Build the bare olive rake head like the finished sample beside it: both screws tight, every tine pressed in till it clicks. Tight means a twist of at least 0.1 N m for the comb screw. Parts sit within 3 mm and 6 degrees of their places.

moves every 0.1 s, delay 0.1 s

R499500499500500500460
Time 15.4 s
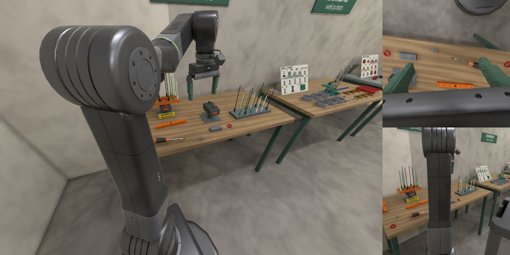C538 R513557377500600500415500447110e474511294

R494504499500500500460
R485510499500500500460
R474518499
R465526499500500500460
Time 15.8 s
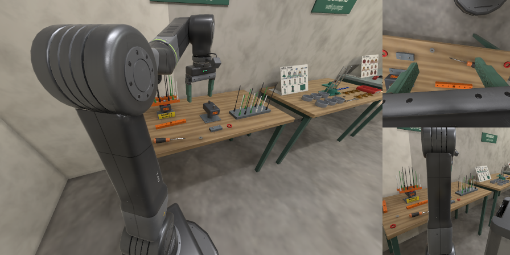C538 R507561377500600500415500447074e472510291

R460531499500500500480
R458532499
R457532499
R457532499
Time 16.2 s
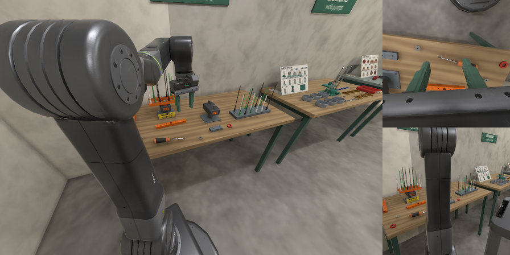C538 R489575377500600499415500448054e470510287

R457532498
R457532498
R457532499
R458533500
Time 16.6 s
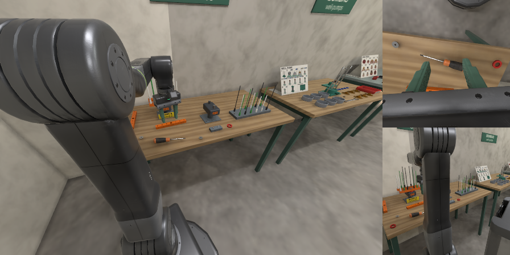C538 R470590377500600499415500448054e468510287

R458533499
R458532499
R457532499
R457533499
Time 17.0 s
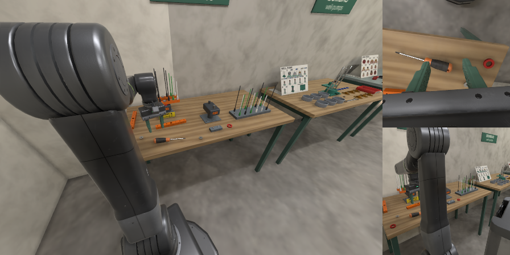C538 R452604377501600499415500448054e464510292

R458533499
R458532499
R458532500
R458533500
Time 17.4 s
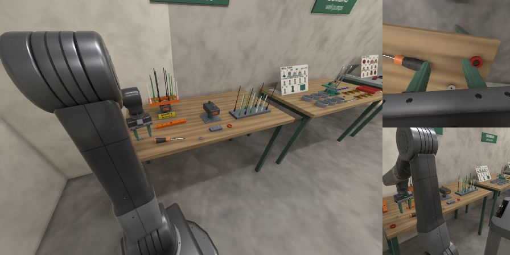C538 R433619376501600499415500448054e456513301

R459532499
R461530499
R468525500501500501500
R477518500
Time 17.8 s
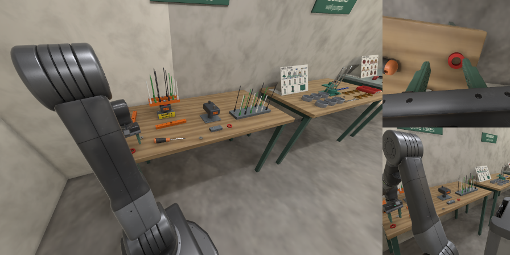C538 R417632376501600500415500448054e446517309

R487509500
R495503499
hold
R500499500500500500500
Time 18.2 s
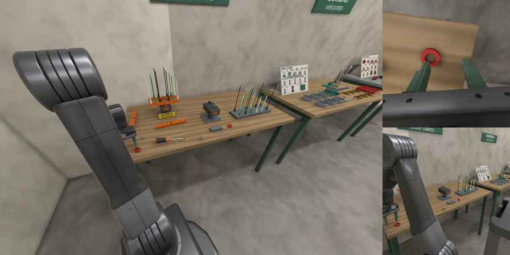C538 R413635376500600500415500448054e443518311

hold
hold
R499495491
R496489481
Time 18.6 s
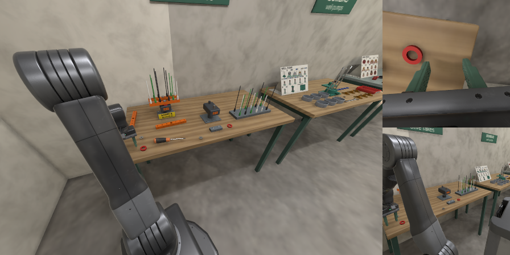C538 R413634375500600500415500448054e444518309

R493484471
R491482467
R493485472
R495489481
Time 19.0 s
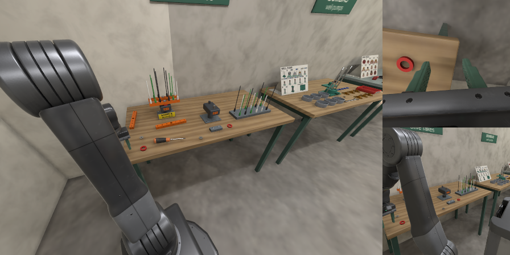C538 R409627363500600501415500448054e448514299

R498495490
hold
hold
hold
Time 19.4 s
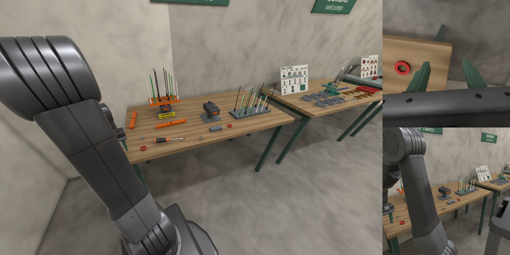C538 R409626361500600500415500448054e449513297

B501497499
B505489494
B511477487
B516466481
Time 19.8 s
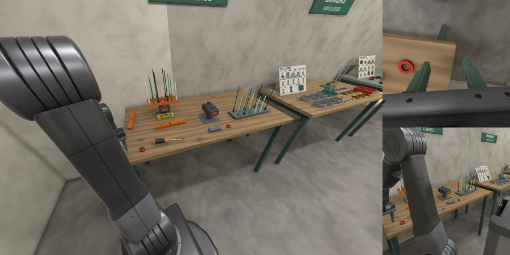C537 R409626361500600500415501448054e449513298

B520456477
B523449473
B525445470
B525444469
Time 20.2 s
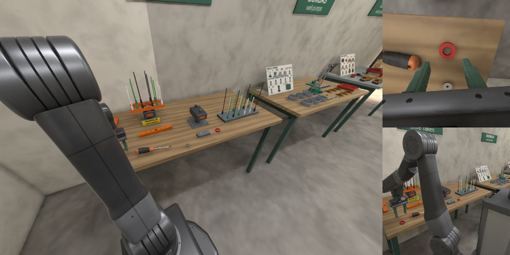C538 R409626361500600500415500448054e449513297

R500499499 B524445470
B523448472
B521455476
B517464480
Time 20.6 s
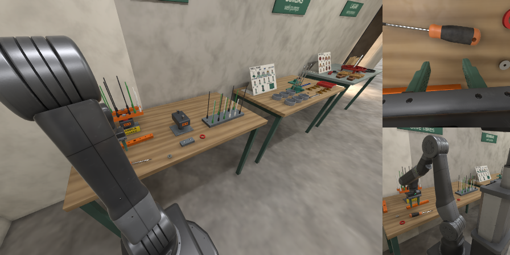C538 R408626360500600500415500448054e448513297

B511475486
B506486493
hold
hold
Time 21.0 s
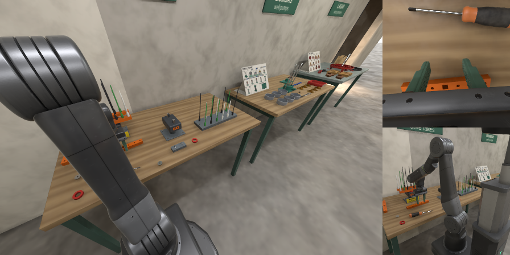C538 R408626360500600500415500448054e449513297

hold
hold
hold
R494500490
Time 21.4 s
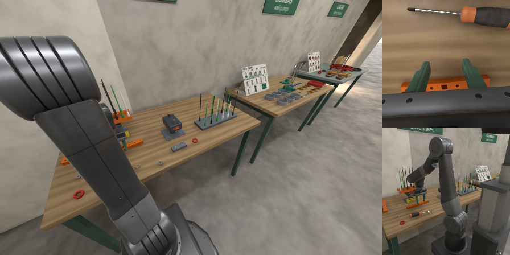C538 R409626361500600500415500448054e449513297

R486501479
R479501467
R474502460
R471503456
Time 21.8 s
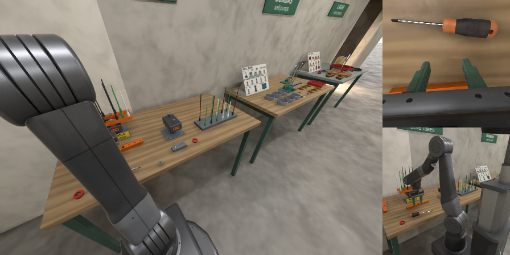C538 R400627348501600500415501448054e448513292

R470504455
R470505455
R470506455
R471508456
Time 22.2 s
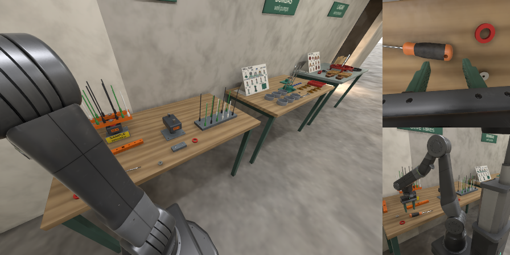C538 R386629329501600501415501448054e445513287

R473510460
R481512471
R489512482
R495507492
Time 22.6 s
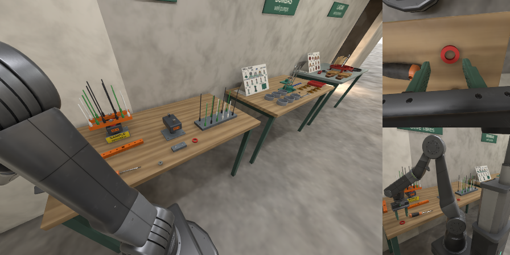C538 R378634316501600501415501448054e439514284

R499502498
hold
hold
hold
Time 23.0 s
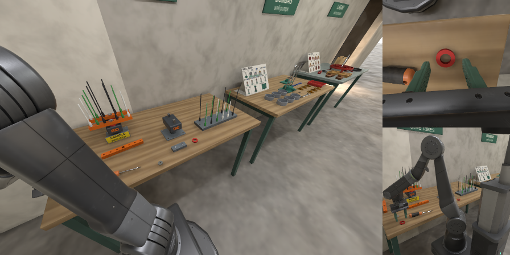C538 R377635315500600500415500448054e438514284

hold
R501499500
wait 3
R502509501
R502519501
R501518501
R500512500500500501500
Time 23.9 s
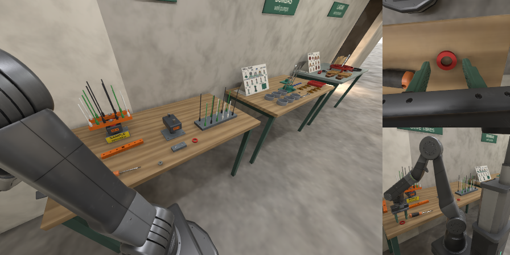C538 R378640315501600500415500448054e434516285

R501506500
R501503500500500500474
hold
R501501500
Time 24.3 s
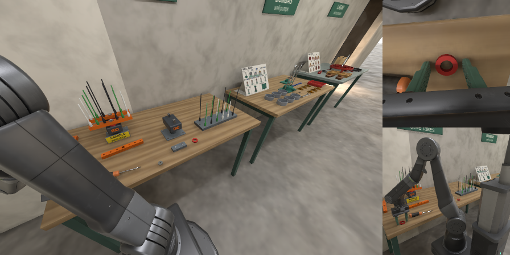C538 R378643315500600500415500448054e433516285

R501500500
hold
hold
hold
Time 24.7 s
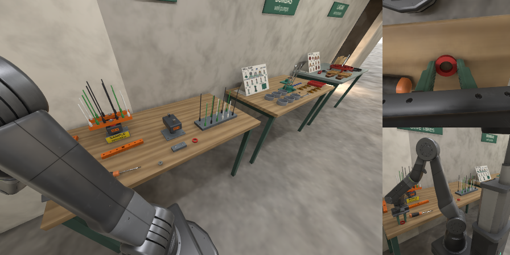C538 R378643315500600500415500448035e433516285

hold
R502489502500498500500
R504478505500496500500
R512469515500494500500
R519466525500492500500
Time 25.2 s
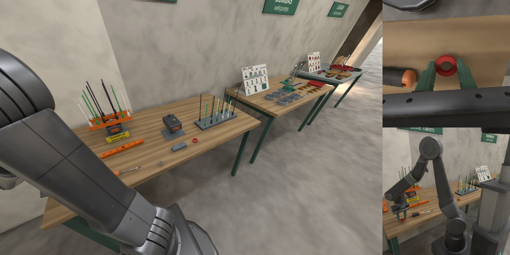C537 R380635318500600500418500443035e440514285

R524467532500491500500
R526472536500491500500
R528476539501491500500
R529478540501491499500
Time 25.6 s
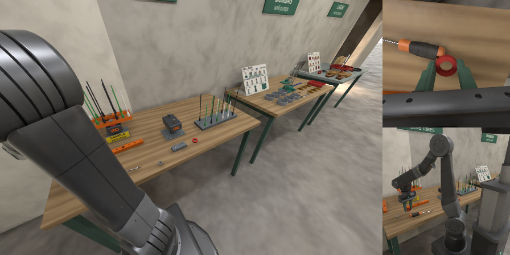C538 R391622333499600500427499432035e451511286

R529480540501490499500
R529481541500490499500
R530483542500491499500
R530484542501491500500
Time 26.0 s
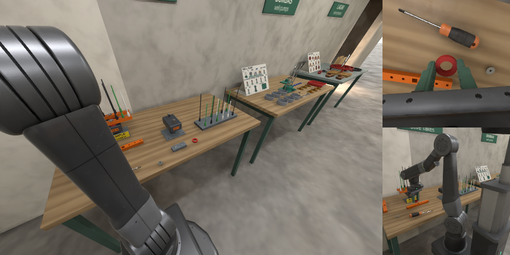C538 R403614351500600499437499422035e455511288

R530484542501490500500
R530485542501490499500
R530486542501491499500
R530487542500491499500
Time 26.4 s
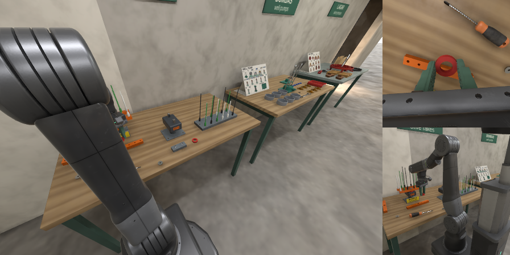C538 R416607369499600500449500414035e456511294

R530487542500491499500
R530487543501490499500
R531487542501490500500
R530488542500491500500
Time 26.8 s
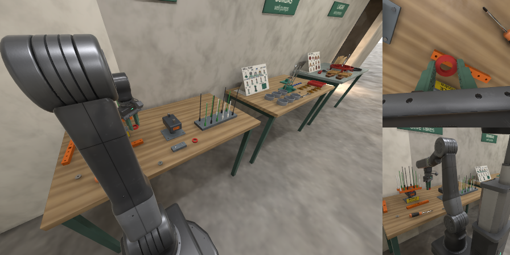C538 R430601388499600500462500407035e456514303

R530488542500491499500
R530488541501491499500
R530488541501491500500
R530489541501491500500
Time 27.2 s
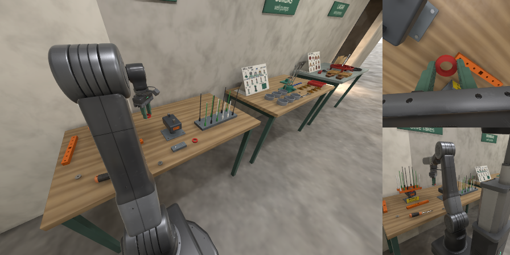C538 R443596406500600500476500403035e456518317

R531490542500490500500
R530491541500490500500
R528494538501492500500
R524497533501493499500
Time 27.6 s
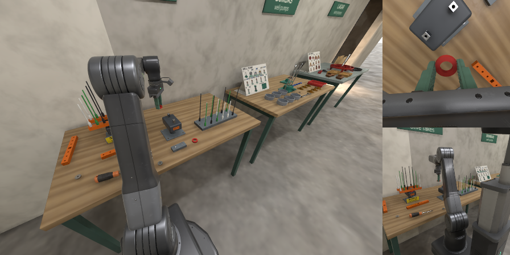C538 R456593424499600499490499401035e458525332

R516502522501495499500
R508507511501497500500
hold
R500501499
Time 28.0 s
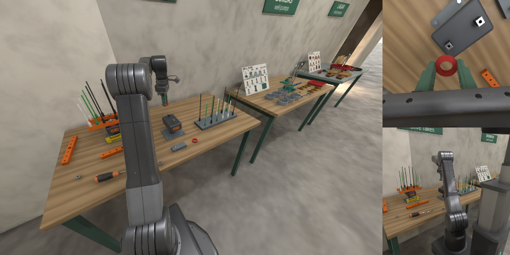C538 R461594431500600500495500400035e459529338

hold
R500499499
R500500499
R502507497
R505515495
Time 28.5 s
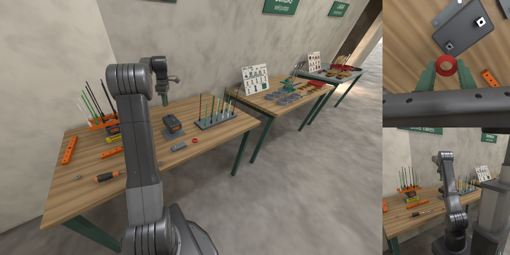C538 R461595431500600500495500400035e460529338

R507523495
R507527495
R505522496
R502514497
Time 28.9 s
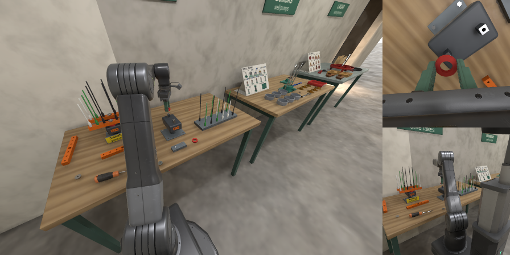C538 R464606429500600500495500400035e461529338

R500510498
R500508499
hold
hold
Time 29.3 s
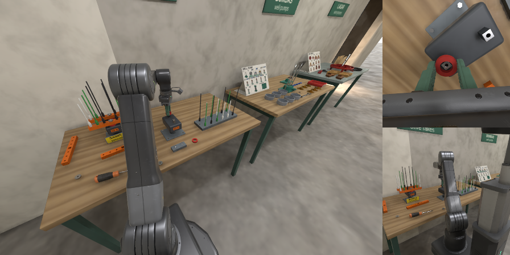C538 R464610429500600500495500400035e461529338

R499499498
hold
R499500499
R500506499
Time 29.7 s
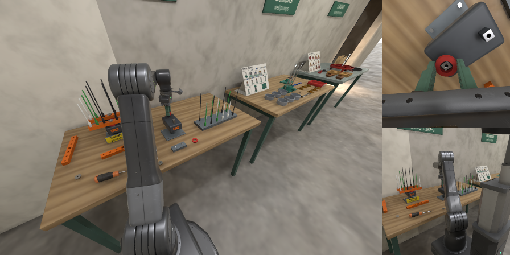C538 R464610429500600500495500400035e461529338

R500511499
R499511498
R499508498
hold
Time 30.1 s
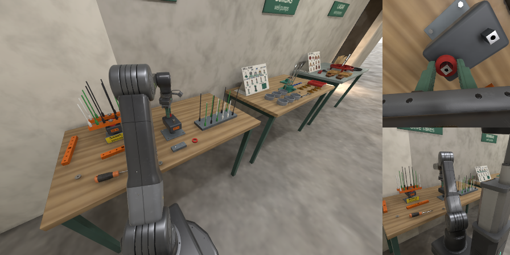C538 R464615428500600500495500400035e460530339

R500501499500500500514
R500501499500500500511
hold
hold
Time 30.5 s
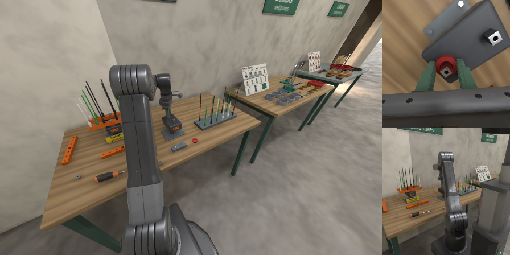C538 R464616429500600500495500400047e460530340

hold
hold
hold
hold
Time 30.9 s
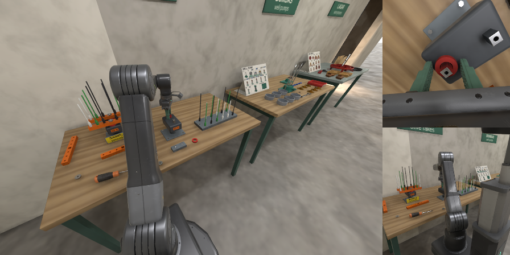C538 R464616429500600500495500400046e460530340

hold
hold
R499499497
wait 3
R499488499500500500508
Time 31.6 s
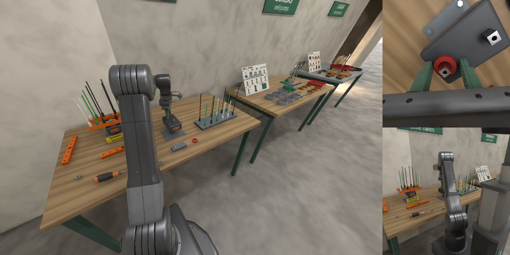C538 R464616428500600500495500400046e460530339

R500475498
R505467495
R512467491
R523480483
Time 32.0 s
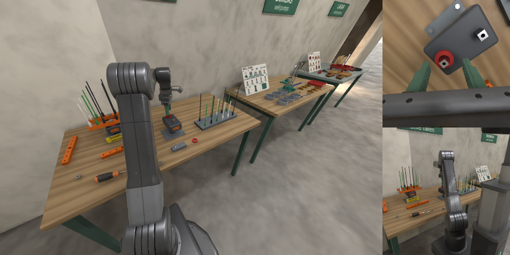C538 R466604426500600500495500400054e462527335

R533497475
R538513471
R538522471
R537527472
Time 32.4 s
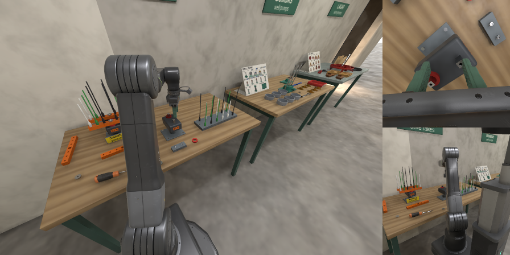C538 R481608415499600500495500400054e468522327

R537529473
R536530473
R534531474
R532533475
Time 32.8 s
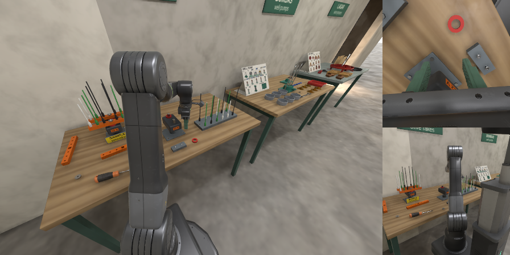C538 R497621404499600500495500400054e474521325

R528533478
R519527485
R510519492
R504510496
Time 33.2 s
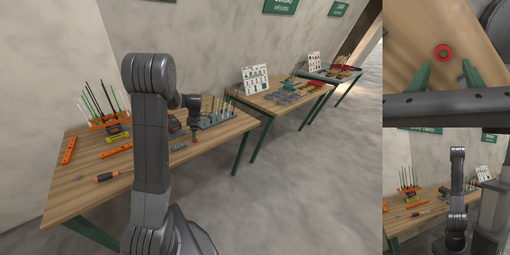C538 R506634397499600500495500400054e478522327

hold
hold
R499499499
R499501500
R500509503
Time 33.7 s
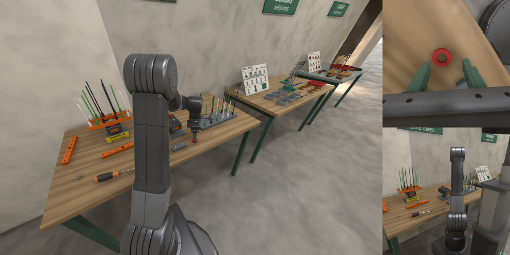C538 R506635397500600500495500400054e478522327

R500517506
R500517504
R499513501500500499500
R499507499
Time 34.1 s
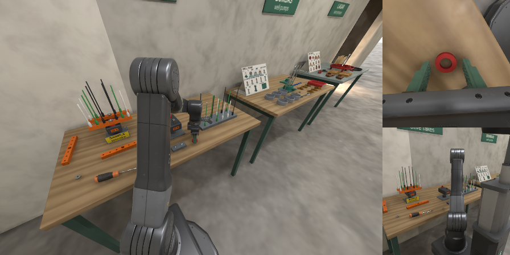C538 R506642399500600500495500400054e479525332

R500503499500500500474
hold
R500500499
hold
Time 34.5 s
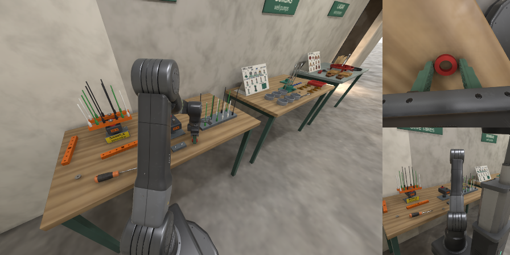C538 R507643399500600500495500400037e479526333

hold
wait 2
R499490499
R499478500
R496464501
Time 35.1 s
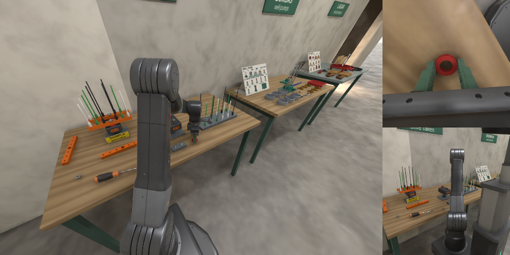C538 R506638399500600500495500400037e478524330

R492455502
R486452504
R480455506
R472460509
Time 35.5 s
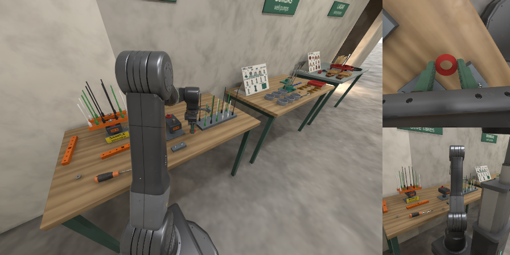C538 R501619401500600500495500400037e475520322

R466465512
R461472514
R458478515
R460486514
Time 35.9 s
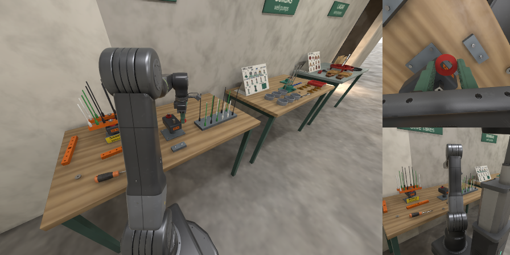C538 R484606408501600500495500400037e469519321

R465493511
R477503507
R489509503
R497507500
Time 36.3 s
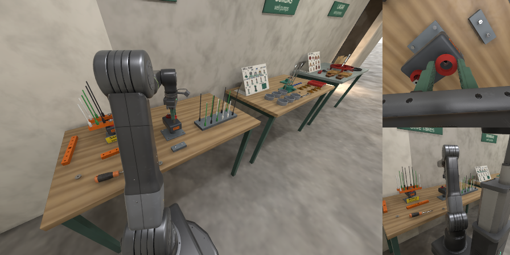C538 R474607412500600500495500400037e465520324

hold
hold
hold
R500502499
R500505499
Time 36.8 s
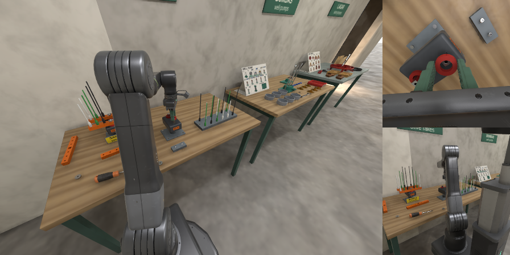C538 R474607412500600500495500400037e465520324

R500505499
R500503499
hold
R500500498
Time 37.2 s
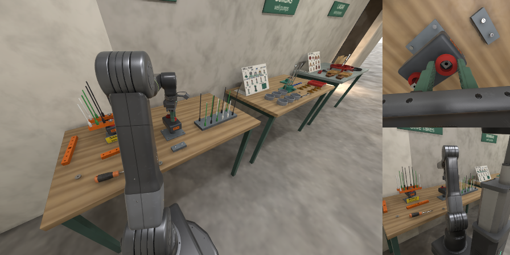C538 R474610412500600500495500400037e465521325

hold
hold
R500506499
R500512499
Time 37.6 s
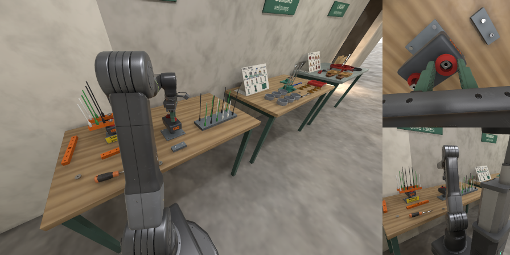C538 R474611412500600500495500400037e465521325

R500512499
R500507499
R500503499
R500502499500500500514
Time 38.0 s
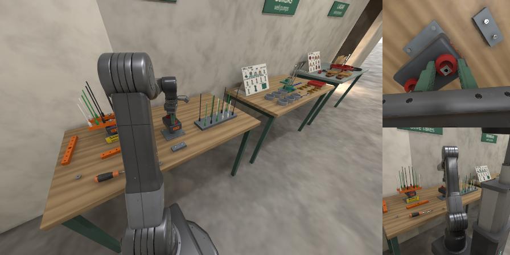C538 R474615412500600500495500400037e465522326

R500501499500500500509
hold
hold
hold
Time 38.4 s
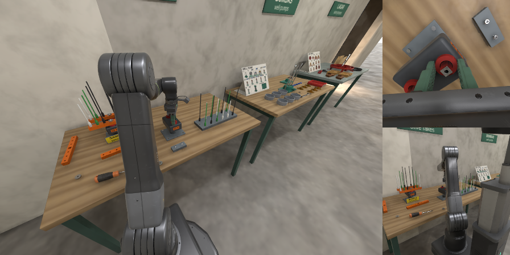C538 R474615412500600500495500400046e465522326

hold
hold
R500489499
R498477498500499500500
R493468496501497500500
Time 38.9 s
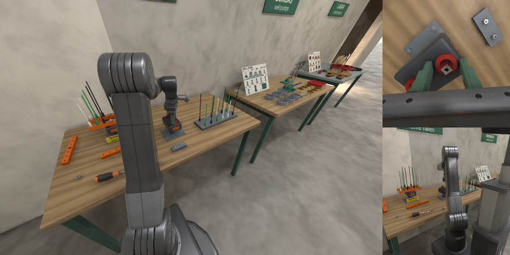C538 R474611411500600499495499400046e465521325

R484467492500494500500
R470477486500491500500
R458492481500490500500
R453503479500490500500
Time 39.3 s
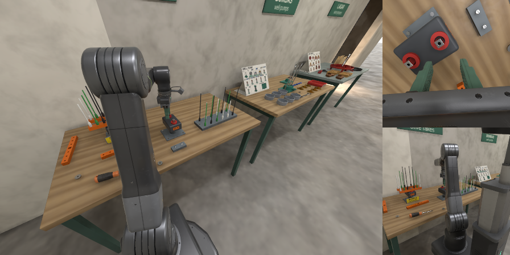C538 R462602406500600500507500400046e462518317

R453510479500490500500
R454515479500490500500
R454518480500490501500
R455520480500490501500
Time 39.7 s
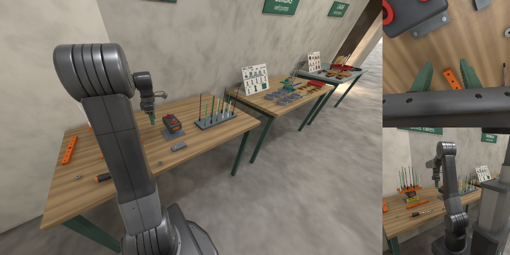C538 R441608398500600500523500403046e456516313

R456521480500490500500
R456522480500489500500
R456523481500489501500
R456524481500490501500
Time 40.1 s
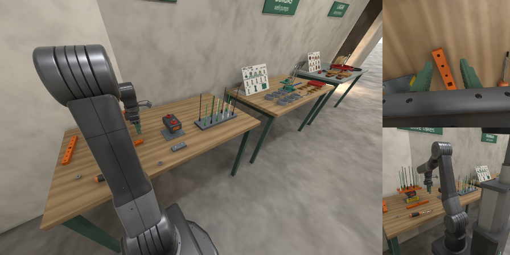C538 R422618390501600500538500408046e449517312

R458524481500490501500
R461522482500491500500
R466519484500492500500
R472516487500493501500
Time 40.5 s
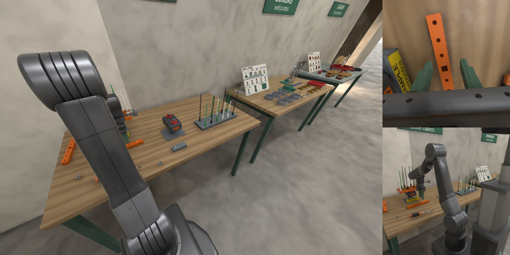C538 R405628383501600500550499414046e440520313

R479513490500495501500
R489507494
R497502498500499501500
hold
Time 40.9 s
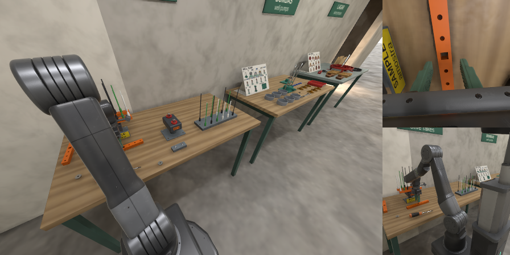C538 R399632380500600500555500416046e437521313

hold
hold
hold
R501499500
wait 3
R503507501
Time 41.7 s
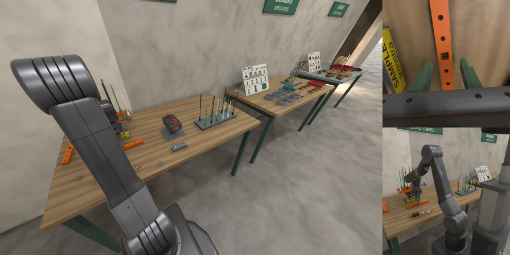C538 R399632380500600500555500416046e437521313

R504515503
R503520503500499500500
R501520501
R500514499
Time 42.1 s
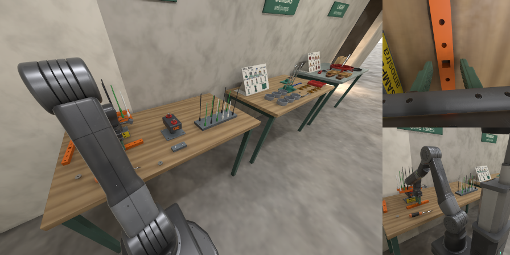C538 R400640382500600500555500417046e434524317

R501507499
R501503499
R501502499500500500470
R500501499
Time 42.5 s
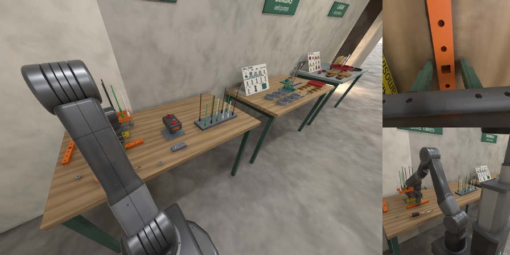C538 R400642381500600500555500417046e433525318

hold
R500500500
hold
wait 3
R503489501
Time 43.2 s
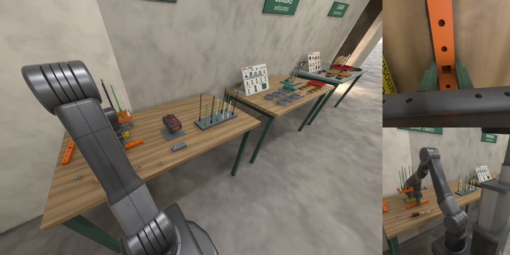C538 R400642382500600500555500417028e433525318

R507478504
R516468511500501500500
R524463517
R531463522
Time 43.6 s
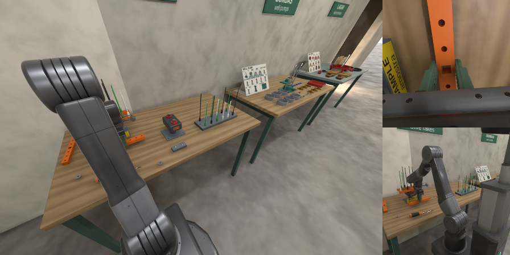C538 R406630386500600500555500416028e439521316

R534466525
R536470526500501500500
R537471527
R538472527
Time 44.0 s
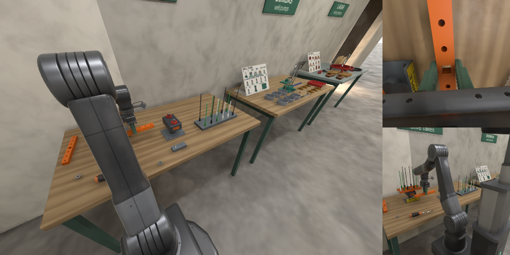C538 R421617397499600499554500416028e447520317

R538473527501501499500
R538475528
R538476528
R539477528
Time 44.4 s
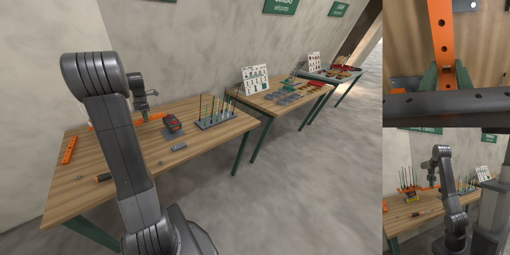C538 R438606410500600500553500415028e453521322

R540479529500501500500
R541484529
R541490529
R535501526
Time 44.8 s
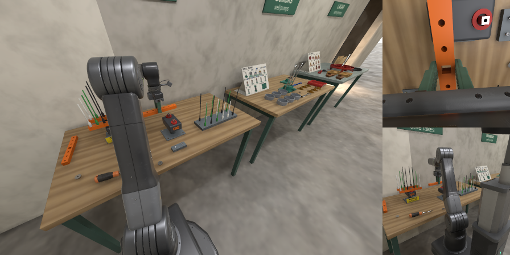C538 R456599423500600500553500415028e458525331

R528513520
R516519511501501499500
R506518503
R501510499
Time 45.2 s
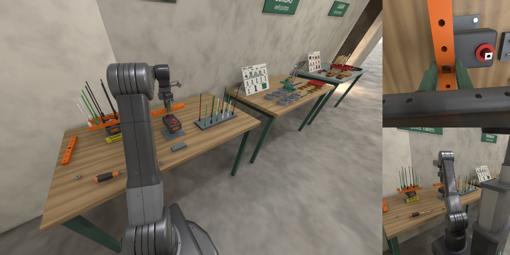C538 R464606429500600500552500415028e460529338

R500502499500500500500
hold
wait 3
R499498498
R498498498
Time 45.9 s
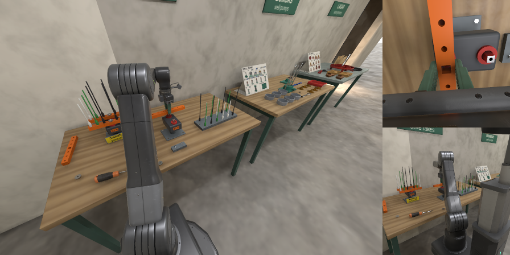C538 R464607429500600500552500415028e460529338

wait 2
R500499498
hold
R500500499
R501502499
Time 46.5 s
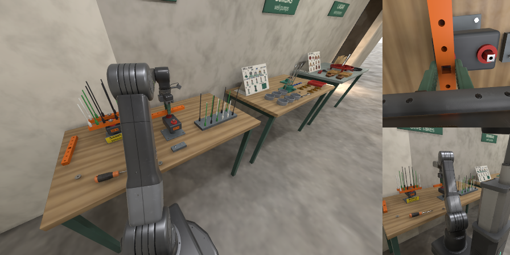C538 R464607428500600500552500415028e460529338

R501503499
hold
R500500498
R500501498
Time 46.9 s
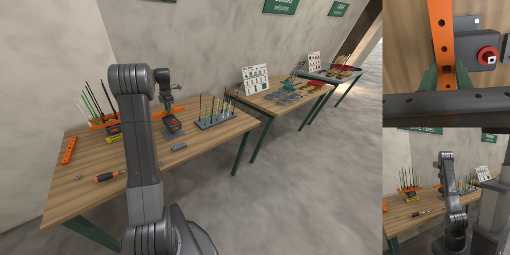C538 R464608429500600500552500415028e460529338

R499501499
hold
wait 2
R499501500
hold
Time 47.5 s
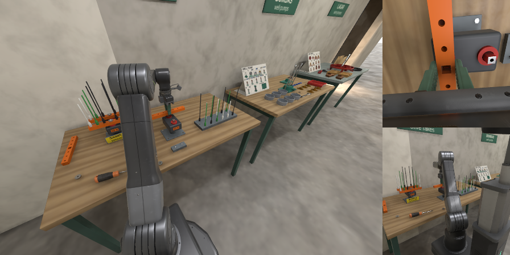C538 R464609429500600500552500415028e460529339

hold
hold
R499504499
R500509499
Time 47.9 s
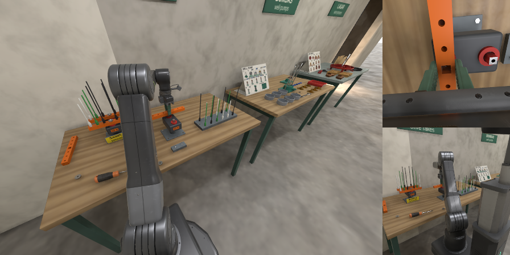C538 R464609429500600500552500415028e460530339

R500508499
R500503499500500500514
R499501499500500500508
hold
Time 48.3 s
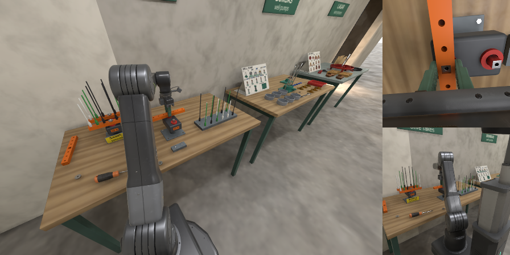C538 R464613429500600499552499415028e460530340

R499500499
hold
hold
hold
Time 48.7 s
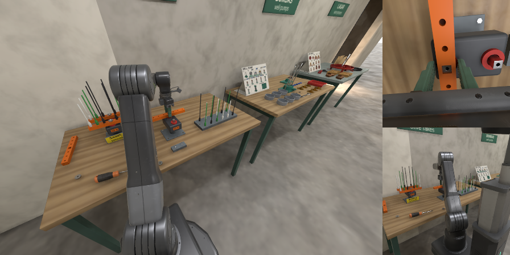C538 R464613429500600499552499415036e460530340

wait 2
R500488498501500500510
R499478498
R494474494500497500500
R486478490499494500500
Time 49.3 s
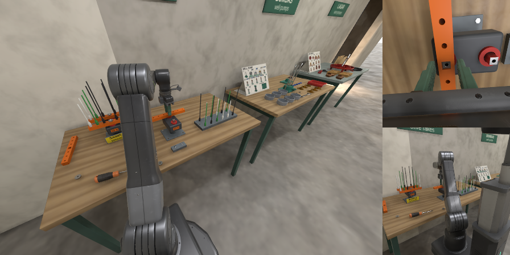C538 R463607428500600500552500415042e460529337

R475487483500492500500
R466497477500490500500
R460502472500488500500
R458504470500488500500
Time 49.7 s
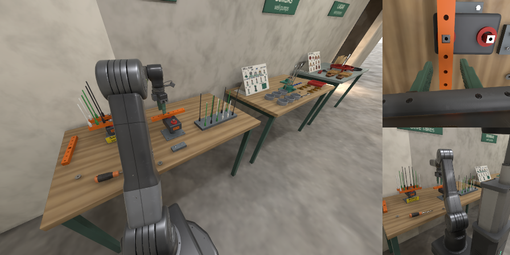C538 R451603421501600500564499423046e456524329

R457505470500488500500
R456505470500487501500
R456505470500487501500
R457505470500488500500
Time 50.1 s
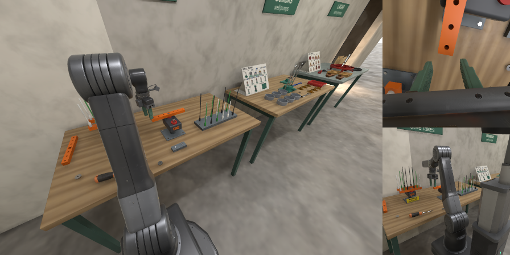C538 R432606408500600500577500436046e450520320

R457507471500488500500
R456507471500487501500
R457506470500487501500
R457505470500487500500
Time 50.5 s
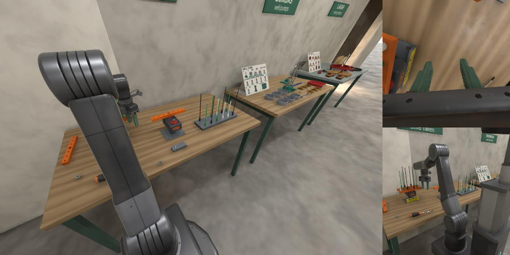C538 R413609396500600500588500452046e445519314

R457506470499488500500
R457507471499488501500
R458507471500487501500
R458506470500487500500
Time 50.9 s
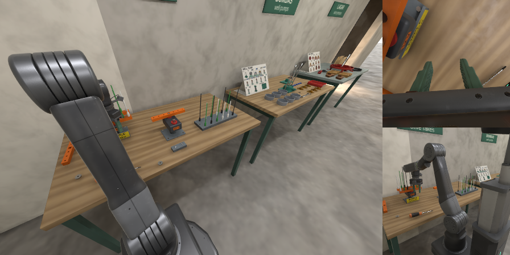C538 R394612383500600500595500470046e438519309

R457506469500488500500
R458506469500488501500
R460505469500488501500
R462505470500488501500
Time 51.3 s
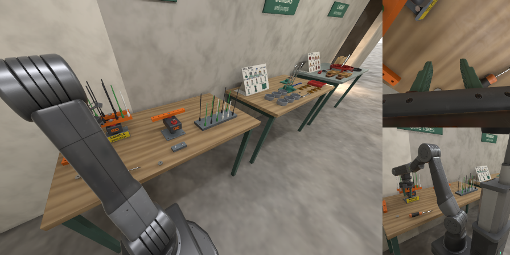C538 R375615370501600500599500489046e431521305

R467503478499490501500
R471502488499492500500
R469508498500491500500
R464515504500490501500
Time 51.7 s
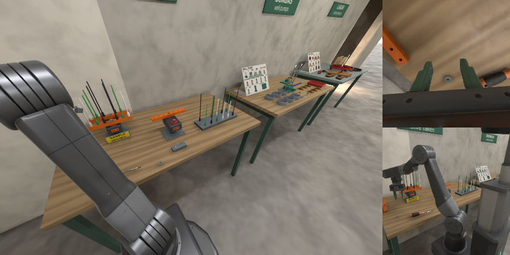C538 R360617363501600500600499503046e422525305

R460517511500489501500
R457517517500488500500
R456516521500488500500
R457515522500488501500
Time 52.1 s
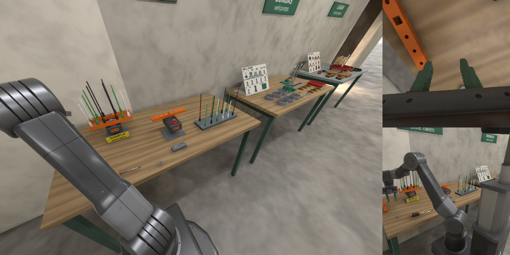C538 R342624369501600500598499521046e406538313

R459513522500488501500
R462512522500489501500
R471509517500491501500
R482505511501494501500
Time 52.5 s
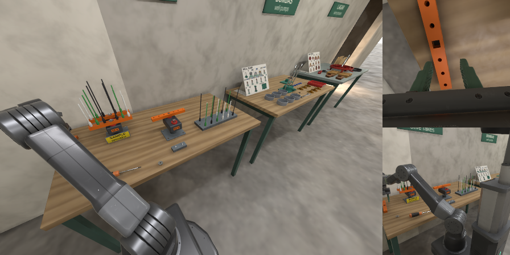C538 R325631378501600499593499537046e393556320

R492501505501497501500
R498500501
hold
hold
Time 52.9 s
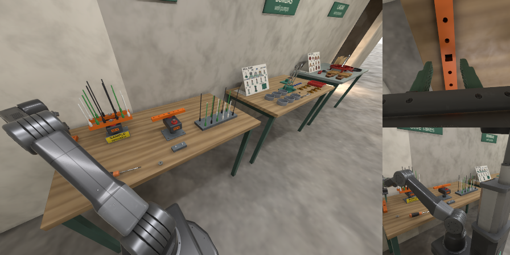C538 R321632380500600500591500541046e391559321

R501499500
hold
R502503501
R504511501
R504518501
R503520501500499500500
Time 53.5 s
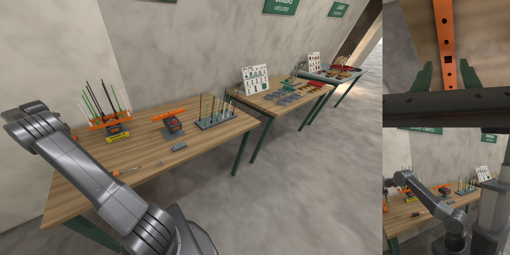C538 R321635381500600500591500541046e391559322

R502517500
R501510500
R501504499
hold
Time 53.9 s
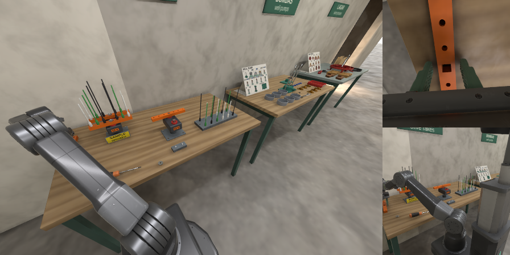C538 R322642381500600500591500542046e390561322

R501500500500500500470
R501500500
hold
hold
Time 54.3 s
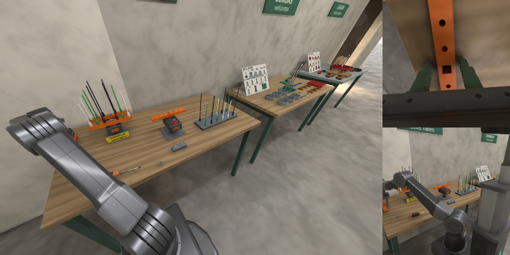C538 R322642381500600500591500542046e390561322

hold
hold
hold
hold
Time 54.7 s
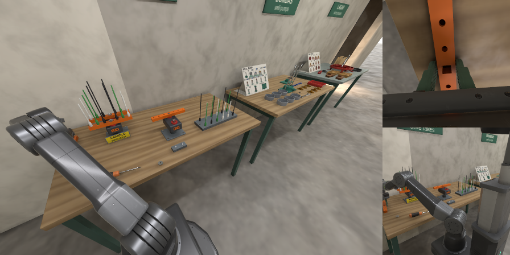C538 R322642381500600500591500542028e390561322

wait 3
R502499501
R503499501
hold
hold
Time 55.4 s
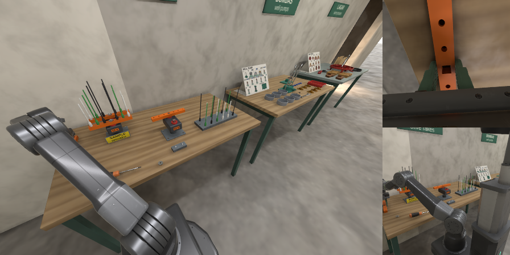C538 R322642381500600500591500542028e390561323

hold
R505490497500502500500
R511481492500505500500
R523476483500508501500
R535479475500510500500
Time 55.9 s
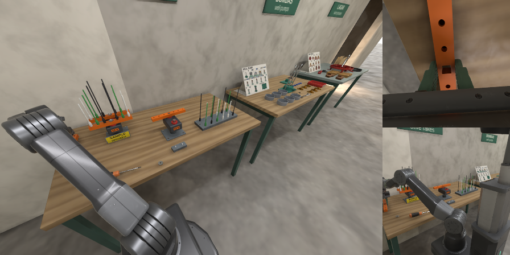C538 R327637377500600500594500535028e396552319

R541482470500512500500
R543486469500512500500
R545488470499512500500
R546488473499512499500
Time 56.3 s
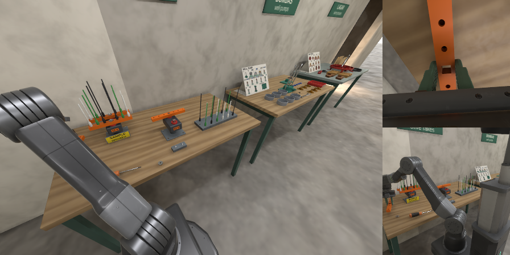C538 R345631364499600500598501518028e410534310

R548486480500512499500
R550485487500512500500
R552483496500513500500
R551482502500512499500
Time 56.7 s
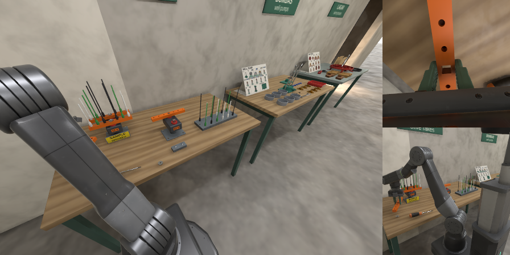C538 R366625358499600500600501499028e427522303

R551482508499512499500
R550482513500512500500
R548481517500512500500
R547481520500512499500
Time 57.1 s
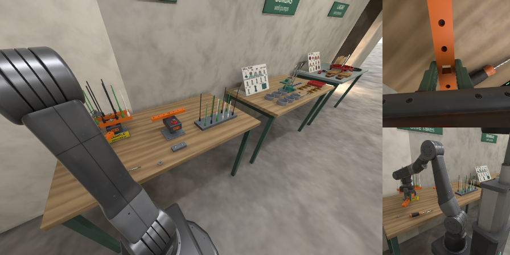C538 R388617363499600500598501481028e441516300

R546481523500512499500
R545481525500512500500
R545482526500513500500
R545483526500513499500
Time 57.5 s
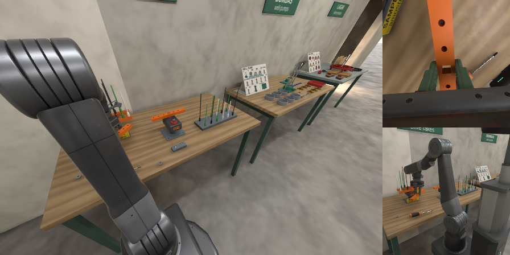C538 R407610373499600500593501462028e450514300

R545484526500512499500
R545484527501512499500
R545486527501512499500
R546488526500512500500
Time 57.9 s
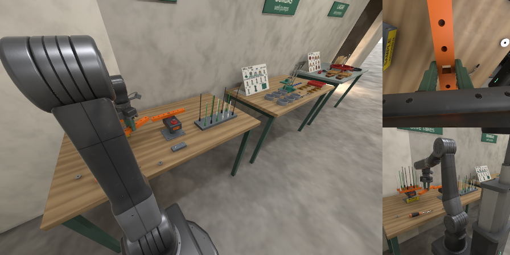C538 R427603385500600500584500446028e455513302

R546490526500512500500
R546492527500512499500
R546494526500512499500
R547496526501512500500
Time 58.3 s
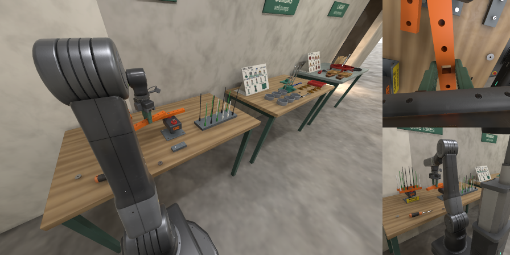C538 R447600396500600499573500431028e459515309

R547499526501512500500
R546502526500512499500
R543507525500512499500
R539510522501511499500
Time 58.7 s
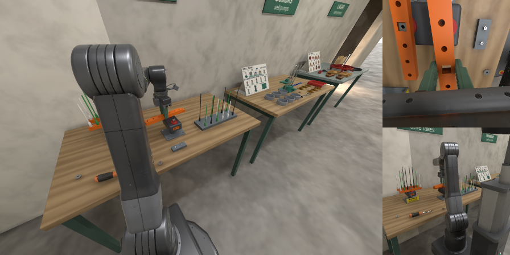C538 R467601407500600499559500419028e464518318

R526513514501508500500
R513513506500505500500
R504508501
R500502499
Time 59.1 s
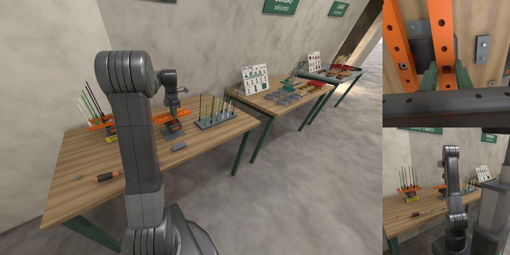C538 R475607412500600499551500414028e466520324

hold
hold
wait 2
R499499498
R498499498
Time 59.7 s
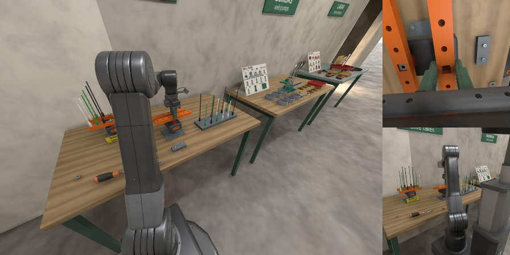C538 R475607412500600500552500414028e466520324

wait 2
R500498498
hold
R500500499
R499503499
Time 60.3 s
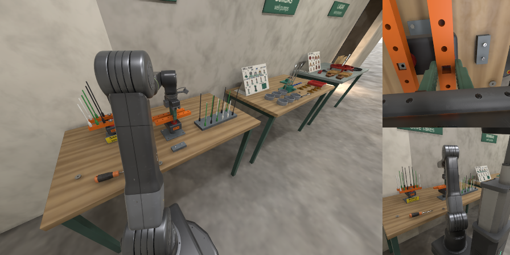C538 R474607412500600500552500414028e465520324

R499504498
R499503498
R500501499
R500501499
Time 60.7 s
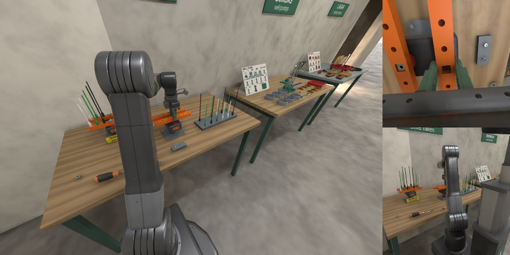C538 R474609411500600500552500414028e465520324

hold
hold
R500501500
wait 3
R499498499
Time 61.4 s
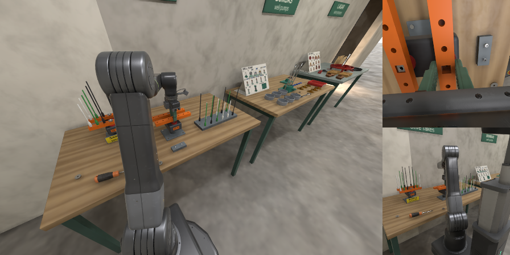C538 R474609412500600499552499414028e465521325

hold
R500500499
R500504499
R500509499
R499507499
R499503499501500500514
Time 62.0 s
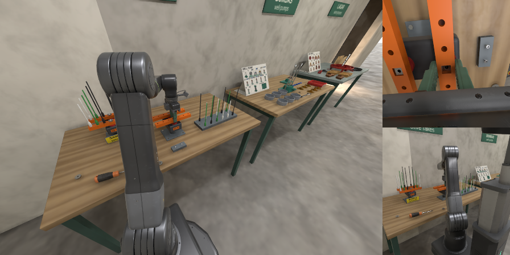C538 R474612412500600499552499414028e465521326

R499501499501500500508
hold
R500500499
hold
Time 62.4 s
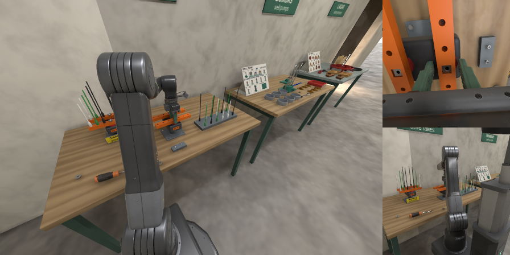C538 R474613412500600500552500414041e465521326

hold
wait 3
R500489498500500500505
R500479497
R498474492
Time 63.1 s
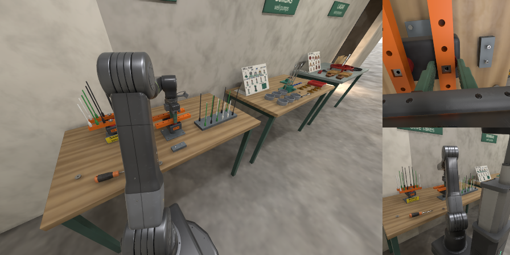C538 R474610412500600500552500414036e465520324

R496476485
R492486472
R489499459
R488508453
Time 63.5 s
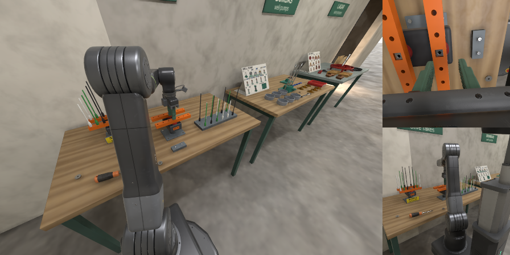C538 R472603403500600500552500414041e465516312

R488513452
R488517453
R488519455
R488521456
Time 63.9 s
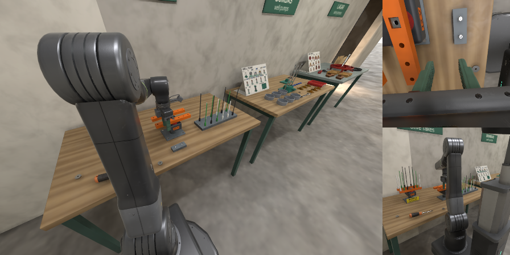C538 R466609383500600500552500414041e465511297

R488523456
R489525457
R490527460
R491531465
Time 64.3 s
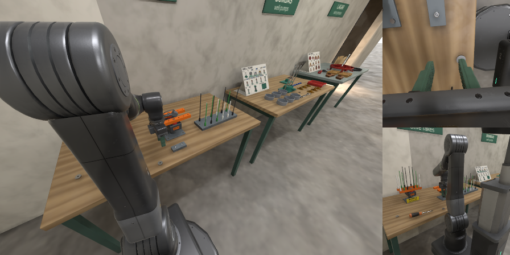C538 R461620364500600500552500414041e466510287

R492532471
R495527482
R498519492
R499510497
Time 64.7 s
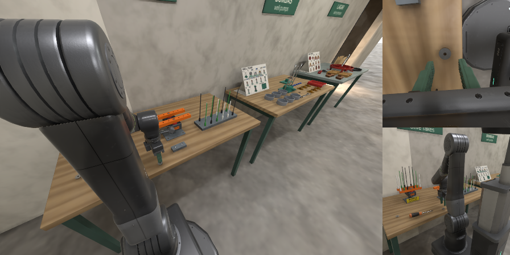C538 R458633354500600500552500414041e465510288

hold
hold
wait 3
R500500501
hold
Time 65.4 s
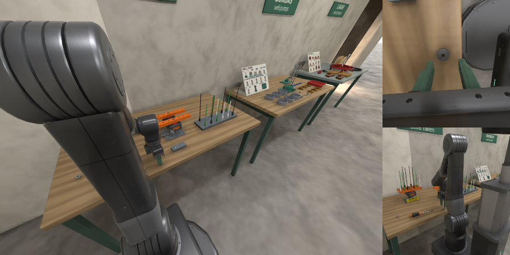C538 R458634354500600500552500414041e465510289

hold
R500500500
hold
R501502500
R502509503
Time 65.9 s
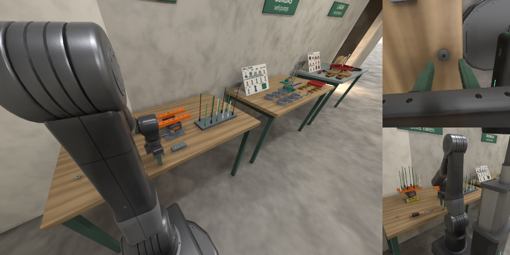C538 R458635354500600500552500414041e465510290

R502517506
R501517504
R501513501
R501507500
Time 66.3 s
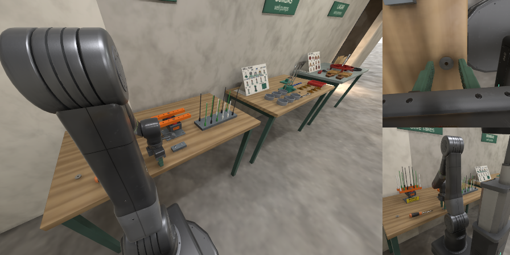C538 R459641356500600500552500414041e462511297

R500503499500500500475
R500501499
R500501500
R500501500
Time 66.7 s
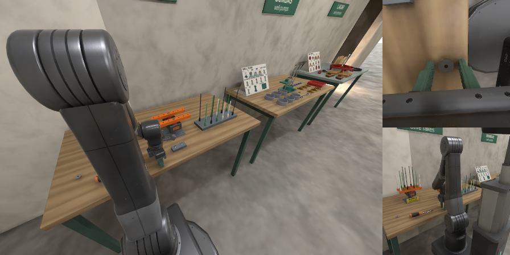C538 R459643356500600500552500414025e462512298

hold
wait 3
R500490500
R500478502
R500465507
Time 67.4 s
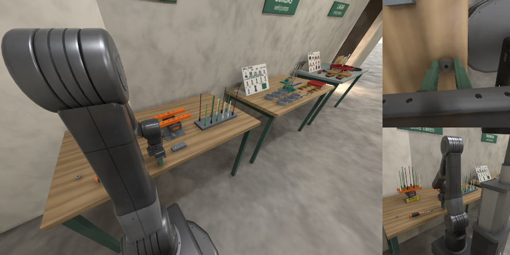C538 R459638356500600500552500414025e463511294

R501458514
R501457522
R502460530
R502465537
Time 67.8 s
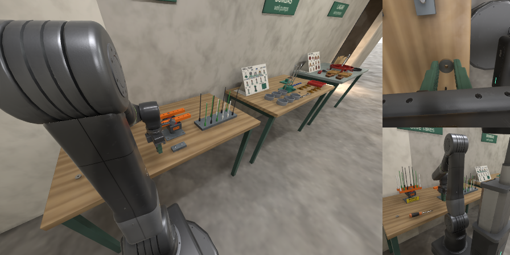C538 R460620365500600500552500414025e466510289

R502470542
R503475545
R503479546
R503482548501500500500
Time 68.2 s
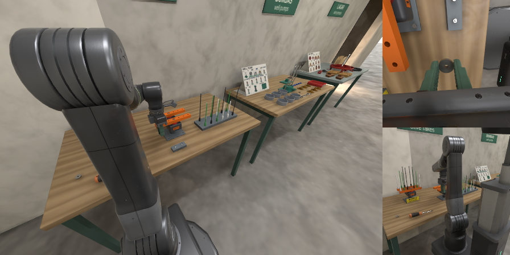C538 R461608385500600499552499414025e464512300

R503484549
R503486549
R503487549
R503490549
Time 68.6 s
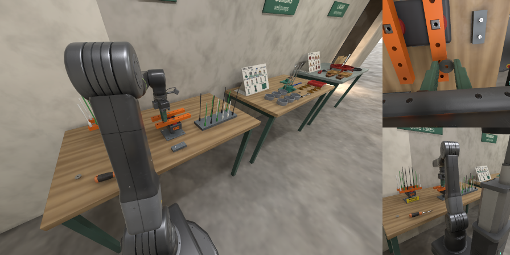C538 R463602406500600500552500414025e462518317

R503494549
R503501545
R503508538
R502513523
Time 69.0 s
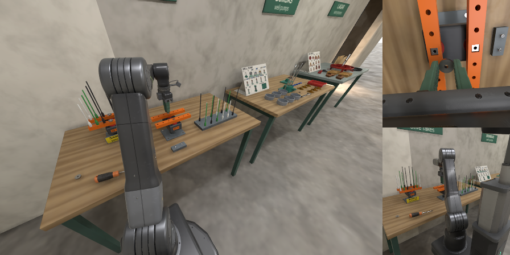C538 R464602426500600500552500414025e461527335

R500514509
R499508501
hold
R500500499
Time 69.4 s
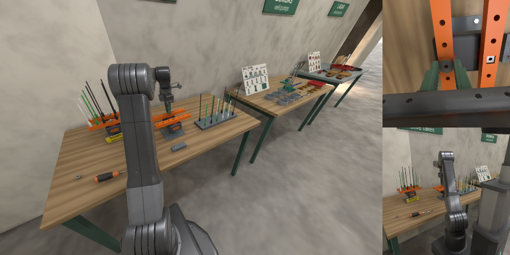C538 R464607429500600500552500414025e461529338

hold
hold
R499501498
R499504498
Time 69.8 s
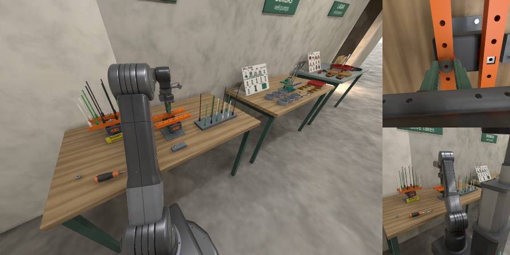C538 R464607429500600500552500414025e461529338

R499505499
R500505499
hold
hold
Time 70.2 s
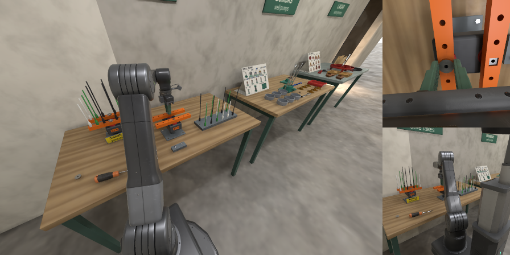C538 R464609429500600501552501414025e461529338

R500500498500499500515
R500500498500498500509
hold
R500500499499501499500
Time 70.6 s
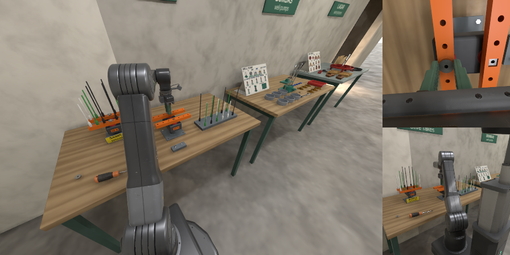C538 R464609429500600501553501415025e461529338

hold
R499499498500501500517
R497492496
R493483492
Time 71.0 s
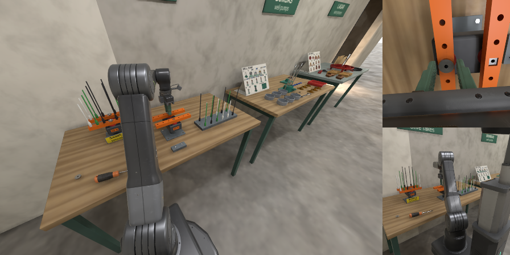C538 R464608428500600500552500415034e460529338

R481483482
R470489471
R463496465
R462501463
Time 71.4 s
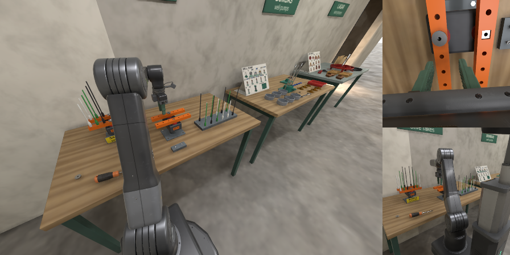C538 R452603418500600500552500415042e457523328

R461505463
R461508463
R462510464
R462510464
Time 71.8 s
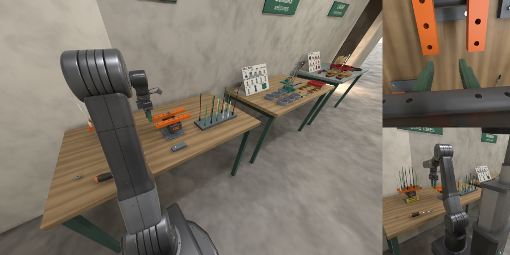C538 R435607403500600500552500415042e453518316

R462510463
R462511463
R462512464
R462513464
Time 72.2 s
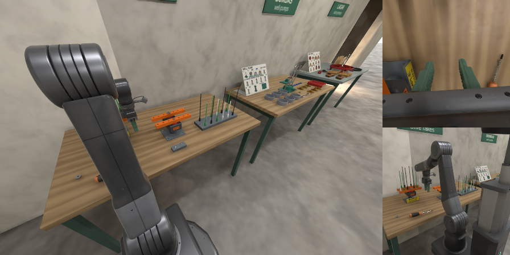C538 R418612387501600500552500415042e449516308

R463513464
R463513465
R463514465
R463514464
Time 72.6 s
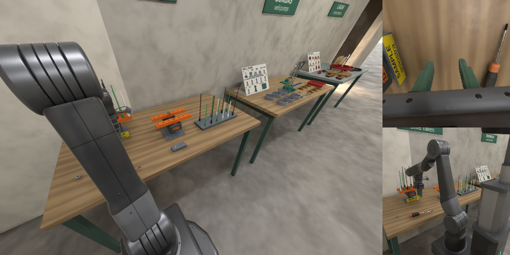C538 R401618372501600500552500415042e444516303

R463514465
R463514465
R463515465
R463515465
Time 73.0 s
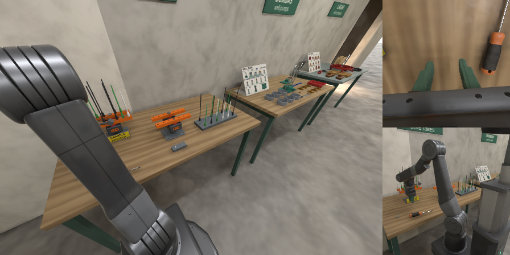C538 R385625357501600500552500414042e438517299

R463515465
R464514466
R470512471
R477510477
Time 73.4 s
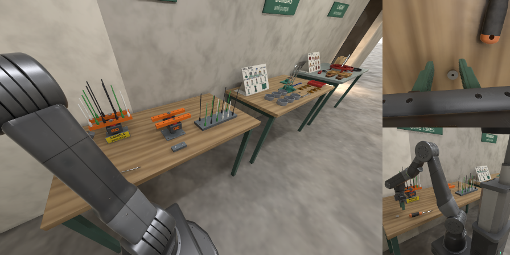C538 R369631343501600501552500414042e429519296

R480509481
R482507483
R490504489
hold
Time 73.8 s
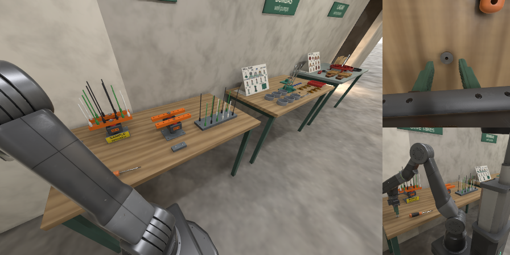C538 R362635336501600500552500414042e424521294

R501499500
hold
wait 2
R502499500
hold
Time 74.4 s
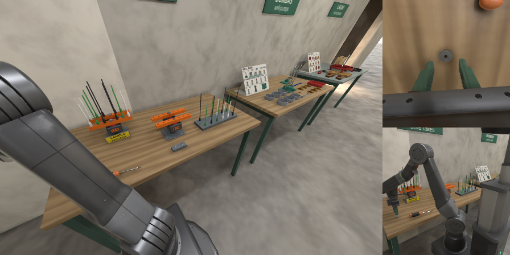C538 R362635336500600500552500415042e424521294

hold
hold
R503509501
R504518502
R503517502
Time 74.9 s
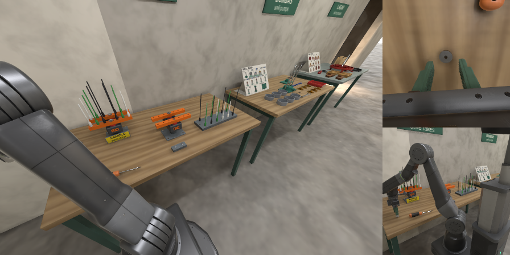C538 R363637336500600500552500415042e422522295

R502511501
R501506500
R501503500500500501475
hold
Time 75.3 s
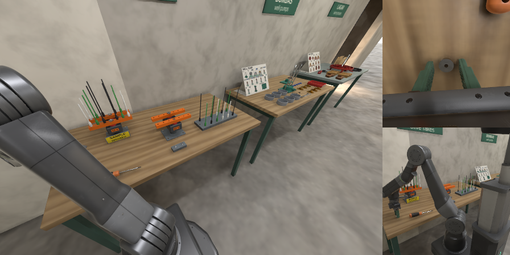C538 R363642336500600500552500415042e421523296

R501500500
hold
hold
hold
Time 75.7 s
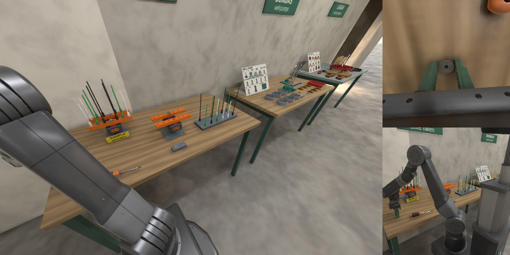C538 R363643337500600500552500415024e420523296

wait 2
R504490502
R509479505
R520473513500500500504
R531472520
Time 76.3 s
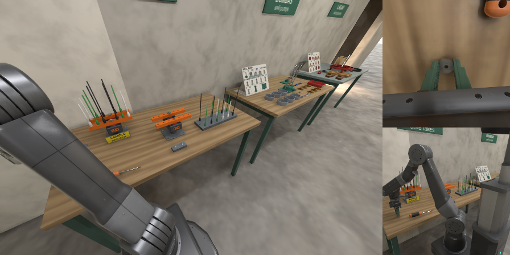C538 R366637338500600500552500415023e426520296

R538474525
R541477527
R542480528
R542481528
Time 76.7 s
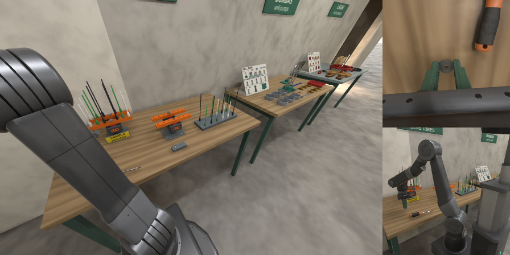C538 R382626349499600500552500415023e439516296

R542482528
R543483528
R543484528
R543485528
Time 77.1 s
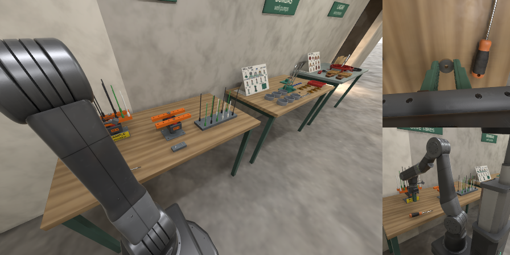C538 R400619362499600500552500415023e448513297

R543485529
R543486529
R543486529
R543486529
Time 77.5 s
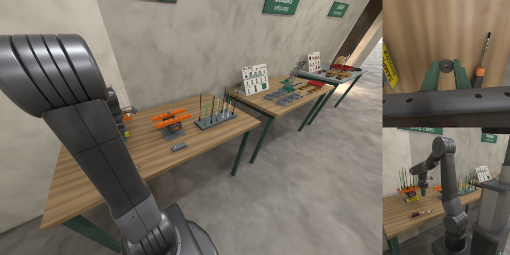C538 R419613374499600500552500415023e454513299

R542486529
R542488529
R543488529
R543489529
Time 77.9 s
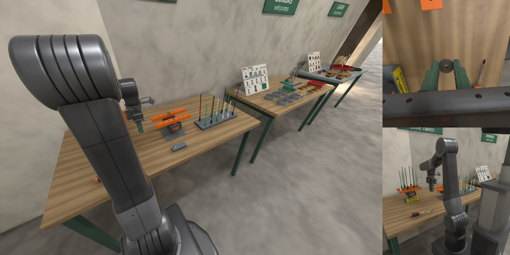C538 R438607387499600500552500415023e458513304

R543490529
R543490529
R544492529
R543495529
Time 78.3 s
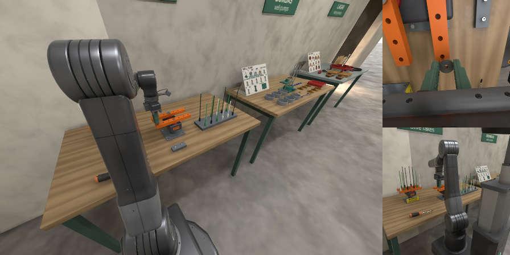C538 R457602400499600500552500415023e462516313

R540500527
R535505523
R524510515
R511512507
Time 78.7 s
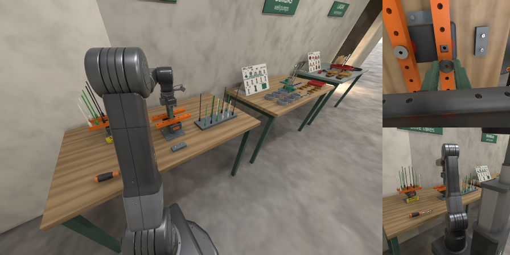C538 R473604411499600500552500415023e465520323

R503508501
hold
hold
hold
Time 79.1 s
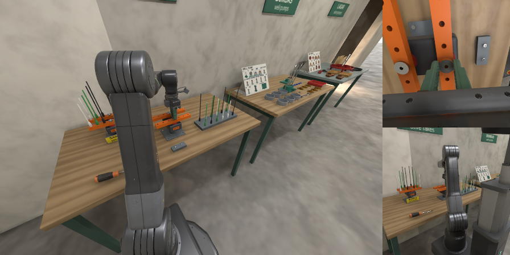C538 R475607412500600500552500415023e466520324

hold
R500499499
R499499499
R499499498
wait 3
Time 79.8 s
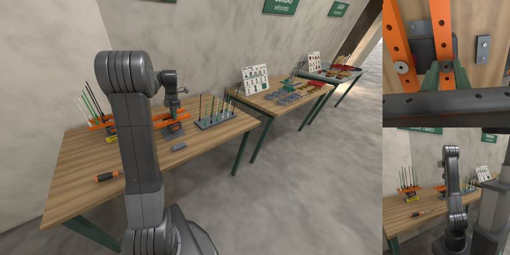C538 R475607412500600500552500415023e466520324

R499501499
R498503499
R499503499
R500502499
R500502499
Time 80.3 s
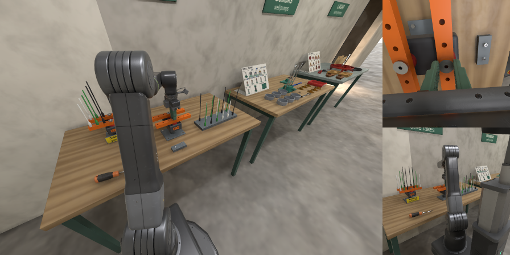C538 R474608412500600500552500415023e465520324

R500503499
hold
hold
R500500499500499500515
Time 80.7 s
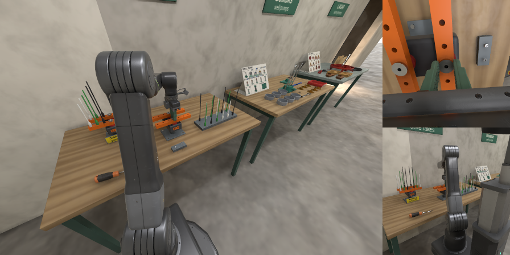C538 R474609412500600500552500415023e465521324

R500499499500498500510
hold
R500499499500501499500
R499500499
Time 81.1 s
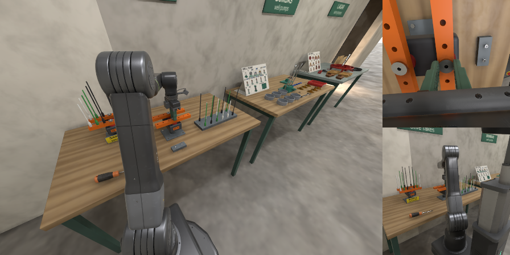C538 R474609412500600500553500415039e465521325

R499499498501501500500
R501491496
R504483492500501500492
R509483479
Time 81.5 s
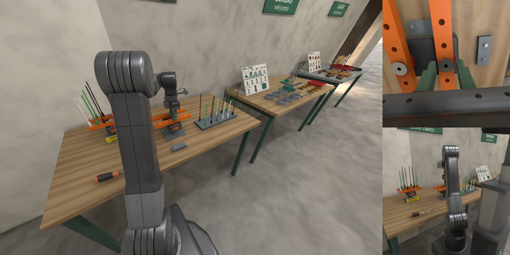C538 R475607411500600500552500415026e466520322

R515489465
R519499457
R520511457
R516525464
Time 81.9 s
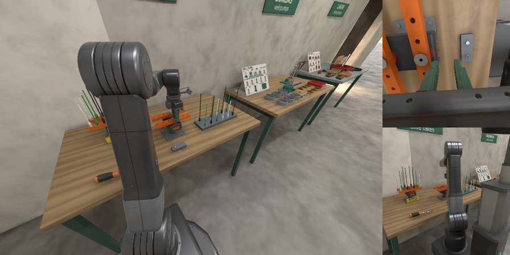C538 R481604396500600500551500414025e468514308

R512537472
R507543483
R504543490
R502534495
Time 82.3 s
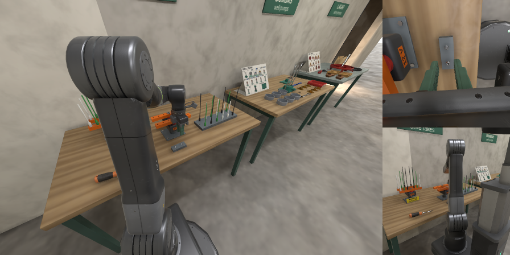C538 R486621386500600500551500414025e469514310

R501522497
R500510499
R499503499
hold
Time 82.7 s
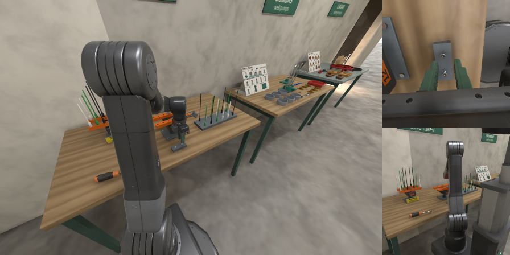C538 R486629385500600500551500414025e470516313

hold
R501509503
R501518506
R500518505
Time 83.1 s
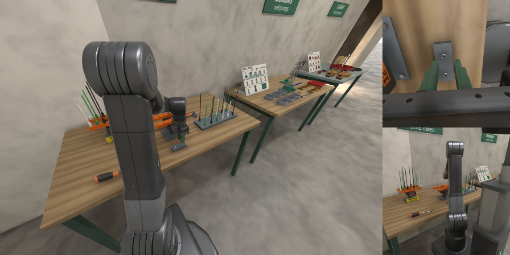C538 R487632386500600500551500414025e470517317

R500512501
R500507499
R500503499500500500475
R499501499
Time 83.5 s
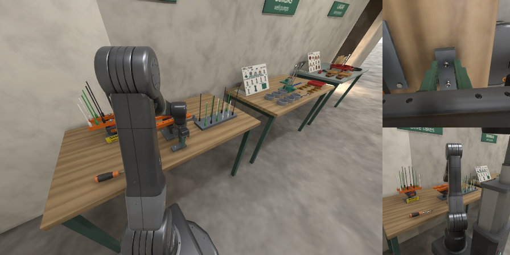C538 R487637387500600500551500414025e470518319

R499501499
hold
R500500499
hold
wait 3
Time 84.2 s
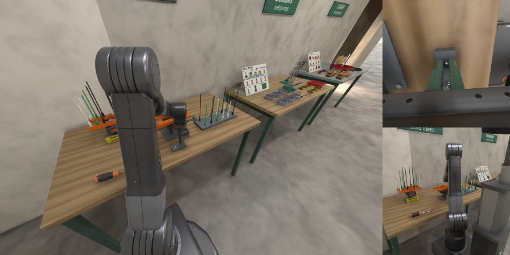C538 R487638387500600500551500414010e470518319

R500489499500498500500
R500475499500496500500
R499461501501490500500
R497452504500485500500
R495448507500482500500
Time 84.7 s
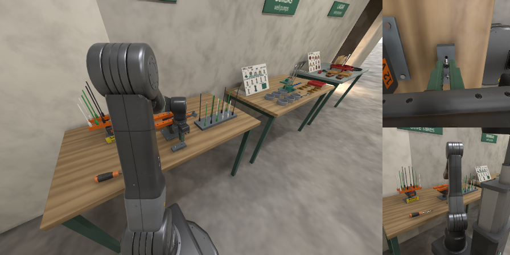C538 R486625388500600500561500420010e470515311

R492449512500481500500
R488453520500481500500
R484459528499481500500
R480470536499481500500
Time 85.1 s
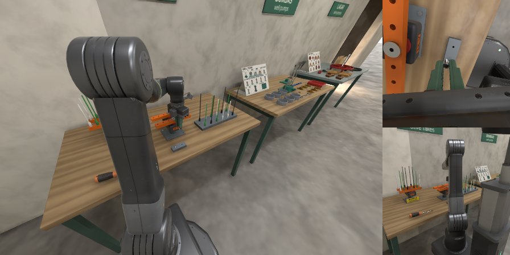C538 R482604395500600500581500441010e468514310

R476480541500481500500
R474489545501481500500
R474496546501481500500
R475502544500481500500
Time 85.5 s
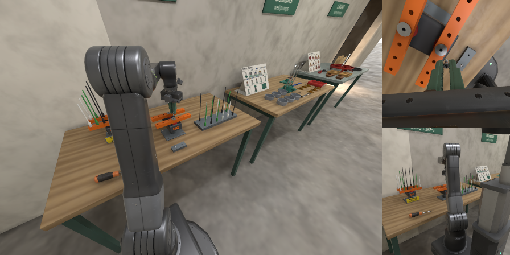C538 R472596413500600500594500466010e464521325

R477506540500483500500
R484511527501488501500
R492514512501492501500
R497508503
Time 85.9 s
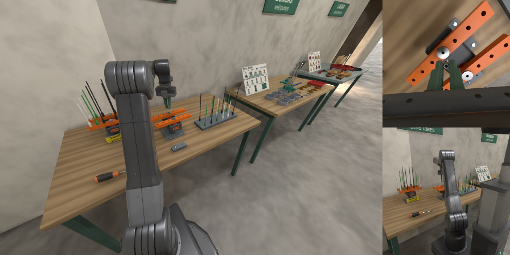C538 R464600428500600500599500488010e461528336

hold
R500499499
hold
hold
R500502499
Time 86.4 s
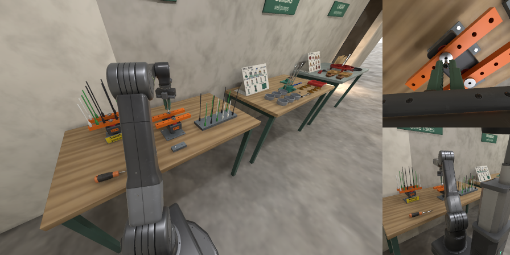C538 R464601429500600500599500490010e461528337

R500505499
R500505499
R500503498
hold
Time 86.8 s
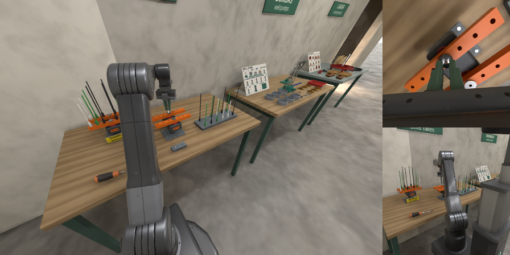C538 R464604429500600500599500490010e461529337

hold
R499499499
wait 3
R500502498
R500506498
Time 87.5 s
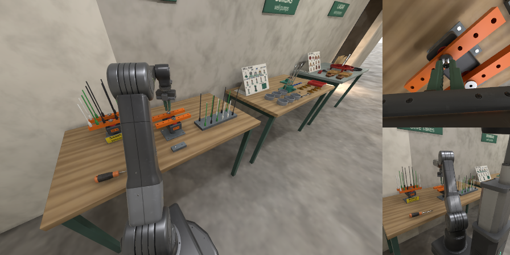C538 R464604429500600500599500490010e461529337

R500507499
R499506499
R499504498
R500501498500503500500
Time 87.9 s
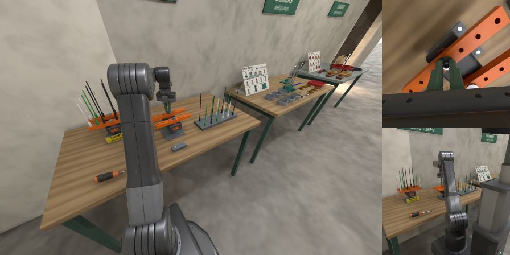C538 R464607429500600500599500490010e461529338

R500500499500523500500
R500500499500544500500
R500500499500553500500
R500500499500554500500
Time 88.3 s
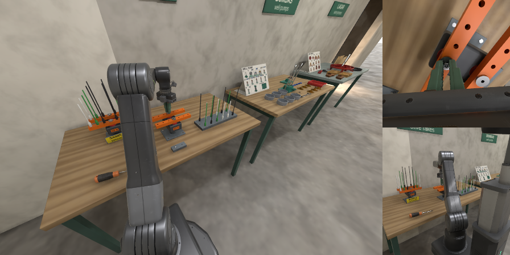C538 R464607429500600500580500440010e461529338

R500500499500555500500
R500500499500555500500
R500500499500555500500
R500500499500555500500
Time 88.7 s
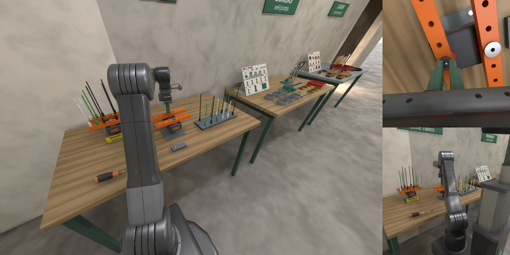C538 R464607429500600500509500400010e461529338

R500500499500555500500
R500500499500555500500
R500500499501555500500
R500500499501555500500
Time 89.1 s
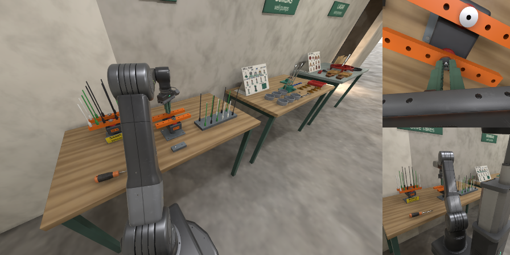C538 R464607429500600500432500426010e461529338

R500500499500555500500
R500500499500555500500
R500500499500555500500
R500500499501555500500
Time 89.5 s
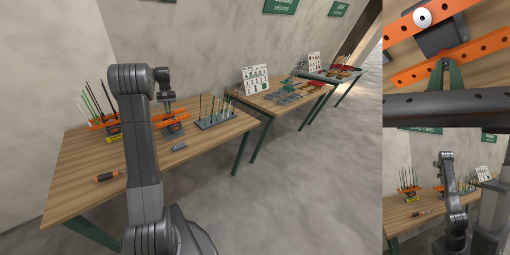C538 R464607429500600500400500501010e460529338

R500500499501555500500
R500500499500555500500
R500500499500555501500
R500500499501554501500
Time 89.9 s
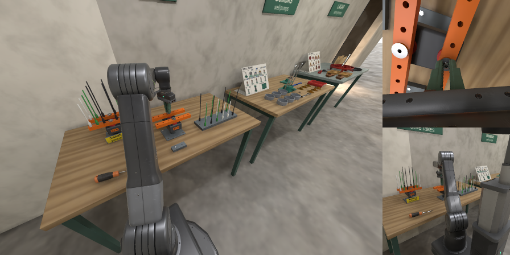C538 R464607429500600500433500574010e461529338

R500500499501554500500
R500500499500555500500
R500500499500555500500
R500500499501555500500
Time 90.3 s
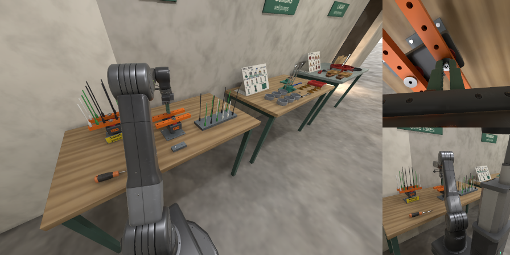C538 R464607429500600500509500600010e461529338

R500500499501555500500
R500500499500555500500
R500500499500555500500
R500500499500551500515
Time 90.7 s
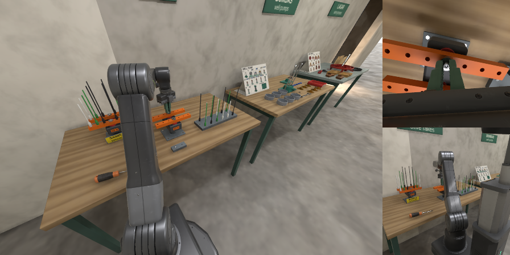C538 R464607429500600500580500560010e460529338

R500500499501531500505
hold
R500499499500500500500
hold
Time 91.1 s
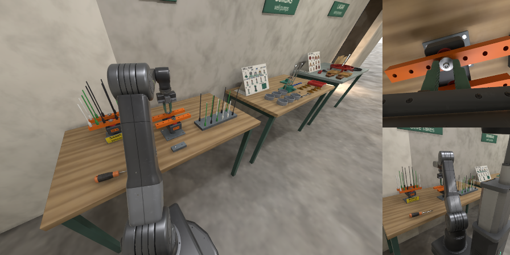C538 R464607429500600500593500536015e460529338

hold
R500499498
hold
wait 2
R500499499500477500500
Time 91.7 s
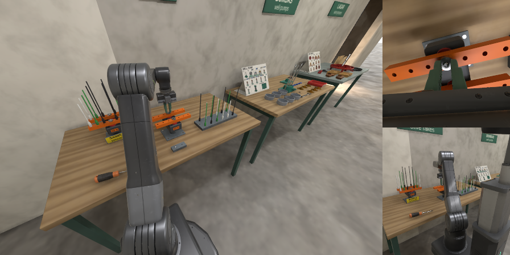C538 R464607429500600500593500537015e461529338

R500499499500454500500
R500499499500446500500
R499499499500445500500
R499499499500445500500
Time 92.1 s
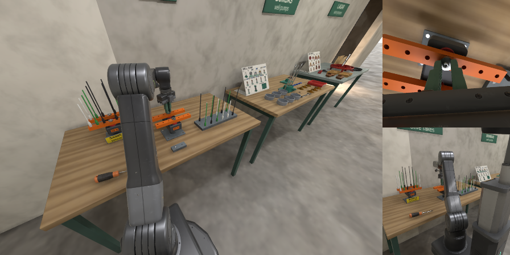C538 R464607429500600500543500590015e461529338

R500499498500445500500
R500499498500445500500
R500499499500446500500
R500499499500446500500
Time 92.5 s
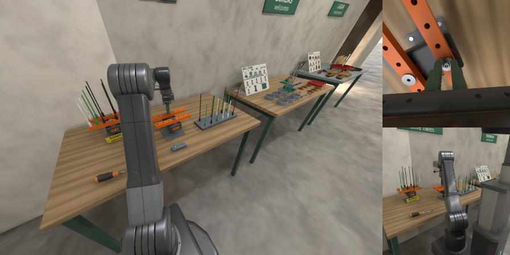C538 R464607429500600500462500593015e461529338

R500499499500445500500
R499499499500445500500
R499499499500445500500
R500499498500445500500
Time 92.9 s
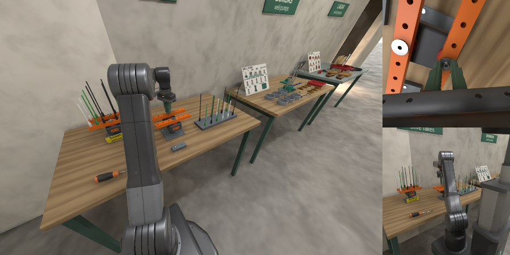C538 R464607429500600500406500534015e461529338

R500499498500445500500
R500499499500446500500
R500499499500446499500
R500499499501445499500
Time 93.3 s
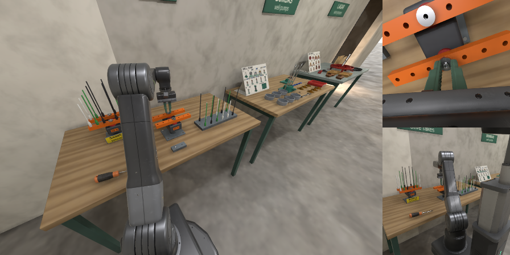C538 R464607429500600500411500454015e461529338

R499499499500445500500
R500499499500445500500
R500499499500445500500
R500499498500445500500
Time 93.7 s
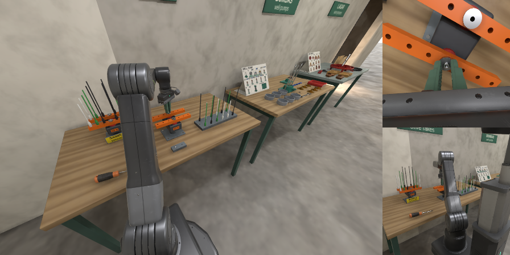C538 R464607429500600500474500403015e461529338

R499499499500446500500
R500499499500446500500
R500499499500445500500
R500499498500445500500
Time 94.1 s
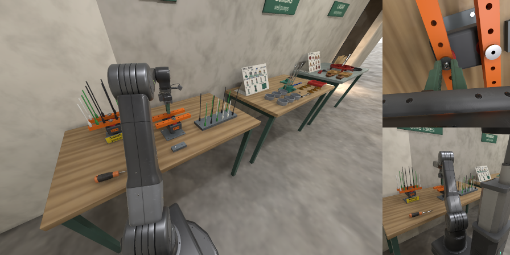C538 R464607429500600500554500416015e461529338

R499499498501445500500
R499499499501445500500
R500499499500449500485
R500499499500467500500
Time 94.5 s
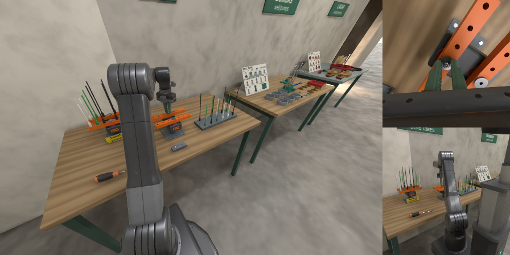C538 R464607429500600500598500481015e461529338

R500499499500487500500
R500499499500498500500
R500499499500506500500
R500499499501525500500
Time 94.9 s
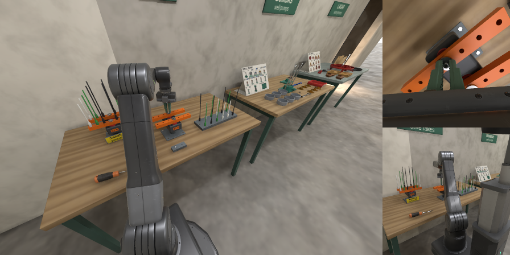C538 R464607429500600500599500489010e461529338

R500499499501544500500
R500499499500553500500
R500499499500555500500
R500499499500555500500
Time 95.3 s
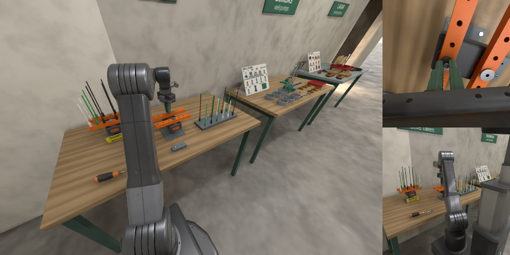C538 R464607429500600500566500425010e461529338

R500499499500555500500
R500499499500555500500
R500499499500555500500
R500499499500555500500
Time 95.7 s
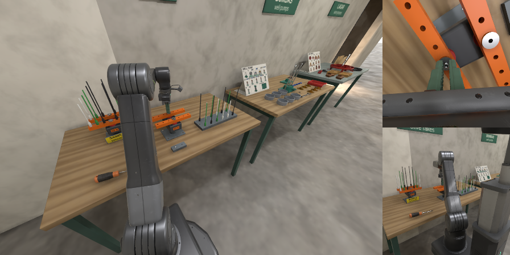C538 R464607429500600500489500401010e461529338

R500499499500555500500
R500499499500555500500
R500499499500555500500
R500499499501555500500
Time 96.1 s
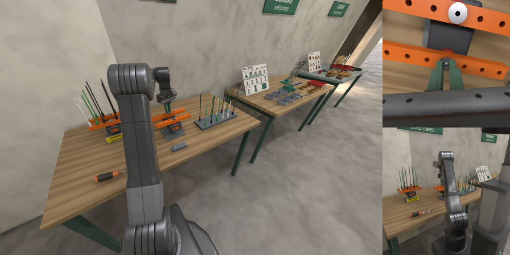C538 R464607429500600500419500442010e461529338

R500499499501555500500
R500499499500555500500
R500499499500555500500
R500499499501555500500
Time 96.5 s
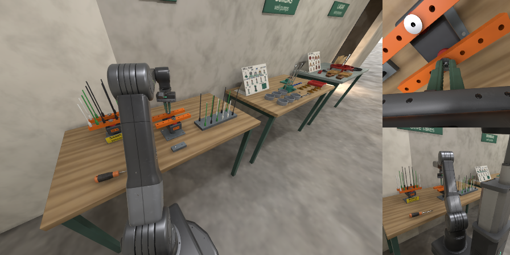C538 R464607429500600500402500521010e460529338

R500499499501555500500
R500499499501555500500
R500499499500555501500
R500499499501555501500
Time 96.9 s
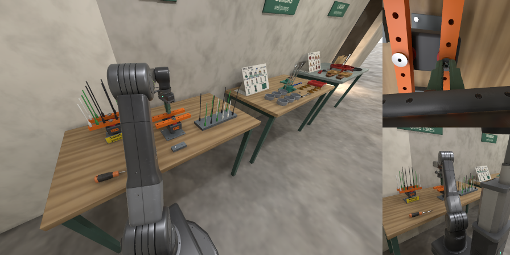C538 R464607429500600500450500586010e461529338

R500499499501555500500
R500499499500555500500
R500499499500555500500
R500500499500555500500
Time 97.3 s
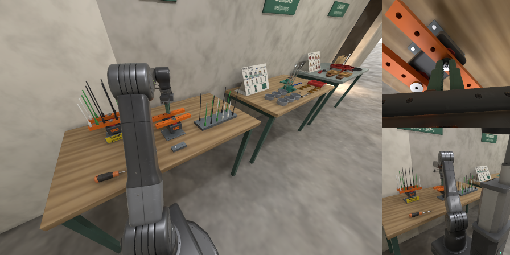C538 R464607429500600500530500595009e461529338

R500500499501554500500
R500500499501554500500
R500500499500551500514
R500500499500531500506
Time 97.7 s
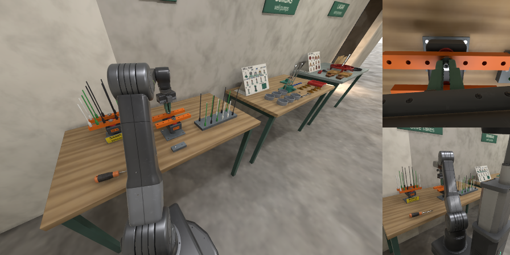C538 R464607429500600500590500544009e461529338

hold
hold
hold
hold
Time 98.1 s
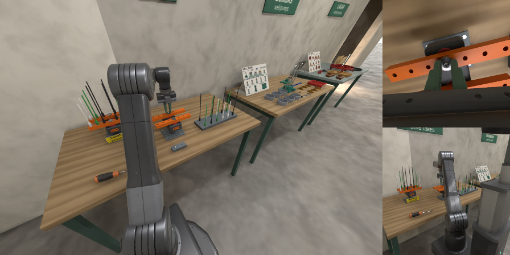C538 R464607429500600500593500536015e461529338

hold
R500498498500477500500
R500498498500454500500
R500499499500445500500
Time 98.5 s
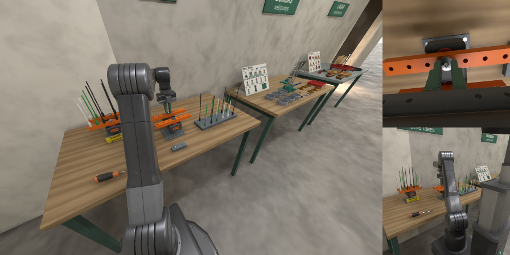C538 R464607428500600500576500565015e461529338

R499499499500445500500
R499499499500445500500
R500499499500445500500
R500499499500446500500
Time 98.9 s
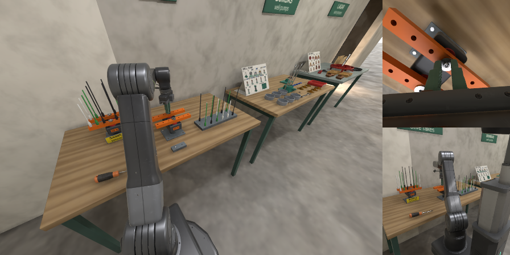C538 R464607429500600500502500600015e461529338

R500499499500446500500
R500499498500445500500
R500499498500445500500
R500499499500445500500
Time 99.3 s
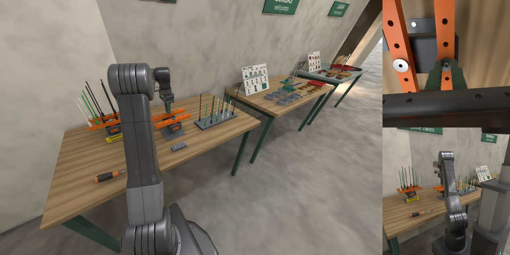C538 R464607428500600500428500569015e461529338

R499499499500445500500
R499499499500445500500
R500499499501445500500
R500499499501446500500
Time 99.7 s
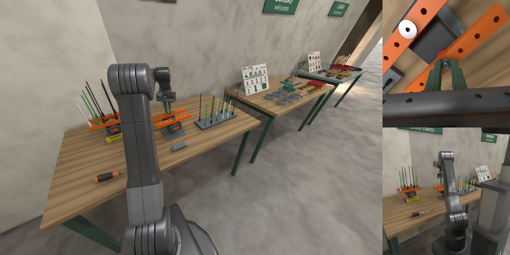C538 R464607429500600500400500493015e461529338

R500499498500446499500
R500499499500445499500
R500499499500445500500
R500499499500445500500
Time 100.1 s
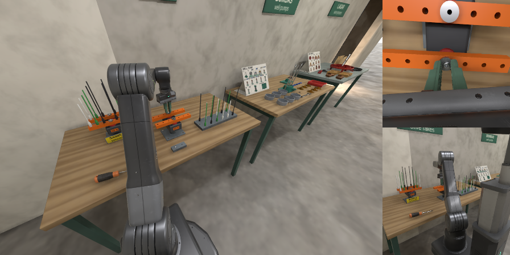C538 R464607429500600500437500422015e461529338

R499499498500445500500
R499499498500446500500
R500499499500446499500
R500499499501445499500
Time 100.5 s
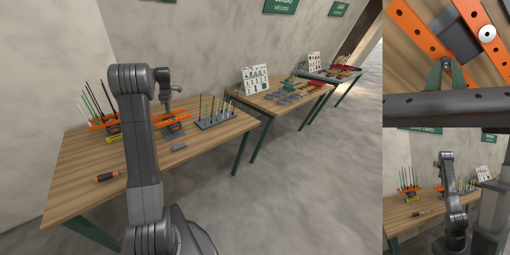C538 R464607429500600500515500401015e460529338

R500499499500445500500
R500498499500445500500
R500499499500445500500
R499499498500445500500
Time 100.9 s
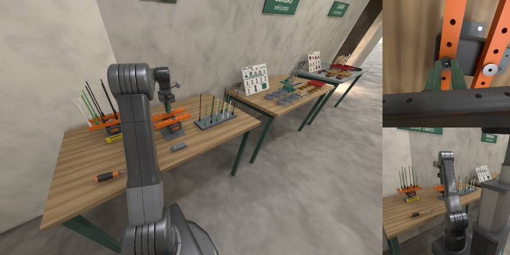C538 R464607429500600500583500445015e460529338

R500499499500449500485
R500499499500467500500
R500499499500487500500
R500499498500498500500
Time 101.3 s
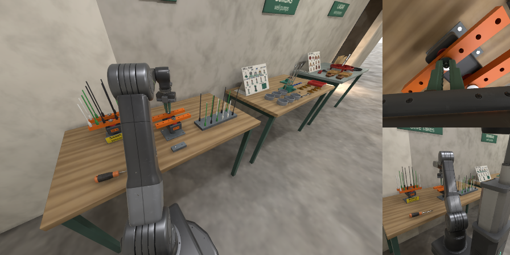C538 R464607429500600500600500492009e461529338

R500499498500506500500
R500499498500525500500
R500499498500545500500
R500499498500553500500
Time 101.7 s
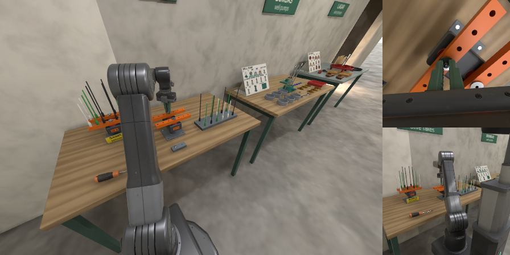C538 R464607429500600500591500457009e461529338

R500499499500555500500
R499499499500555500500
R499499499500555500500
R499499499500555500500
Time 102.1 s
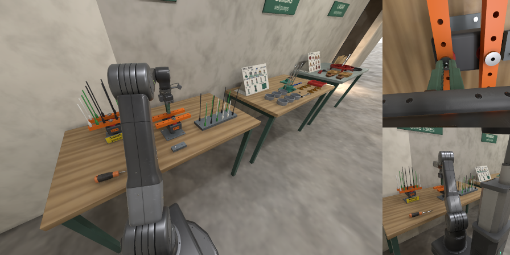C538 R464607429500600500530500404009e460529338

R500499499500555500500
R500499499500555500500
R500499499500555500500
R500499499500555500500
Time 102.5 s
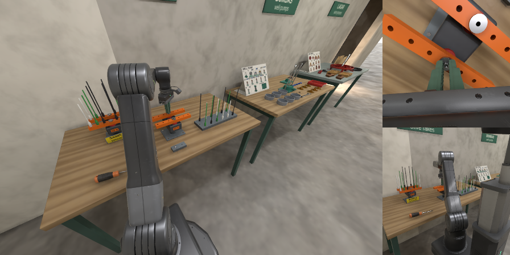C538 R464607429500600500449500414009e461529338

R500499499500555500500
R500499499501555500500
R500499499501555500500
R500499499500555500500
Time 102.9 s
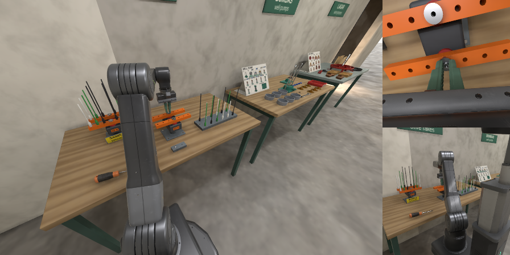C538 R464607429500600500402500480009e461529338

R500499499500554500500
R500499499500554500500
R500499499500555500500
R500499499501555500500
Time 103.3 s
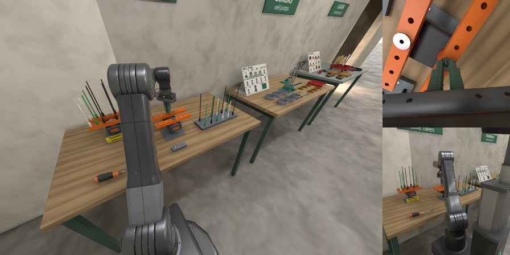C538 R464607429500600500419500558009e461529338

R500499499501555500500
R500499499500555500500
R500499499500555500500
R500499499500555500500
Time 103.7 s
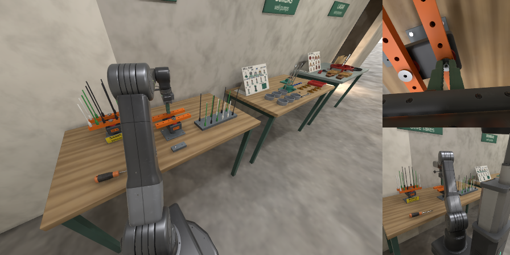C538 R464607429500600500489500599009e461529338

R500499499501555500500
R500499499501555500500
R500499499500555500500
R500499499500555500500
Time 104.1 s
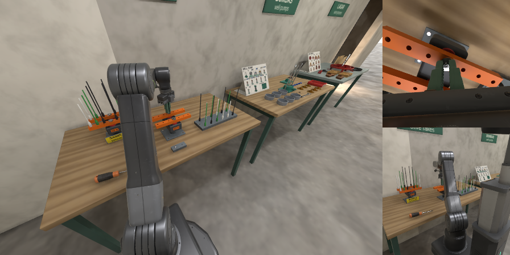C538 R464607429500600500566500575009e461529338

R500499499500551500515
R500499498500531500506
hold
hold
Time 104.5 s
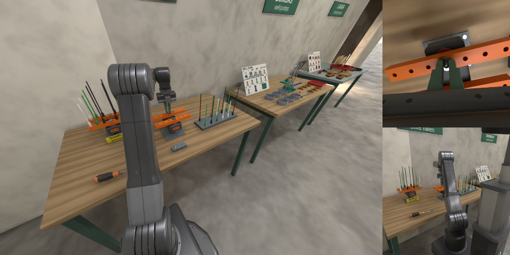C538 R464607429500600500593500536021e461529338

R500499499
hold
hold
R500499499501499500500
hold
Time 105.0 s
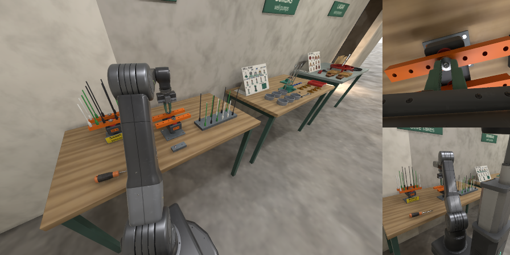C538 R464607429500600500593500536015e461529338

R499499498500500500500
hold
R500499499
R500499499500496500500
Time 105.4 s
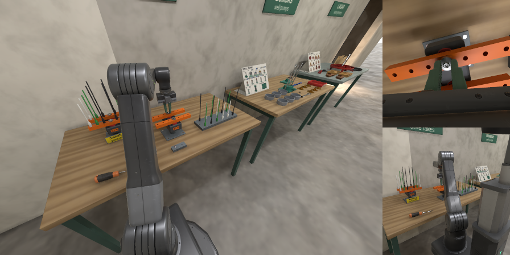C538 R464607429500600500593500537015e461529338

R500499499500477500500
R500499499500456500500
R500499499500447500500
R500499499500446500500
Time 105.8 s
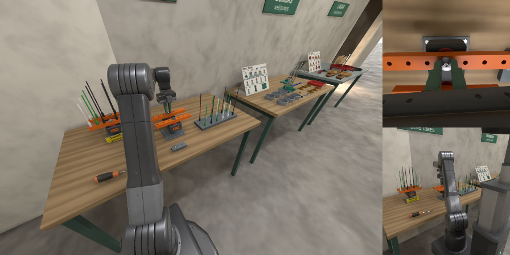C538 R464607429500600500568500573015e461529338

R499499498500445500500
R499499498500445500500
R500499499500445500500
R500499499500445500500
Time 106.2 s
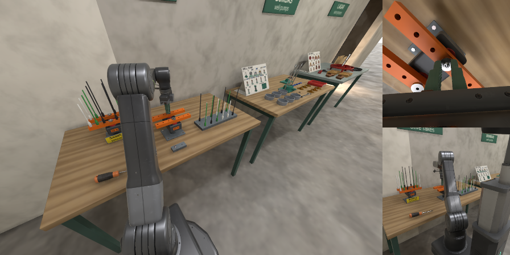C538 R464607429500600500492500600015e461529338

R500499499500446500500
R500499499500446500500
R500499499500445500500
R500499498500445500500
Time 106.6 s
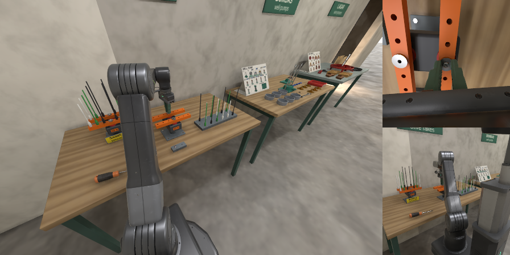C538 R464607429500600500421500562015e461529338

R499499498500445500500
R499499499500445500500
R500499499500445500500
R500499499500446500500
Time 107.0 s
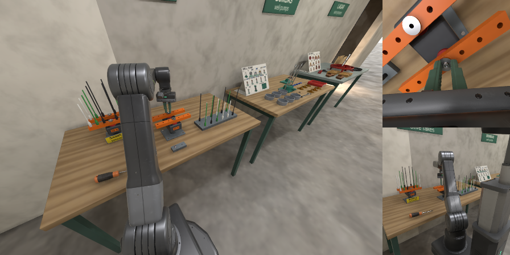C538 R464607429500600500401500483015e461529338

R500499499501446500500
R499499499501445500500
R500499498500445499500
R500499499500445499500
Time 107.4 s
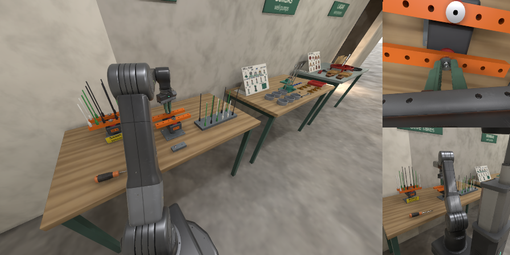C538 R464607429500600500446500416015e460529338

R500499499500445500500
R500499499500445500500
R500499499500446500500
R499499499500446500500
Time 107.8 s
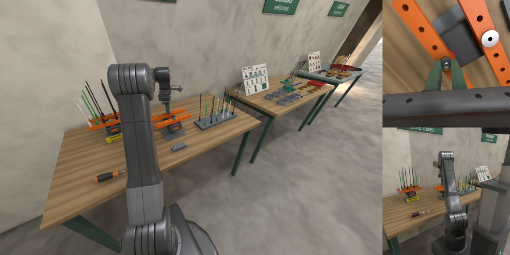C538 R464607429500600500526500403015e461529338

R499499498500445500500
R500499498500445500500
R500499499501445500500
R500499499501449500485
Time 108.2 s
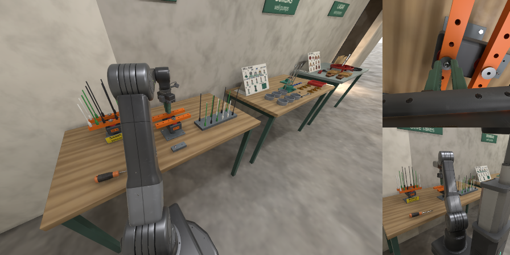C538 R464607429500600500589500454015e461529338

R500499499500467500500
R500499499500487500500
R500499499500498500500
R500499499500506500500
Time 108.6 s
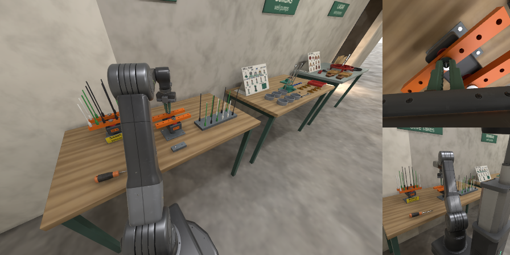C538 R464607429500600500600500492009e461529338

R500499499500525500500
R500499499501544500500
R500499499501553500500
R500499499500555500500
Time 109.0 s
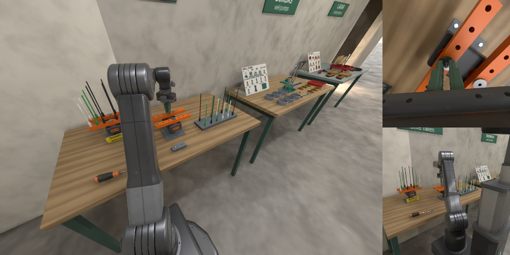C538 R464607429500600500586500449009e461529338

R500499499500555500500
R500499499500555500500
R500499499500555500500
R500499499500555500500
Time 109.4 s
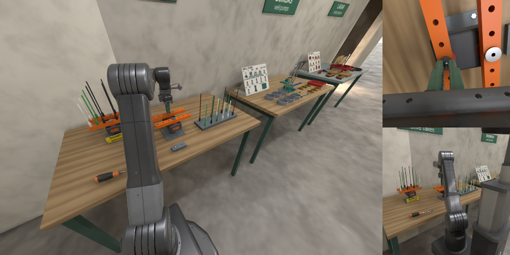C538 R464607429500600500520500402009e461529338

R500499499500555500500
R500499499500555500500
R500499499500555500500
R500499499500555500500
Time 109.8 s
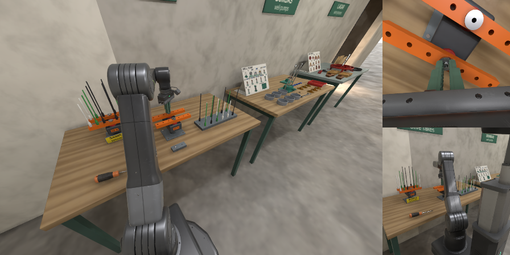C538 R464607429500600500441500419009e461529338

R500499499501555500500
R500499499501555500500
R500499499500555500500
R500499499500555500500
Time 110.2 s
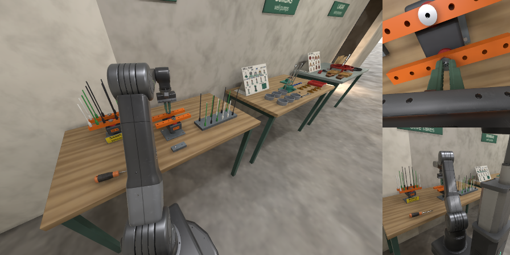C538 R464607429500600500401500490009e460529338

R500499499500555500500
R500499499501555500500
R500499499501555500500
R500499499501555500500
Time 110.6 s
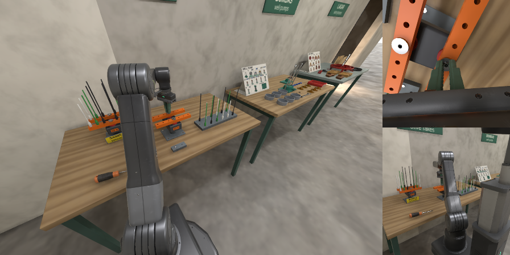C538 R464607429500600500426500567009e460529338

R499499499500555501500
R499499499501554501500
R500499499501554500500
R500499499500555500500
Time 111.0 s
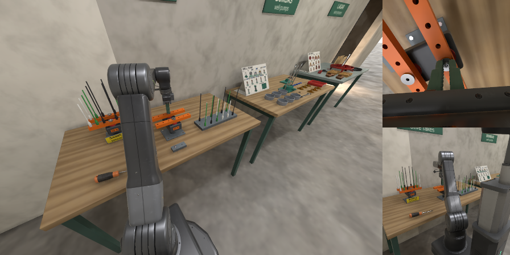C538 R464607429500600500499500600009e460529338

R500499499500555500500
R500499499501555500500
R500499499501555500500
R500499499500551500514
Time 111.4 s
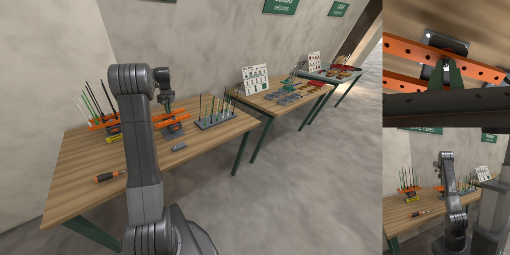C538 R464607429500600500573500568009e461529338

R499499499500531500506
hold
hold
hold
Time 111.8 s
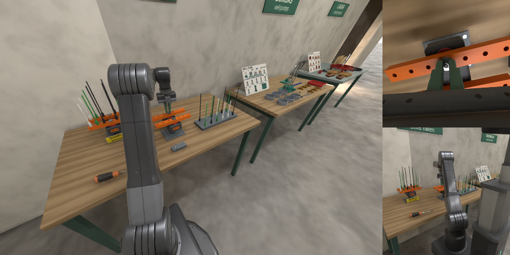C538 R464607429500600500593500536023e460529338

hold
hold
hold
hold
R500499499500478500500
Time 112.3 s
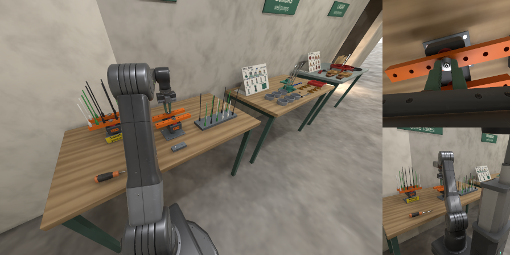C538 R464607429500600500593500536015e460529338

R500499499500455500500
R500499498500448500500
R500499498500448500500
R500499499500448500500
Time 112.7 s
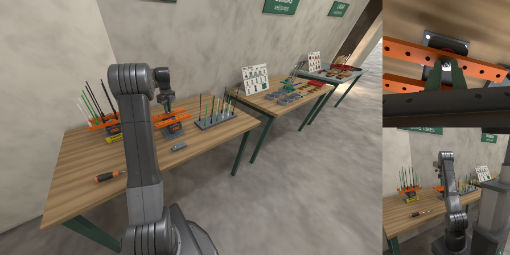C538 R464607429500600500546500589015e461529338

R500499499500448500500
R500499499500448500500
R500499499500447500500
R500499499500447500500
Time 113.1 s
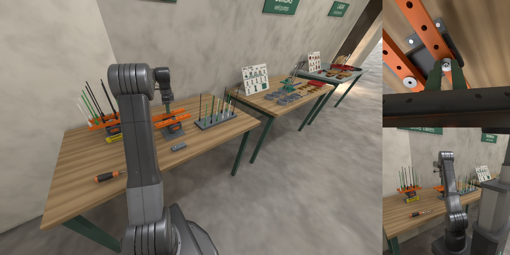C538 R464607429500600500468500595015e461529338

R500499498500448500500
R500499498500448500500
R499499499500448500500
R499500499500448500500
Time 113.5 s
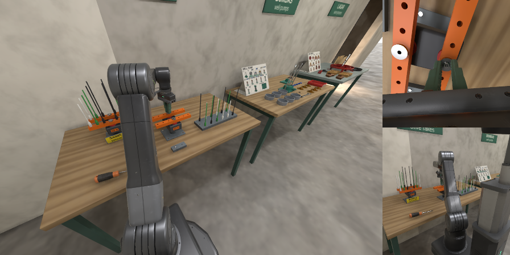C538 R464607429500600500410500544015e461529338

R500500499500448500500
R500499499500448500500
R500499499500447500500
R500499499501447500500
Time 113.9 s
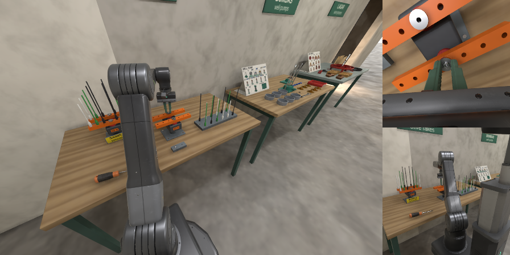C538 R464607429500600500406500467015e461529338

R500499499501448500500
R500499498500448499500
R499499498500448499500
R499499499500448500500
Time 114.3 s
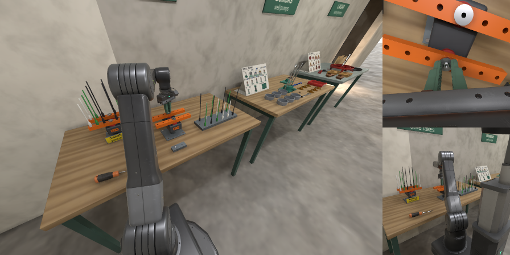C538 R464608429500600500457500410015e460529338

R500499499500451500485
R500499499500468500500
R500499499500488500500
hold
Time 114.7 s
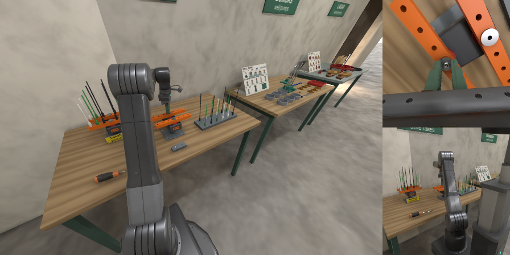C538 R464607429500600500504500400010e461529338

R500499499500505500500
R500499499500521500500
R500499499500537500500
R500499499500545500500
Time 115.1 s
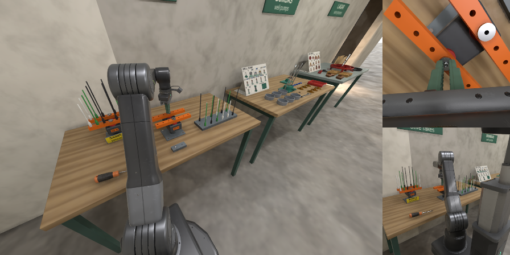C538 R464607429500600500475500403009e461529338

R500499499500546500500
R500499499500546500500
R500499499500546500500
R500499499500546500500
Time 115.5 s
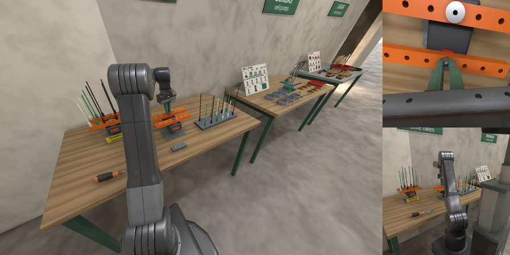C538 R464607429500600500418500442009e461529338

R500499499501546500500
R500499499501546500500
R500499499500546500500
R500499499500541500500
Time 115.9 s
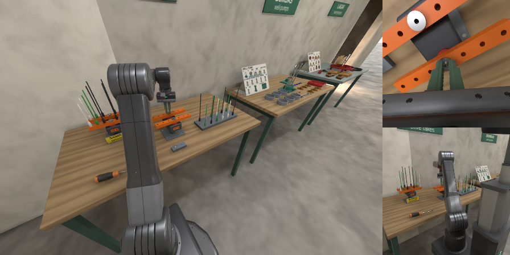C538 R464607429500600500400500508009e461529338

R500499499500537500500
R500499499500535500500
R500499499500534500500
R500499498501534500500
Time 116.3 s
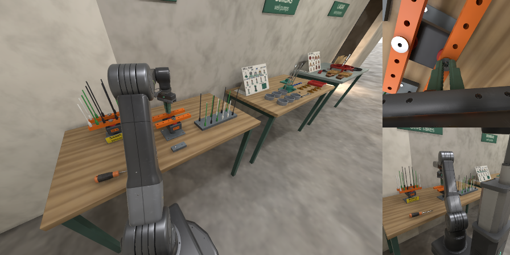C538 R464608429500600500419500558009e461529338

R499499498501534500500
R499499498500535500500
R500499499500535500500
R500499499500535500500
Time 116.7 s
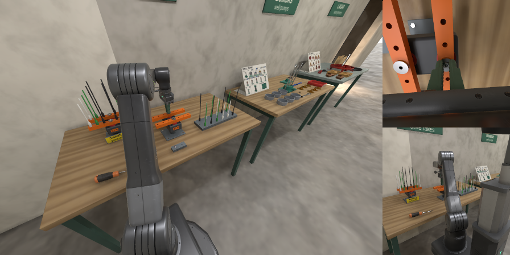C538 R464608429500600500458500591009e460529338

R500499499500532500514
R500499499500521500513
R499499499501509500500
hold
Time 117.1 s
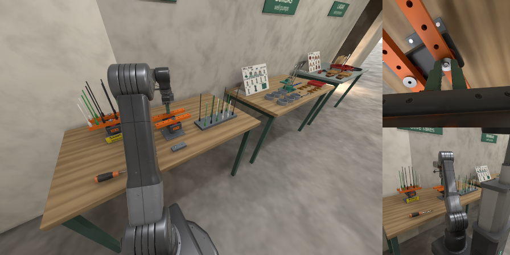C538 R464608429500600500490500599023e460529338

hold
R500499499500500500500
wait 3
R500489497500497500503
R501480494500493500500
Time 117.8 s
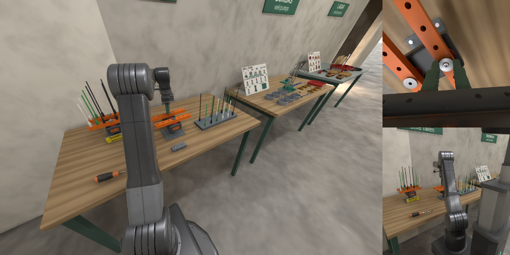C538 R464606428500600500488500599022e460529337

R504477484500488500500
R507480475500485500500
R509487468500483500500
R510495465500482500500
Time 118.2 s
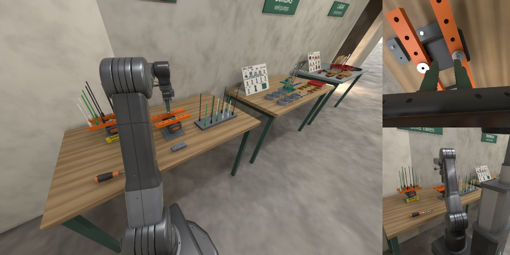C538 R467598419500600500468500595025e462523328

R510501464500482500500
R510504464499483500500
R510506464499483500500
R510508465500483500500
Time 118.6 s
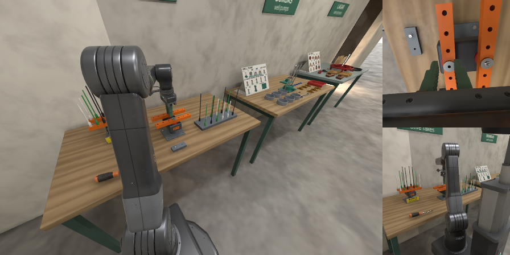C538 R471600404500600500444500583025e465516315

R509511466500483500500
R509514468500483500500
R508519470500483500500
R507523473500482499500
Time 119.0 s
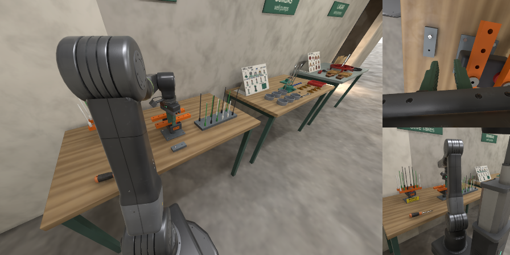C538 R475607390499600501424499565025e467513305

R506528478499482499500
R505531483499483500500
R504533488500483500500
R502532491500484500500
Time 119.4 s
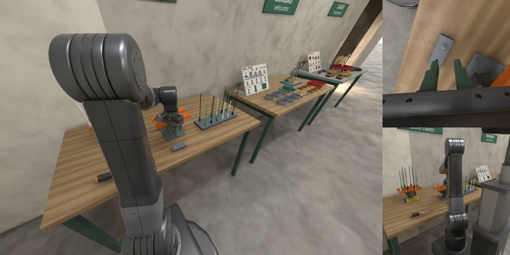C538 R477620383500600500409500542025e467513305

R501527495500487500500
R500520498500490500500
R500510499
hold
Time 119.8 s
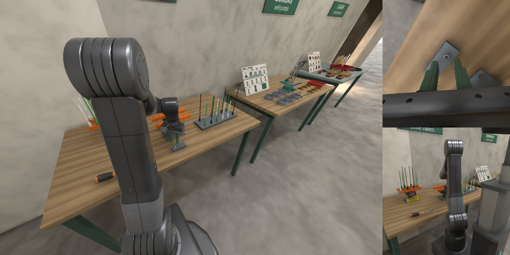C538 R477629381500600500404500528025e467514309

hold
hold
R499509499
R499519499
R499519499
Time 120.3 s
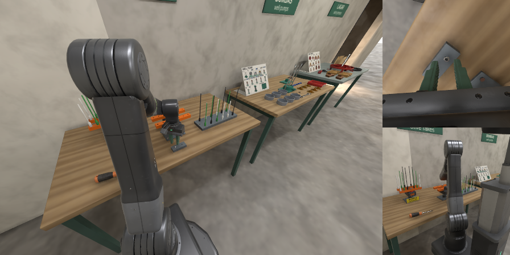C538 R477634381500600500404500529025e467515312

R500513499
R500507499501499500500
R500503500501499500475
hold
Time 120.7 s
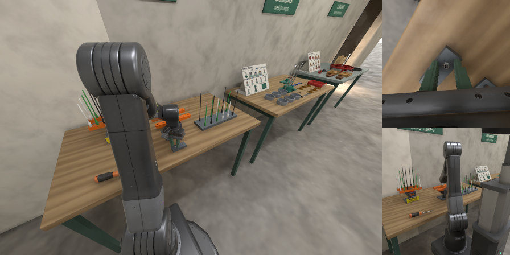C538 R477638381500600500404500528025e466516314

R500500499
R500500499
hold
hold
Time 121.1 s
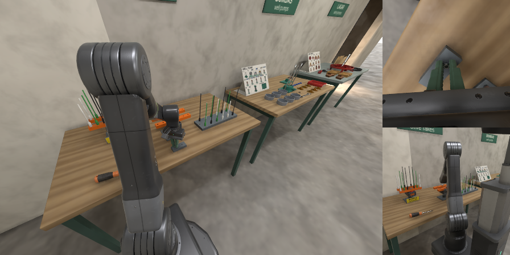C538 R477638381500600500404500528010e466516314

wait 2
R500488499500499500500
R500475499500497500500
R499463500500491500500
R499455502500485500500
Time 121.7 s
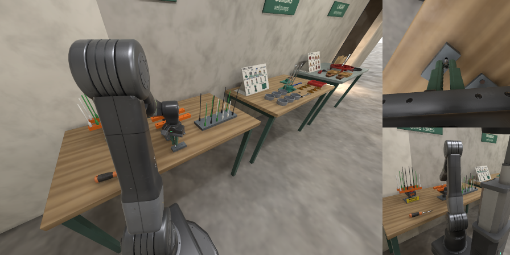C538 R477628381500600500402500521010e467514308

R499451505500482500500
R499452508500481499500
R498454515499481499500
R497458522499481500500
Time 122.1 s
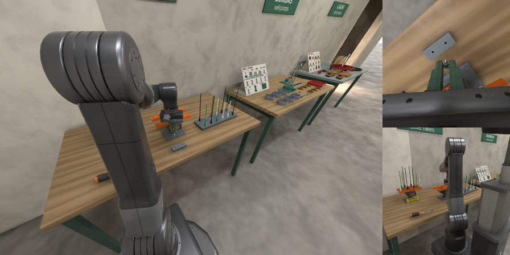C538 R477607386500600500400500493010e467512301

R497470533500481500500
R496482542500481500500
R495494546500482500500
R495502543500484500500
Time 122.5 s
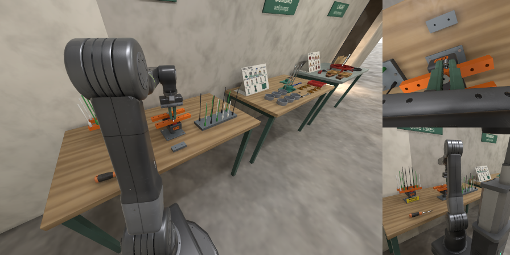C538 R475598403500600500406500465010e466516314

R496507529501488500500
R498509515501493500500
R499505505501497500500
R500502501
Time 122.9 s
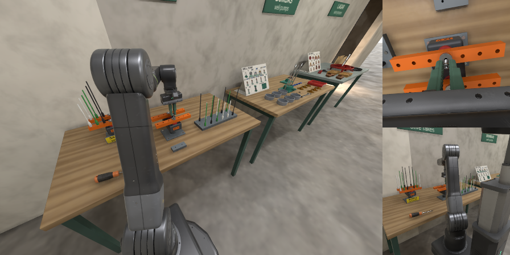C538 R474601411500600500411500454010e465519322

hold
hold
R500502498
R500505498
R500505498
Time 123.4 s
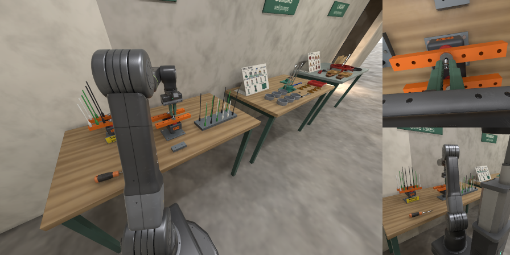C538 R474602411500600500411500454010e465520322

R500503499
R500501499
hold
hold
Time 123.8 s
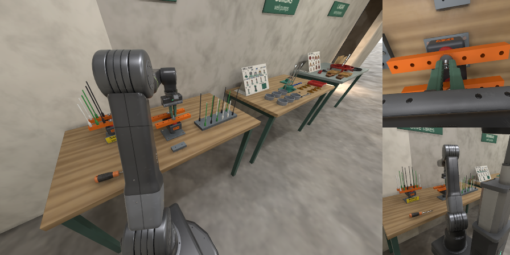C538 R474604411500600500411500454010e465520323

R499502499
R499506499
R500508499
R500507499
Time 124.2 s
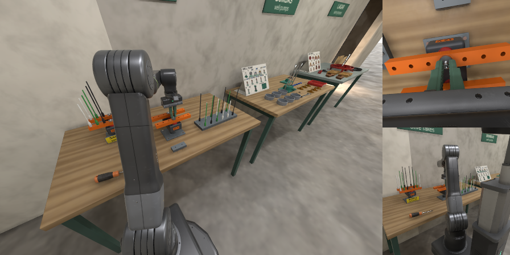C538 R474606411500600500411500454010e465520323

hold
R500500499500504500500
R500500499500523500500
R500500499500543500500
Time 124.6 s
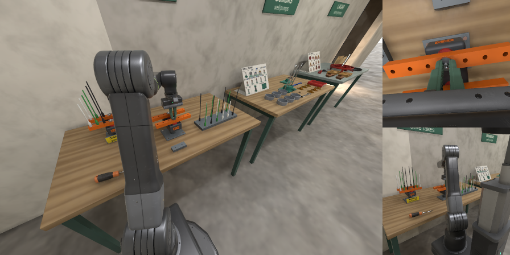C538 R474607412500600500405500468010e465520324

R500500499500553500500
R500500499500555500500
R500500499500555500500
R500500499500554500500
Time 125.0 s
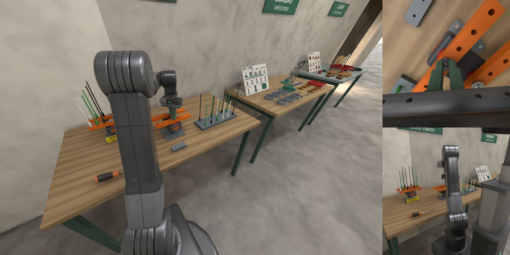C538 R474607412500600500412500547010e465520324

R500500499501554500500
R500500499501555500500
R500500499500555500500
R500500499500555500500
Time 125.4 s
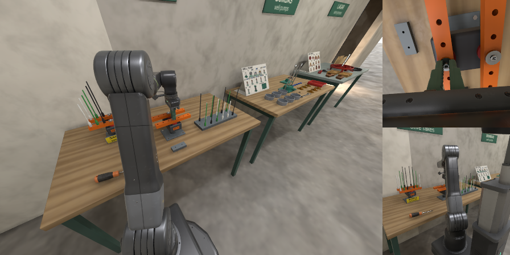C538 R474607412500600500474500597010e465520324

R500500499501555500500
R500500498501555500500
R500500498500555500500
R500500498500555500500
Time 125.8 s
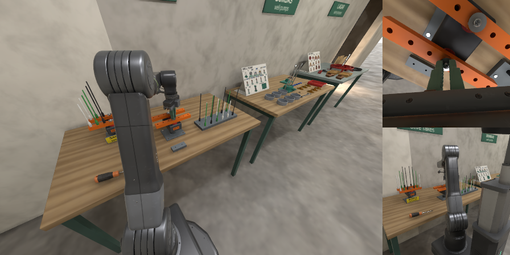C538 R474607412500600500554500584010e465520324

R500500498500555500500
R500500498500551500514
R500500498500530500505
hold
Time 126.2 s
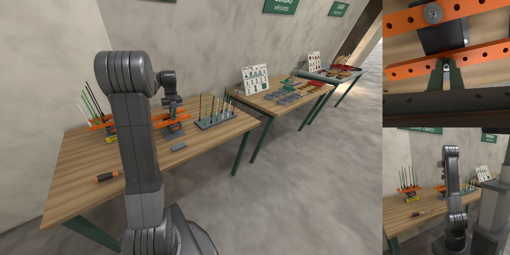C538 R474607411500600500595500532020e465520324

hold
R500499499
hold
hold
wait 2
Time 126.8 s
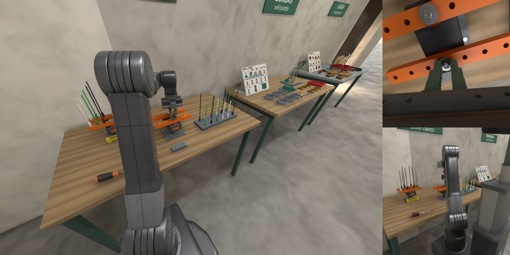C538 R474607411500600500595500531015e465520324

R500499499501477500500
R500499499500454500500
R500499499500446500500
R500499499500445500500
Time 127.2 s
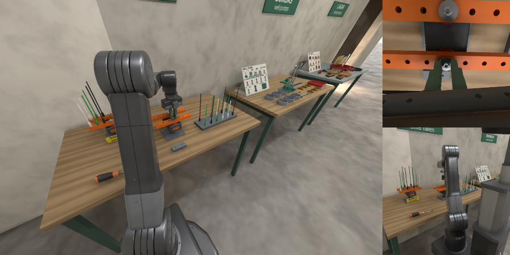C538 R474608412500600500565500576015e465520324

R500499498500445500500
R499499498500445500500
R499499499500445500500
R500499499500445500500
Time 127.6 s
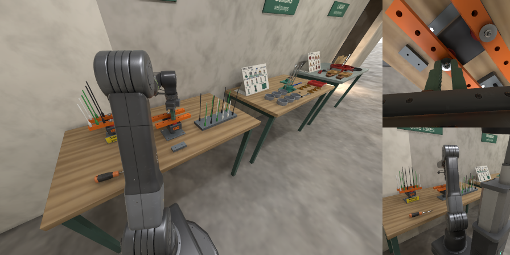C538 R474607411500600500487500599015e465520324

R500499499500446500500
R500499499500446500500
R500498499500445500500
R500499499500445500500
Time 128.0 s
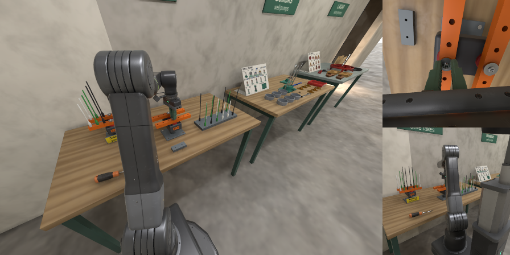C538 R474607412500600500418500558015e465520324

R500499499500445499500
R500499499500445499500
R499499499500445500500
R500499499500446500500
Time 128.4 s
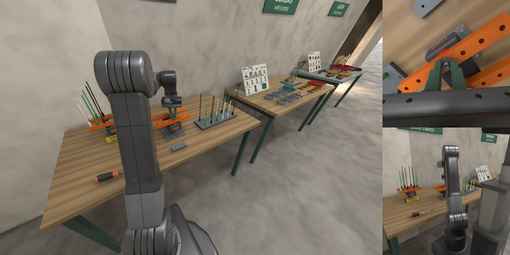C538 R474607412500600500402500478015e465520324

R500499498500446500500
R500499498500445500500
R500499499500445500500
R500499499500445499500
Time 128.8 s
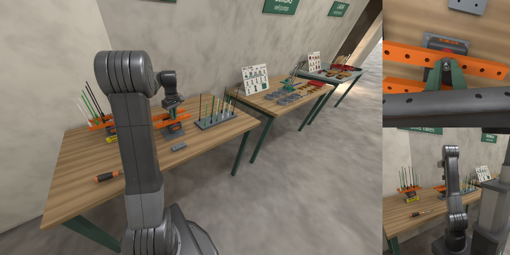C538 R474607412500600500450500414015e465520324

R499499499500445499500
R499499499500445500500
R500499499500446500500
R500499499500446500500
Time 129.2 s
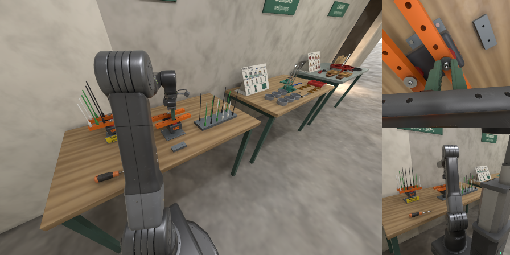C538 R474607412500600500530500405015e465520324

R500499498500445500500
R500499498500445500500
R500499499500445500500
R500499499500449500485
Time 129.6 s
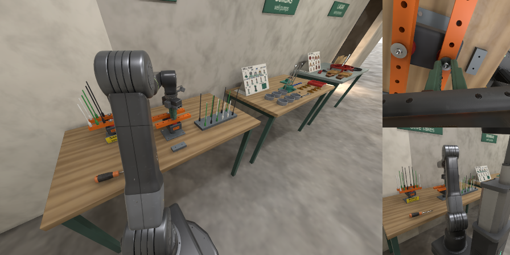C538 R474607412500600500591500458015e465520324

R500499499500467500500
R500499499501487500500
R500499499501498500500
R500499498500506500500
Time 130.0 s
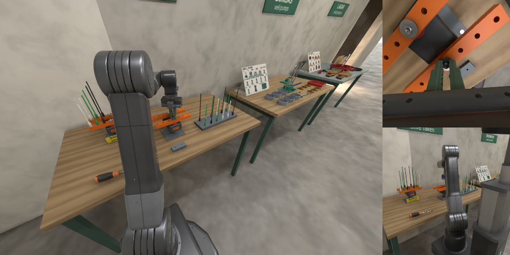C538 R474607412500600500599500486010e465520324

R500499498500525500500
R500499498500544500500
R500499498500553500500
R500499498500555500500
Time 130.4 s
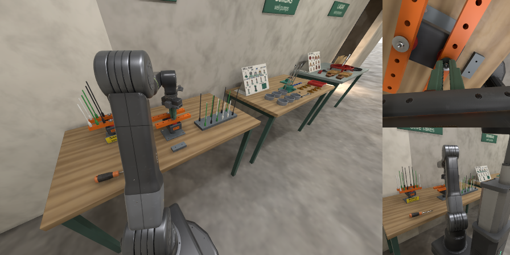C538 R474607412500600500576500436010e465520323

R500499499500555500500
R500499499500555500500
R500499499501555500500
R500499499501555500500
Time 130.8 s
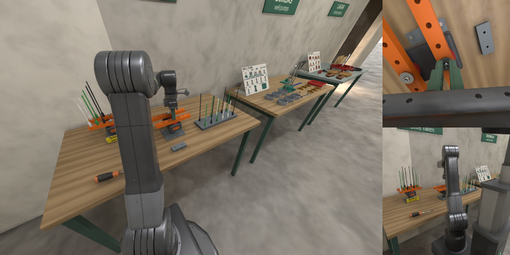C538 R474607412500600500504500400010e465520324

R500499499500555500500
R500499499500555500500
R500499499501555500500
R500499499501555500500
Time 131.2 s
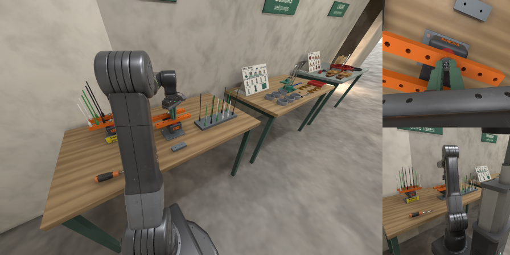C538 R474607412500600500428500430010e465520324

R500499499501555500500
R500499499500555500500
R500499499500555500500
R500499499501555500500
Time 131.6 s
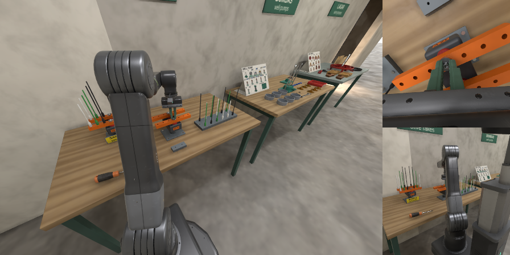C538 R474607412500600500400500506010e465520324

R500499499501555500500
R500499499501555500500
R500499499500555500500
R500499499500555500500
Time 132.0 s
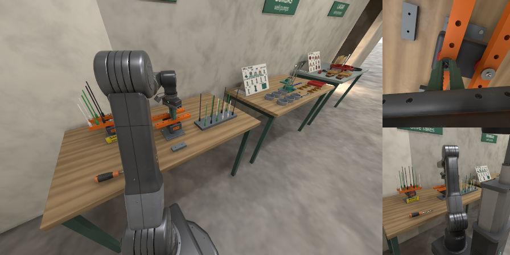C538 R474607412500600500437501578010e465520324

R500499499501555500500
R500499499501555500500
R500499499501555500500
R500499499501555500500
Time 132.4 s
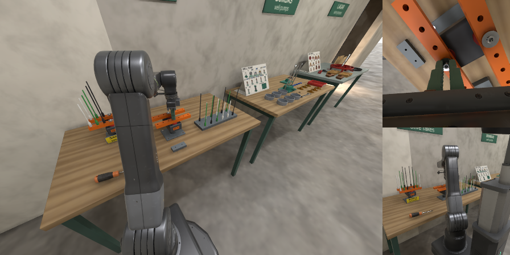C538 R474607412500600500516500599010e465520324

R500499499501554500500
R500499499501554500500
R500499499501555500500
R500499499500551500515
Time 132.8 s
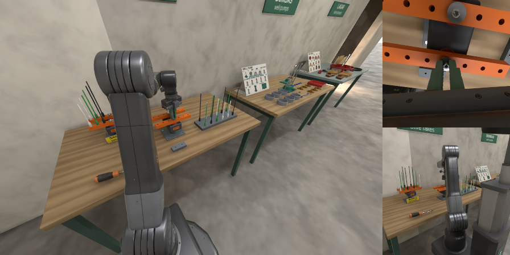C538 R474607412500600500583500555010e465520324

R500499498500531500505
hold
hold
R500499499
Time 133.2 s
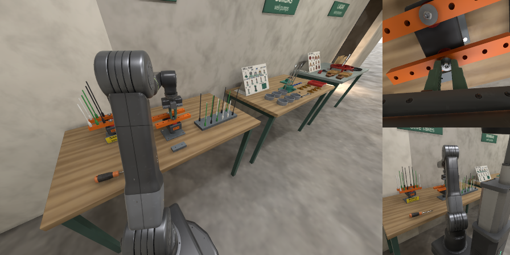C538 R474607411500600500595500531015e465520324

hold
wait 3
R500499498500477500500
R500499498500453500500
R500499499500445500500
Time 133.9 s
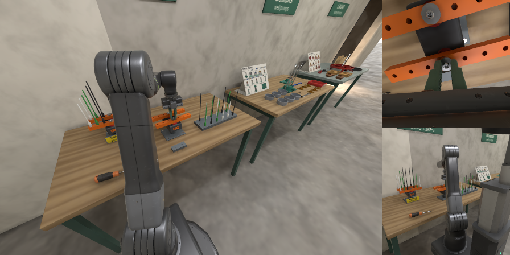C538 R474607411500600500585500553015e465520324

R500499499500446500500
R500499499500446500500
R500499499500445500500
R499499499500445500500
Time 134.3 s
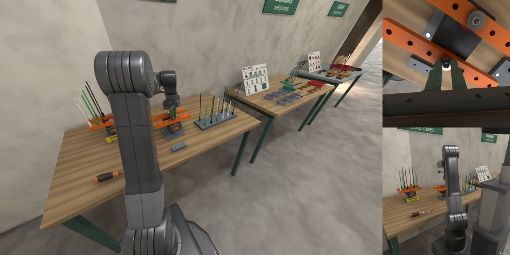C538 R474607412500600500519500598015e465520324

R499499499500445500500
R500499499500445500500
R500499499500445500500
R500499498500445500500
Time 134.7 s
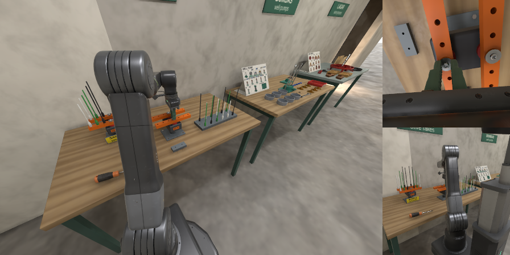C538 R474607412500600500440500580015e465520324

R500499498500446500500
R500499499500446500500
R500499499500445500500
R500499499500445500500
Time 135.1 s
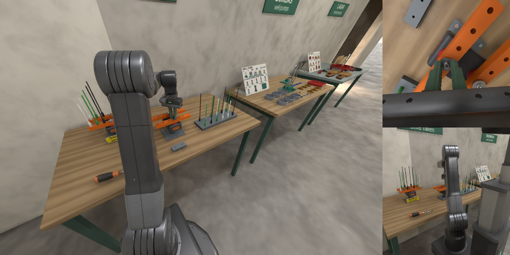C538 R474607412500600500400500510015e465520324

R499499499500445499500
R499499499500445499500
R500499498500445500500
R501499499500446500500
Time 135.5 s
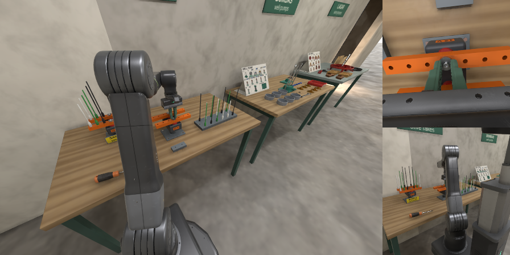C538 R474607412500600500426500433015e465520324

R500499499500446500500
R499499499500445500500
R499499498500445500500
R500499498500445500500
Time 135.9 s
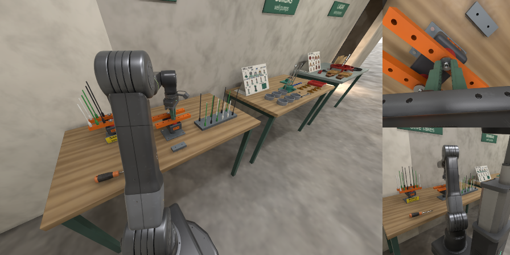C538 R474607412500600500499500400015e465520324

R500499499500445500500
R500499499501446500500
R500499499501446500500
R500499499500445500500
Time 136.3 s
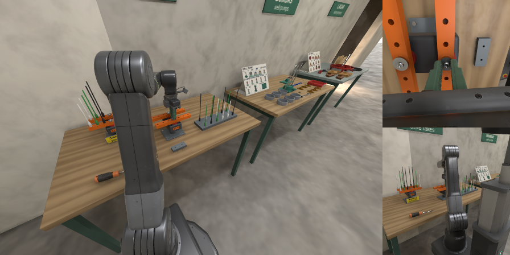C538 R474607411500600500573500432015e465520323

R500499499500449500485
R500499499500467500500
R500499498500487500500
hold
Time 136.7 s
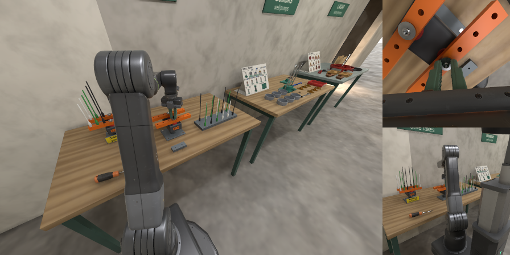C538 R474607412500600500599500486015e465520324

R500499499500505500500
R500499499500525500500
R500499499500545500500
R500499499501553500500
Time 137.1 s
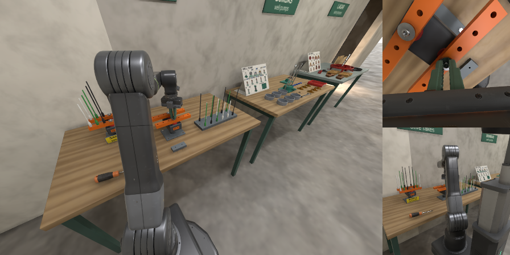C538 R474607412500600500592500462009e465520324

R500499499501555500500
R500499499500555500500
R500499499500555500500
R500499499500555500500
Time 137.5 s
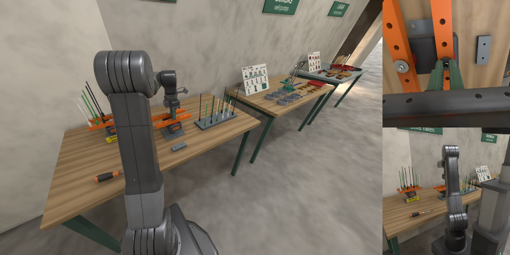C538 R474607412500600500534500406009e465520324

R500499499500555500500
R500499499500555500500
R500499499500555500500
R500499499500555500500
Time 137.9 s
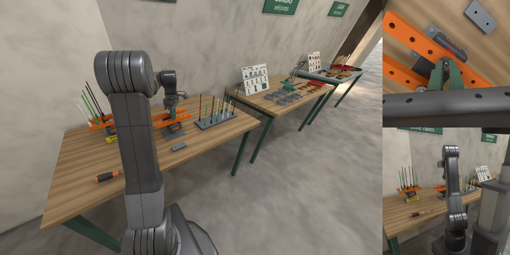C538 R474607412500600500453500412009e465520324

R500499499500555500500
R500499499500555500500
R500499499501555500500
R500499499501555500500
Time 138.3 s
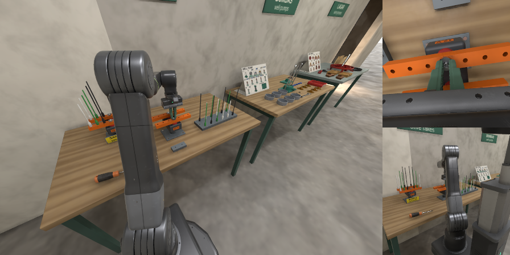C538 R474607412500600500403500475009e465520324

R500499499500555500500
R500499499500555500500
R500499499500555500500
R500499499501554500500
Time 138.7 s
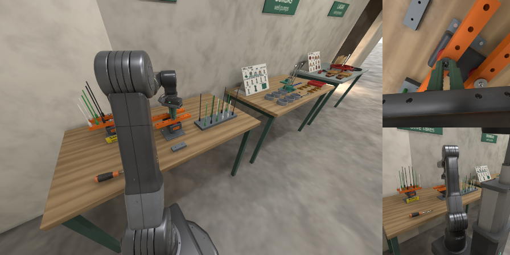C538 R474607412500600500416500555009e465520324

R500499499501554500500
R500499499501555500500
R500499499500555500500
R500499499500555500500
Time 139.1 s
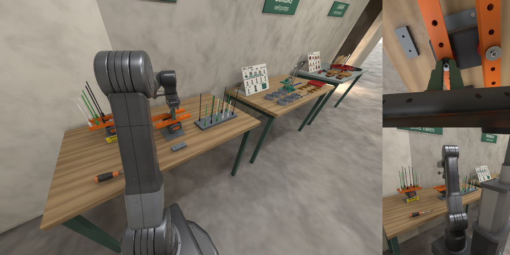C538 R474607412500600500484500599009e465520324

R500499499501555500500
R500499499501555500500
R500499499501555500500
R500499499501555500500
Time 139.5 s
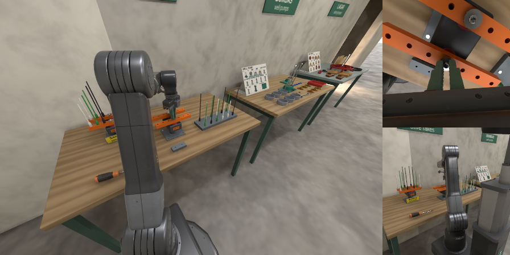C538 R474607412500600500562500578009e465520324

R500499499500551500515
R500499499500531500506
hold
hold
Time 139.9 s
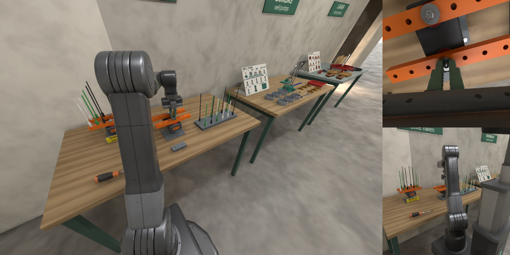C538 R474607412500600500595500531009e465520324

hold
hold
hold
hold
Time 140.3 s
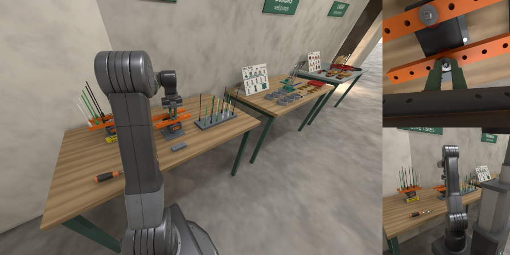C538 R474607412500600500595500531015e465520324

hold
R500500498500476500500
R500500498500453500500
R500499499500446500500
R500498499500446500500
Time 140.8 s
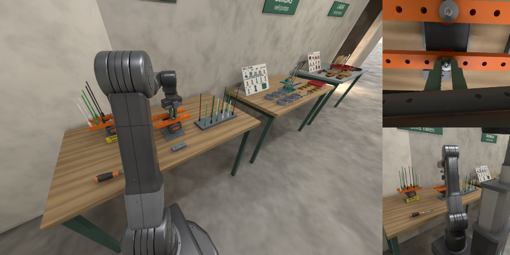C538 R474607412500600500565500576015e465520324

R500499499500445500500
R499499499500445500500
R499499499500445500500
R500499499500445500500
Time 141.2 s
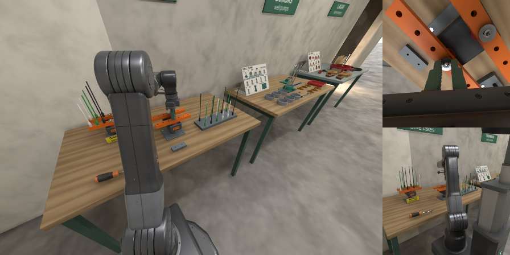C538 R474607412500600500487500599015e465520324

R500499499500446500500
R500499498500446500500
R500499498500445500500
R500499499500445500500
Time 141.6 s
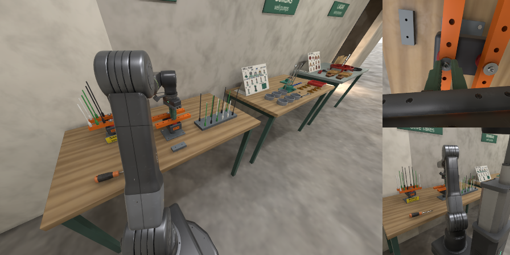C538 R474607411500600500418500558015e465520324

R500499499500445500500
R500499499500445500500
R500499499500446500500
R499499499500446499500
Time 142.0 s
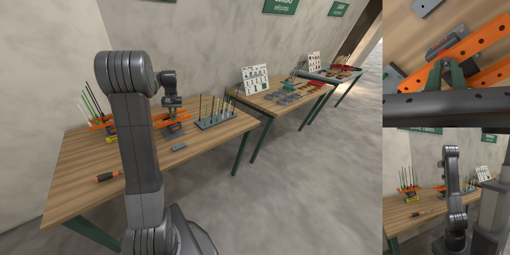C538 R474607412500600500402500479015e465520324

R499500499500445499500
R500499498500445500500
R500499498500445500500
R500499499500445500500
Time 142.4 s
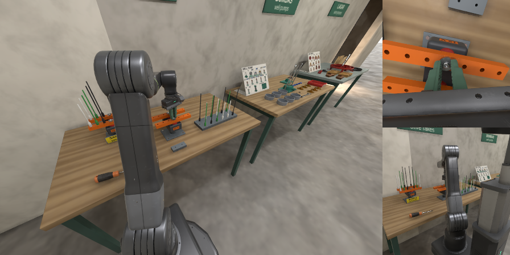C538 R474607411500600500450500413015e465520324

R500499499500445500500
R500499499500446500500
R500499499500446500500
R500499499500445500500
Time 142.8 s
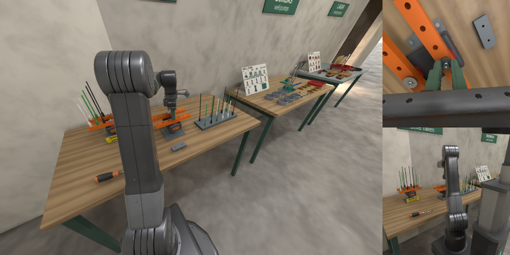C538 R474607412500600500530500405015e465520324

R500499499500445500500
R499499498501445500500
R499499498501445500500
R500499499500449500485
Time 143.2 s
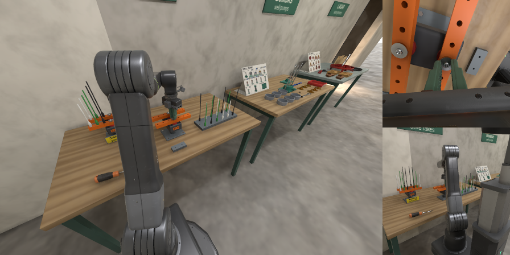C538 R474607411500600500591500458015e465520323

R500499499500467500500
R500499499500487500500
R500499499500498500500
R500499499500506500500
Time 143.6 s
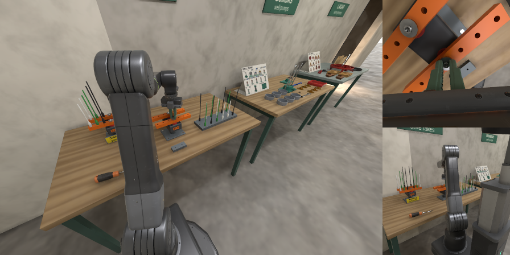C538 R474607412500600500599500487009e465520324

R500500499500525500500
R500500499500544500500
R500500499500553500500
R500500499501555500500
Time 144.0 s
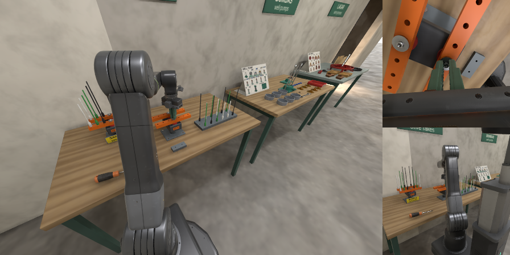C538 R474607412500600500577500436009e465520324

R500500499500555500500
R500500499500555500500
R500500499500555500500
R500500499500555500500
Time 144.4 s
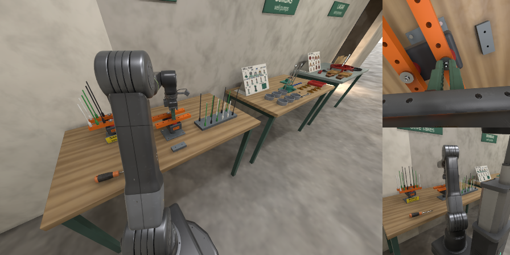C538 R474607412500600500504500400009e465520324

R500500499500555500500
R500500499500555500500
R500500498500555500500
R500500498500555500500
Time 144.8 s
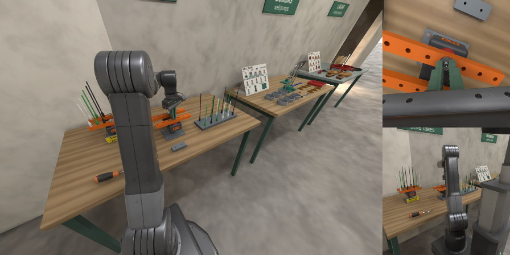C538 R474607412500600500429500430009e465520324

R500500498500555500500
R500500498500555500500
R500500498500555500500
R500500498500555500500
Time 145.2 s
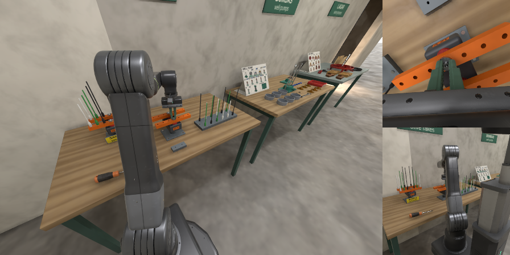C538 R474607412500600500400500506009e465520324

R500500498500555500500
R500500498500555500500
R500500499500555500500
R499500499500555500500
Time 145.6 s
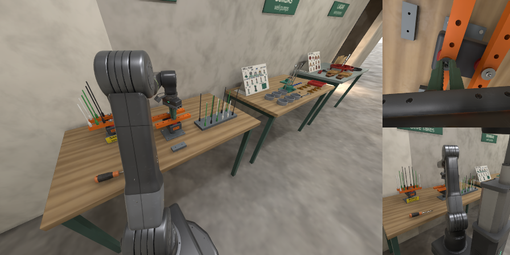C538 R474607412500600500437500578009e465520324

R499500499500555500500
R499500499500555500500
R500500499501555500500
R500500499501554500500
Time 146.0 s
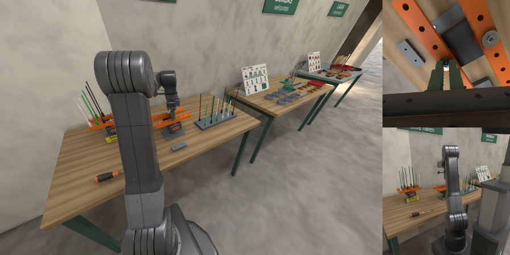C538 R474607412500600500516500599009e465520324

R500500499500554500500
R500500499500555500500
R499500499501555500500
R499499499501551500515
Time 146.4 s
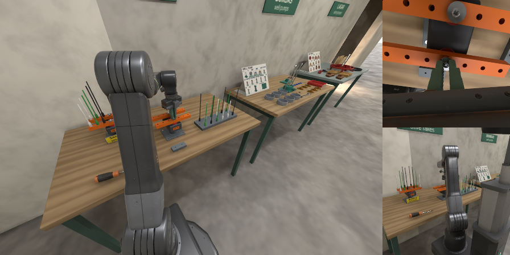C538 R474607412500600500583500555009e465520324

R499499499501531500506
hold
hold
R500499499500499500500
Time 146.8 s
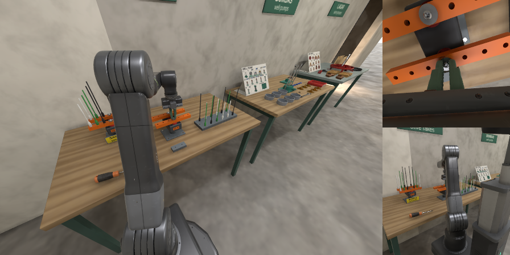C538 R474607412500600500595500531015e465520324

hold
hold
hold
hold
R500500499500478500500
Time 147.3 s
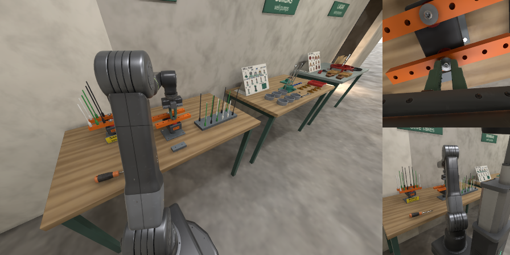C538 R474607412500600500595500532015e465520324

R499500499500457500500
R499499499500450500500
R500499498500449500500
R500499498500448500500
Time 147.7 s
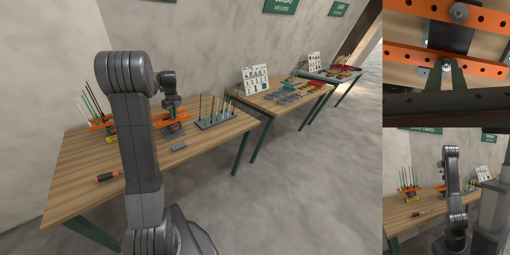C538 R474607412500600500552500585015e465520324

R500499499500448500500
R500499499500449500500
R500499499500449500500
R500499499500449500500
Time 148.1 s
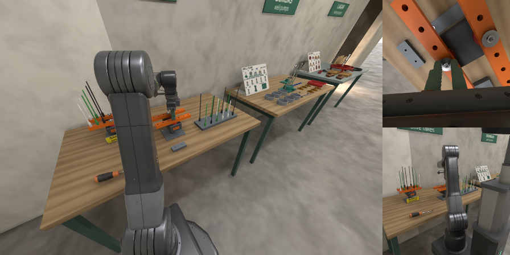C538 R474607412500600500477500597015e465520324

R500499499500449500500
R500499499500449500500
R500499499500448500500
R500499498500448500500
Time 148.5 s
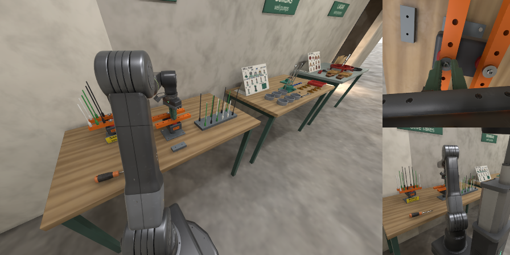C538 R474607412500600500415500553015e465520324

R499499498500449500500
R499499499500449500500
R500499499500449499500
R500500499500449499500
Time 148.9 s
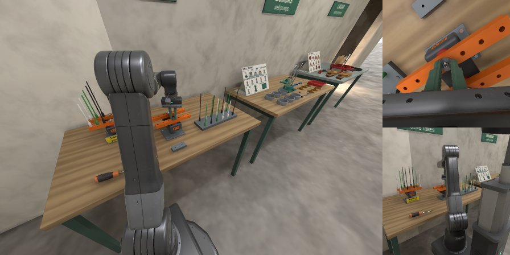C538 R474607412500600500402500478015e465520324

R500499499500448500500
R500499499500448500500
R500499499500449500500
R499499498500449500500
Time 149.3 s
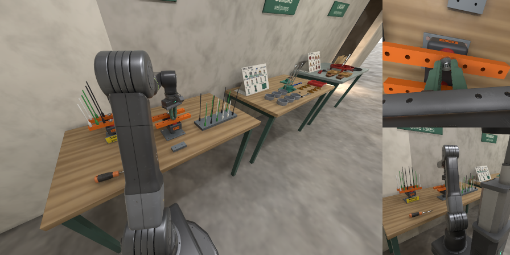C538 R474607412500600500446500416015e465520324

R500499498500449500500
R500499499500449500500
R500499499500449500500
R500500499500449500500
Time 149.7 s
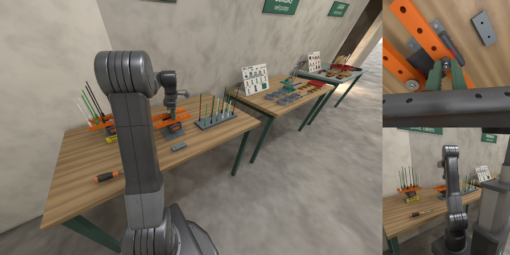C538 R474607412500600500521500402015e465520324

R500499499501448500500
R500499499501448500500
R500499498500449500500
R500499499500449500500
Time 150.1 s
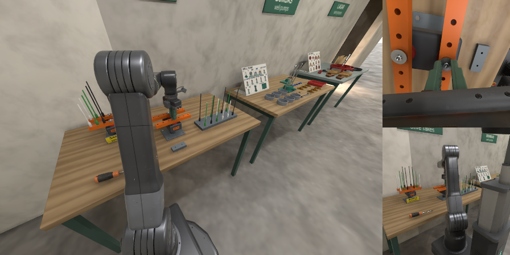C538 R474607411500600500584500445015e465520324

R499499499500452500485
R499499499500469500500
R500499499500488500500
hold
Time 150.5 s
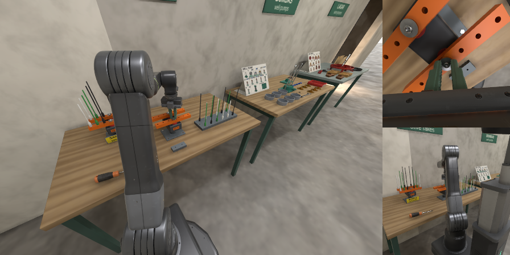C538 R474607412500600500599500489015e465520324

R500500498500505500500
R500500498500523500500
R500500498500541500500
R500500498500549500500
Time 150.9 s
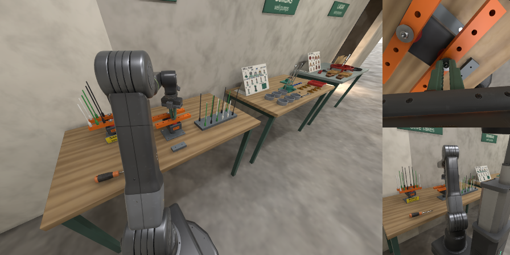C538 R474607412500600500591500458009e465520324

R500500498500550500500
R500500498500550500500
R500500499500551500500
R500500499500551500500
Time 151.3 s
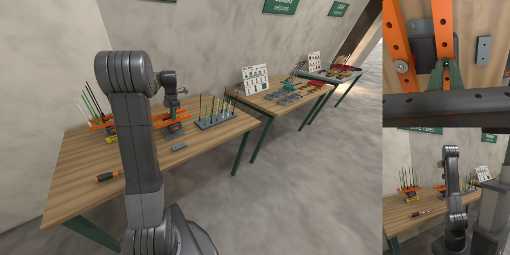C538 R474607412500600500536500407009e465520324

R499500499500550500500
R499500499500550500500
R500500499500550500500
R500500499500550500500
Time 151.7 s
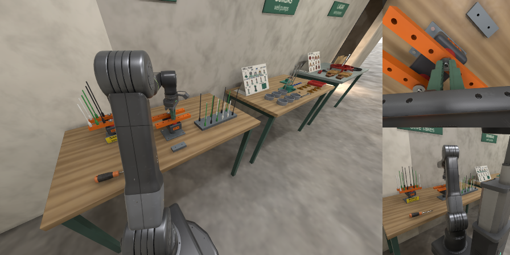C538 R474607412500600500462500407009e465520324

R500500499500550500500
R500500499500551500500
R500500499500551500500
R500500499500550500500
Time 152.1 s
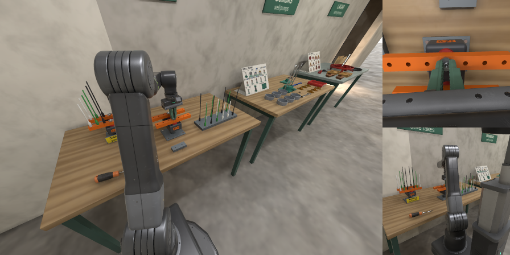C538 R474607412500600500408500460009e465520324

R500500499500550500500
R500500499501550500500
R500500499501550500500
R500500499500551500500
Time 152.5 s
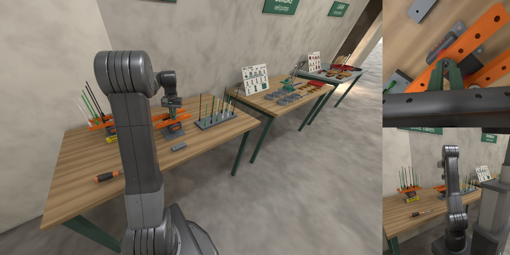C538 R474607412500600500406500534009e465520324

R500500499500551500500
R500500499500550500500
R500500499501549500500
R500500499501544500500
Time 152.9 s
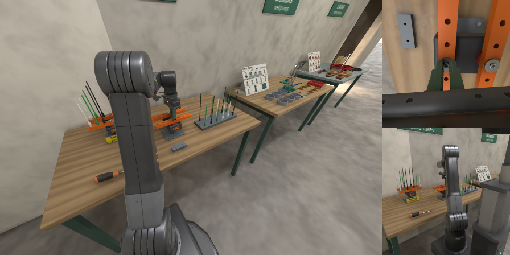C538 R474608412500600500455500589009e465520324

R500500499500538500500
R500499499500535500500
R500499499501534500500
R500499499501534500500
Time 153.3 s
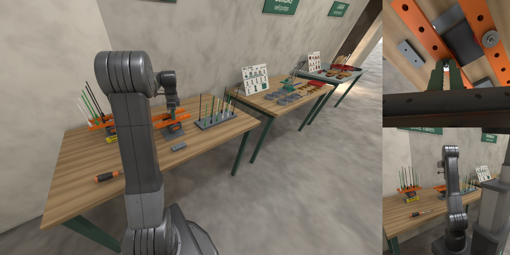C538 R474608412500600500508500600009e465520324

R500499499500534500500
R500499499500535500500
R500499499501535500500
R500499499501535500500
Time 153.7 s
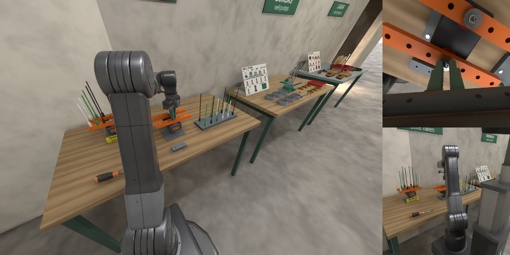C538 R474608412500600500557500582010e465520324

R500499499500532500514
R500499499500521500513
R500499499501509500500
hold
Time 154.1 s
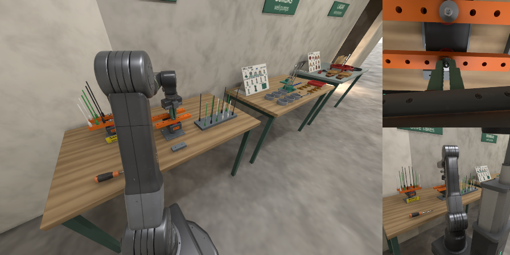C538 R474608412500600500580500560024e465520324

hold
R499499499500500500500
hold
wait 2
R502492497
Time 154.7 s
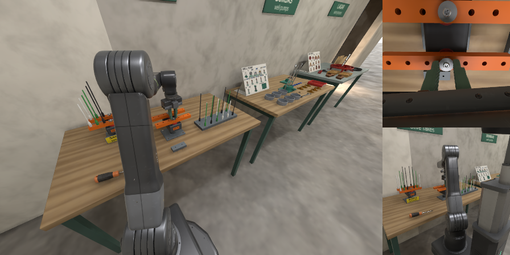C538 R474607412500600500580500560023e465520324

R506485496
R516481491
R527482485
R535485481
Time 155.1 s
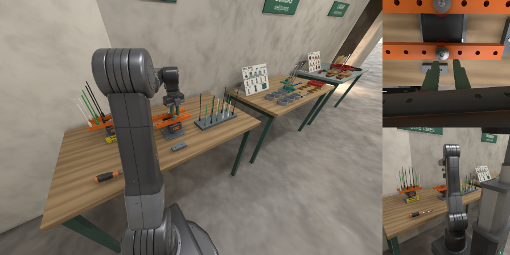C538 R481601408500600500580500560023e468518319

R538488479
R537491480
R534493482
R526495486
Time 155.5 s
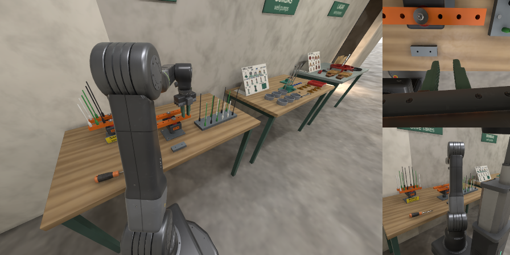C538 R497597400500600500580500560023e473516313

R517496491
R507498495
hold
hold
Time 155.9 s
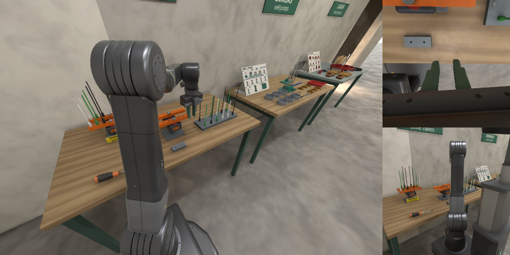C538 R501596398500600500580500560023e474515312

hold
B500498500
R500499499 B500490500
B501479499
B501468499
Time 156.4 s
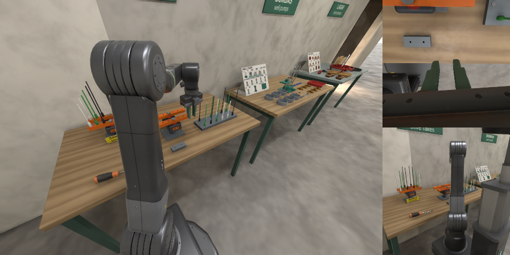C537 R502596398500600501580499560023e476515313

B502458499
B502450499
B502443499
B502438499
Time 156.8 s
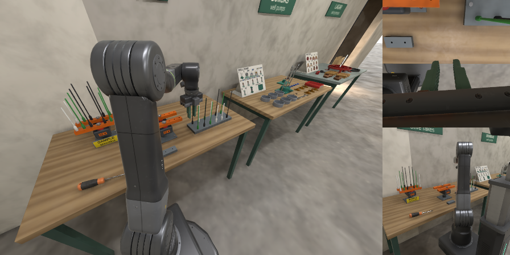C538 R502596398500600500580499560023e477515314

B502435498
B503434498
B503435498
B502438499
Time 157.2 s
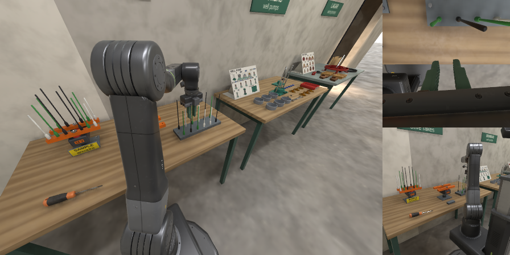C538 R501596398500600500580500560023e477515314

B502442499
B502448499
B502456499
B501465499
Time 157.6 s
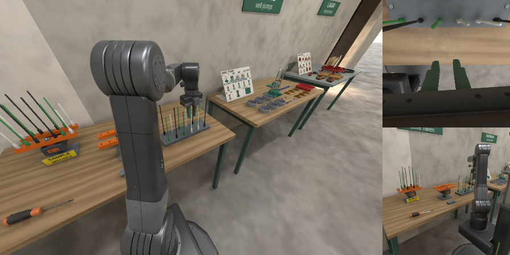C538 R501596398500600500580500560023e475515313

B501476499
B501487499
hold
hold
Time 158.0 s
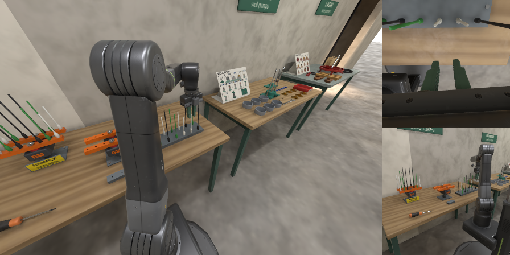C538 R501596397500600500580500560023e473515311

hold
hold
R498491499500494500500
R493481499500487500500
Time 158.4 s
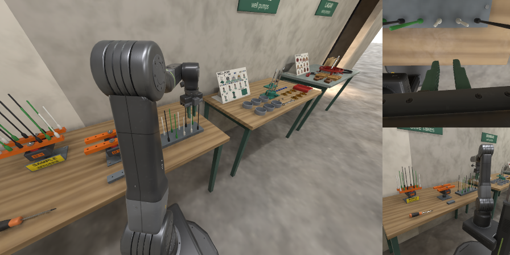C538 R501595398500600500580500561023e474515311

R487477499500483500500
R482479499500482500500
R478482499500482500500
R476485499500482500500
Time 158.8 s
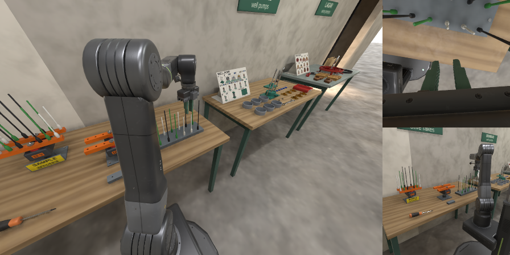C538 R495586398500600500562500579023e472514309

R475487499500482500500
R474488499500482500500
R473490499500481500500
R473491499500481500500
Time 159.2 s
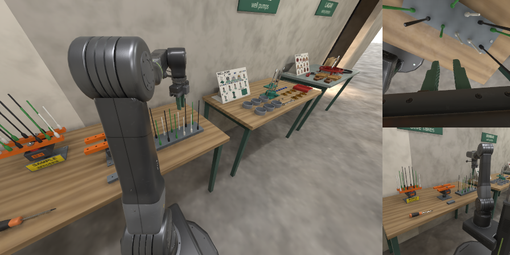C538 R484581398500600500537499593023e469513306

R473492500500482500500
R473493500500482501500
R473494499500482501500
R473494499500482500500
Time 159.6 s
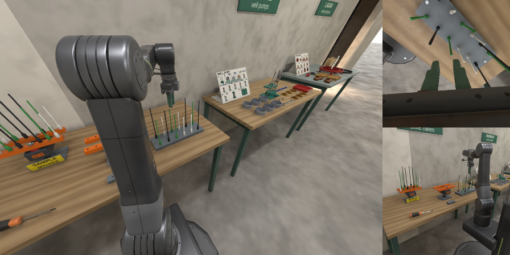C538 R473578398500600500510500600023e466513306

R472494499500482500500
R472495499500482500500
R472495499500481500500
R472496499500481500500
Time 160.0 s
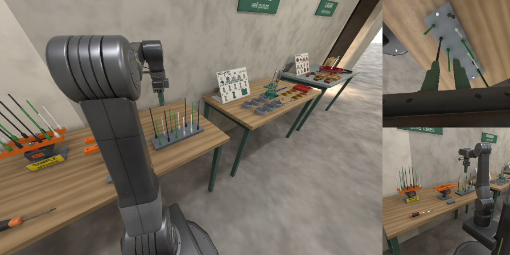C538 R461576398500600501482500598023e463513306

R472499500500482500500
R474501500500483500500
R479505499500484501500
R486508499500487501500
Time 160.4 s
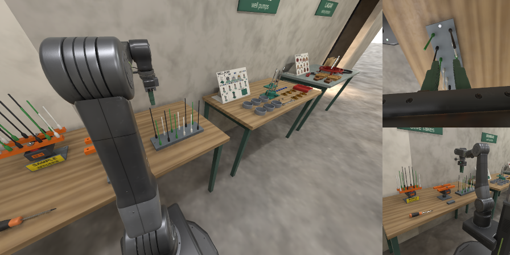C538 R449576399501600500456500590023e460514307

R493507499500493500500
hold
hold
hold
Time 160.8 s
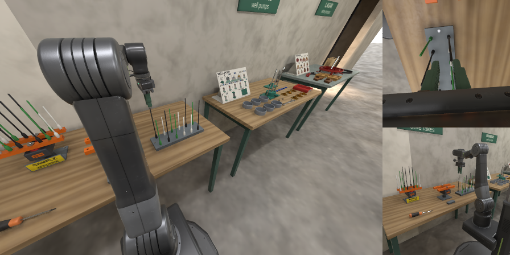C538 R446578399500600500448500585023e459514307

R499506503
R498513507
R498520505
R499521501
R500516499
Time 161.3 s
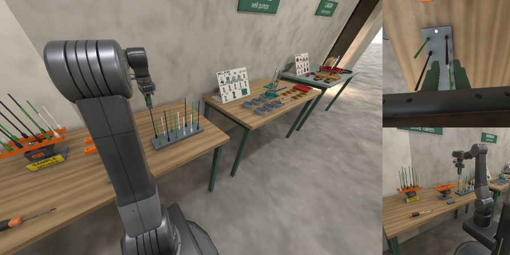C538 R445585401500600500448500586023e458515310

R500509499
R501504499
R500502499500500501478
R500501499
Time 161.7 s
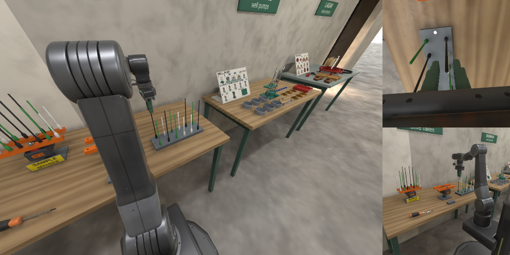C538 R446589401500600500448500586023e458515310

hold
hold
hold
hold
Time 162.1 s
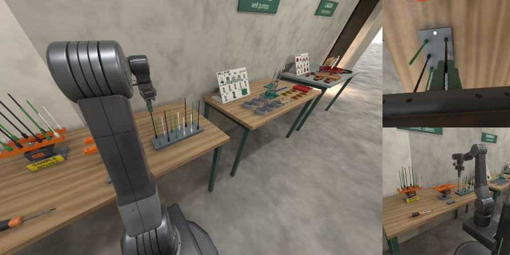C538 R445589401499600500448500586004e458515310

hold
R500489499
R500477499
R499465498
R497456497
R492452494
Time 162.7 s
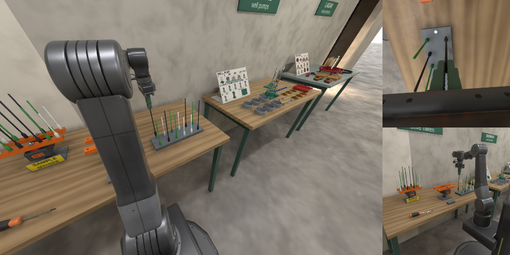C538 R445578401499600500448499586004e459515309

R485453491
R475460486
R467469482
R461479478
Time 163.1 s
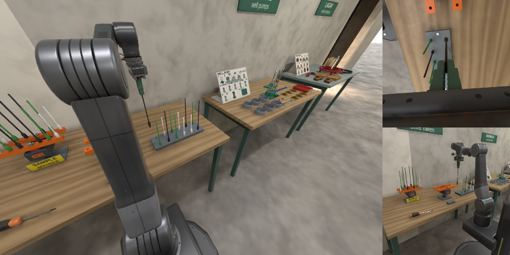C538 R437559396500600500448499586004e456514306

R458487475
R457491473
R457492473
R458494472
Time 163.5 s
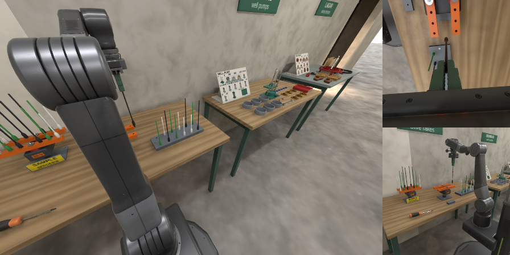C538 R418554386500600500448500586004e453514301

R458495472
R457495475
R455496482
R458498495
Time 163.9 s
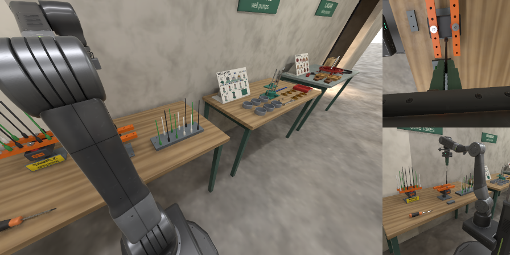C538 R399551375500600501448500586004e447514300

R464501505500499500500
R477506507
R490510504
R498506501500500501500
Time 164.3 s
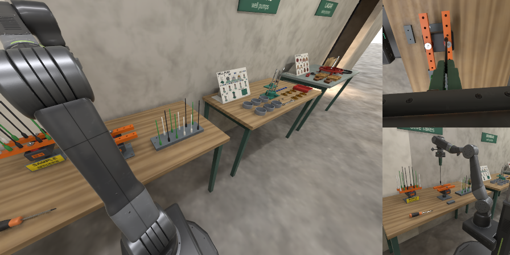C538 R386553376500600500447500585004e440517304

hold
hold
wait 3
R502500500
hold
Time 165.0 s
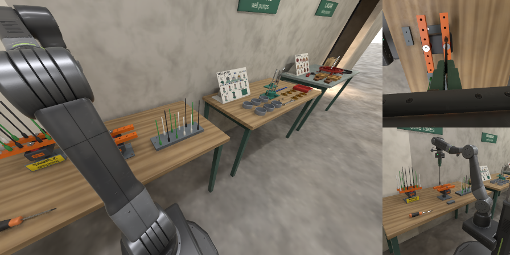C538 R385554377500600500447500585004e439517305

R502499499
hold
hold
R501503498
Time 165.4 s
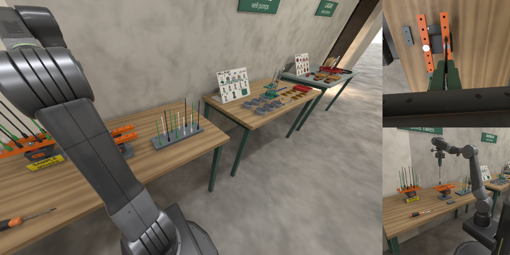C538 R386554377500600500447500585004e440517305

R501506497
R501505498
R500504499
R501506499
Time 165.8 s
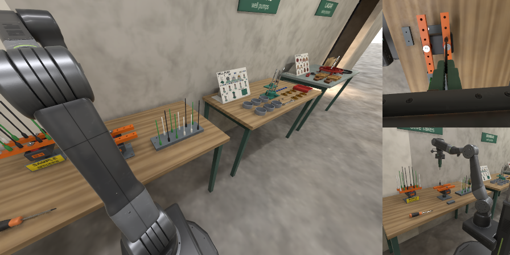C538 R386557377500600500447500585004e440517304

R501508499
R501507499
R501506499
R501503499
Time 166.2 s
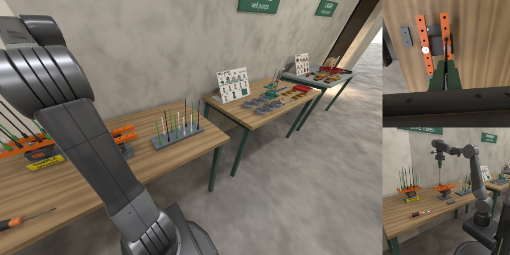C538 R386560376500600500447500585004e441517303

hold
R501499499
R501497499
hold
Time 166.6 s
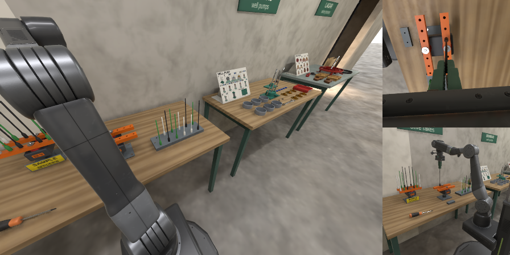C538 R386560376500600500447500585004e441517303

hold
R501499499
hold
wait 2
R501499499500500500514
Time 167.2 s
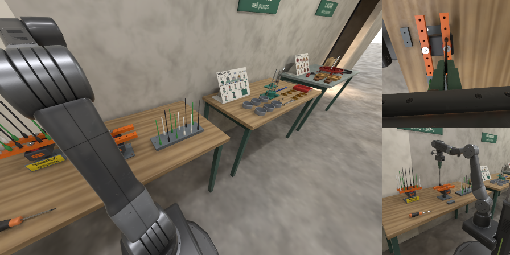C538 R386560376500600500447500585004e441517303

R501499499500500500509
hold
hold
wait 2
R501498499
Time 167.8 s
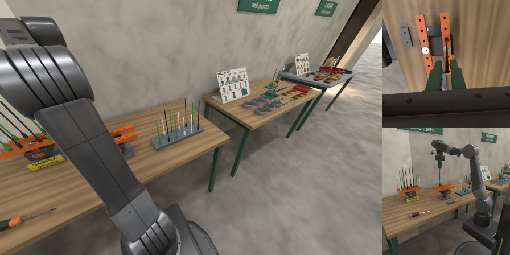C538 R386560376500600500447500585013e441517303

R501493499e500494500
R501486499e500486500
R501479499e500480500
R501474499e499479501
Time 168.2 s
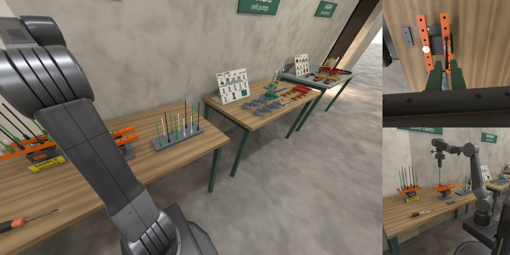C538 R386560376500600500447500585013e441517303

R501474499e499479501
R501477499e500479500
R501478500e500479500
R501479500e500479500
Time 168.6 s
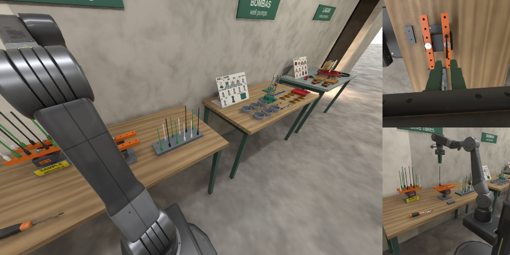C538 R386558376500600500447500585013e440517304

R501479499e500479500
R501479499e500479500
R501483499e501479499
R501491499e501485499
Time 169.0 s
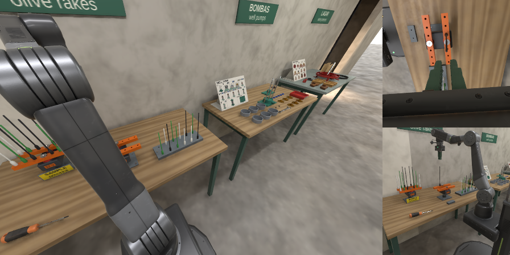C538 R385559377500600500447500585013e440517304

hold
hold
hold
hold
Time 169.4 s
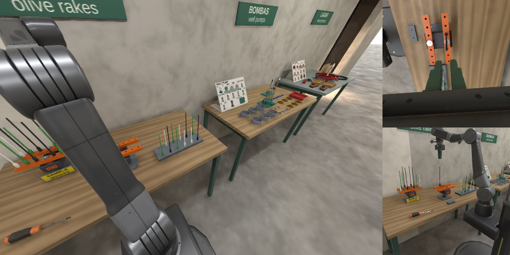C538 R386560376500600500447500585013e441517303

R512503501500500500509
R524508504
R534511507
R540513507
R545515508
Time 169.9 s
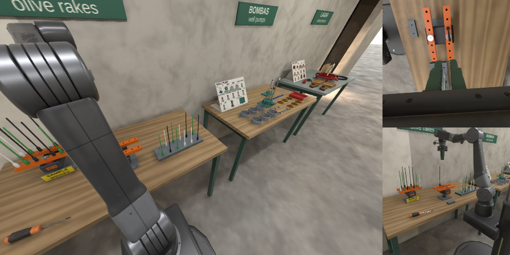C538 R396564379500600500447500585019e448514301

R547516509
R547518509
R547519509
R547519509
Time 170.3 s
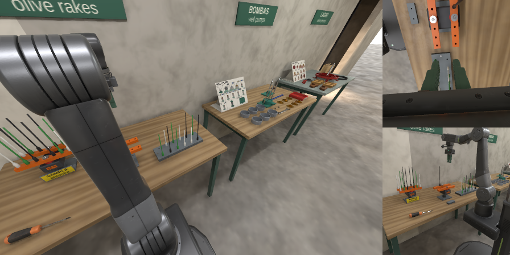C538 R416572383499600500447500585022e455512298

R547520509
R546520509
R546521509
R545523509
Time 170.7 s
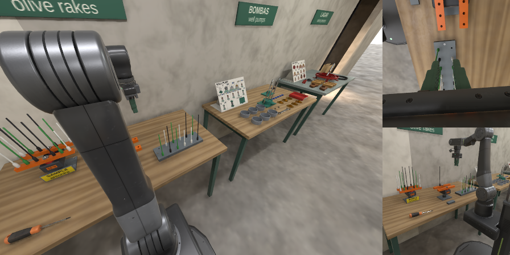C538 R437582387499600500447500585022e460512298

R544524509
R543526508
R541529508
R536533507
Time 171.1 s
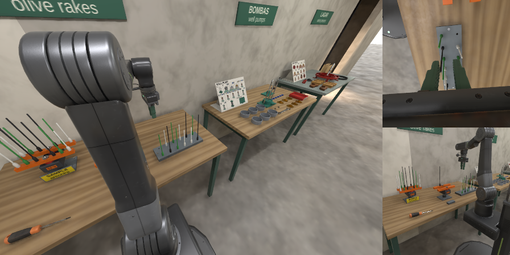C538 R456593391499600500447500585022e463512302

R529536506
R518536503
R507533500
R501522499
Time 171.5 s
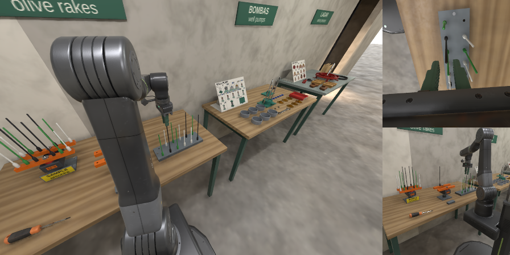C538 R466609393499600500447500585022e464514309

R500512499
R500506499
R500503499500500500478
hold
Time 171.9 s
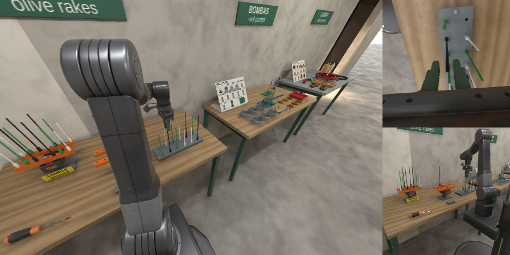C538 R467614393500600500447500585022e464515310

R499500499
hold
hold
hold
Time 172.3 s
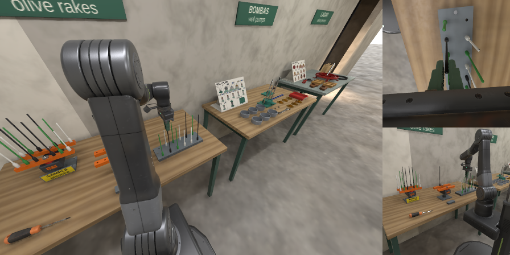C538 R466615393499600500447500585005e464515310

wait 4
R499499499
hold
hold
hold
R500488499
R499474499
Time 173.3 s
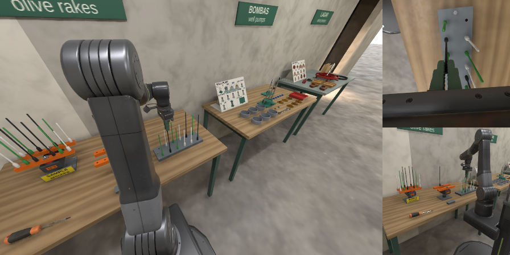C538 R466613393499600500447500585004e464515309

R496461498
R490453498
R477455499
R464463499
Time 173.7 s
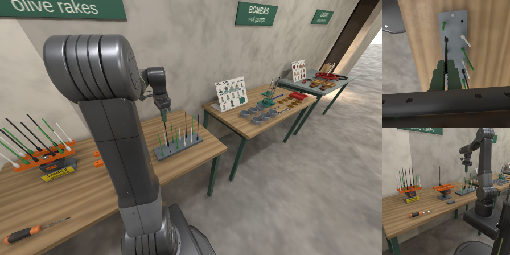C538 R461594393500600500447500585004e464513304

R455472494
R451479489
R451482482
R453482476
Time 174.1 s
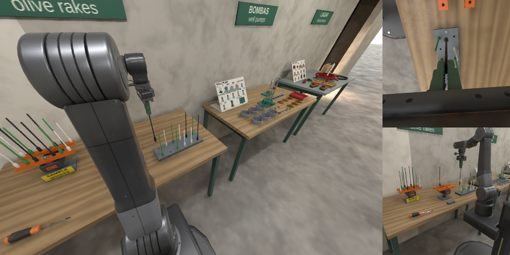C538 R441584389500600500447500585004e460512299

R456482471
R458482469
R458483469
R457485468
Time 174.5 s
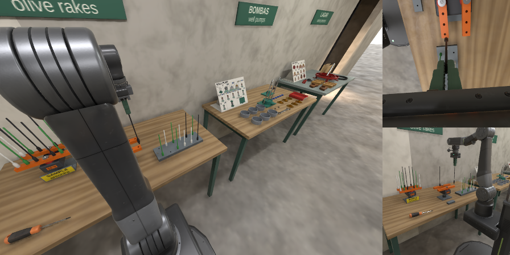C538 R422576377500600500447500585004e459511292

R456489468
R456493469
R458503471
R462512475
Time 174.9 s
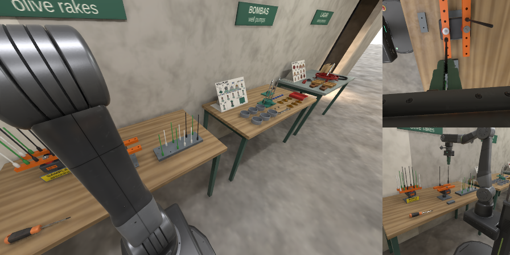C538 R402574364500600500447500585004e457511289

R475517484
R489518493
R498512498
R501504499500499500500
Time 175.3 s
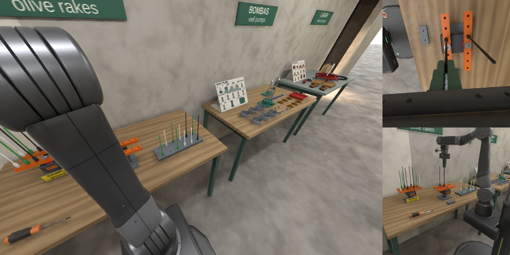C538 R395581359500600500447500585004e455511289

hold
R501499500
hold
R501501501
R501503502
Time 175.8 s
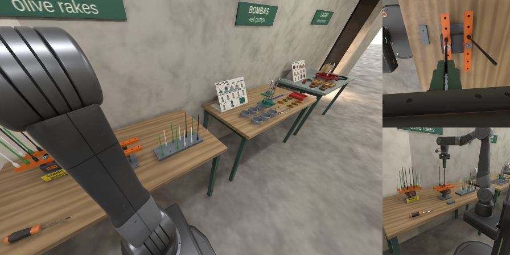C538 R396581359500600500447500585004e455511289

R501504502
R501505500
R501506499
R501507499
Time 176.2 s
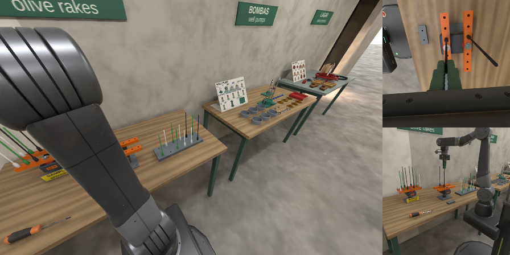C538 R396583360500600500447500585004e454511289

R501508500
R501507500
hold
hold
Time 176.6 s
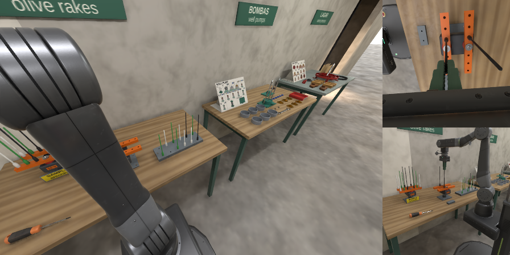C538 R396586360500600500447500585004e454511290

R500499500
R500498500
R501497499
R501497499
hold
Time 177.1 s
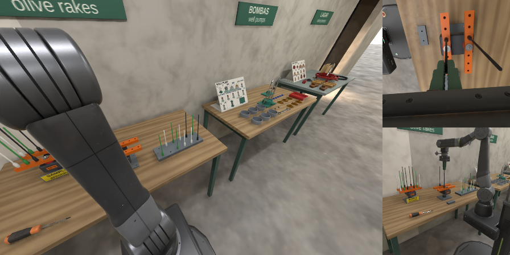C538 R396586360500600500447500585004e454511290

hold
R501498499500499500515
R501499499501498500509
R500499499501499500500
R500499500500501500500
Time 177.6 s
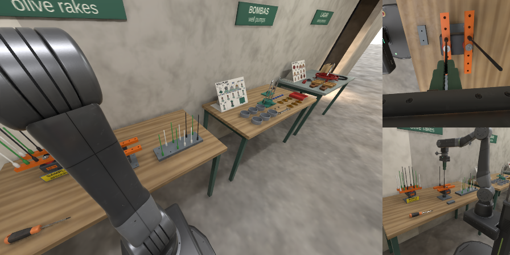C538 R396586360500600500445500584017e454511289

R501499500
R501497500500501500506
R501487499
R501475499
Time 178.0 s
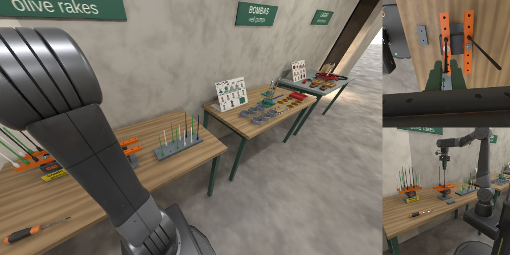C538 R396584360500600500447500585013e454511289

R503462501
R507453505
R518454512
R528462520
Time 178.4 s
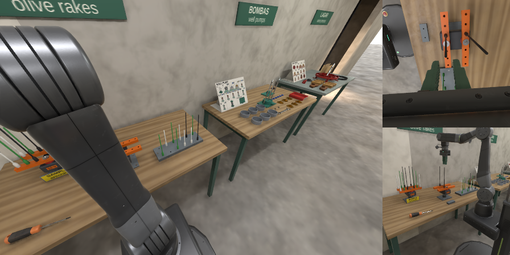C538 R398567362500600500447499585022e456511289

R537477527
R542491530
R545502532
R545509532
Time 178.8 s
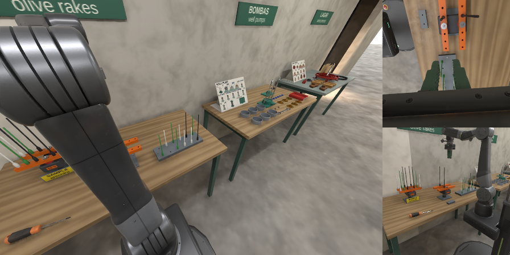C538 R414559373499600500447500585022e458511293

R543515531
R542518530
R542520530
R542522530
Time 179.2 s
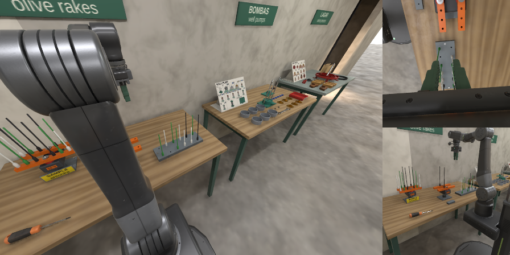C538 R433565387499600500447500585022e459512299

R541523529
R540524529
R540525529
R540525529
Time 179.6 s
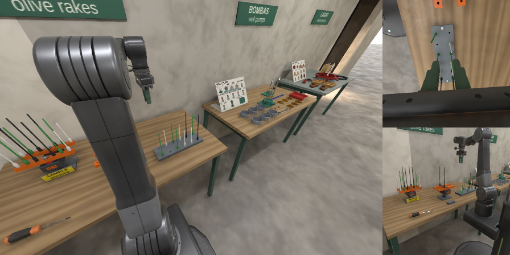C538 R451576400499600500447500585022e461515309

R540525528
R539525528
R539525528
R539526528
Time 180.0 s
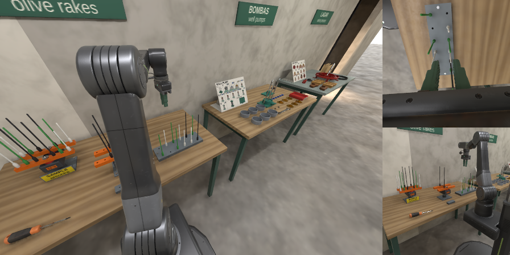C538 R468587413499600500447500585022e464520322

R538527527
R537527526
R534527524
R530528520
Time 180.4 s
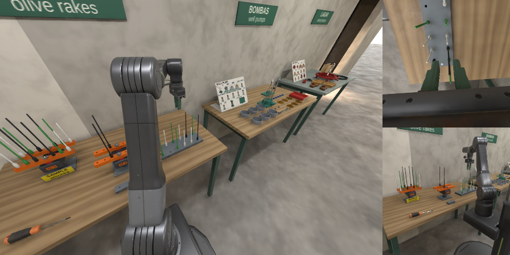C538 R485599425499600500447500585022e470527336

R519527512
R508525505
R501519500
R500514499
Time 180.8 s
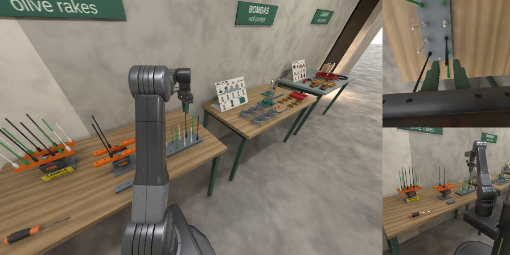C538 R492611430499600500447500585022e472532342

R500508499
R500503499500501500478
R499500498
R499500498
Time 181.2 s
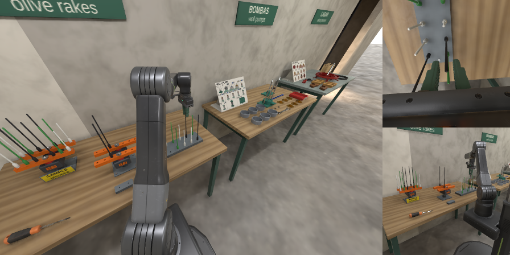C538 R492614430500600500447500585022e472532342

hold
hold
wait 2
R500488499
R498476499
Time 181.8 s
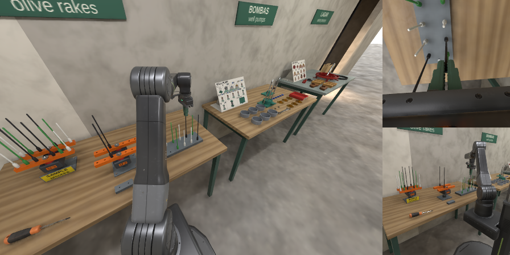C538 R492614430499600500447500585004e472532342

R491463498
R481458498
R467462497
R456472495
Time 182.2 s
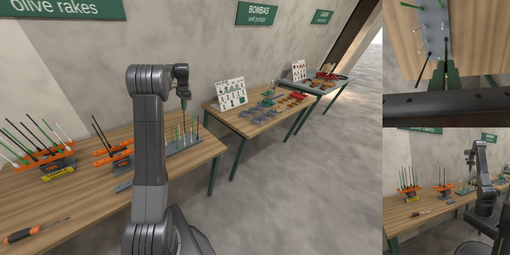C538 R486598430500600500448500585004e469529338

R452479488
R453482480
R455484473
R457484469
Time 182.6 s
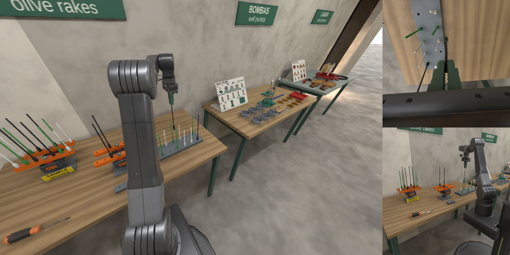C538 R466590424500600500447500585004e461524330

R459485466
R460485464
R460485465
R459485466
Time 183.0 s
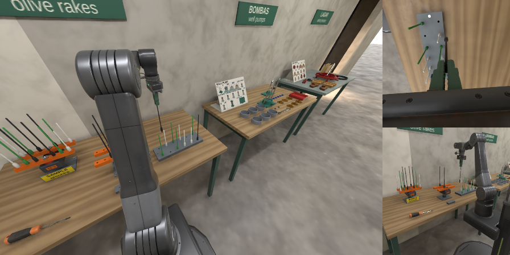C538 R448583410500600500447500585004e457518316

R458486469
R456485471
R455485474
R453485476
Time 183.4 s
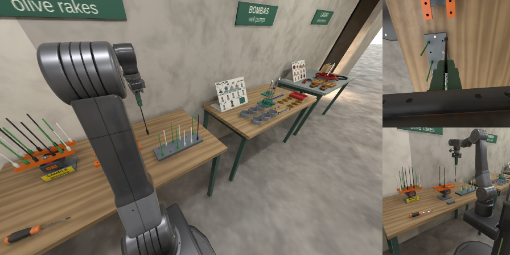C538 R429577397500600500447500585004e454515307

R452487479
R452490481
R457501483
R465512486
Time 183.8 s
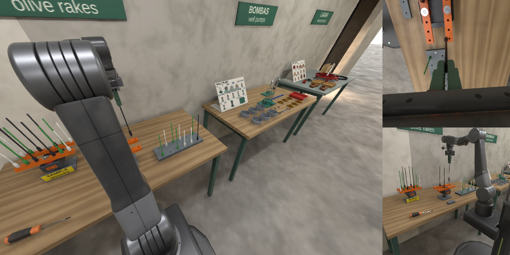C538 R408573389500600500447500585004e448515305

R479518492
R492518496
R499511498
hold
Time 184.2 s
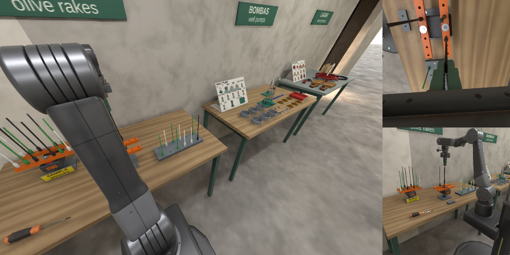C538 R400580386500600500447500585004e446516305

hold
hold
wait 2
R502499500500499500500
hold
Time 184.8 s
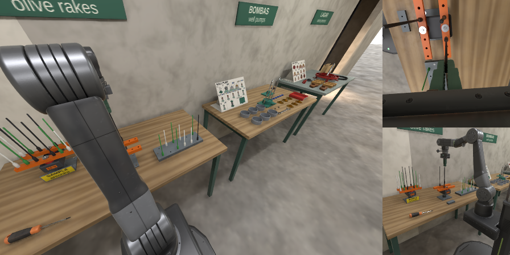C538 R400580386500600500447500585004e446516305

hold
hold
R501503499
R501507499
R500509499
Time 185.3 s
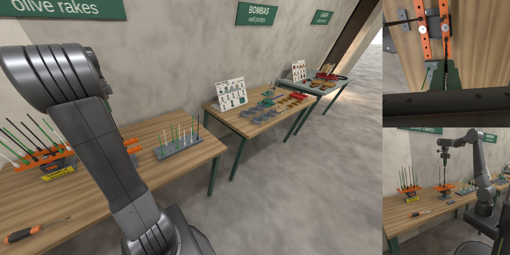C538 R400582386500600500447500585004e446516306

R500509498
R501508499
R501506499
R501503499
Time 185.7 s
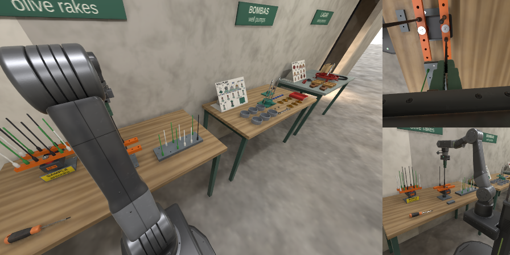C538 R400585386500600500447500585004e445516306

hold
R501499499
R501498499
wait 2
R501498499501499500514
R501499499501498500509
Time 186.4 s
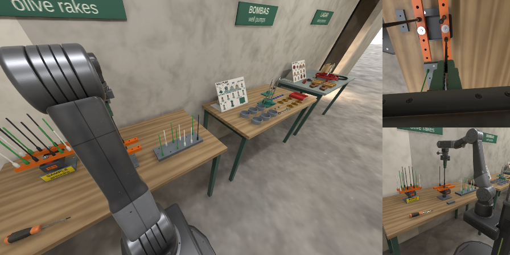C538 R400585386500600500446500584004e446516306

R501499499500499500500
R501499500500501500500
hold
R501496499500501500504
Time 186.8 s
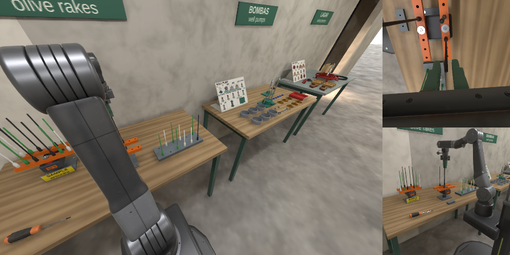C538 R400585386500600500446500584013e446516306

R501487498
R501476499
R504463500
R509455502
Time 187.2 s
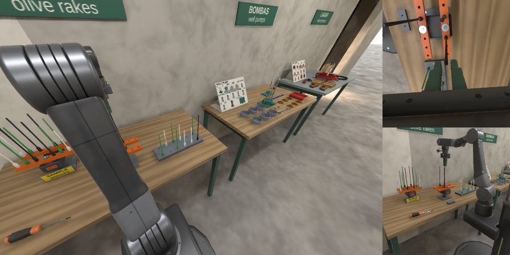C538 R401576386500600500447500585022e446516305

R522461505
R535475509
R545492512
R550505513
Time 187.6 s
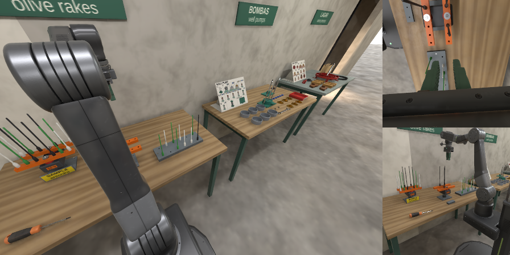C538 R414564390499600500447500585022e451515305

R552511513
R551512513
R551513512
R551512511
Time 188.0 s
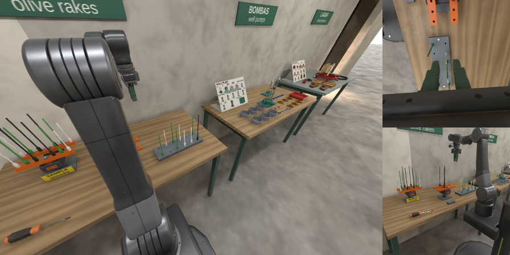C538 R437570396499600500447500585022e457514306

R552512511
R552512511
R551512510
R551511510
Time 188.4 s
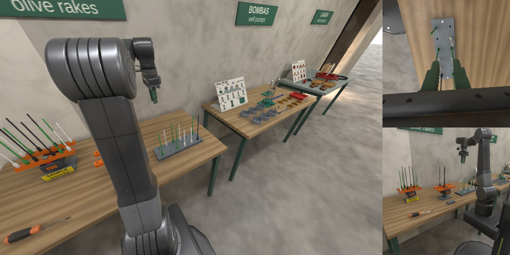C538 R459575401499600500447500585022e463514308

R551512511
R551513512
R550513512
R549514514500501499500
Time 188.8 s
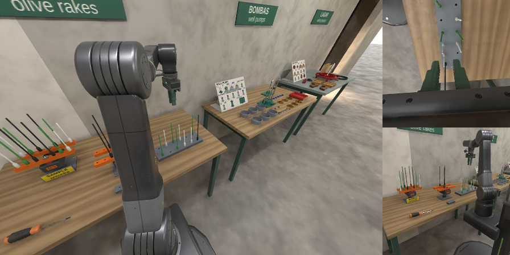C538 R482581406499600500447500585022e468516315

R548516516
R546518518
R543520521
R539524524
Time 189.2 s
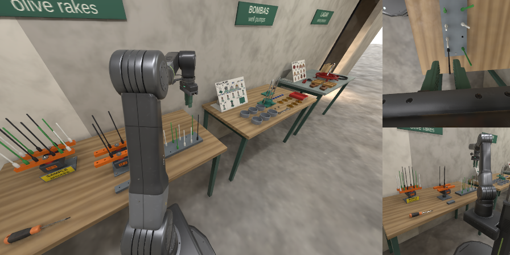C538 R502589414499600499447500585022e475522326

R532533522
R524539517
R513540509
R505537502
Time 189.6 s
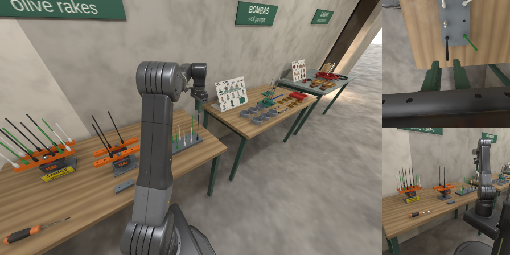C538 R513605422499600499447500585022e481529337

R501526499
R500515498
R499506499
R499502499501500500478
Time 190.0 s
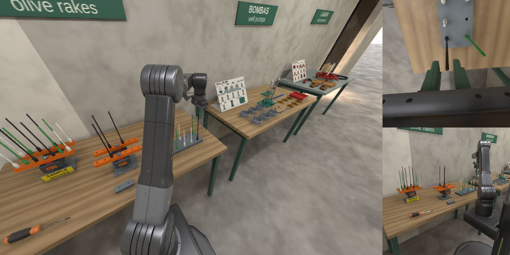C538 R513614422500600500447500585022e481530339

R499501499
R500500498
hold
hold
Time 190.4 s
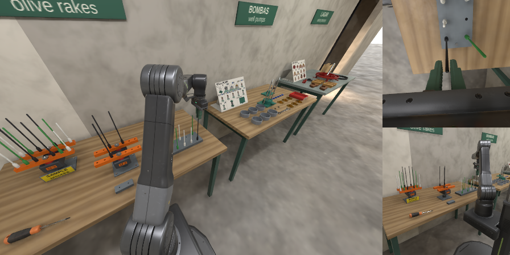C538 R513614422500600500447500585005e481530339

hold
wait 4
R498499498
hold
hold
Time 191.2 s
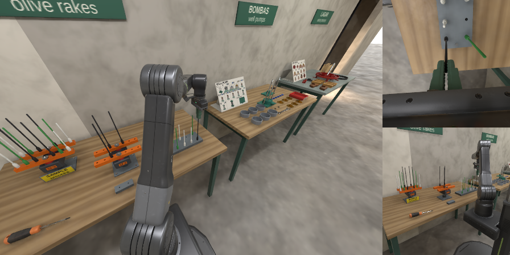C538 R513614422500600501447500585004e481530339

hold
R500488499
R500475498
R500462495
R499455489
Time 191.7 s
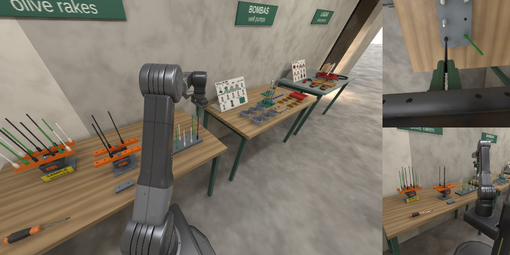C538 R513607422500600500447500585004e481528336

R499455478
R498463467
R491475460
R481484459
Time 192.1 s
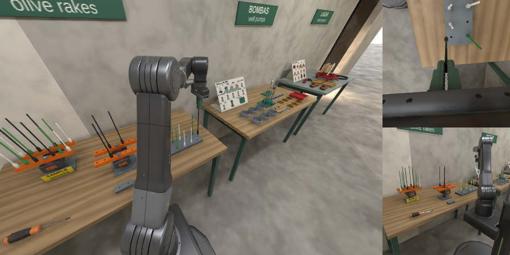C538 R512590411500600501447499585004e478520323

R469488463
R460489467
R456490471
R454491473
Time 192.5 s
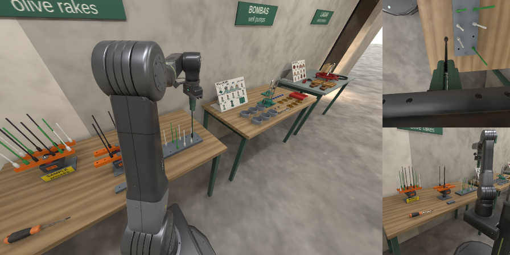C538 R498585396500600501447499585004e472513306

R453491475
R451491477
R451491478
R451491479
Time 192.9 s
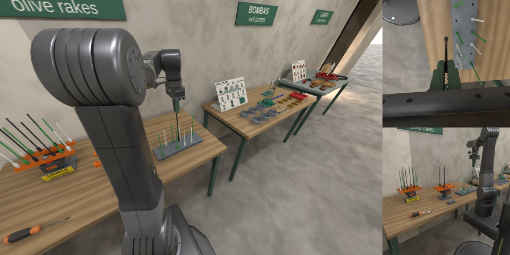C538 R477582386500600501447500585004e468511293

R451491480
R450492480
R450492481
R450493482
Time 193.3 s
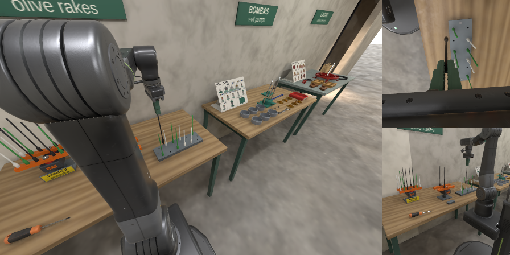C538 R456578378500600501447500585004e466510285

R449494483
R449494484
R448495486
R448498489
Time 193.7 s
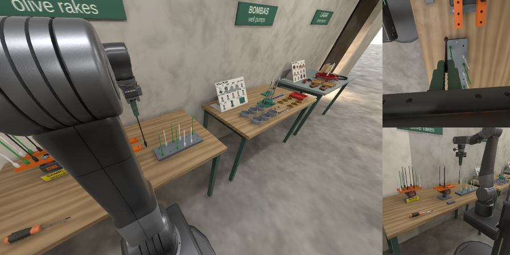C538 R434575371500600501447500585004e465510284

R449503494
R454508499
R468511501
R483512501
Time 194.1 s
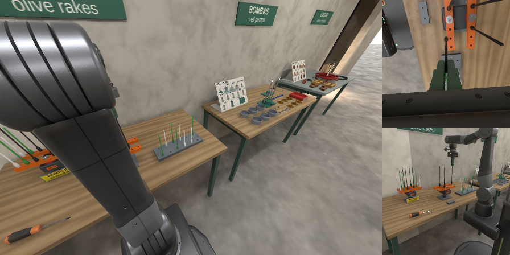C538 R413578368501600500447500585004e459510289

R494508500
hold
hold
hold
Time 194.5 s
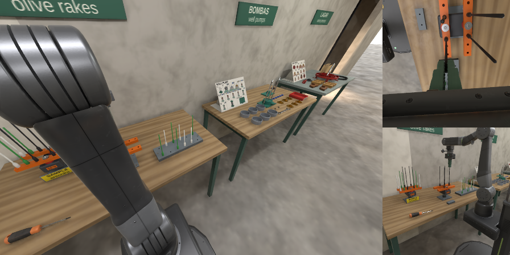C538 R410580369500600500447500585004e458511290

hold
hold
R501500501
hold
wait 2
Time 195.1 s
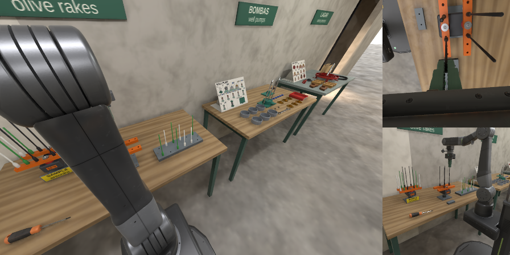C538 R411580369500600500447500585004e458511290

R501504499
R501508498
R500509499
R500508499
R501508499
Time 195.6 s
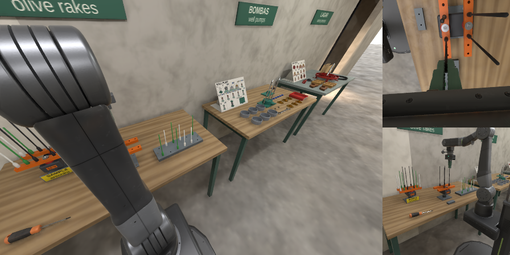C538 R411584369500600500447500585004e457511290

R501506499
R501503500
hold
R500500499
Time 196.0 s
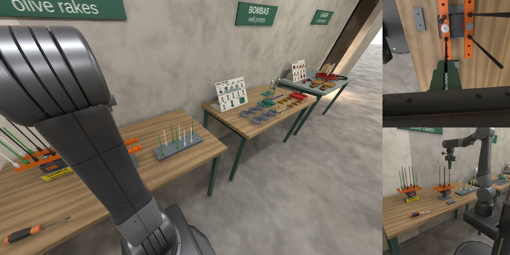C538 R411586369500600500447500585004e457511291

R500498499
hold
hold
R501499499500499500514
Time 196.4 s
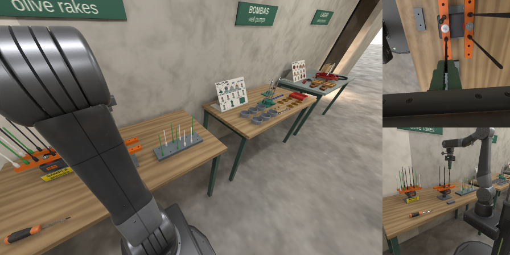C538 R411585369500600500447500585004e457511290

R501499499500498500509
hold
R501499499500500500500
R501499499500501500500
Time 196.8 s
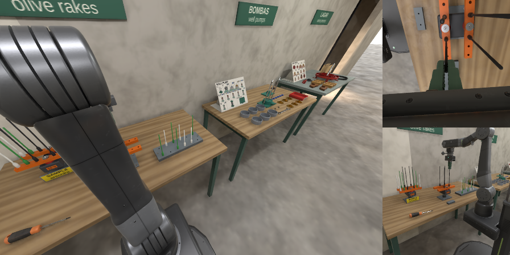C538 R411585369500600500446500584013e457511290

R500497500500501500509
R500488500
R501480499
R503475500
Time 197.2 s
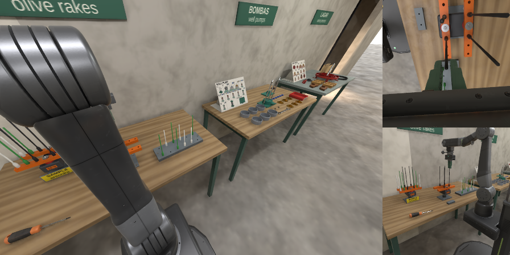C538 R411581369500600500447500585019e458511290

R506477502
R514491505
R523508508
R530521512
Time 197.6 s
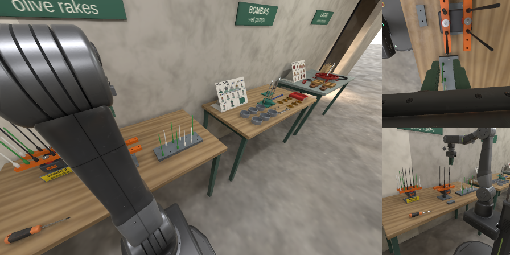C538 R417577371500600500447500585022e460510290

R535528514
R537532514
R537532514
R536531514
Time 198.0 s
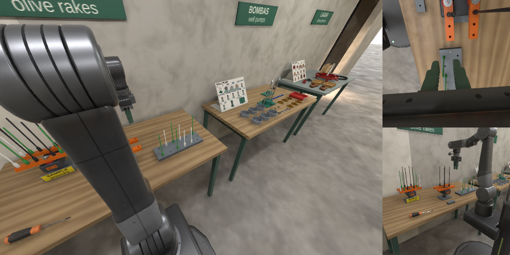C538 R432590377500600500447500585022e461511292

R536531514
R536532514
R536533513
R532535511
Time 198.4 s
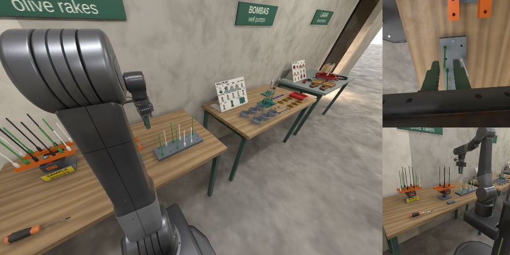C538 R448605384499600500447500585022e461512299

R525537509
R514536506
R505532502
R501522499
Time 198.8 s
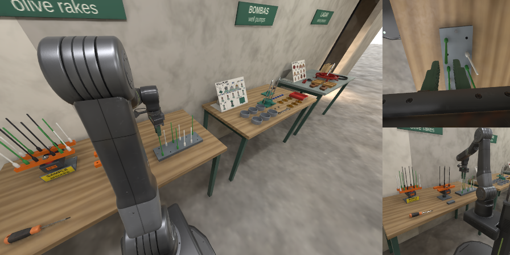C538 R455620386500600500447500585022e461514307

R500512499
R500505499
R500502499500500500478
hold
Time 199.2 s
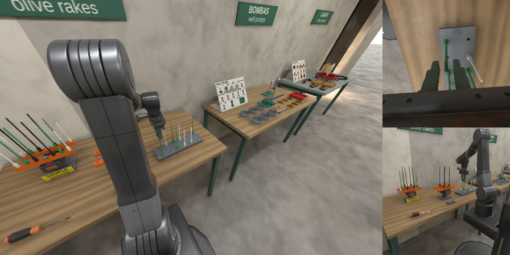C538 R455624386500600500447500585022e460515309

R500501499
hold
hold
hold
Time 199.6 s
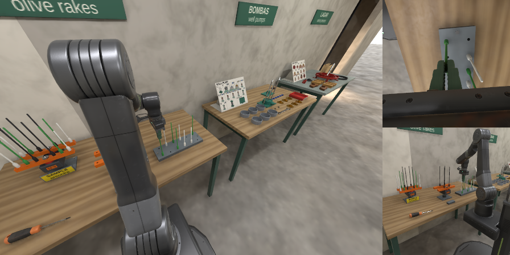C538 R455624386500600500447500585004e460515309

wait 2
R500488499
R499475499
R498462498
R496453498
R492449498
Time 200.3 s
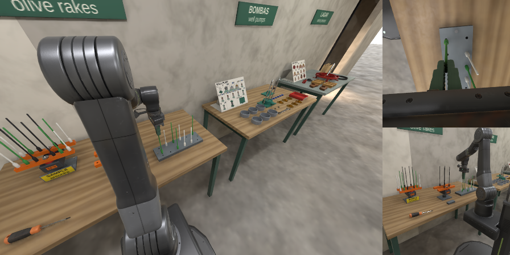C538 R454612386500600500447500585004e462513302

R487449498
R478452497
R469458495
R460468494
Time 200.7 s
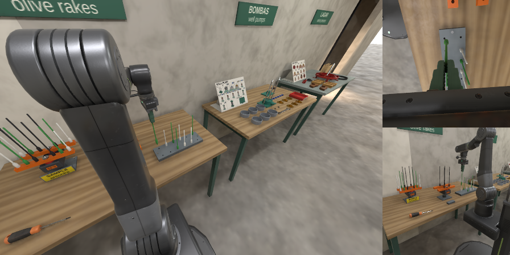C538 R447590385500600500447500585004e462511296

R453478493
R449488491
R448494489
R448496487
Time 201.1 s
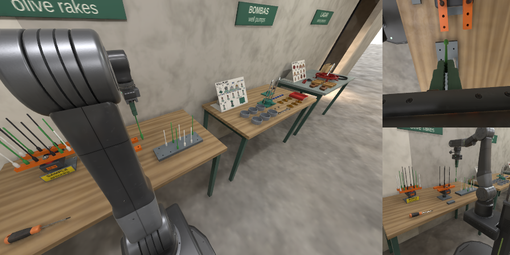C538 R426582382500600500447500585004e457512296

R449498484
R451499479
R453500474
R455502471
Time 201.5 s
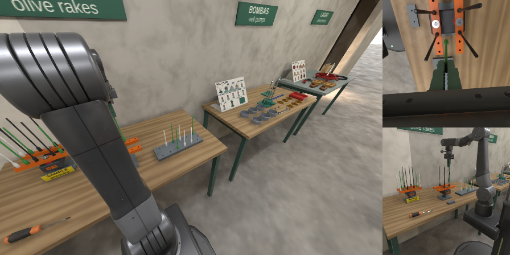C538 R404581375500600500447500585004e451513296

R457503472
R460503482
R465504495
R474508511
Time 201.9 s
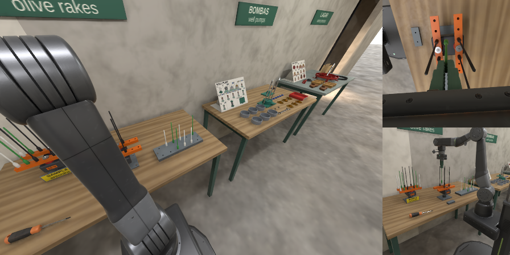C538 R385583366500600500447500585004e444514297

R483512521
R491516518
R497517508
R501510501
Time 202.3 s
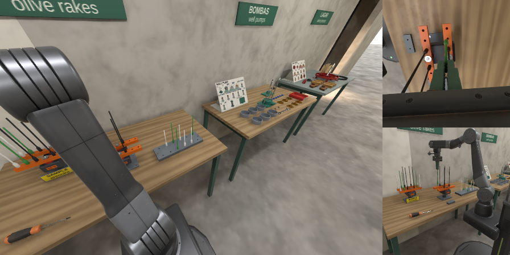C538 R379589372500600499447501585004e438517303

hold
R501499500
hold
R501500500
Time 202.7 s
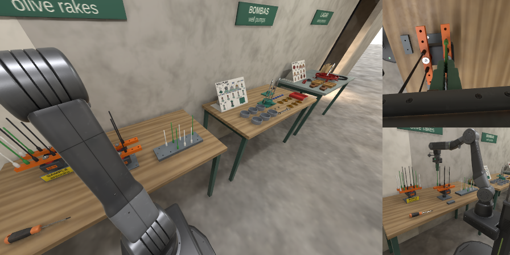C538 R378590373500600500447500585004e438518303

R501503499
R501507499
R501509500
R501508500
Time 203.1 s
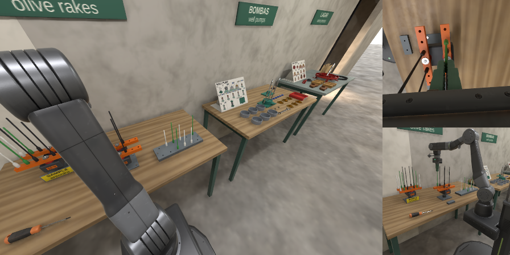C538 R378593373500600500447500585004e437518303

R501508499
R501507499
hold
hold
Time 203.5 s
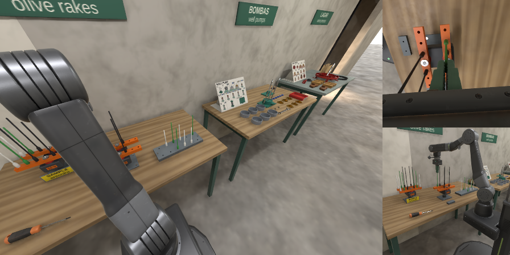C538 R378595373500600500447500585004e437518304

R501500500
R501498500
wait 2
R501499500501499500514
R501500500501498500509
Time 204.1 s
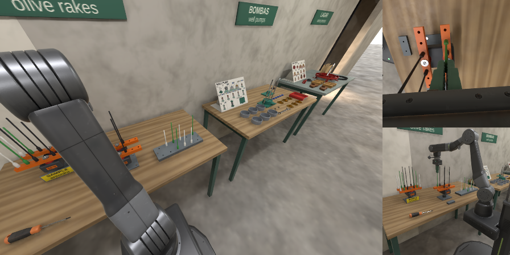C538 R378595373500600500447500585004e437518303

hold
R501500500500500500500
R501499499500501500500
R501496499500501500509
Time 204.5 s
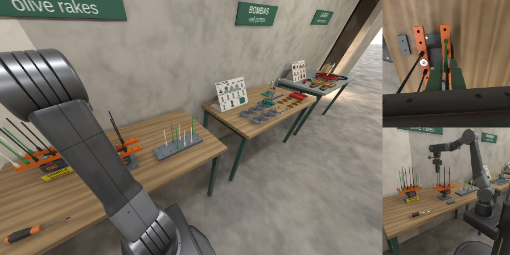C538 R378596373500600500446500584013e437518303

R501486499500501500500
R502475500
R505462501
R510454504
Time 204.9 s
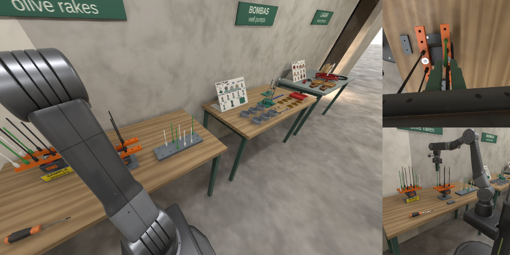C538 R379588373500600500447500585022e438517303

R523459510
R536471516
R545488521
R548503523
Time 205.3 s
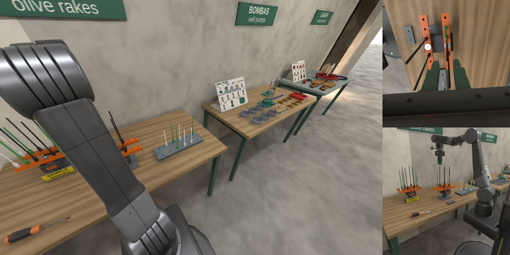C538 R390573379500600500447500585022e444516303

R548513523
R547518522
R547521522
R546522522
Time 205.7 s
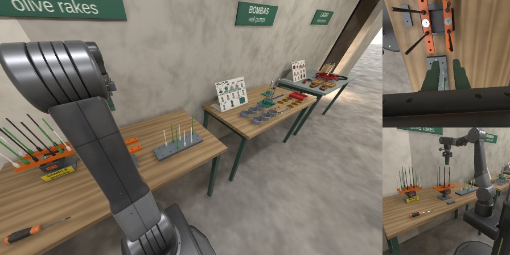C538 R411579389500600499447500585022e450515305

R546522521
R546522520
R546522520
R546522520
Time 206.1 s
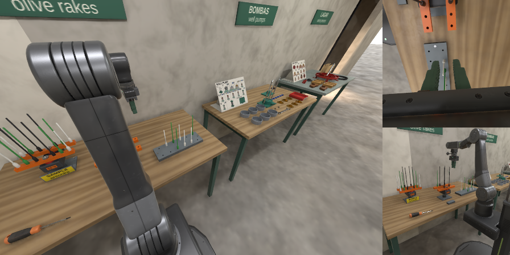C538 R431589398500600499447500585022e455516311

R547522518
R547523516
R546523516
R545524517
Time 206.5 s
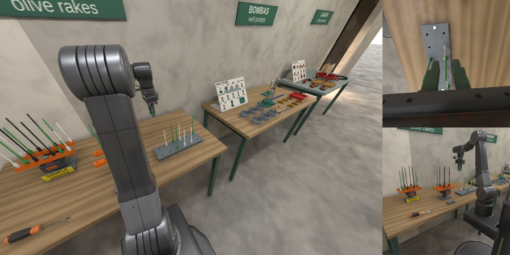C538 R451599406499600499447500585022e459518318

R541528520
R534532521
R521536514
R509537505
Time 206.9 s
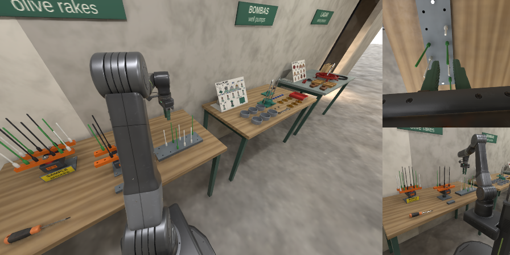C538 R468613415499600499447500585022e463523329

R502527500
R500516499
R499507498
R499503499501500500478
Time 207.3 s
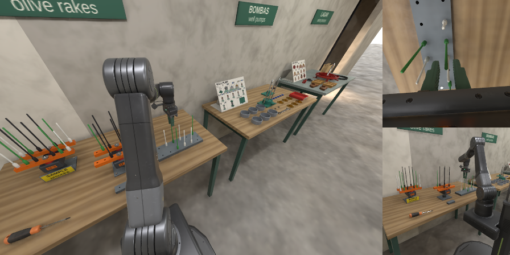C538 R469624416500600500447500585022e463525332

hold
R500500499
hold
hold
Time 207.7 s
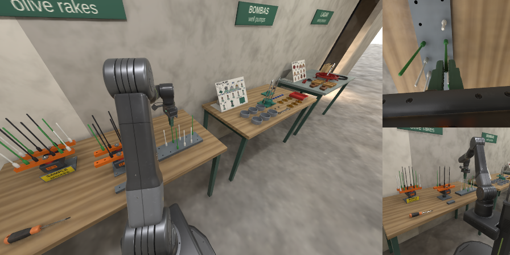C538 R469624416500600500447500585004e463525332

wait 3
R500489498
R499476498
R499461497
R498453494
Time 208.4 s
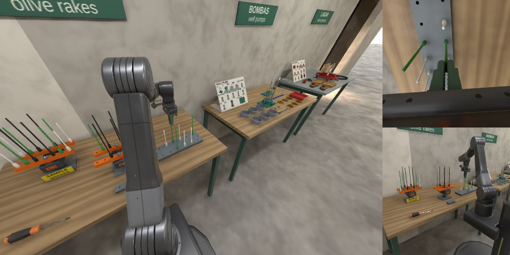C538 R469617415500600500447500585004e463523329

R495450488
R491452481
R486461470
R481471462
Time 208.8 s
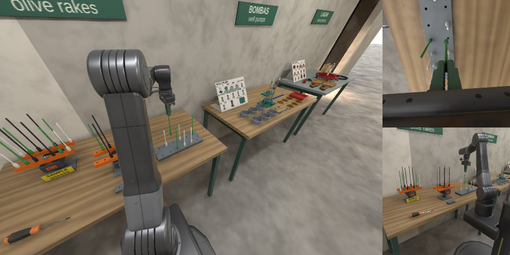C538 R466597409500600501447499585004e463517316

R477481457
R473488455
R469492456
R466493459
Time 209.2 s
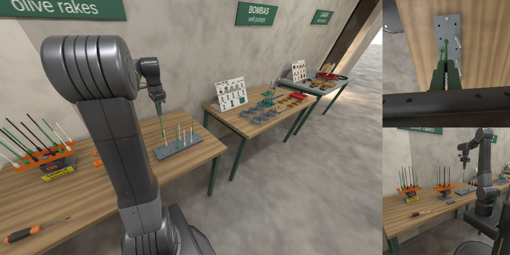C538 R455589391500600501447499585004e463512298

R464494461
R463494462
R462494462
R461495463
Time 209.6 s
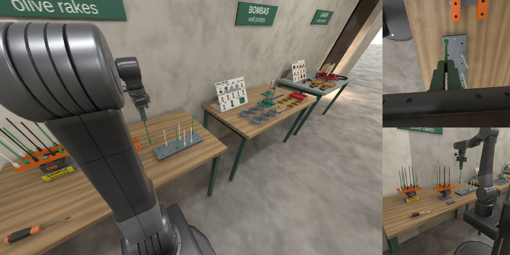C538 R439587375500600501447500585004e465510286

R461495464
R460495465
R459495466
R457495467
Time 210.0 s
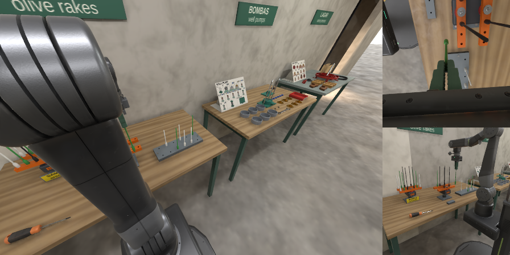C538 R422585359501600501447500585004e467509280

R455496471
R455496476
R457497488
R461500501
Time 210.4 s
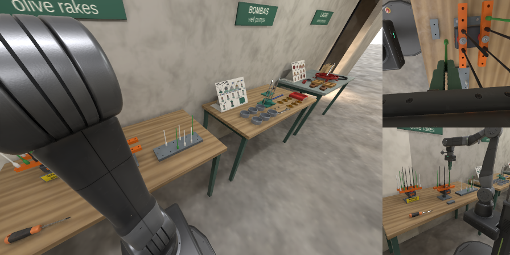C538 R403583348501600501447500585004e463509281

R467507516
R474512524
R484516519
R494517509
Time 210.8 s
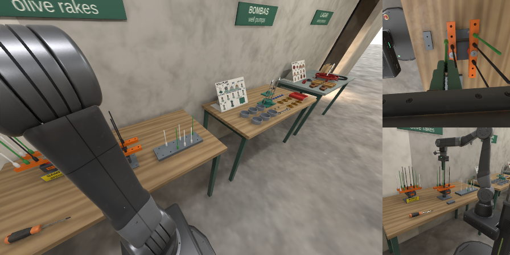C538 R390587354500600500447500585004e452511289

R499510502
hold
hold
hold
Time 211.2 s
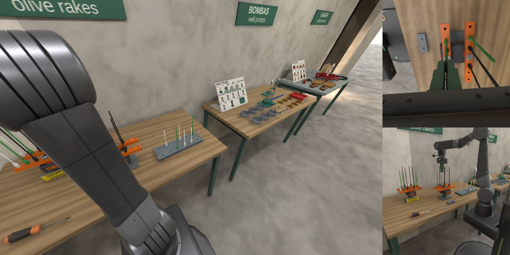C538 R389590356500600500447500585004e451512290

R501503499
R502507499
R501509499
R501509500
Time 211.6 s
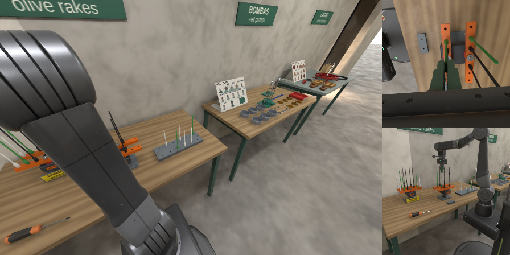C538 R389593356500600500447500585004e451512290

R501508500
R501507500
hold
hold
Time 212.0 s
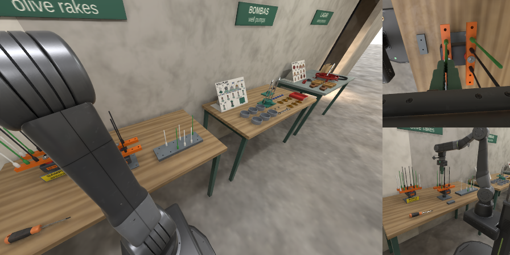C538 R389595356500600500447500585004e450512291

R501500500
R501498500
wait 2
R501499500500499500514
R501500500500498500509
hold
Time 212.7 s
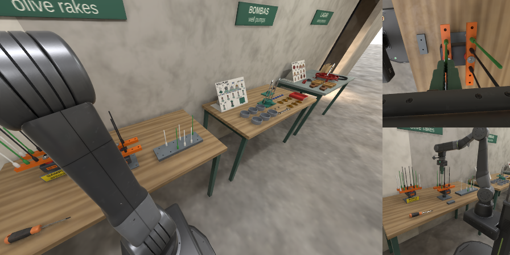C538 R389595356500600500446500584004e450512291

R501500499500501500500
R501499499
R501496499501501500509
R501486500
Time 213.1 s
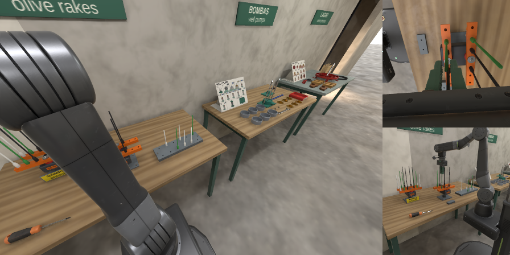C538 R389595356500600500447500585013e451512290

R501475500500500500500
R504463502
R510455505
R523459511
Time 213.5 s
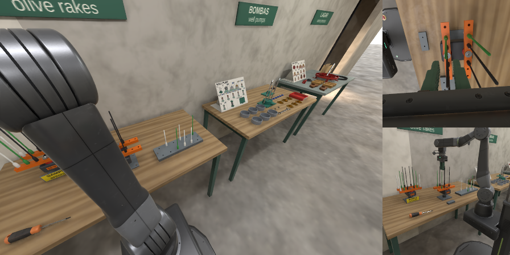C538 R391580357500600500447500585022e453511289

R535472517
R543489522
R547503524
R548513525
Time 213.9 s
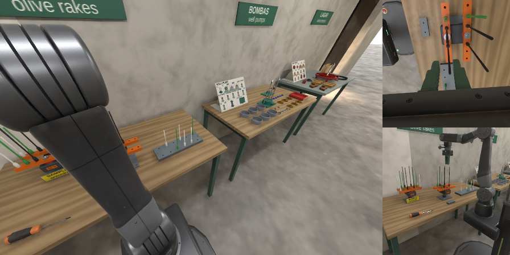C538 R408574366499600500447500585022e459510288

R547519524
R545522524
R545523523
R545524523
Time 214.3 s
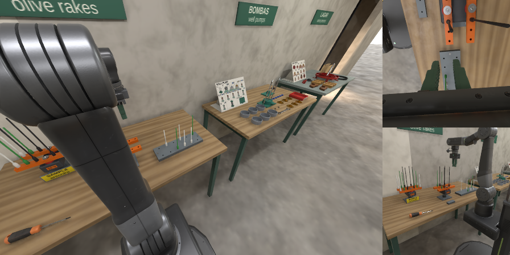C538 R428582376499600500447500585022e461510291

R546524522
R546524522
R546523521
R546524520
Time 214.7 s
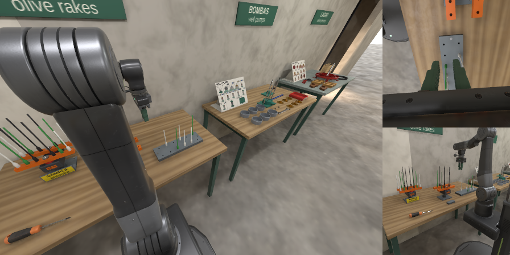C538 R448593386499600500447500585022e462511297

R546524519
R546525518
R545526519
R540529521
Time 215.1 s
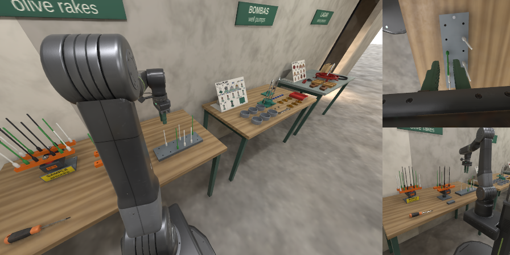C538 R468603394499600500447500585022e465514307

R534533522
R521537516
R509538507
R501529501
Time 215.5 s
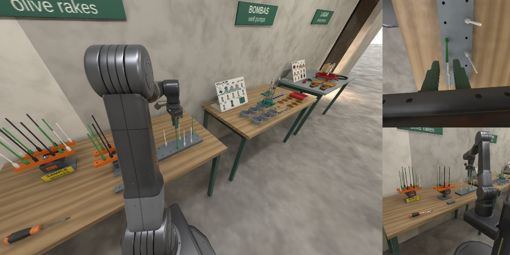C538 R478619401499600500447500585022e467518319

R500517499
R499508499
R500503499500501500478
R500501499
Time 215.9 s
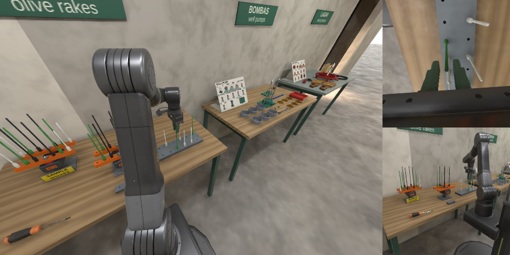C538 R478624401500600500447500585022e467519321

R500501499
hold
hold
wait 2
R499489499
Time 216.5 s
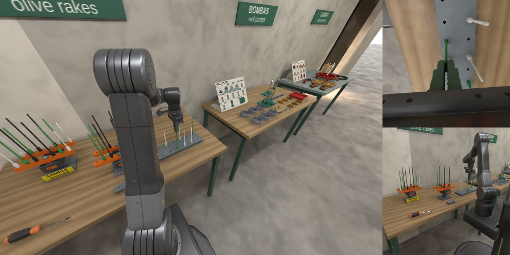C538 R478624401500600500447500585004e467519322

R498476498
R491463497
R482456496
R470458494
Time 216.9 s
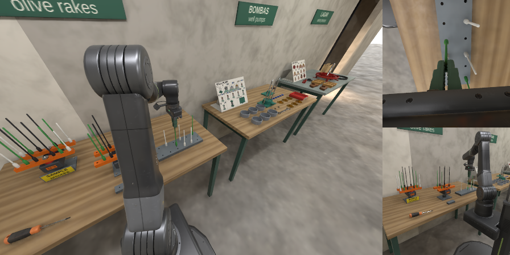C538 R474610400500600500448500585004e466516315

R460464493
R454471492
R452476492
R450480491
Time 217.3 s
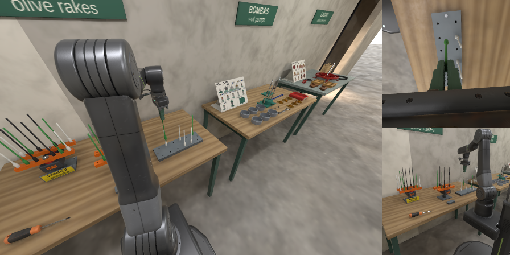C538 R455597398500600500448500585004e461514308

R449483491
R449486492
R448487492
R447488491
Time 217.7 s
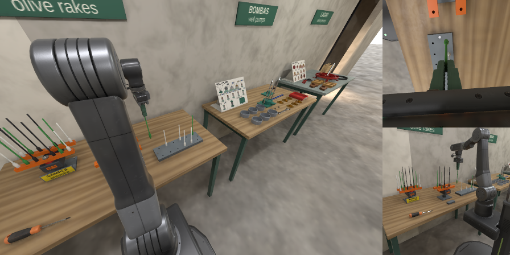C538 R433590394500600500448500585004e456514306

R448489491
R451493492
R456498493
R471505494500499500500
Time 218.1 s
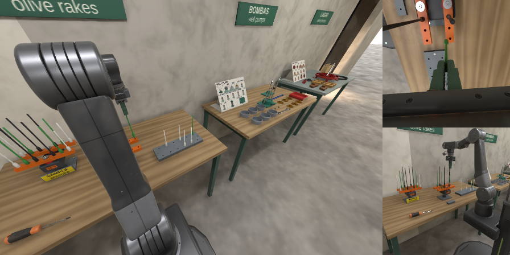C538 R411587391500600500448500585004e448516308

R486509496
R495507498
hold
hold
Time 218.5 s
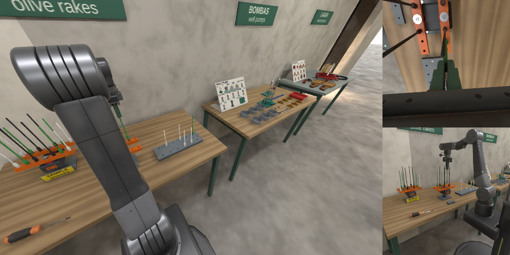C538 R407590391500600500447500585004e447517308

hold
hold
hold
R502499499
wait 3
R500501498
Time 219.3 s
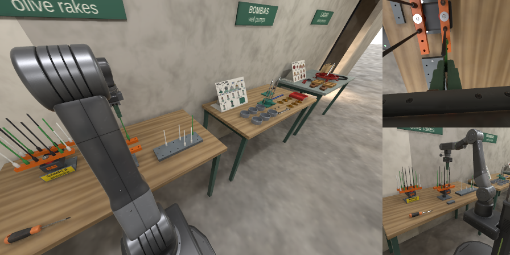C538 R408590391500600500447500585004e447517308

R499503498
R499504499
R500505499
R501506499
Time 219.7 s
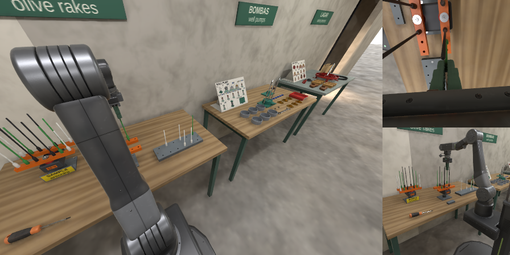C538 R407592390500600500447500585004e446517308

R501507499
R501507499
R501506499
R501503499
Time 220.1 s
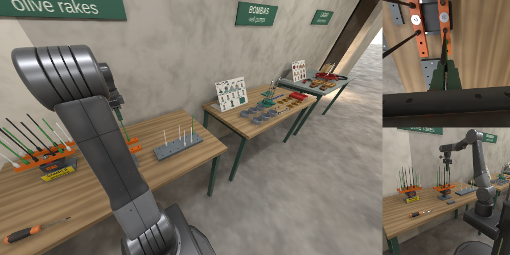C538 R407595390500600500447500585004e446517309

hold
R500500499
R500498499
hold
hold
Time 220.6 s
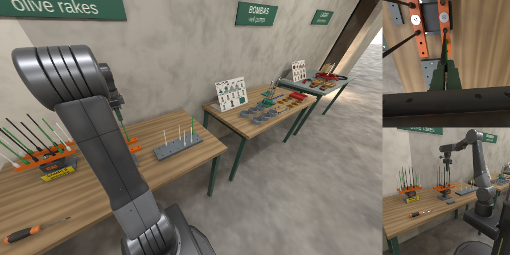C538 R407595390500600500447500585004e446517309

R501499499500499500515
R501499499500498500509
hold
R500499499500501500500
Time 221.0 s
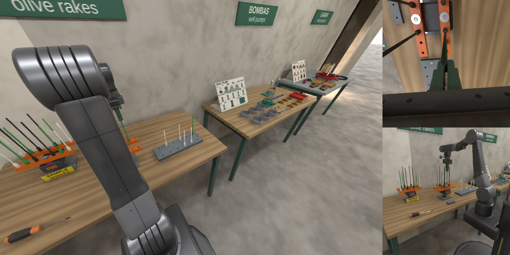C538 R407595390500600500445500584005e446517309

hold
R501496499500501500509
R501487499
R502476499
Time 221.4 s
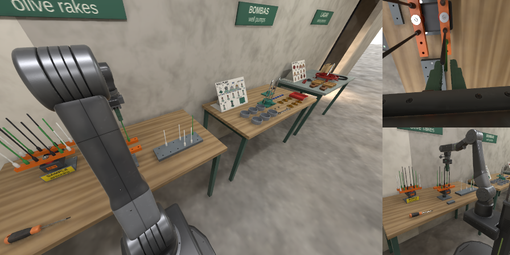C538 R407593390500600500447500585022e446517308

R505465501
R512458505
R526466511
R538479517
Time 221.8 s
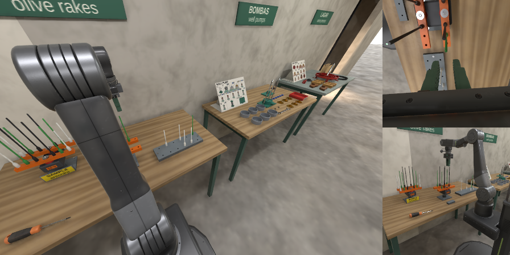C538 R413578393500600500447500585022e449516308

R546493522
R548504523
R548511522
R547515521
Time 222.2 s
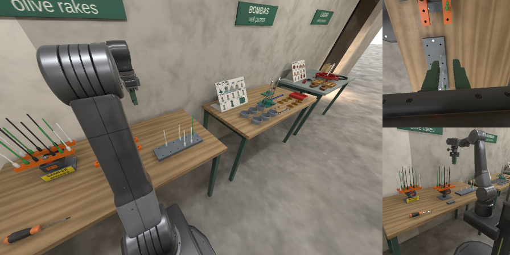C538 R433578403500600500447500585022e454517313

R546518521
R545520521
R544521521
R544522521
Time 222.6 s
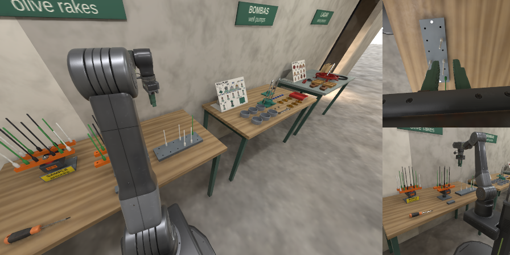C538 R453587413500600499447500585022e459519321

R544523520
R544522520
R544522520
R543523520
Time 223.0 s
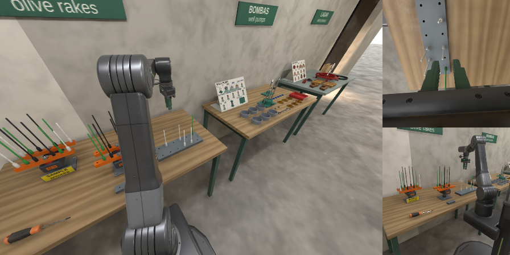C538 R472597422500600499447500585022e464524331

R543524520
R543523520
R543524520
R541524519
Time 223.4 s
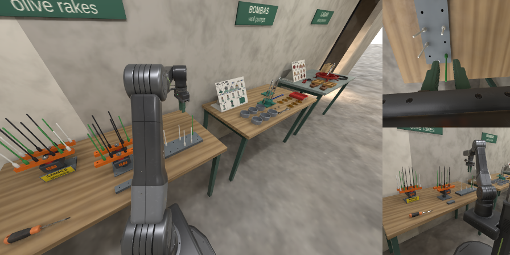C538 R491608431500600499447500585022e472532342

R535522516
R527520512
R516520506
R506520502
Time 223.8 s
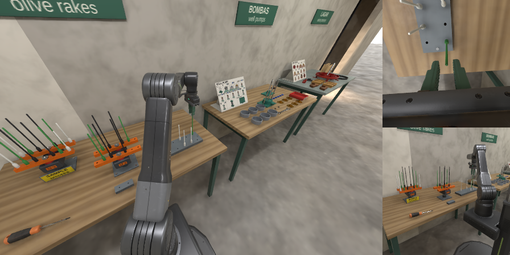C538 R504618437500600499447500585022e477539350

R500516499
R499512498
R500507499
R500502499501500500478
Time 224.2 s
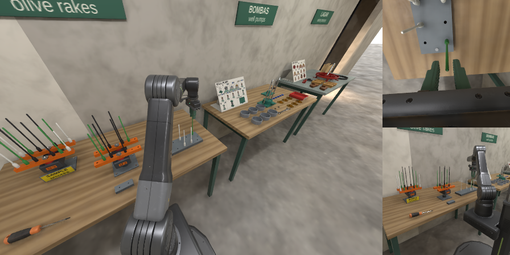C538 R504624437500600500447500585022e478540352

R500500499
hold
R499500499
hold
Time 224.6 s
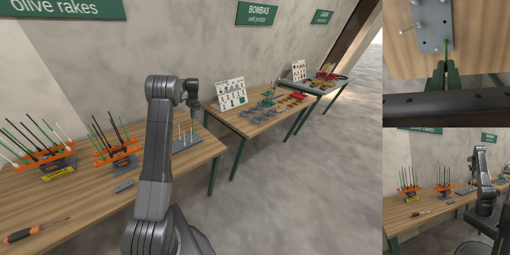C538 R504624437500600501447500585004e478540351

hold
R500500498
hold
hold
hold
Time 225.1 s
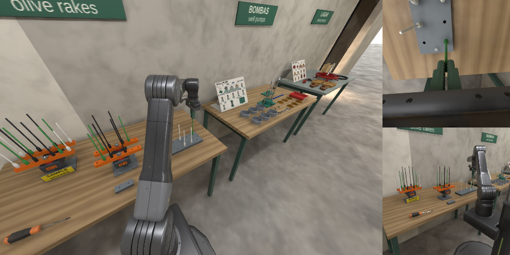C538 R504624437500600501447499585004e478540351

R499488498
R498476497
R492463489
R485459479
R477463469
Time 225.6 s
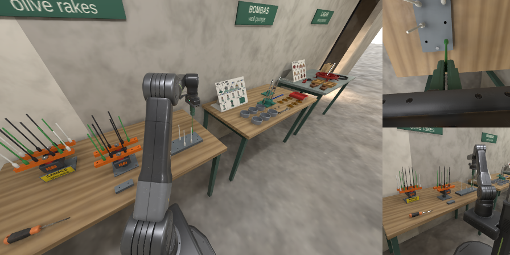C538 R501613434500600501447500585004e476534344

R472471463
R468477459
R467480458
R466481460
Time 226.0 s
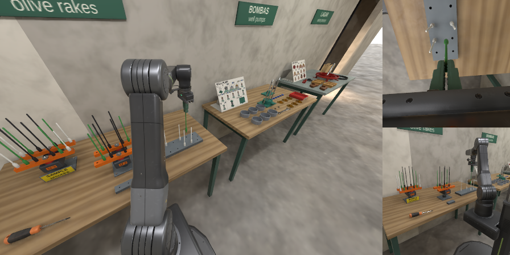C538 R489601418500600501447499585004e470522327

R464481462
R460478467
R457476473
R455478476
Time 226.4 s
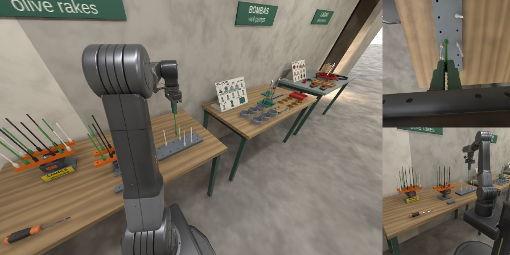C538 R472592404500600501447499585004e465515311

R453482477
R453484475
R453487473
R453489472
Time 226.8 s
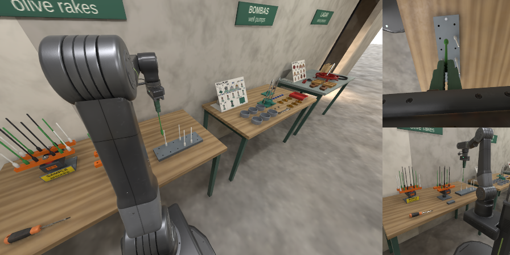C538 R452585393501600501447500585004e462512301

R453491472
R453493471
R454497471
R458506473
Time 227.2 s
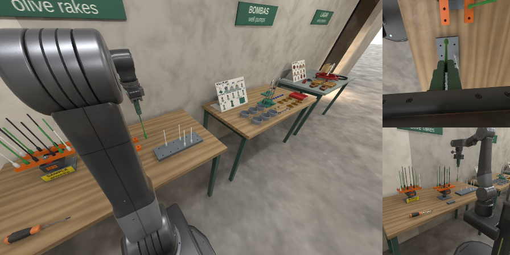C538 R431581382501600501447500585004e460511293

R464516477
R477520486
R490519494
R498511498
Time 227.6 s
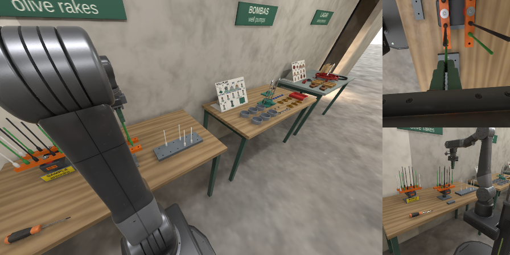C538 R419588374501600501447500585004e458511292

R500503499
R501500499
hold
hold
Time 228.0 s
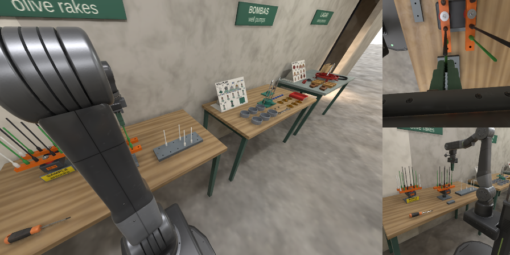C538 R418590373500600500447500585004e458511292

R500502500
R499504500
R499504499
R500504499
R501506499
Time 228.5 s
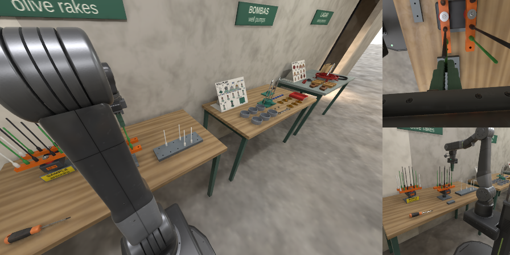C538 R418592373500600500447500585004e458511293

R501508499
R500508499
R500506500
R500503500
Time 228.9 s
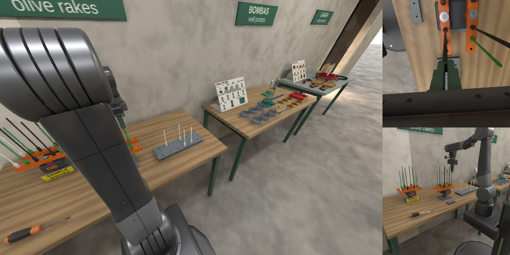C538 R418595373500600501447500585004e457511293

hold
R501500499
R501498499
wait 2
R501499499500499500514
R501500499500498500509
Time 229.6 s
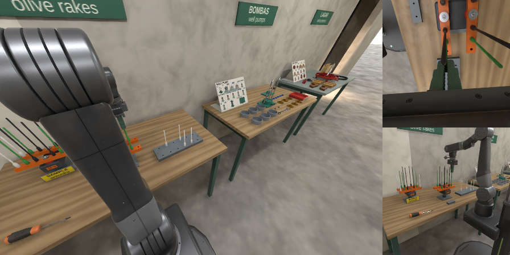C538 R418595373500600500446500584004e457511293

hold
R500499499500500500500
R500499499500501500500
R500496500500501500509
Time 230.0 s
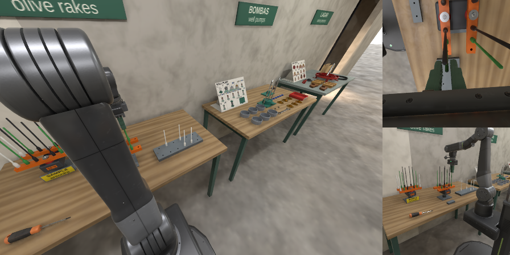C538 R418595373500600500446500584013e457511293

R501487500
R501477499
R503471500
R505472503
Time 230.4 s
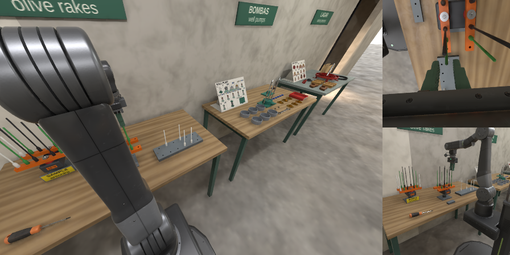C538 R418586374500600500447500585022e458511292

R511488510
R517506516
R523520524
R526528530
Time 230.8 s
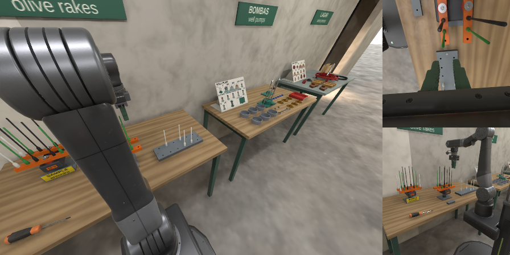C538 R425587381500600500446500584022e458512296

R528532532
R528533532
R528533532
R529533531
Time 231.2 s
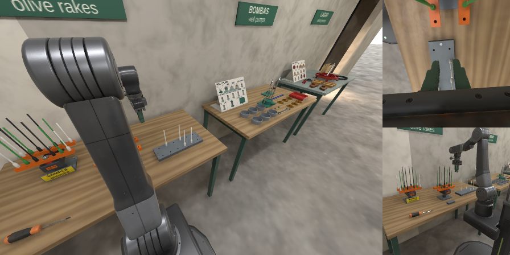C538 R437602395500600500447500585022e456515309

R531533529
R532534526
R534535520
R533537513
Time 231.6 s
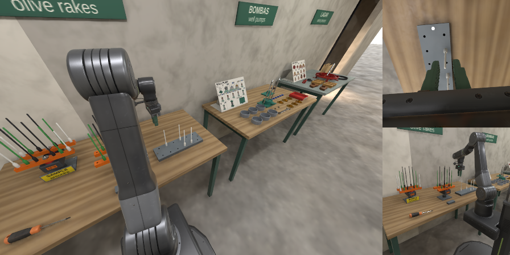C538 R451617406500600500447500585022e457520322

R522538506
R509536502
R502526499
R500515499
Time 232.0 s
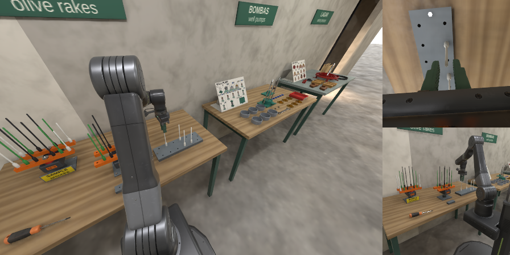C538 R457632408500600500447500585022e458524329

R500507498
R500503498500501500478
R500500499
R500500500500500500500
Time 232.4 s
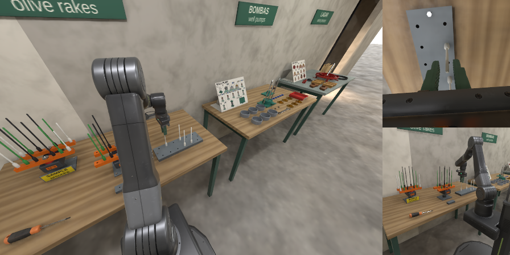C538 R457634408500600500447500585022e458525331

hold
hold
R500499498
hold
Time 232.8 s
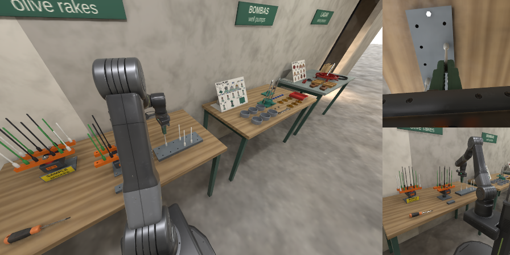C538 R457634408500600500447500585004e458525331

hold
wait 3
R499499499
hold
hold
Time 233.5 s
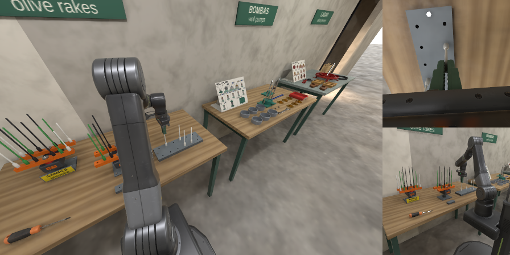C538 R457634408500600500447500585004e457525331

hold
R500487498
R499474498
R497460498
R493452498
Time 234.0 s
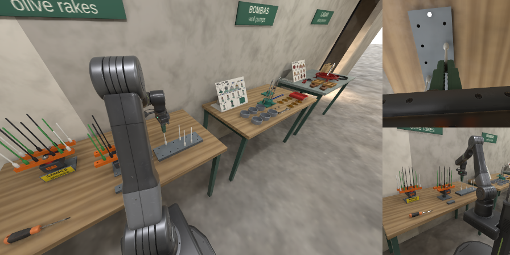C538 R457627408500600500447500585004e458522326

R486448497
R478450495
R469456494
R461463493
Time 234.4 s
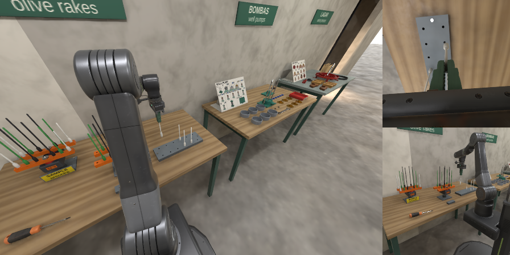C538 R449605407500600500447500585004e457518318

R455471492
R451479492
R448486491
R446492491
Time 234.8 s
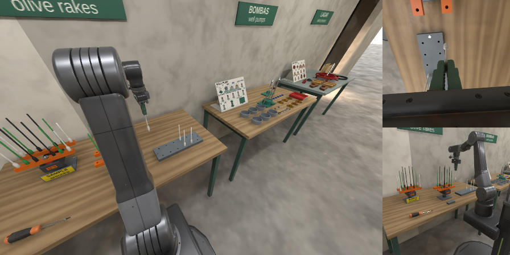C538 R429594404500600500447500585004e450519316

R446495490
R446497490
R446497489
R447498488
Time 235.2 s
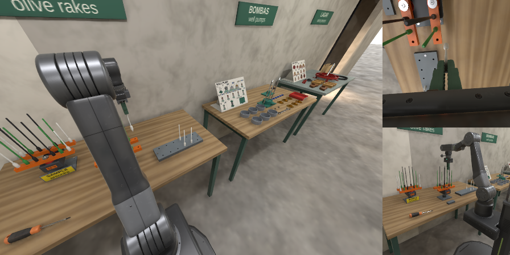C538 R405592400500600500447500585004e441521317

R447500486
R448501483
R450504479
R454507474
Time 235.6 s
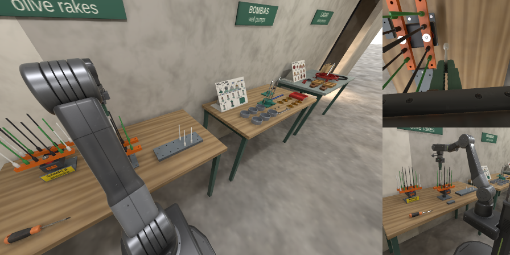C538 R382592394500600500447500585004e431525316

R463509466
R475509459
R493506455
R508505457
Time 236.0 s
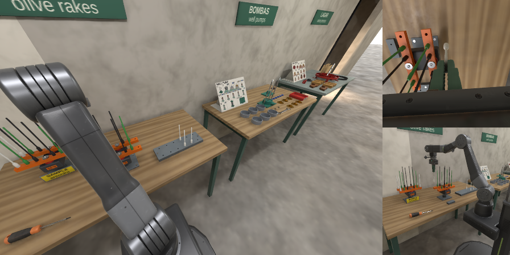C538 R368597379500600500447500585004e429523308

R512507469
R508510484
R503508495
hold
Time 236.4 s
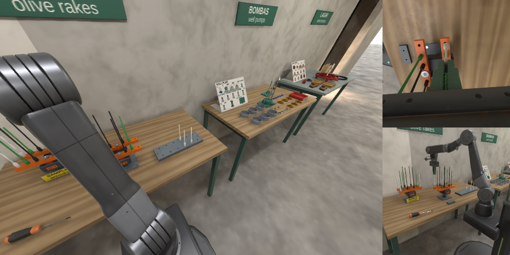C538 R371600368500600500447500585004e433519303

R502499499
R502499499
hold
R502501500
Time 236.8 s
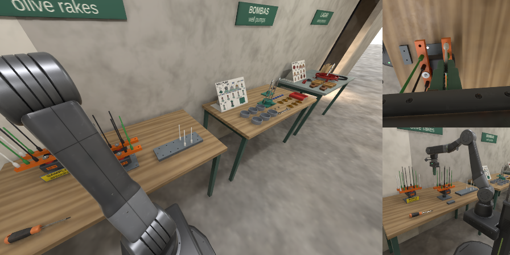C538 R371600368500600500447500585004e433519303

R502503500
R502504500
R501504500
R501506499
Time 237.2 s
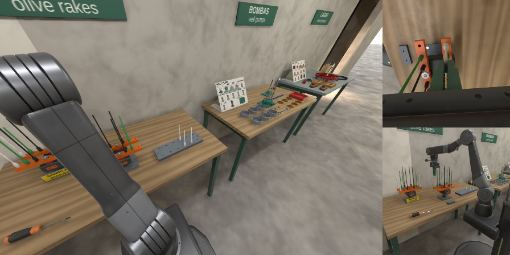C538 R371602368500600500447500585004e433519303

R501507499
R501507499
R501506499
R502503499
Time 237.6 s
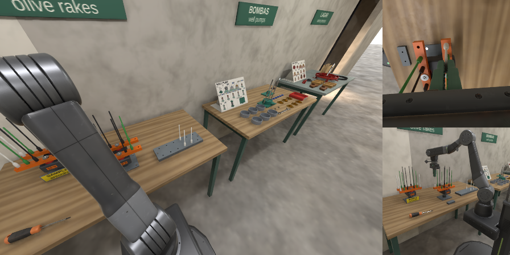C538 R371605368500600500447500585004e432520304

hold
R501499499
R501497500
hold
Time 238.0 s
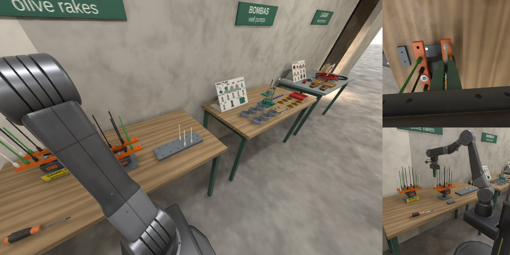C538 R371606368500600500447500585004e432520304

hold
hold
R501498499501499500514
R501499499500498500509
hold
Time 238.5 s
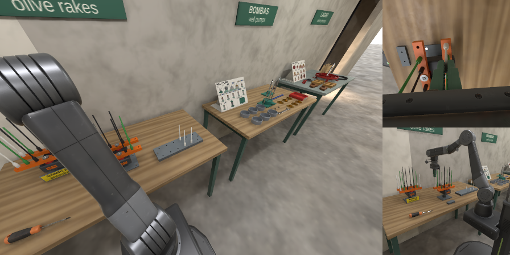C538 R371605368500600500446500584004e432520304

R501499499500500500500
R501499499500501500500
R501497499500501500509
R501488500
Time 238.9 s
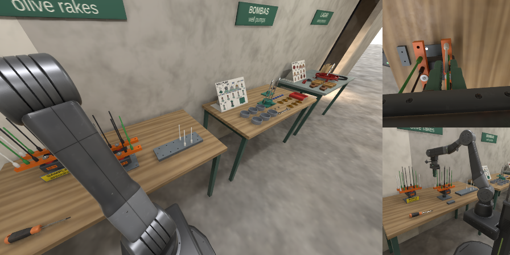C538 R371605368500600500446500584013e432520304

R502476500
R503464500
R504455501
R509450504
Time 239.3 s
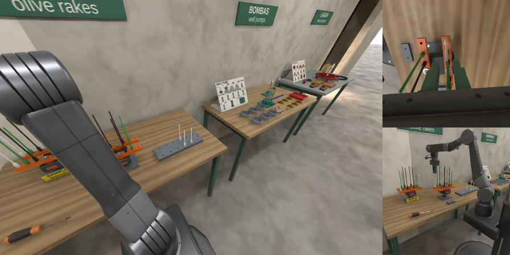C538 R372591368500600500446500584022e435518302

R515451507
R525459511
R534468516
R542480520
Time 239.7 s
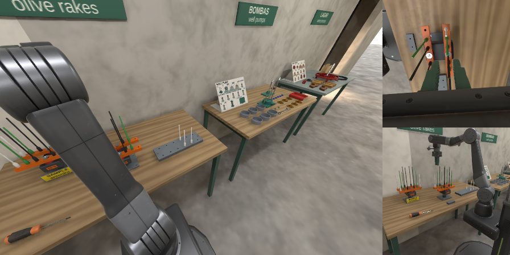C538 R382573373500600500446500584022e441516302

R546493522
R547503523
R546510523
R544515522
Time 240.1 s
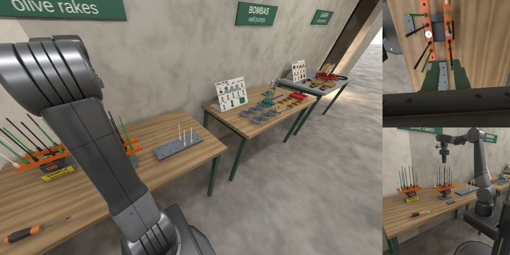C538 R402573383499600499446500584022e448515303

R544518521
R543520520501501499500
R542522520
R541524520
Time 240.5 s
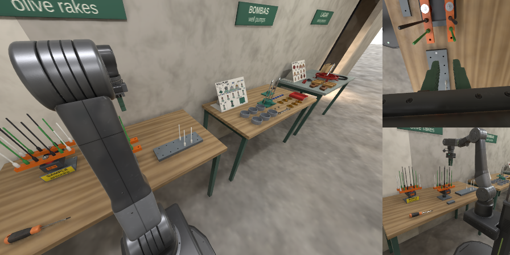C538 R420582393500600500447500585022e452515306

R541525520
R541525520
R541526519
R540526519
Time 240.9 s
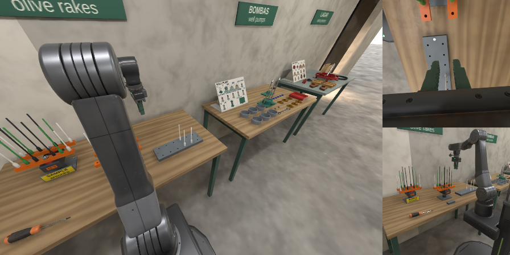C538 R438594402500600500447500585022e456516312

R540526519
R540526519
R540526519
R539527519
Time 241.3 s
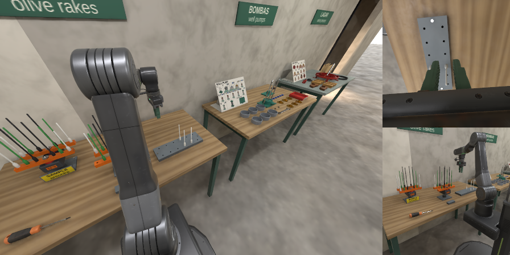C538 R456605410500600500447500585022e459520322

R539528519
R538528518
R537528518
R533528516
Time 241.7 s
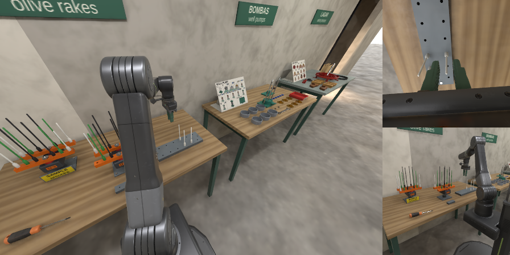C538 R473618419500600500447500585022e464526333

R527528512
R515527506
R506524502
R501518499
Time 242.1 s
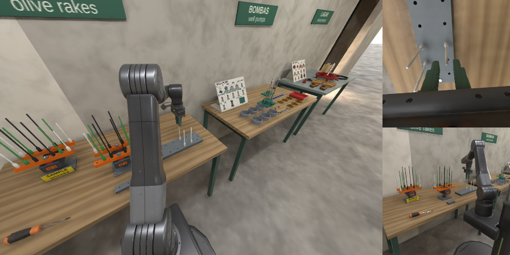C538 R480630423500600500447500585022e467531341

R500511498
R499505499
R499502499500500500478
R500501499
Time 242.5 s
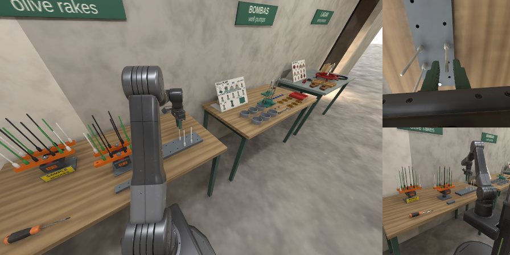C538 R480634423500600500447500585022e467532342

R500501499
hold
hold
hold
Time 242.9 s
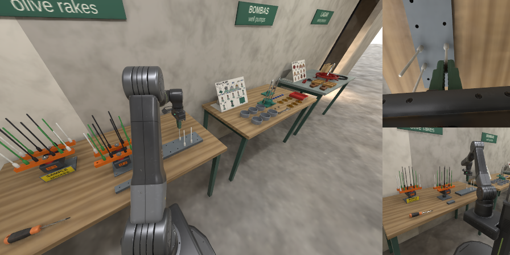C538 R480635423500600500447500585005e467532342

hold
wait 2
R500487498
R499474497
R494462491
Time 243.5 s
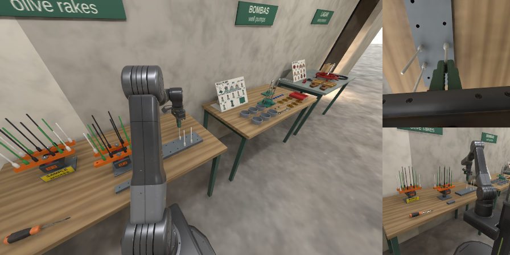C538 R480629422500600500447500585004e467530340

R487456485
R479458475
R474465467
R470473463
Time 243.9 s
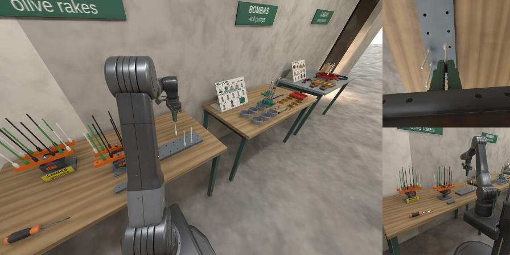C538 R472612413500600500447500585004e464521326

R468479460
R466483458
R465485458
R465487459
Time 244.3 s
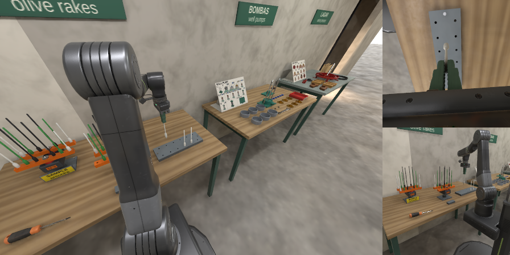C538 R457604396500600500447500585004e462514308

R464487460
R463487460
R462487461
R460487463
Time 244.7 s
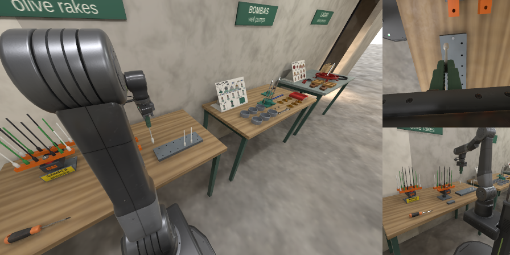C538 R441599379501600500447500585004e462511293

R459486465
R458486467
R457486468
R456486470
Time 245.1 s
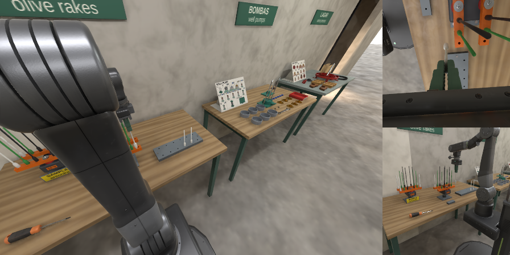C538 R423593364501600500447500585004e463510285

R455485471
R454486473
R453487474
R451488477
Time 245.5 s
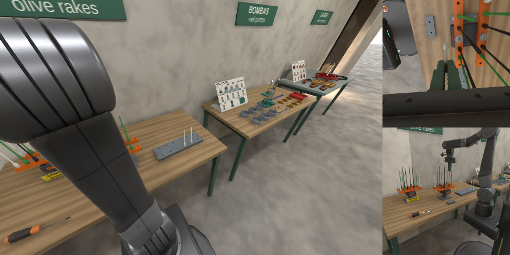C538 R403587352501600500447500585004e462510283

R452491480
R459498491
R469508502
R478523509
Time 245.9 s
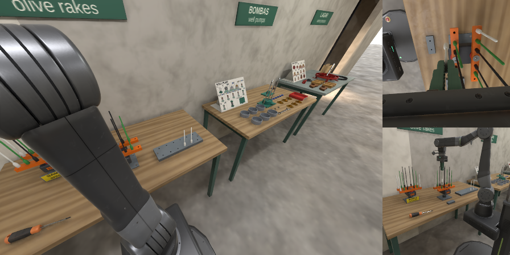C538 R386586348501600500447500585004e453511287

R486535510
R493533507
R498523502
R501511500
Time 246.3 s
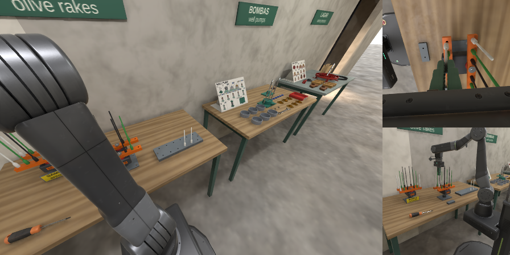C538 R382600351501600500447501585004e446513291

R501503500
hold
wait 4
R502499500
hold
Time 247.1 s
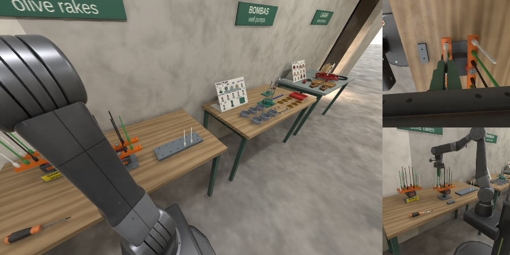C538 R382600351500600500447500585004e446513291

hold
R501500500
hold
R501501500
R500502500
R500504500
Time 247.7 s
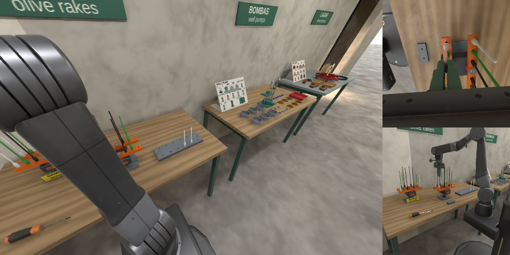C538 R382601351500600500447500585004e446513291

R501504500
R501505500
R501507500
R501508500
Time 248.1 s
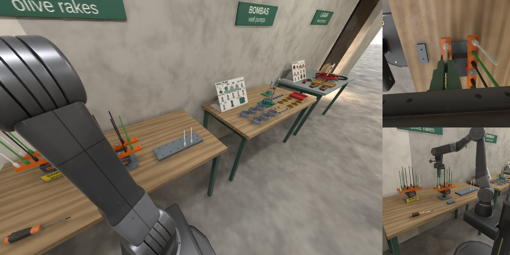C538 R382603351500600500447500585004e445513292

R501508500
R501505499
R501502499
R501501500
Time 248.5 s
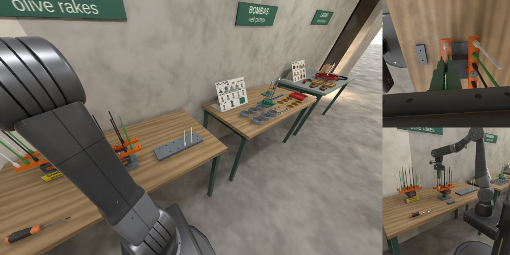C538 R382606351500600500447500585004e445513292

R501499500
R501498500
hold
R501498500
hold
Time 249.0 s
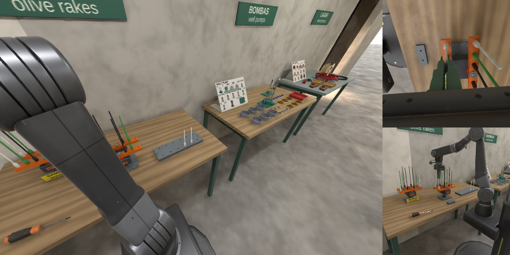C538 R382605351500600500447500585004e445513292

hold
R501499500500498500515
R501500500500498500509
hold
hold
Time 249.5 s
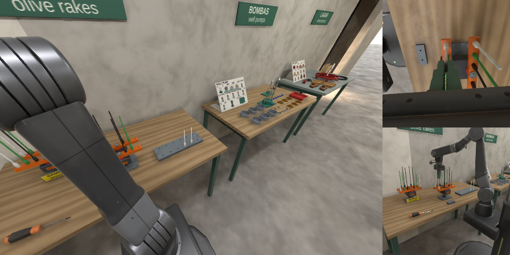C538 R382606351500600500446500584020e445513292

R501499499500501500500
R501496499500501500509
R501486499
R501475500
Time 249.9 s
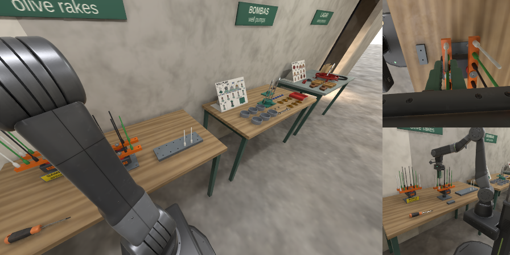C538 R382603351500600500446500584013e445513292

R504462501
R508452503
R517451508
R527457514
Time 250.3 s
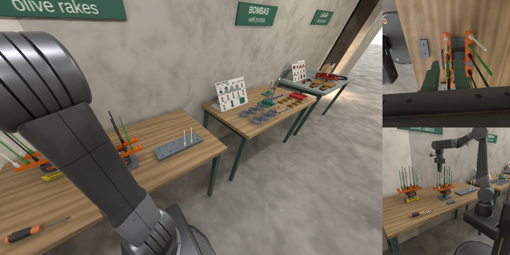C538 R385584353500600500446500584022e451512289

R537467519
R543476523
R547486525
R549494525
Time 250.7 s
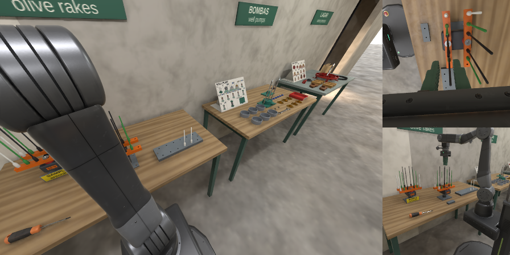C538 R403573363499600499446500584022e458510288

R550500525
R549504526
R549507526501501499500
R549510526
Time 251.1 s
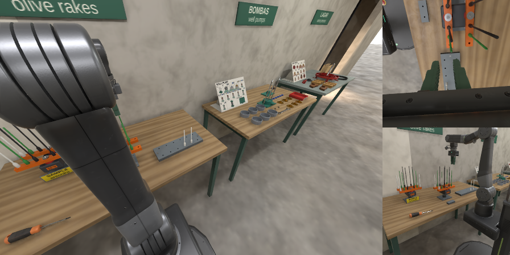C538 R424574374500600500447500585022e461510289

R548512525
R547513525
R547515525
R547517525
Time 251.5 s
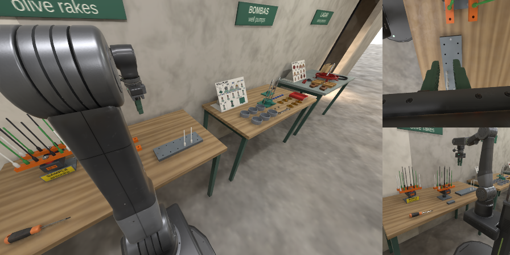C538 R445580385500600500447500585022e463511294

R547519525
R546521524
R544524523
R542527523
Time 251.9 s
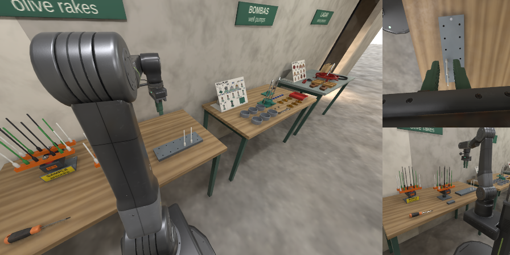C538 R465589395500600500447500585022e465513304

R541530522
R539534520
R534539518
R529544515
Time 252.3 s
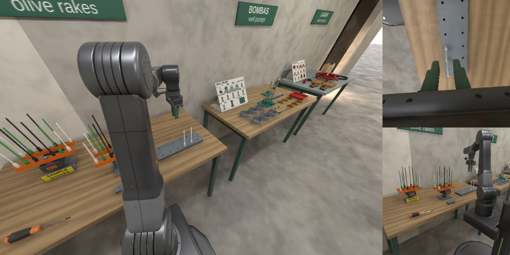C538 R482603404500600500447500585022e468517317

R522548512
R516550508
R509548504
R503541501
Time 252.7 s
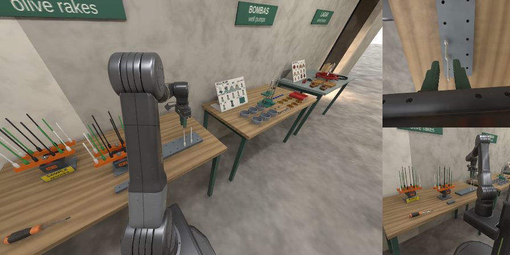C538 R490625408500600500447500585022e471523328

R500528499
R499516498
R500508498
R500503499500500500478
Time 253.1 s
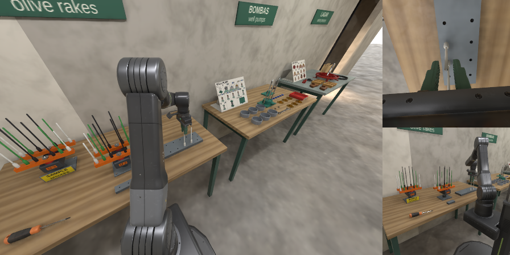C538 R490634408500600500447500585022e471525332

R500501499
hold
hold
hold
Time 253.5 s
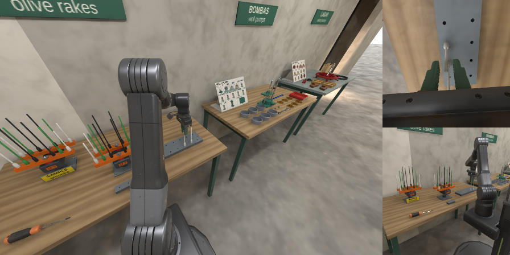C538 R490634408500600500447500585006e471525333

hold
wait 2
R499499498
R498499498
R498499498
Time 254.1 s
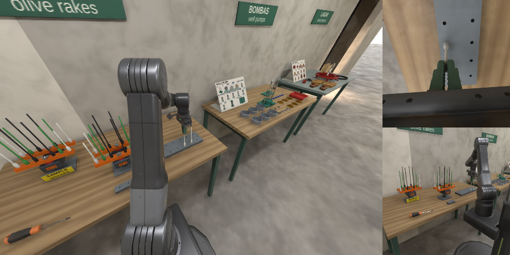C538 R490634408500600500447500585004e471525333

hold
hold
R499488498
R497475498
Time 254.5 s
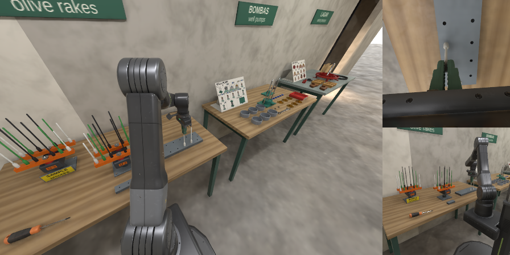C538 R489633408500600500447500585004e471524331

R486465496
R472462494
R461465492
R455470490
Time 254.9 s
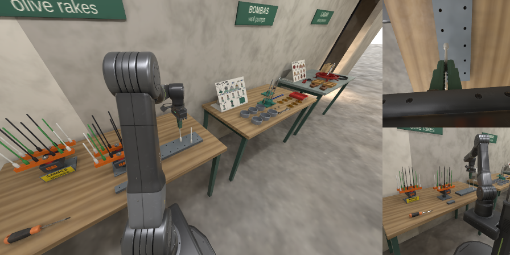C538 R479618406500600500447500585004e467520323

R451475490
R450478490
R449480490
R448481490
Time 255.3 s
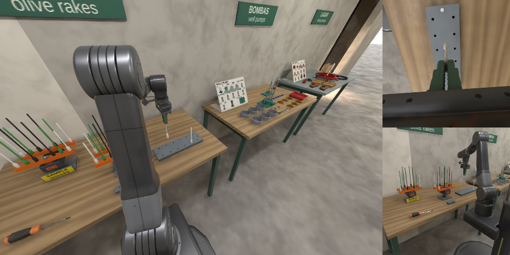C538 R457608402501600500447500585004e460517315

R448482489
R448483489
R448485490
R448487490
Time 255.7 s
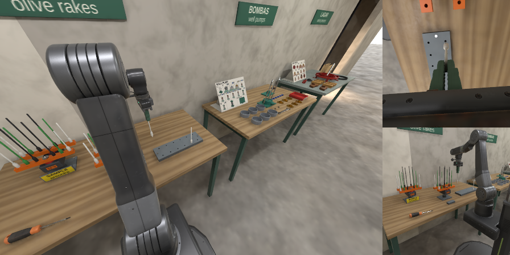C538 R434601398501600500447500585004e454516312

R451490490
R456495491
R470502494
R485507496
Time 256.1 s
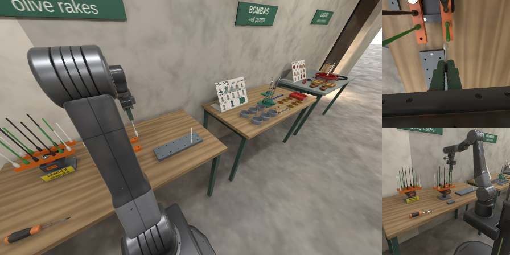C538 R416599395501600500447501585004e448517312

R495506498
hold
R501500499
hold
hold
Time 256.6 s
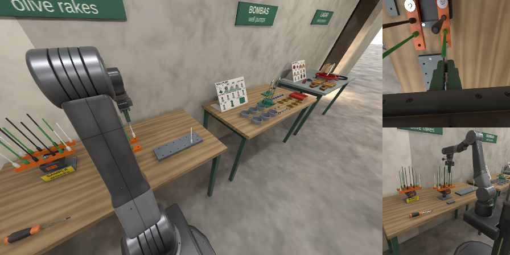C538 R414601395500600500447500585004e447518312

hold
R501499499
R502499499
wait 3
R499501500
R499504500
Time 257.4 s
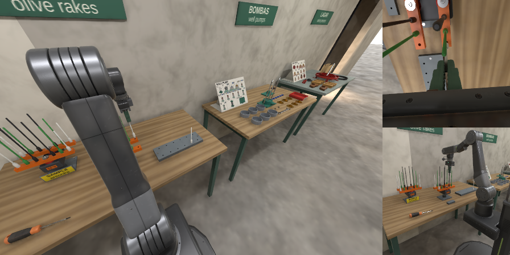C538 R415601395500600500447500585004e447518312

R499505499
R500504499
R501505499
R501507499
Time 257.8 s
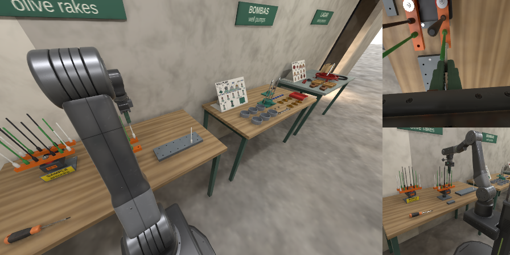C538 R414603395500600500447500585004e447518313

R501508499
R501507499
hold
hold
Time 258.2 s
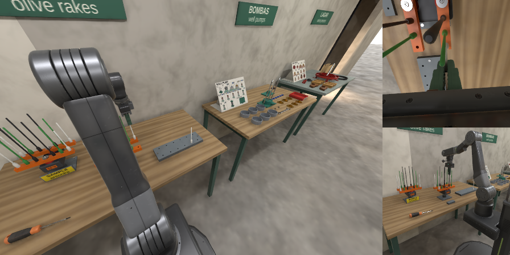C538 R414606395500600500447500585004e447518313

R500499499
R500498499
R500498499
hold
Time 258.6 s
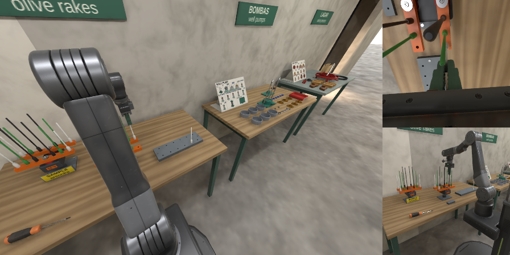C538 R414605395500600500447500585004e447518313

hold
R500499499500498500514
R500499499500498500509
hold
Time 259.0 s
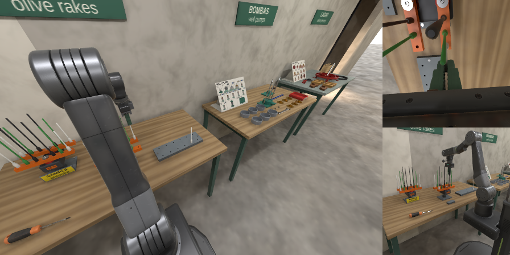C538 R414605395500600500446500584004e446518313

hold
R501499499500501500500
R501497499500501500509
R501488499
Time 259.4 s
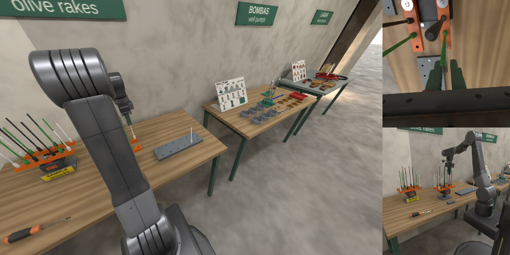C538 R414605395500600500446501584013e447518313

R501477499
R503467499
R507463500
R515473503
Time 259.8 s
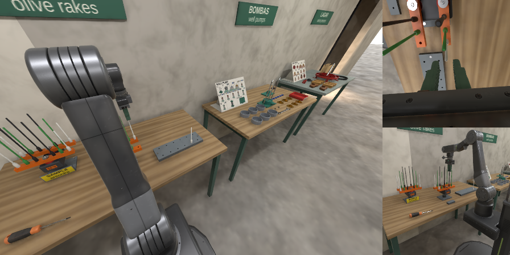C538 R416592395500600500446500584023e449517310

R524489505
R535504508
R543513509
R547518510
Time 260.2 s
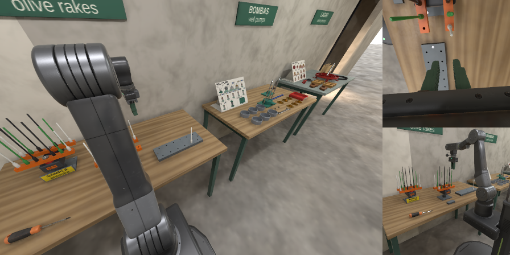C538 R430592399500600499446500584023e453516311

R547518510
R547518510
R547518510
R548518510
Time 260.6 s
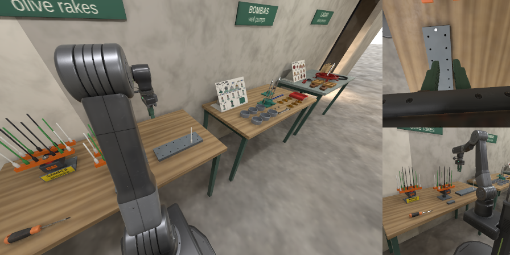C538 R450601403500600499446500584023e459517315

R548517510
R547517510501501500500
R547518510
R547518510
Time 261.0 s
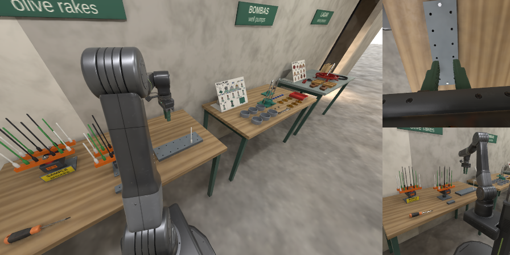C538 R471609408499600500447500585023e465519321

R547518511
R547518510
R546518510
R541521509
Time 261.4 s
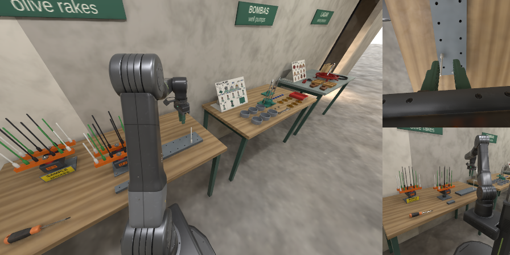C538 R492617413499600500447500585023e472523330

R533526507
R519530503
R507531500
R501523499
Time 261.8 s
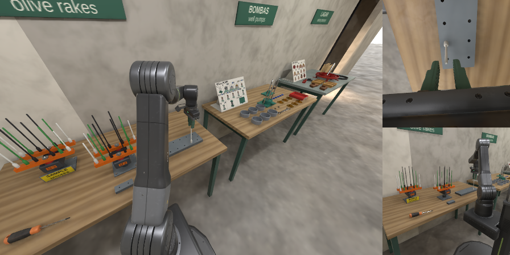C538 R501630415499600500447500585023e476528337

R500513499
R499505499
R499502498500500499478
R499501498
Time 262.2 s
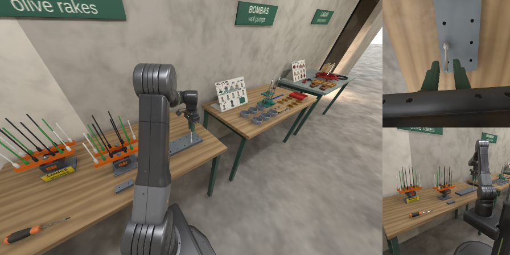C538 R501634415500600500447500585023e476529339

hold
R500500499
hold
hold
hold
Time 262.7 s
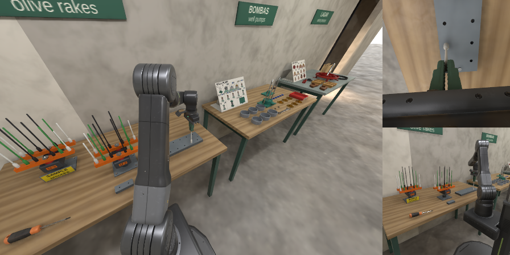C538 R501634415500600500447500585004e476530339

hold
R500489499
R498477498
R487467493
R476463487
R466466481
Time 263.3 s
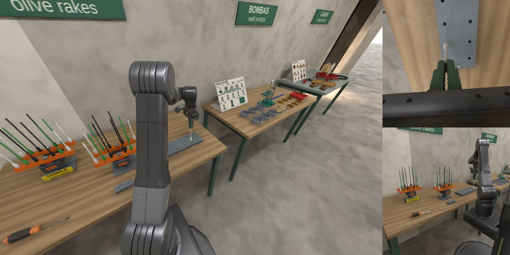C538 R498624414500600500447500585004e473524331

R460472479
R457477477
R456479477
R455480477500500501500
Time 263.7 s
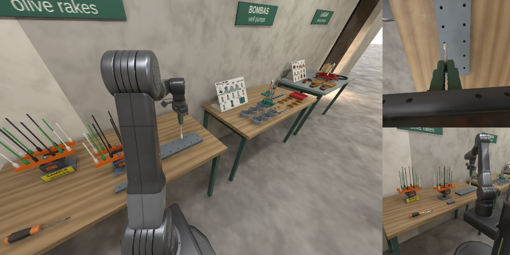C538 R480612405501600500447500585004e467518319

R454482476
R454483475
R454484476
R454485476
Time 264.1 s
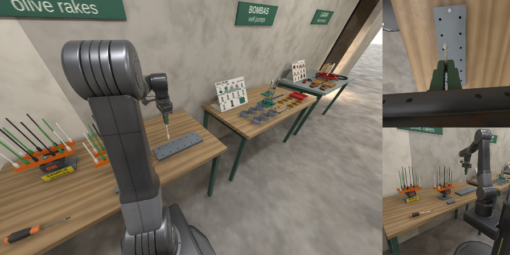C538 R460605395500600500447500585004e462514307

R454486476
R453487476
R454489476
R457493477
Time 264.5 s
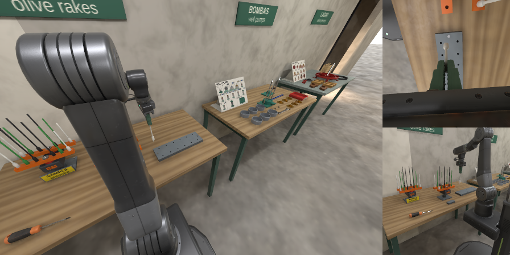C538 R440599385501600500447500585004e459512298

R461497480
R474503487
R487508493
R495507497
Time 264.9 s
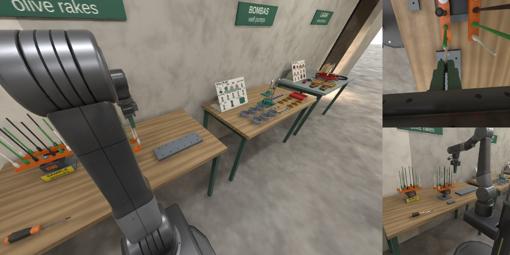C538 R426599378500600500447500585004e457512296

R499502499
hold
hold
R500502500
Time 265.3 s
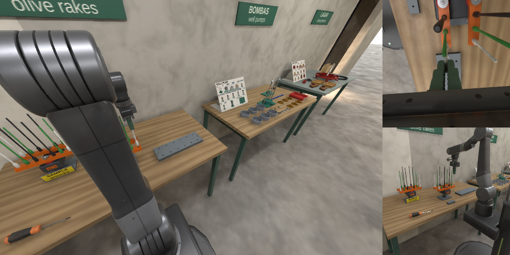C538 R425600378500600500447500585004e457512296

R500504500
R500504500
R500504500
R500506500
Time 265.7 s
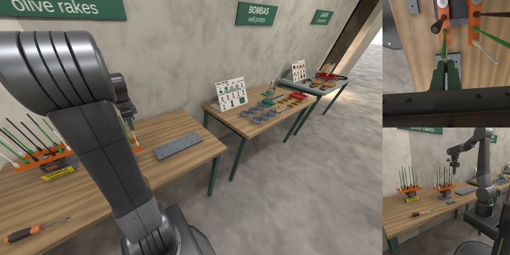C538 R425602378500600500447500585004e457512297

R501508499
R501508499
R501507499
hold
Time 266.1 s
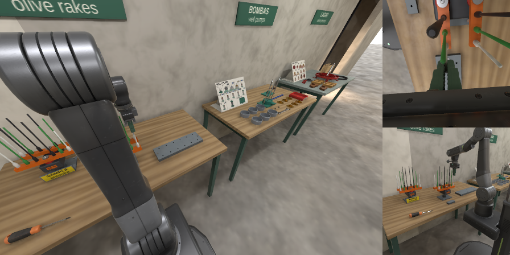C538 R425605378500600500447500585004e456512298

hold
R500499500
R500498500
hold
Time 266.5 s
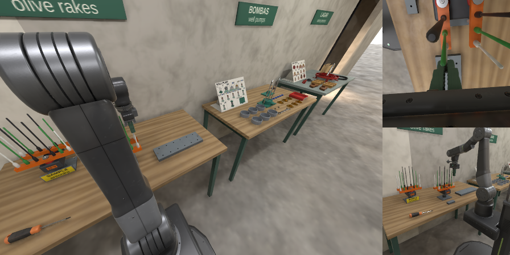C538 R425605378500600500447500585004e456512298

R501498500
hold
hold
R501499500500499500515
R501499500500498500509
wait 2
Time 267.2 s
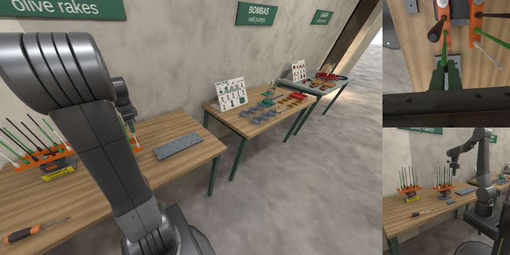C538 R425605378500600500445500584016e456512298

R500499499500501500500
R500497499500501500527
R500488499500501500500
R500476499
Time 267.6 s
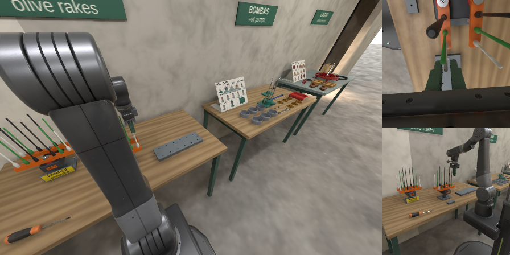C538 R425604378500600500446500584013e456512297

R497463497
R492455494
R481456488
R471463482
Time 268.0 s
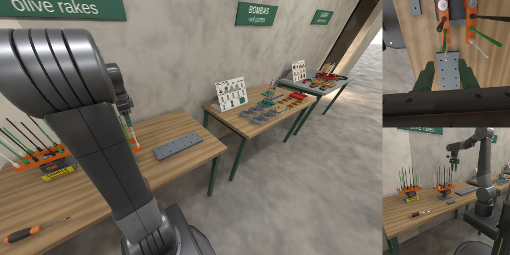C538 R422588377500600500447500585040e458511293

R462473478
R457483476
R454491474
R454496473
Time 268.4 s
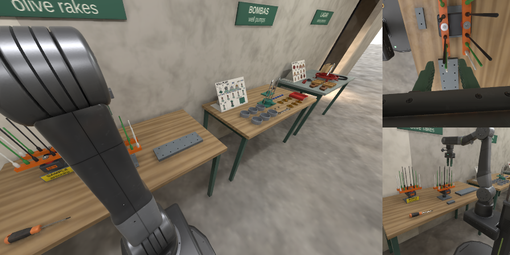C538 R405577367501600500447500585040e455511290

R454500473
R454503474500500501500
R454505474
R454506473
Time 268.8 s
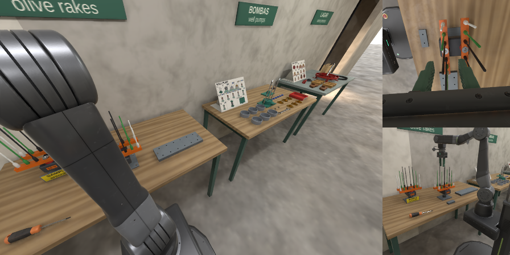C538 R385578356501600500447500585040e448512291

R454508474
R455509474
R455511474
R456514475
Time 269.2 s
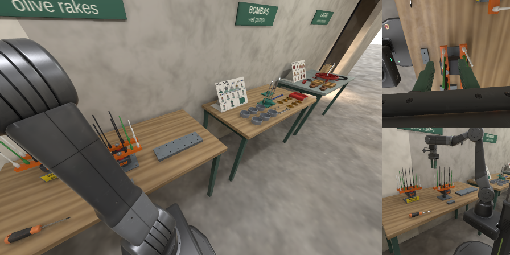C538 R364581345501600500447500585040e438515291

R460519477
R465522479
R477521486
R489517493
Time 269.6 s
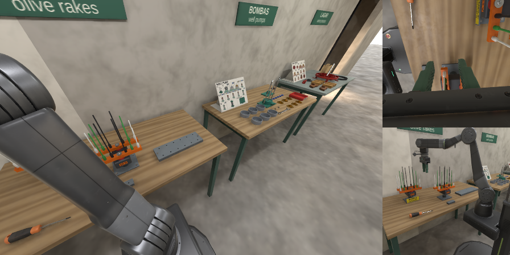C538 R347590335501600500447500585040e427519291

R498510498
hold
hold
hold
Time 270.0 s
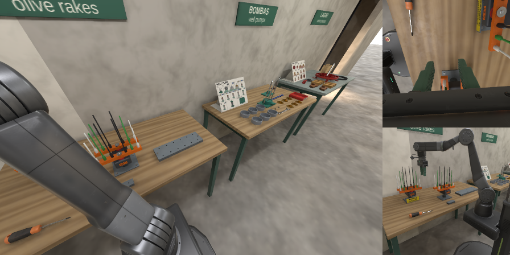C538 R345594334500600500447500585040e426520291

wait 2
R502499501
hold
R502499500
hold
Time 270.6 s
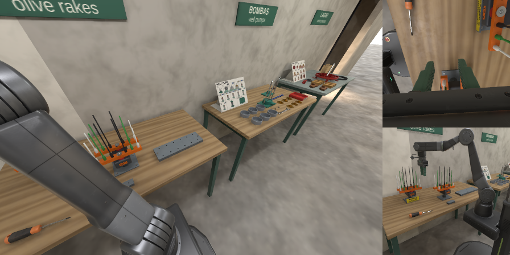C538 R346594335500600500447500585040e426520291

hold
hold
hold
hold
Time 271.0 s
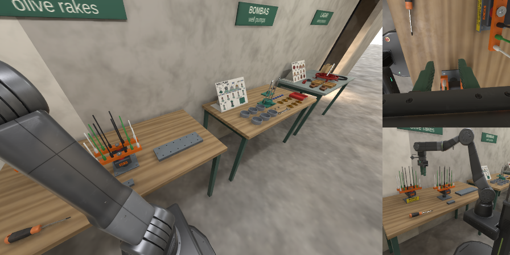C538 R346594334500600500447500585040e426520291

hold
hold
hold
hold
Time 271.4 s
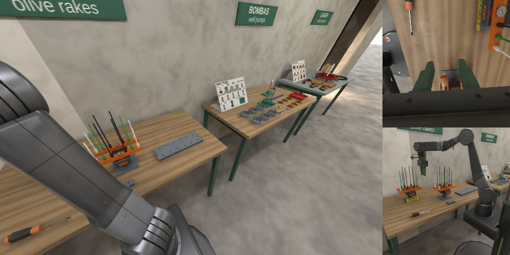C538 R346594334500600500447500585040e426520291

done
